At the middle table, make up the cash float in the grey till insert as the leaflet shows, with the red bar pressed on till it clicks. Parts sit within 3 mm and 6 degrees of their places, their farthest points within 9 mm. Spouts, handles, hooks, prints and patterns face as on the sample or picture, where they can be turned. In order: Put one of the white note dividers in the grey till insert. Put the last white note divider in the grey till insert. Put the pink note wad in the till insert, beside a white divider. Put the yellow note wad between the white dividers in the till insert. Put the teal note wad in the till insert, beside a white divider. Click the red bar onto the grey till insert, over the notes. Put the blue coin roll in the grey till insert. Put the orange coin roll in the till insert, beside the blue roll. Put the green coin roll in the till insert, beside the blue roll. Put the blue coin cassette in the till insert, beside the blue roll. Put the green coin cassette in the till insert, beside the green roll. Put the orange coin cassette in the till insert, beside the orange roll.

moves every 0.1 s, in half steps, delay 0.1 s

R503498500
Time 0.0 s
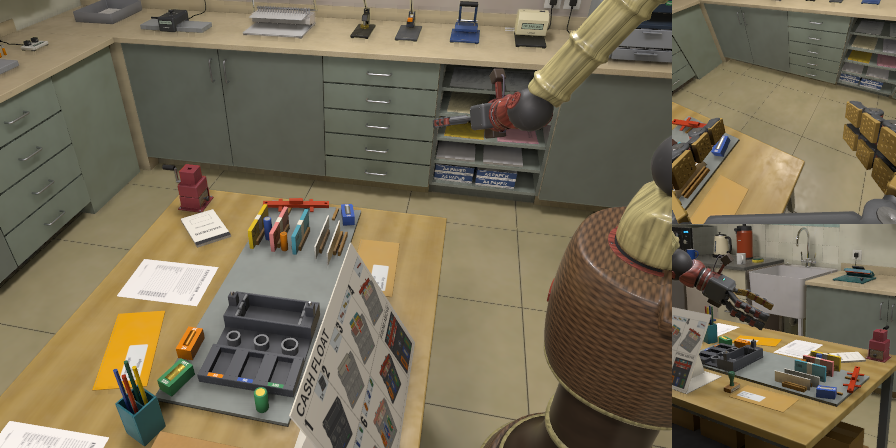C536 R573639548476547585597502526132e648522467

R502498496497502500500
R503500488492504499500
R501502474486508498500
R502506462480512497500
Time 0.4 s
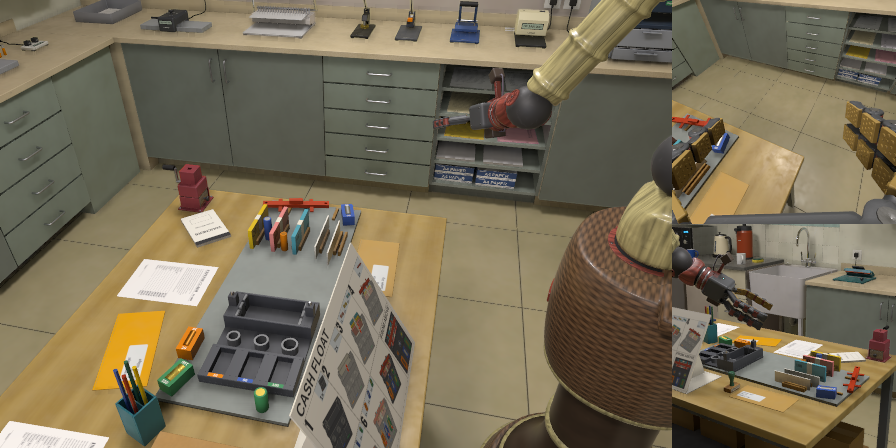C536 R573640546478550584597502524132e648522467

R501508453475516496500
R500512448469518495500
R500512446468518496500
R499512444468518496500
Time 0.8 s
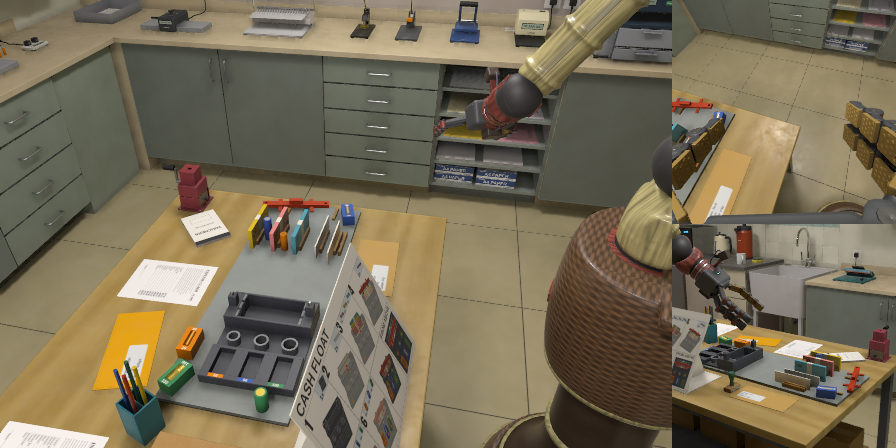C536 R572642536489565575599502512132e647518466

R501512443466518497500
R501512443467518499500
R501510443466518500500
R501512443466518500500
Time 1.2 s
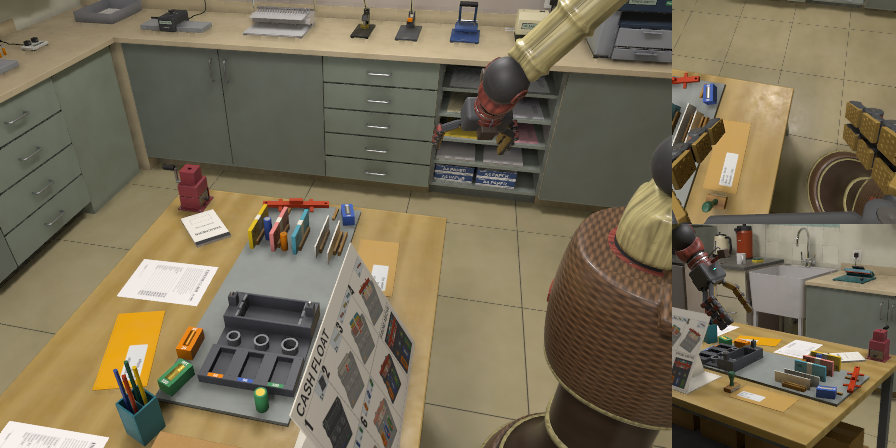C536 R572645523499580560600502499132e646516466

R500512446467518502500
R502512444468518503500
R501510443466518504500
R501510443466518507500
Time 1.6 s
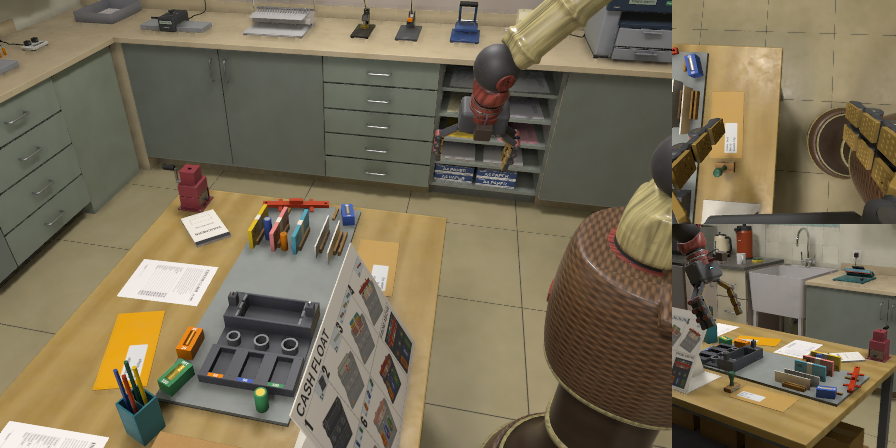C536 R572648511505592540599501485132e645515466

R501512443466520507500
R501510443467520509500
R498510442467518509500
R501510443468518510500
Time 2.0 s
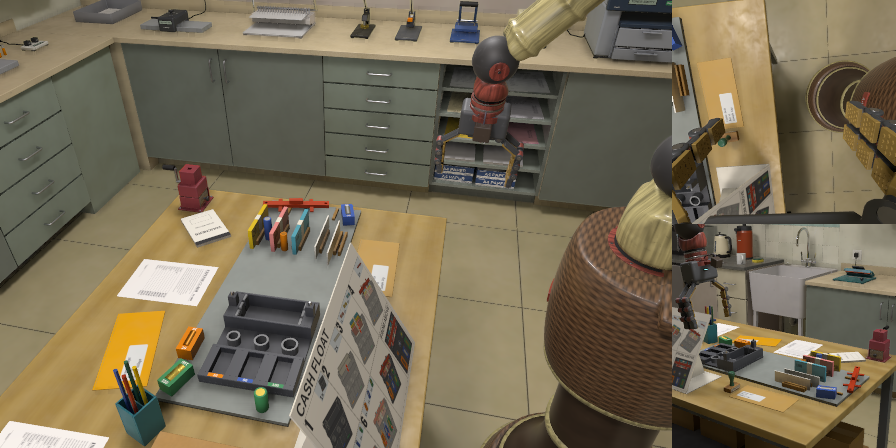C536 R571650499504598517596501471132e646514466

R501512443468518510500
R501512443469518512500
R501510443469518512500
R501510443469518515500
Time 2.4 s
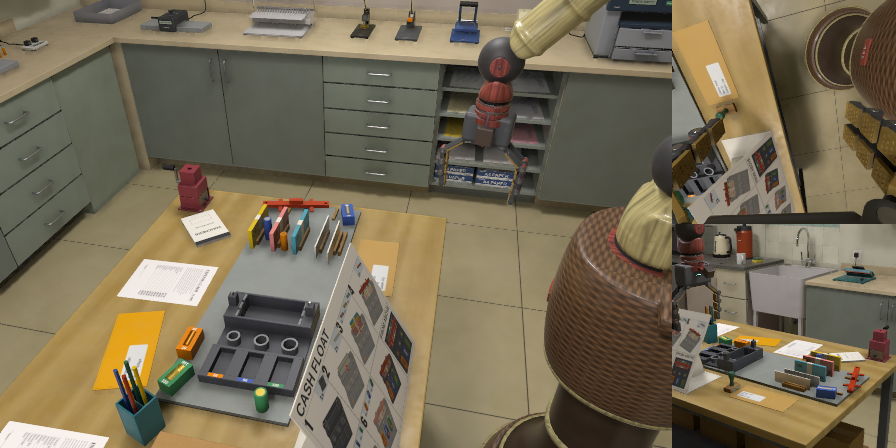C536 R570653487497600496591501459132e647514467

R499510444469520515500
R501510443470520516500
R500508446473518517500
R501508450474516516500
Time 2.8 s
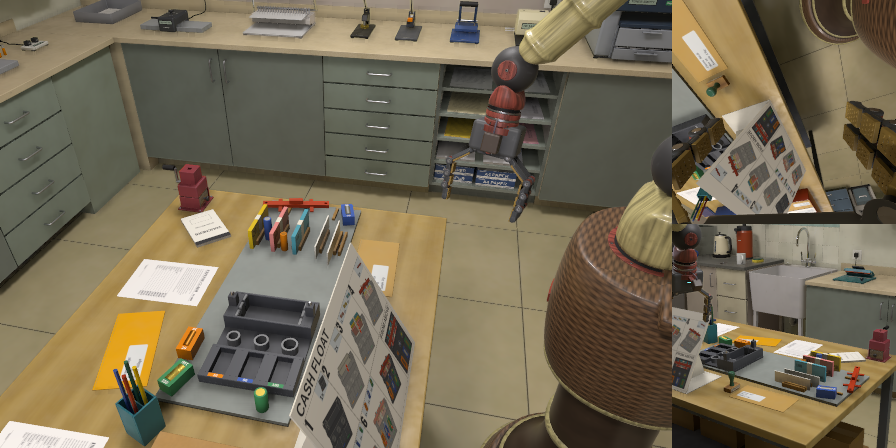C536 R570656475485596477584500446132e650514466

R501506460479512512500
R500504473485508510500
R502500486492506506500
R504498495
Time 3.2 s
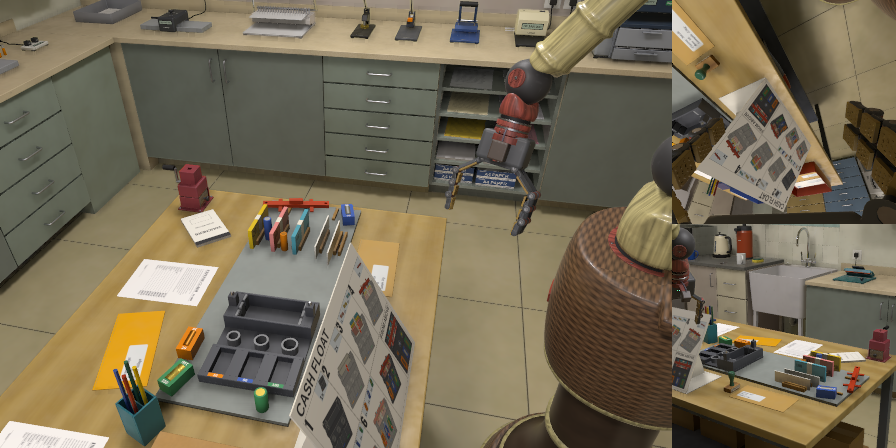C536 R569657467475591467580500440132e652515466

R504498499498500501500
hold
hold
hold
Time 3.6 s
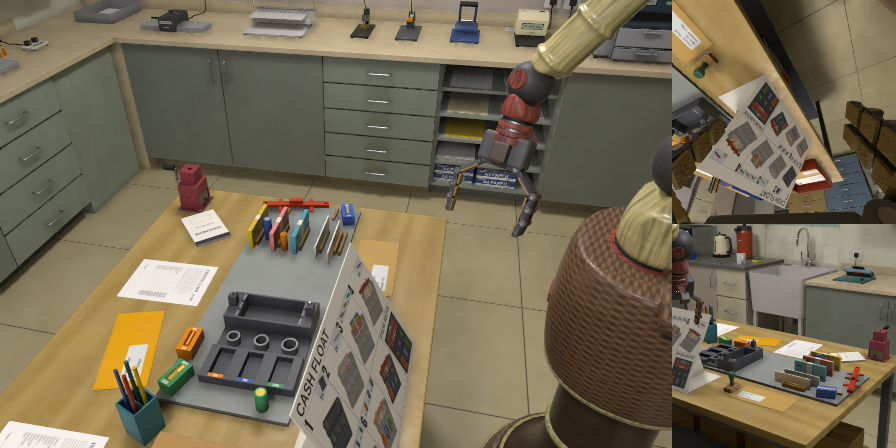C536 R569657467474591467579500439132e652516466

hold
R504496502
R506494501
R506494501
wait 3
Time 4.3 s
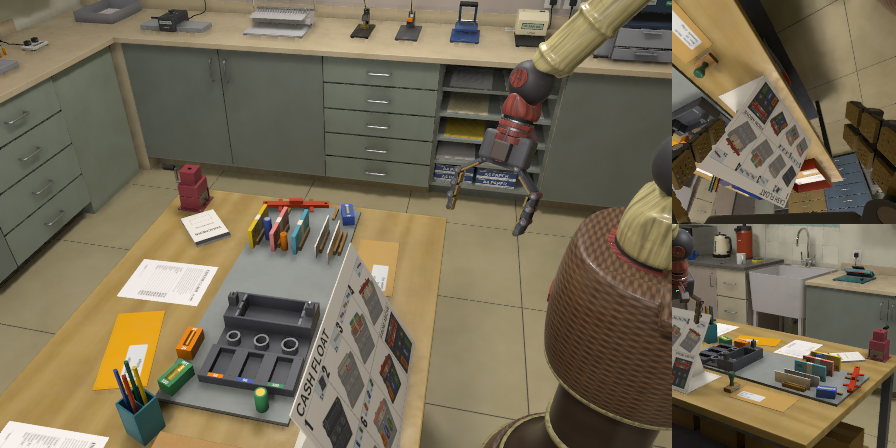C536 R570657467474591467579500439132e653515465

B502500501
B507498506
B514496512
B523493519
B530492526
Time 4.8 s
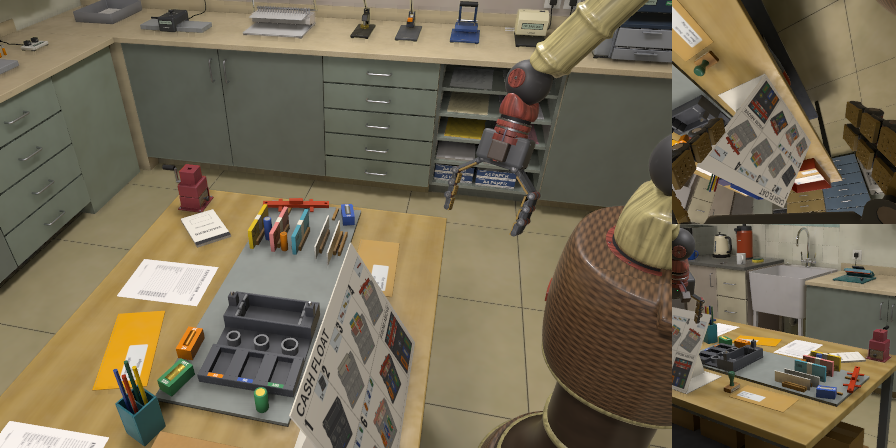C536 R568657467475591466580500440132e650516467

B537490531
B541489535
B544488537
B545489538
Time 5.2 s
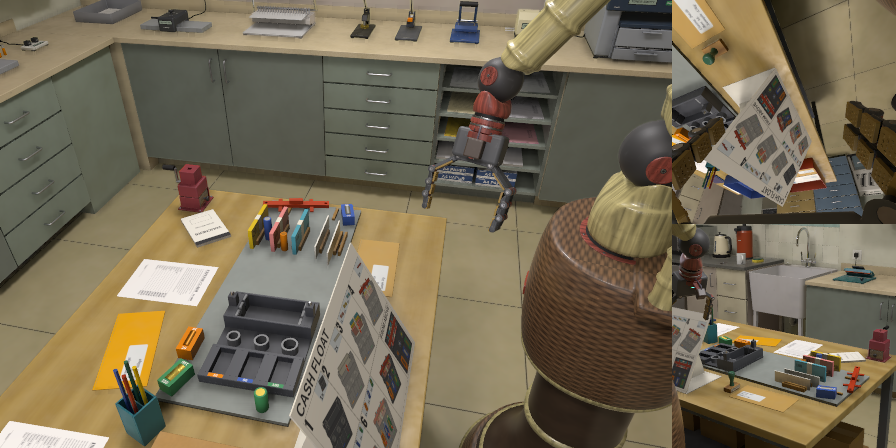C536 R556657469478591464585500447132e639516476

B545489537
R504496499 B542489535
B538490532
B533491528
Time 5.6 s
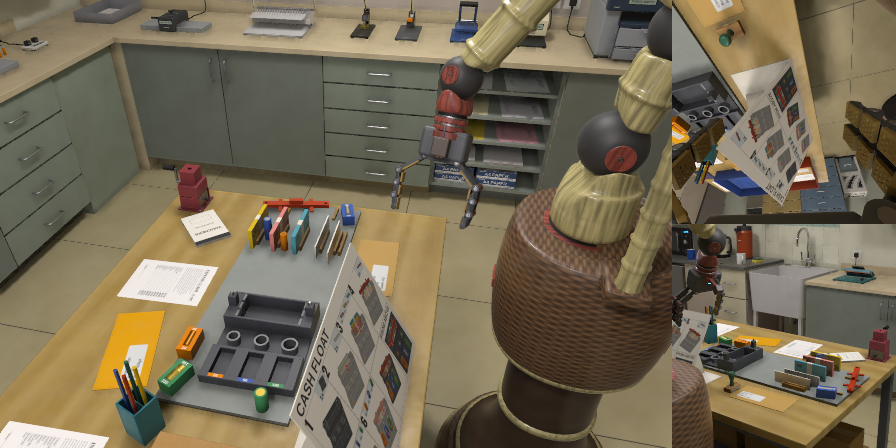C536 R542657470482591462590500457132e624515486

B526493522
B518495515
B509498508
hold
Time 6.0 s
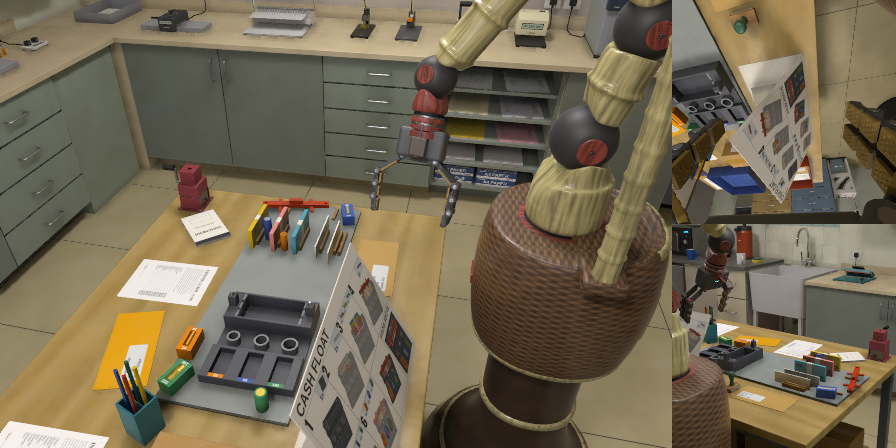C536 R533657471485591461593500463132e614515491

hold
hold
hold
R497500507500500500460
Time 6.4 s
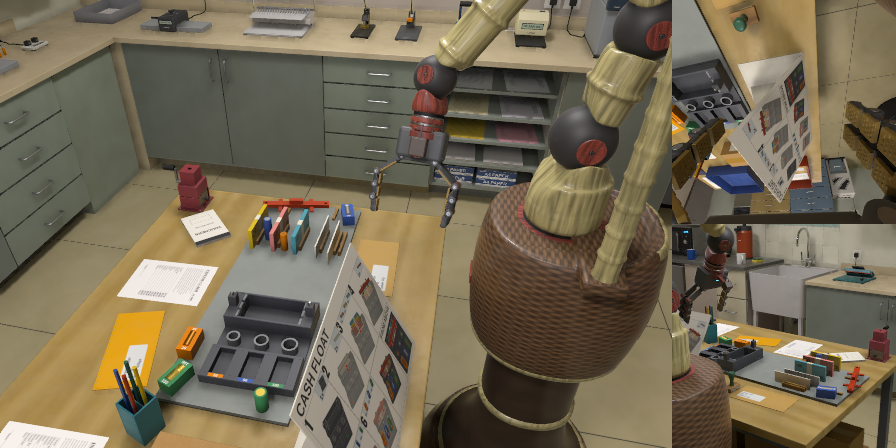C536 R533657470484591461593500463132e614515491

R493506515503500498460
R487514526508498497460
R475528547515496494500
R465542564521496492500
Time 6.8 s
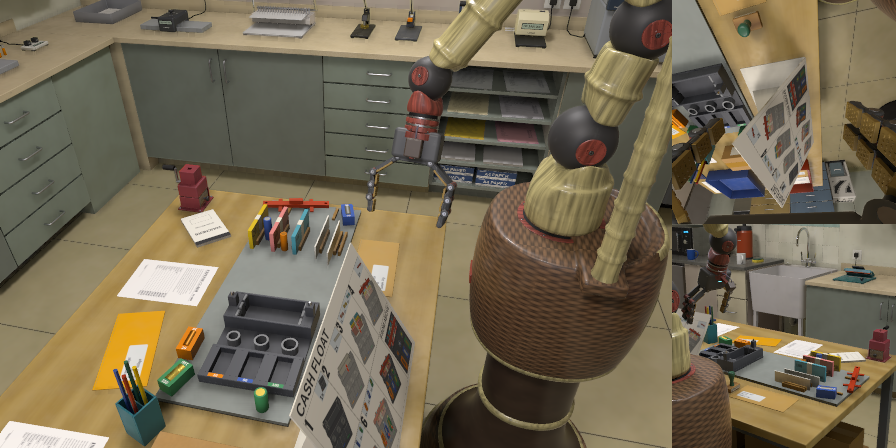C536 R531658472486592463593500464132e610516492

R454550577526496491460
R453554583529494492460
R453556585530494491460
R453556585530494491460
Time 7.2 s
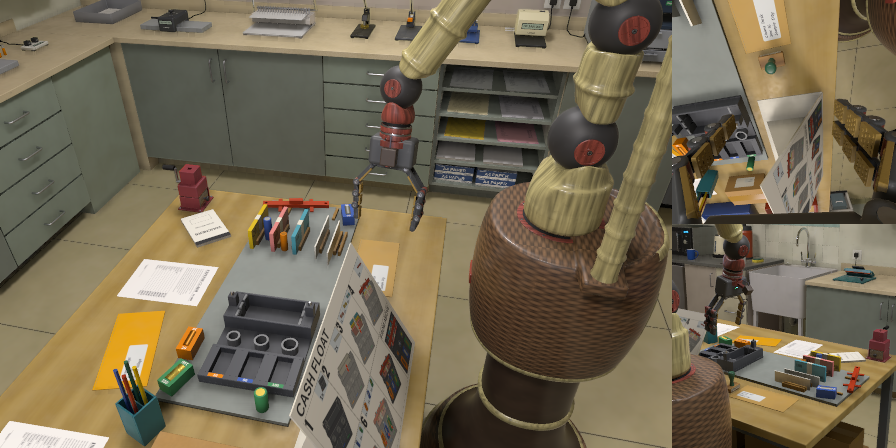C536 R522669487493597478595499468108e592519495

R450556585531496492460
R450554585530494494460
R452554584530494494460
R452554584531494492460
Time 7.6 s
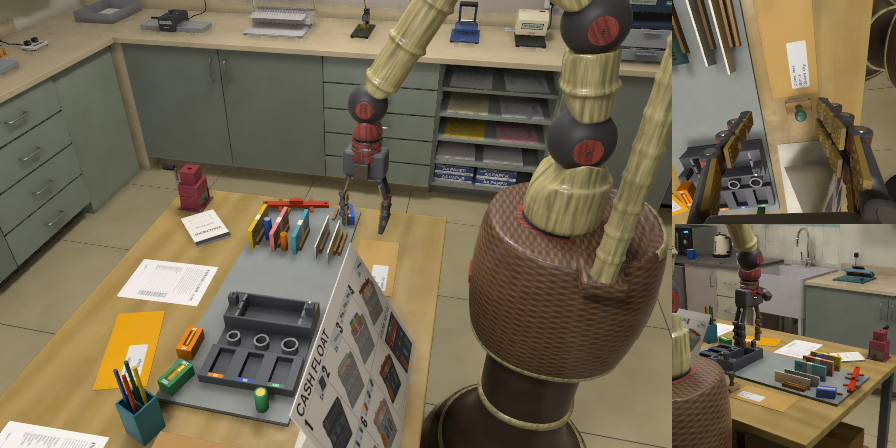C536 R512681504501600498596498472071e572526498

R452554584533494494460
R449554583531494495500
R455550579528494495500
R461544569527494496500
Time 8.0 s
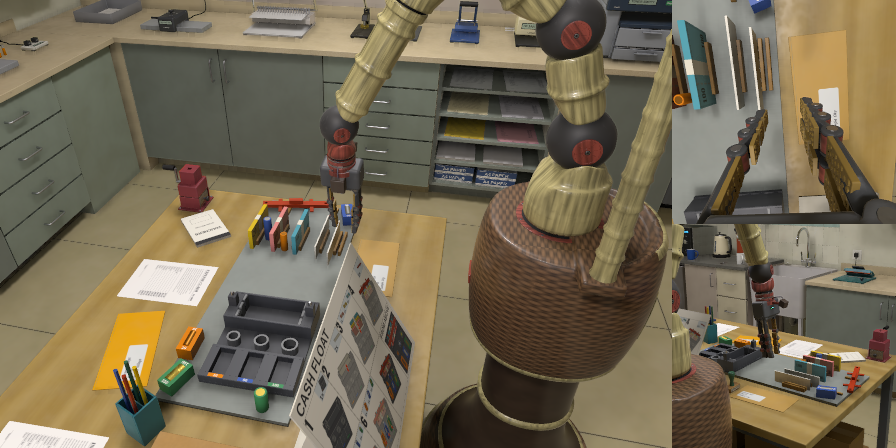C536 R501693521506598518597498476035e555537501

R471532553520496498500
R481520536514498500500
R491506519
hold
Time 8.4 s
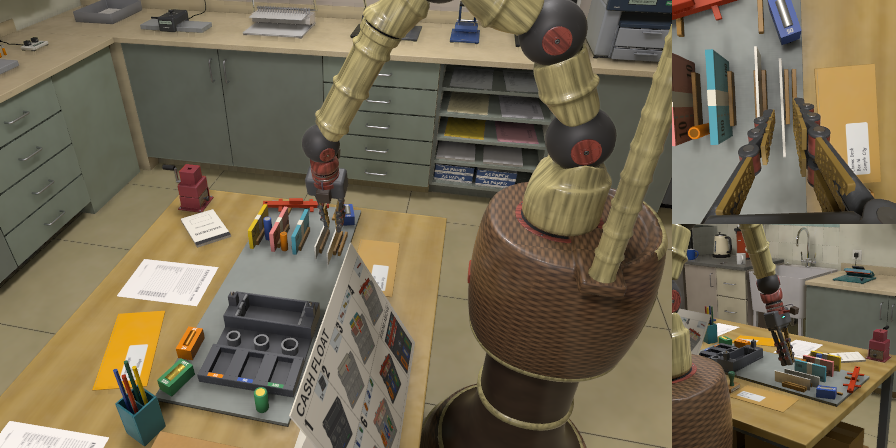C536 R494701533509594532598498478022e545547503

hold
hold
R501498502
hold
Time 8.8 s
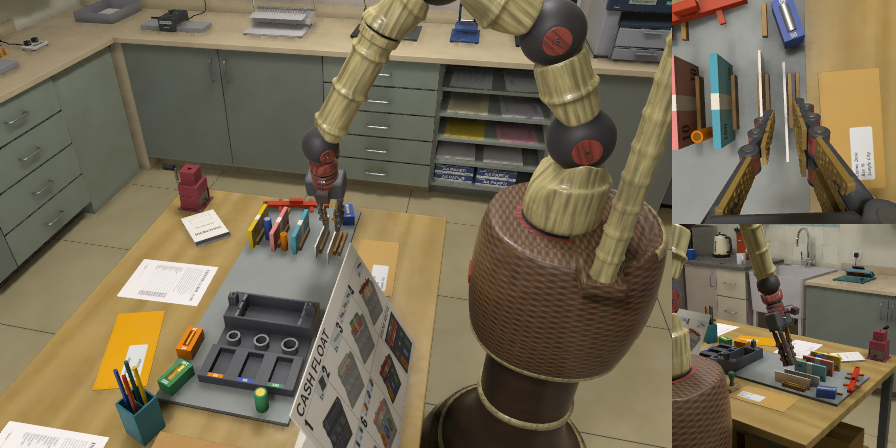C536 R494701533508594533598499479022e545547503

R501498502
R501498502
hold
hold
R503508500
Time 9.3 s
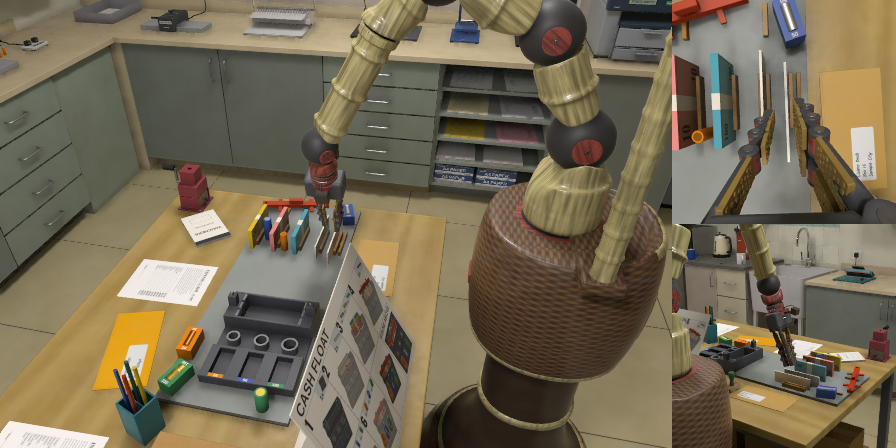C536 R494702533508594533598499479022e545548503

R506518501
R507530503502500499500
R506536505
R506540505
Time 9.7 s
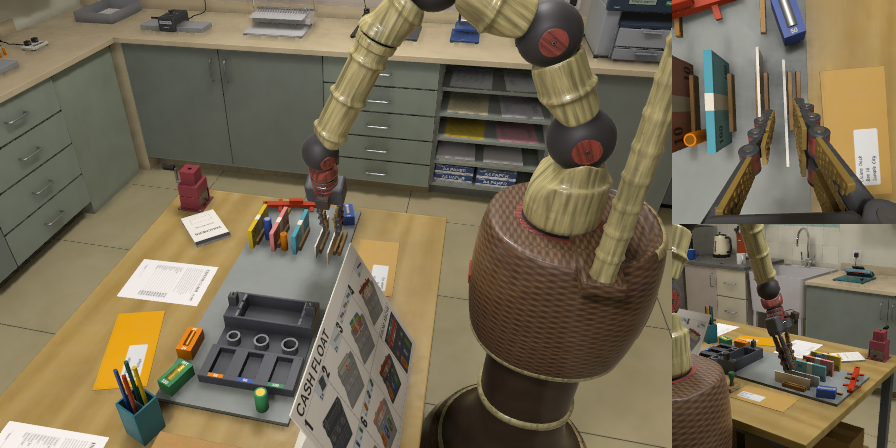C536 R494707534509594534598499478022e543550503

R506536505
R503526505
R502516503498500501478
R502508503
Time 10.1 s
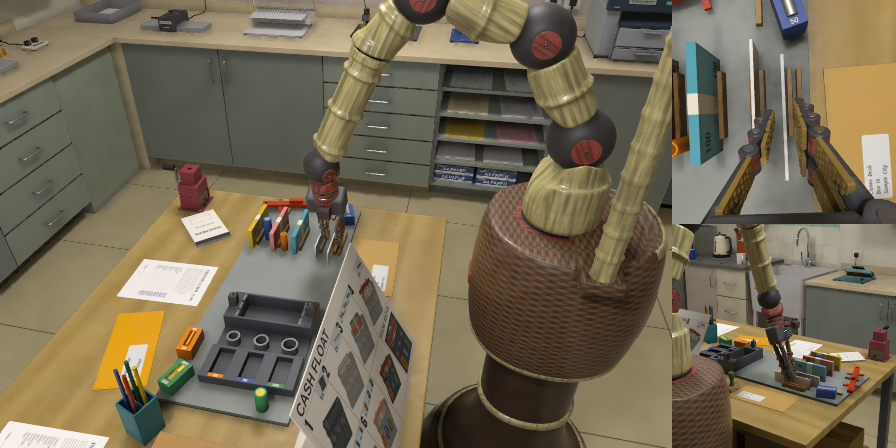C536 R495714535509594534598499478022e539556504

R504504502
hold
hold
hold
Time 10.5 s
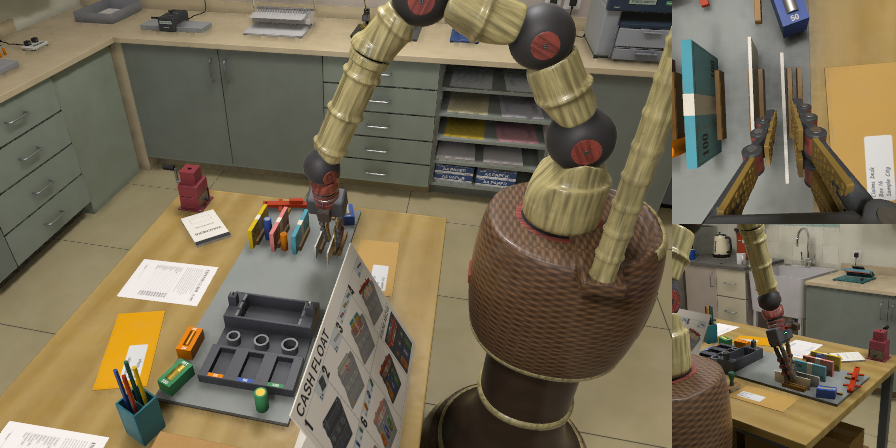C536 R495715535509594533598499478013e538557504

hold
hold
hold
hold
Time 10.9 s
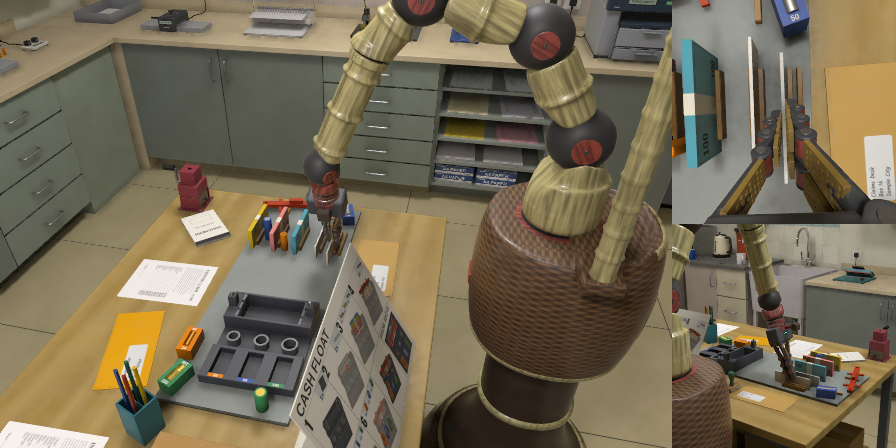C536 R495715535509594533598499479003e538557504

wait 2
R504496502
hold
R503496500
hold
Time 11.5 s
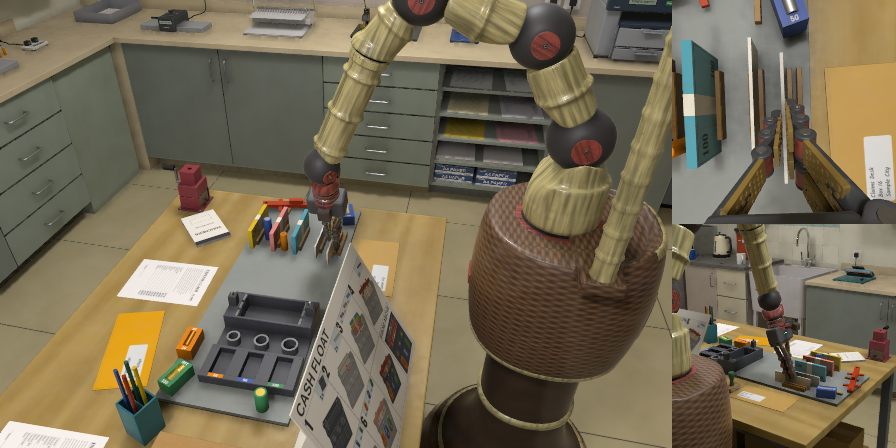C536 R495715535509594533598499479002e539557504

hold
R503480500
R503460500
R500434497501496502500
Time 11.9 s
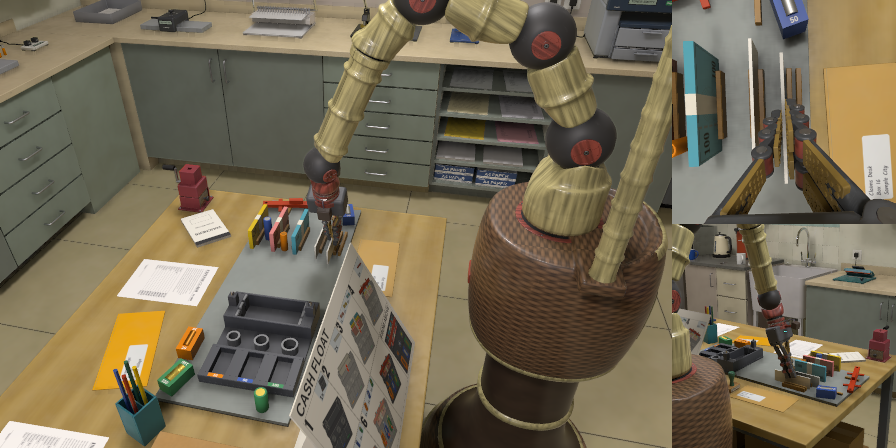C536 R495713535509594533598499479002e539556504

R497418490500492500500
R490414473500482500500
R481420460500472500500
R476438449502466499500
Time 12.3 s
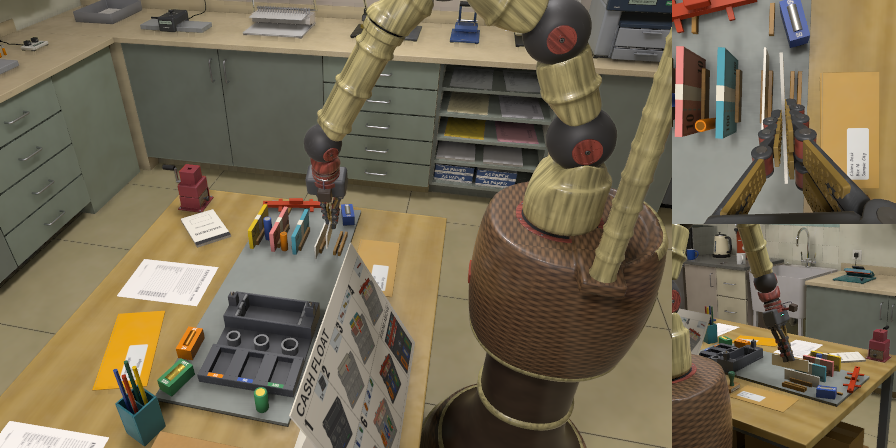C536 R493697531505594534599499488002e547545501

R472454444499464498500
R472472444499464498500
R472480444500462500500
R474486443500462500500
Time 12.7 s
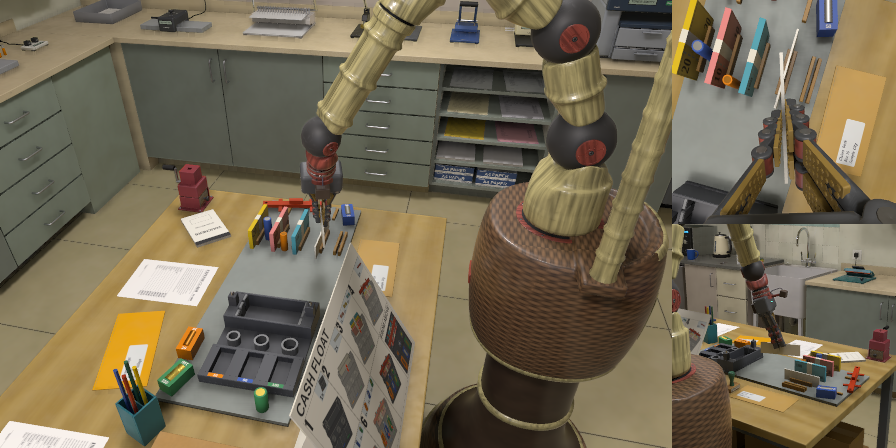C536 R487689519497594534599498514002e552539494

R474488443498462501500
R475490444498462501500
R475490444498462501500
R475490444498462501500
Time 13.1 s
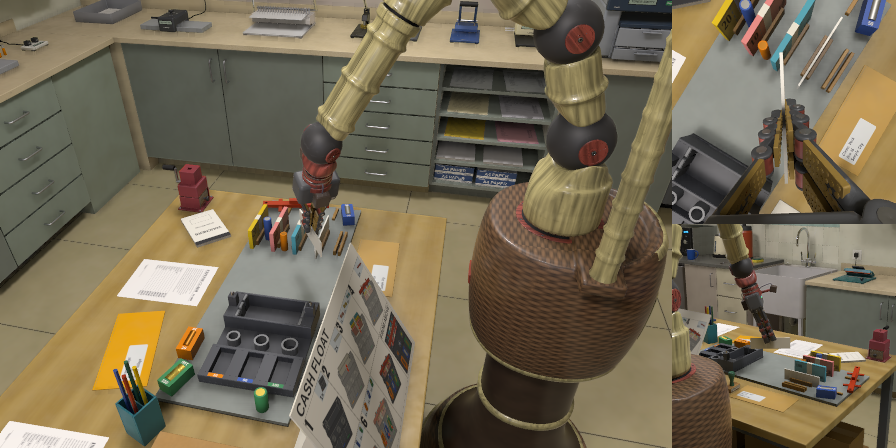C536 R481687507487594532592499540002e554538489

R474490443498462501500
R474490443500462500500
R474490443500462500500
R474488443497462500500
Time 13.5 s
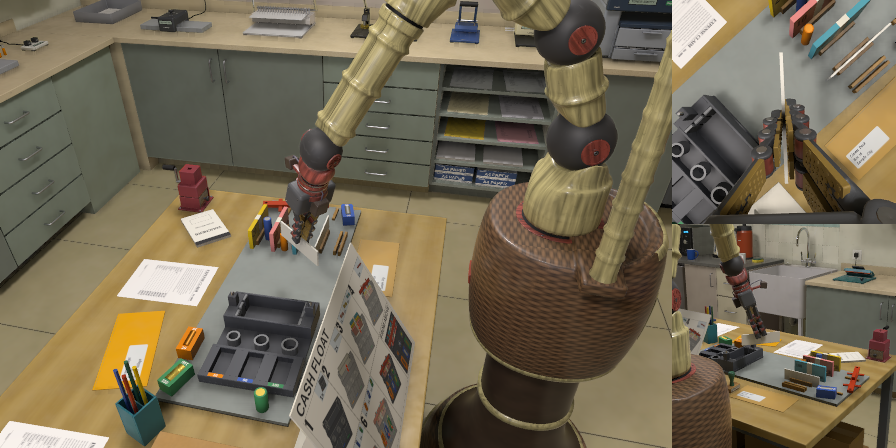C536 R476686495479594528577498563002e554537484

R474490443497462500500
R474492443498462501500
R474494443500462500500
R475498444500462500500
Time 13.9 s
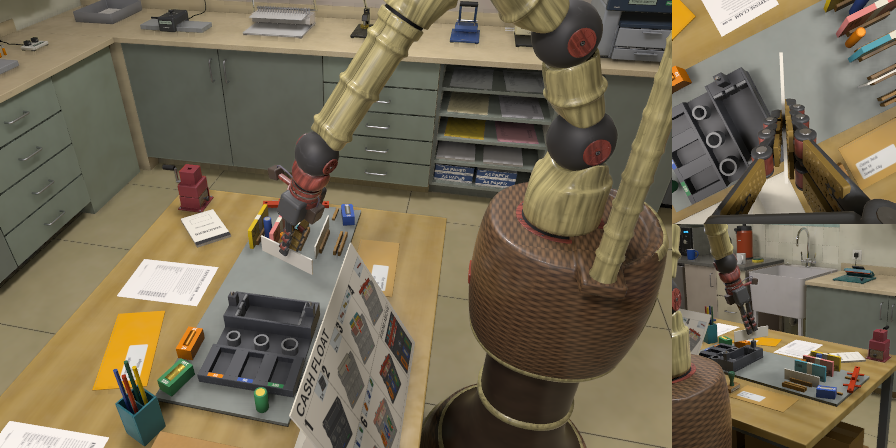C536 R470685482473594520557499582002e554537480

R474506443498462501500
R477522443498462501500
R476536446498464501500
R481556457500472500500
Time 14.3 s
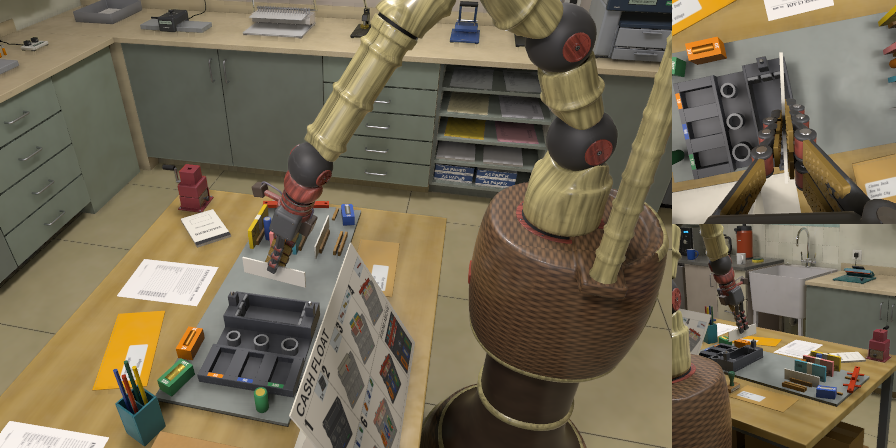C536 R464688470469594512533499594002e551539477

R488566469498480501500
R497558485498488501500
R501540494
R504518502
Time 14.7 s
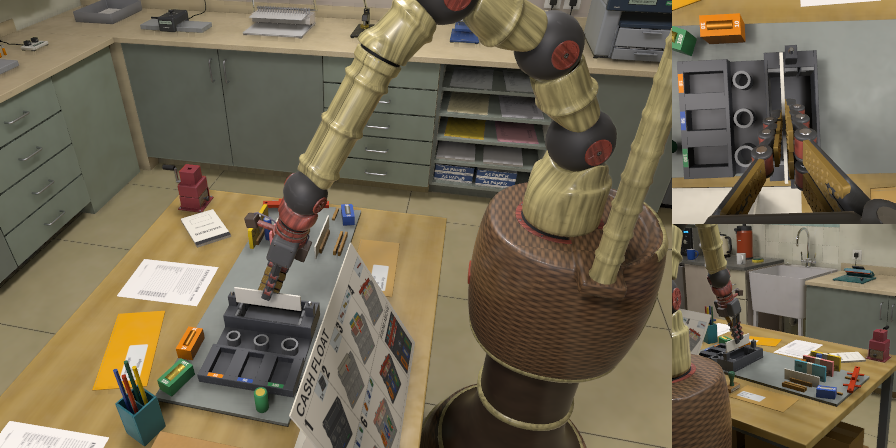C536 R461701464468594508520499598002e543547473

R504504502
hold
hold
hold
R504502502
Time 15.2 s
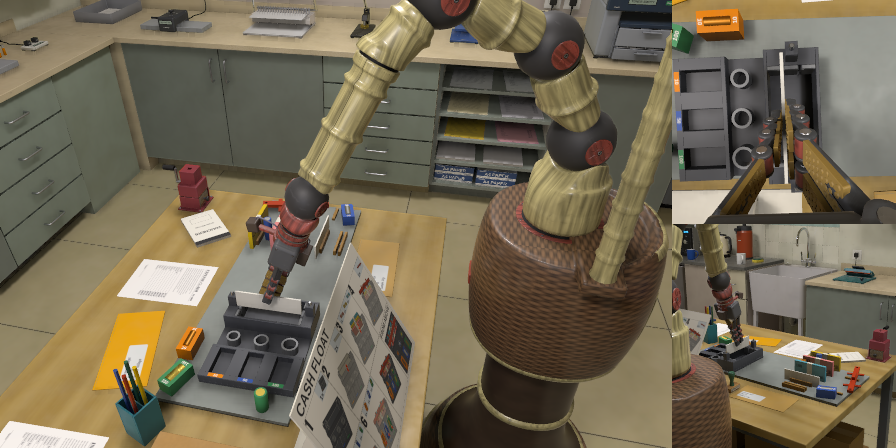C536 R461702464468594508521499598002e542549473

R507506503
R507508503
R504506502
R504508502
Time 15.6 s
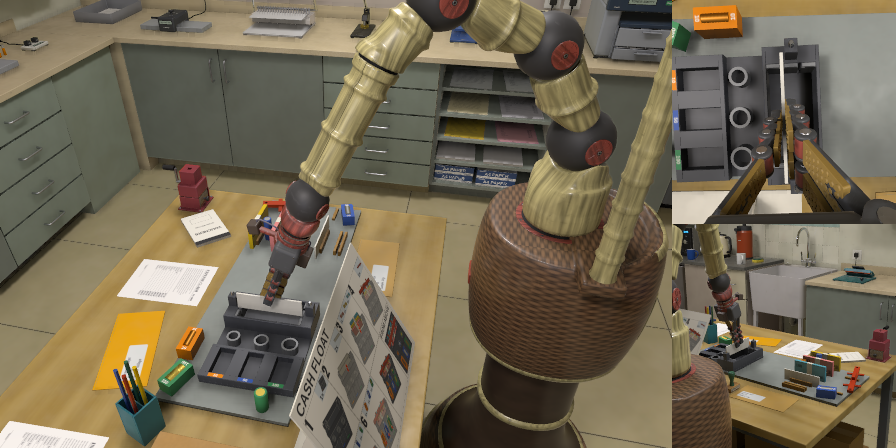C536 R462704464468594508521499598002e541550473

R504510502
R503510500
R503508500
R503508500
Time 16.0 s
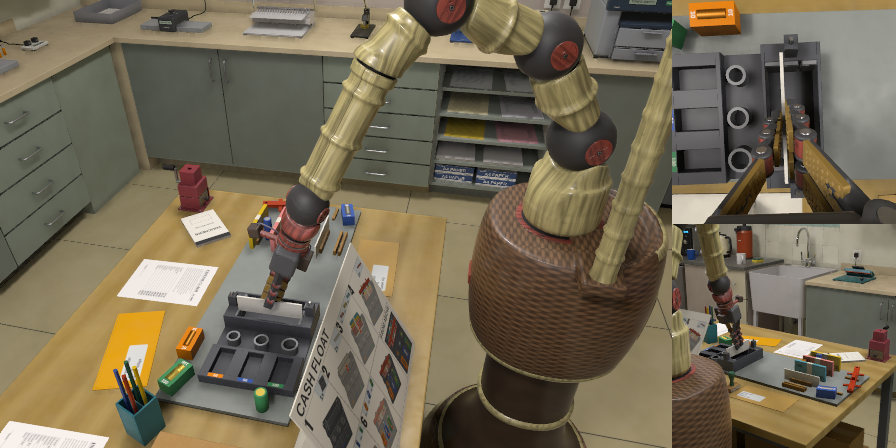C536 R462707464468594508521499598002e540552473

R504508502
R504508502
R503508500
R503508500
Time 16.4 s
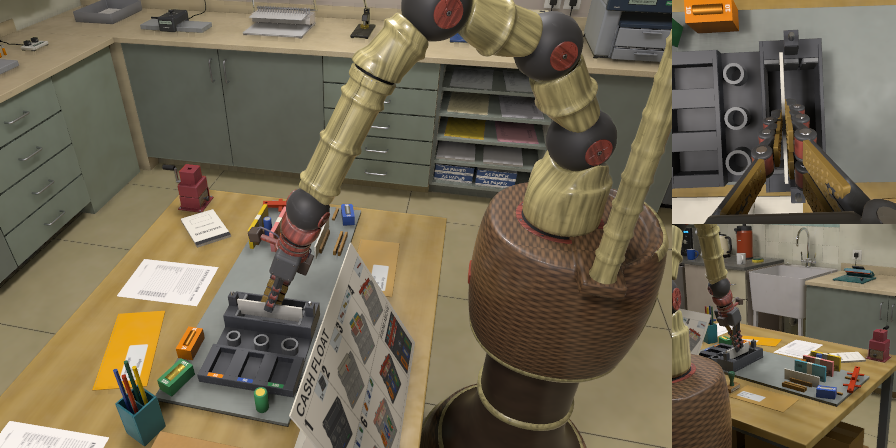C536 R462709464468594508521499598002e539554473

R503510500
R503508500
R504508502
R504506502
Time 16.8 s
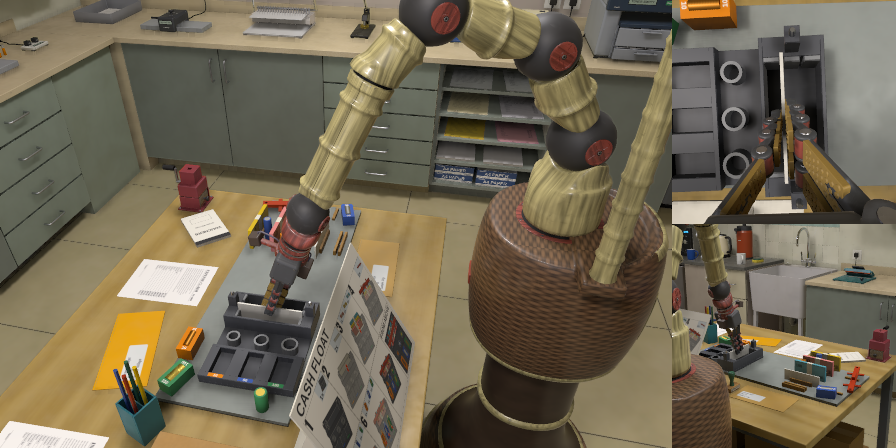C536 R462711464468594508521499598002e539556472

R504504502
R503504500
R501502502
hold
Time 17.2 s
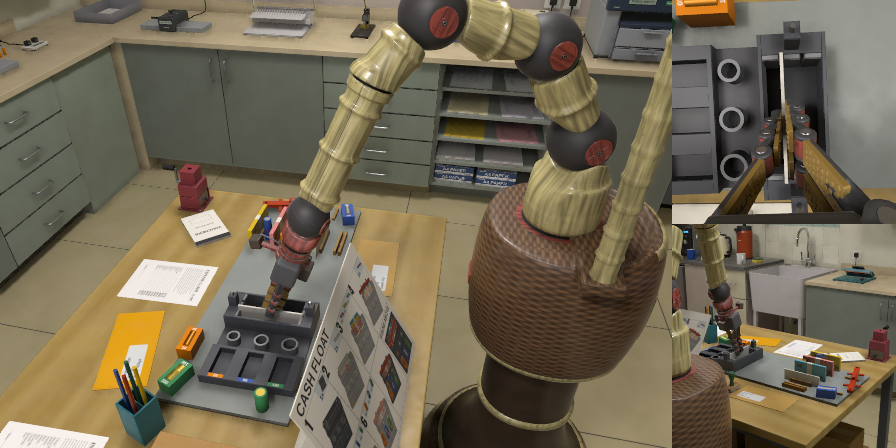C536 R462713464467594508521499598002e538557472

hold
hold
R504498502500500500510
R504498502500500500504
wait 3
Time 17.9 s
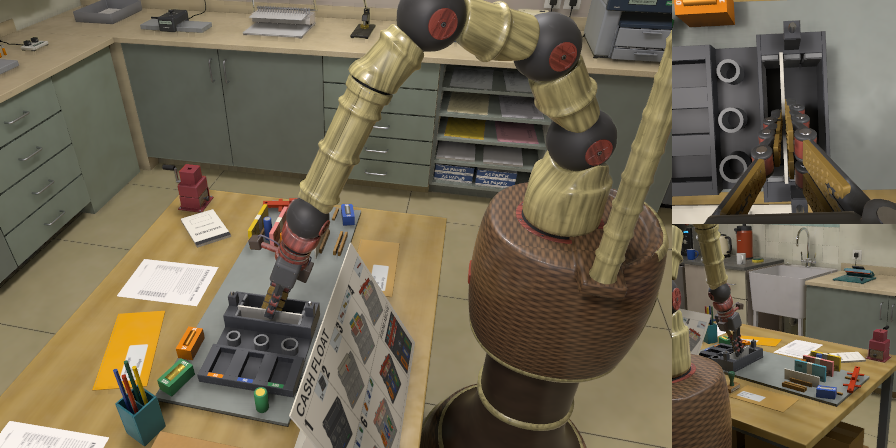C536 R462714465467594508521499598002e538558472

hold
hold
R504480499
R504464502
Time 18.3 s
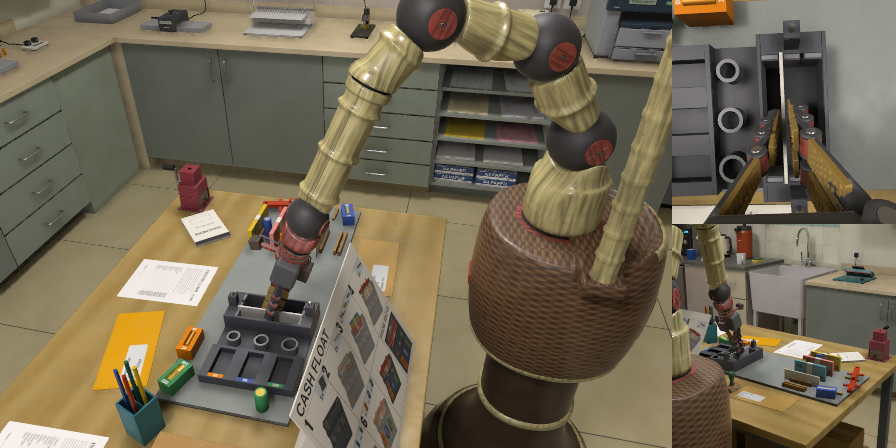C536 R462714465468594508521499598010e538558472

R506444508498504501500
R511440519500510500512
R515450538500522500500
R521472557500532500500
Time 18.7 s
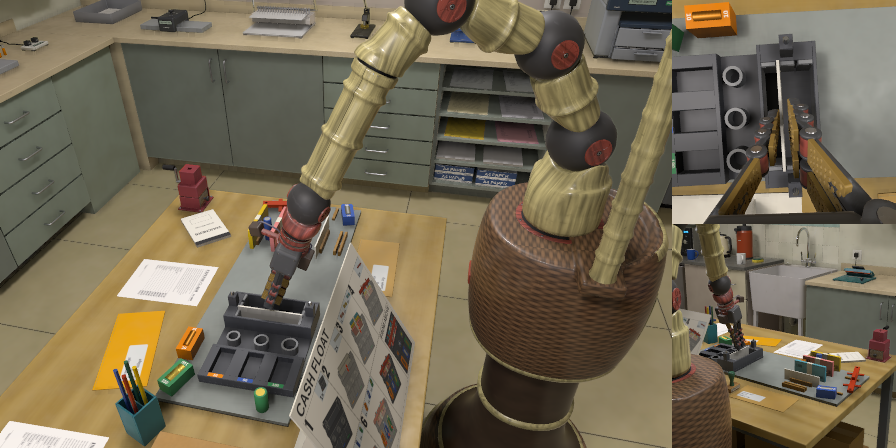C536 R462704466468594508524500597010e542550474

R522490565500538500500
R522494565500538500500
R524498564500538500500
R526500565500538500500
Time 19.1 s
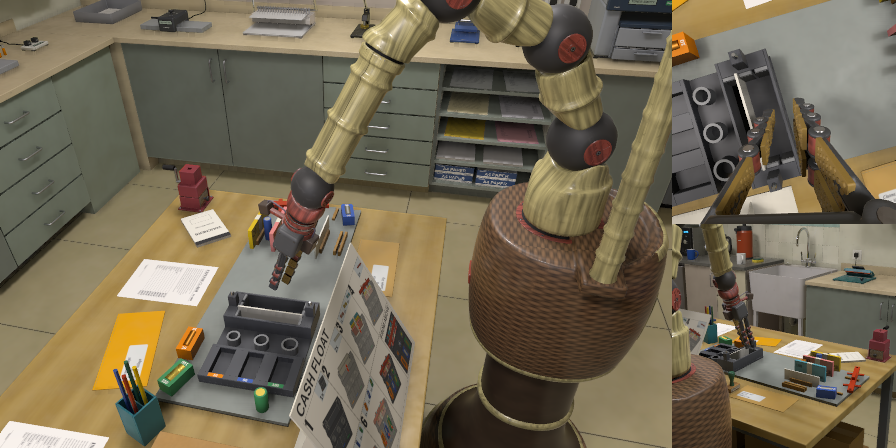C536 R466701478471594516547500588022e545548478

R524500564500540500500
R524500564503540500500
R524502564503538500500
R524502564500538500500
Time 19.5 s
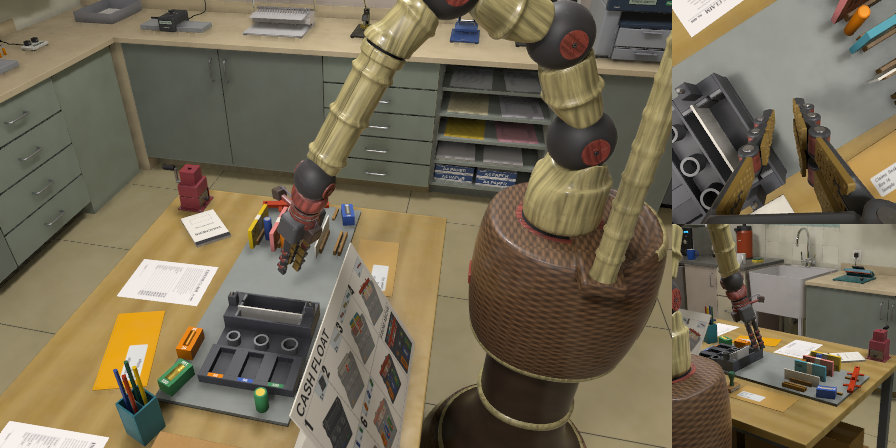C536 R470702491476594524570500572022e545548482

R524500564500538500500
R525500566500538500500
R525500566502538499500
R524500564502538499500
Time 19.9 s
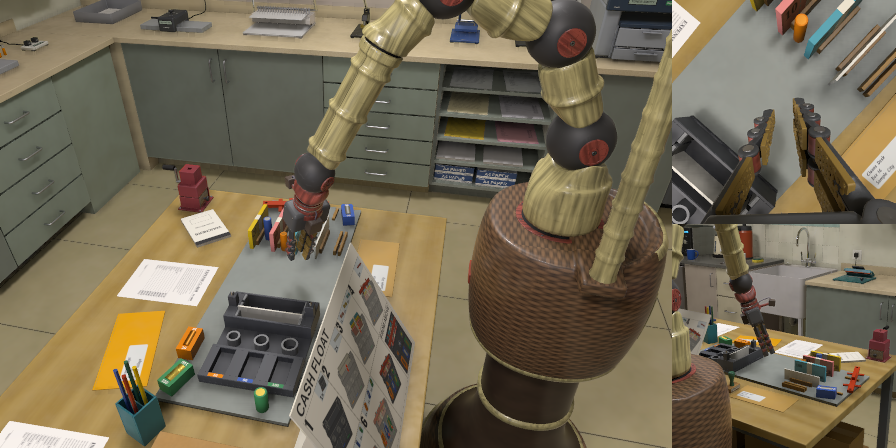C536 R475703505483594529586500550022e545549488

R524502564502540499500
R524500564501540502500
R524500564501538502500
R525500563500538500500
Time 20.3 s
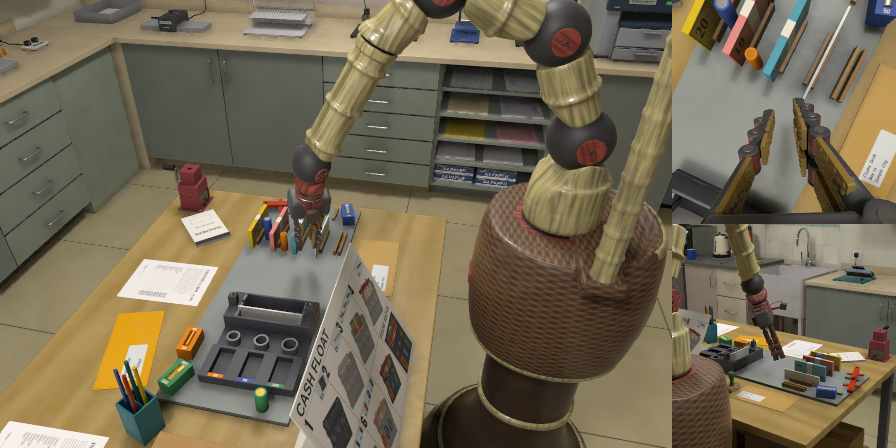C536 R479703518493594533597499524022e544550494

R524502564500538500500
R524502564502538499500
R523500560502536499500
R520500552502532499500
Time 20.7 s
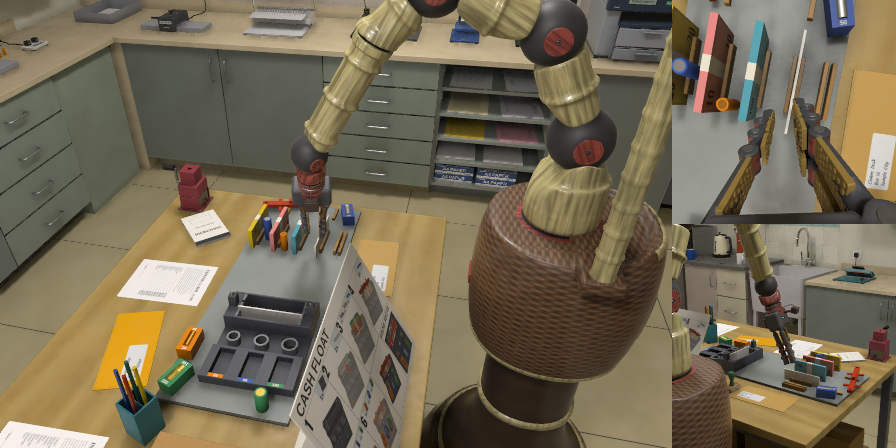C536 R484704531502594534600499497022e543552501

R516500540501524502500
R513500528501516502500
R508496514
hold
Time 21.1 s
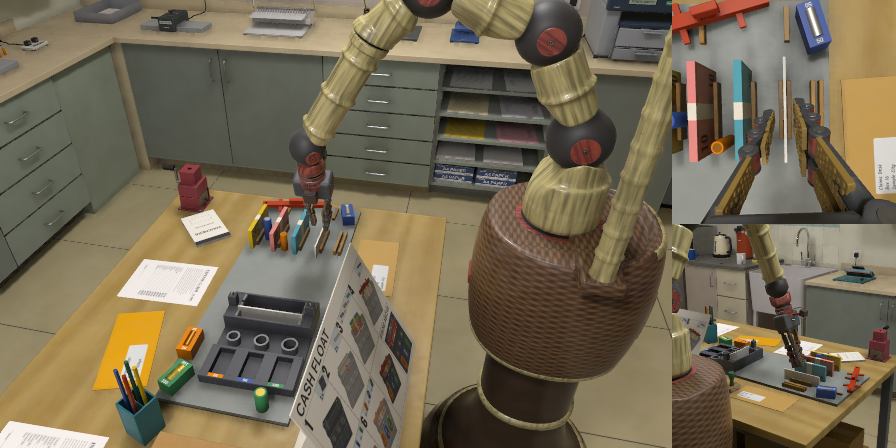C536 R486705539508594533598499479022e542554506

R503496500
hold
R503500500
R502508503
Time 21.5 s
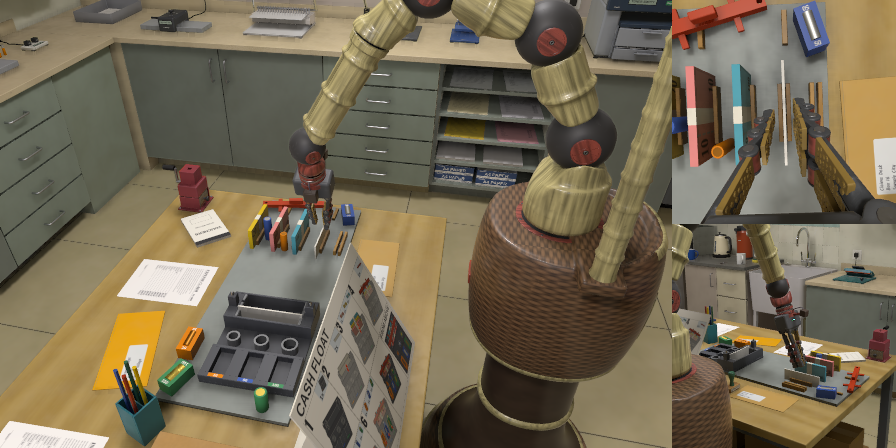C536 R487705540508594534598499478022e542554506

R503520505
R503532505
R502538506
R502532506
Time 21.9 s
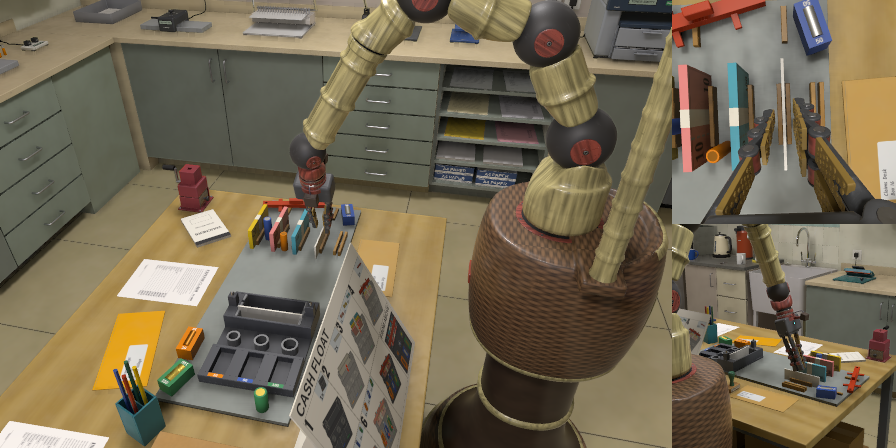C536 R487709540508594534598499478022e540557506

R503522505500500500478
R505512504
R504504502
hold
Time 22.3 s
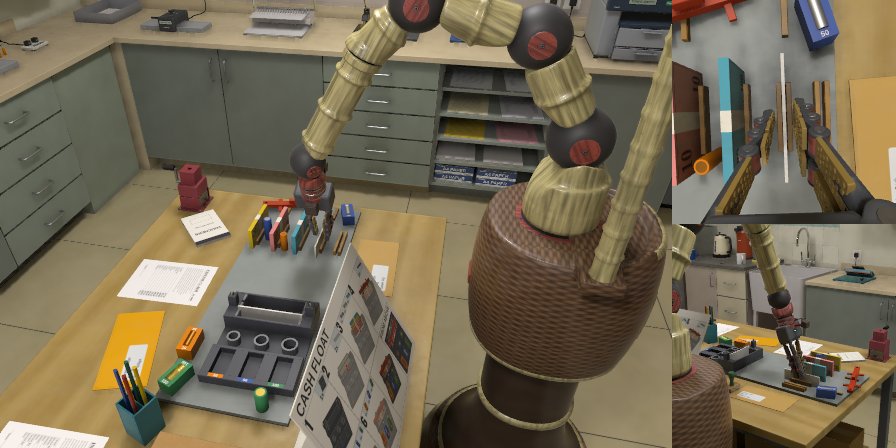C536 R487715541509594534598499478022e537561507

hold
hold
hold
hold
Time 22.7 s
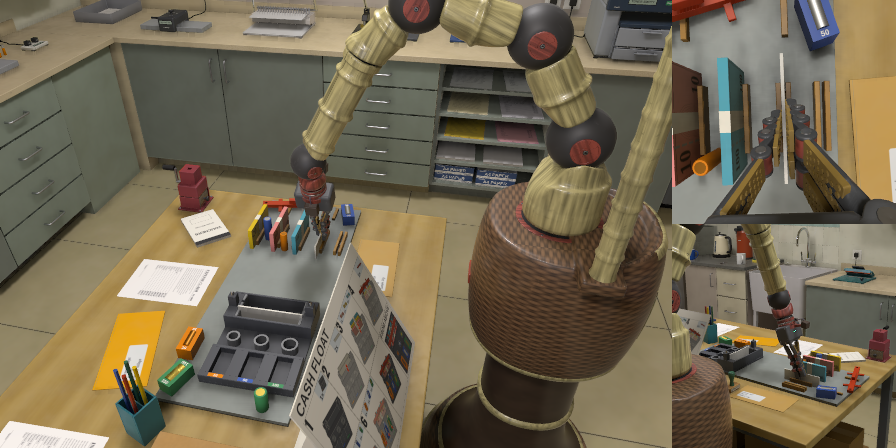C536 R487715541509594534598499478003e537561507

hold
hold
hold
R503480500
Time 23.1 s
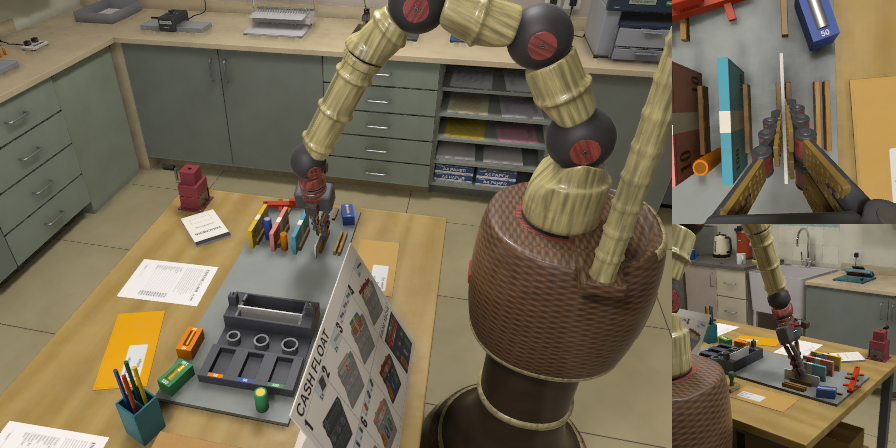C536 R487715541509594534598499478003e537561507

R503458500
R499432496500496500500
R498418487500490500500
R491418470500480500500
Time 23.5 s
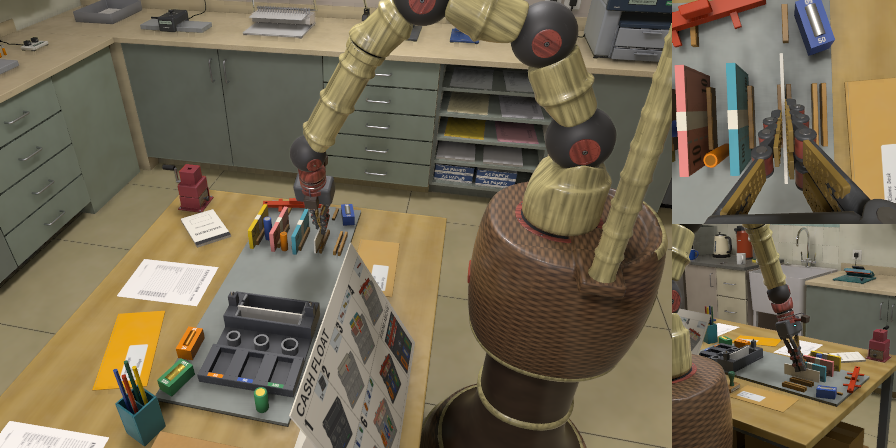C536 R487708541508594534598499479002e541556506

R486430453499470498500
R481454442499464498500
R478472442500462500500
R481488442500462500500
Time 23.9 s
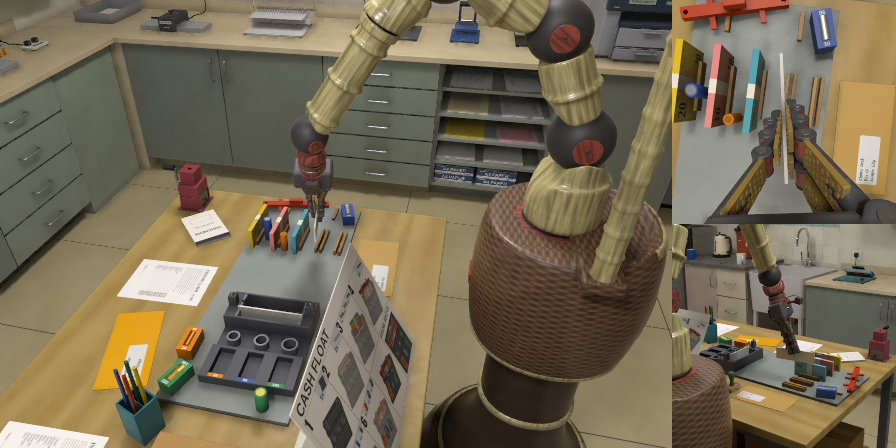C536 R484694532501594534600499498002e548546500

R481494442500460500500
R481500442498460501500
R481502442498462501500
R483504441498462501500
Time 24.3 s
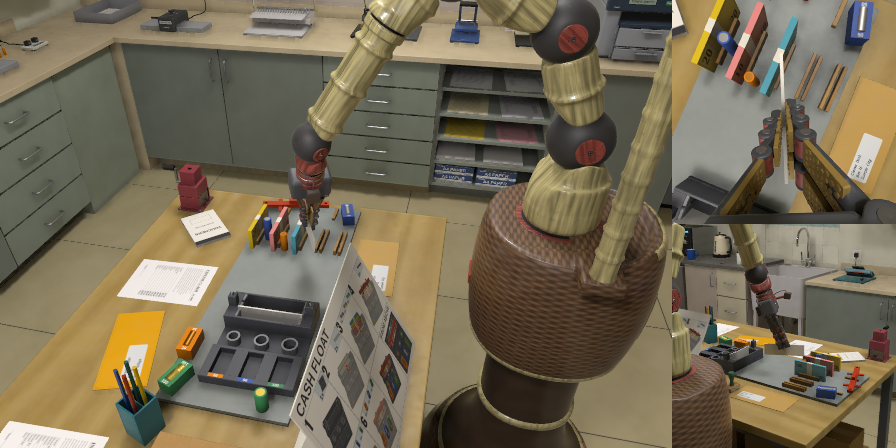C536 R479693520492594534596499526002e549544494

R480504441500462500500
R480504441500460500500
R480504441498460501500
R483502441498462501500
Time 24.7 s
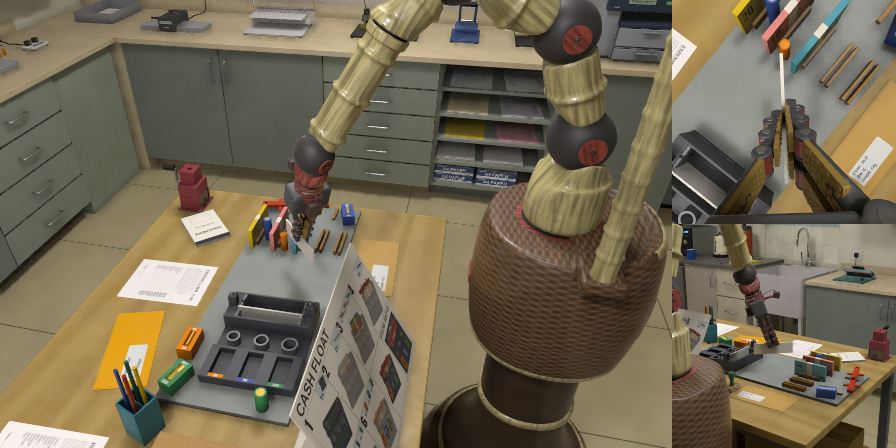C536 R475695507483594531585499552002e549544489

R483502441498462501500
R481504442500462500500
R481506442499460498500
R481504442497460500500
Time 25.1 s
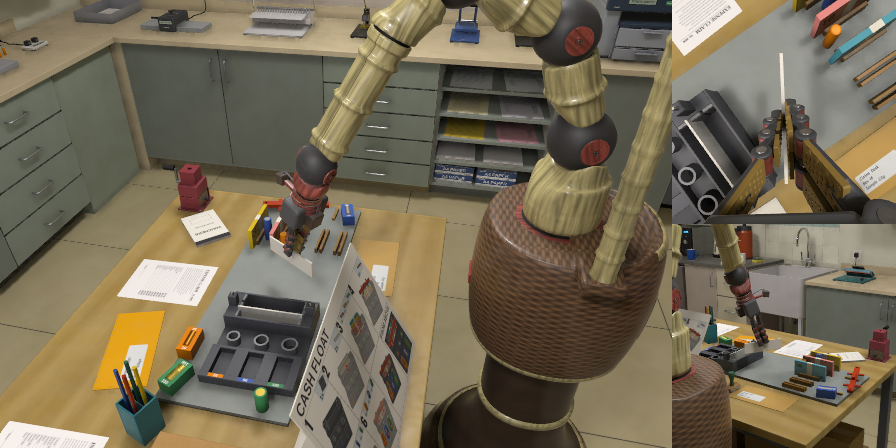C536 R471696495475594524568499573002e549545484

R483504441498460501500
R484506443498462501500
R484508443498462501500
R483510446498464501500
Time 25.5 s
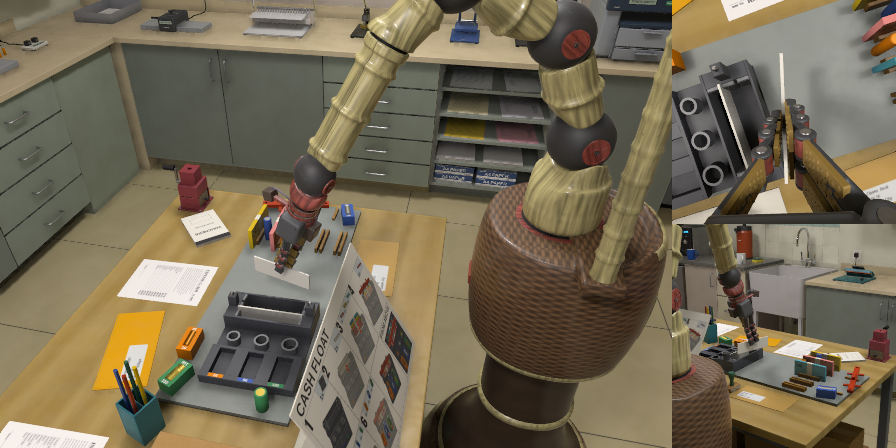C536 R466698482470594516545499589002e547546480

R485512452500468500500
R490514465500476500500
R495514476498484501500
R500510490498492501500
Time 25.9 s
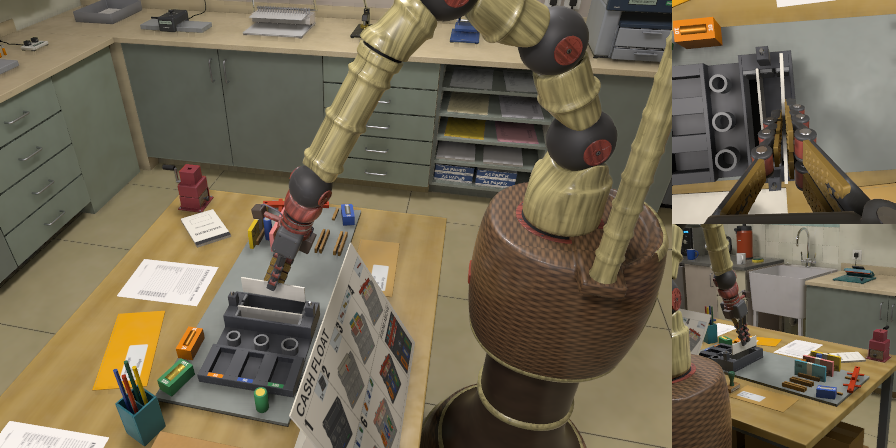C536 R463701472468594509524499597002e543548477

hold
hold
hold
R504498502
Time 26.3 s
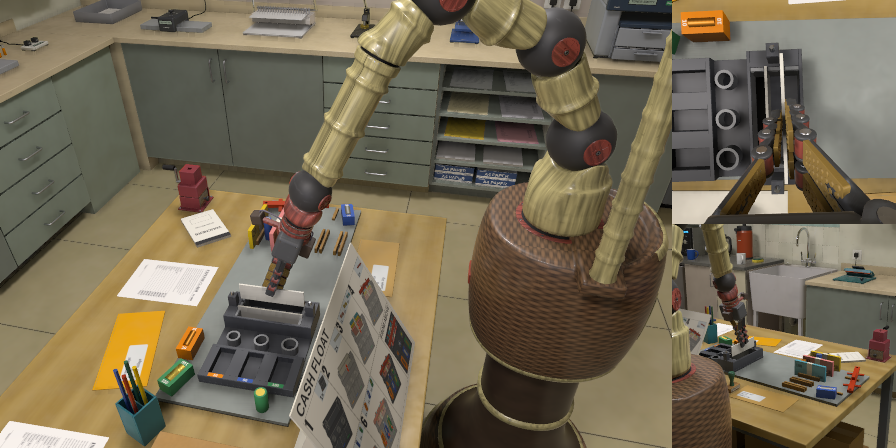C536 R462703470467594507520500598002e542549477

R504504502
R504508502
R504508502
R503508500
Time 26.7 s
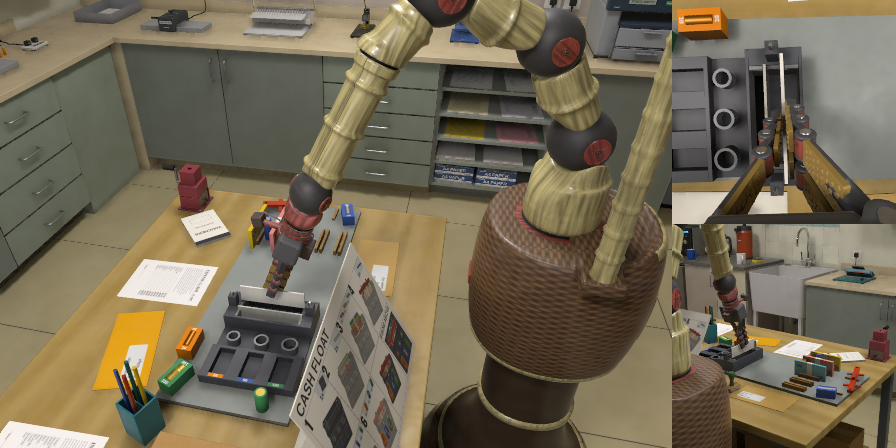C536 R463704471467594507520499598002e542550477

R504508502
R504508502
R503508500
R503510500
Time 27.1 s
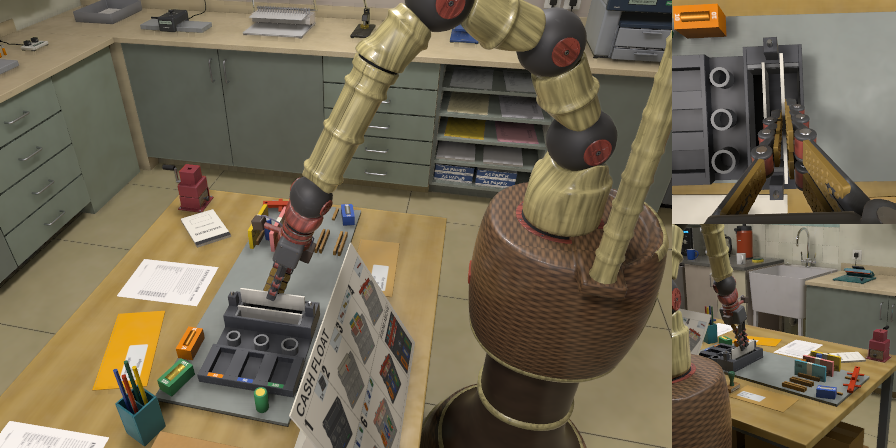C536 R463706471467594507520500598002e541551477

R503508500
R504508502
R504508502
R504508502
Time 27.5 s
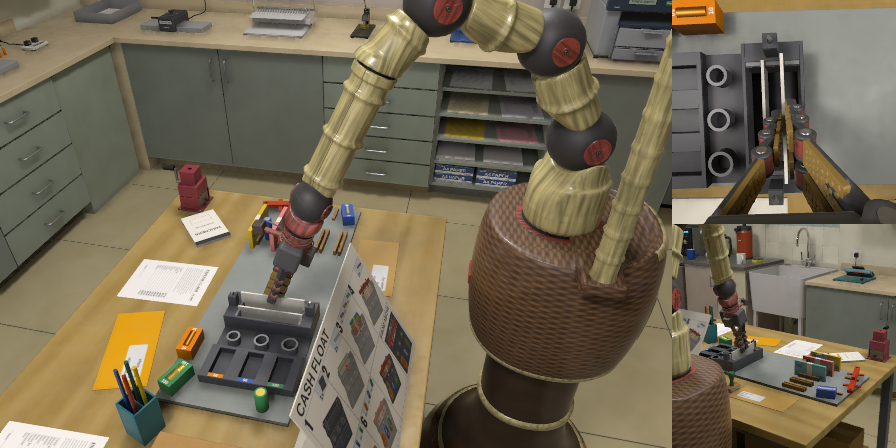C536 R463709471467594507520499598002e540553477

R503508500
R503508500
R503508500
R503508500
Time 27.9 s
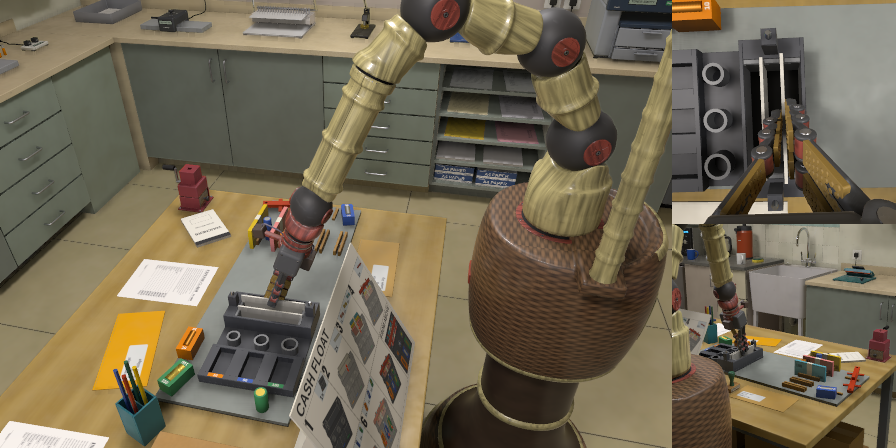C536 R463711471467594507520499598002e540555476

R503506500
R504504502
R504502502
hold
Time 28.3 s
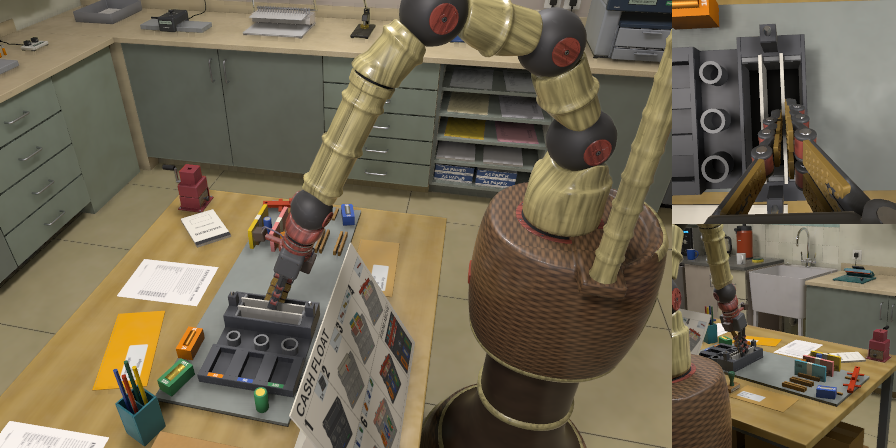C536 R463713471467594507520499598002e539557476

hold
hold
R503498500500500500510
R503498500500500500504
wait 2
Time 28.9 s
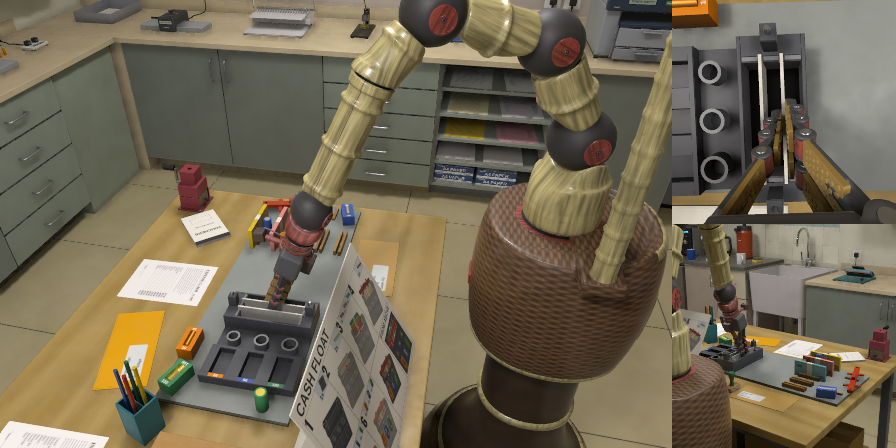C536 R463713471467594507520499598005e539557476

hold
hold
hold
hold
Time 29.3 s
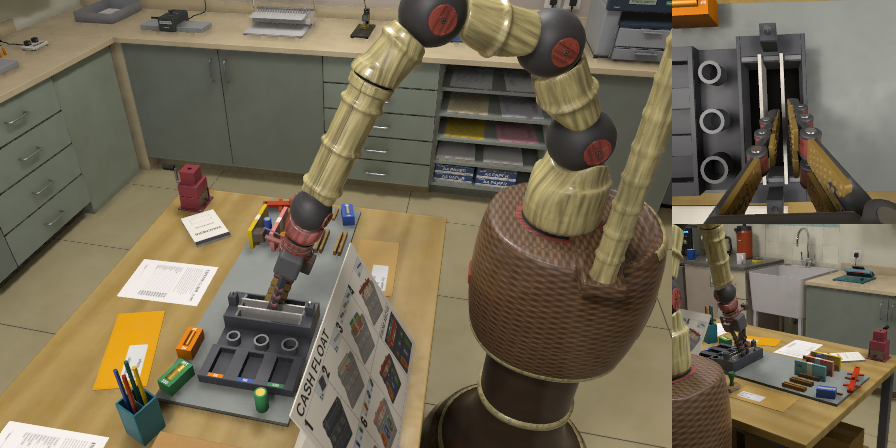C536 R463714471467594507520499598010e539557476

hold
hold
hold
hold
hold
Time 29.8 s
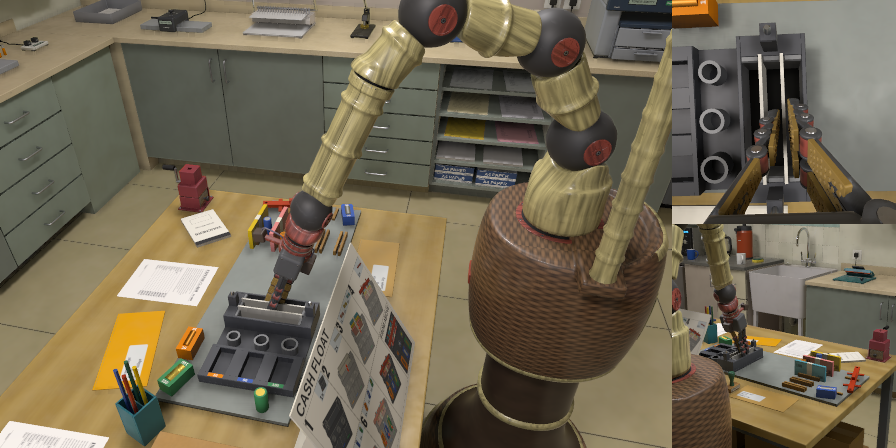C536 R463714471467594507520499598010e539557476

hold
R504482502
R504464502
R504442502
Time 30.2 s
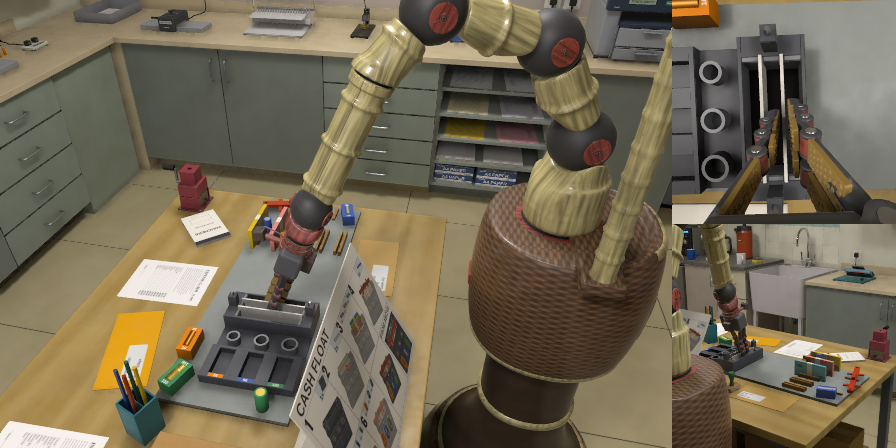C536 R463712471467594507520499598010e539557476

R503432505500502500500
R500434524501514502500
R501448546501526502519
R501466560500534503500
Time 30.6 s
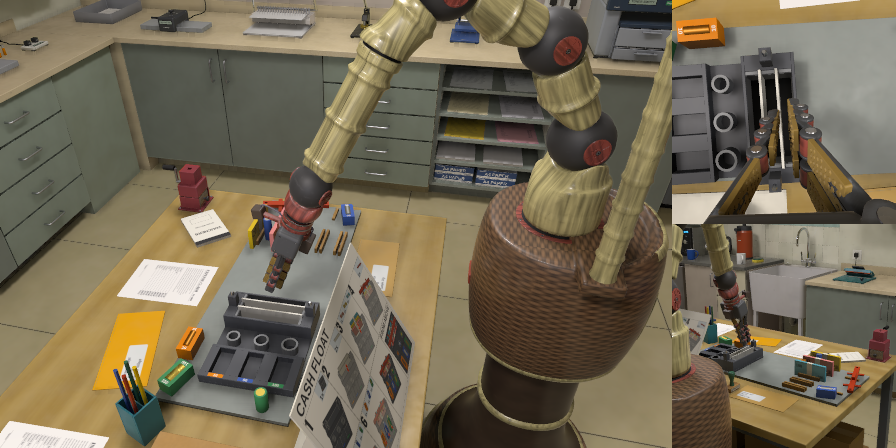C536 R462699474467594510526499597010e543547478

R499482564500536503500
R498492566502536503500
R499496564502536503500
R499496564502538503500
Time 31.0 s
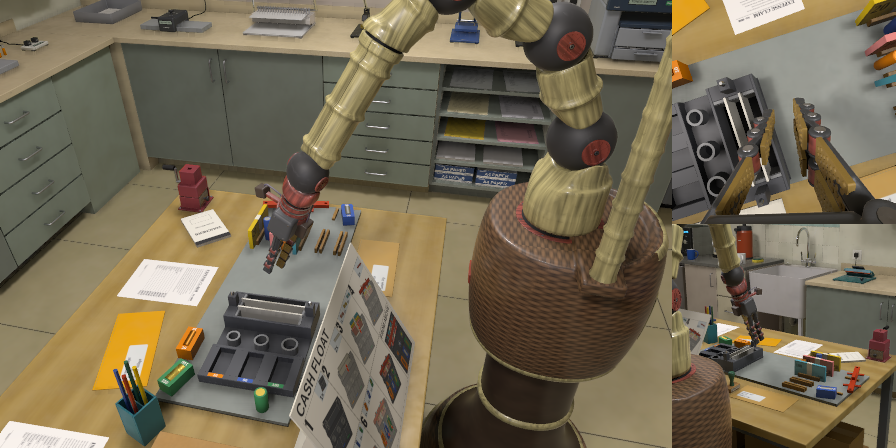C536 R462696487469593518549500587027e546546482

R499498564502538503500
R499500564504536502500
R499502567504536502500
R498500566504536502500
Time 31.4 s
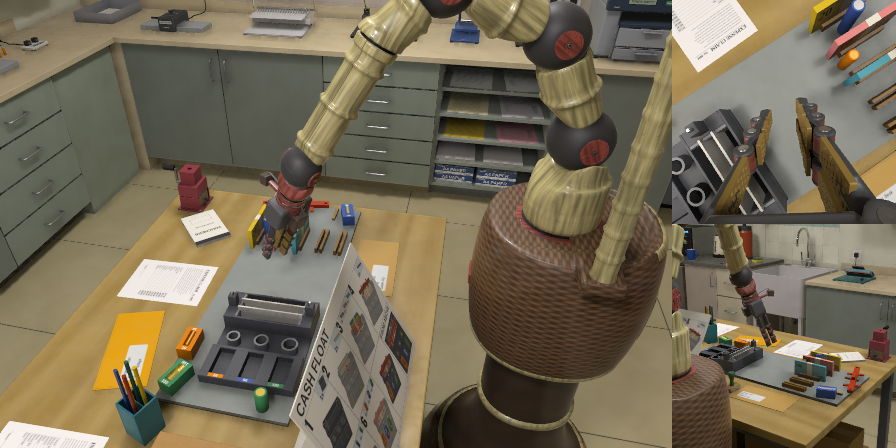C536 R461697500473592528571499571029e544548485

R499500564502538503500
R499500564502538503500
R500502566504536502500
R500500566504536502500
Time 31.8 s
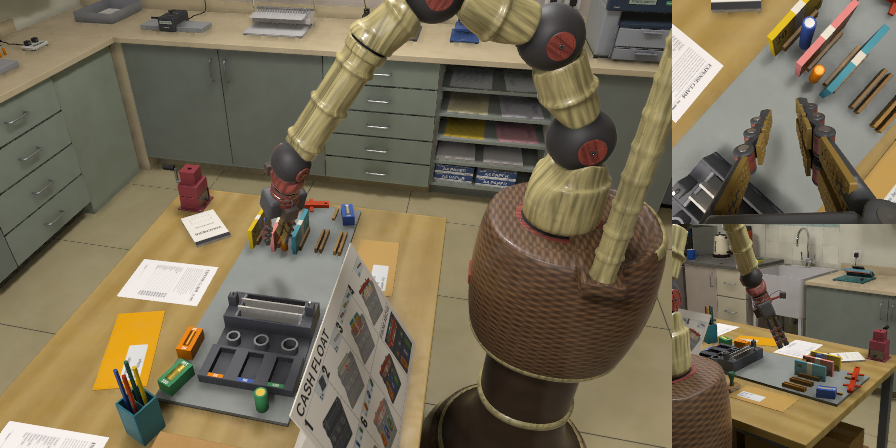C536 R460698513480591535587500549029e541552490

R502502565503536500500
R500500566503538500500
R498500566504536502500
R499500564506536501500
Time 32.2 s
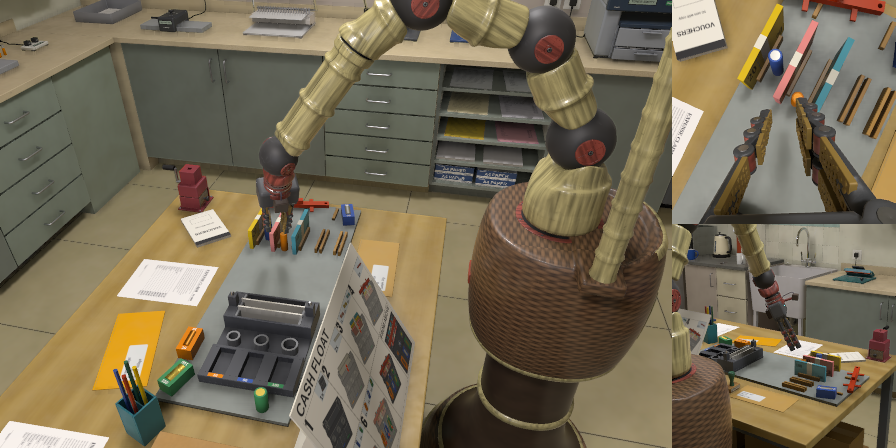C536 R459699526490591541597499525029e537556495

R501502563504536499500
R499500564503538500500
R499500564504536502500
R501500560503534500500
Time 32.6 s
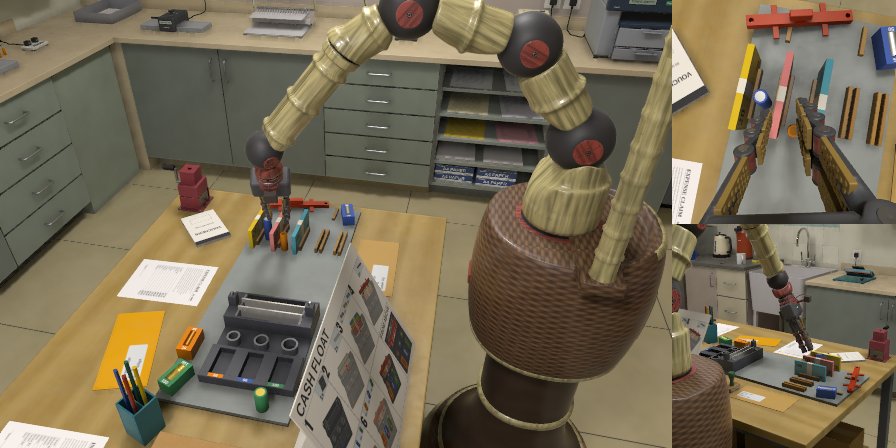C536 R458699539502590544600499498029e533561500

R503500552503530500500
R502498540503522500500
R503498525503514500500
R502496513
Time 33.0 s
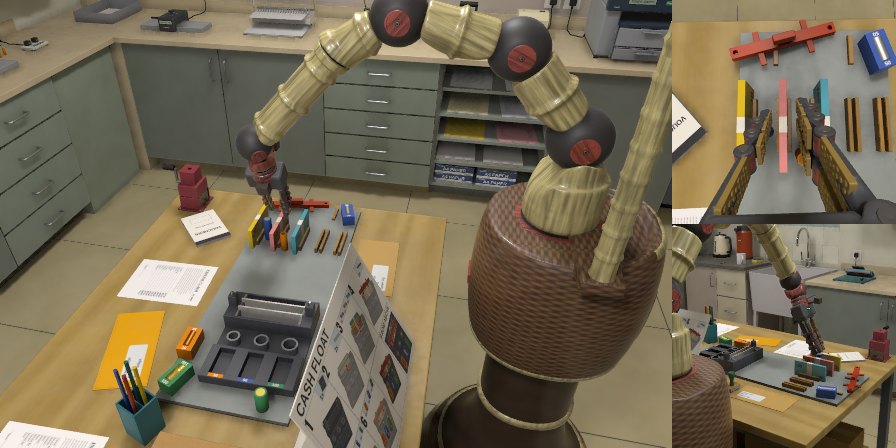C536 R458700549510589545598499479029e529566506

hold
hold
R503498500500500500500
hold
R502506503
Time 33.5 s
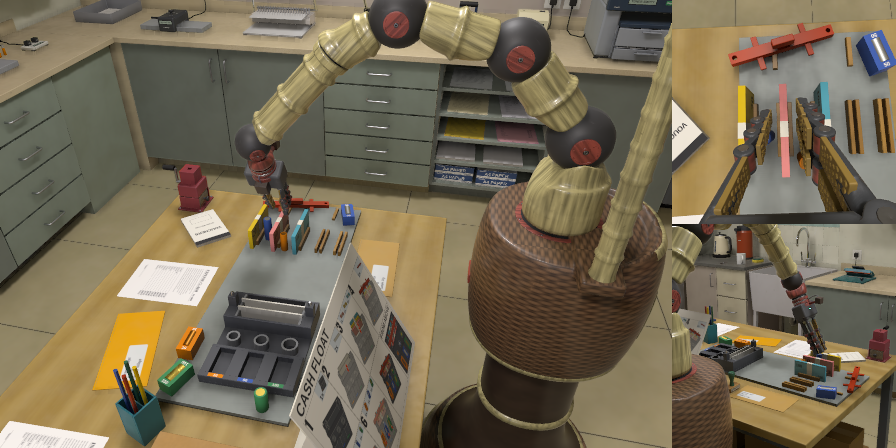C536 R458700550511588545597499478029e529567506

R502516506
R503528508
R503534508
R505528507
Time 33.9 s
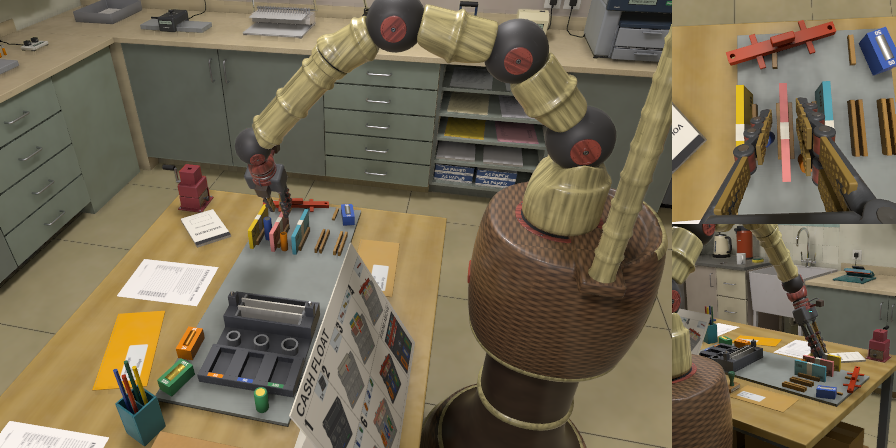C536 R458704551511588545597499478029e527570507

R505518504500500500471
R504508502
hold
R501498502
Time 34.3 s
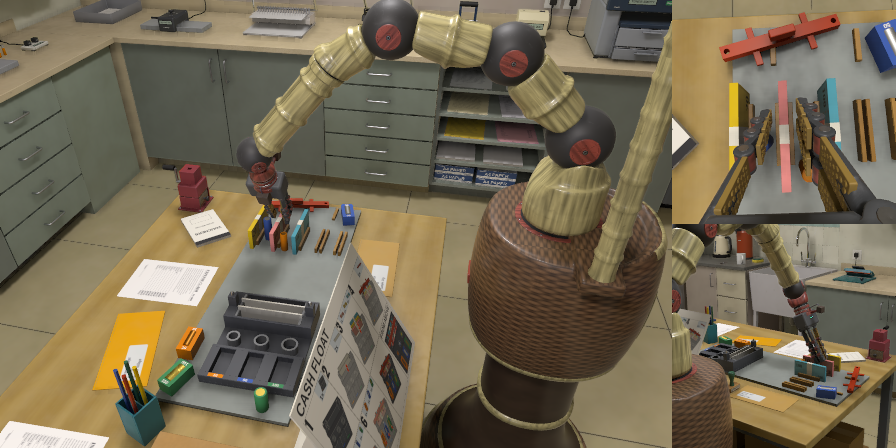C536 R459709551512588545597499477029e526573508

hold
hold
hold
hold
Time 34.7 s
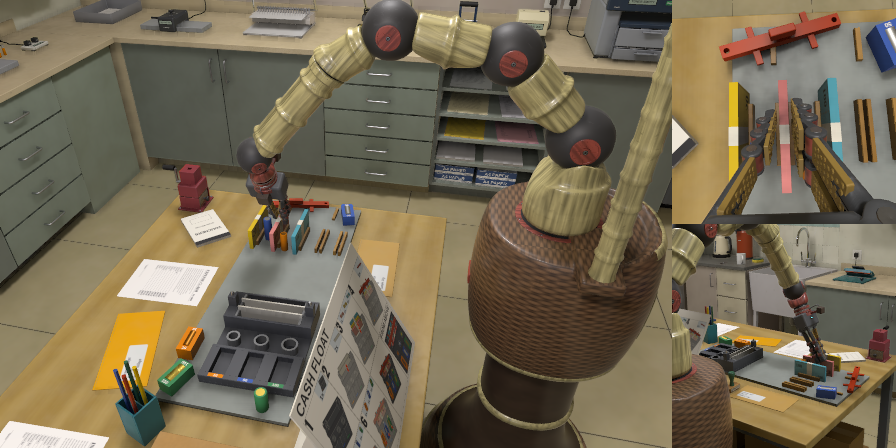C536 R458709552512588545597499478013e526573508

hold
hold
hold
R503480500
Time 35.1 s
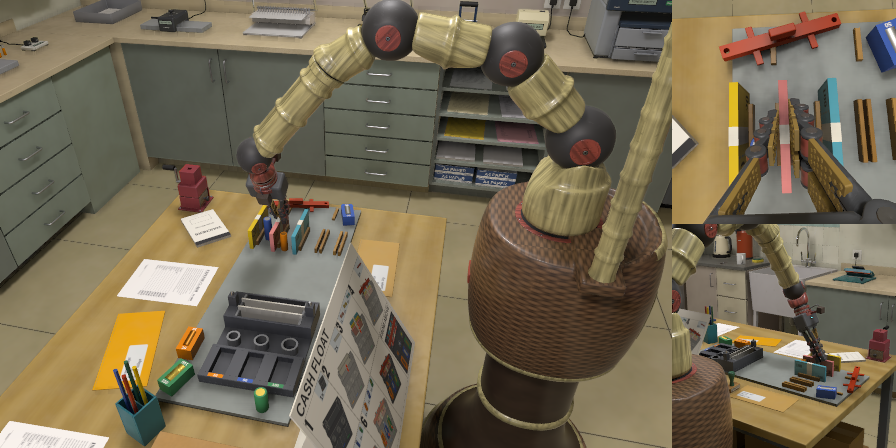C536 R458709552512588545597499478011e526573508

R503460500
R502434496500498500500
R503420488500494500500
R502414469500484500500
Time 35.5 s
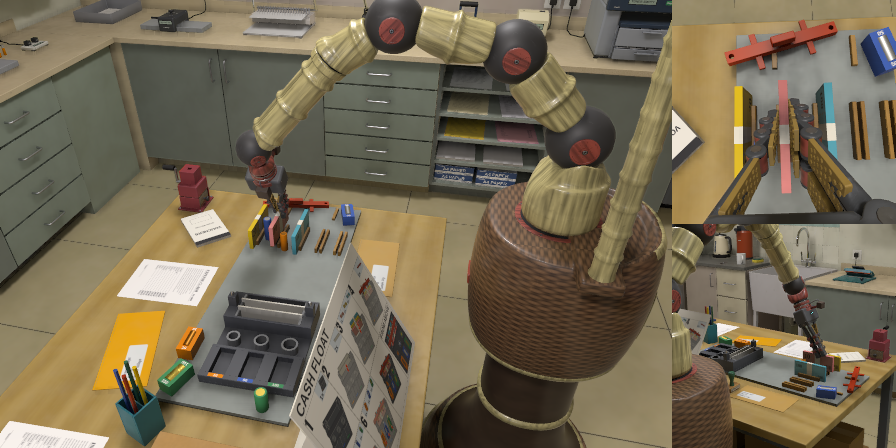C536 R459702551511588545598499478011e528569507

R501420450500474500500
R500438438500468500500
R500458431500464500500
R499478430499464498500
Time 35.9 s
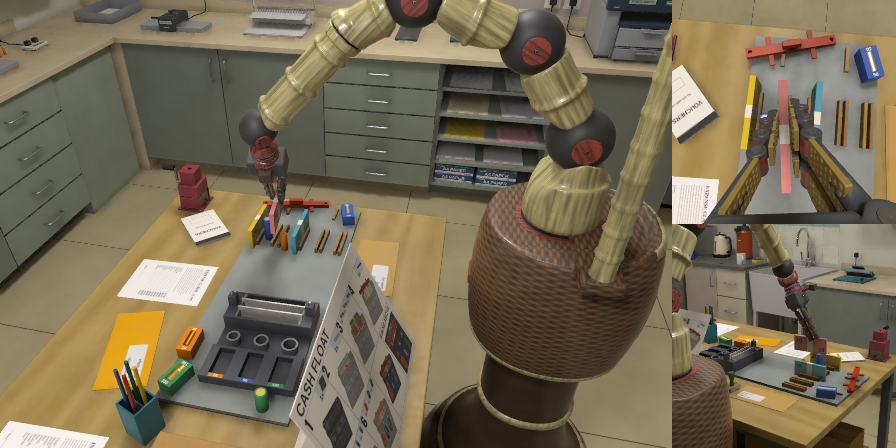C536 R458687542503588547600499495011e536556501

R499486430500464500500
R499490430500464500500
R500494428498462501500
R500494428497462500500
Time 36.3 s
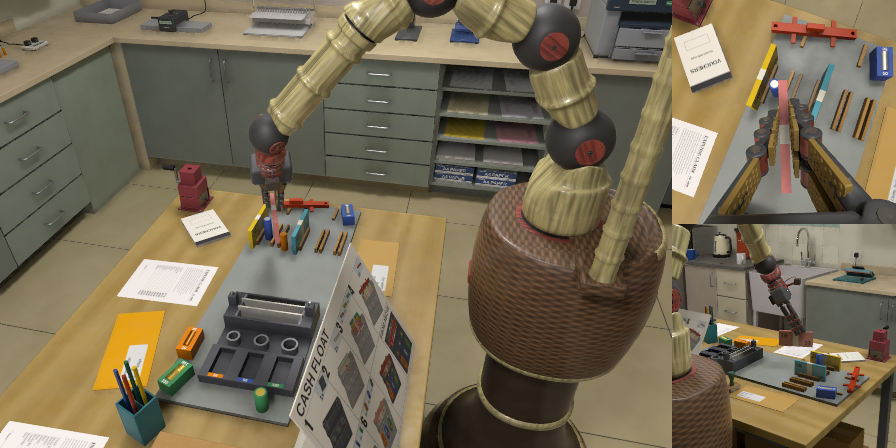C536 R458684527491588547598499521011e542550493

R500494428499462498500
R499494430500462500500
R500496428498464501500
R500496428497464500500
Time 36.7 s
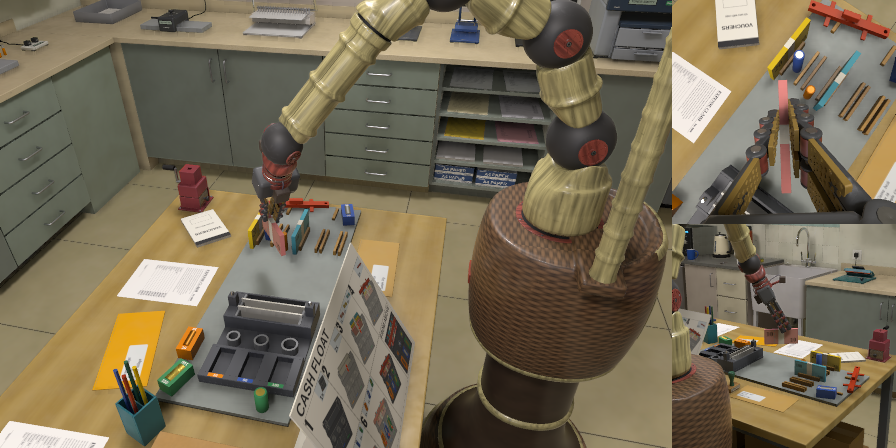C536 R457683512479588542588499547011e546546487

R500494428499462498500
R500494428500462500500
R500494428498462501500
R500494428498462501500
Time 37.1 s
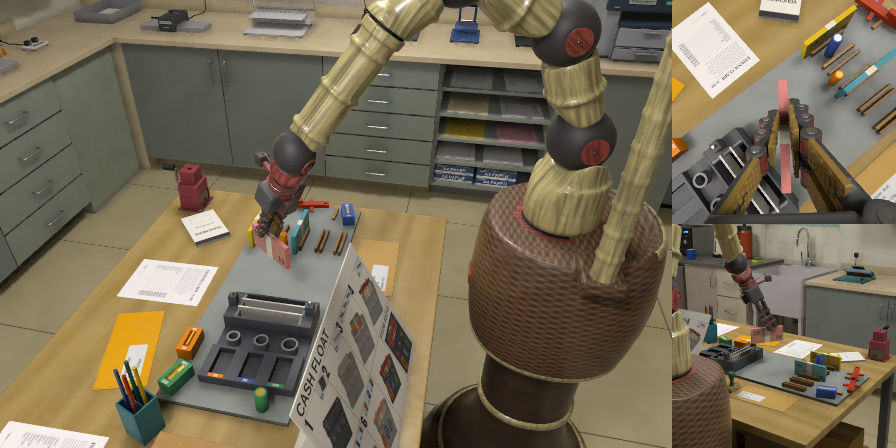C536 R457683497469588535573499568011e550543482

R502496427499462498500
R500496428499464498500
R500500428498464501500
R500508428498462501500
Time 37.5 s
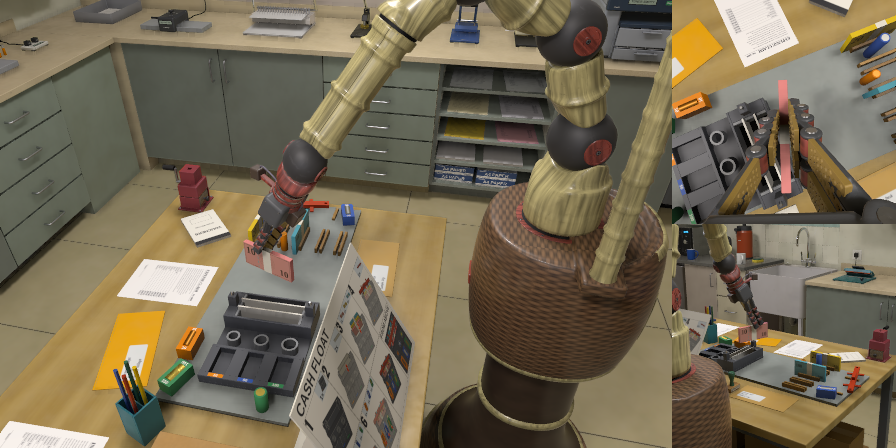C536 R457683481461589525552499585011e552542478

R500514428498462501500
R502530437499466498500
R503544446499472498500
R503546466498482501500
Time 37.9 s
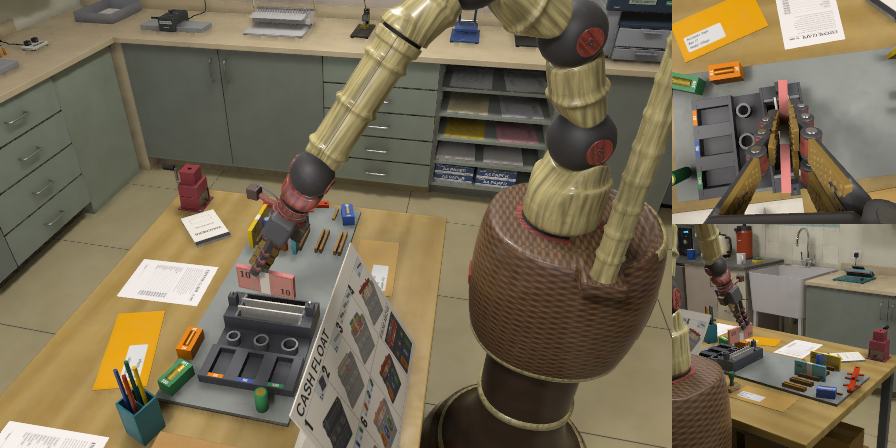C536 R457686467456589514528499596011e552543474

R502536486498492501500
R504516499
hold
hold
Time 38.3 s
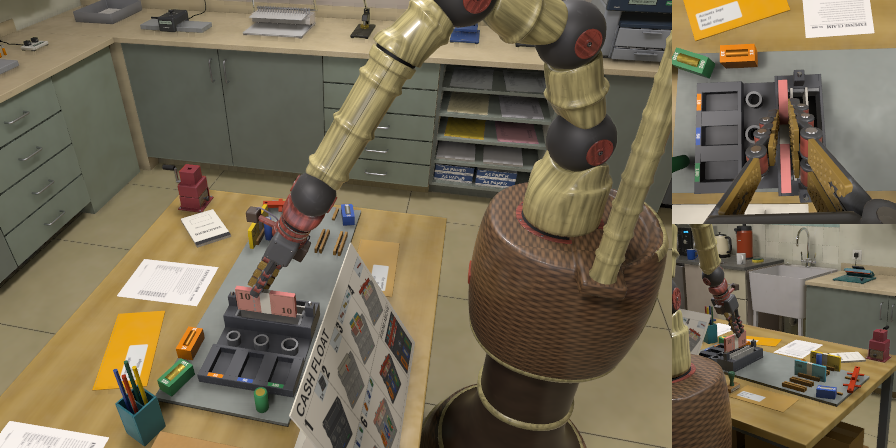C536 R456695462455589510520499598011e549548473

hold
R503512500498500501500
R503526500
R504540502498498501500
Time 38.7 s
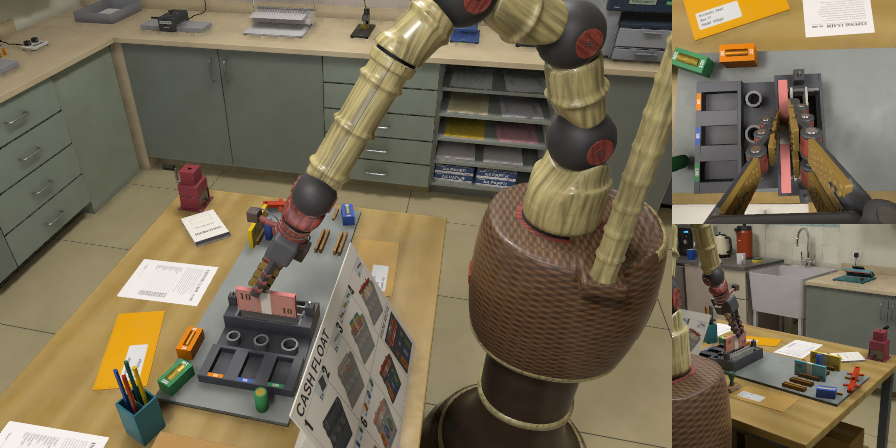C536 R456695462455589509520500598011e549549473

R502542503
R505536504
R504524502
R503514500
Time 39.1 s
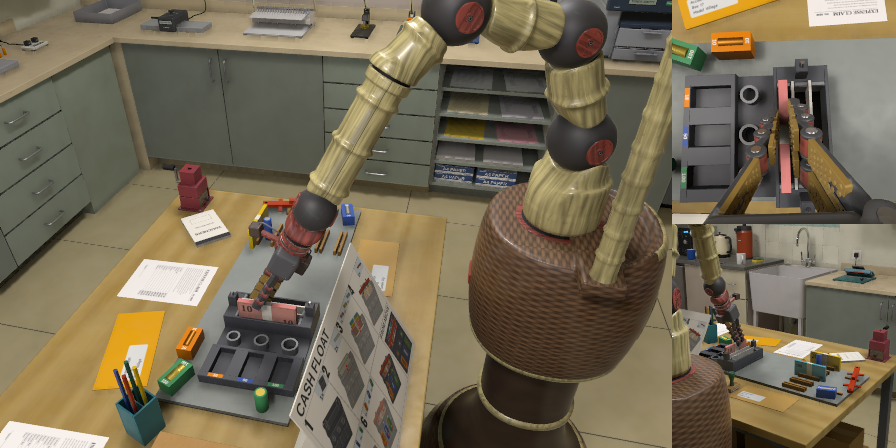C536 R456704462455589509519500598011e547557472

R503508500
R504504502
hold
hold
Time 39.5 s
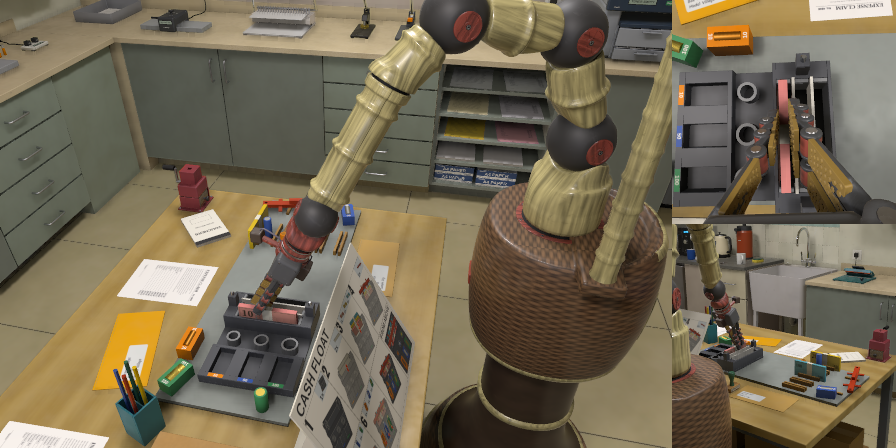C536 R457707462454589508519501598011e547559472

R503498500500500500510
R503498500500500500504
hold
hold
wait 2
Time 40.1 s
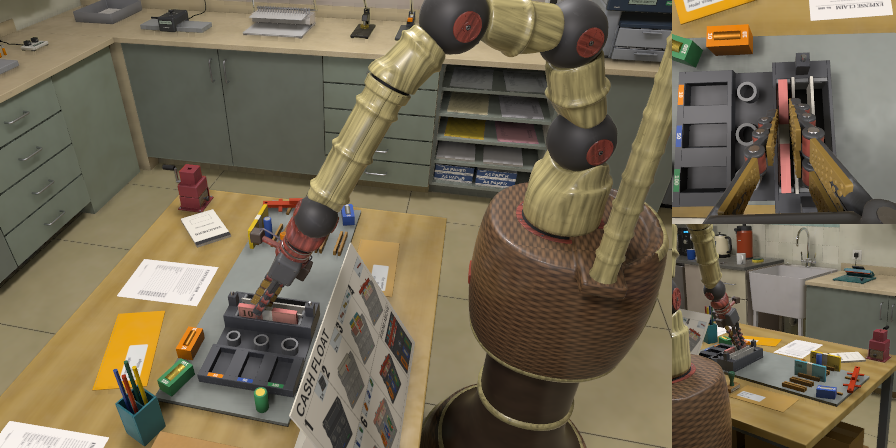C536 R457707462455589509519501598015e547559472

hold
hold
R502480503
R502464506498502501500
R499458526498512501500
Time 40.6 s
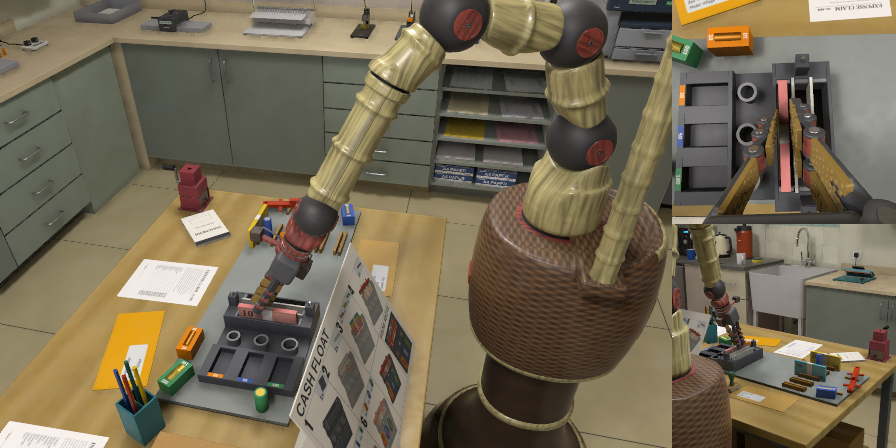C536 R456705462454589508520501598015e547558472

R498468548500522500515
R494480568502532499500
R493490576502536499500
R495496580500538500500
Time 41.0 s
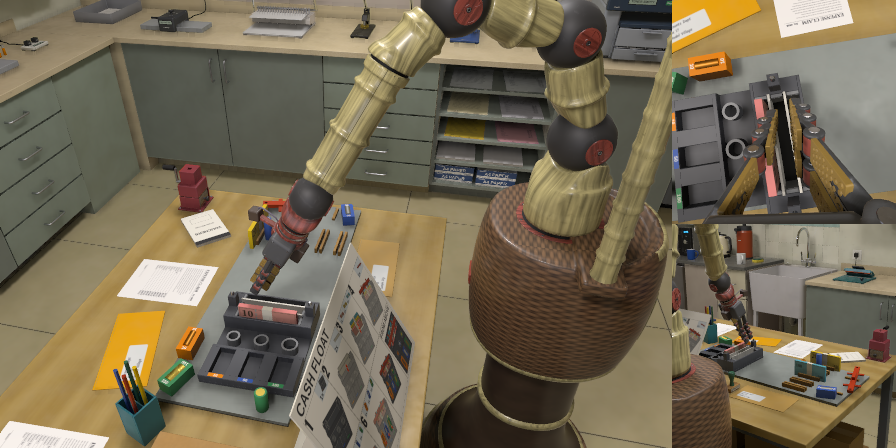C536 R455700473457589516536501593015e547553475

R494494578501538502500
R494494578501538502500
R493496579501538502500
R493498579502538499500
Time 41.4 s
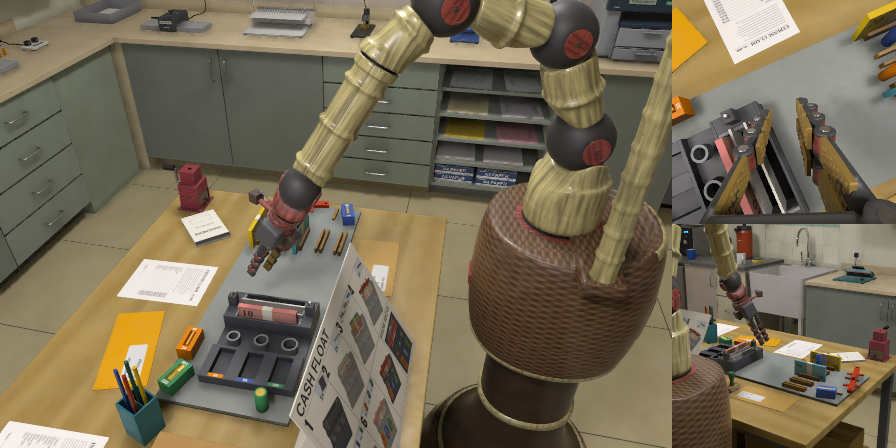C536 R453700488462589527560501580030e544554479

R493496579502536499500
R493496579503536500500
R494496578501538502500
R494496578501538502500
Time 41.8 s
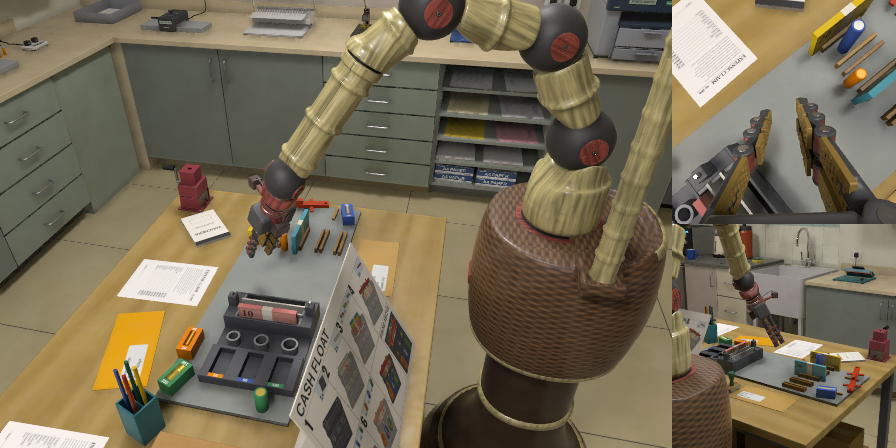C536 R451700505471589537579500562030e540557485

R494496578501538502500
R493498579502538499500
R493496579502538499500
R494498578502536499500
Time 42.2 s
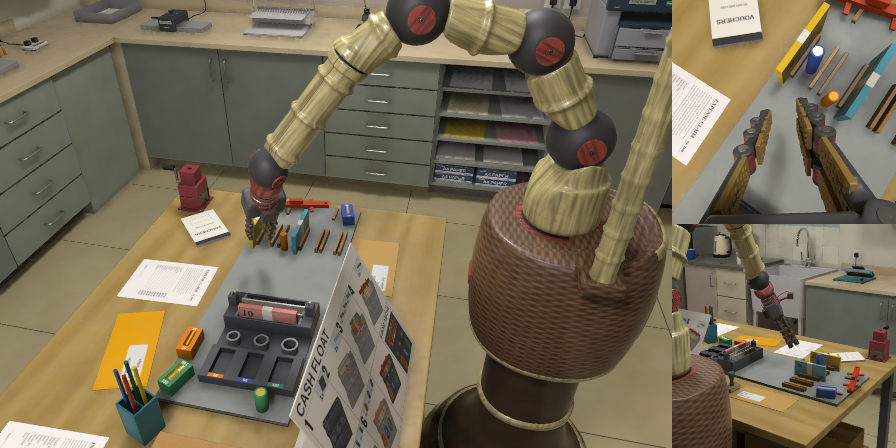C536 R449700520483589543593500538030e535561491

R495496580501536502500
R494496578501538502500
R494496578501538502500
R494498578502536499500
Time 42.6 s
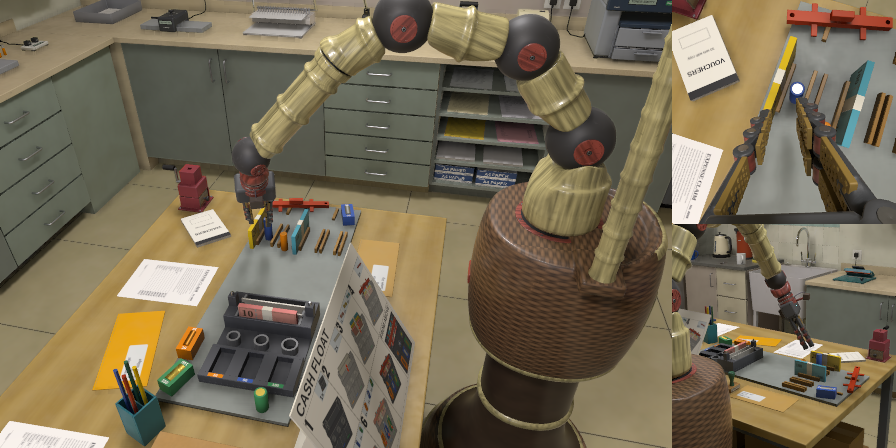C536 R447700536495588546599499512030e530566498

R494496578502536499500
R495496572501534502500
R496496564501530502500
R499496547501522502500
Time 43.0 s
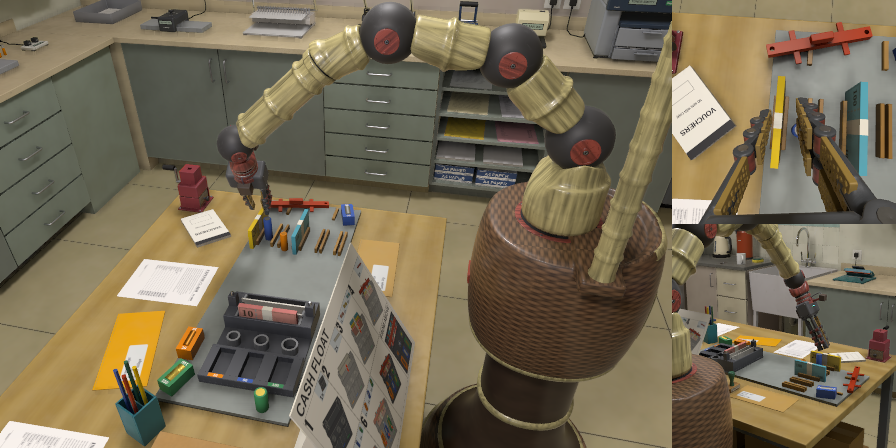C536 R445700551507588546599499487030e525574506

R500496532500516500500
R502498513
R502496506
hold
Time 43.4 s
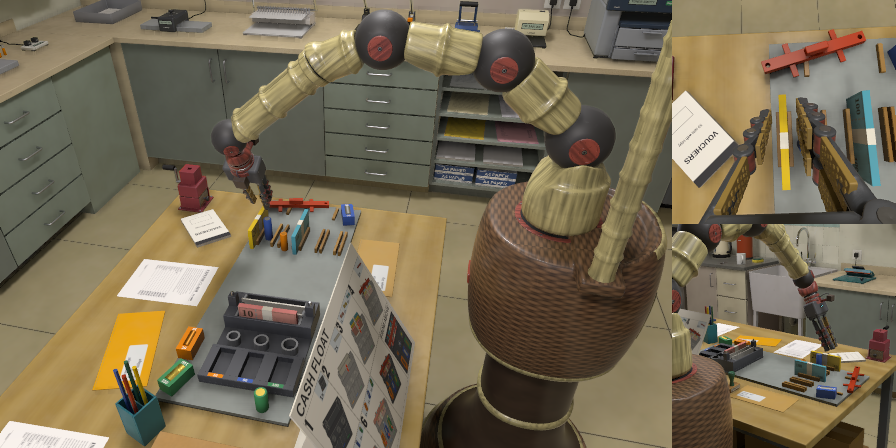C536 R444700557512588545597499477030e523578510

hold
R502508503
R503518505
R503530508
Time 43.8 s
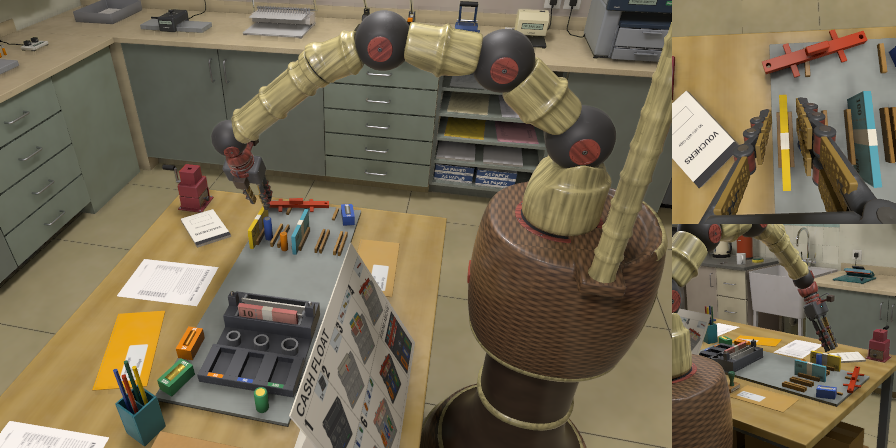C536 R444701557512588546597499477030e523579510

R503532508
R505526507
R503516505501500502470
R502508503
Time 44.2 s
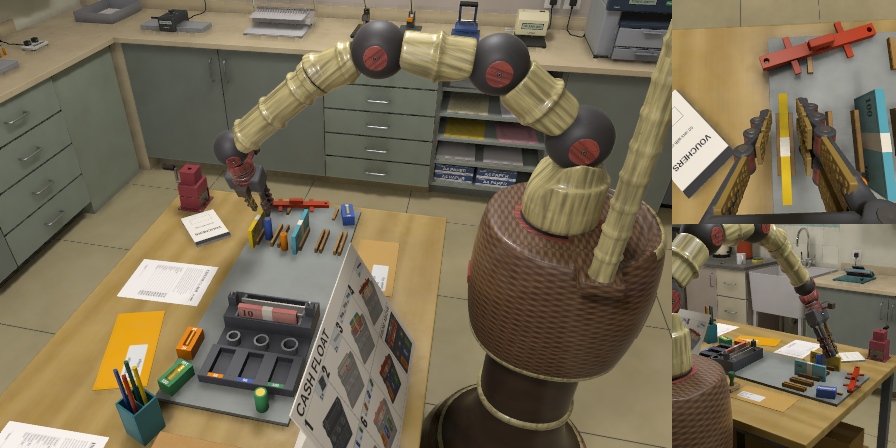C536 R445708558512588546597499477030e521583511

hold
hold
hold
hold
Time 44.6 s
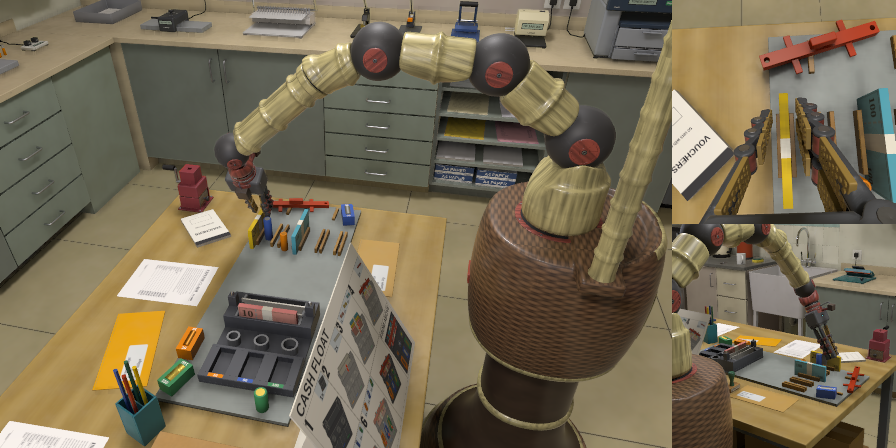C536 R444709559511588546597499477025e521584511

hold
hold
hold
hold
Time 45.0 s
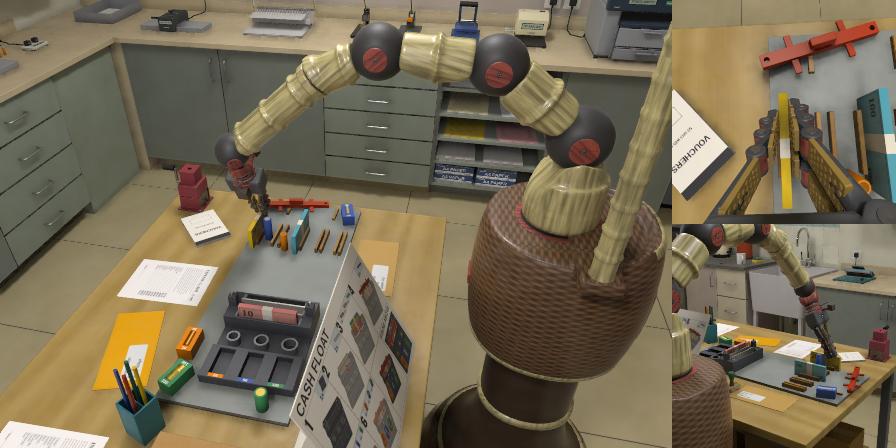C536 R445709559511588546597499477011e521584511

hold
R503480500
R504460499
R503432498500498500500
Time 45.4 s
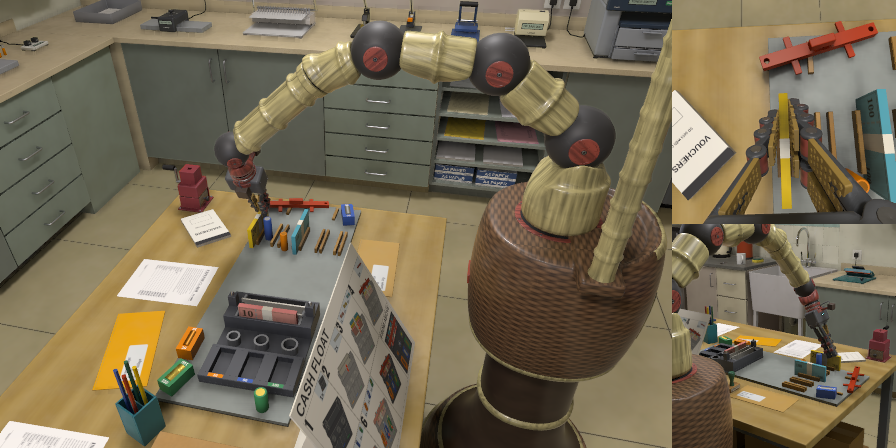C536 R444707558511588546597499477010e521584511

R505414494500496500500
R504402485500492500500
R506402474500486500500
R507414455500476497500
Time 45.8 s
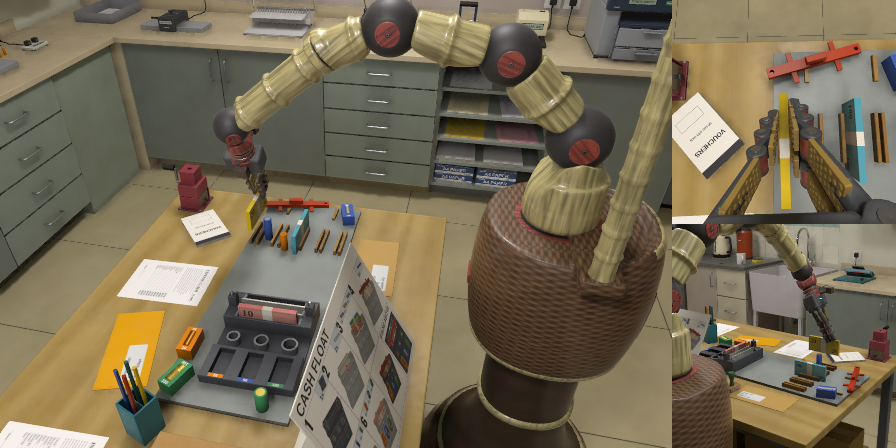C536 R445690556509588547598500482010e526572509

R509430440500468497500
R509456430499464498500
R508474425500464500500
R508492425500462500500
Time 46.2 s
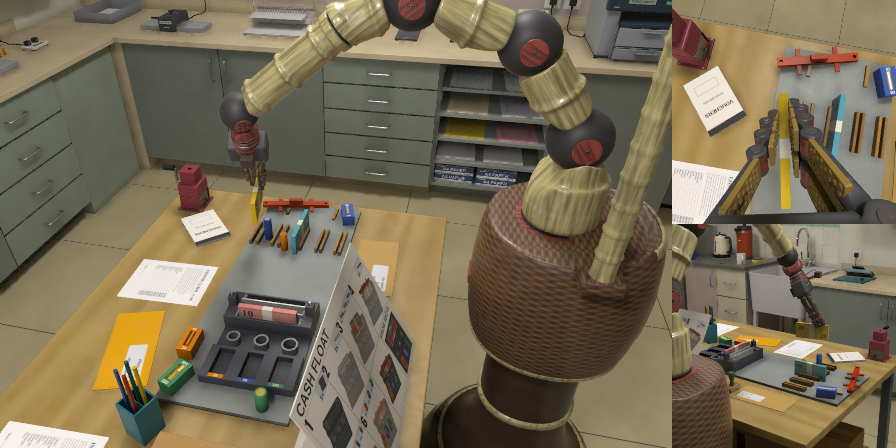C536 R446678543498588548600499505010e534558502

R508502425499462498500
R509506427497462500500
R509506427497462500500
R511508426498462501500
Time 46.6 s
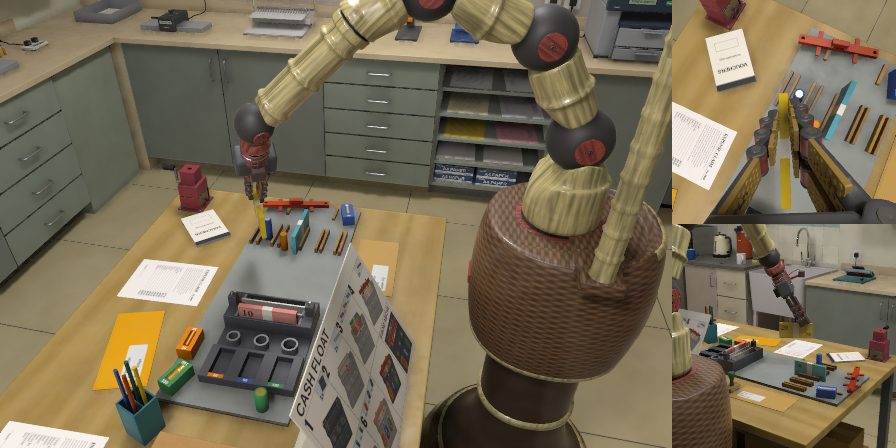C536 R448679528486588546595499532010e540552495

R509508427500462500500
R511508426500462500500
R508506425499462498500
R511506426497462500500
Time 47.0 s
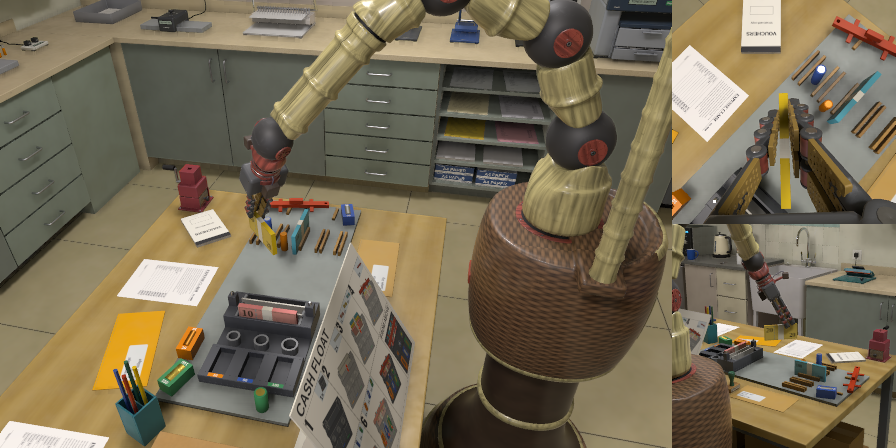C536 R449681512474588540583499556010e545548489

R508506425497460500500
R511508426497460500500
R511508426500462500500
R511508426500462500500
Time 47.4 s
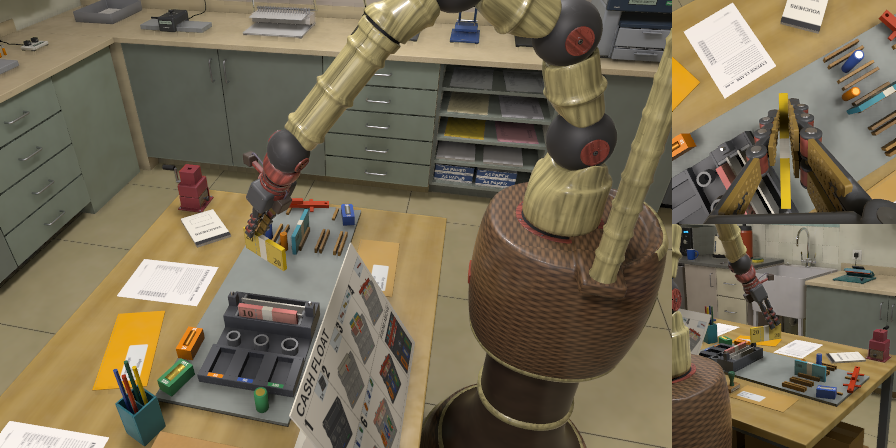C536 R451683497464588531564499577010e549546484

R510508424498462501500
R511512426497462500500
R512516427499462498500
R510524431499464498500
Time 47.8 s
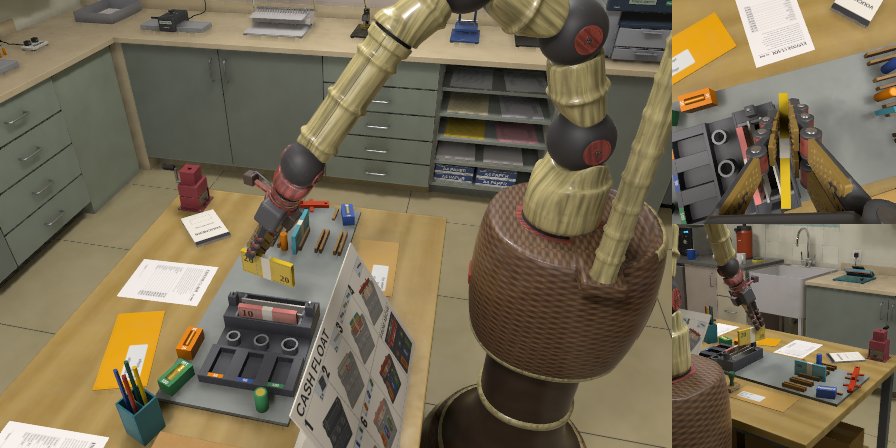C536 R453686481457588520541499591010e551545480

R509530440498468501500
R507534458498478501500
R507530478498486501500
R504516492
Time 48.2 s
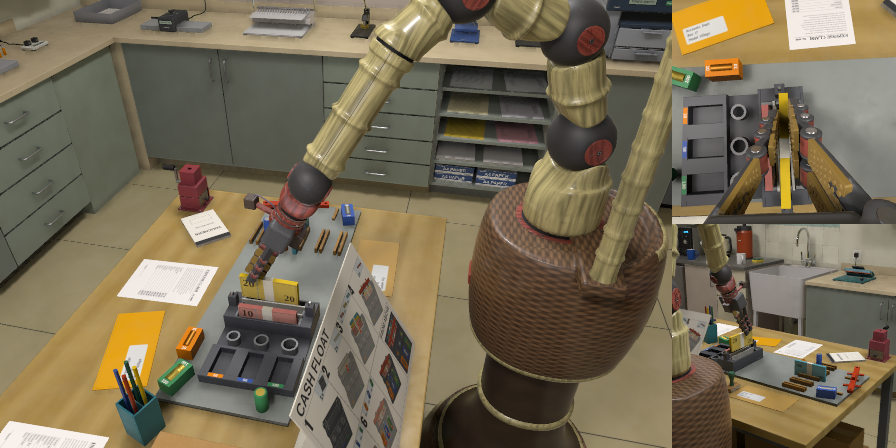C536 R454693470454588511522499598010e550548477

hold
hold
hold
R504512502498498501500
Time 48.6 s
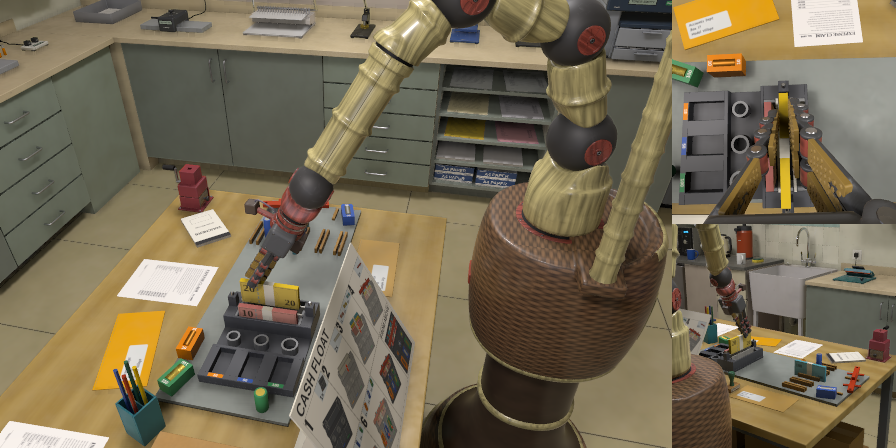C536 R454694469454588510520500598010e550550476

R504526502497498502500
R505540504
R504540502
R506536501
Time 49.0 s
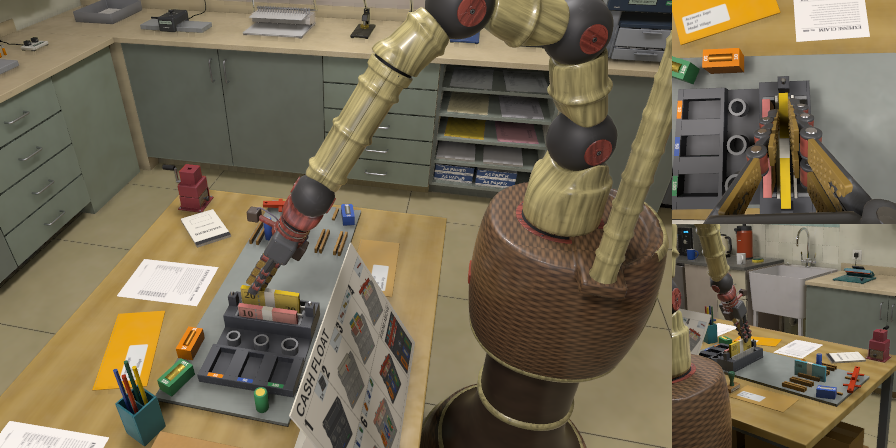C536 R454701469453588508519501598010e549554477

R503526500
R503516500
R504512502
hold
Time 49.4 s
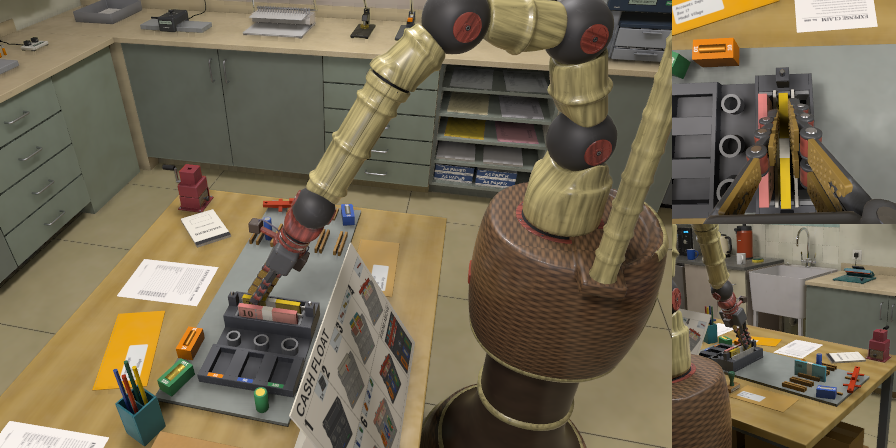C536 R454707469453588508519501598010e549560477

hold
hold
R504500502501500502510
R504498502501500502504
hold
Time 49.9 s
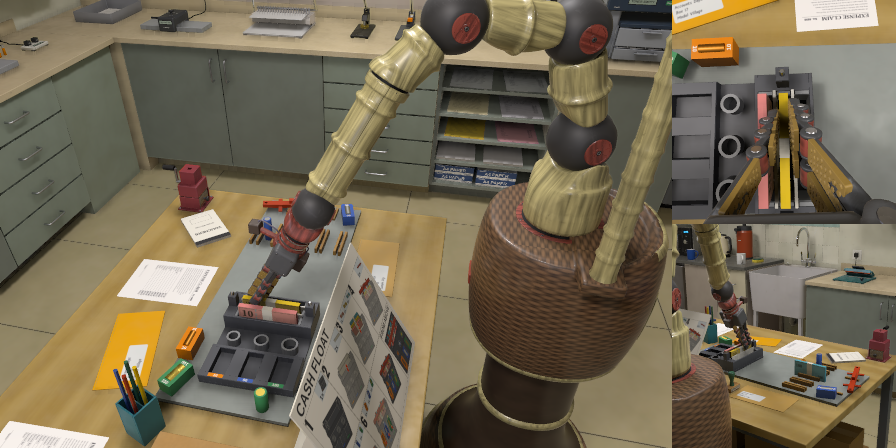C536 R454707469453588508520501598010e548561477

R503498500
hold
hold
hold
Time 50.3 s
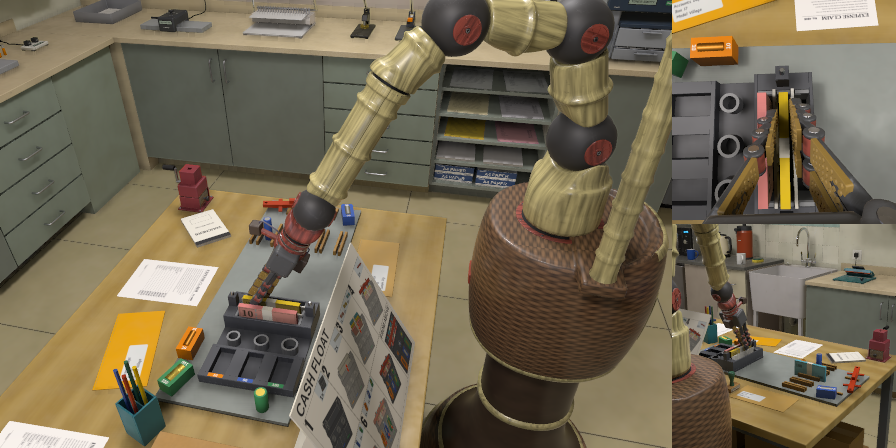C536 R454707469453588509519501598015e549561477

hold
hold
R503480500
R503464505
R507460520500510500500
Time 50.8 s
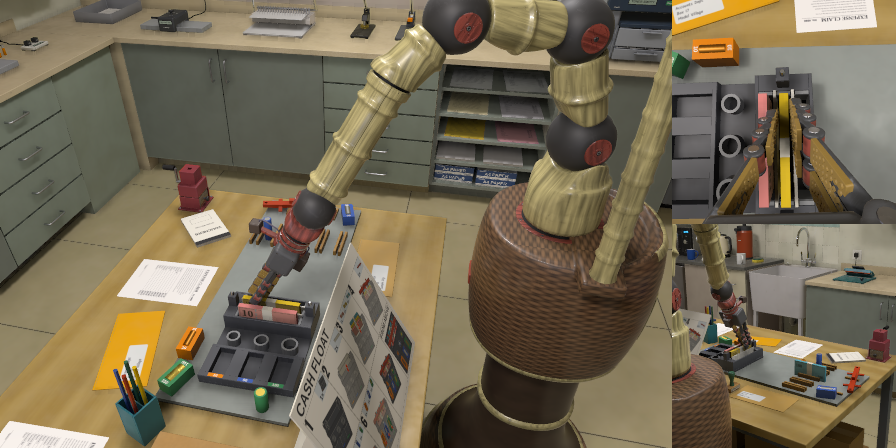C536 R454705469452588509519501598015e549561477

R513470540499522498515
R516480553498532497500
R516488560499536496500
R515494563499538496500
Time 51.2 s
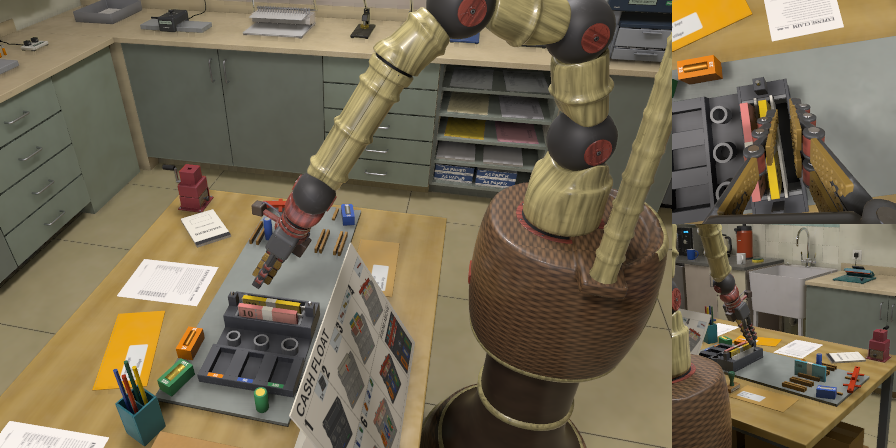C536 R456700477456588515535501594015e550555478

R517496562500538497500
R519496560499538498500
R517496562499538498500
R517496562499538498500
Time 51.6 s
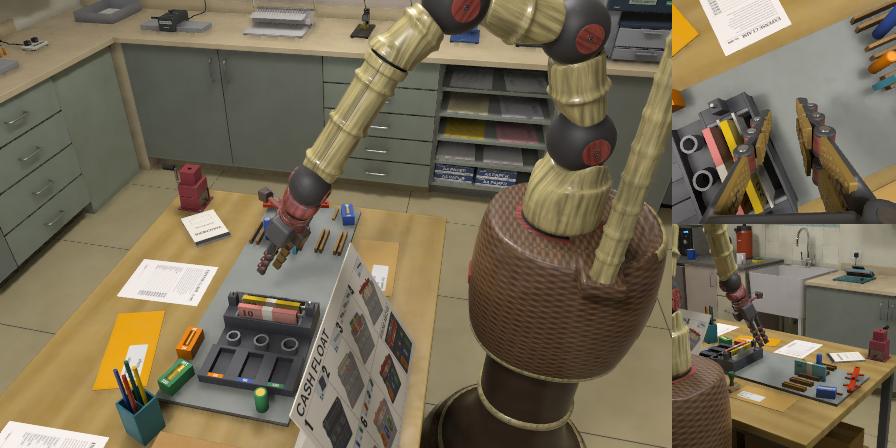C536 R459700490463589526559501581030e549554481

R517498562499536496500
R517498562498536497500
R517498562499538498500
R517498562499538498500
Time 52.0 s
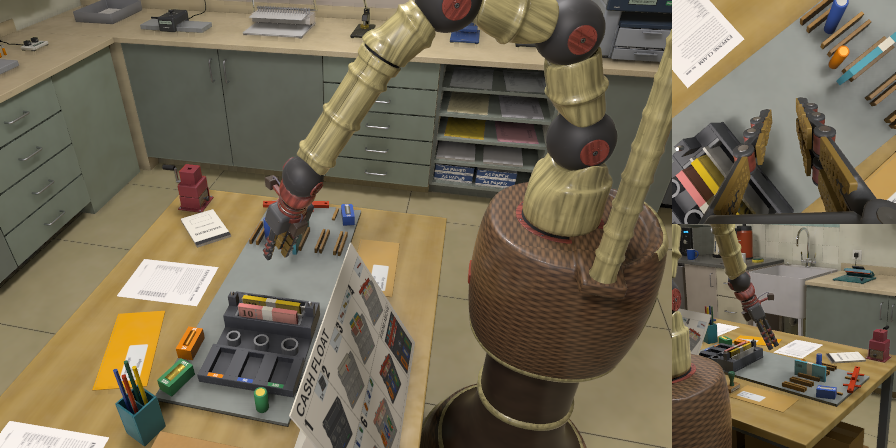C536 R462700502473591533578501562029e546554485

R519496560499538498500
R519498560498538497500
R519498560499536498500
R517496562497536500500
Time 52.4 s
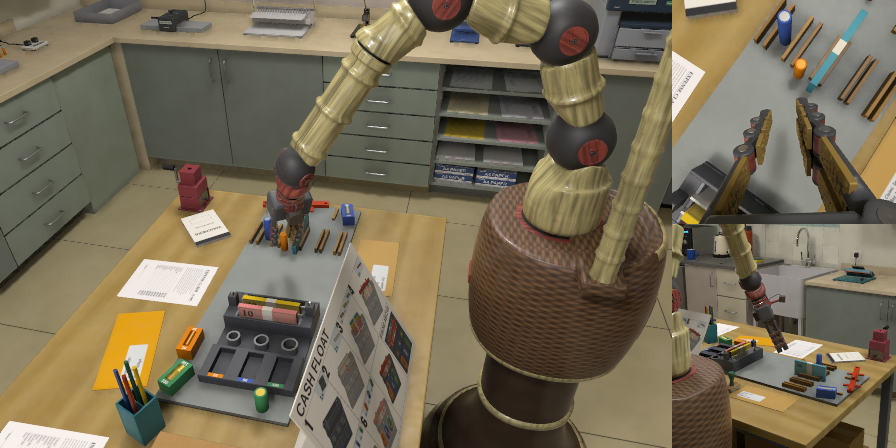C536 R465700515485591537592500539029e544555490

R519498560497538500500
R517498562497538500500
R517498562497538500500
R519496560497536500500
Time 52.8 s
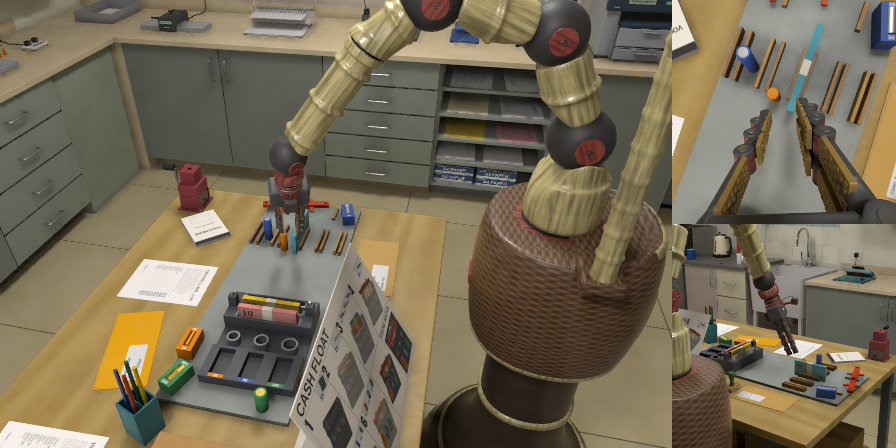C536 R468700527495592538599500513029e542557496

R520498559497536500500
R515496556497534500500
R515496548497530500500
R511498536499522498500
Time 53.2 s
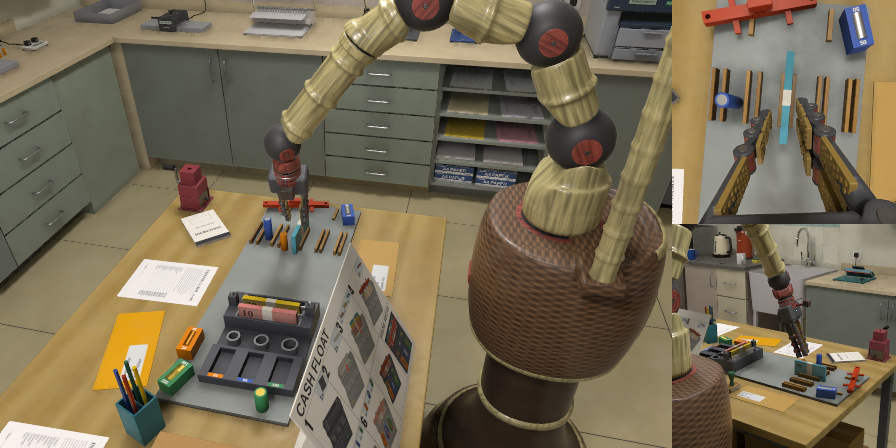C536 R471700539505593536599499487029e540558503

R509496526500516500500
R507498513
R503496505
hold
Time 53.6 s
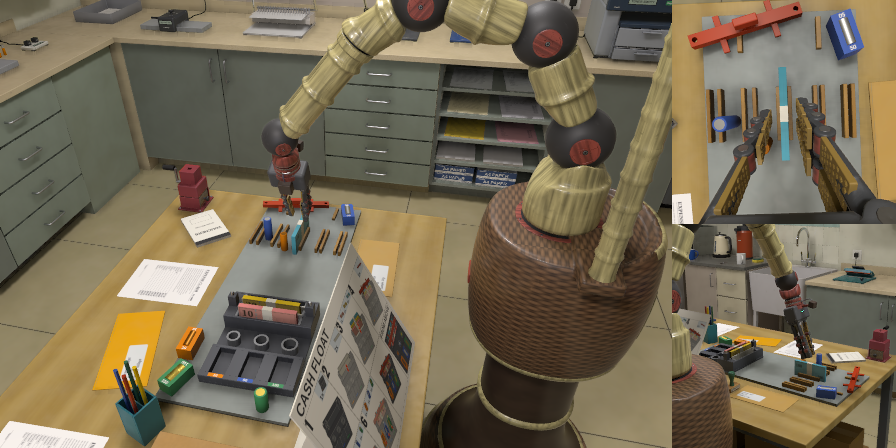C536 R472701543509593535598499478029e539560506

hold
R502506503
R502518503
R503530505
R502532506
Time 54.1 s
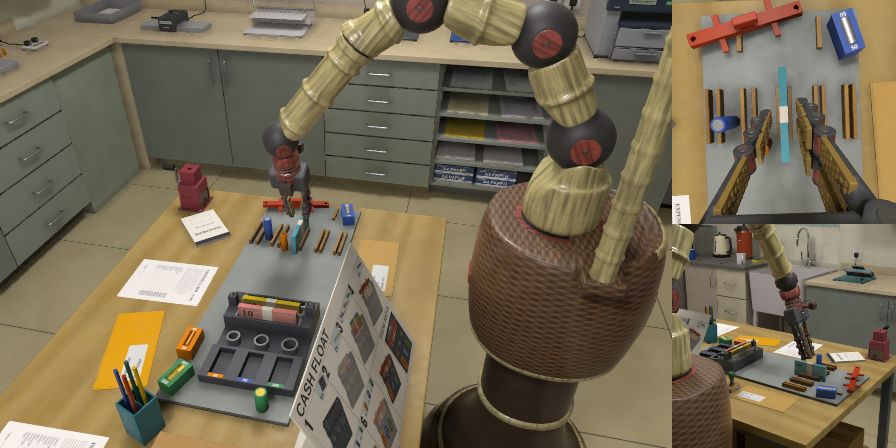C536 R472702543509593535598499478030e538561506

R505528507
R503518505500500500471
R504508502
R504502502
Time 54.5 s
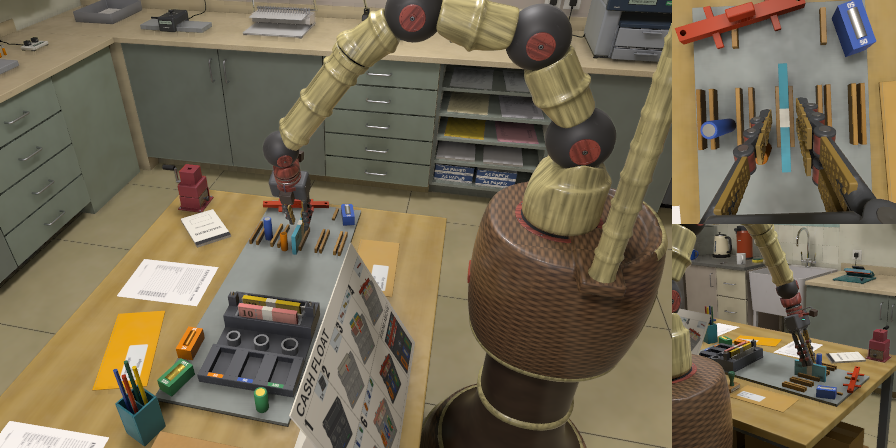C536 R472708544509593535598499478029e536565507

hold
hold
hold
hold
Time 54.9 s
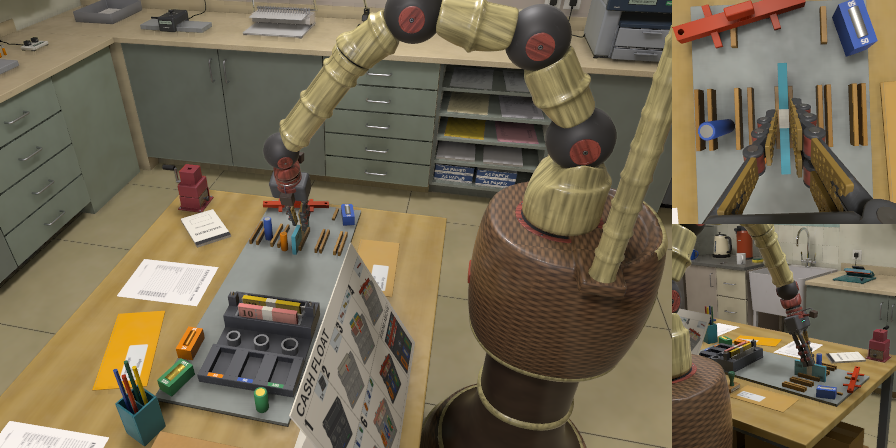C536 R472709544509593535598499478011e536565507

hold
hold
hold
R503480500
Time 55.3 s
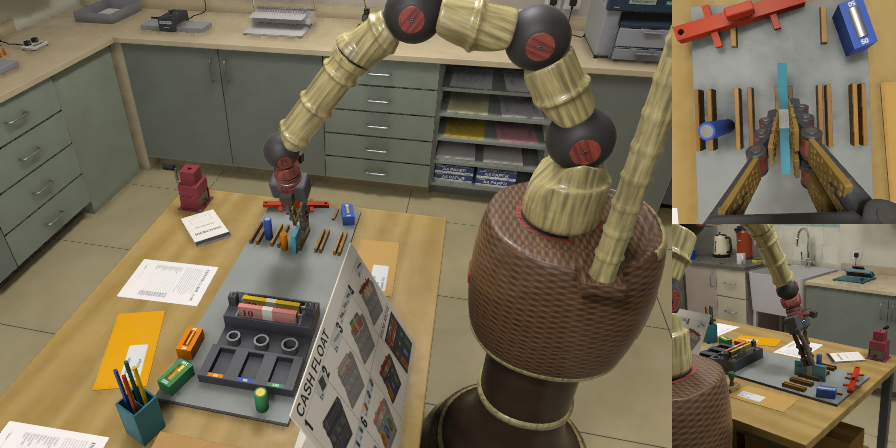C536 R472709544509593535598499478011e536565507

R503460500
R501432494500496503500
R501416484500490500500
R498414467500480500500
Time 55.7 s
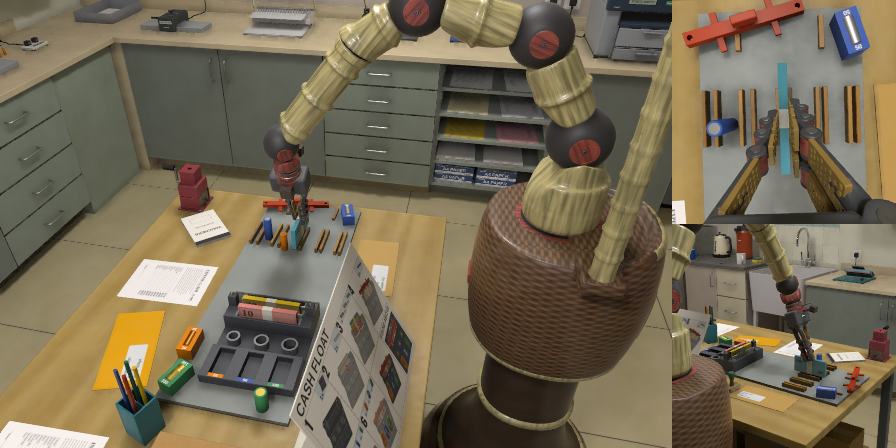C536 R472703544508593535598499479011e539560507

R496430453500470500500
R495454445500464500500
R493470441499462498500
R493484441499462498500
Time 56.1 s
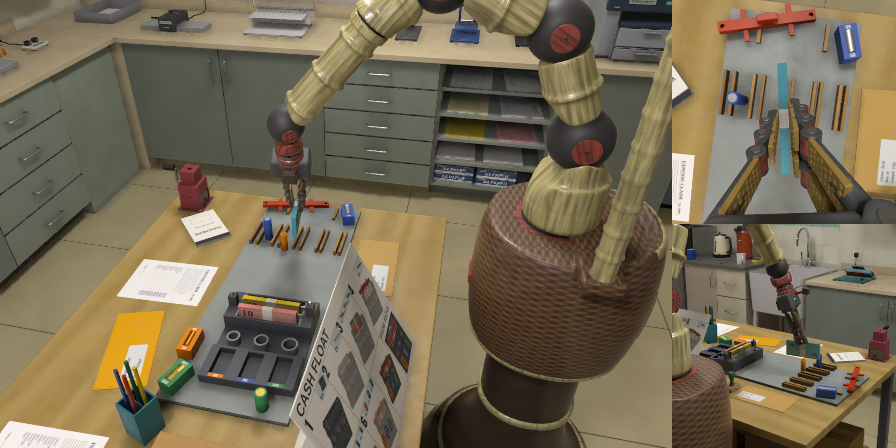C536 R471688535501593536600500499011e547550501

R493492441500462500500
R494498443500462500500
R494498440500460500500
R495500442498460501500
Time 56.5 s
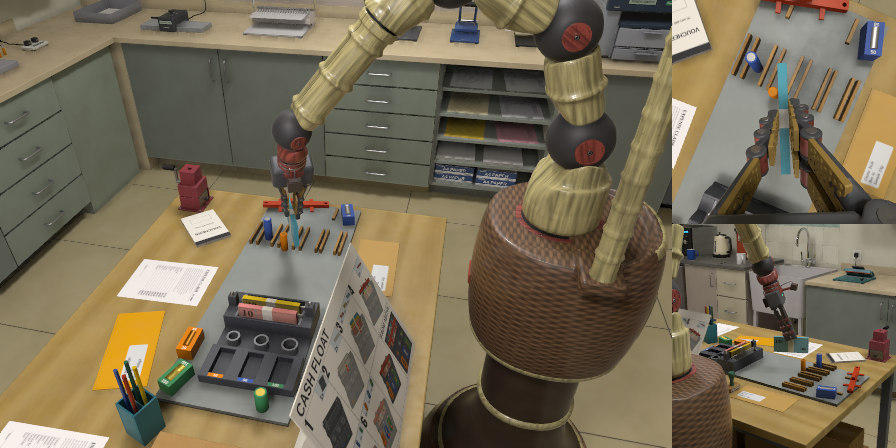C536 R469687522492593535597499526011e550547495

R495502442498462501500
R494502443500462500500
R493502441500462500500
R494502440497462500500
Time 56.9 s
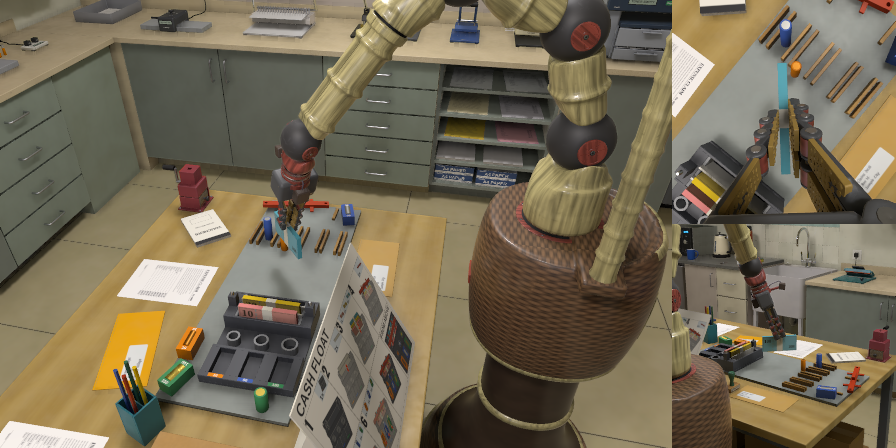C536 R468688510482593532586499552011e552545490

R495502442497462500500
R495500442498460501500
R495502442500460500500
R495502442500462500500
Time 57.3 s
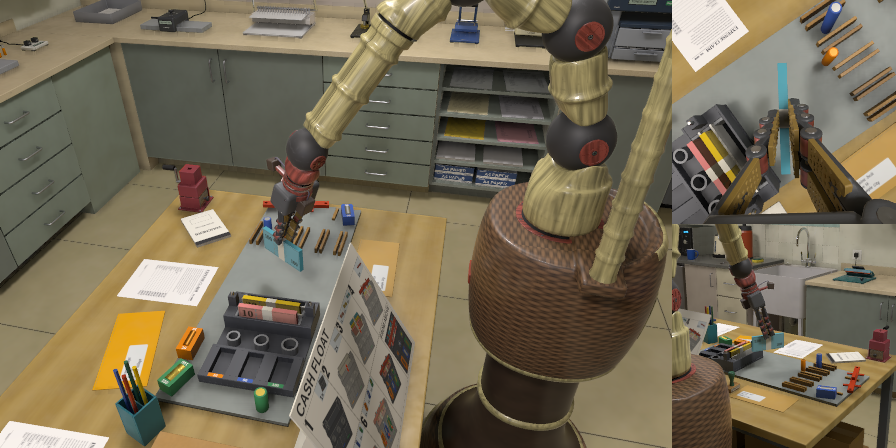C536 R466689498474593525568499573011e553544486

R494504440500462500500
R493504441498462501500
R495506442498462501500
R496508446500464500500e486508488
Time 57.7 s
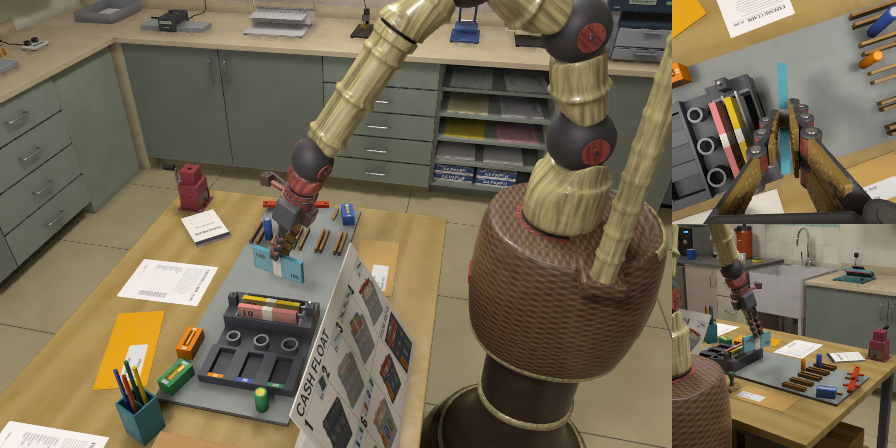C536 R465690485469593517545499589011e553544483

R498512452500468500500e485512486
R497512465498476501500e483514490
R499514478497484500500e481514494
R502508489
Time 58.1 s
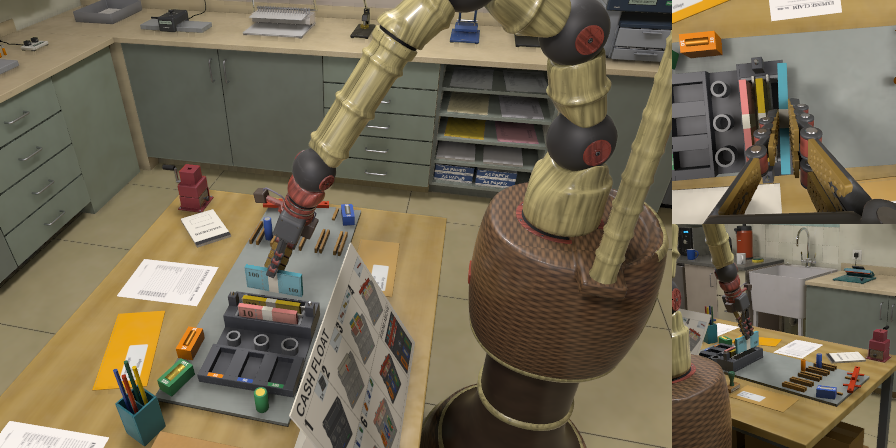C536 R463693475466593510524499597011e551545480

R503502498500498500500
hold
hold
R503510500498498501500
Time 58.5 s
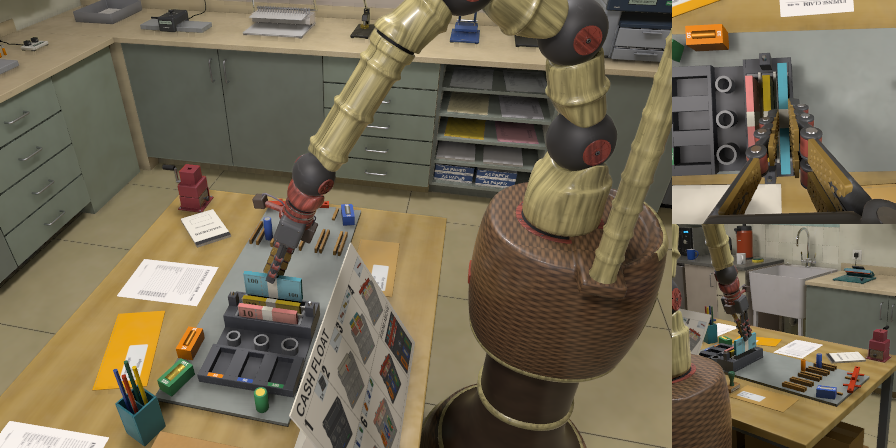C536 R463695474466594508521499598011e551546480

R503526500
R504540502
R501542502
R504536502
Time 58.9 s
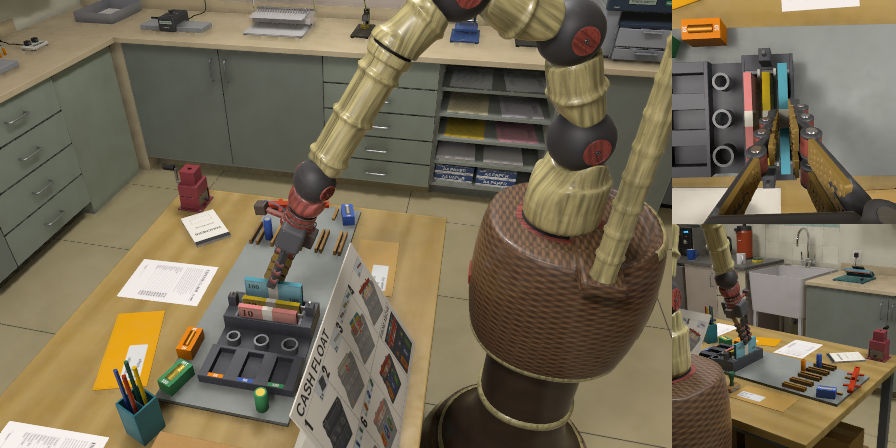C536 R463700474465594507520500598011e548549479

R503526500498500501500
R503514500
R504510502
hold
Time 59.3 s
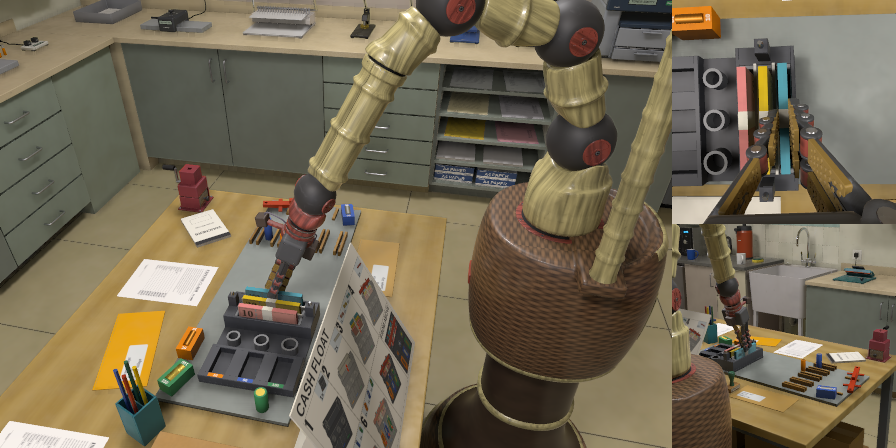C536 R463707474465594506520501598011e546554479

hold
hold
R503498500500500500510
R503498500500500500504
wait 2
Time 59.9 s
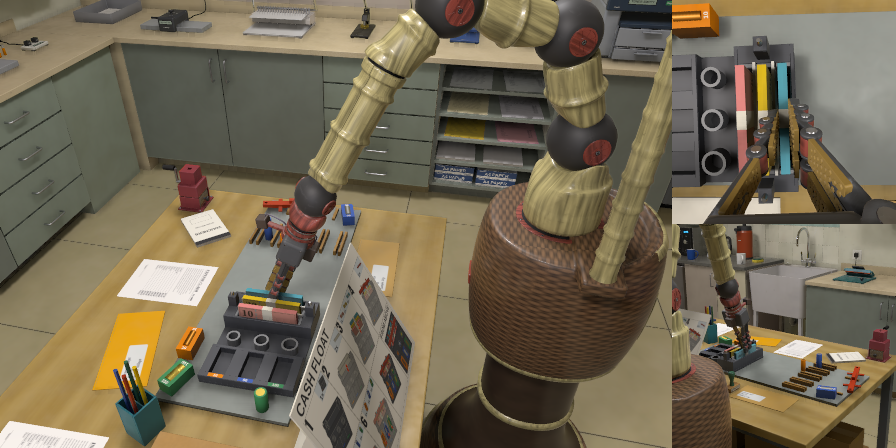C536 R463707474465594506520501598011e546555479

hold
hold
hold
hold
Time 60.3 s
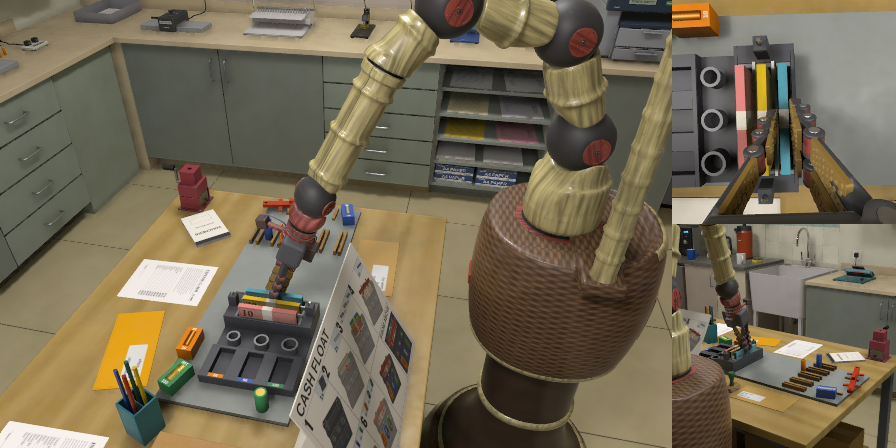C536 R463708474465594506520500598015e546555479

R504478502
R503464505500502500500
R503460518499512498500
R506472535499524496516
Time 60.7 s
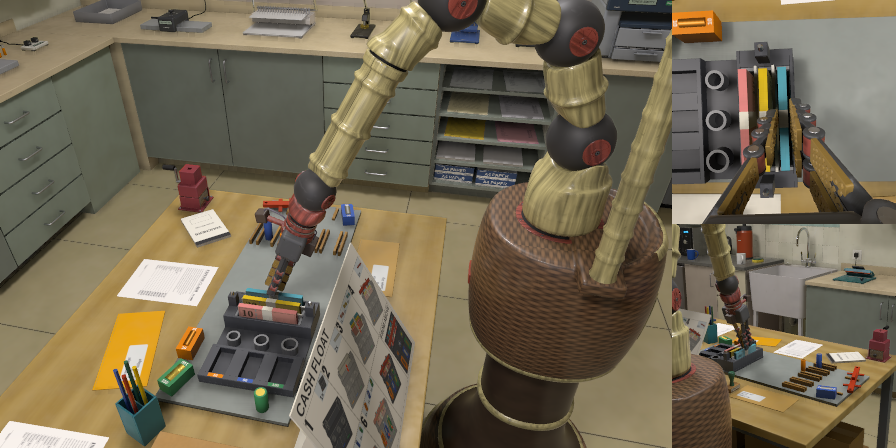C536 R463703474465594507521501598015e547552480

R504484547499532496500
R503492552499536496500
R504496554497538495500
R507496554497538495500
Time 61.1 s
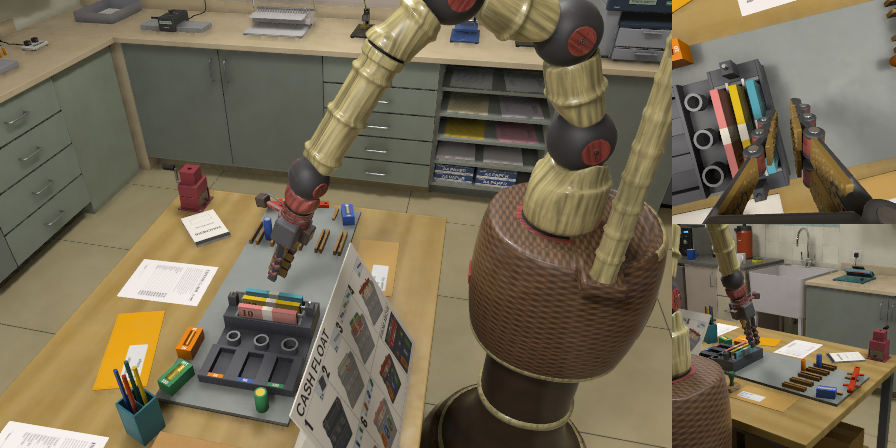C536 R464701483471595513543500590016e547550482

R507496554497538495500
R504496554498538497500
R504498554498538497500
R506500553497538495500
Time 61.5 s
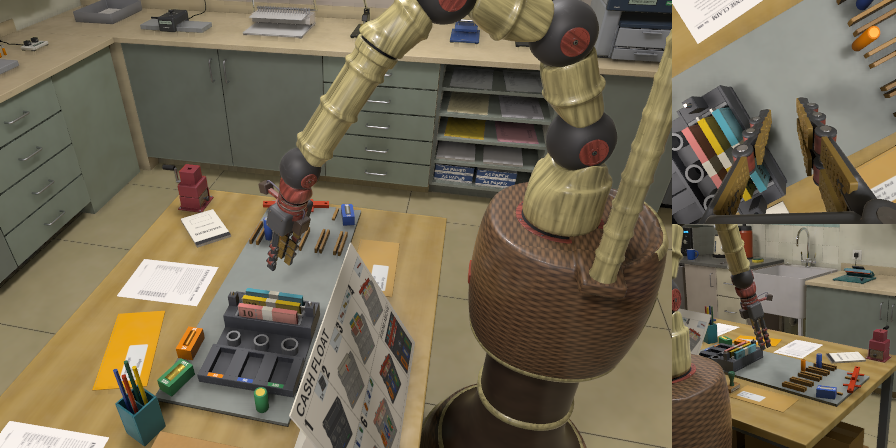C536 R464701494478596518566501575031e545551486

R504500554497538495500
R504498554496538498500
R506498553496538498500
R506498553496538498500
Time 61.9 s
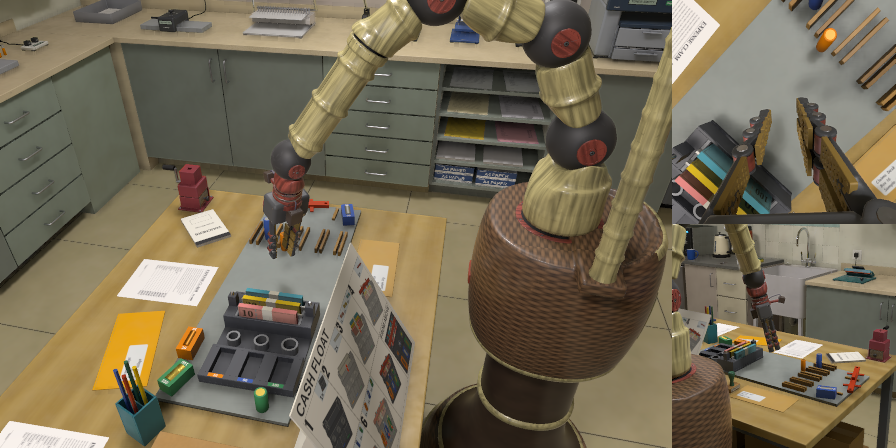C536 R464701505486597520584501554031e543553491

R506500553496538498500
R504500554494538499500
R506500553494538499500
R506500553494538499500
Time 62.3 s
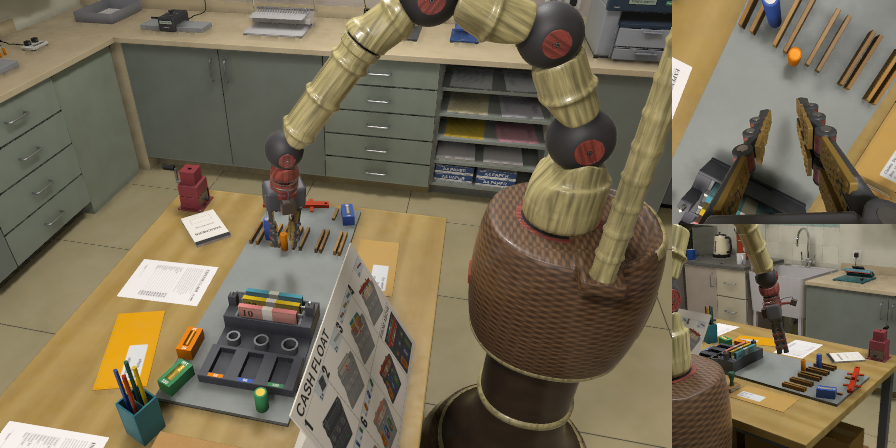C536 R465702516494598519596501530031e541555497

R506498553494538499500
R506500553494538499500
R504498554496538501500
R506498553496538501500
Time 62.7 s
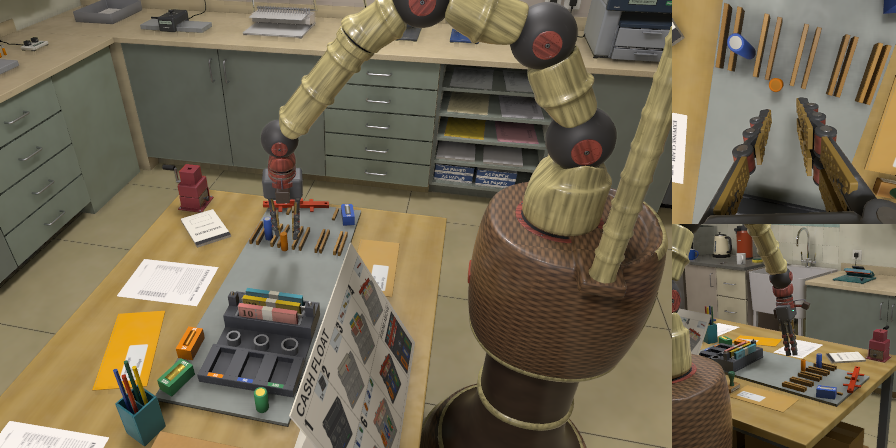C536 R465702526499599516600501502031e539557504

R506500553496536501500
R506500553494536502500
R506500553494538502500
R504498554494538502500
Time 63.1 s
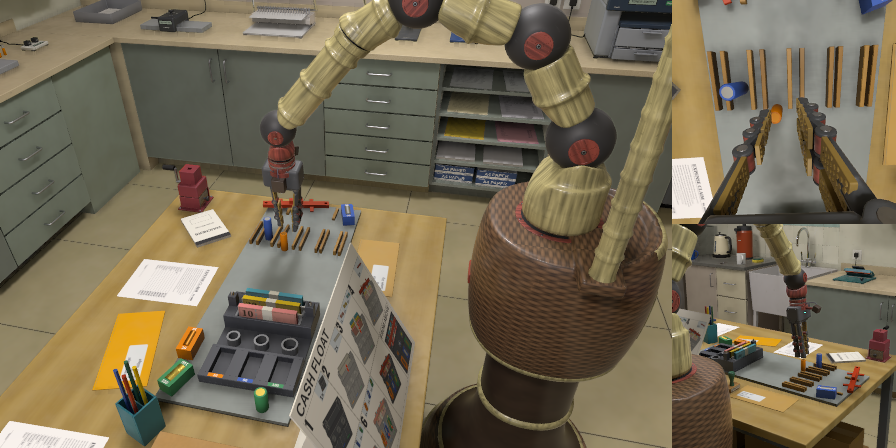C536 R466703537502599512597501475031e538559510

R504498551494538502500
R504498551495538503500
R506500553497538502500
R506500553497538502500
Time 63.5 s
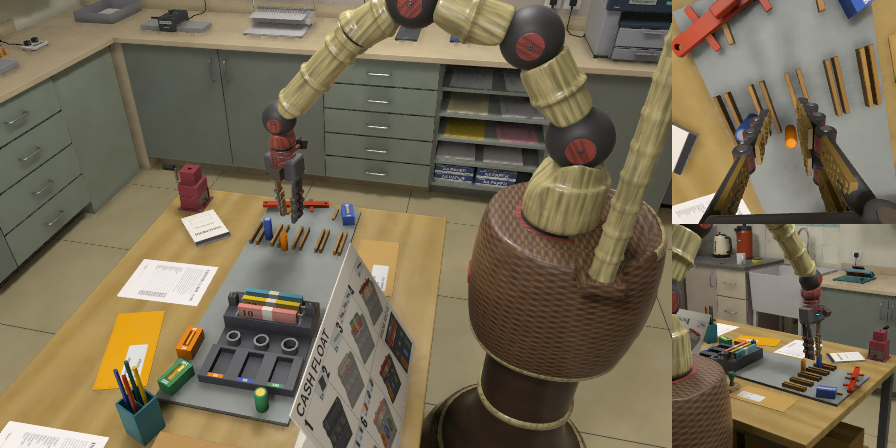C536 R466703547504600507586500450031e537562518

R503498552495536503500
R504500551496536505500
R504498551496538505500
R506500550496538505500
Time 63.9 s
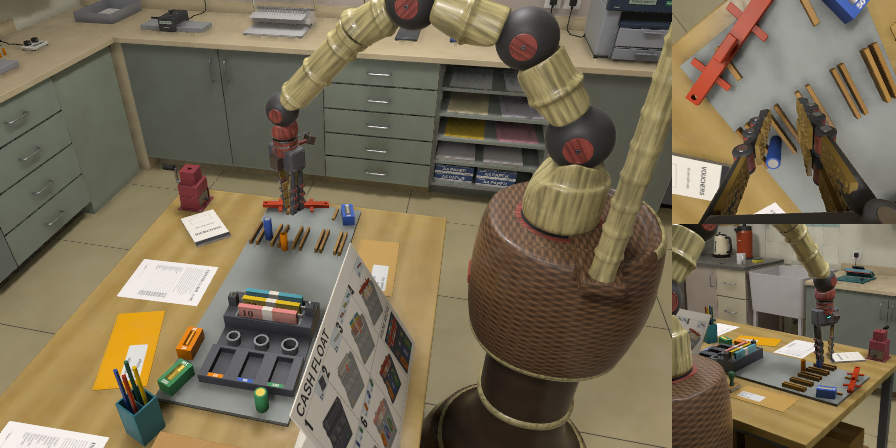C536 R466704558503600503570500429031e538564525

R504500551496538505500
R504500551496538505500
R503498552499538506500
R503502549499538506500
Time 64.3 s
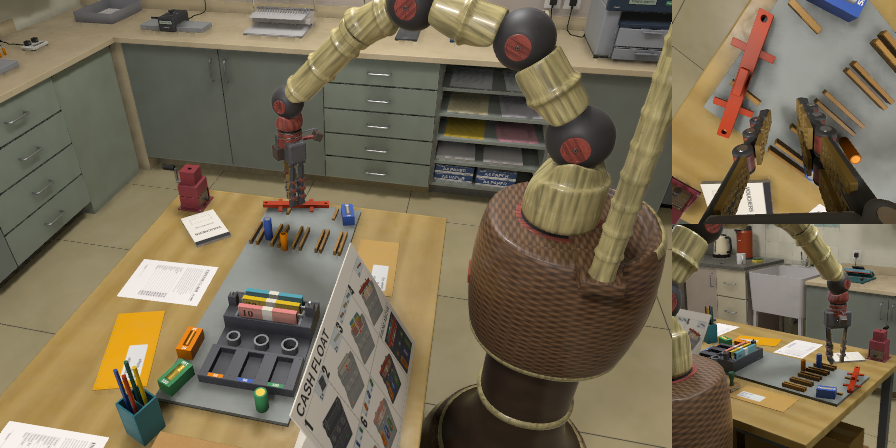C536 R466705569500600499548499412031e539566532

R503502549499538506500
R503504549499536506500
R504506547499534506500
R503508539499532506500
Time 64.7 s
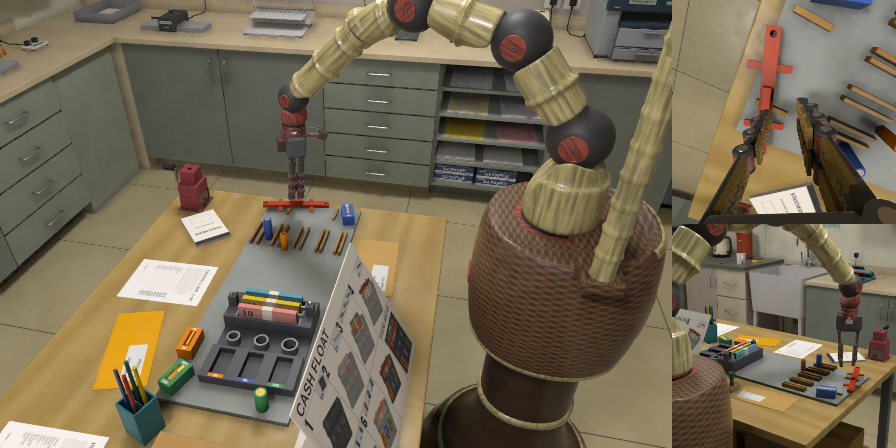C536 R466706579496600499523500403031e540569538

R504510529501524504500
R503510518501514504500
R503508508501506502500
hold
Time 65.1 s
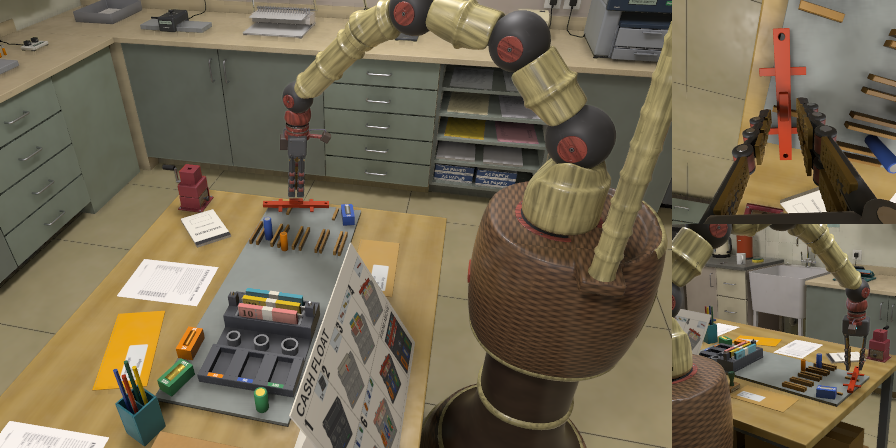C536 R467709585493600499507500400031e541572542

hold
hold
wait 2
R501496494
hold
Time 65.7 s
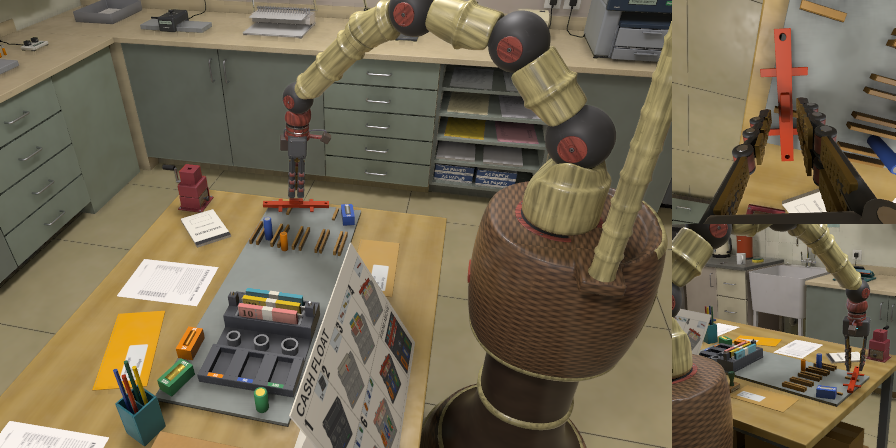C536 R467709585494600500507500400031e541572542

hold
hold
R500504497
R500514497502500499500
R500526497
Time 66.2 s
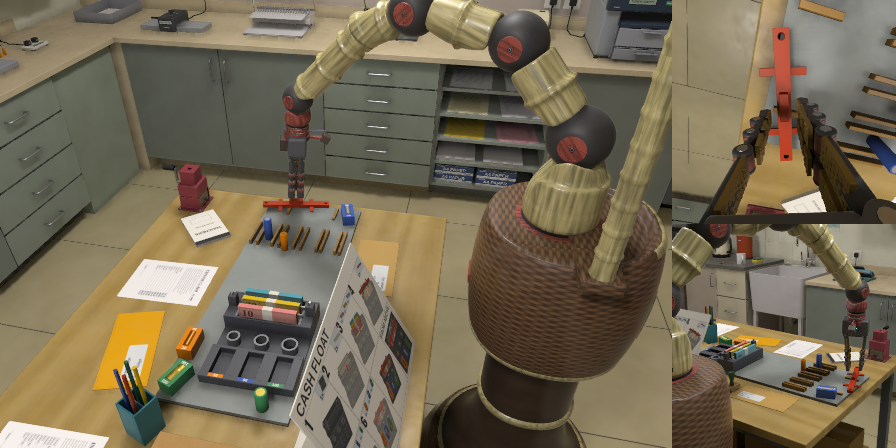C536 R466710585493600500507500400031e540572542

R499528498
R500524497
R500514497500500500469
R502504499
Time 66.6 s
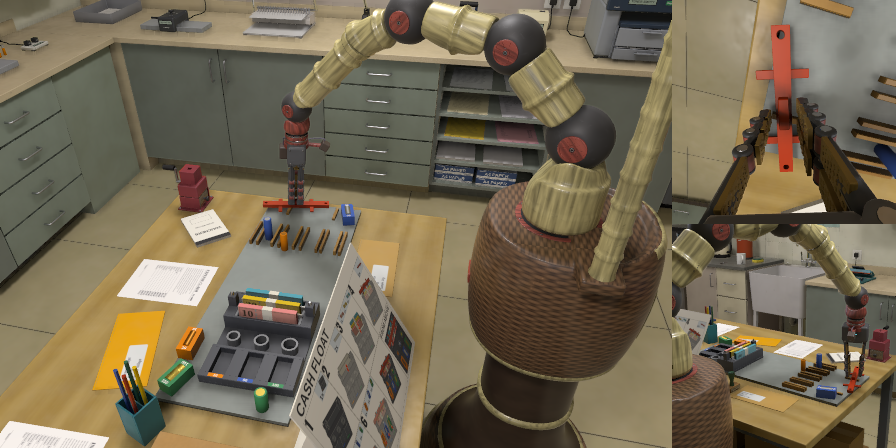C536 R466716585494600500507500400031e538577543

R502500499
hold
hold
hold
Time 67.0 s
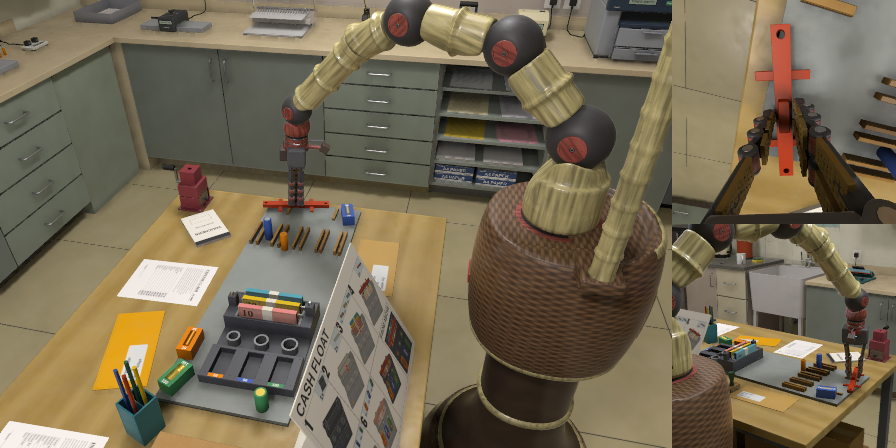C536 R466717585494600500507500400019e538578543

hold
hold
hold
hold
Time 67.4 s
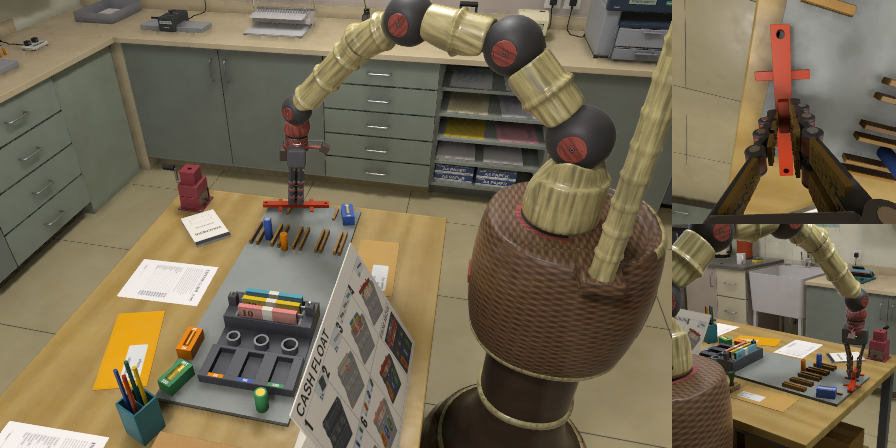C536 R466717585494600500507500400012e538578543

R502480496
R501460494
R501436484501502502500
R501424467
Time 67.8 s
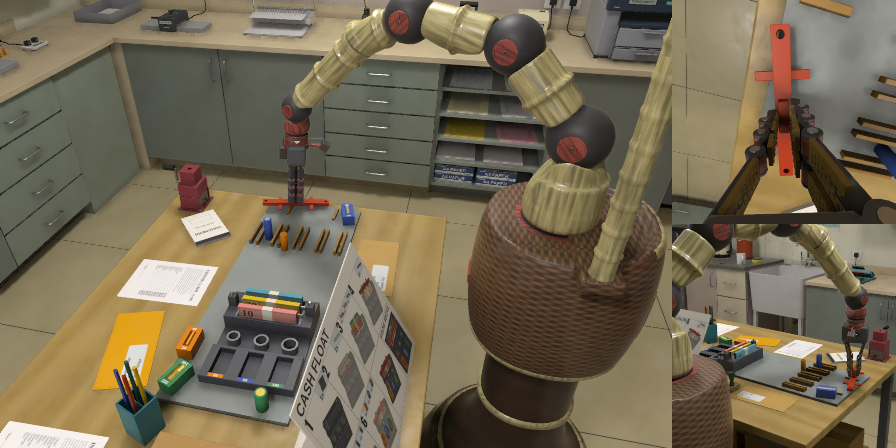C536 R466714585494600500507501400012e539575542

R499430440502504499500
R496446415500506497500
R494468396498506497500
R493478390498506497500
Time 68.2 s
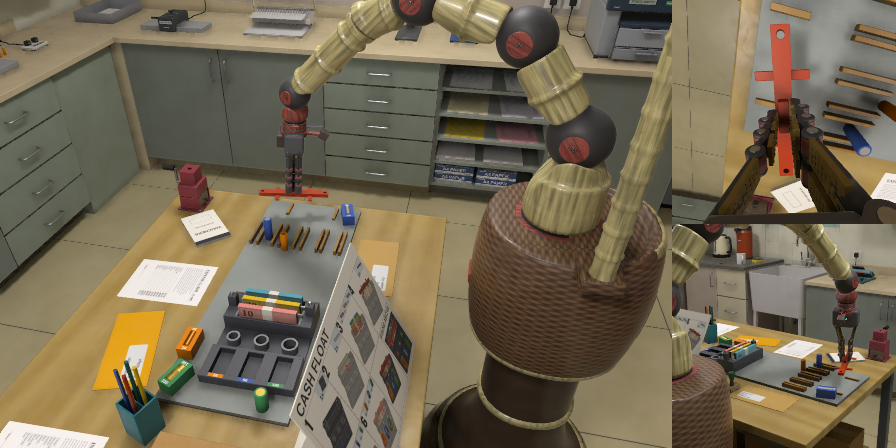C536 R466701574494600501504502400012e542564534

R496488387498508497500
R495490386499508498500
R495490386497508500500
R496488387497506500500
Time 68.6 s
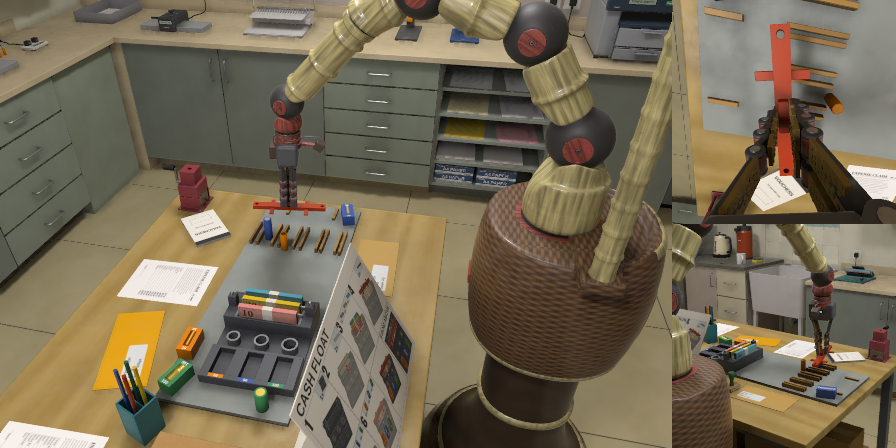C536 R464698551496600501499501400012e541558522

R497490386497506500500
R496490387499508498500
R494490389499508498500
R494490389497508500500
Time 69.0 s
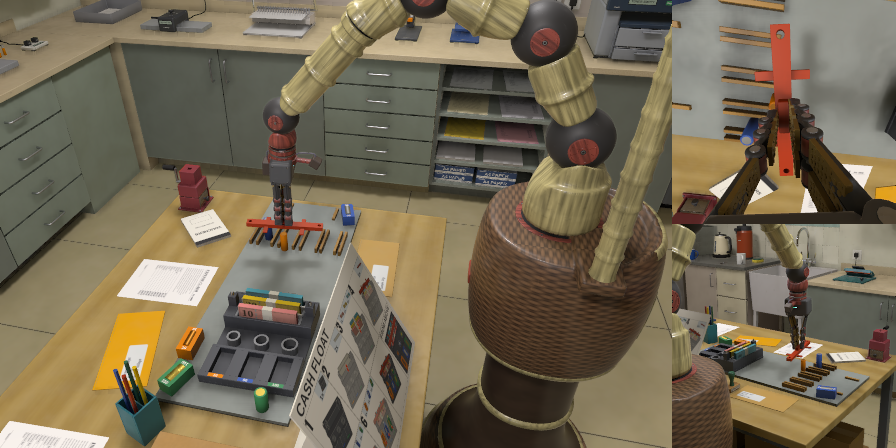C536 R464697527497600501494501400012e541555510

R494490389497506500500
R495490390496506498500
R497490389496508498500
R497490389497508500500
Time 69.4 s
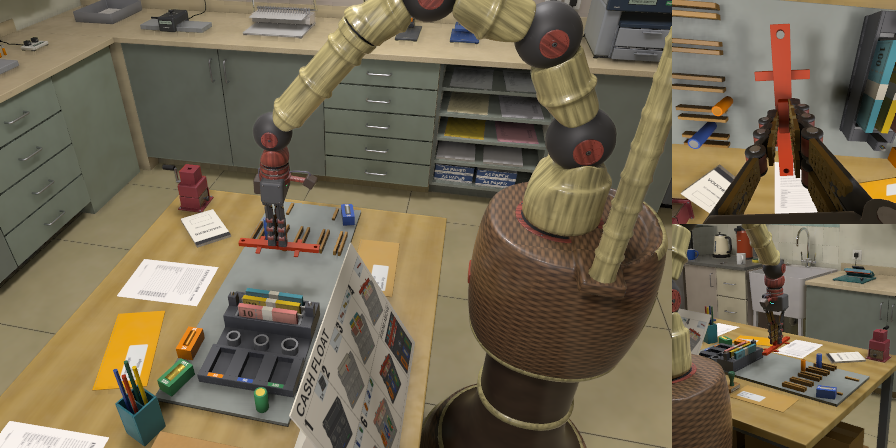C536 R462695504498600501489501401012e541553498

R497490392499508498500
R496492395499506498500
R495498403497506500500
R497504414497506500500
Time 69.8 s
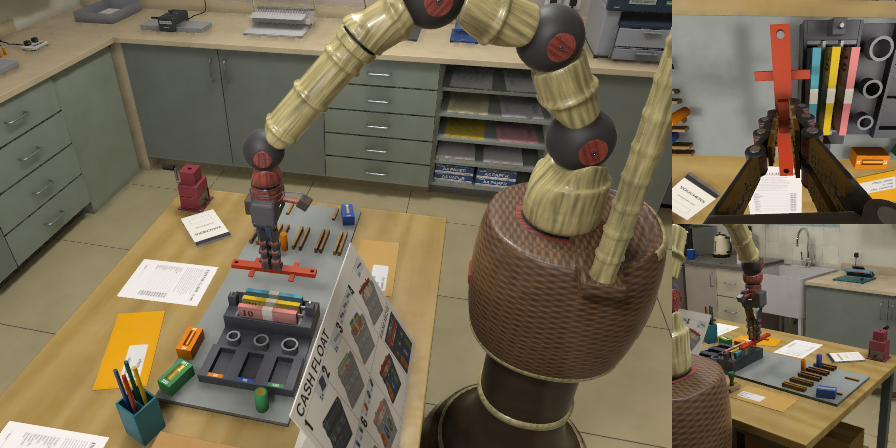C536 R462694481500600501483501401012e540553486

R500508438
R500512463497502500500
R500508486
hold
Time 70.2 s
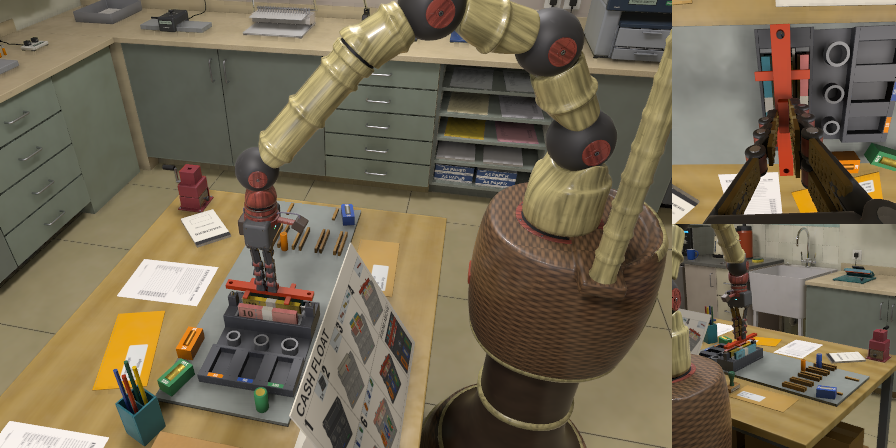C536 R461696467501600501480501402012e539556479

hold
R504494502
hold
R503496500
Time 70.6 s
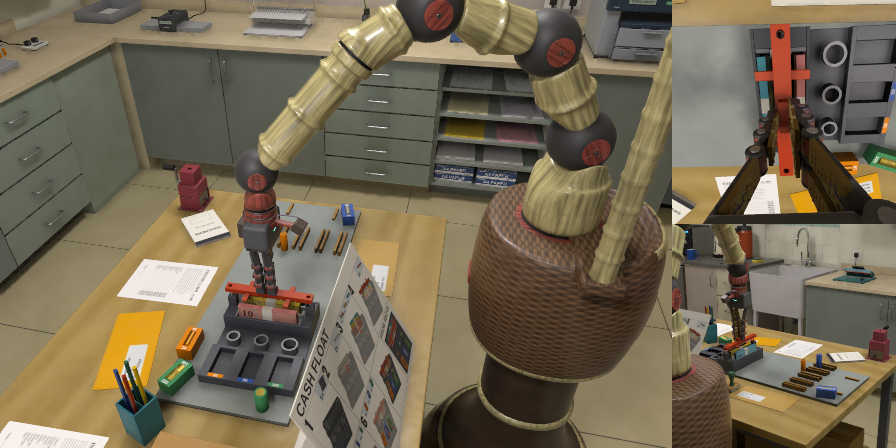C536 R461697467501600500480500402012e538556479

hold
R502496503
R503496505
hold
hold
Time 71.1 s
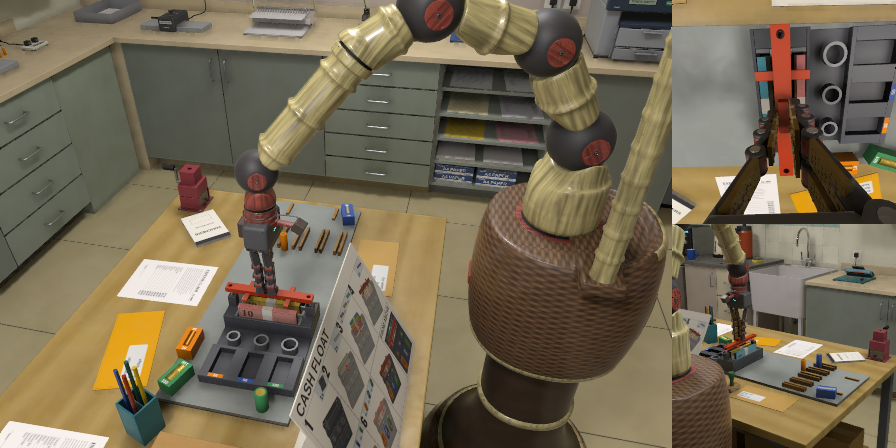C536 R461697467501600500480500402012e538556479

hold
R503498500
R503504500
R503508500499500498500
R503508500
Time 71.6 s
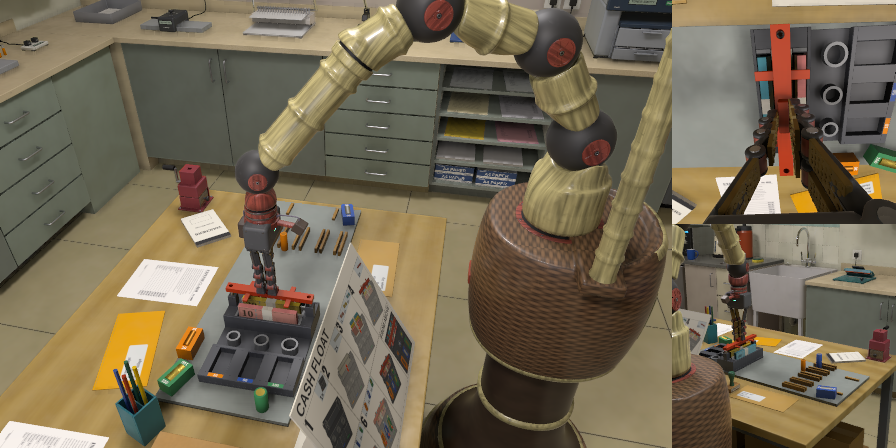C536 R461698467501600500480500402012e538556479

R503506500500500500500
R504506502
R504506502
R503504500
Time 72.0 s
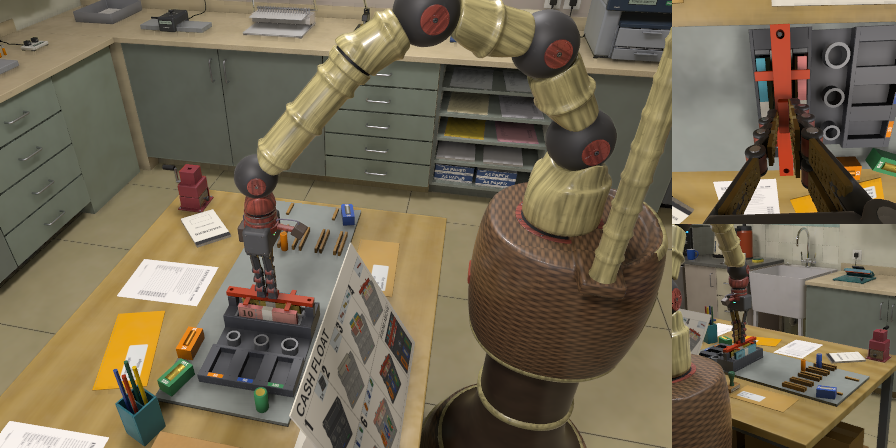C536 R461700467501600500480500402012e537558479

hold
R503502500
R503496500
hold
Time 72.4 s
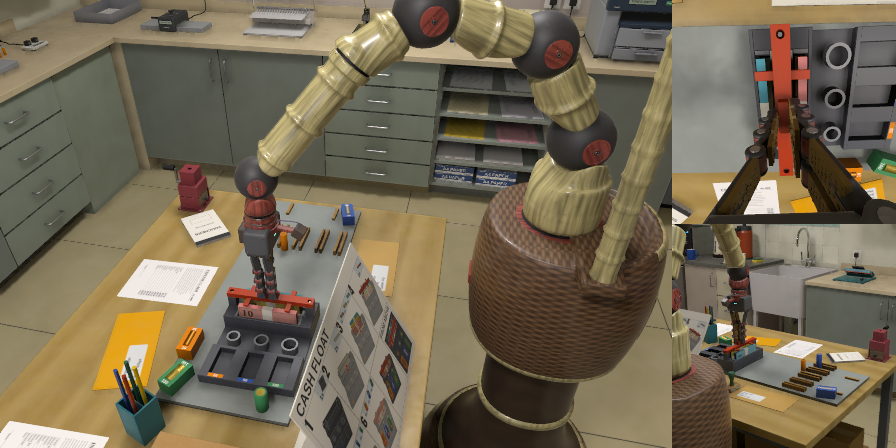C536 R461701467502600500480500402012e536559479

hold
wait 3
R504504502
R507510503
R508518501
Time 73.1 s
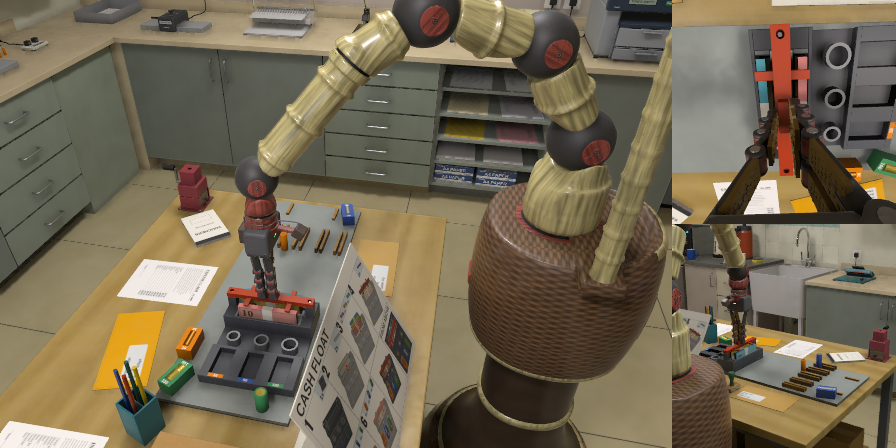C536 R461701467502600500480500402012e537558479

R511522502
R511524502
hold
hold
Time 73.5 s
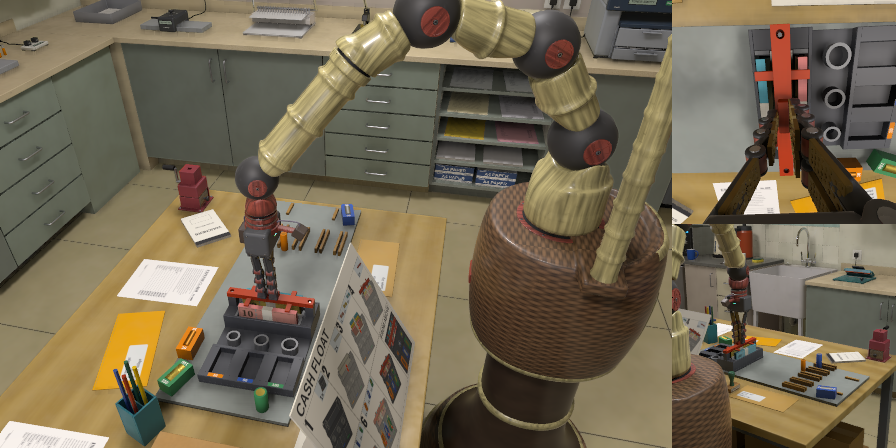C536 R461701467501600500480500402012e536559479

R512530503
R514536502
R517540503
R517544503
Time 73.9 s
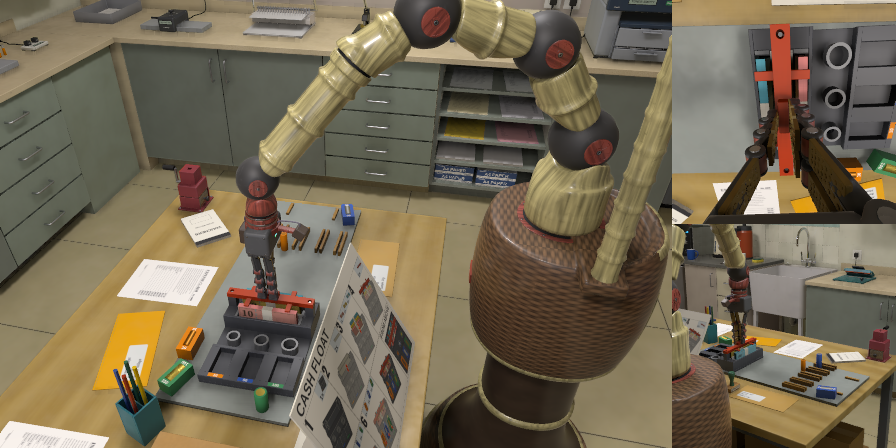C536 R461701467501600500480500402012e536559479

R517546503
hold
hold
R514536502
R511526502
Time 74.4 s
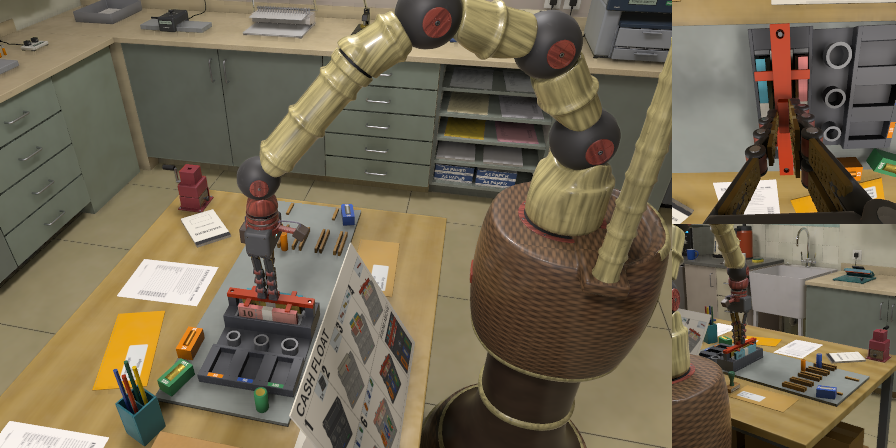C536 R461701467500600500480500402012e536560479

R508516501
R506508501
R503500500
R503494500
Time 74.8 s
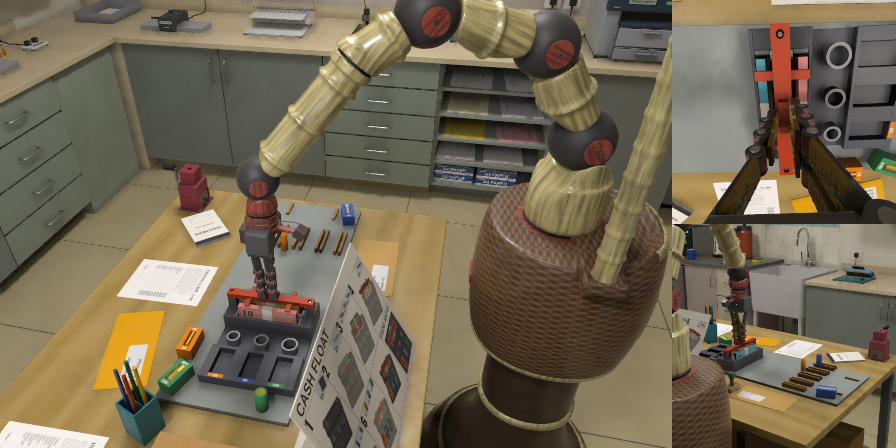C536 R461701467501600500480500402012e536559479

hold
hold
R501492502
hold
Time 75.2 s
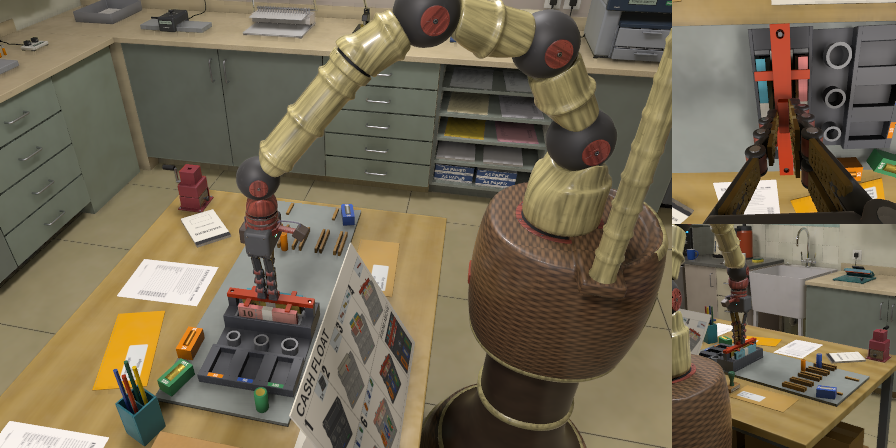C536 R461701467501600500480500402012e537558479

hold
R501492502502500499510
R500492500502500499509
hold
hold
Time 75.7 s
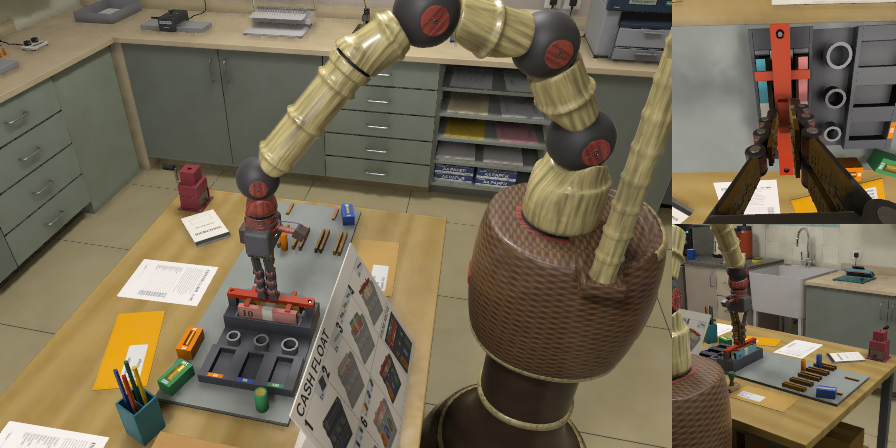C536 R461701467501600500480500402013e537558479

R504496502499500498500
hold
R504498502
hold
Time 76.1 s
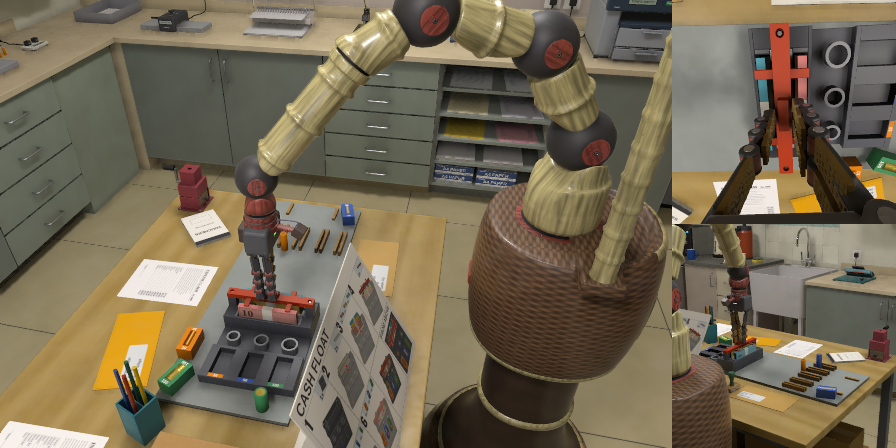C536 R461700467501600500480500402021e537558479

hold
R504480502
R505462507501500502500
R502448530503500510500
R500452559504498519519
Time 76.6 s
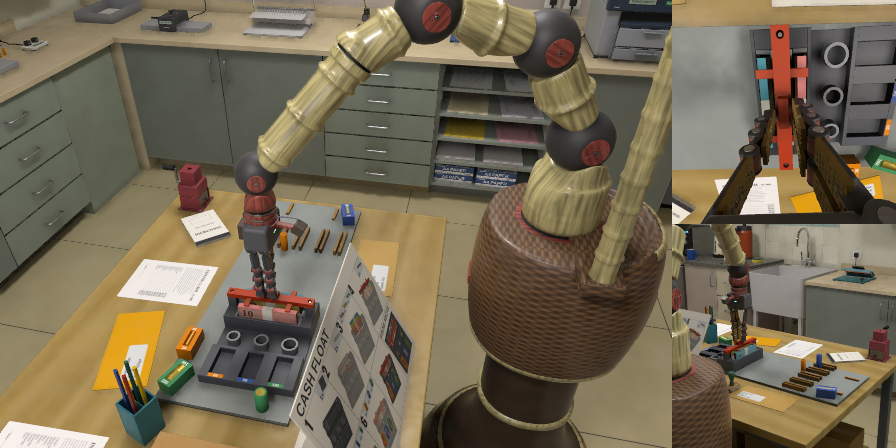C536 R461697467501600500480500402021e538556479

R499468589505498528500
R497486606506498533500
R497502613508498536500
R494508612508498539500
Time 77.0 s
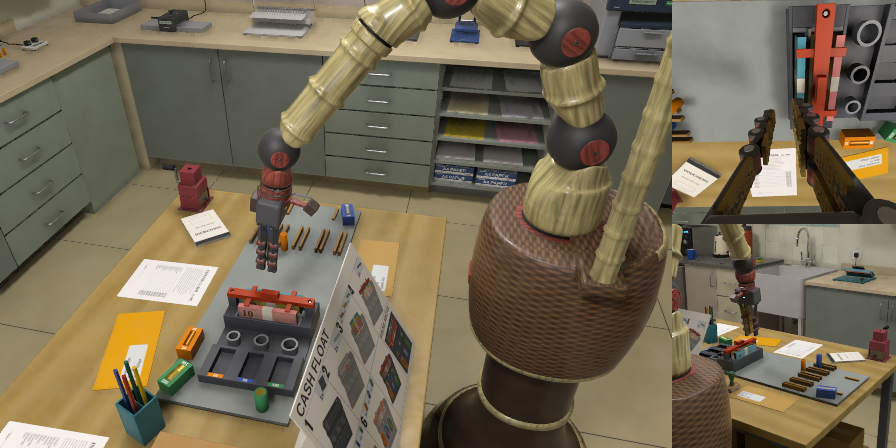C536 R460691483483599503481500402021e547548487

R497510613508498539500
R497508613507498537500
R498508600507500534500
R497506588506500530500
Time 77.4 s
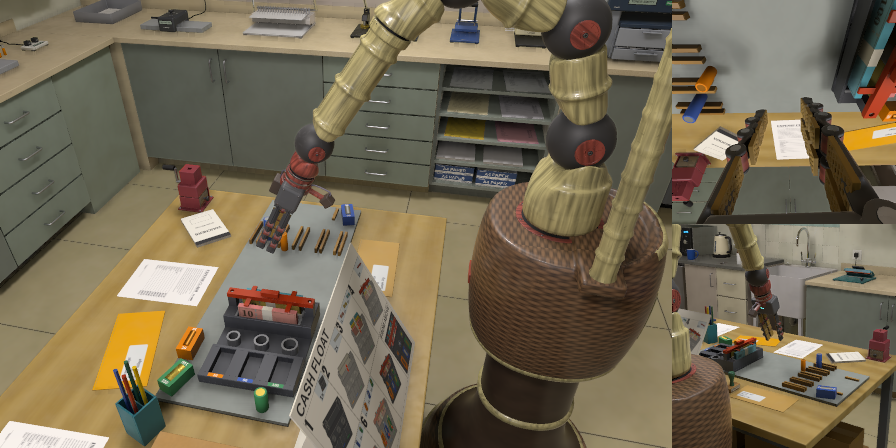C536 R458693506458590507483499402040e553547497

R498506587506498530500
R499506602507498534500
R497510610508500536500
R498508607507500534500
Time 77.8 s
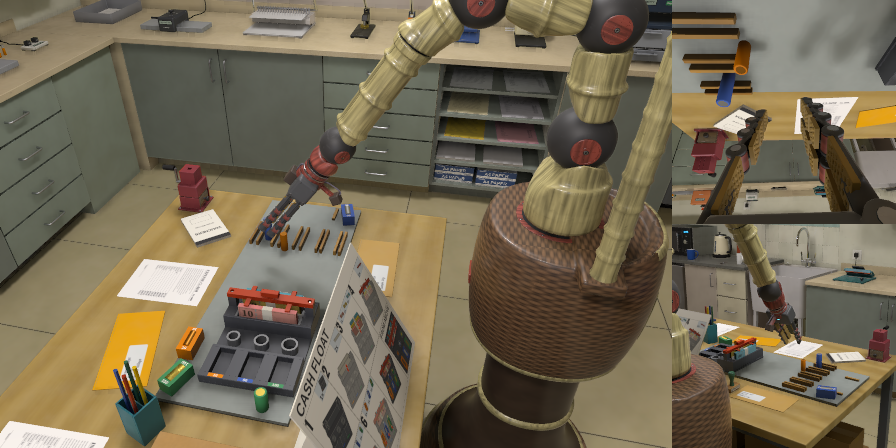C536 R457695525439579509484499401040e565560504

R499506594506500530500e501548543
R498504570505500524500e491532539
R498502546504500517500e490524527
R501498522e495516513
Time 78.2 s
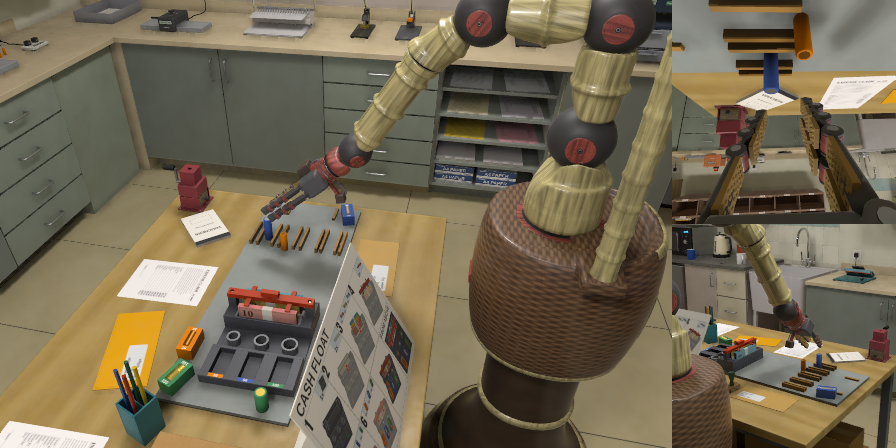C536 R456698544424564511484499401040e568569512

Re496508505
hold
hold
hold
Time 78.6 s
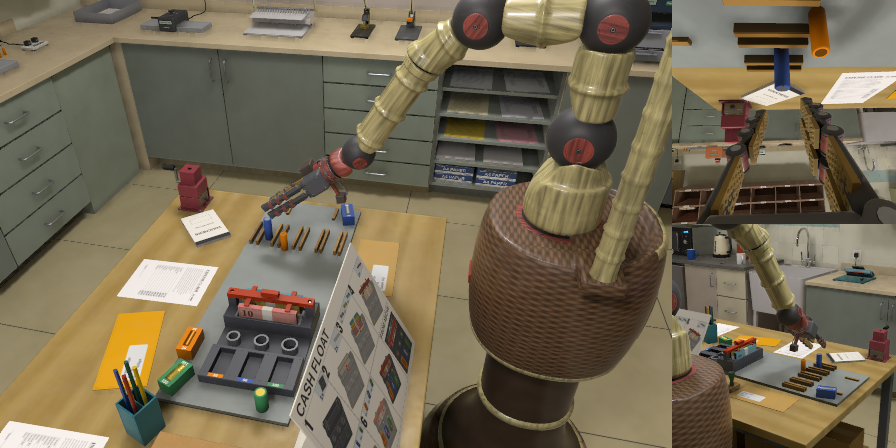C536 R456698546422561512484500401040e568571514

hold
hold
R500498500
hold
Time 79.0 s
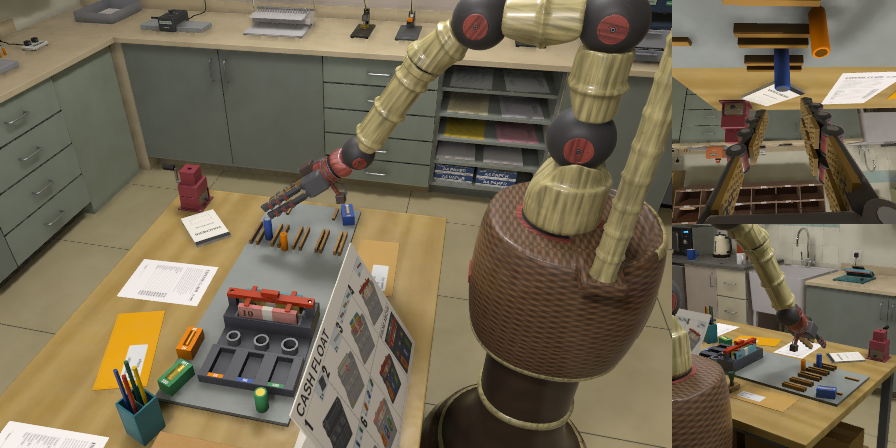C536 R456698546422561512484500401040e568571513

hold
R503496500
hold
R501504502
R497514502
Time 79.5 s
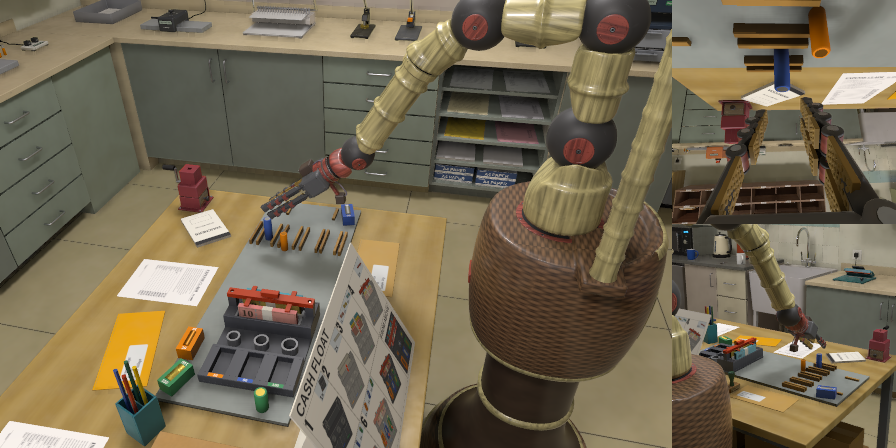C536 R456698546422561512484500401040e568571513

R494528502
R490534503
R490538503
R490536503
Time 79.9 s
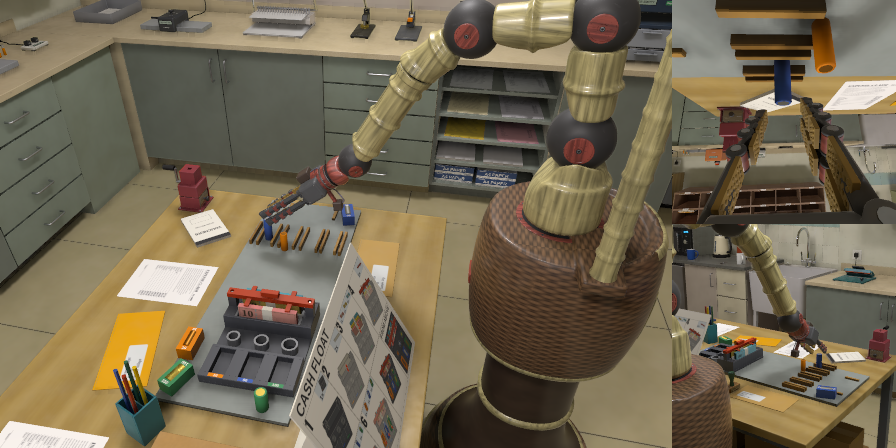C536 R454705547422561512484500401040e565575515

R494530502
R496522501500500500460
R498510501
R500504500
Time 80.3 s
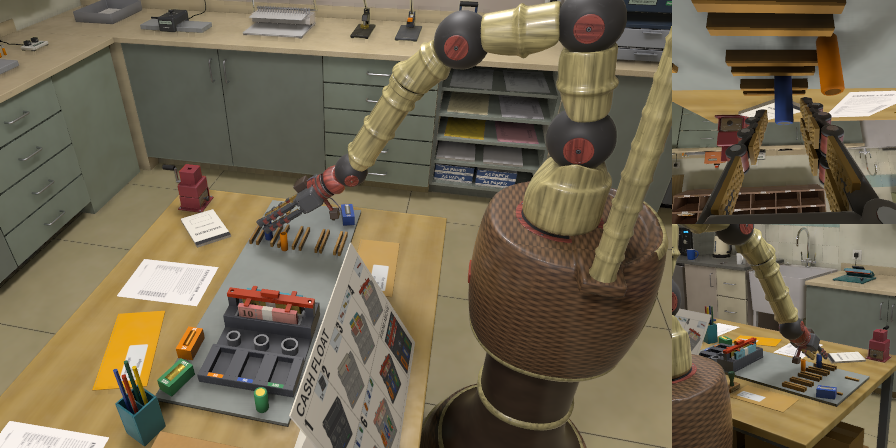C536 R452711547422561512484500401040e561581516

R500498500
hold
hold
hold
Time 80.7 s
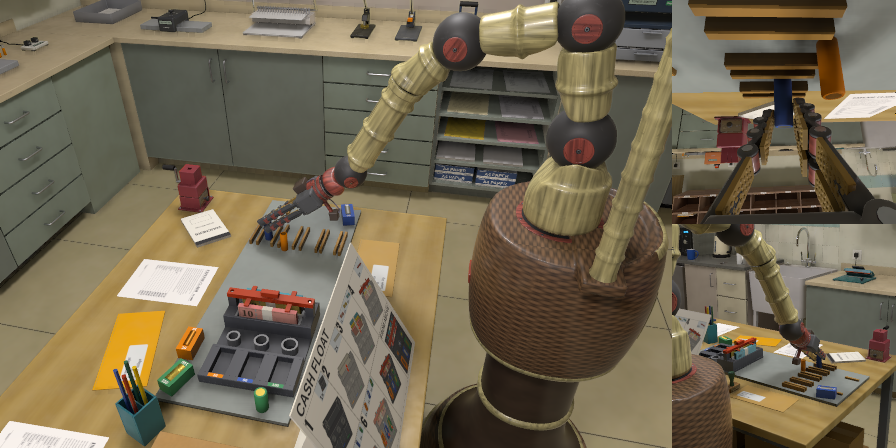C536 R451712547422561512484500401022e561582516

hold
hold
R503496500
R504496499
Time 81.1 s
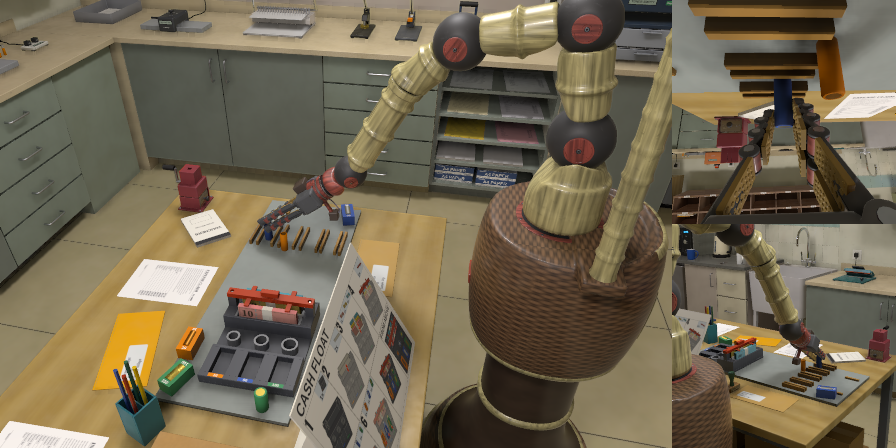C536 R451712547422561512484500401021e560582516

hold
hold
hold
R503478500
R502460499
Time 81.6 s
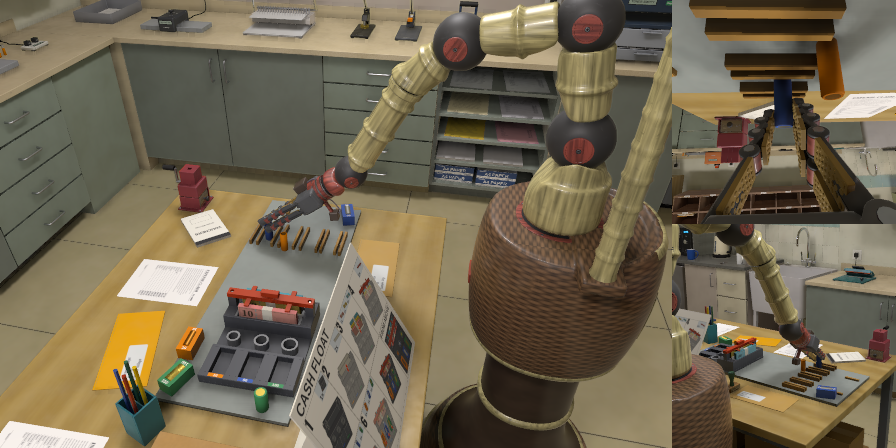C536 R452712547422561512484500401021e561582516

R501432494
R505420487500496500500
R504410468501490502500
R503416446500484500500
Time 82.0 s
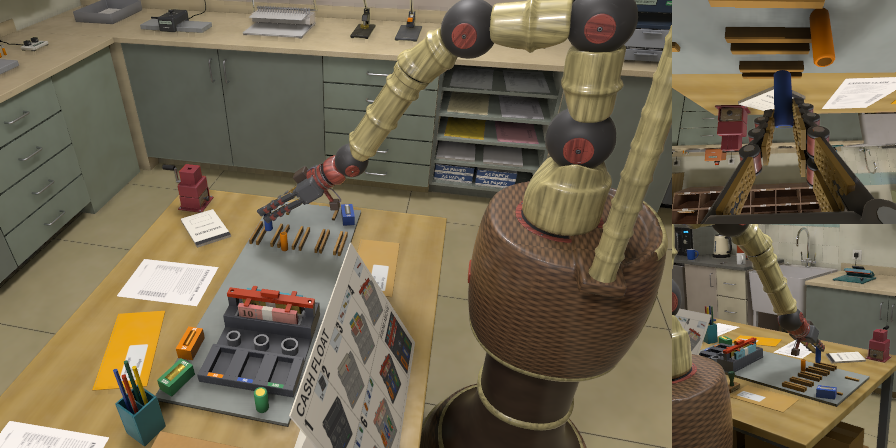C536 R452701546422561512485500401021e565573514

R504434423500478500500
R504452406498474501500
R507474392498470501500
R506484388498468501500
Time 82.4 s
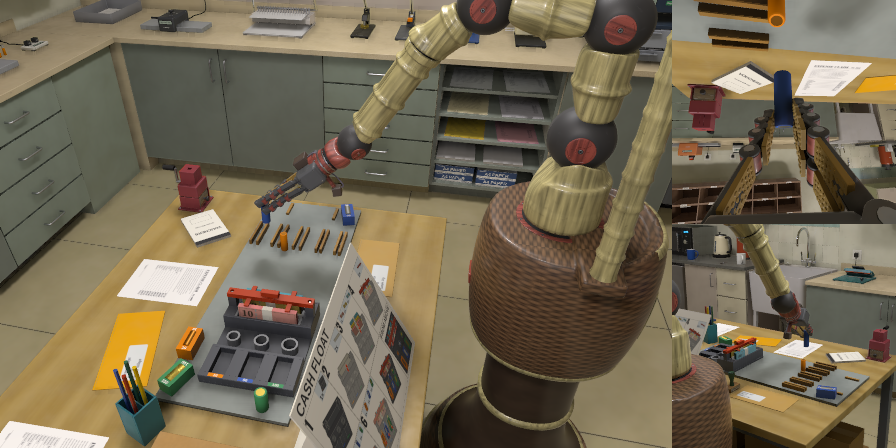C536 R453687532421561501499500400021e569562509

R507490387500468500500
R509490385500468500500
R509490385498468501500
R509490385498466501500
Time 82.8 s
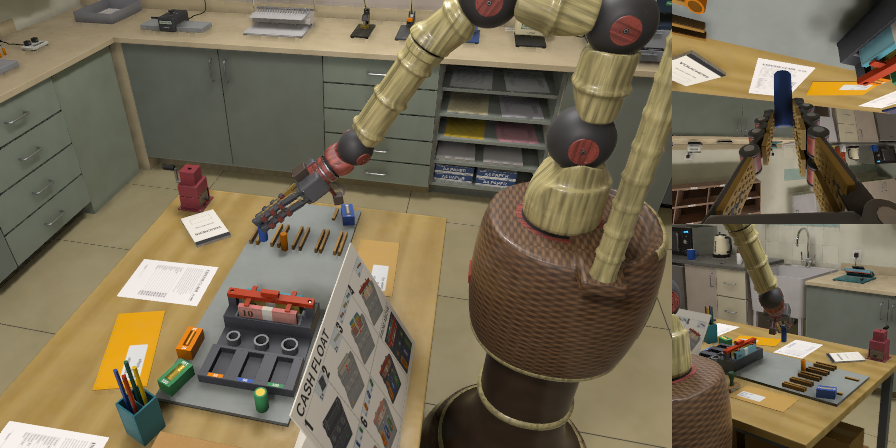C536 R454685509422561485520500402021e569558504

R509492385498466501500
R509492385500468500500
R509492385499468498500
R510492387497468500500
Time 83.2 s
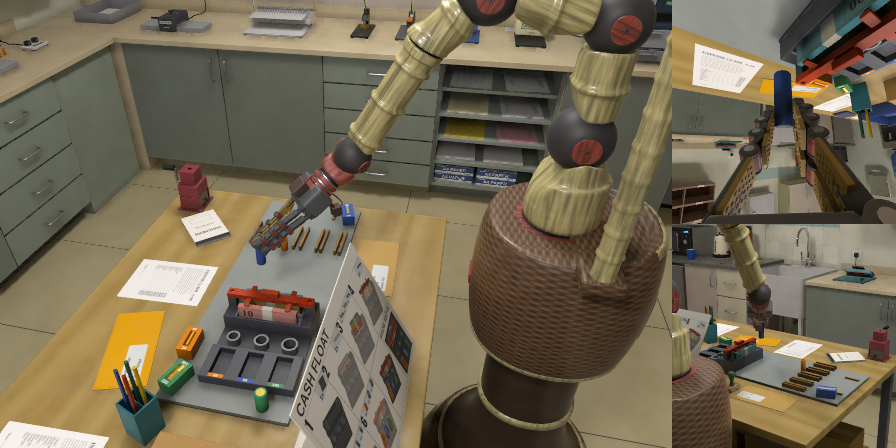C536 R456684486428561468541500409021e566556499

R510498390498468501500
R511510394498468501500
R507526404498472501500
R506544419498476501500
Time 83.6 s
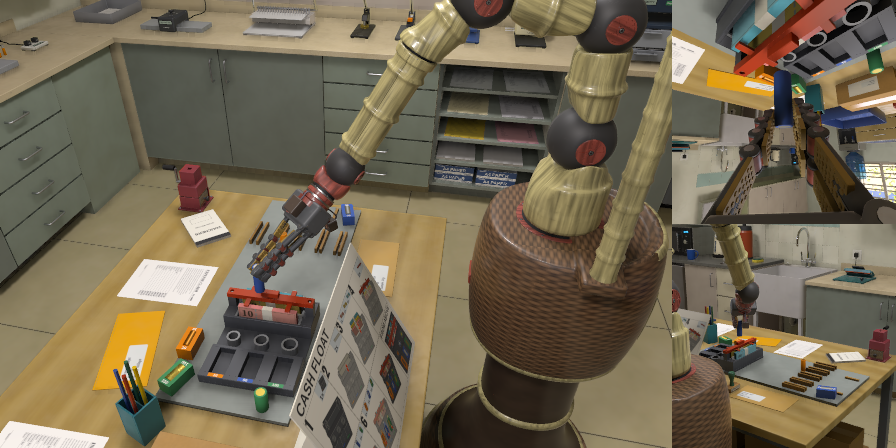C536 R457685463436561453559500420021e562556494

R507560444498482501500
R504566465498488501500
R506558484
R505540494
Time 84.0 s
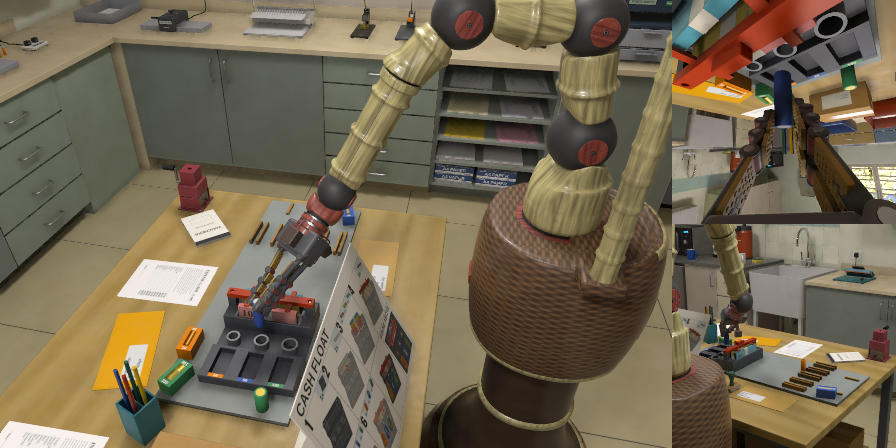C536 R458696450443561445569500428021e553565490

R504518499
hold
R503496500
hold
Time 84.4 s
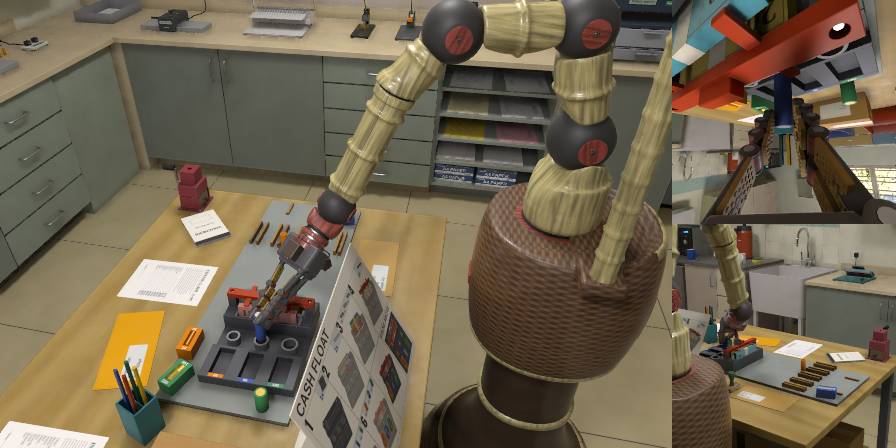C536 R458702449443560444570500428021e551569490

hold
R501500502
R501506502
R503508500
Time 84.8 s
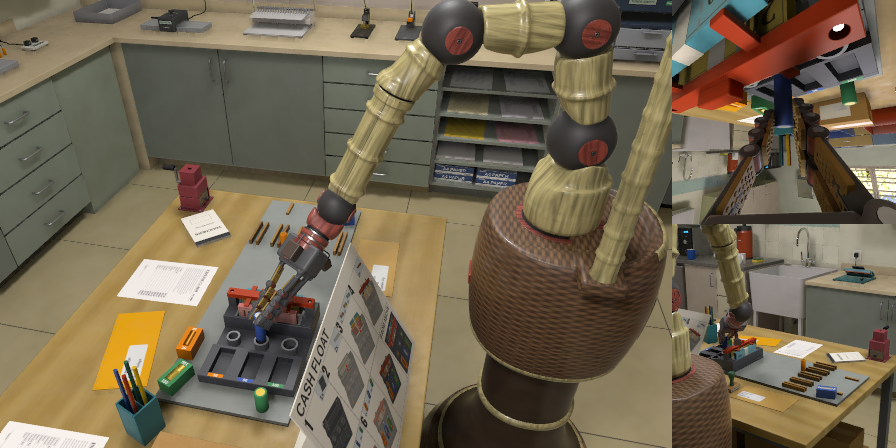C536 R458703449443561444570499428021e551569490

R503508500
R503506500
R504506502
R504508502
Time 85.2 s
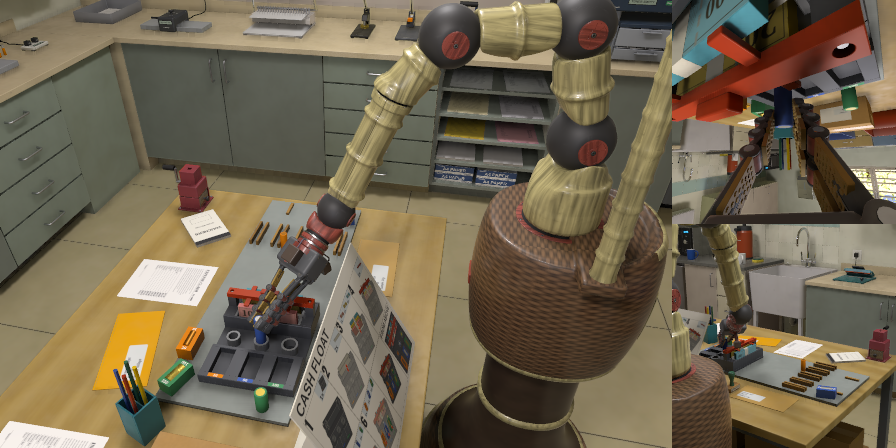C536 R458705449443561444570500428021e550571489

R503508500
R503506500
R503506500
R504506502500500500500
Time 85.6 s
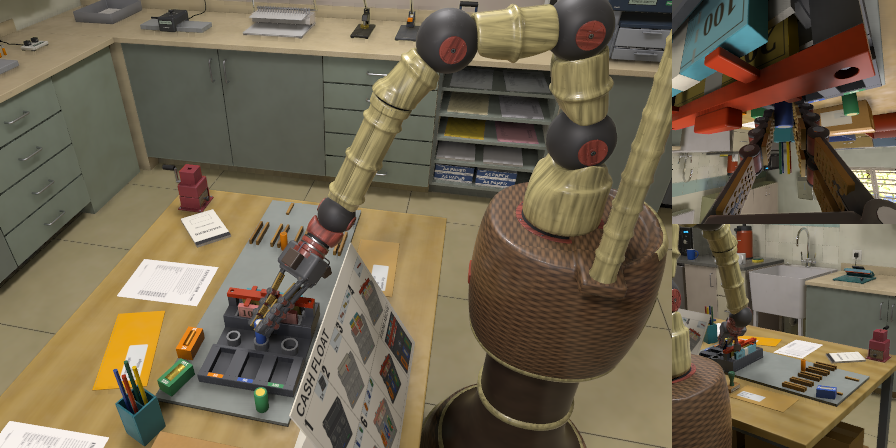C536 R458708449443561444570500428021e549573489

R503504500
R503502500
R503500500
hold
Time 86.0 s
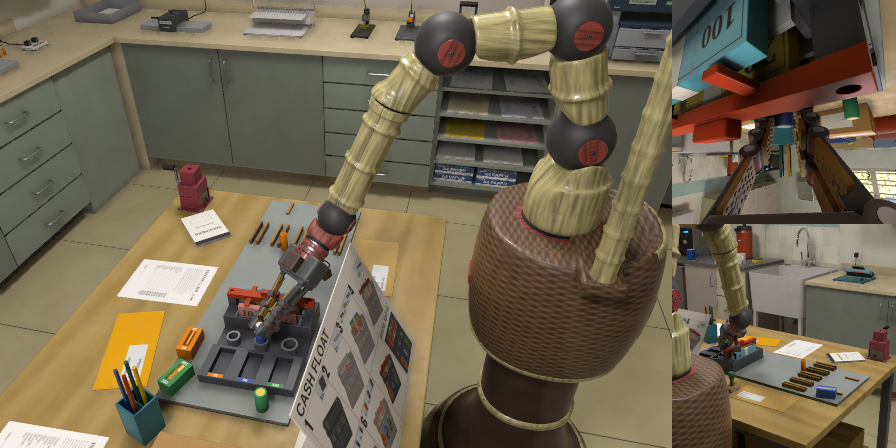C536 R458710449443561445570500428021e548575489

R501498502
hold
Re506510498
hold
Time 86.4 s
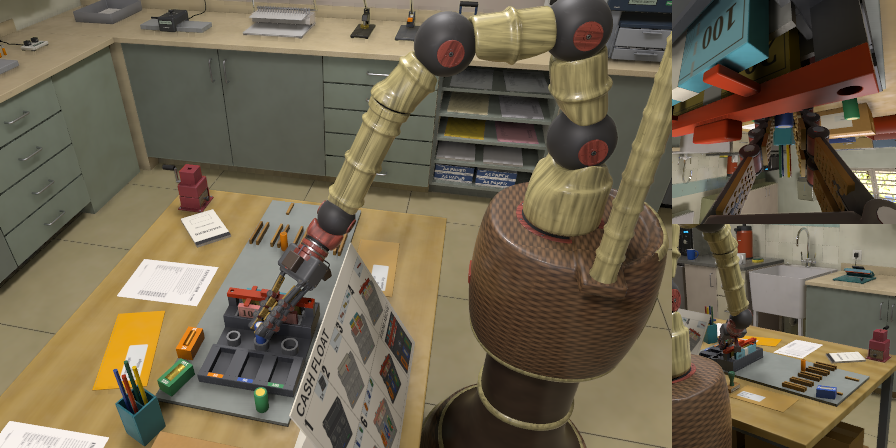C536 R458710449443561444570500428021e548575489

hold
R503498500500500500510
R503498500500500500509
hold
hold
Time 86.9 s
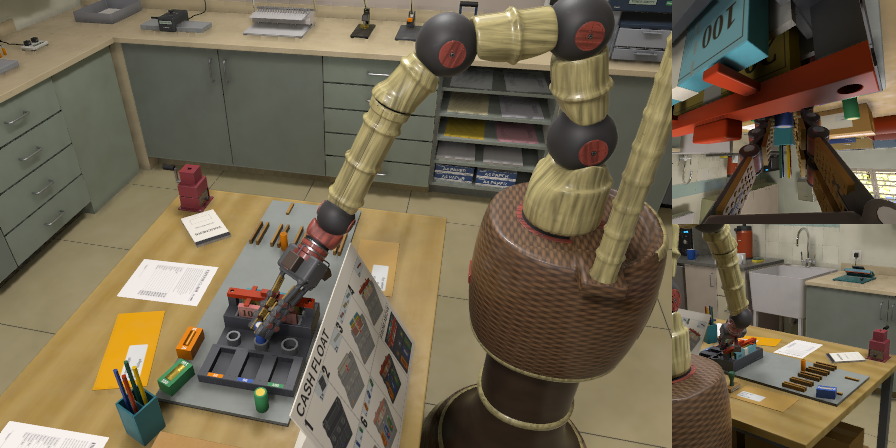C536 R458710449444561444570499428021e548575489

hold
hold
hold
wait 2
R502482503
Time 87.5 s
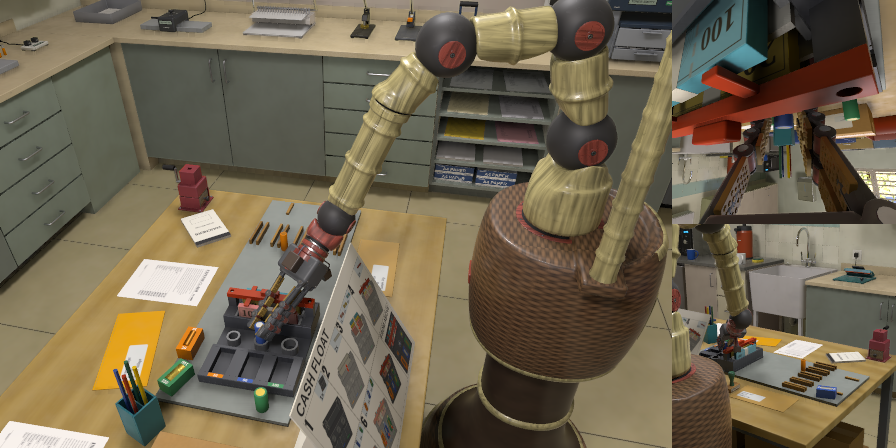C536 R458710449443561444570500428030e548575489

R504466502
R503448500
R504438502
R503428515500504500500e529456506
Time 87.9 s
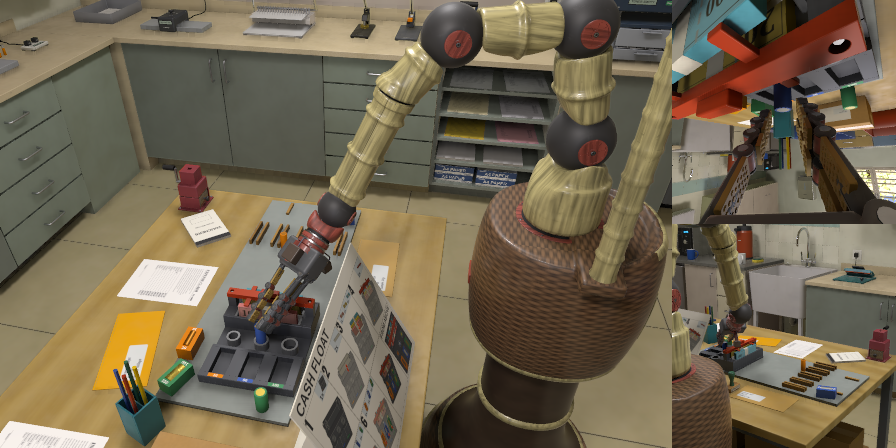C536 R458703449443561445570500428030e551571489

R506426533500510500507
R510444562500518500500
R512472590500526500500
R512498607500530500500
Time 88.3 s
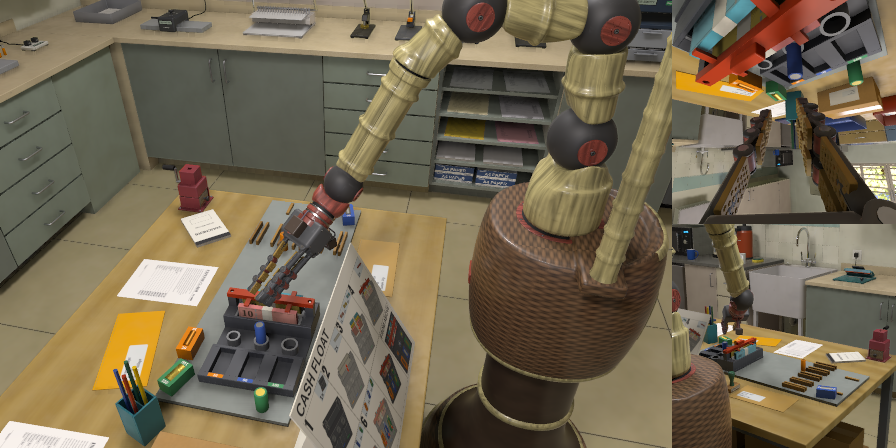C536 R459691458438561450563500422030e559561491

R513508611500532500500
R513512611500534500500
R514514613500534500500
R515516614501534502500
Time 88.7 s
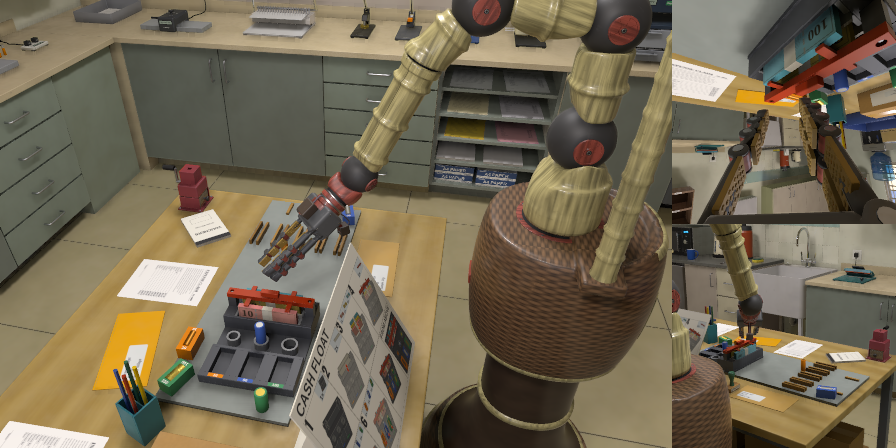C536 R461693480429561465543499410037e564560498

R514516616501534502500
R514516616500536500500
R514516616502536499500
R515516614502534499500
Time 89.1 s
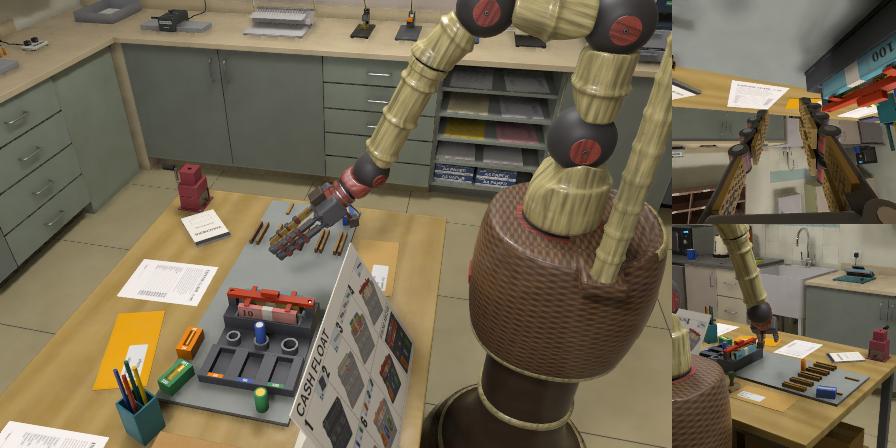C536 R464696504423561483521499402037e567562503

R515514614501534502500
R515512607501532502500
R513512594502530499500
R509508572502522499500
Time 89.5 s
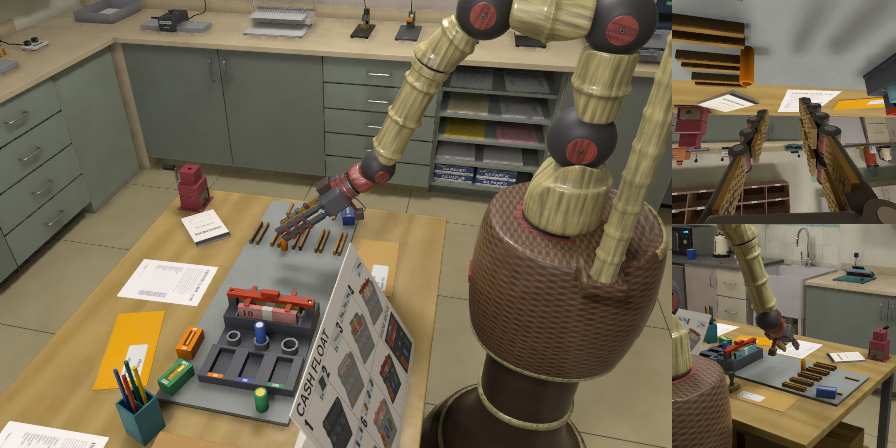C536 R467700526421561500499499400037e569565509

R508506549502516499500
R505502524
R503498508
R503498500500502500500
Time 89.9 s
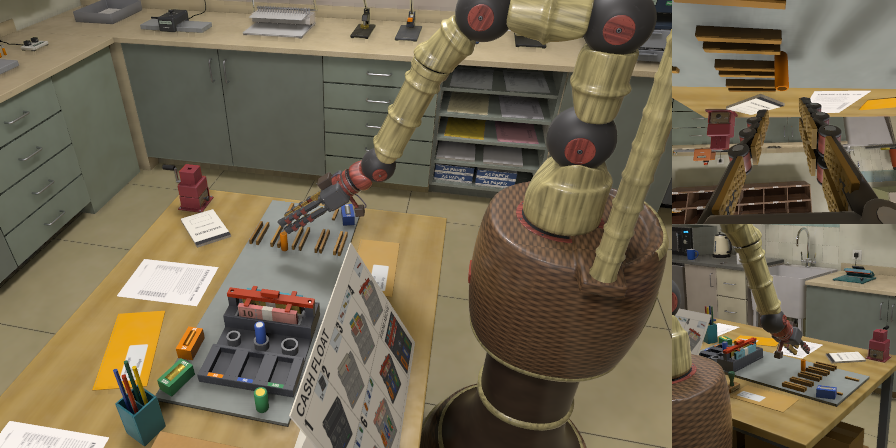C536 R467701534421561508490500401037e569566511

hold
hold
R498506501
R497516502
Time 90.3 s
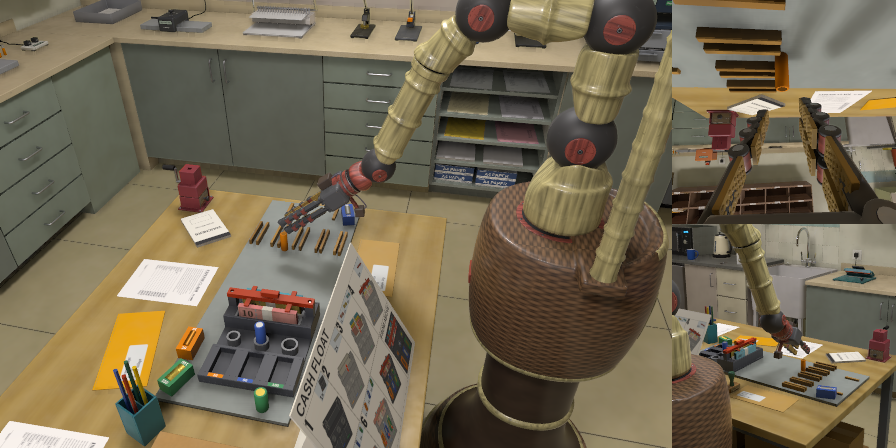C536 R467702534421561508489500401037e569566511

R494528502
R492532503
R491534501
R491532501
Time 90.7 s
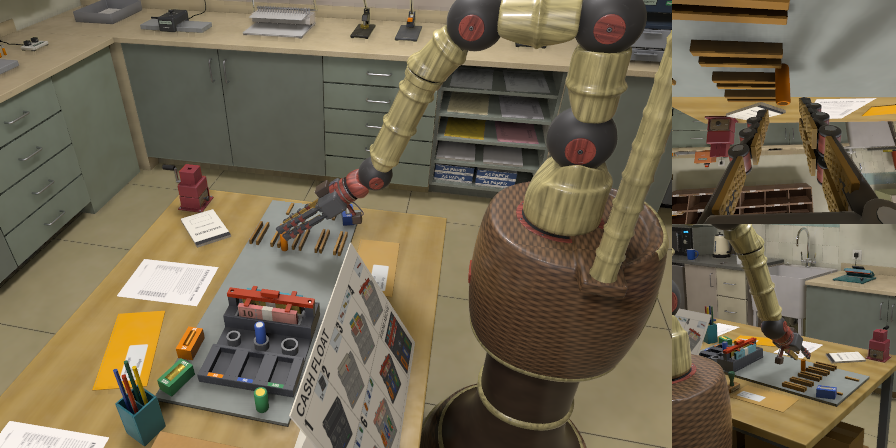C536 R466708535422561508489500401037e565571512

R493524500
R496516501501500502463
R498506501
R501502502
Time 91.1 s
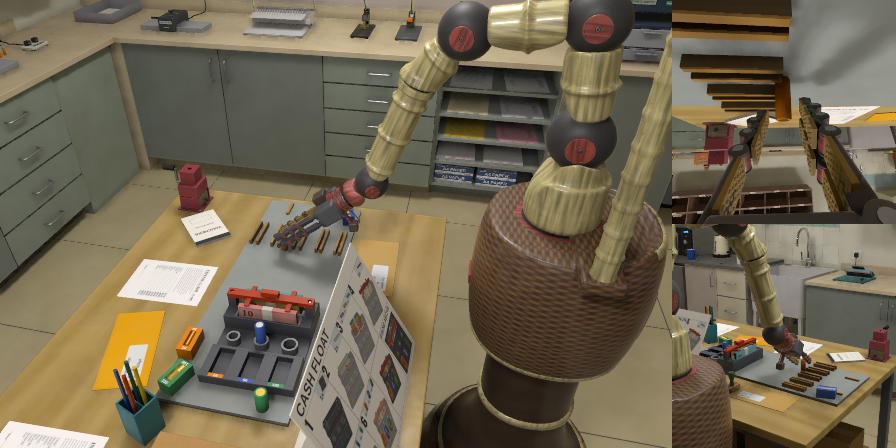C536 R464713535421561509489500401037e562576513

R503500500
hold
hold
hold
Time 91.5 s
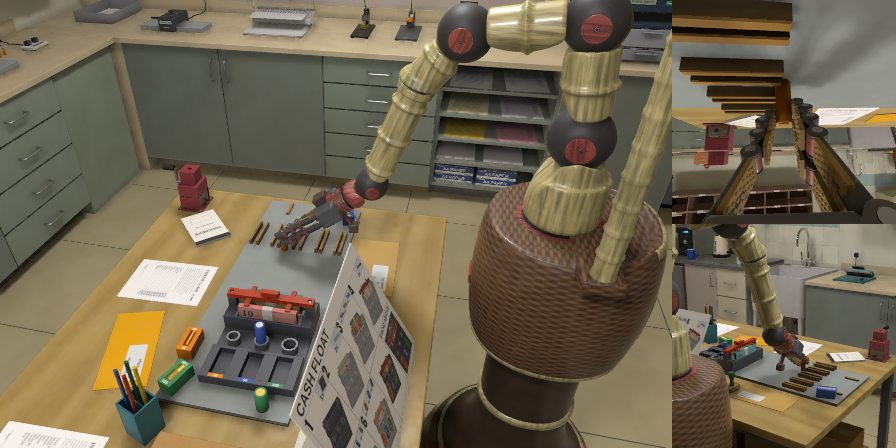C536 R464714535421561509489500401019e561577513

hold
hold
hold
R503478500e512492496
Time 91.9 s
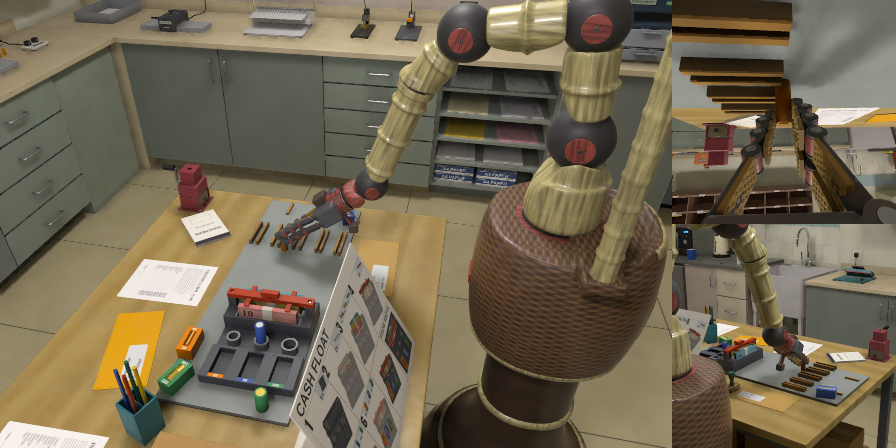C536 R464714535421561509489500401018e561577513

R502458499e520480490
R498434487500496500500
R495422469500490500500
R485428442500482500500
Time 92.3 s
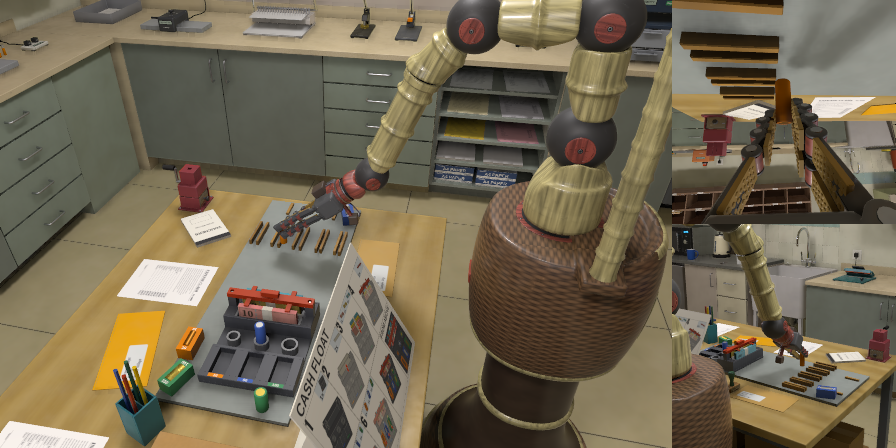C536 R463705533421561507491500400018e565572511

R479440419500476500500
R474456401500472500500
R473468394498468501500
R473478389498466501500
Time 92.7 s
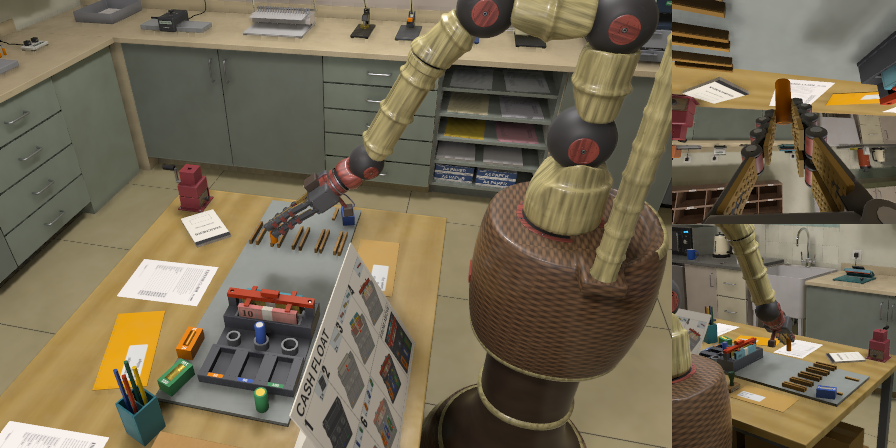C536 R459694516421561495507501400018e568563506

R473482387498464501500
R470480386498464501500
R473480387498466501500
R474478388498466501500e467502477
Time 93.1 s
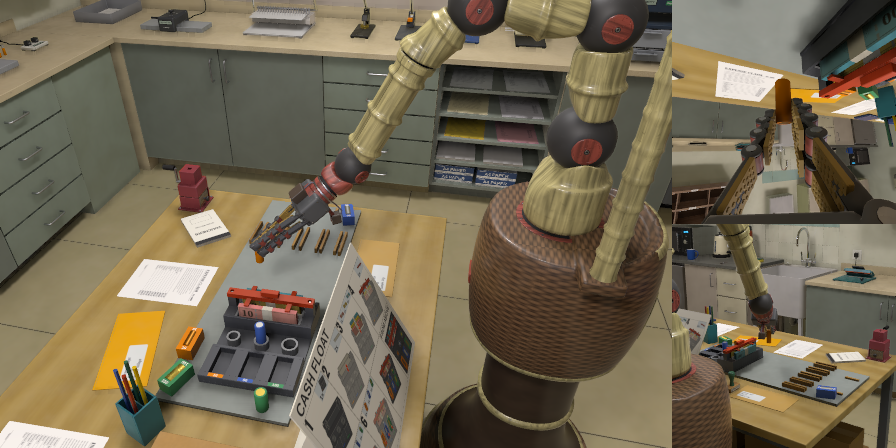C536 R453691493425561476531500405018e563561501

R474480388498466501500e467506474
R475484390500466500500
R475492393500466500500
R476512401497468500500
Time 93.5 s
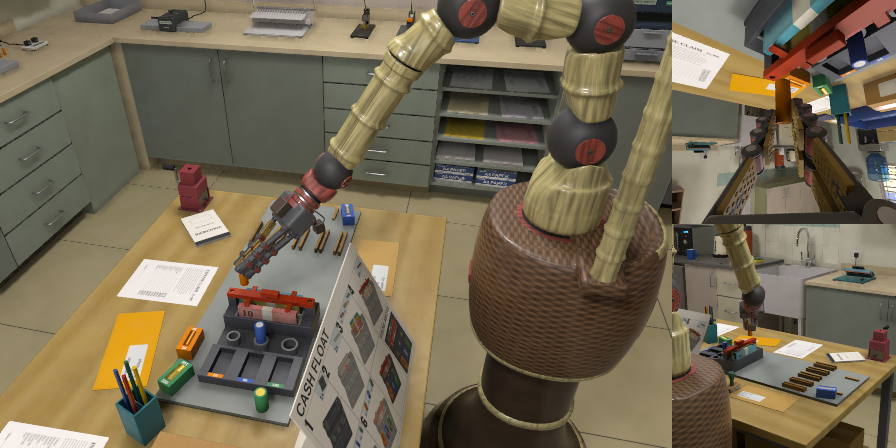C536 R447688470432561459552501415018e557560496

R479534412497472500500
R486556436498480501500
R493566459500488503500
R499560481498494501500
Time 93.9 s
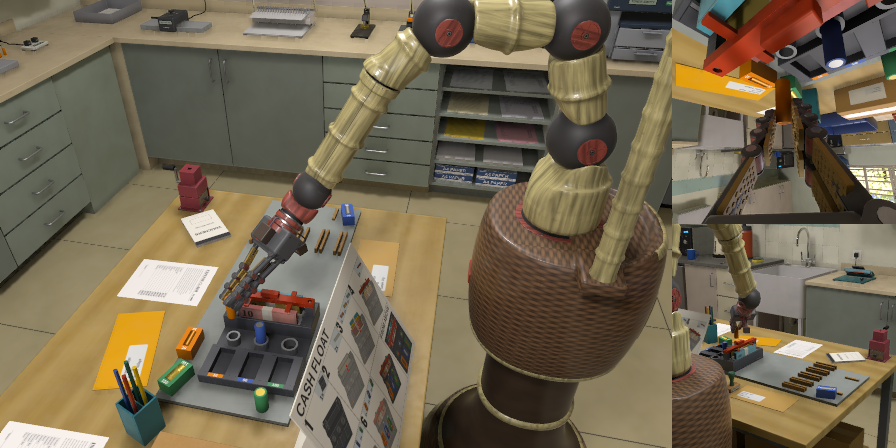C536 R443697454441561448566500425018e547567491

R503542493
R503518500
R504506502
hold
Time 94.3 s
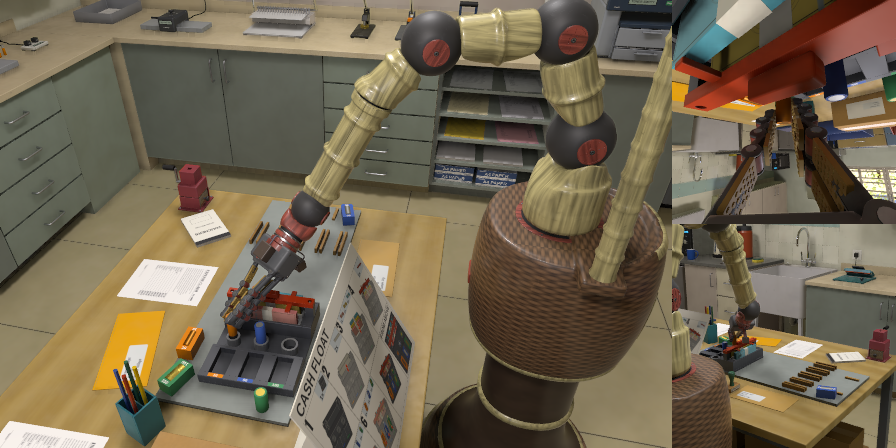C536 R443705452441561446567499426018e542575490

hold
R503498500
R501502502
R501506502
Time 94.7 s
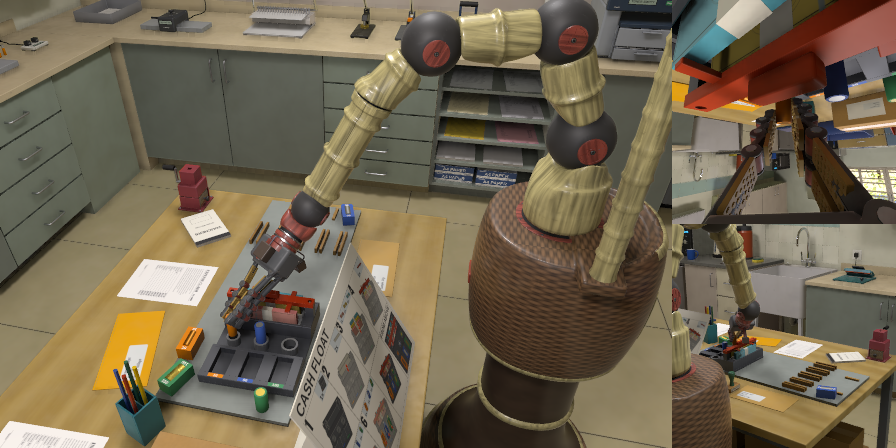C536 R443705452441561447567499426018e542575490

R501508502
R504508502
R506508501
R503508500
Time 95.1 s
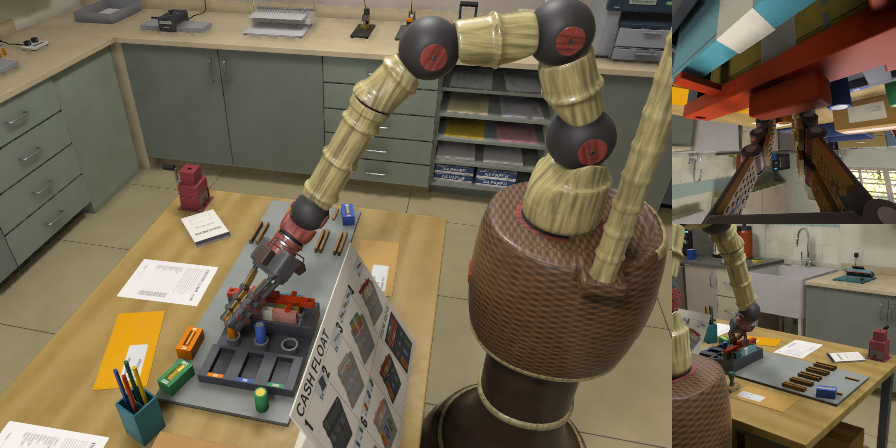C536 R443708452441561447567499426018e541577490

R503508500
R503508500
R503508500
R503506500
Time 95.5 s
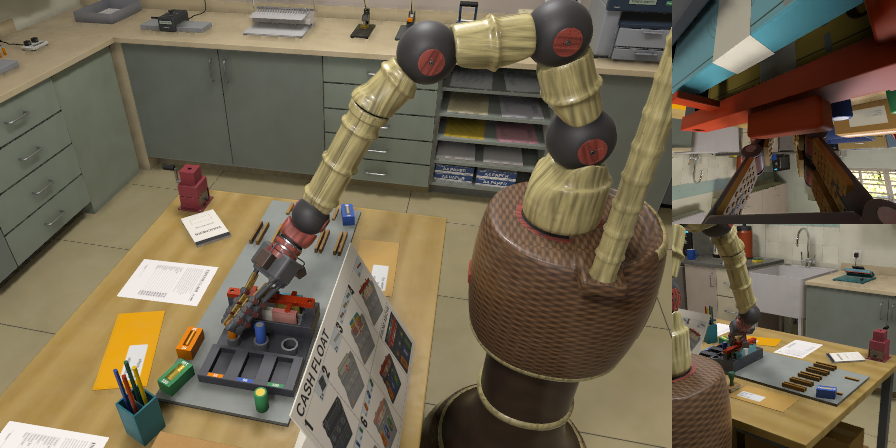C536 R443710452441561447567500426018e540579490

R503504500
R503504500
R503502500
R503500500
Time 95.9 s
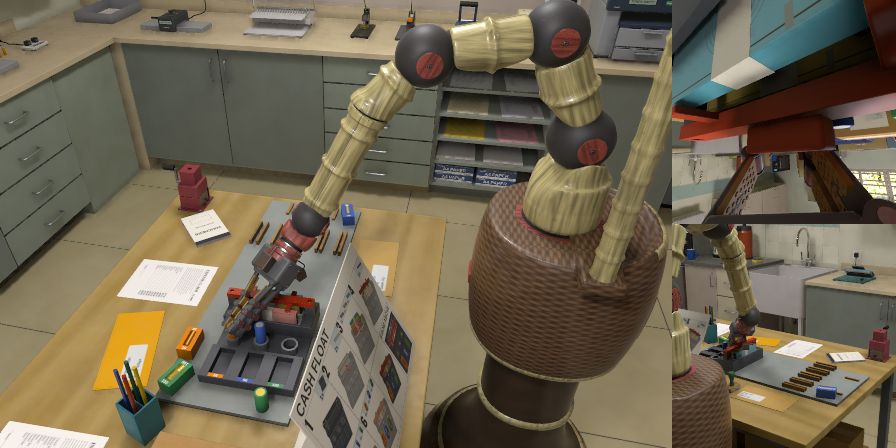C536 R443712452441561447567500426018e540580490

hold
hold
R501500502500500500510
hold
hold
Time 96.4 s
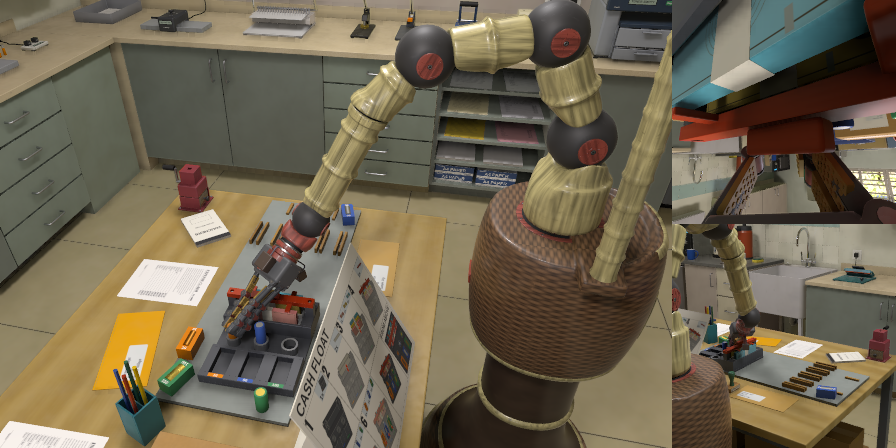C536 R443712452441561447567500426018e540580490

hold
hold
hold
hold
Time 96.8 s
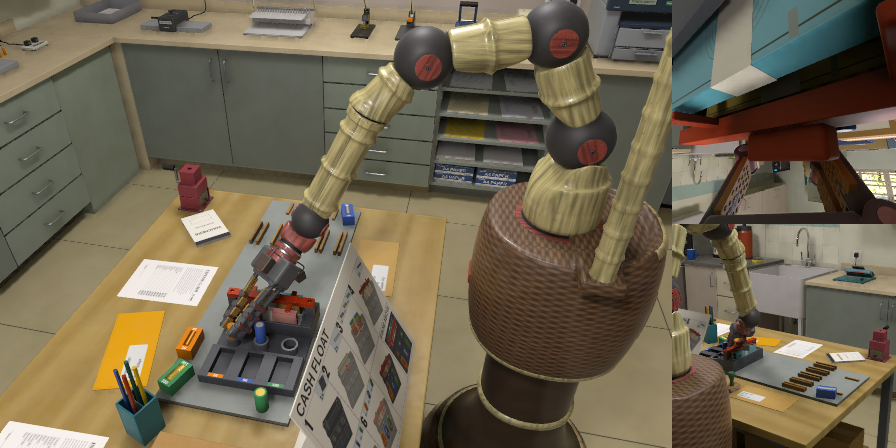C536 R442713452441561447567500426028e539581490

hold
hold
R503482500
R503468500
R503450500
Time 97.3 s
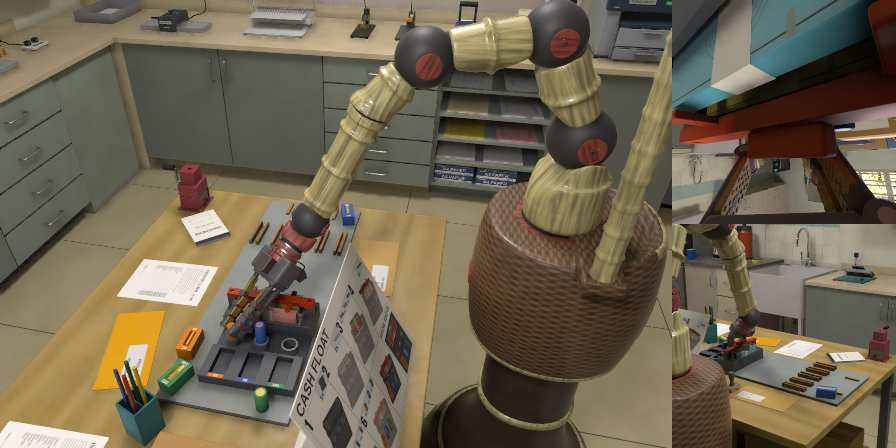C536 R443712452441561447567499426028e540580490

R508446497500498500500
R515444480502488499500
R526454457503478498516
R532472438504472495500
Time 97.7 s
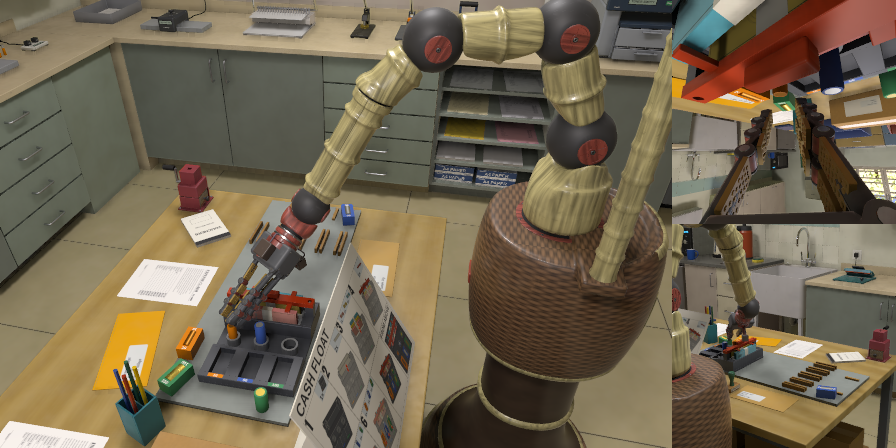C536 R444702450443561445569500428028e543572490

R538492429504468495500
R541504427505464497500e483508476
R544506427505464497500e483514473
R542506428505464497500
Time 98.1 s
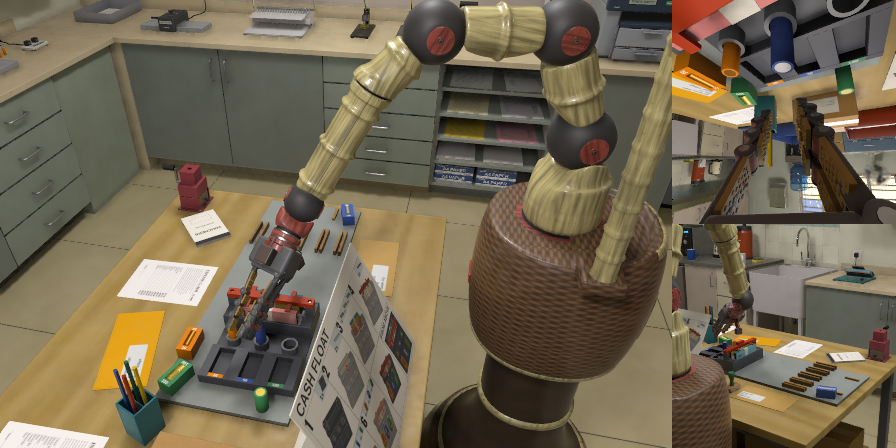C536 R451699436457564436583500444030e542569486

R541506427505466497500
R538508433505468497500
R533506442506472498500
R524502458504478499500
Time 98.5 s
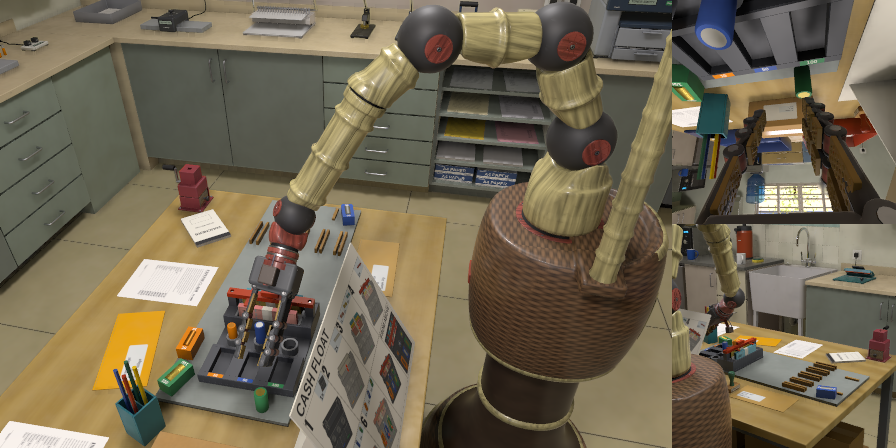C536 R459702421475568431594500466044e539570479

R519500474502486499500
R509496489
R506498498
hold
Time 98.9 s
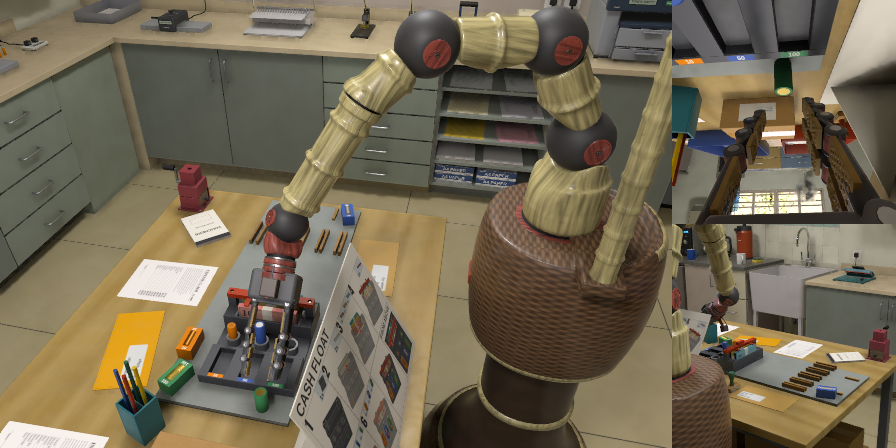C536 R462702415483570430597500476044e538570476

hold
R502510499
R501524494
R500536490
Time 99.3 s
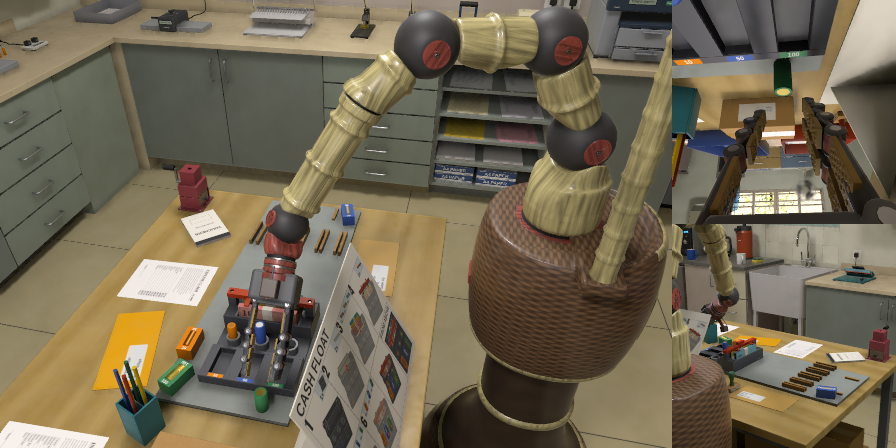C536 R462703414483570430597500476044e537571476

R499538488
R500534490
R503524493498500501460
R500510497500500503460
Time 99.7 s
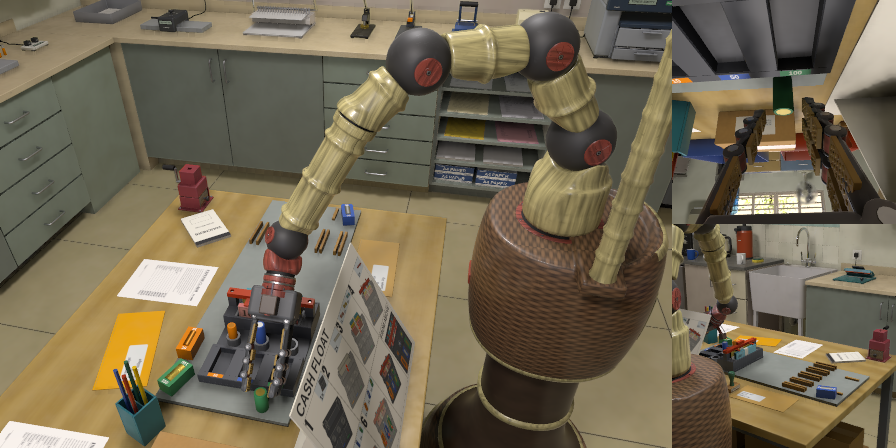C536 R462712412484570430597499476044e534578474

R503504500500500500460
R503496500500500500500
R503496500500500500460
R501496502500500500464
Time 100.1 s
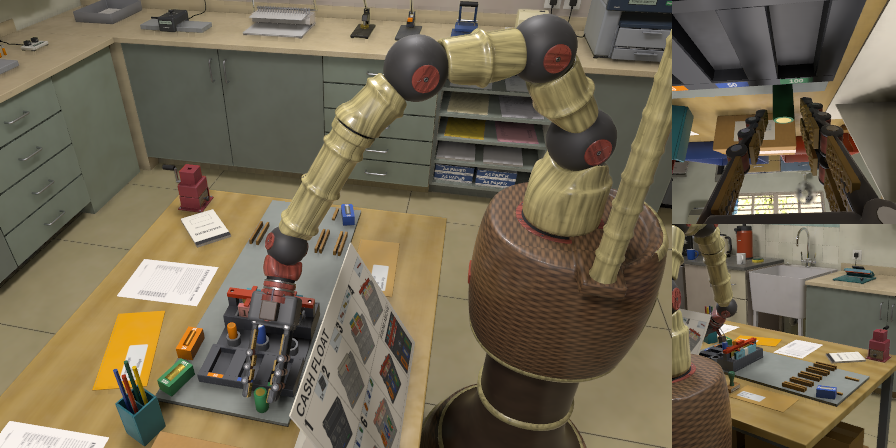C536 R462714412484569430597499477036e533579473

hold
hold
hold
R504496502
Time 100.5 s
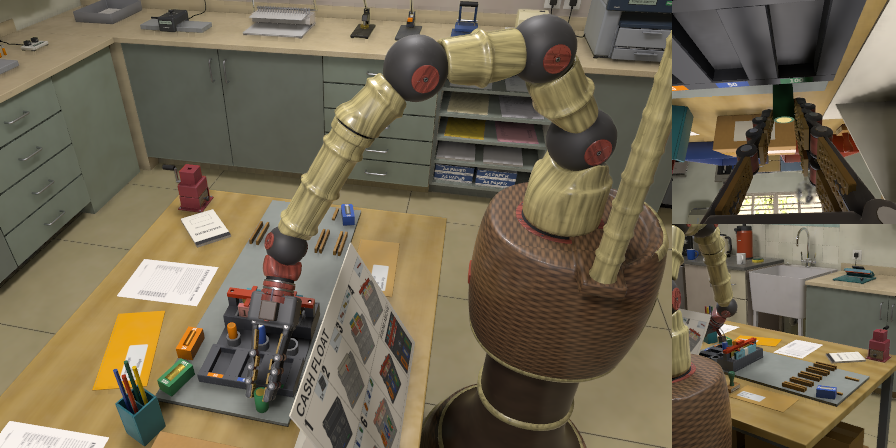C536 R461714411484569430597499477025e533580473

hold
hold
R504480502
R503462505
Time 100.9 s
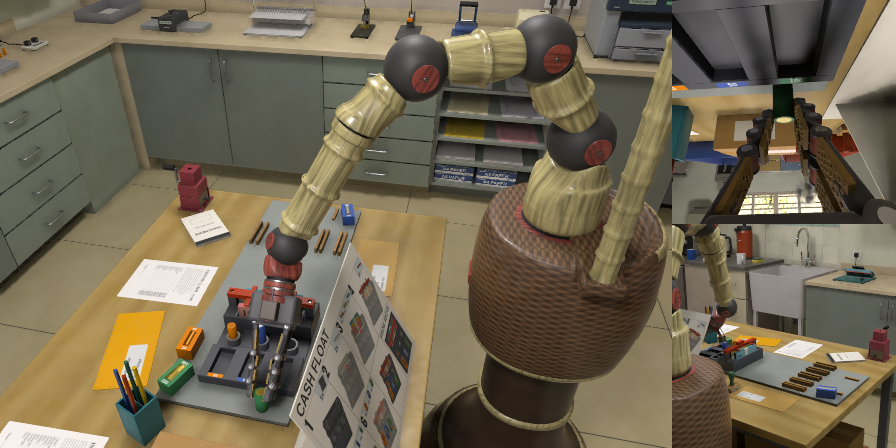C536 R462714411484569430597499477024e533580473

R505436514
R513424528500504500500
R522436555500508500500
R529458582500510500500
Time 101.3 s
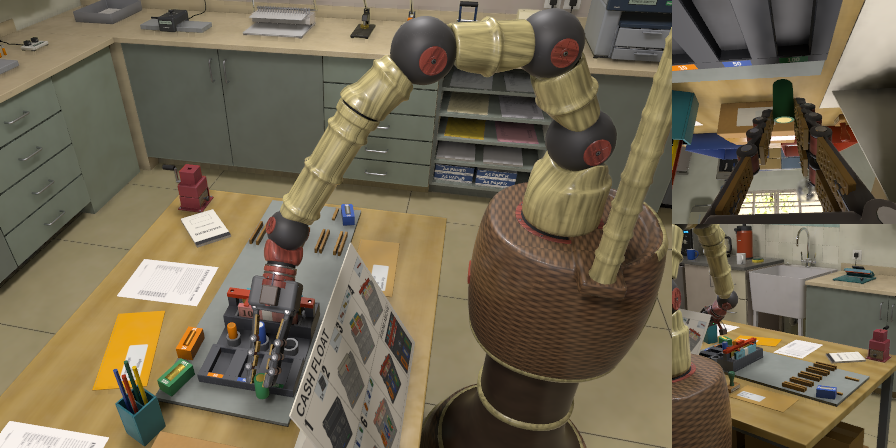C536 R462704414483570430597500475024e538571475

R534486599500512500500
R533502602500514500500
R532516593500514500500
R528520581500512500500
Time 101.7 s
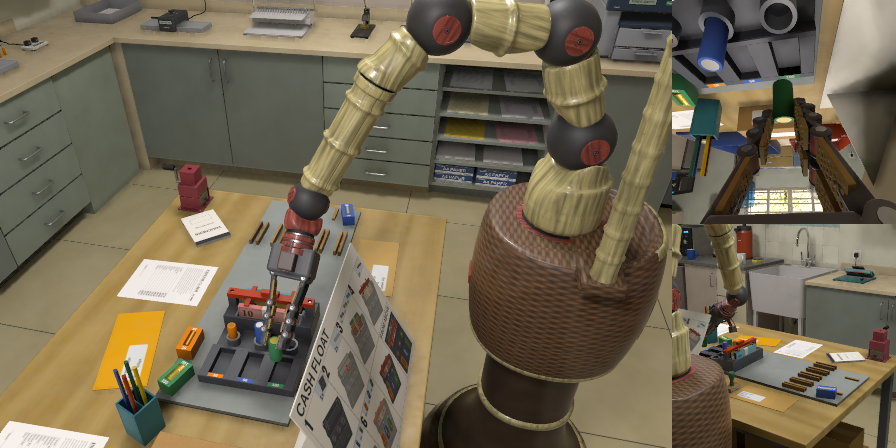C536 R468699433476570432594500467024e544563485

R522522558500508500500
R513520535
R508512514
R503502505
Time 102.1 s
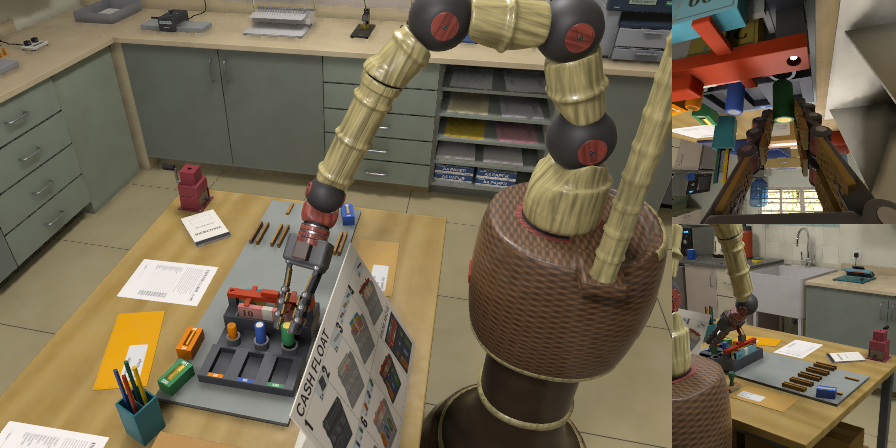C536 R472704445472569434592500461024e544564492

hold
hold
hold
hold
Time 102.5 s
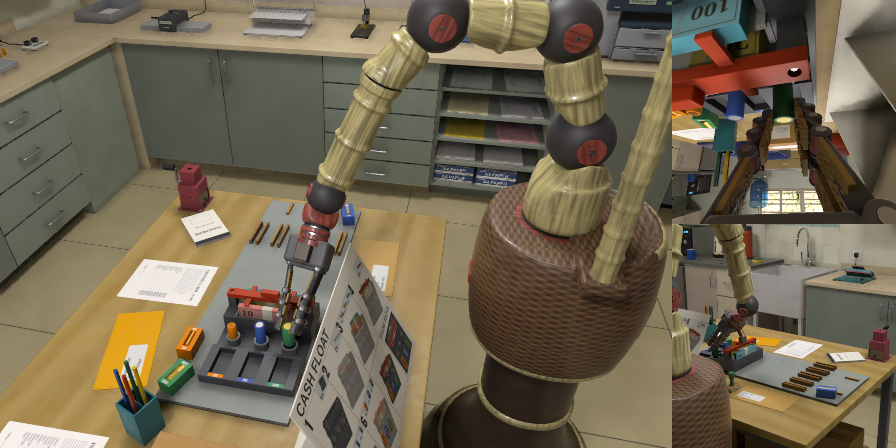C536 R473705446472570434592500461024e544565492

R502494503
hold
hold
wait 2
R501502502499502498500
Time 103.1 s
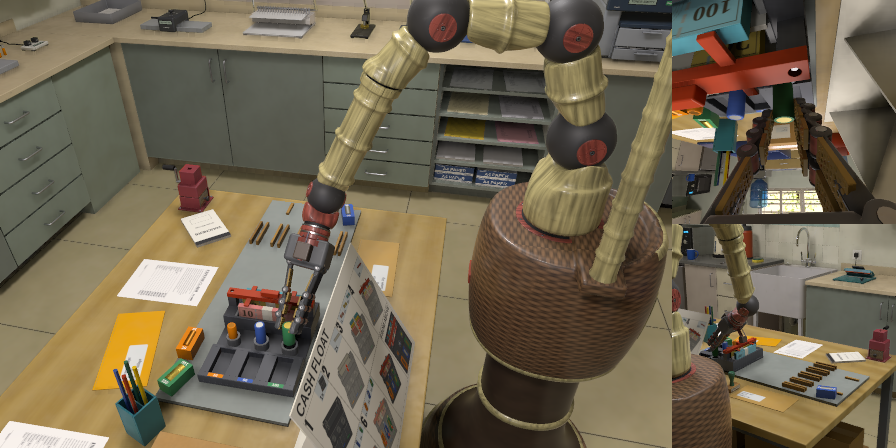C536 R473705446472570434592500461024e544565492

R501506502
R502508503
R502506503
R503506500
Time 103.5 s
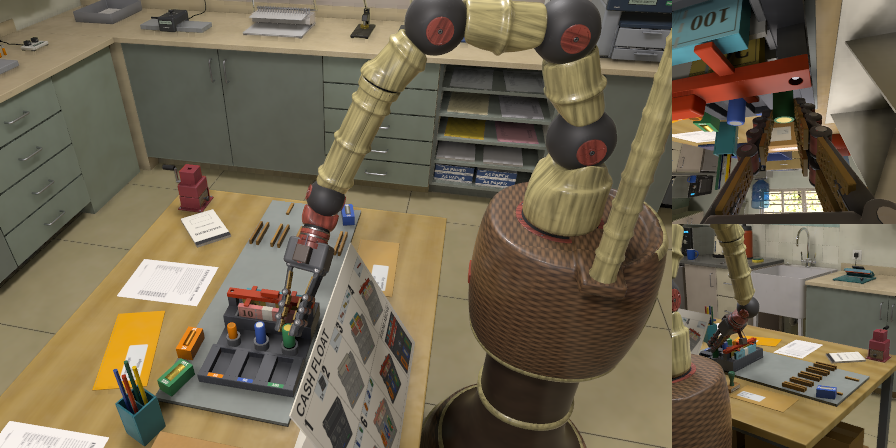C536 R472707446472570434592499461024e543566492

R503506500
R503508500
R503508500
R503508500
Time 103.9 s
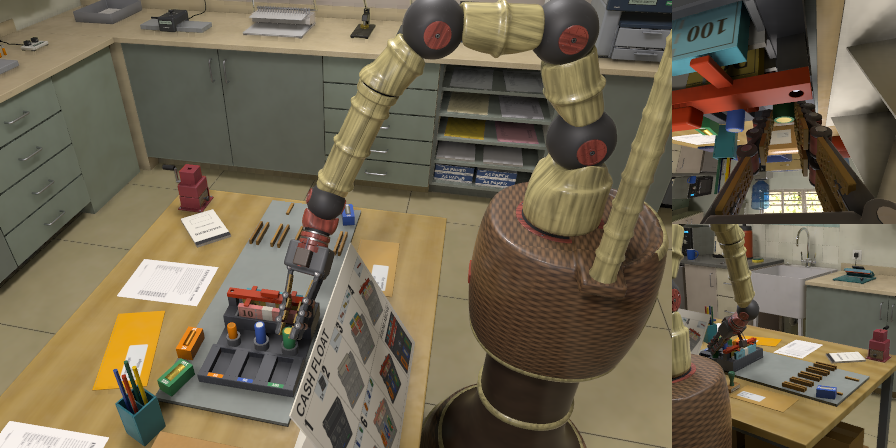C536 R472709446472570434592499461024e542568492

R502506503
R502506503
R504504502
R503504500
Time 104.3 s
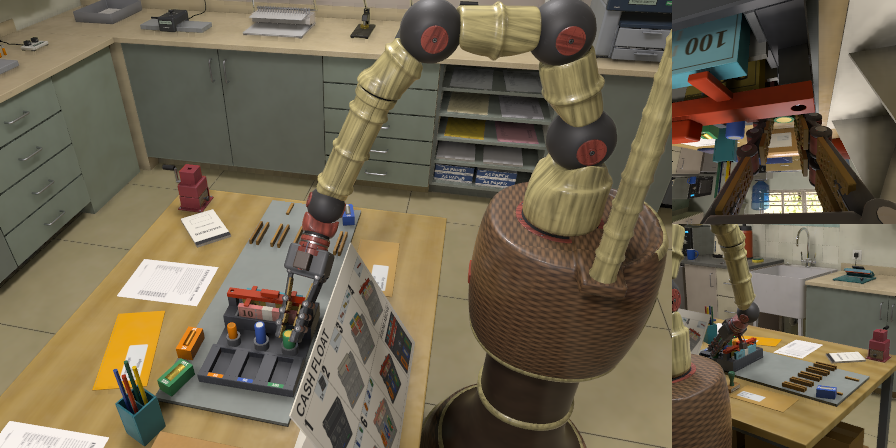C536 R472711446472570434592499461024e541570492

R503502500
hold
hold
R503500500500500500510
hold
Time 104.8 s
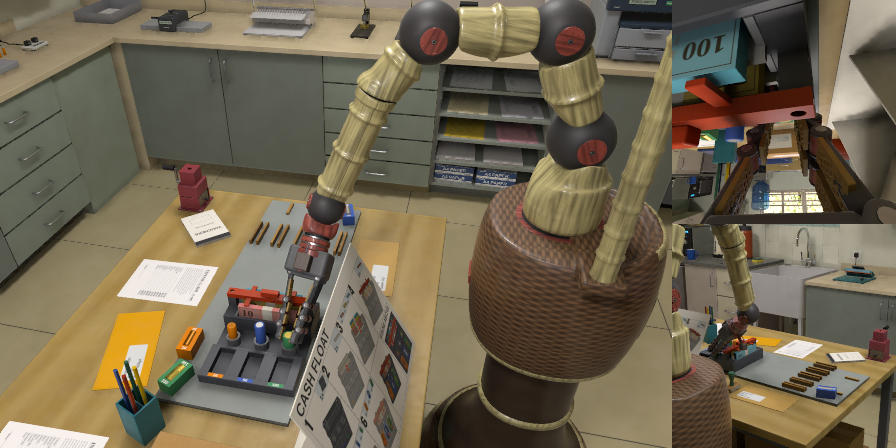C536 R472712446472569434592499460024e541570492

hold
R503498500
hold
hold
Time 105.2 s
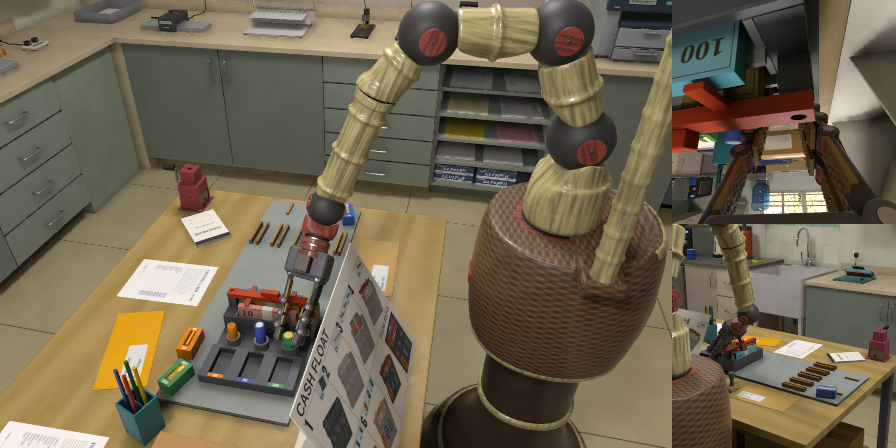C536 R472712446472570434592499461034e541571492

hold
hold
R501482502
R503464500
R504442502
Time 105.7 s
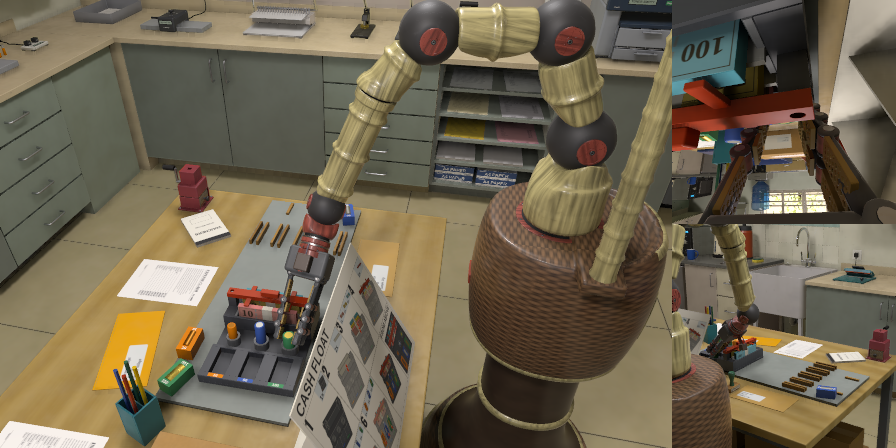C536 R472712446472570434592499460034e541570492

R507430503
R503416508503500500500
R507412517507498503517
R511428543518500504500
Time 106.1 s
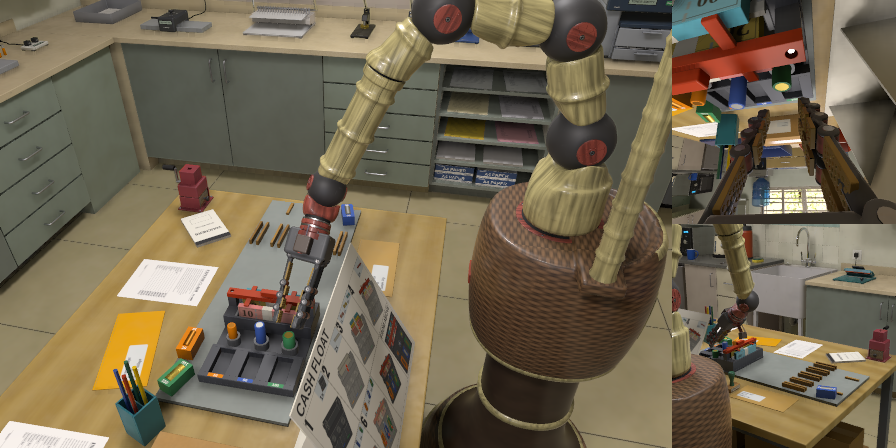C536 R473698447472570434592499460034e547559492

R520452569527502507500
R525476583534502510500
R526494587536500509500
R526506587536498506500
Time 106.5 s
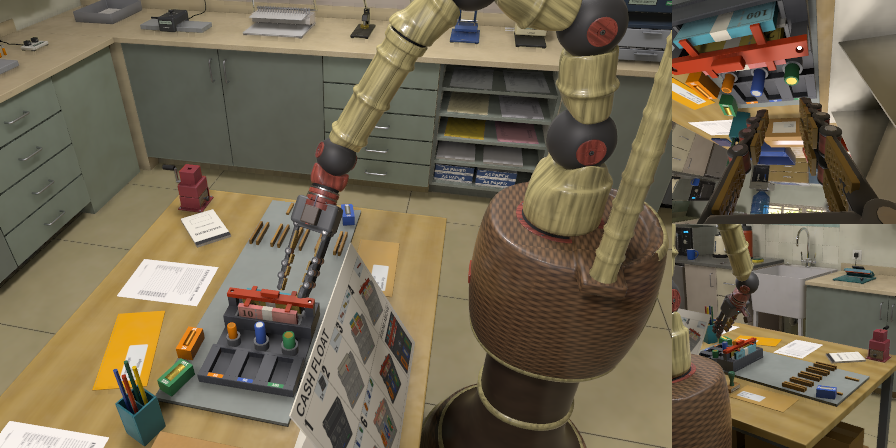C536 R476688458467578447591511460041e559546494

R523510587538498505500
R524512586538498505500
R526510585537498503500
R528510583536498502500
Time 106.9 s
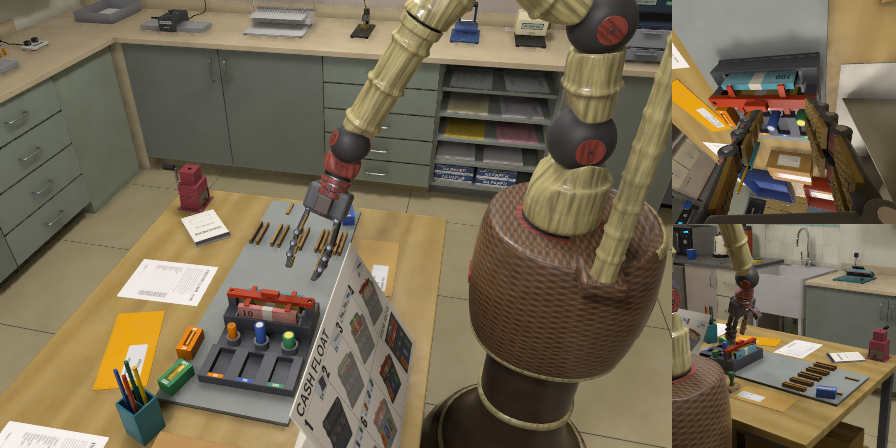C536 R480689476464588468591525467051e564541495

R524510581536498502500e503492500
R523514580536498499500e491492501
R523512577536498499500
R521508571530496498500
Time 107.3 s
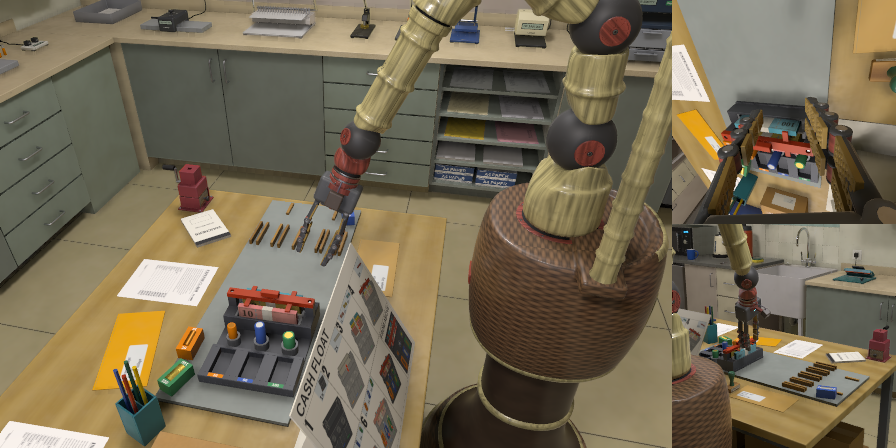C536 R485692493464593489591533475051e567539496

R521512564528496497500
R519510565528498497500
R523512570531498495500
R525514576531498492500e451504508
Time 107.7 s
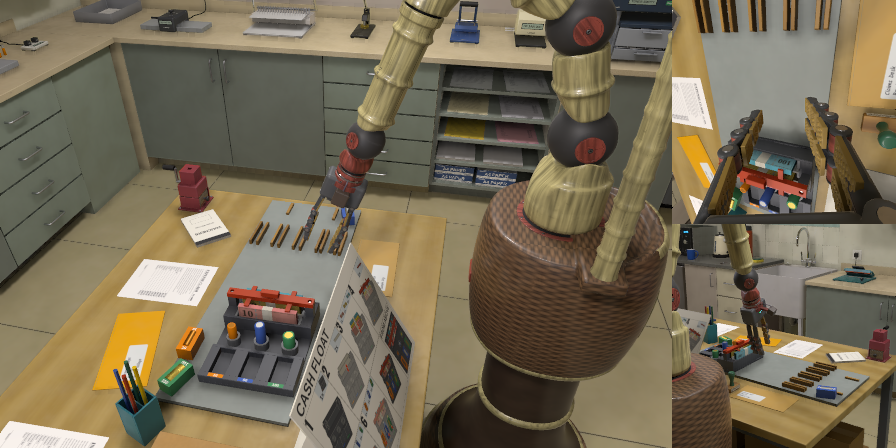C536 R488693506465593507592536485051e558533497

R527516579533496491500
R530512580533496491500
R530510580535498490500
R525512580533498488500
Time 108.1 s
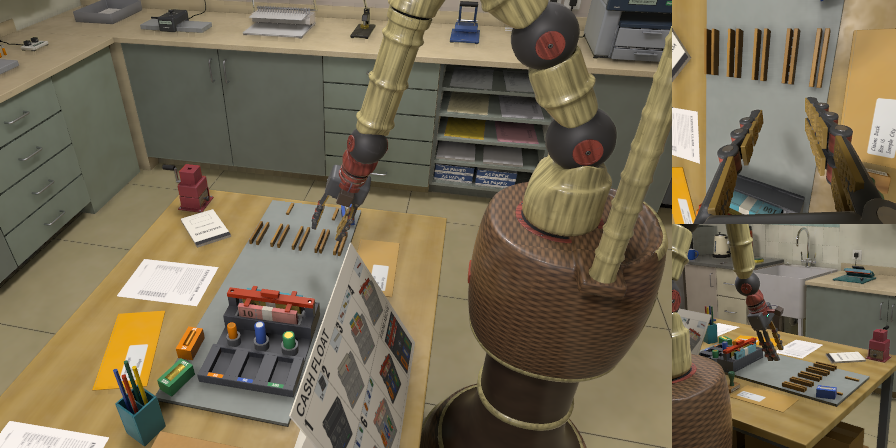C536 R493696522469591527594533495051e552534499

R526514582534498486500
R526512585533498484500
R527510586534500483500
R528512588534500483500
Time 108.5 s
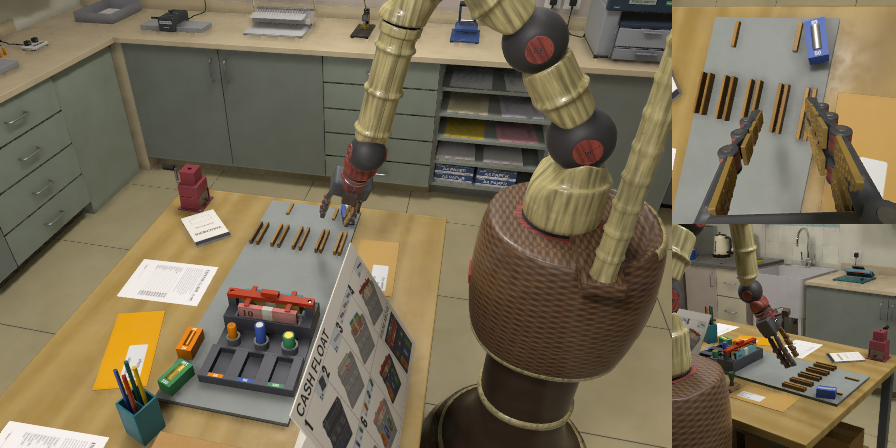C536 R497698538477585546597524504051e546539502

R528514588533500481500
R529516585532500480500
R526516577530502481500
R524520564526502484500
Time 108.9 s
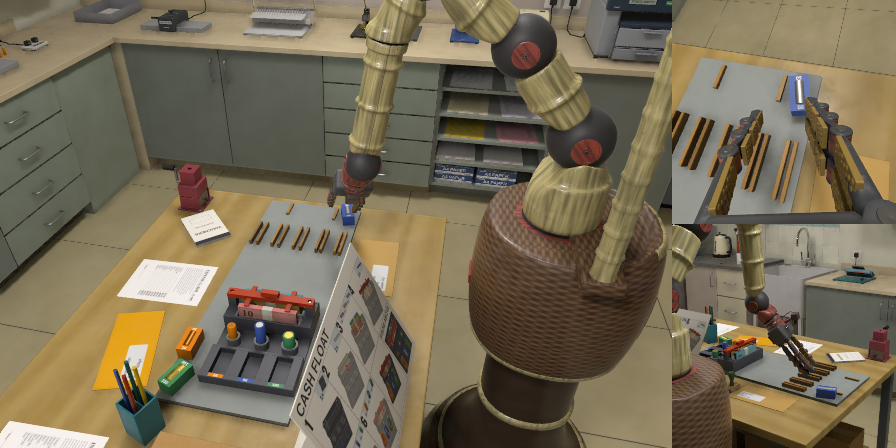C536 R502701556487575565599510509051e538547506

R516522547518502487500
R511518526
R505508511505500497500
R505502504503500500500
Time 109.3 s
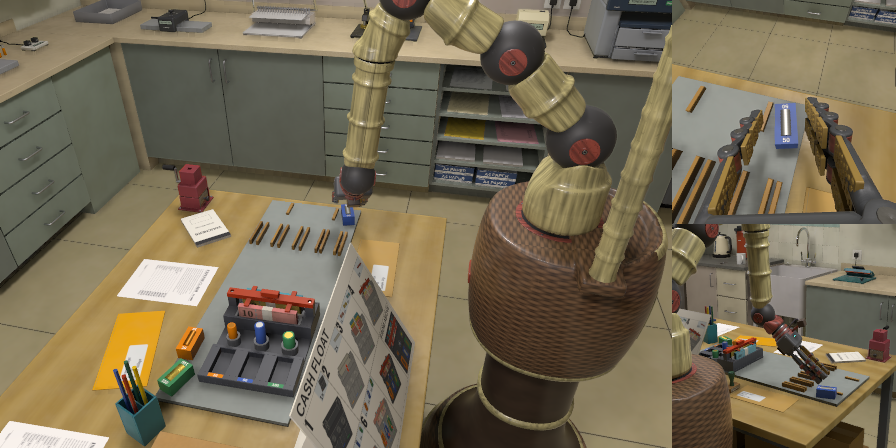C536 R505705565494567574600500508051e532556510

R503498500
hold
R501502502
R502512506
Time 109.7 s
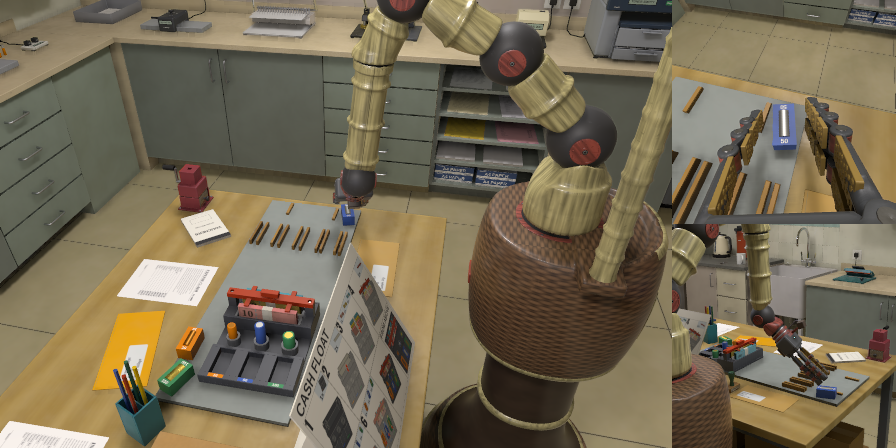C536 R505706566494566575600500508051e531557510

R501524509
R501532512
R501532512
R503524510
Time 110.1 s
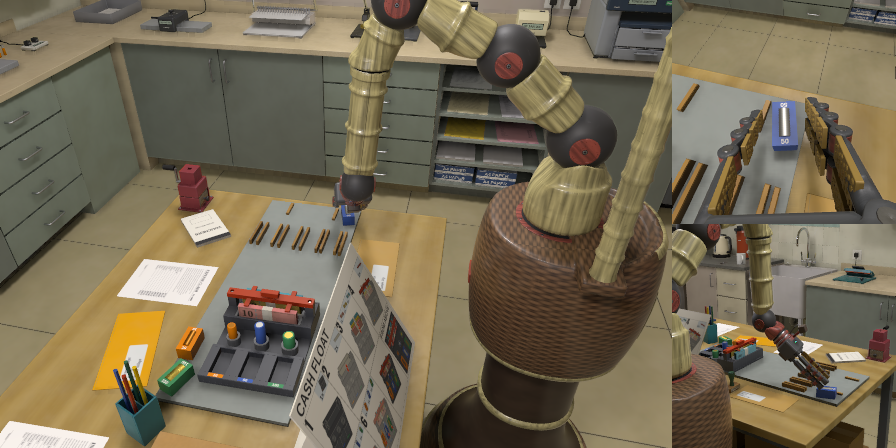C536 R505710567494566575600500508051e529561512

R505516507500500500460
R504506502500500500460
R500500500500500500460
R500498500
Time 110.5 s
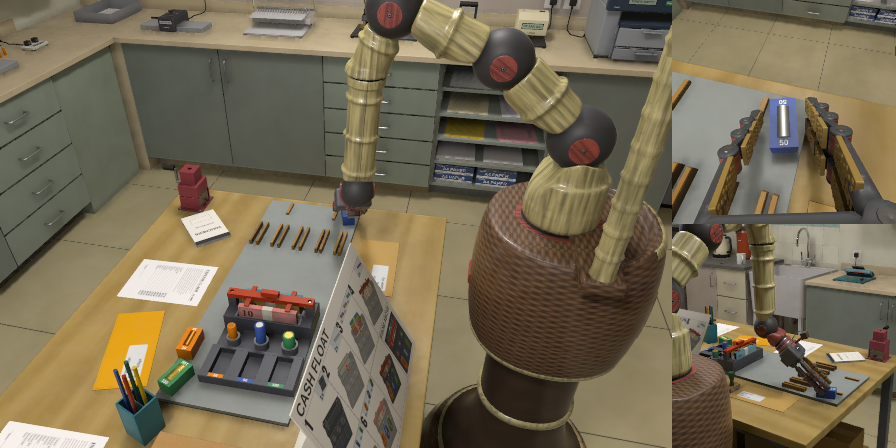C536 R505715569495566575600499508051e527565513

hold
R503498500500500500460
R503498500500500500461
hold
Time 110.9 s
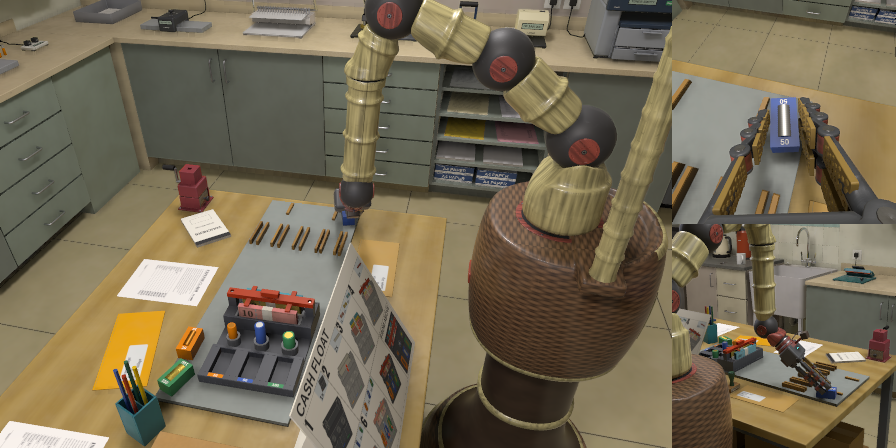C536 R505715569495566575600499508033e527565513

hold
hold
hold
R503480500
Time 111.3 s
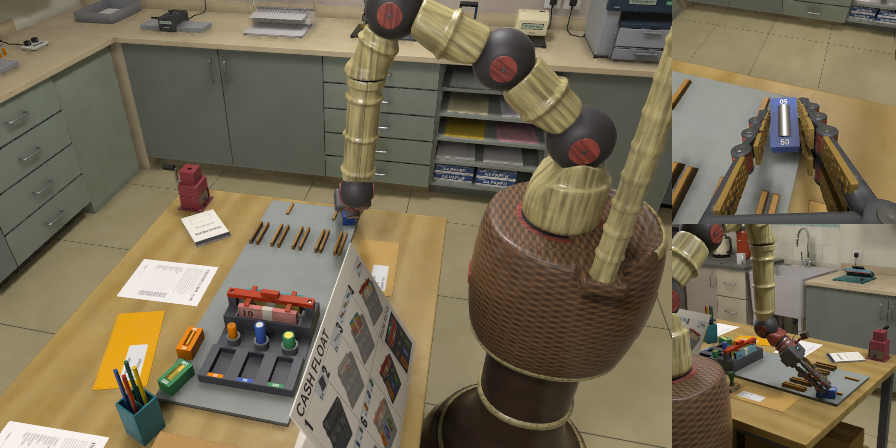C536 R505715569495566575600499508033e527565513

R502460499
R497436490501508502500
R495424476501520502500
R486432463500530500500
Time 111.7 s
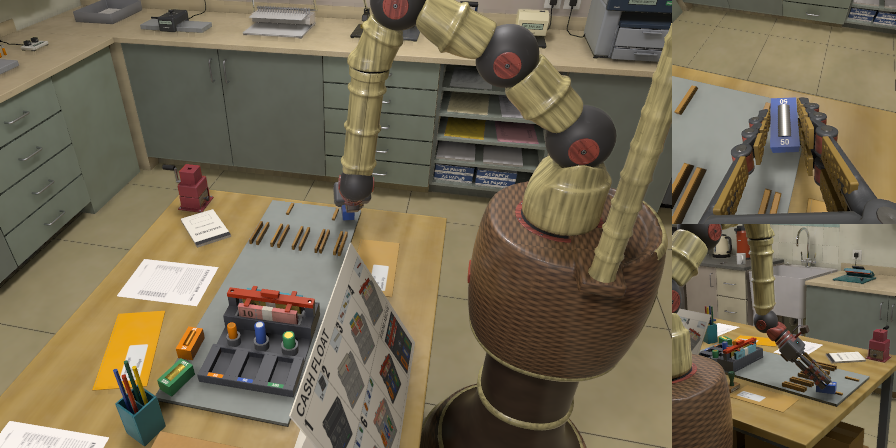C536 R505708568496566575600500506032e530559511

R482450454500536500500
R480466451500538500500
R481474450500540500500
R483480448500540500500
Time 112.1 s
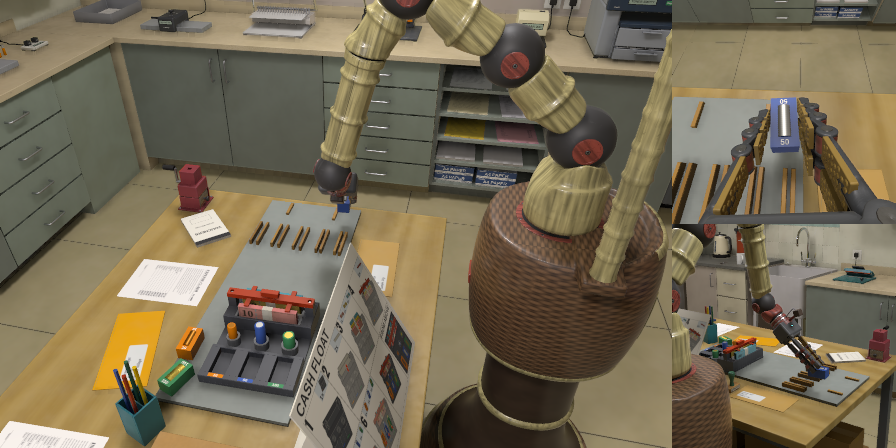C536 R502697559513566574599500483032e532554503

R486484449500540500500
R484486450501540502500
R484488450500540500500
R483490448498538501500
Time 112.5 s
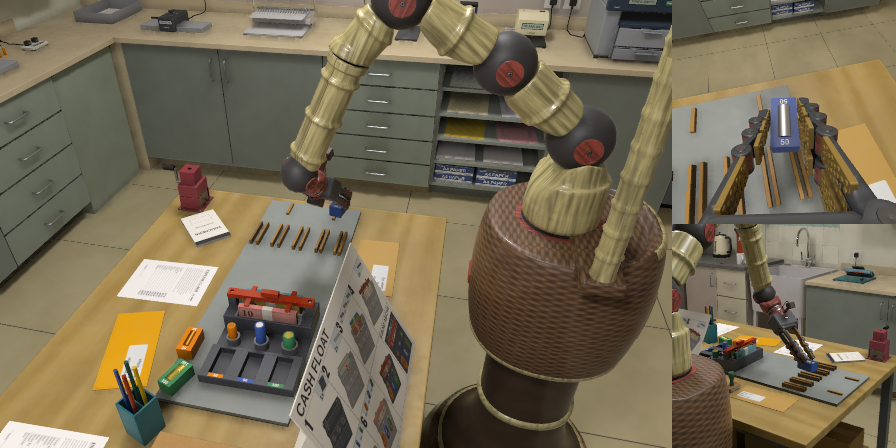C536 R498694548533566568590500456032e528557498

R484490450498538501500
R486490449500540500500
R484490447500540500500
R483490448500540500500
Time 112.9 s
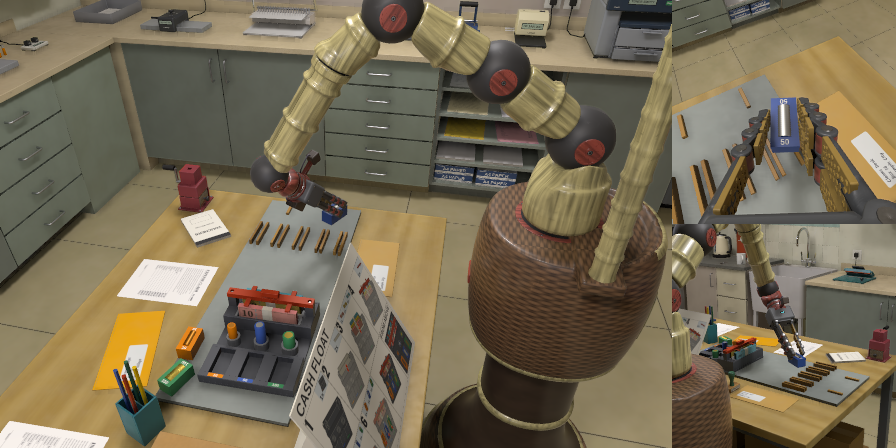C536 R494693537550566556575500433032e524562496

R483488448500540500500
R484488447500540500500
R484490447500540500500
R484490447498540501500
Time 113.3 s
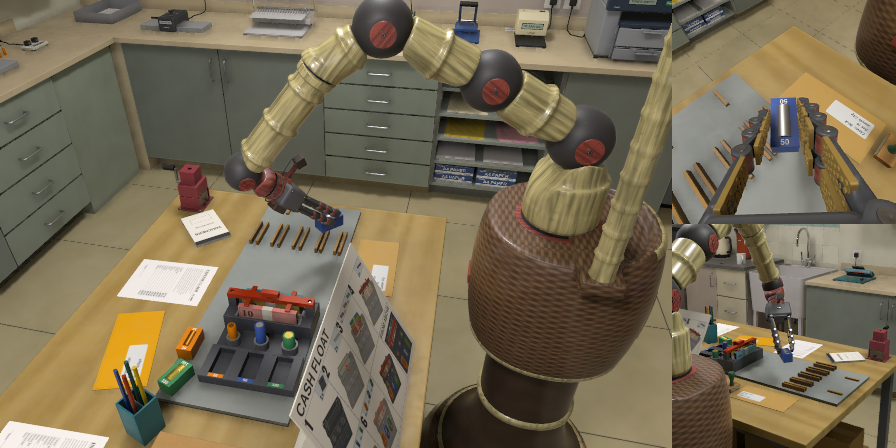C536 R490691525564566540553500415032e520569495

R483490448498540501500
R484488450500540500500
R486490449500540500500
R484488447500540500500
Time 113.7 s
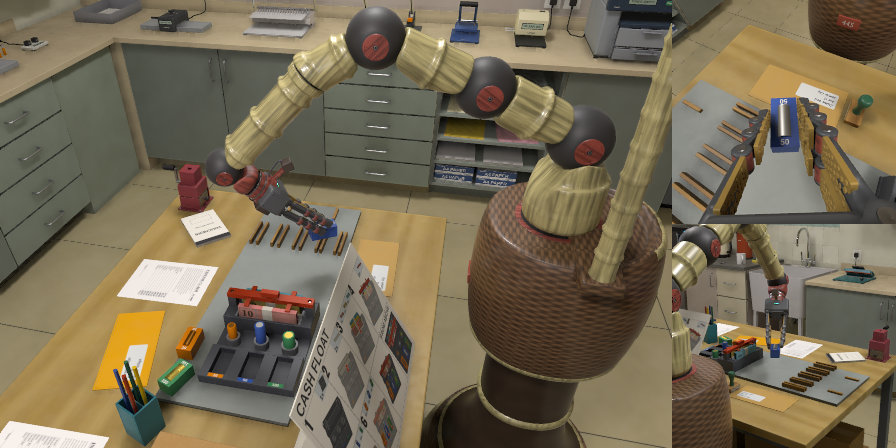C536 R486689514572566521528500404032e518574496

R483488446500542500500
R482488447500542500500
R483490448498540501500
R483490448498540501500
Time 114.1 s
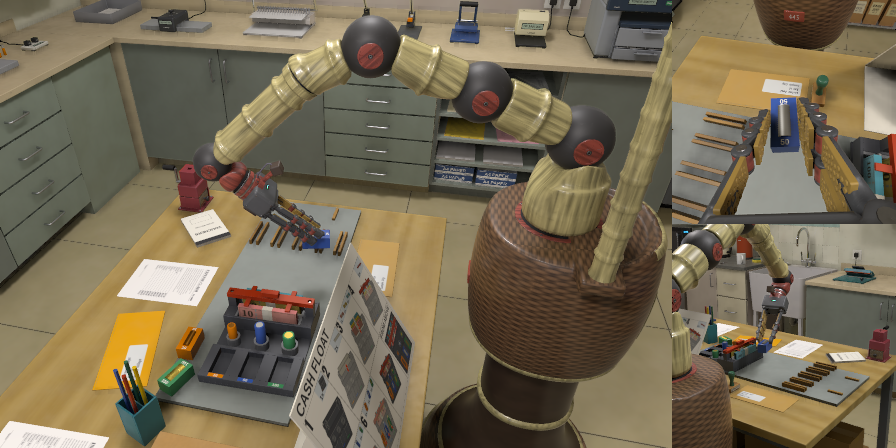C536 R482688503575566501500501400032e516578498

R483490448500540500500
R482488447500540500500
R482488447498540501500
R482488447498542501500
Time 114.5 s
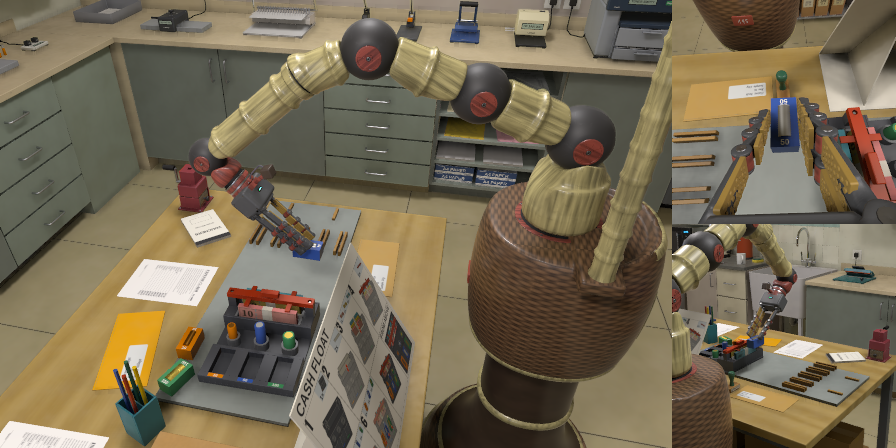C536 R478686492572566481473501404032e516579499

R483488448498542501500
R483488448499540498500
R480488448499540498500
R480488448500540500500
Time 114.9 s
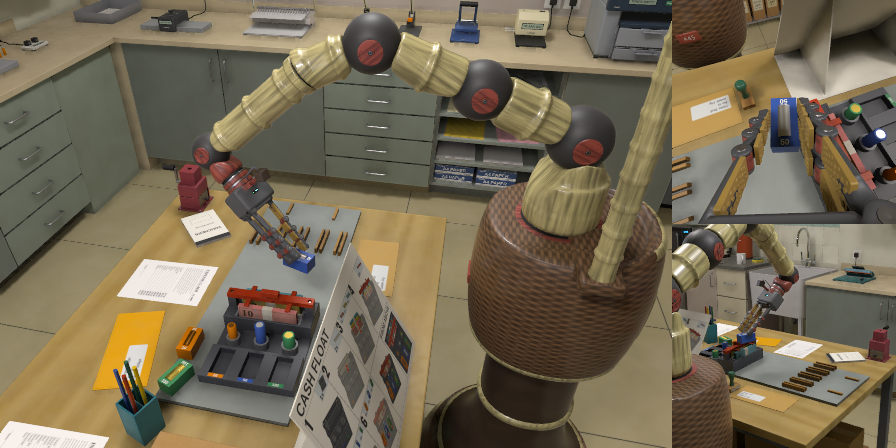C536 R474684481564566461448501415032e517577501

R480486448498542501500
R483488448498542501500
R481488450498540501500
R480488448500540500500
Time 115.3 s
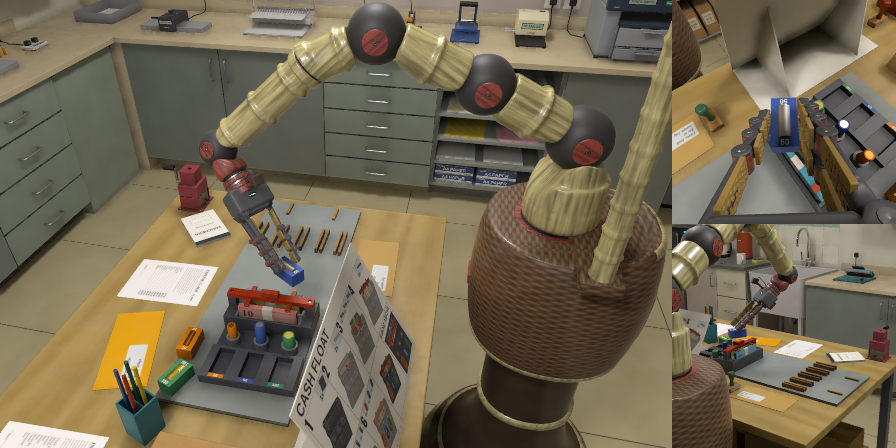C536 R469683469551566445426501433032e519572501

R478488449500540500500
R480488448498540501500
R480488448498540501500
R480488448498540501500
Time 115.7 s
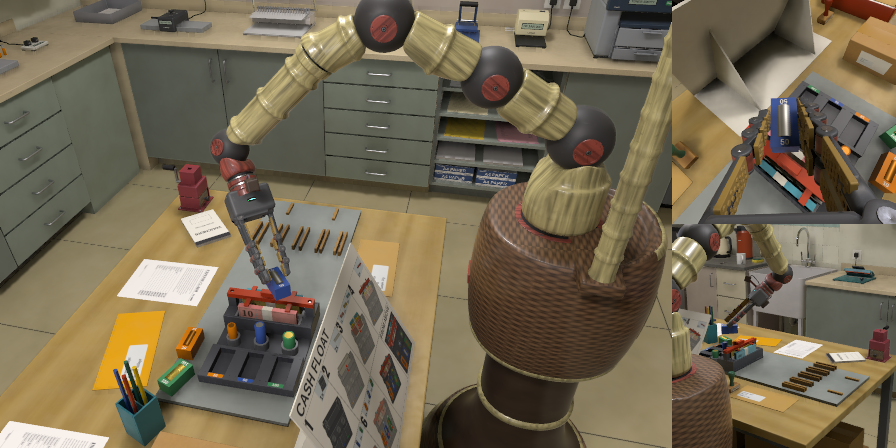C536 R465681458534566433410501456032e522566499

R480490448500540500500
R481498450500540500500
R480506451498540501500
R480520451498540501500
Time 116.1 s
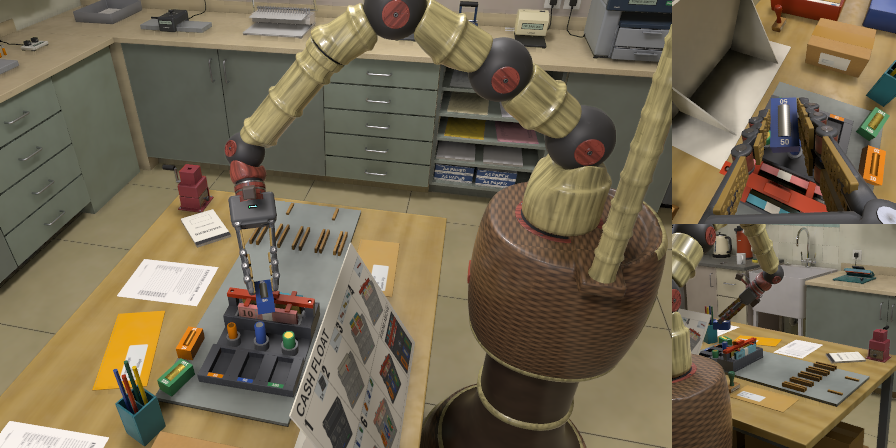C536 R460680447514566427402501482032e526559496

R481534452500538500500
R483554456500536500500
R486572463500530500500
R493582476498522501500
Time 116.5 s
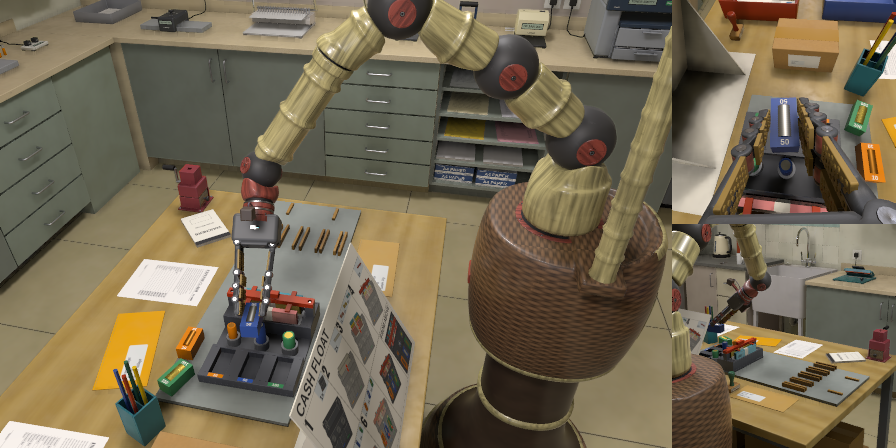C536 R456688437494566426400501508032e527559490

R496578488498514501500
R499564496
R502544499
R503520500
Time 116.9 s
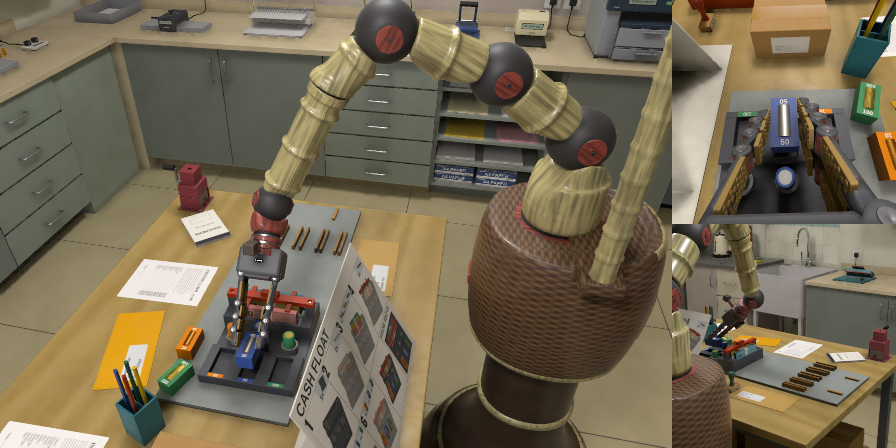C536 R454704433486566426402501519032e521569488

hold
hold
R504498502
R504502502
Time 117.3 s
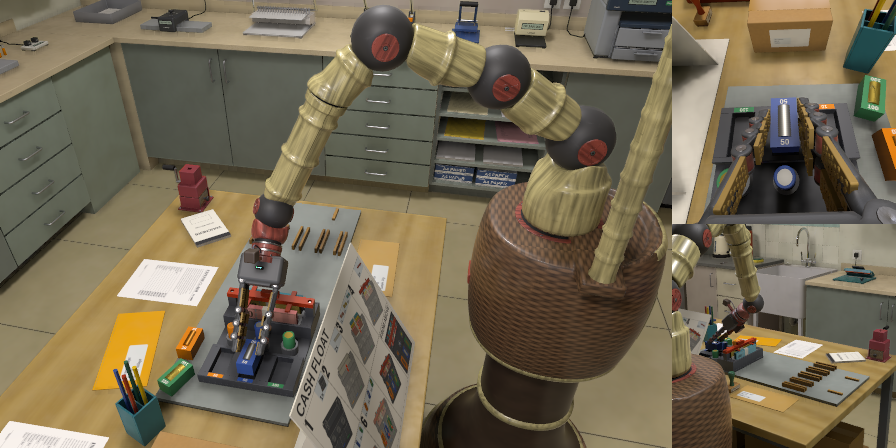C536 R454707433486566426402501520032e520571487

R503506500
R503506500
R503506500
R502506503
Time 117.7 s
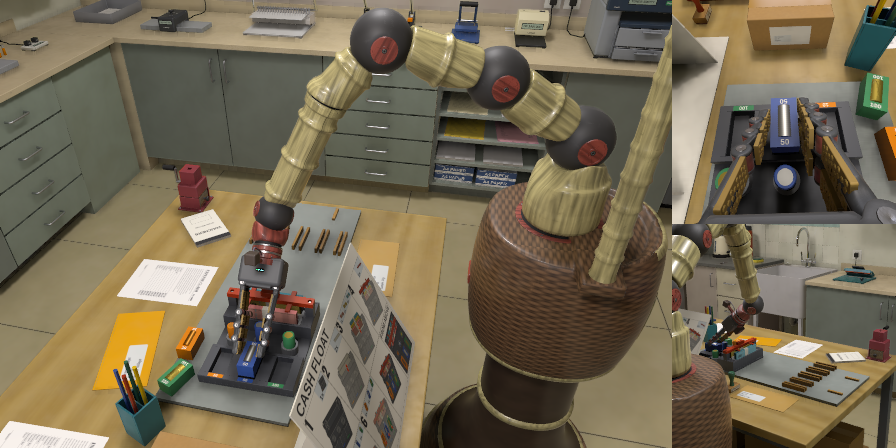C536 R454709433486566426402501520032e520572487

R502506503
R503506500
R503506500
R503506500
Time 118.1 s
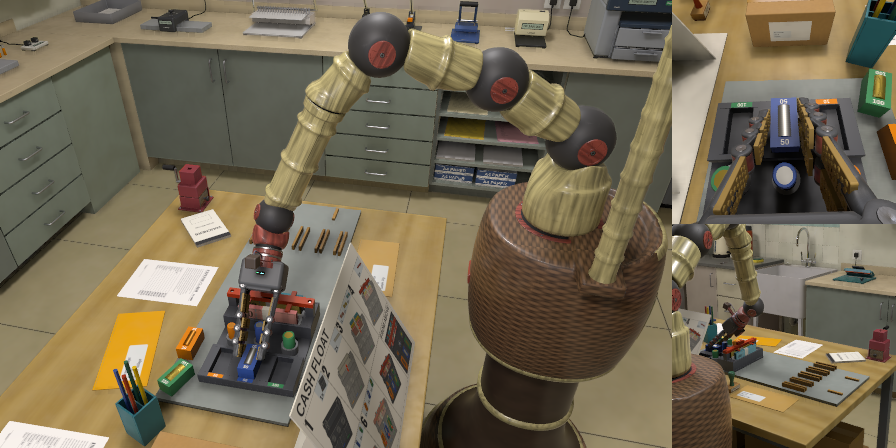C536 R454711433486566426402501519032e519574487

R504504502
R504502502
R504502502
hold
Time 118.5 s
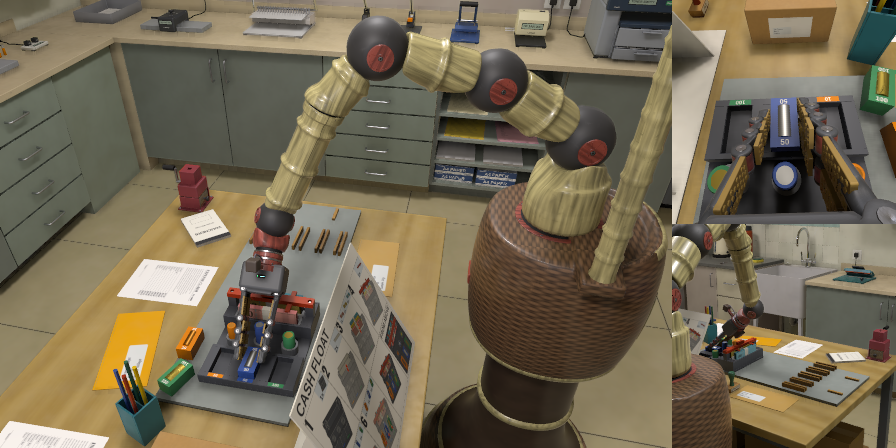C536 R454713433486566426402501520032e518575487

hold
R503498500500500500510
R503498500500500500509
hold
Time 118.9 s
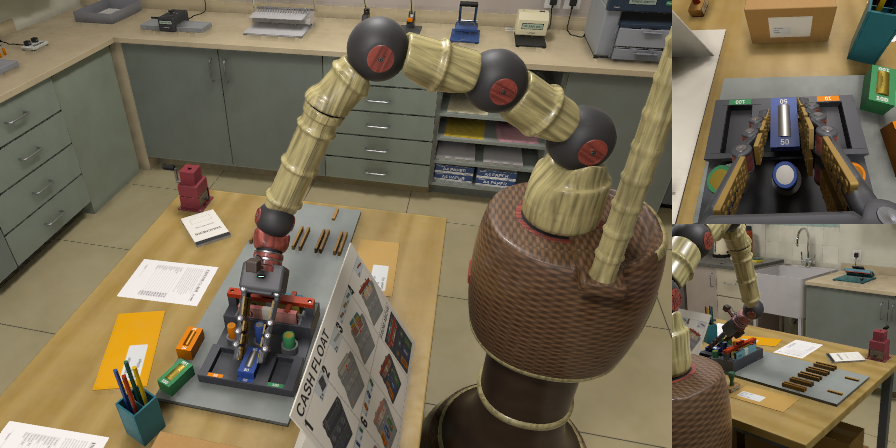C536 R454713433486566426402500520032e518576487

hold
hold
hold
hold
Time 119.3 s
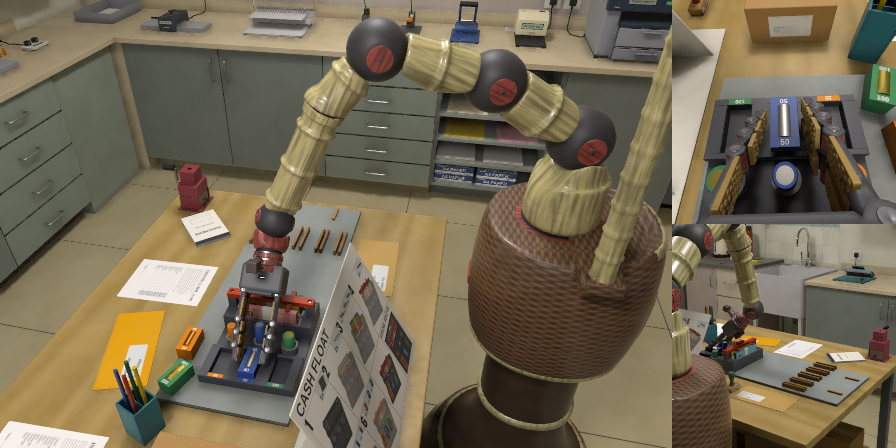C536 R454713433486566426402501520041e518576487

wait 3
R501484502
R498470501500502500500
R484458499500506500500
R467460494500510500510
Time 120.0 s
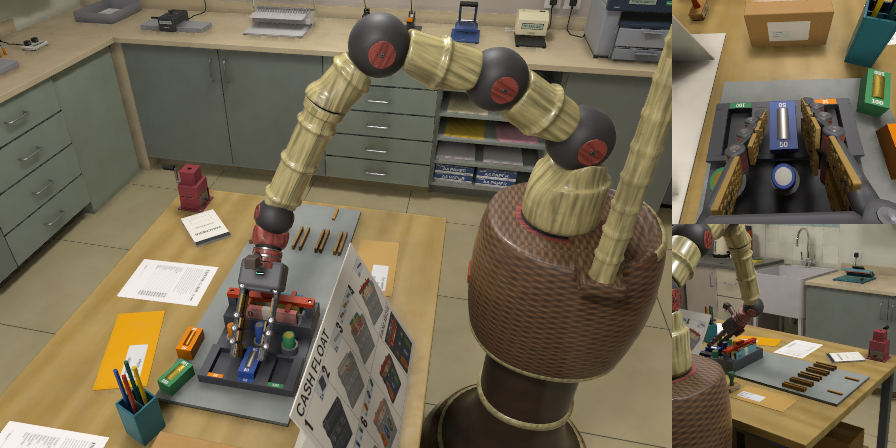C536 R454710433485566427402501521041e519574487

R437470491498518501500
R416486486498524501500
R405496484498528501500
R402496484497528502500
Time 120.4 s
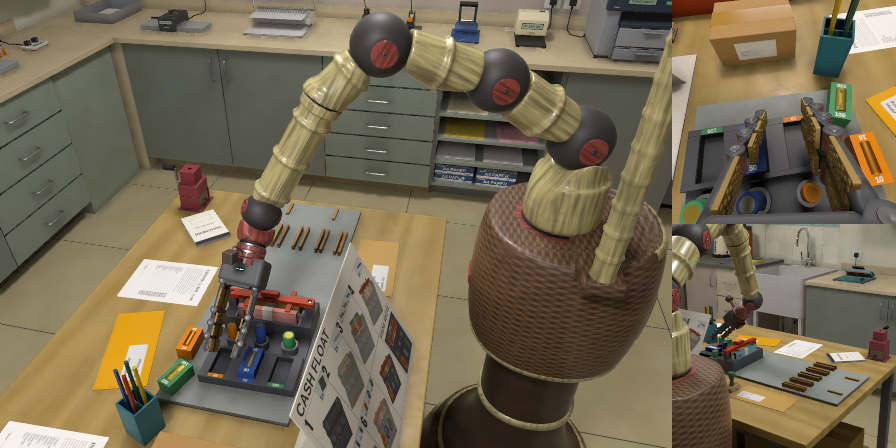C536 R440706430475566429406501533043e519573485

R410498488497526502500
R423498491498524501500
R444496493498518501500
R465496496500512503500
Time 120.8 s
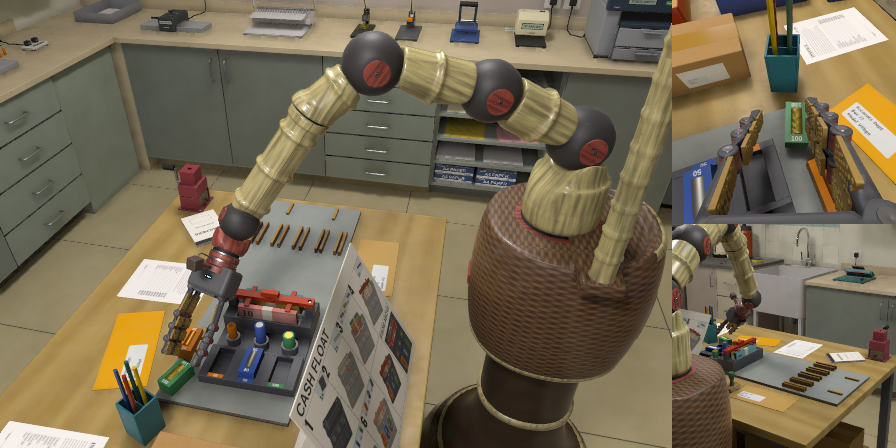C536 R422706427464565433413502549051e516580482

R483496500500508503500
hold
hold
hold
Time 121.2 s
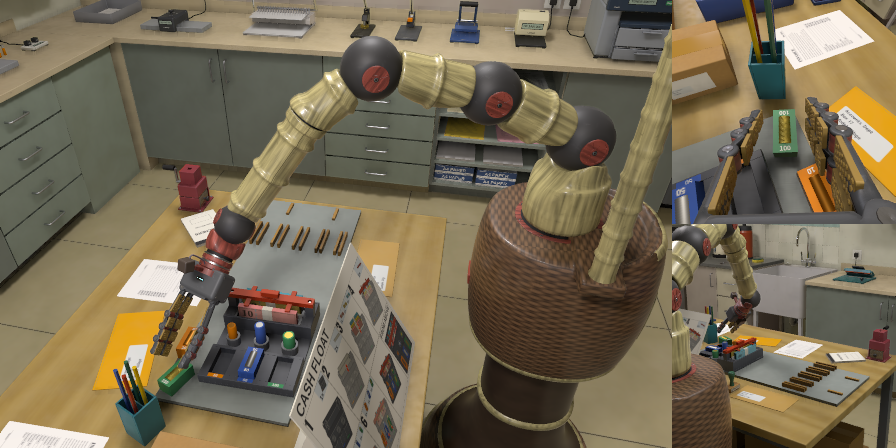C536 R418706427460564434415501553051e516582481

R500506497
R499516496
R499528491
R497530492
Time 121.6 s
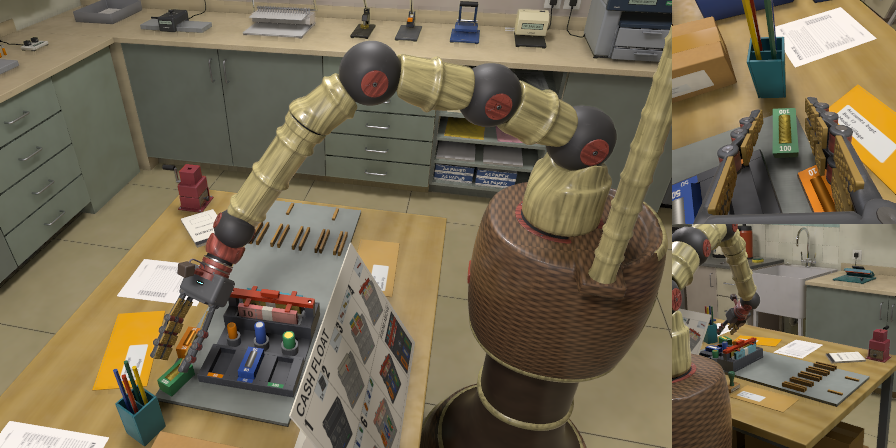C536 R417709426460564435415501553051e515584480

R500526493
R499516496498500501460
R500506497498500501460
R503504500500500500460
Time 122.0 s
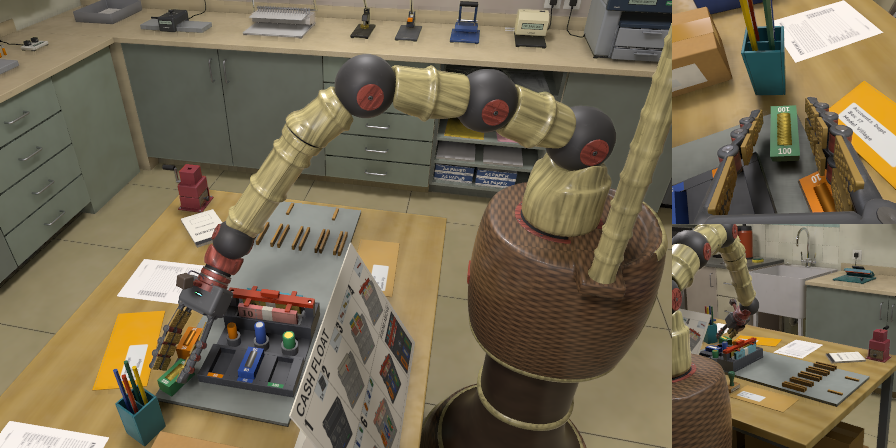C536 R416715424461564434415501552051e513589479

hold
R504494502501500502460
R504494502500500500460
hold
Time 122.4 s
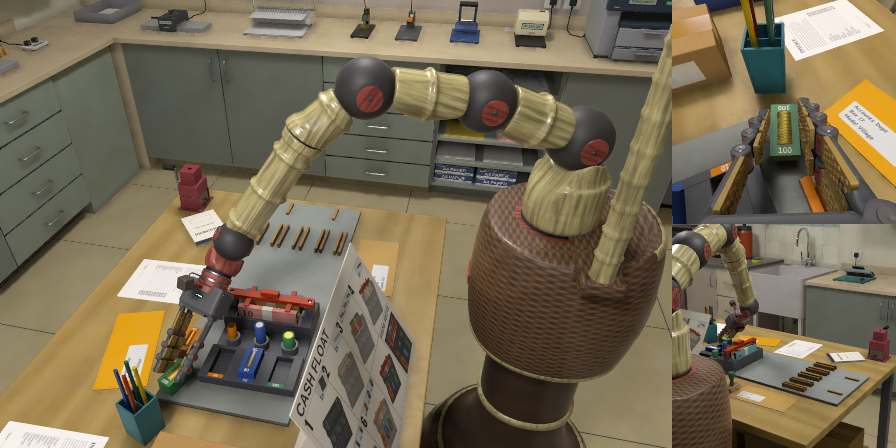C536 R417715424460564434415501552033e513590479

hold
hold
hold
hold
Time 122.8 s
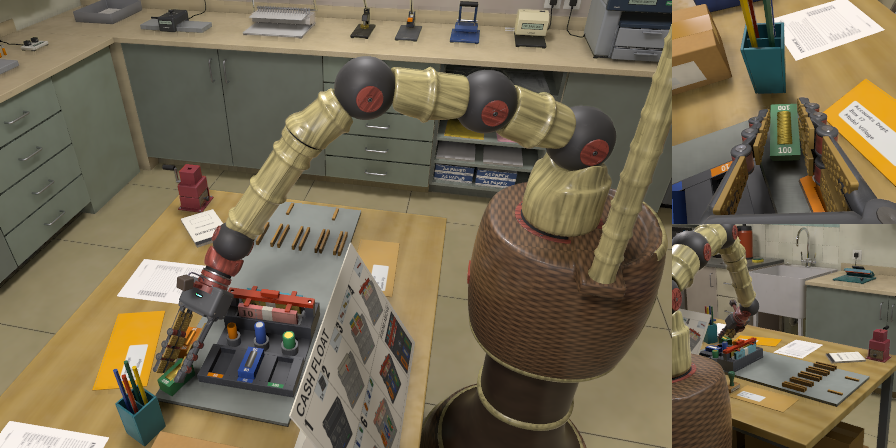C536 R417715424461564434415502552033e513590479

R503478500
R506460501
R516436501501498502500
R534426503500494500500
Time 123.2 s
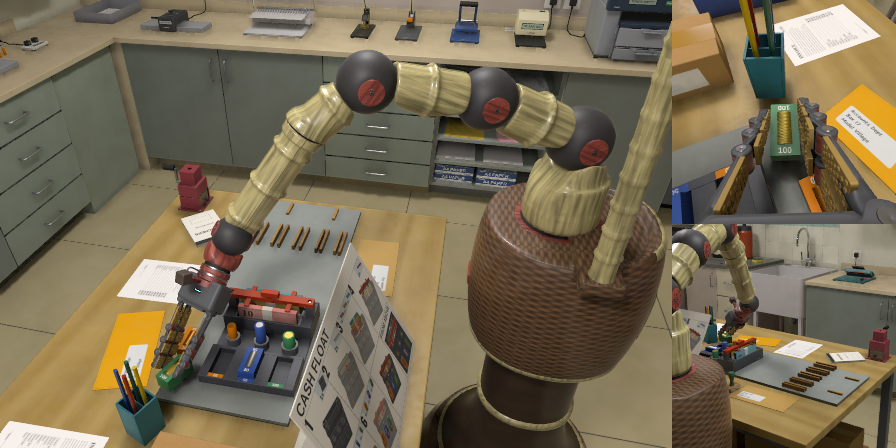C536 R417711424461564434415501553032e514587479

R560428504500488500500
R585446506500484500500
R602466506500480500500
R610478505499478498500
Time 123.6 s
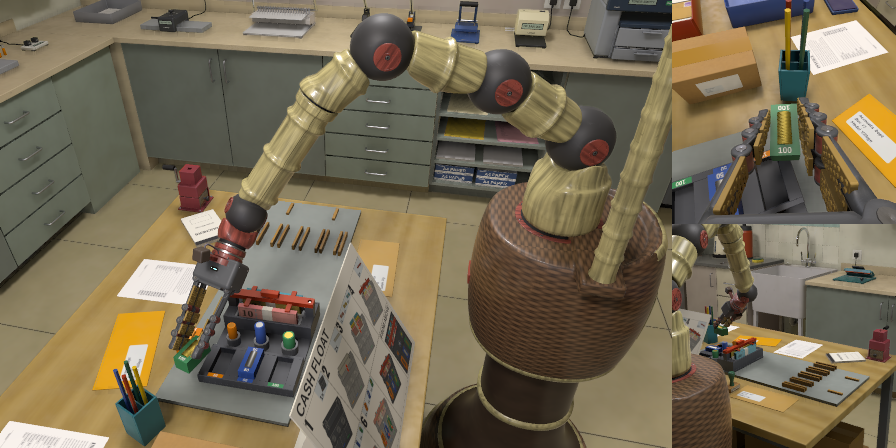C536 R430698425465564432411500546032e520573480

R612488506499476498500
R613494507499476498500
R611504507500478497500
R605512506500480497500
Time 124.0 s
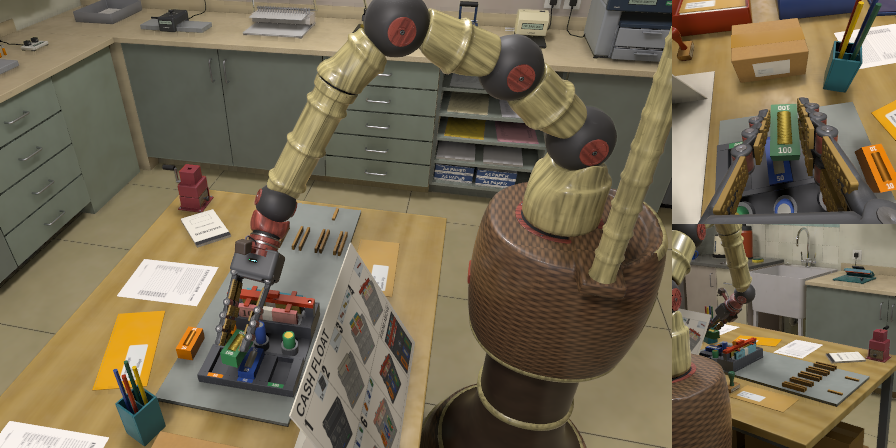C536 R452696427476564427405500532032e526563483

R590530505499482498500
R570546504500484500500
R544548503
R521536502499496498500
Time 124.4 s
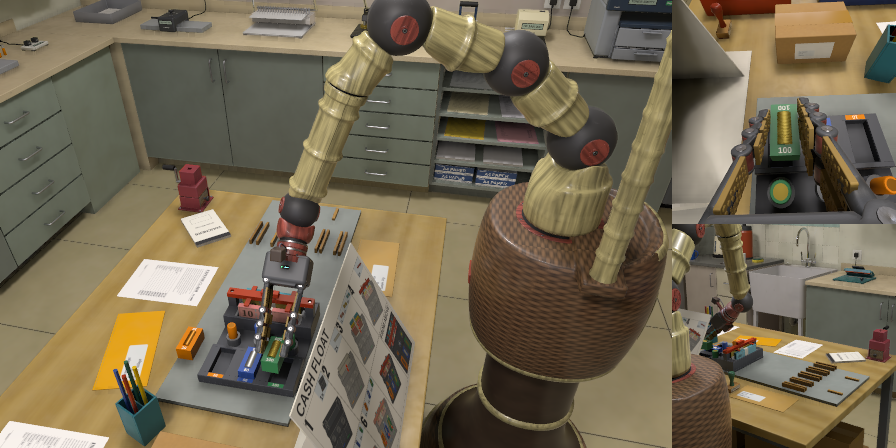C536 R468703428484564425402500521032e526563484

R508518501
hold
R504494502501500502500
R504494502
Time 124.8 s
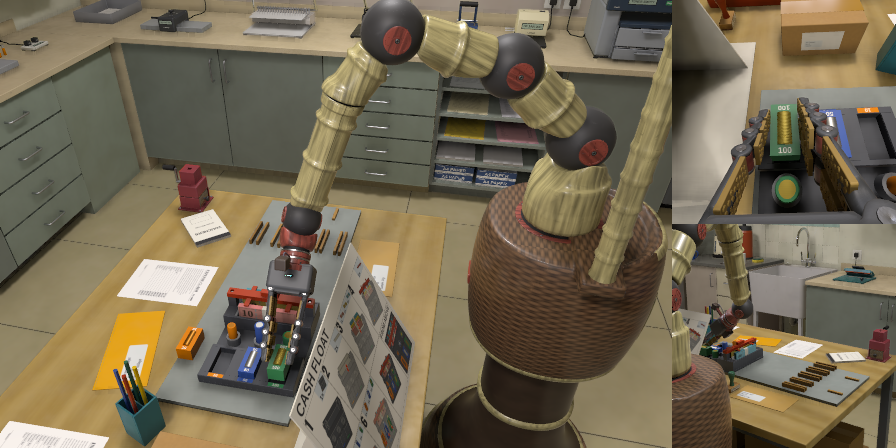C536 R469708428485564425402501520032e524567484

hold
hold
R501500502
R503504500
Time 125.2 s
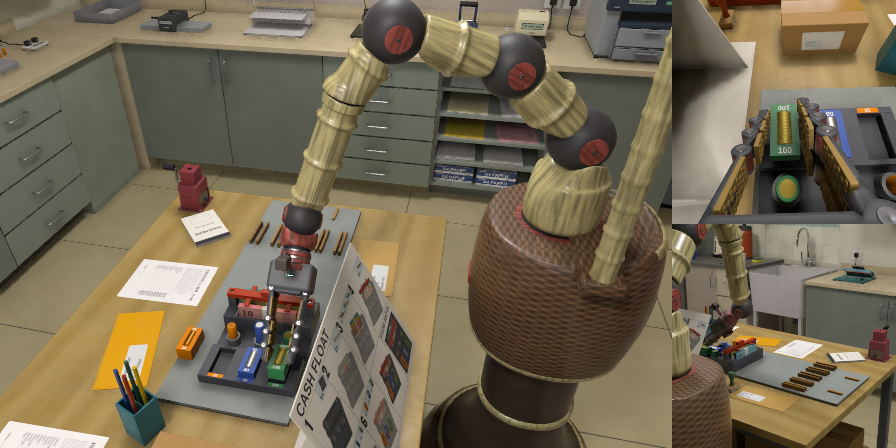C536 R469708428485564425402501520032e525567484

R503508500
R503508500498500501500
R501508502
R502506503
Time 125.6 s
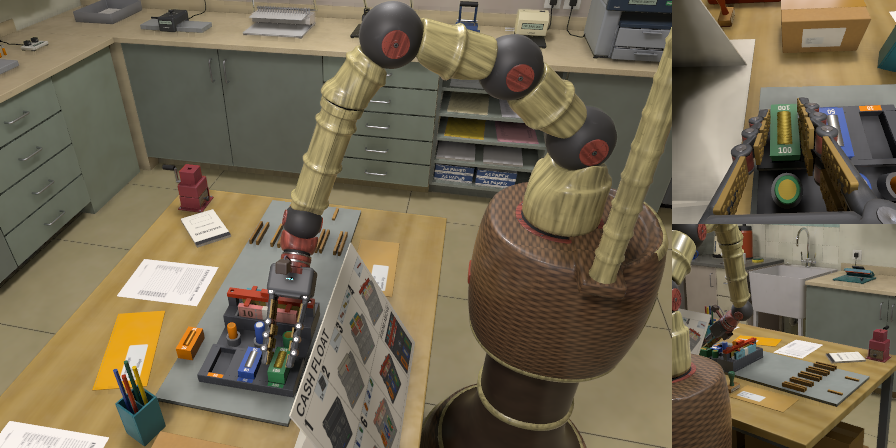C536 R469710428485564425402501520032e524569484

R502506503
R504506502
R503506500
R503504500
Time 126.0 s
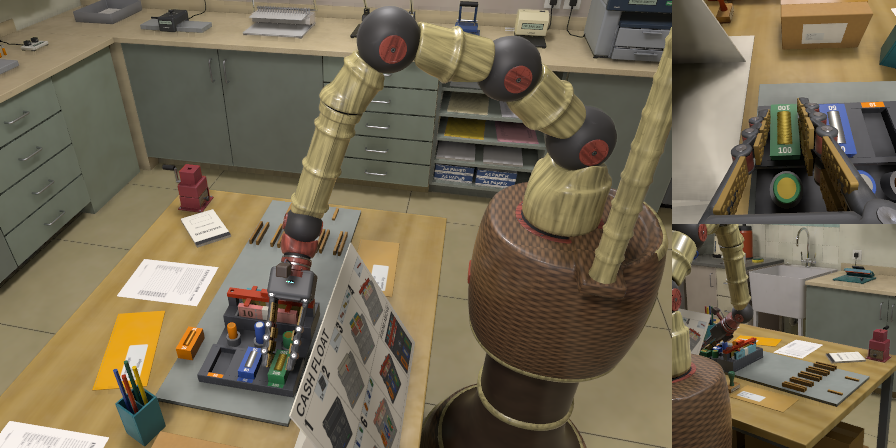C536 R469712428485564425402500520032e523571484

R503502500
R504500502
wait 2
R503500500500500500510
R503500500500500500509
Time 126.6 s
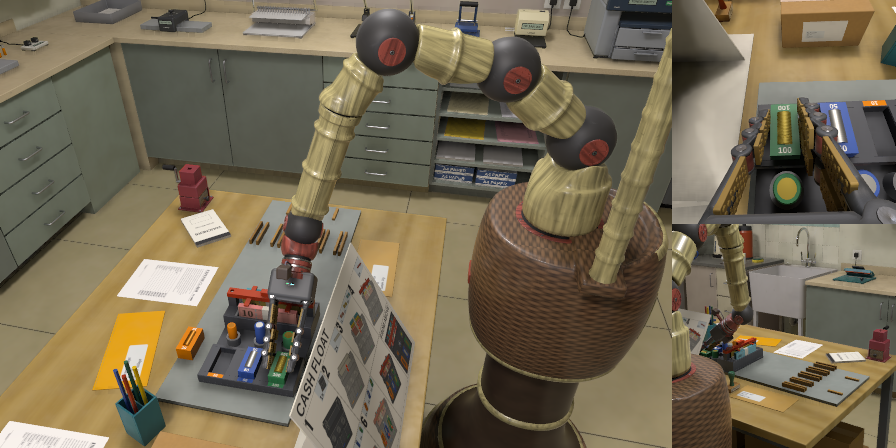C536 R469713428485564425402500520032e522572484

hold
hold
hold
hold
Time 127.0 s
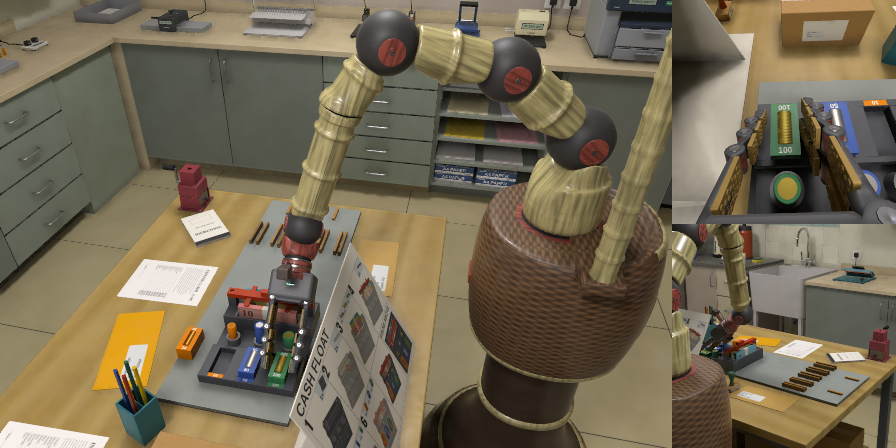C536 R469713428485564425402500520042e522572484

hold
hold
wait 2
R503484500
R501468502
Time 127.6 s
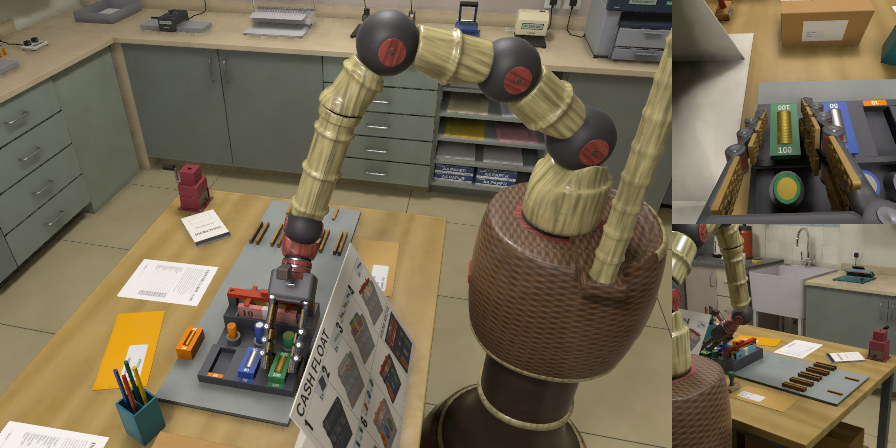C536 R469713428485564425402500520041e522572484

R495448503
R485440510502500499510
R459452525
R431474537503500500500
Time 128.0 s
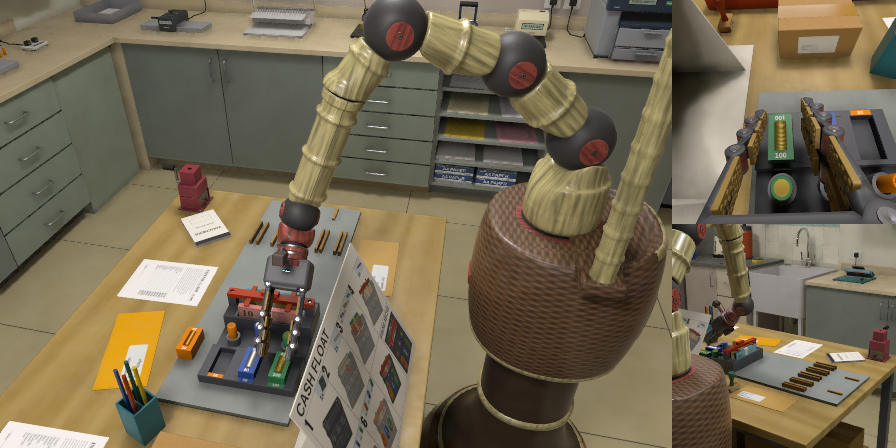C536 R467704429485565425402501520041e525566485

R415494546504500499500
R410500547504500499500
R412502546504500499500
R412504546504500499500
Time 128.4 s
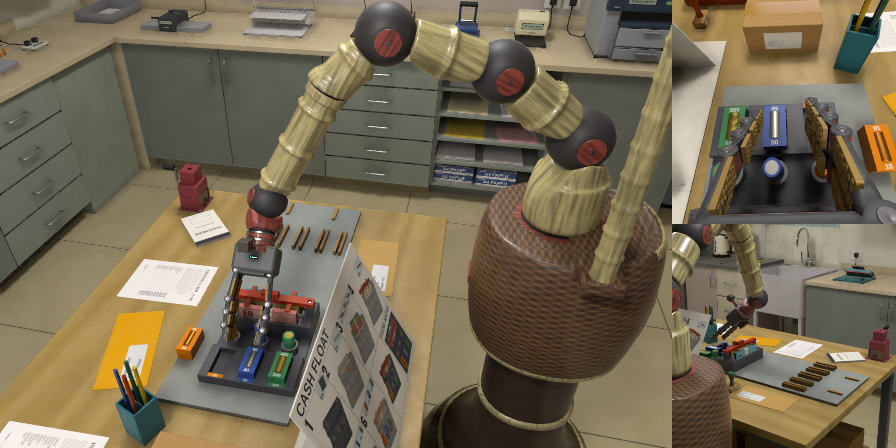C536 R449703438486567427402501519051e522570489

R410504547504500499500
R412506548506500501500
R420504543
R432504536503502500500
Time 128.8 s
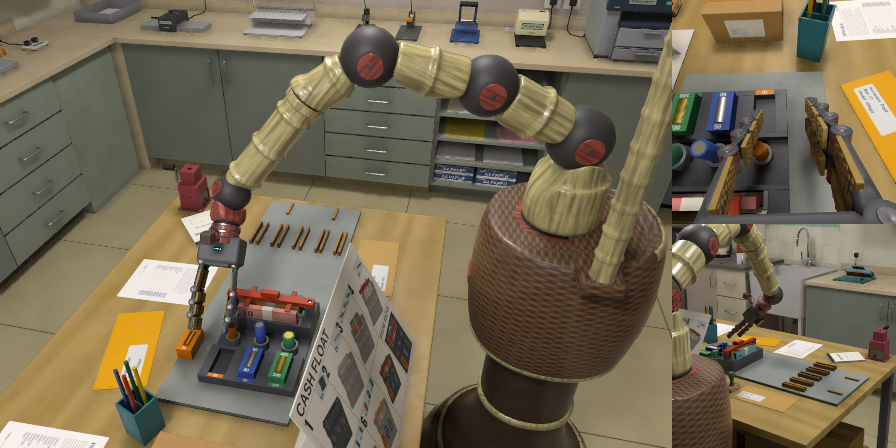C536 R430705447488569429402502518051e515581494

R451502528503502500500
R467498519
R486496508
R498496504
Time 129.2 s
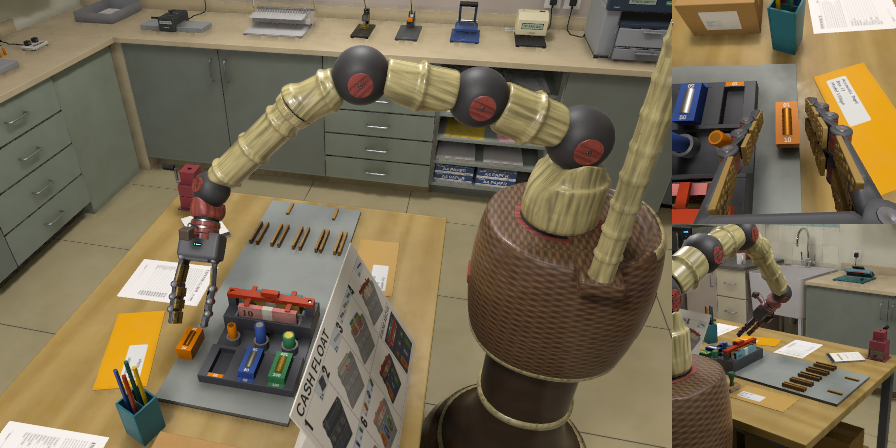C536 R420706452488570430402502518051e512591497

hold
hold
R503506498
R501516494
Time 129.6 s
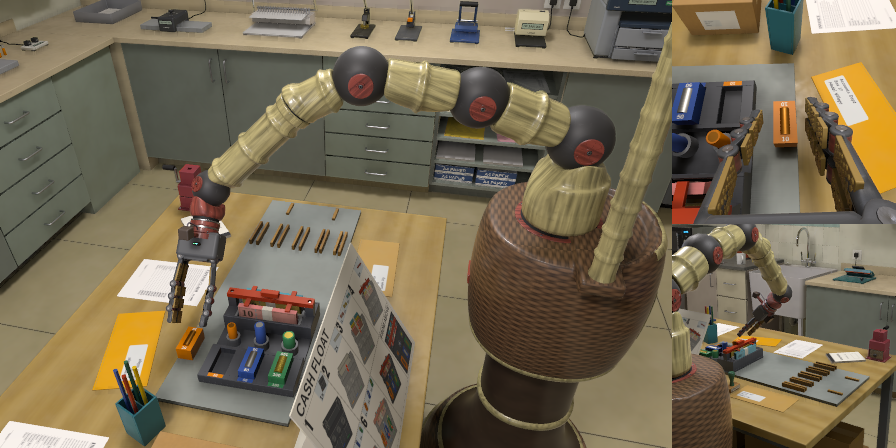C536 R420706452487570430402501519051e512591497

R500528490
R500530490
R503526493
R502514496501502502460
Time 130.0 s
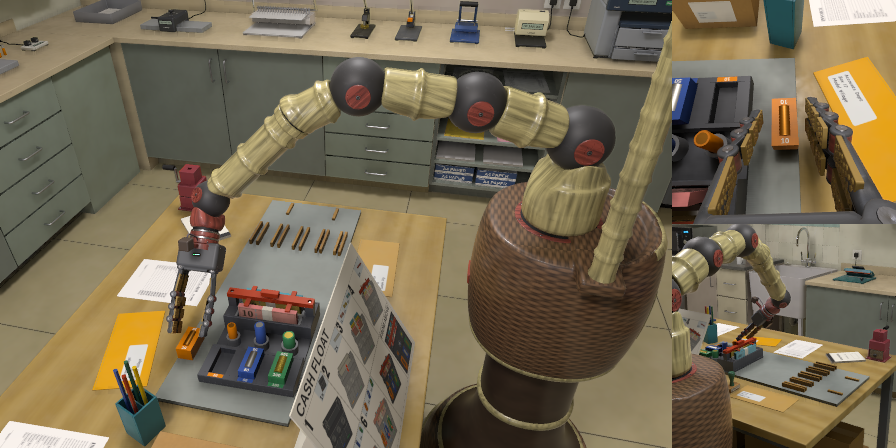C536 R419713450488570430402502519051e511596496

R502506499501502502460
R504502499500500500460
hold
R501496502498500501460
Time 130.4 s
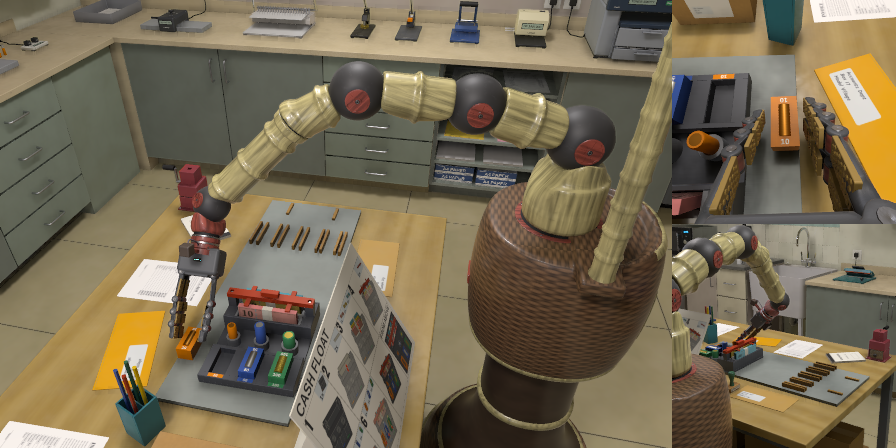C536 R419715449487571430402501519043e510598495

R501496502498500501461
R504496502500500500500
hold
hold
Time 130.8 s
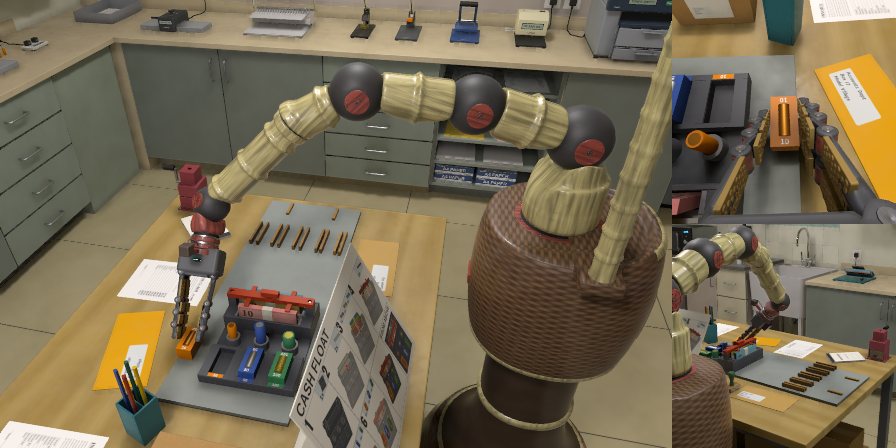C536 R419715449487570430402501519033e510598496

hold
hold
R503480500
R504460499
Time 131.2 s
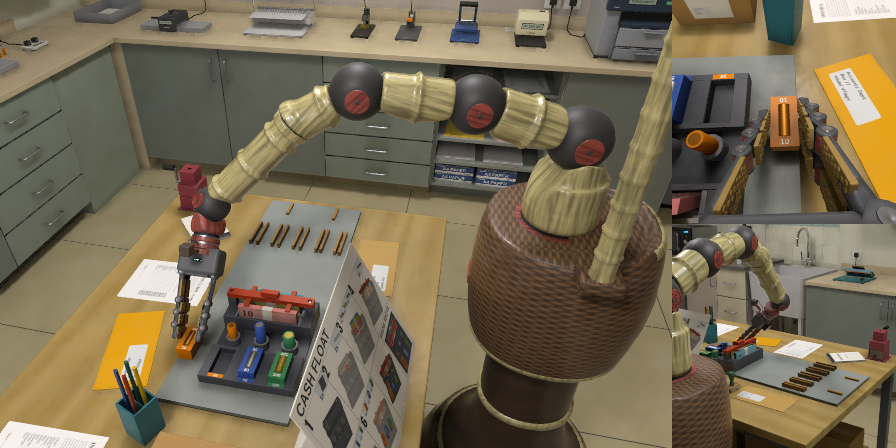C536 R419715449487570430402501519032e510598496

R511432495
R525424487
R550440470
R572472453
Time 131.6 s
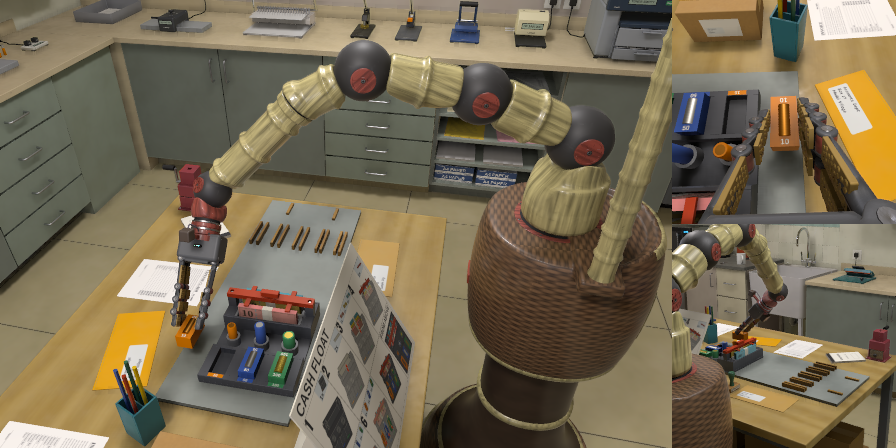C536 R422703447486571430402501520032e513588495

R580504447
R571520454
R550526470
R528524485
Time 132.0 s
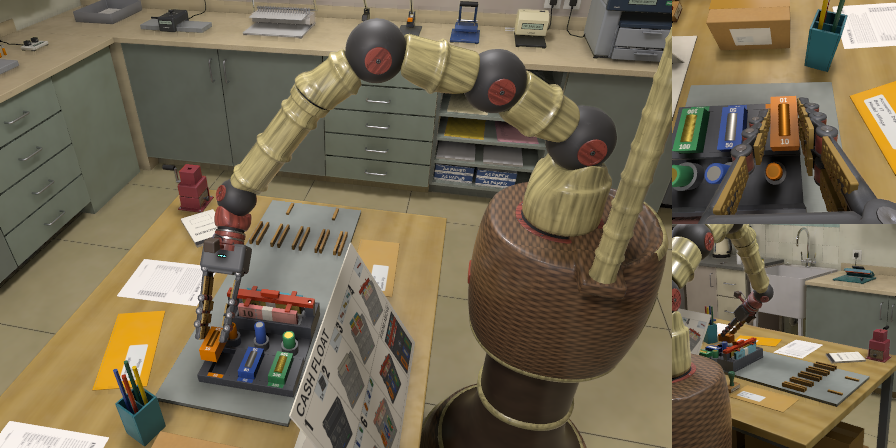C536 R437705437487571431402501520032e518577489

R512512496
hold
hold
hold
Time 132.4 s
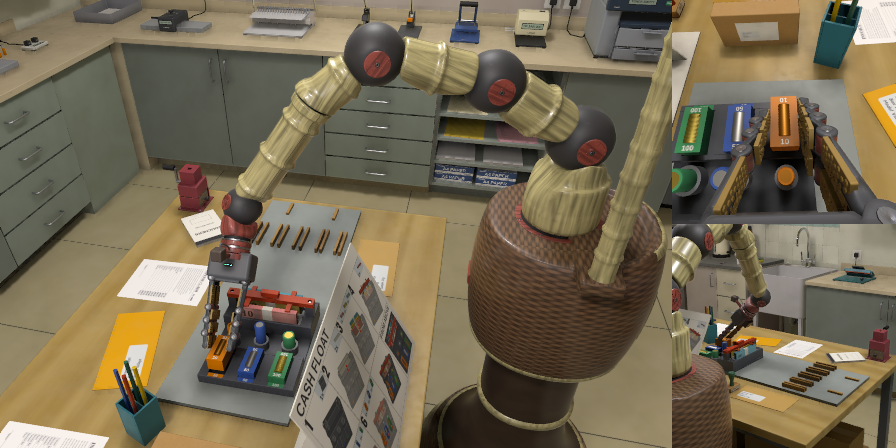C536 R439708436487570430402501519032e517578488

R503494500
hold
R503498500
R503502500
R503506500
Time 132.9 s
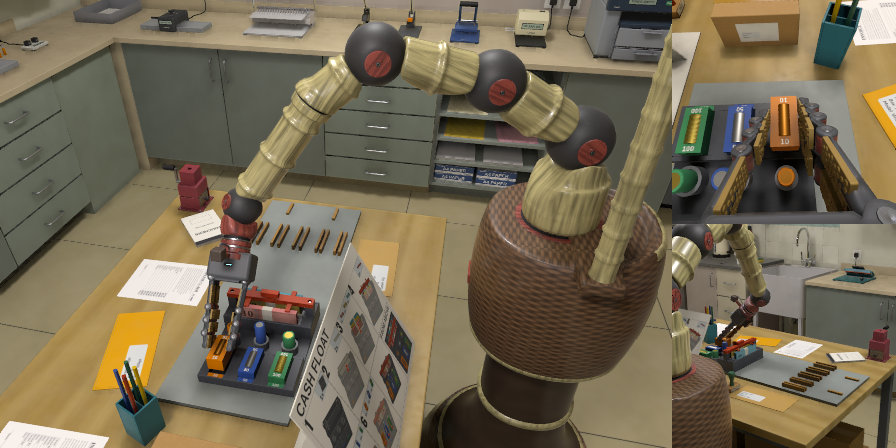C536 R439707436487571430402501519032e517578488

R501506502
R501506502
R501506502
R504506502
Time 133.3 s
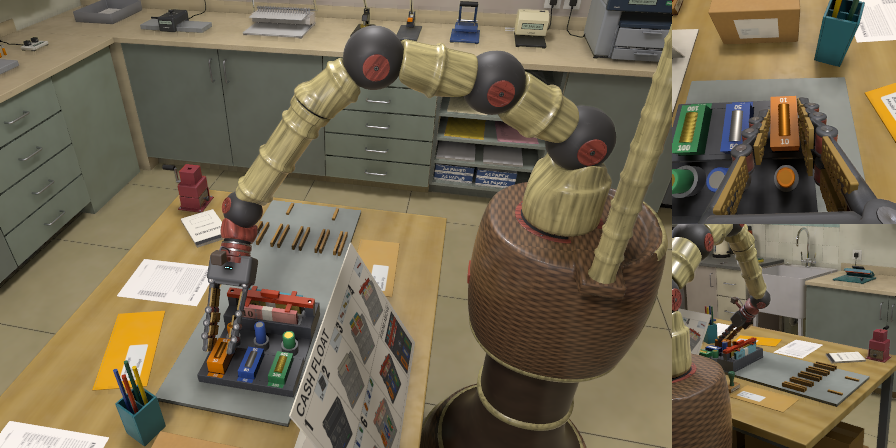C536 R439710436487571430402501519032e517580488

R504506502
R504506502
R503504500
R503502500
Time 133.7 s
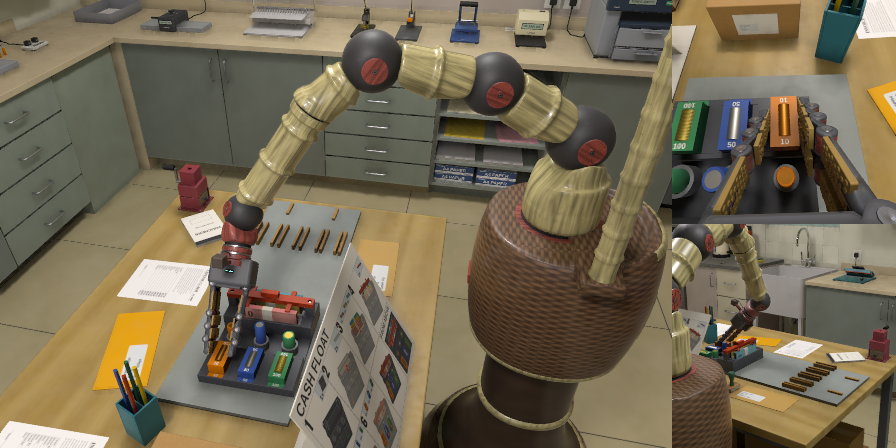C536 R439712436487571430402501519032e516581488

R503502500
hold
hold
R501498502500500500510
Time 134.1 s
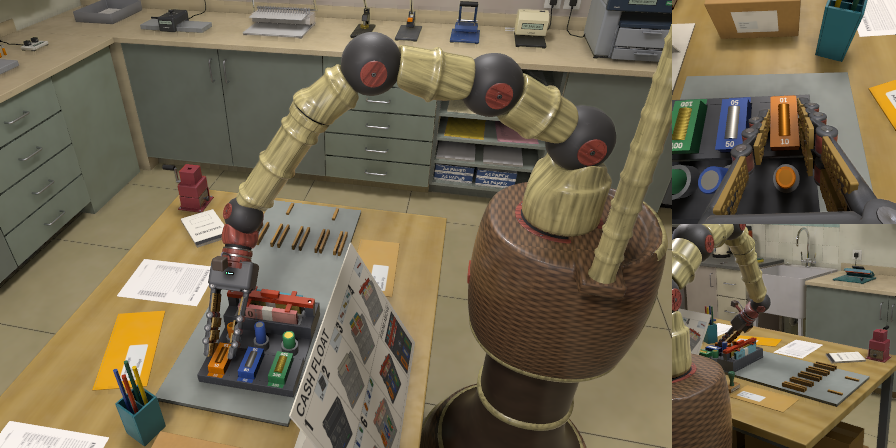C536 R439713436487570430402501519032e516582488

R501498502500500500509
hold
hold
hold
hold
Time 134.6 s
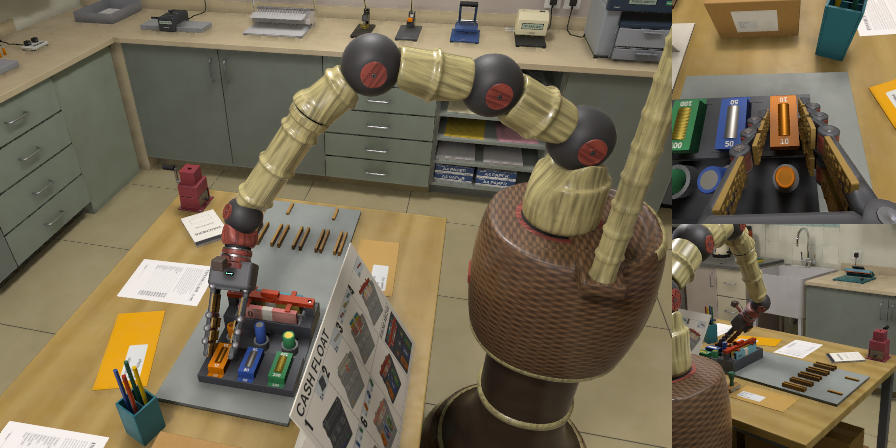C536 R439713436487570430402501519038e516583488

hold
hold
R504480502
R506462501
R507440503
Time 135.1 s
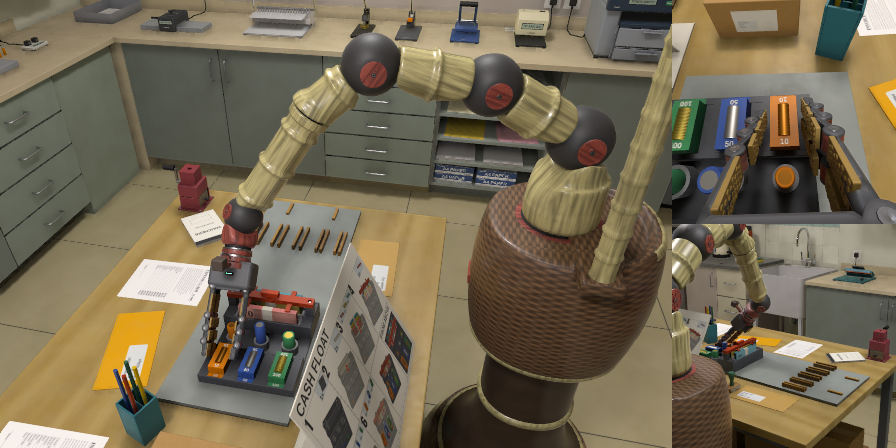C536 R439713436487571430402501519041e516582488

R512426503500500500540
R525416507498500501540
R537416510500500500540
R546422514500500500540
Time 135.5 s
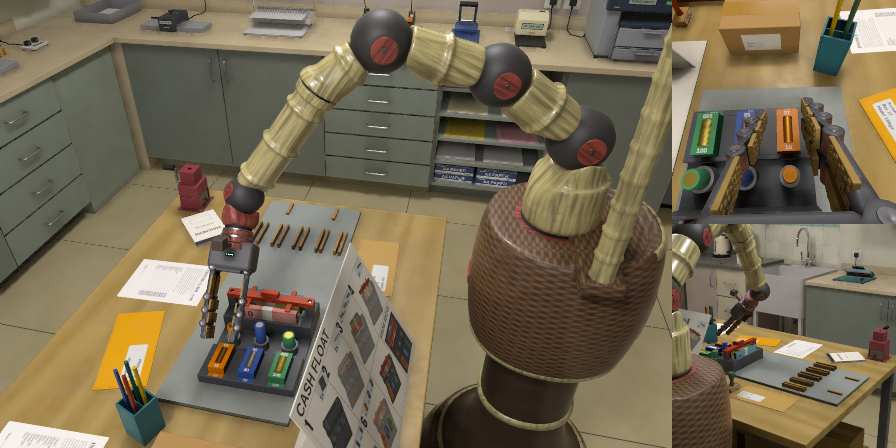C536 R441699437486570430402501520041e521570488

R546428514500498500540
R540446511499498498540
R527464507499498498540
R515482504499498498540
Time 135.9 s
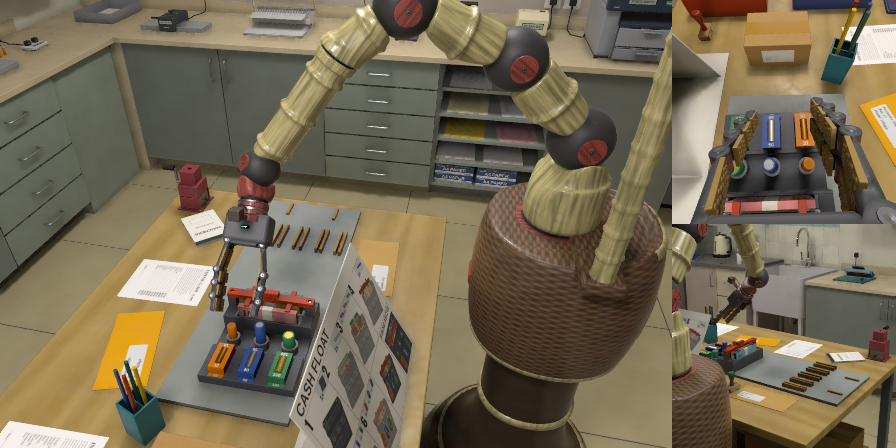C536 R449685439486570430402500520068e530557490

R506492501500500500540
R503496500500500500540
R504496499500500500538
hold
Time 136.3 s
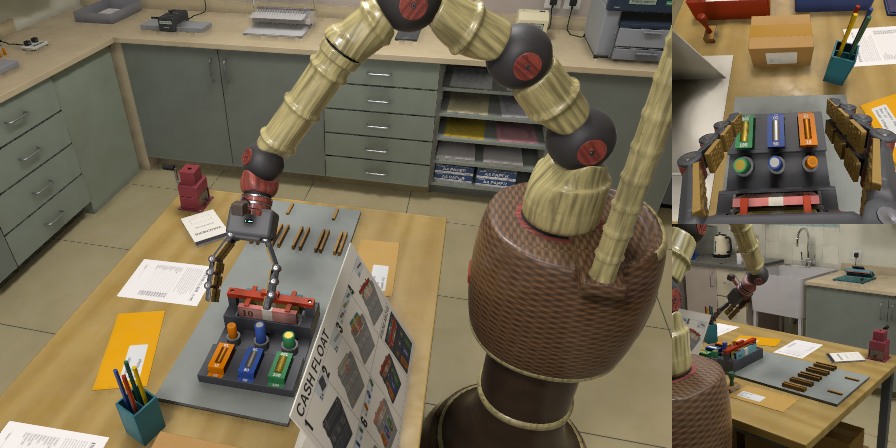C536 R451683440486570430402501520103e531555490

hold
hold
hold
hold
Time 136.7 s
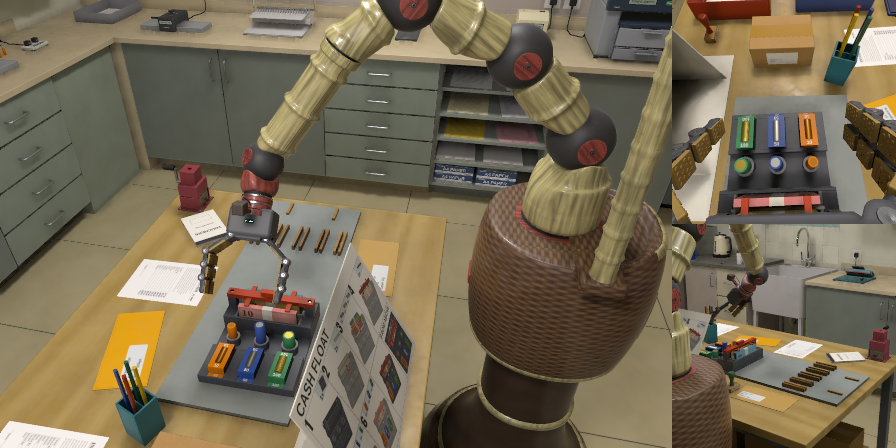C536 R451683439486570430402501520132e531555490

hold
hold
hold
hold
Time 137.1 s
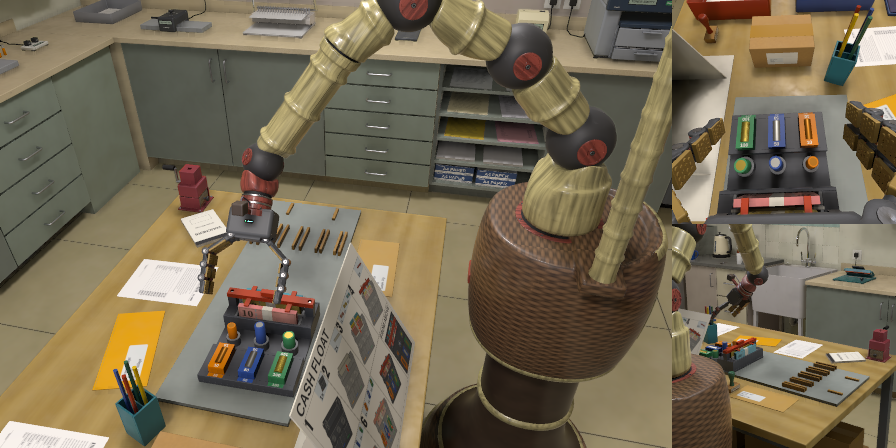C536 R451683439487570430402501520132e531555490

hold
hold
hold
hold
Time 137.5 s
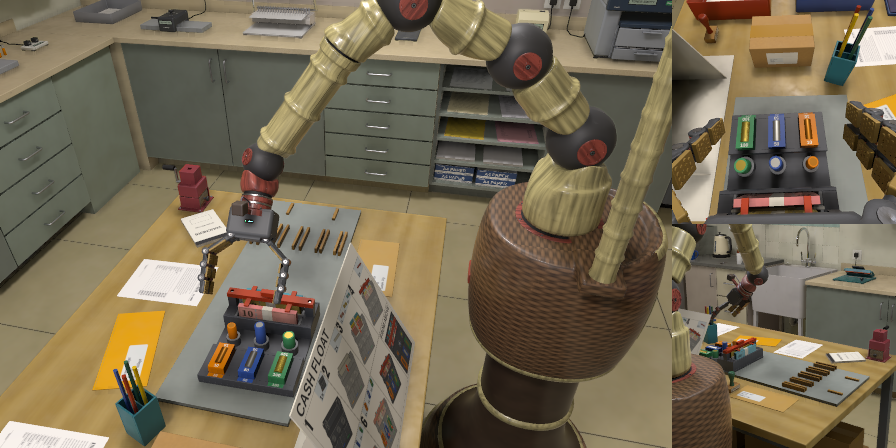C536 R451683439487570430402501520132e531555490

done
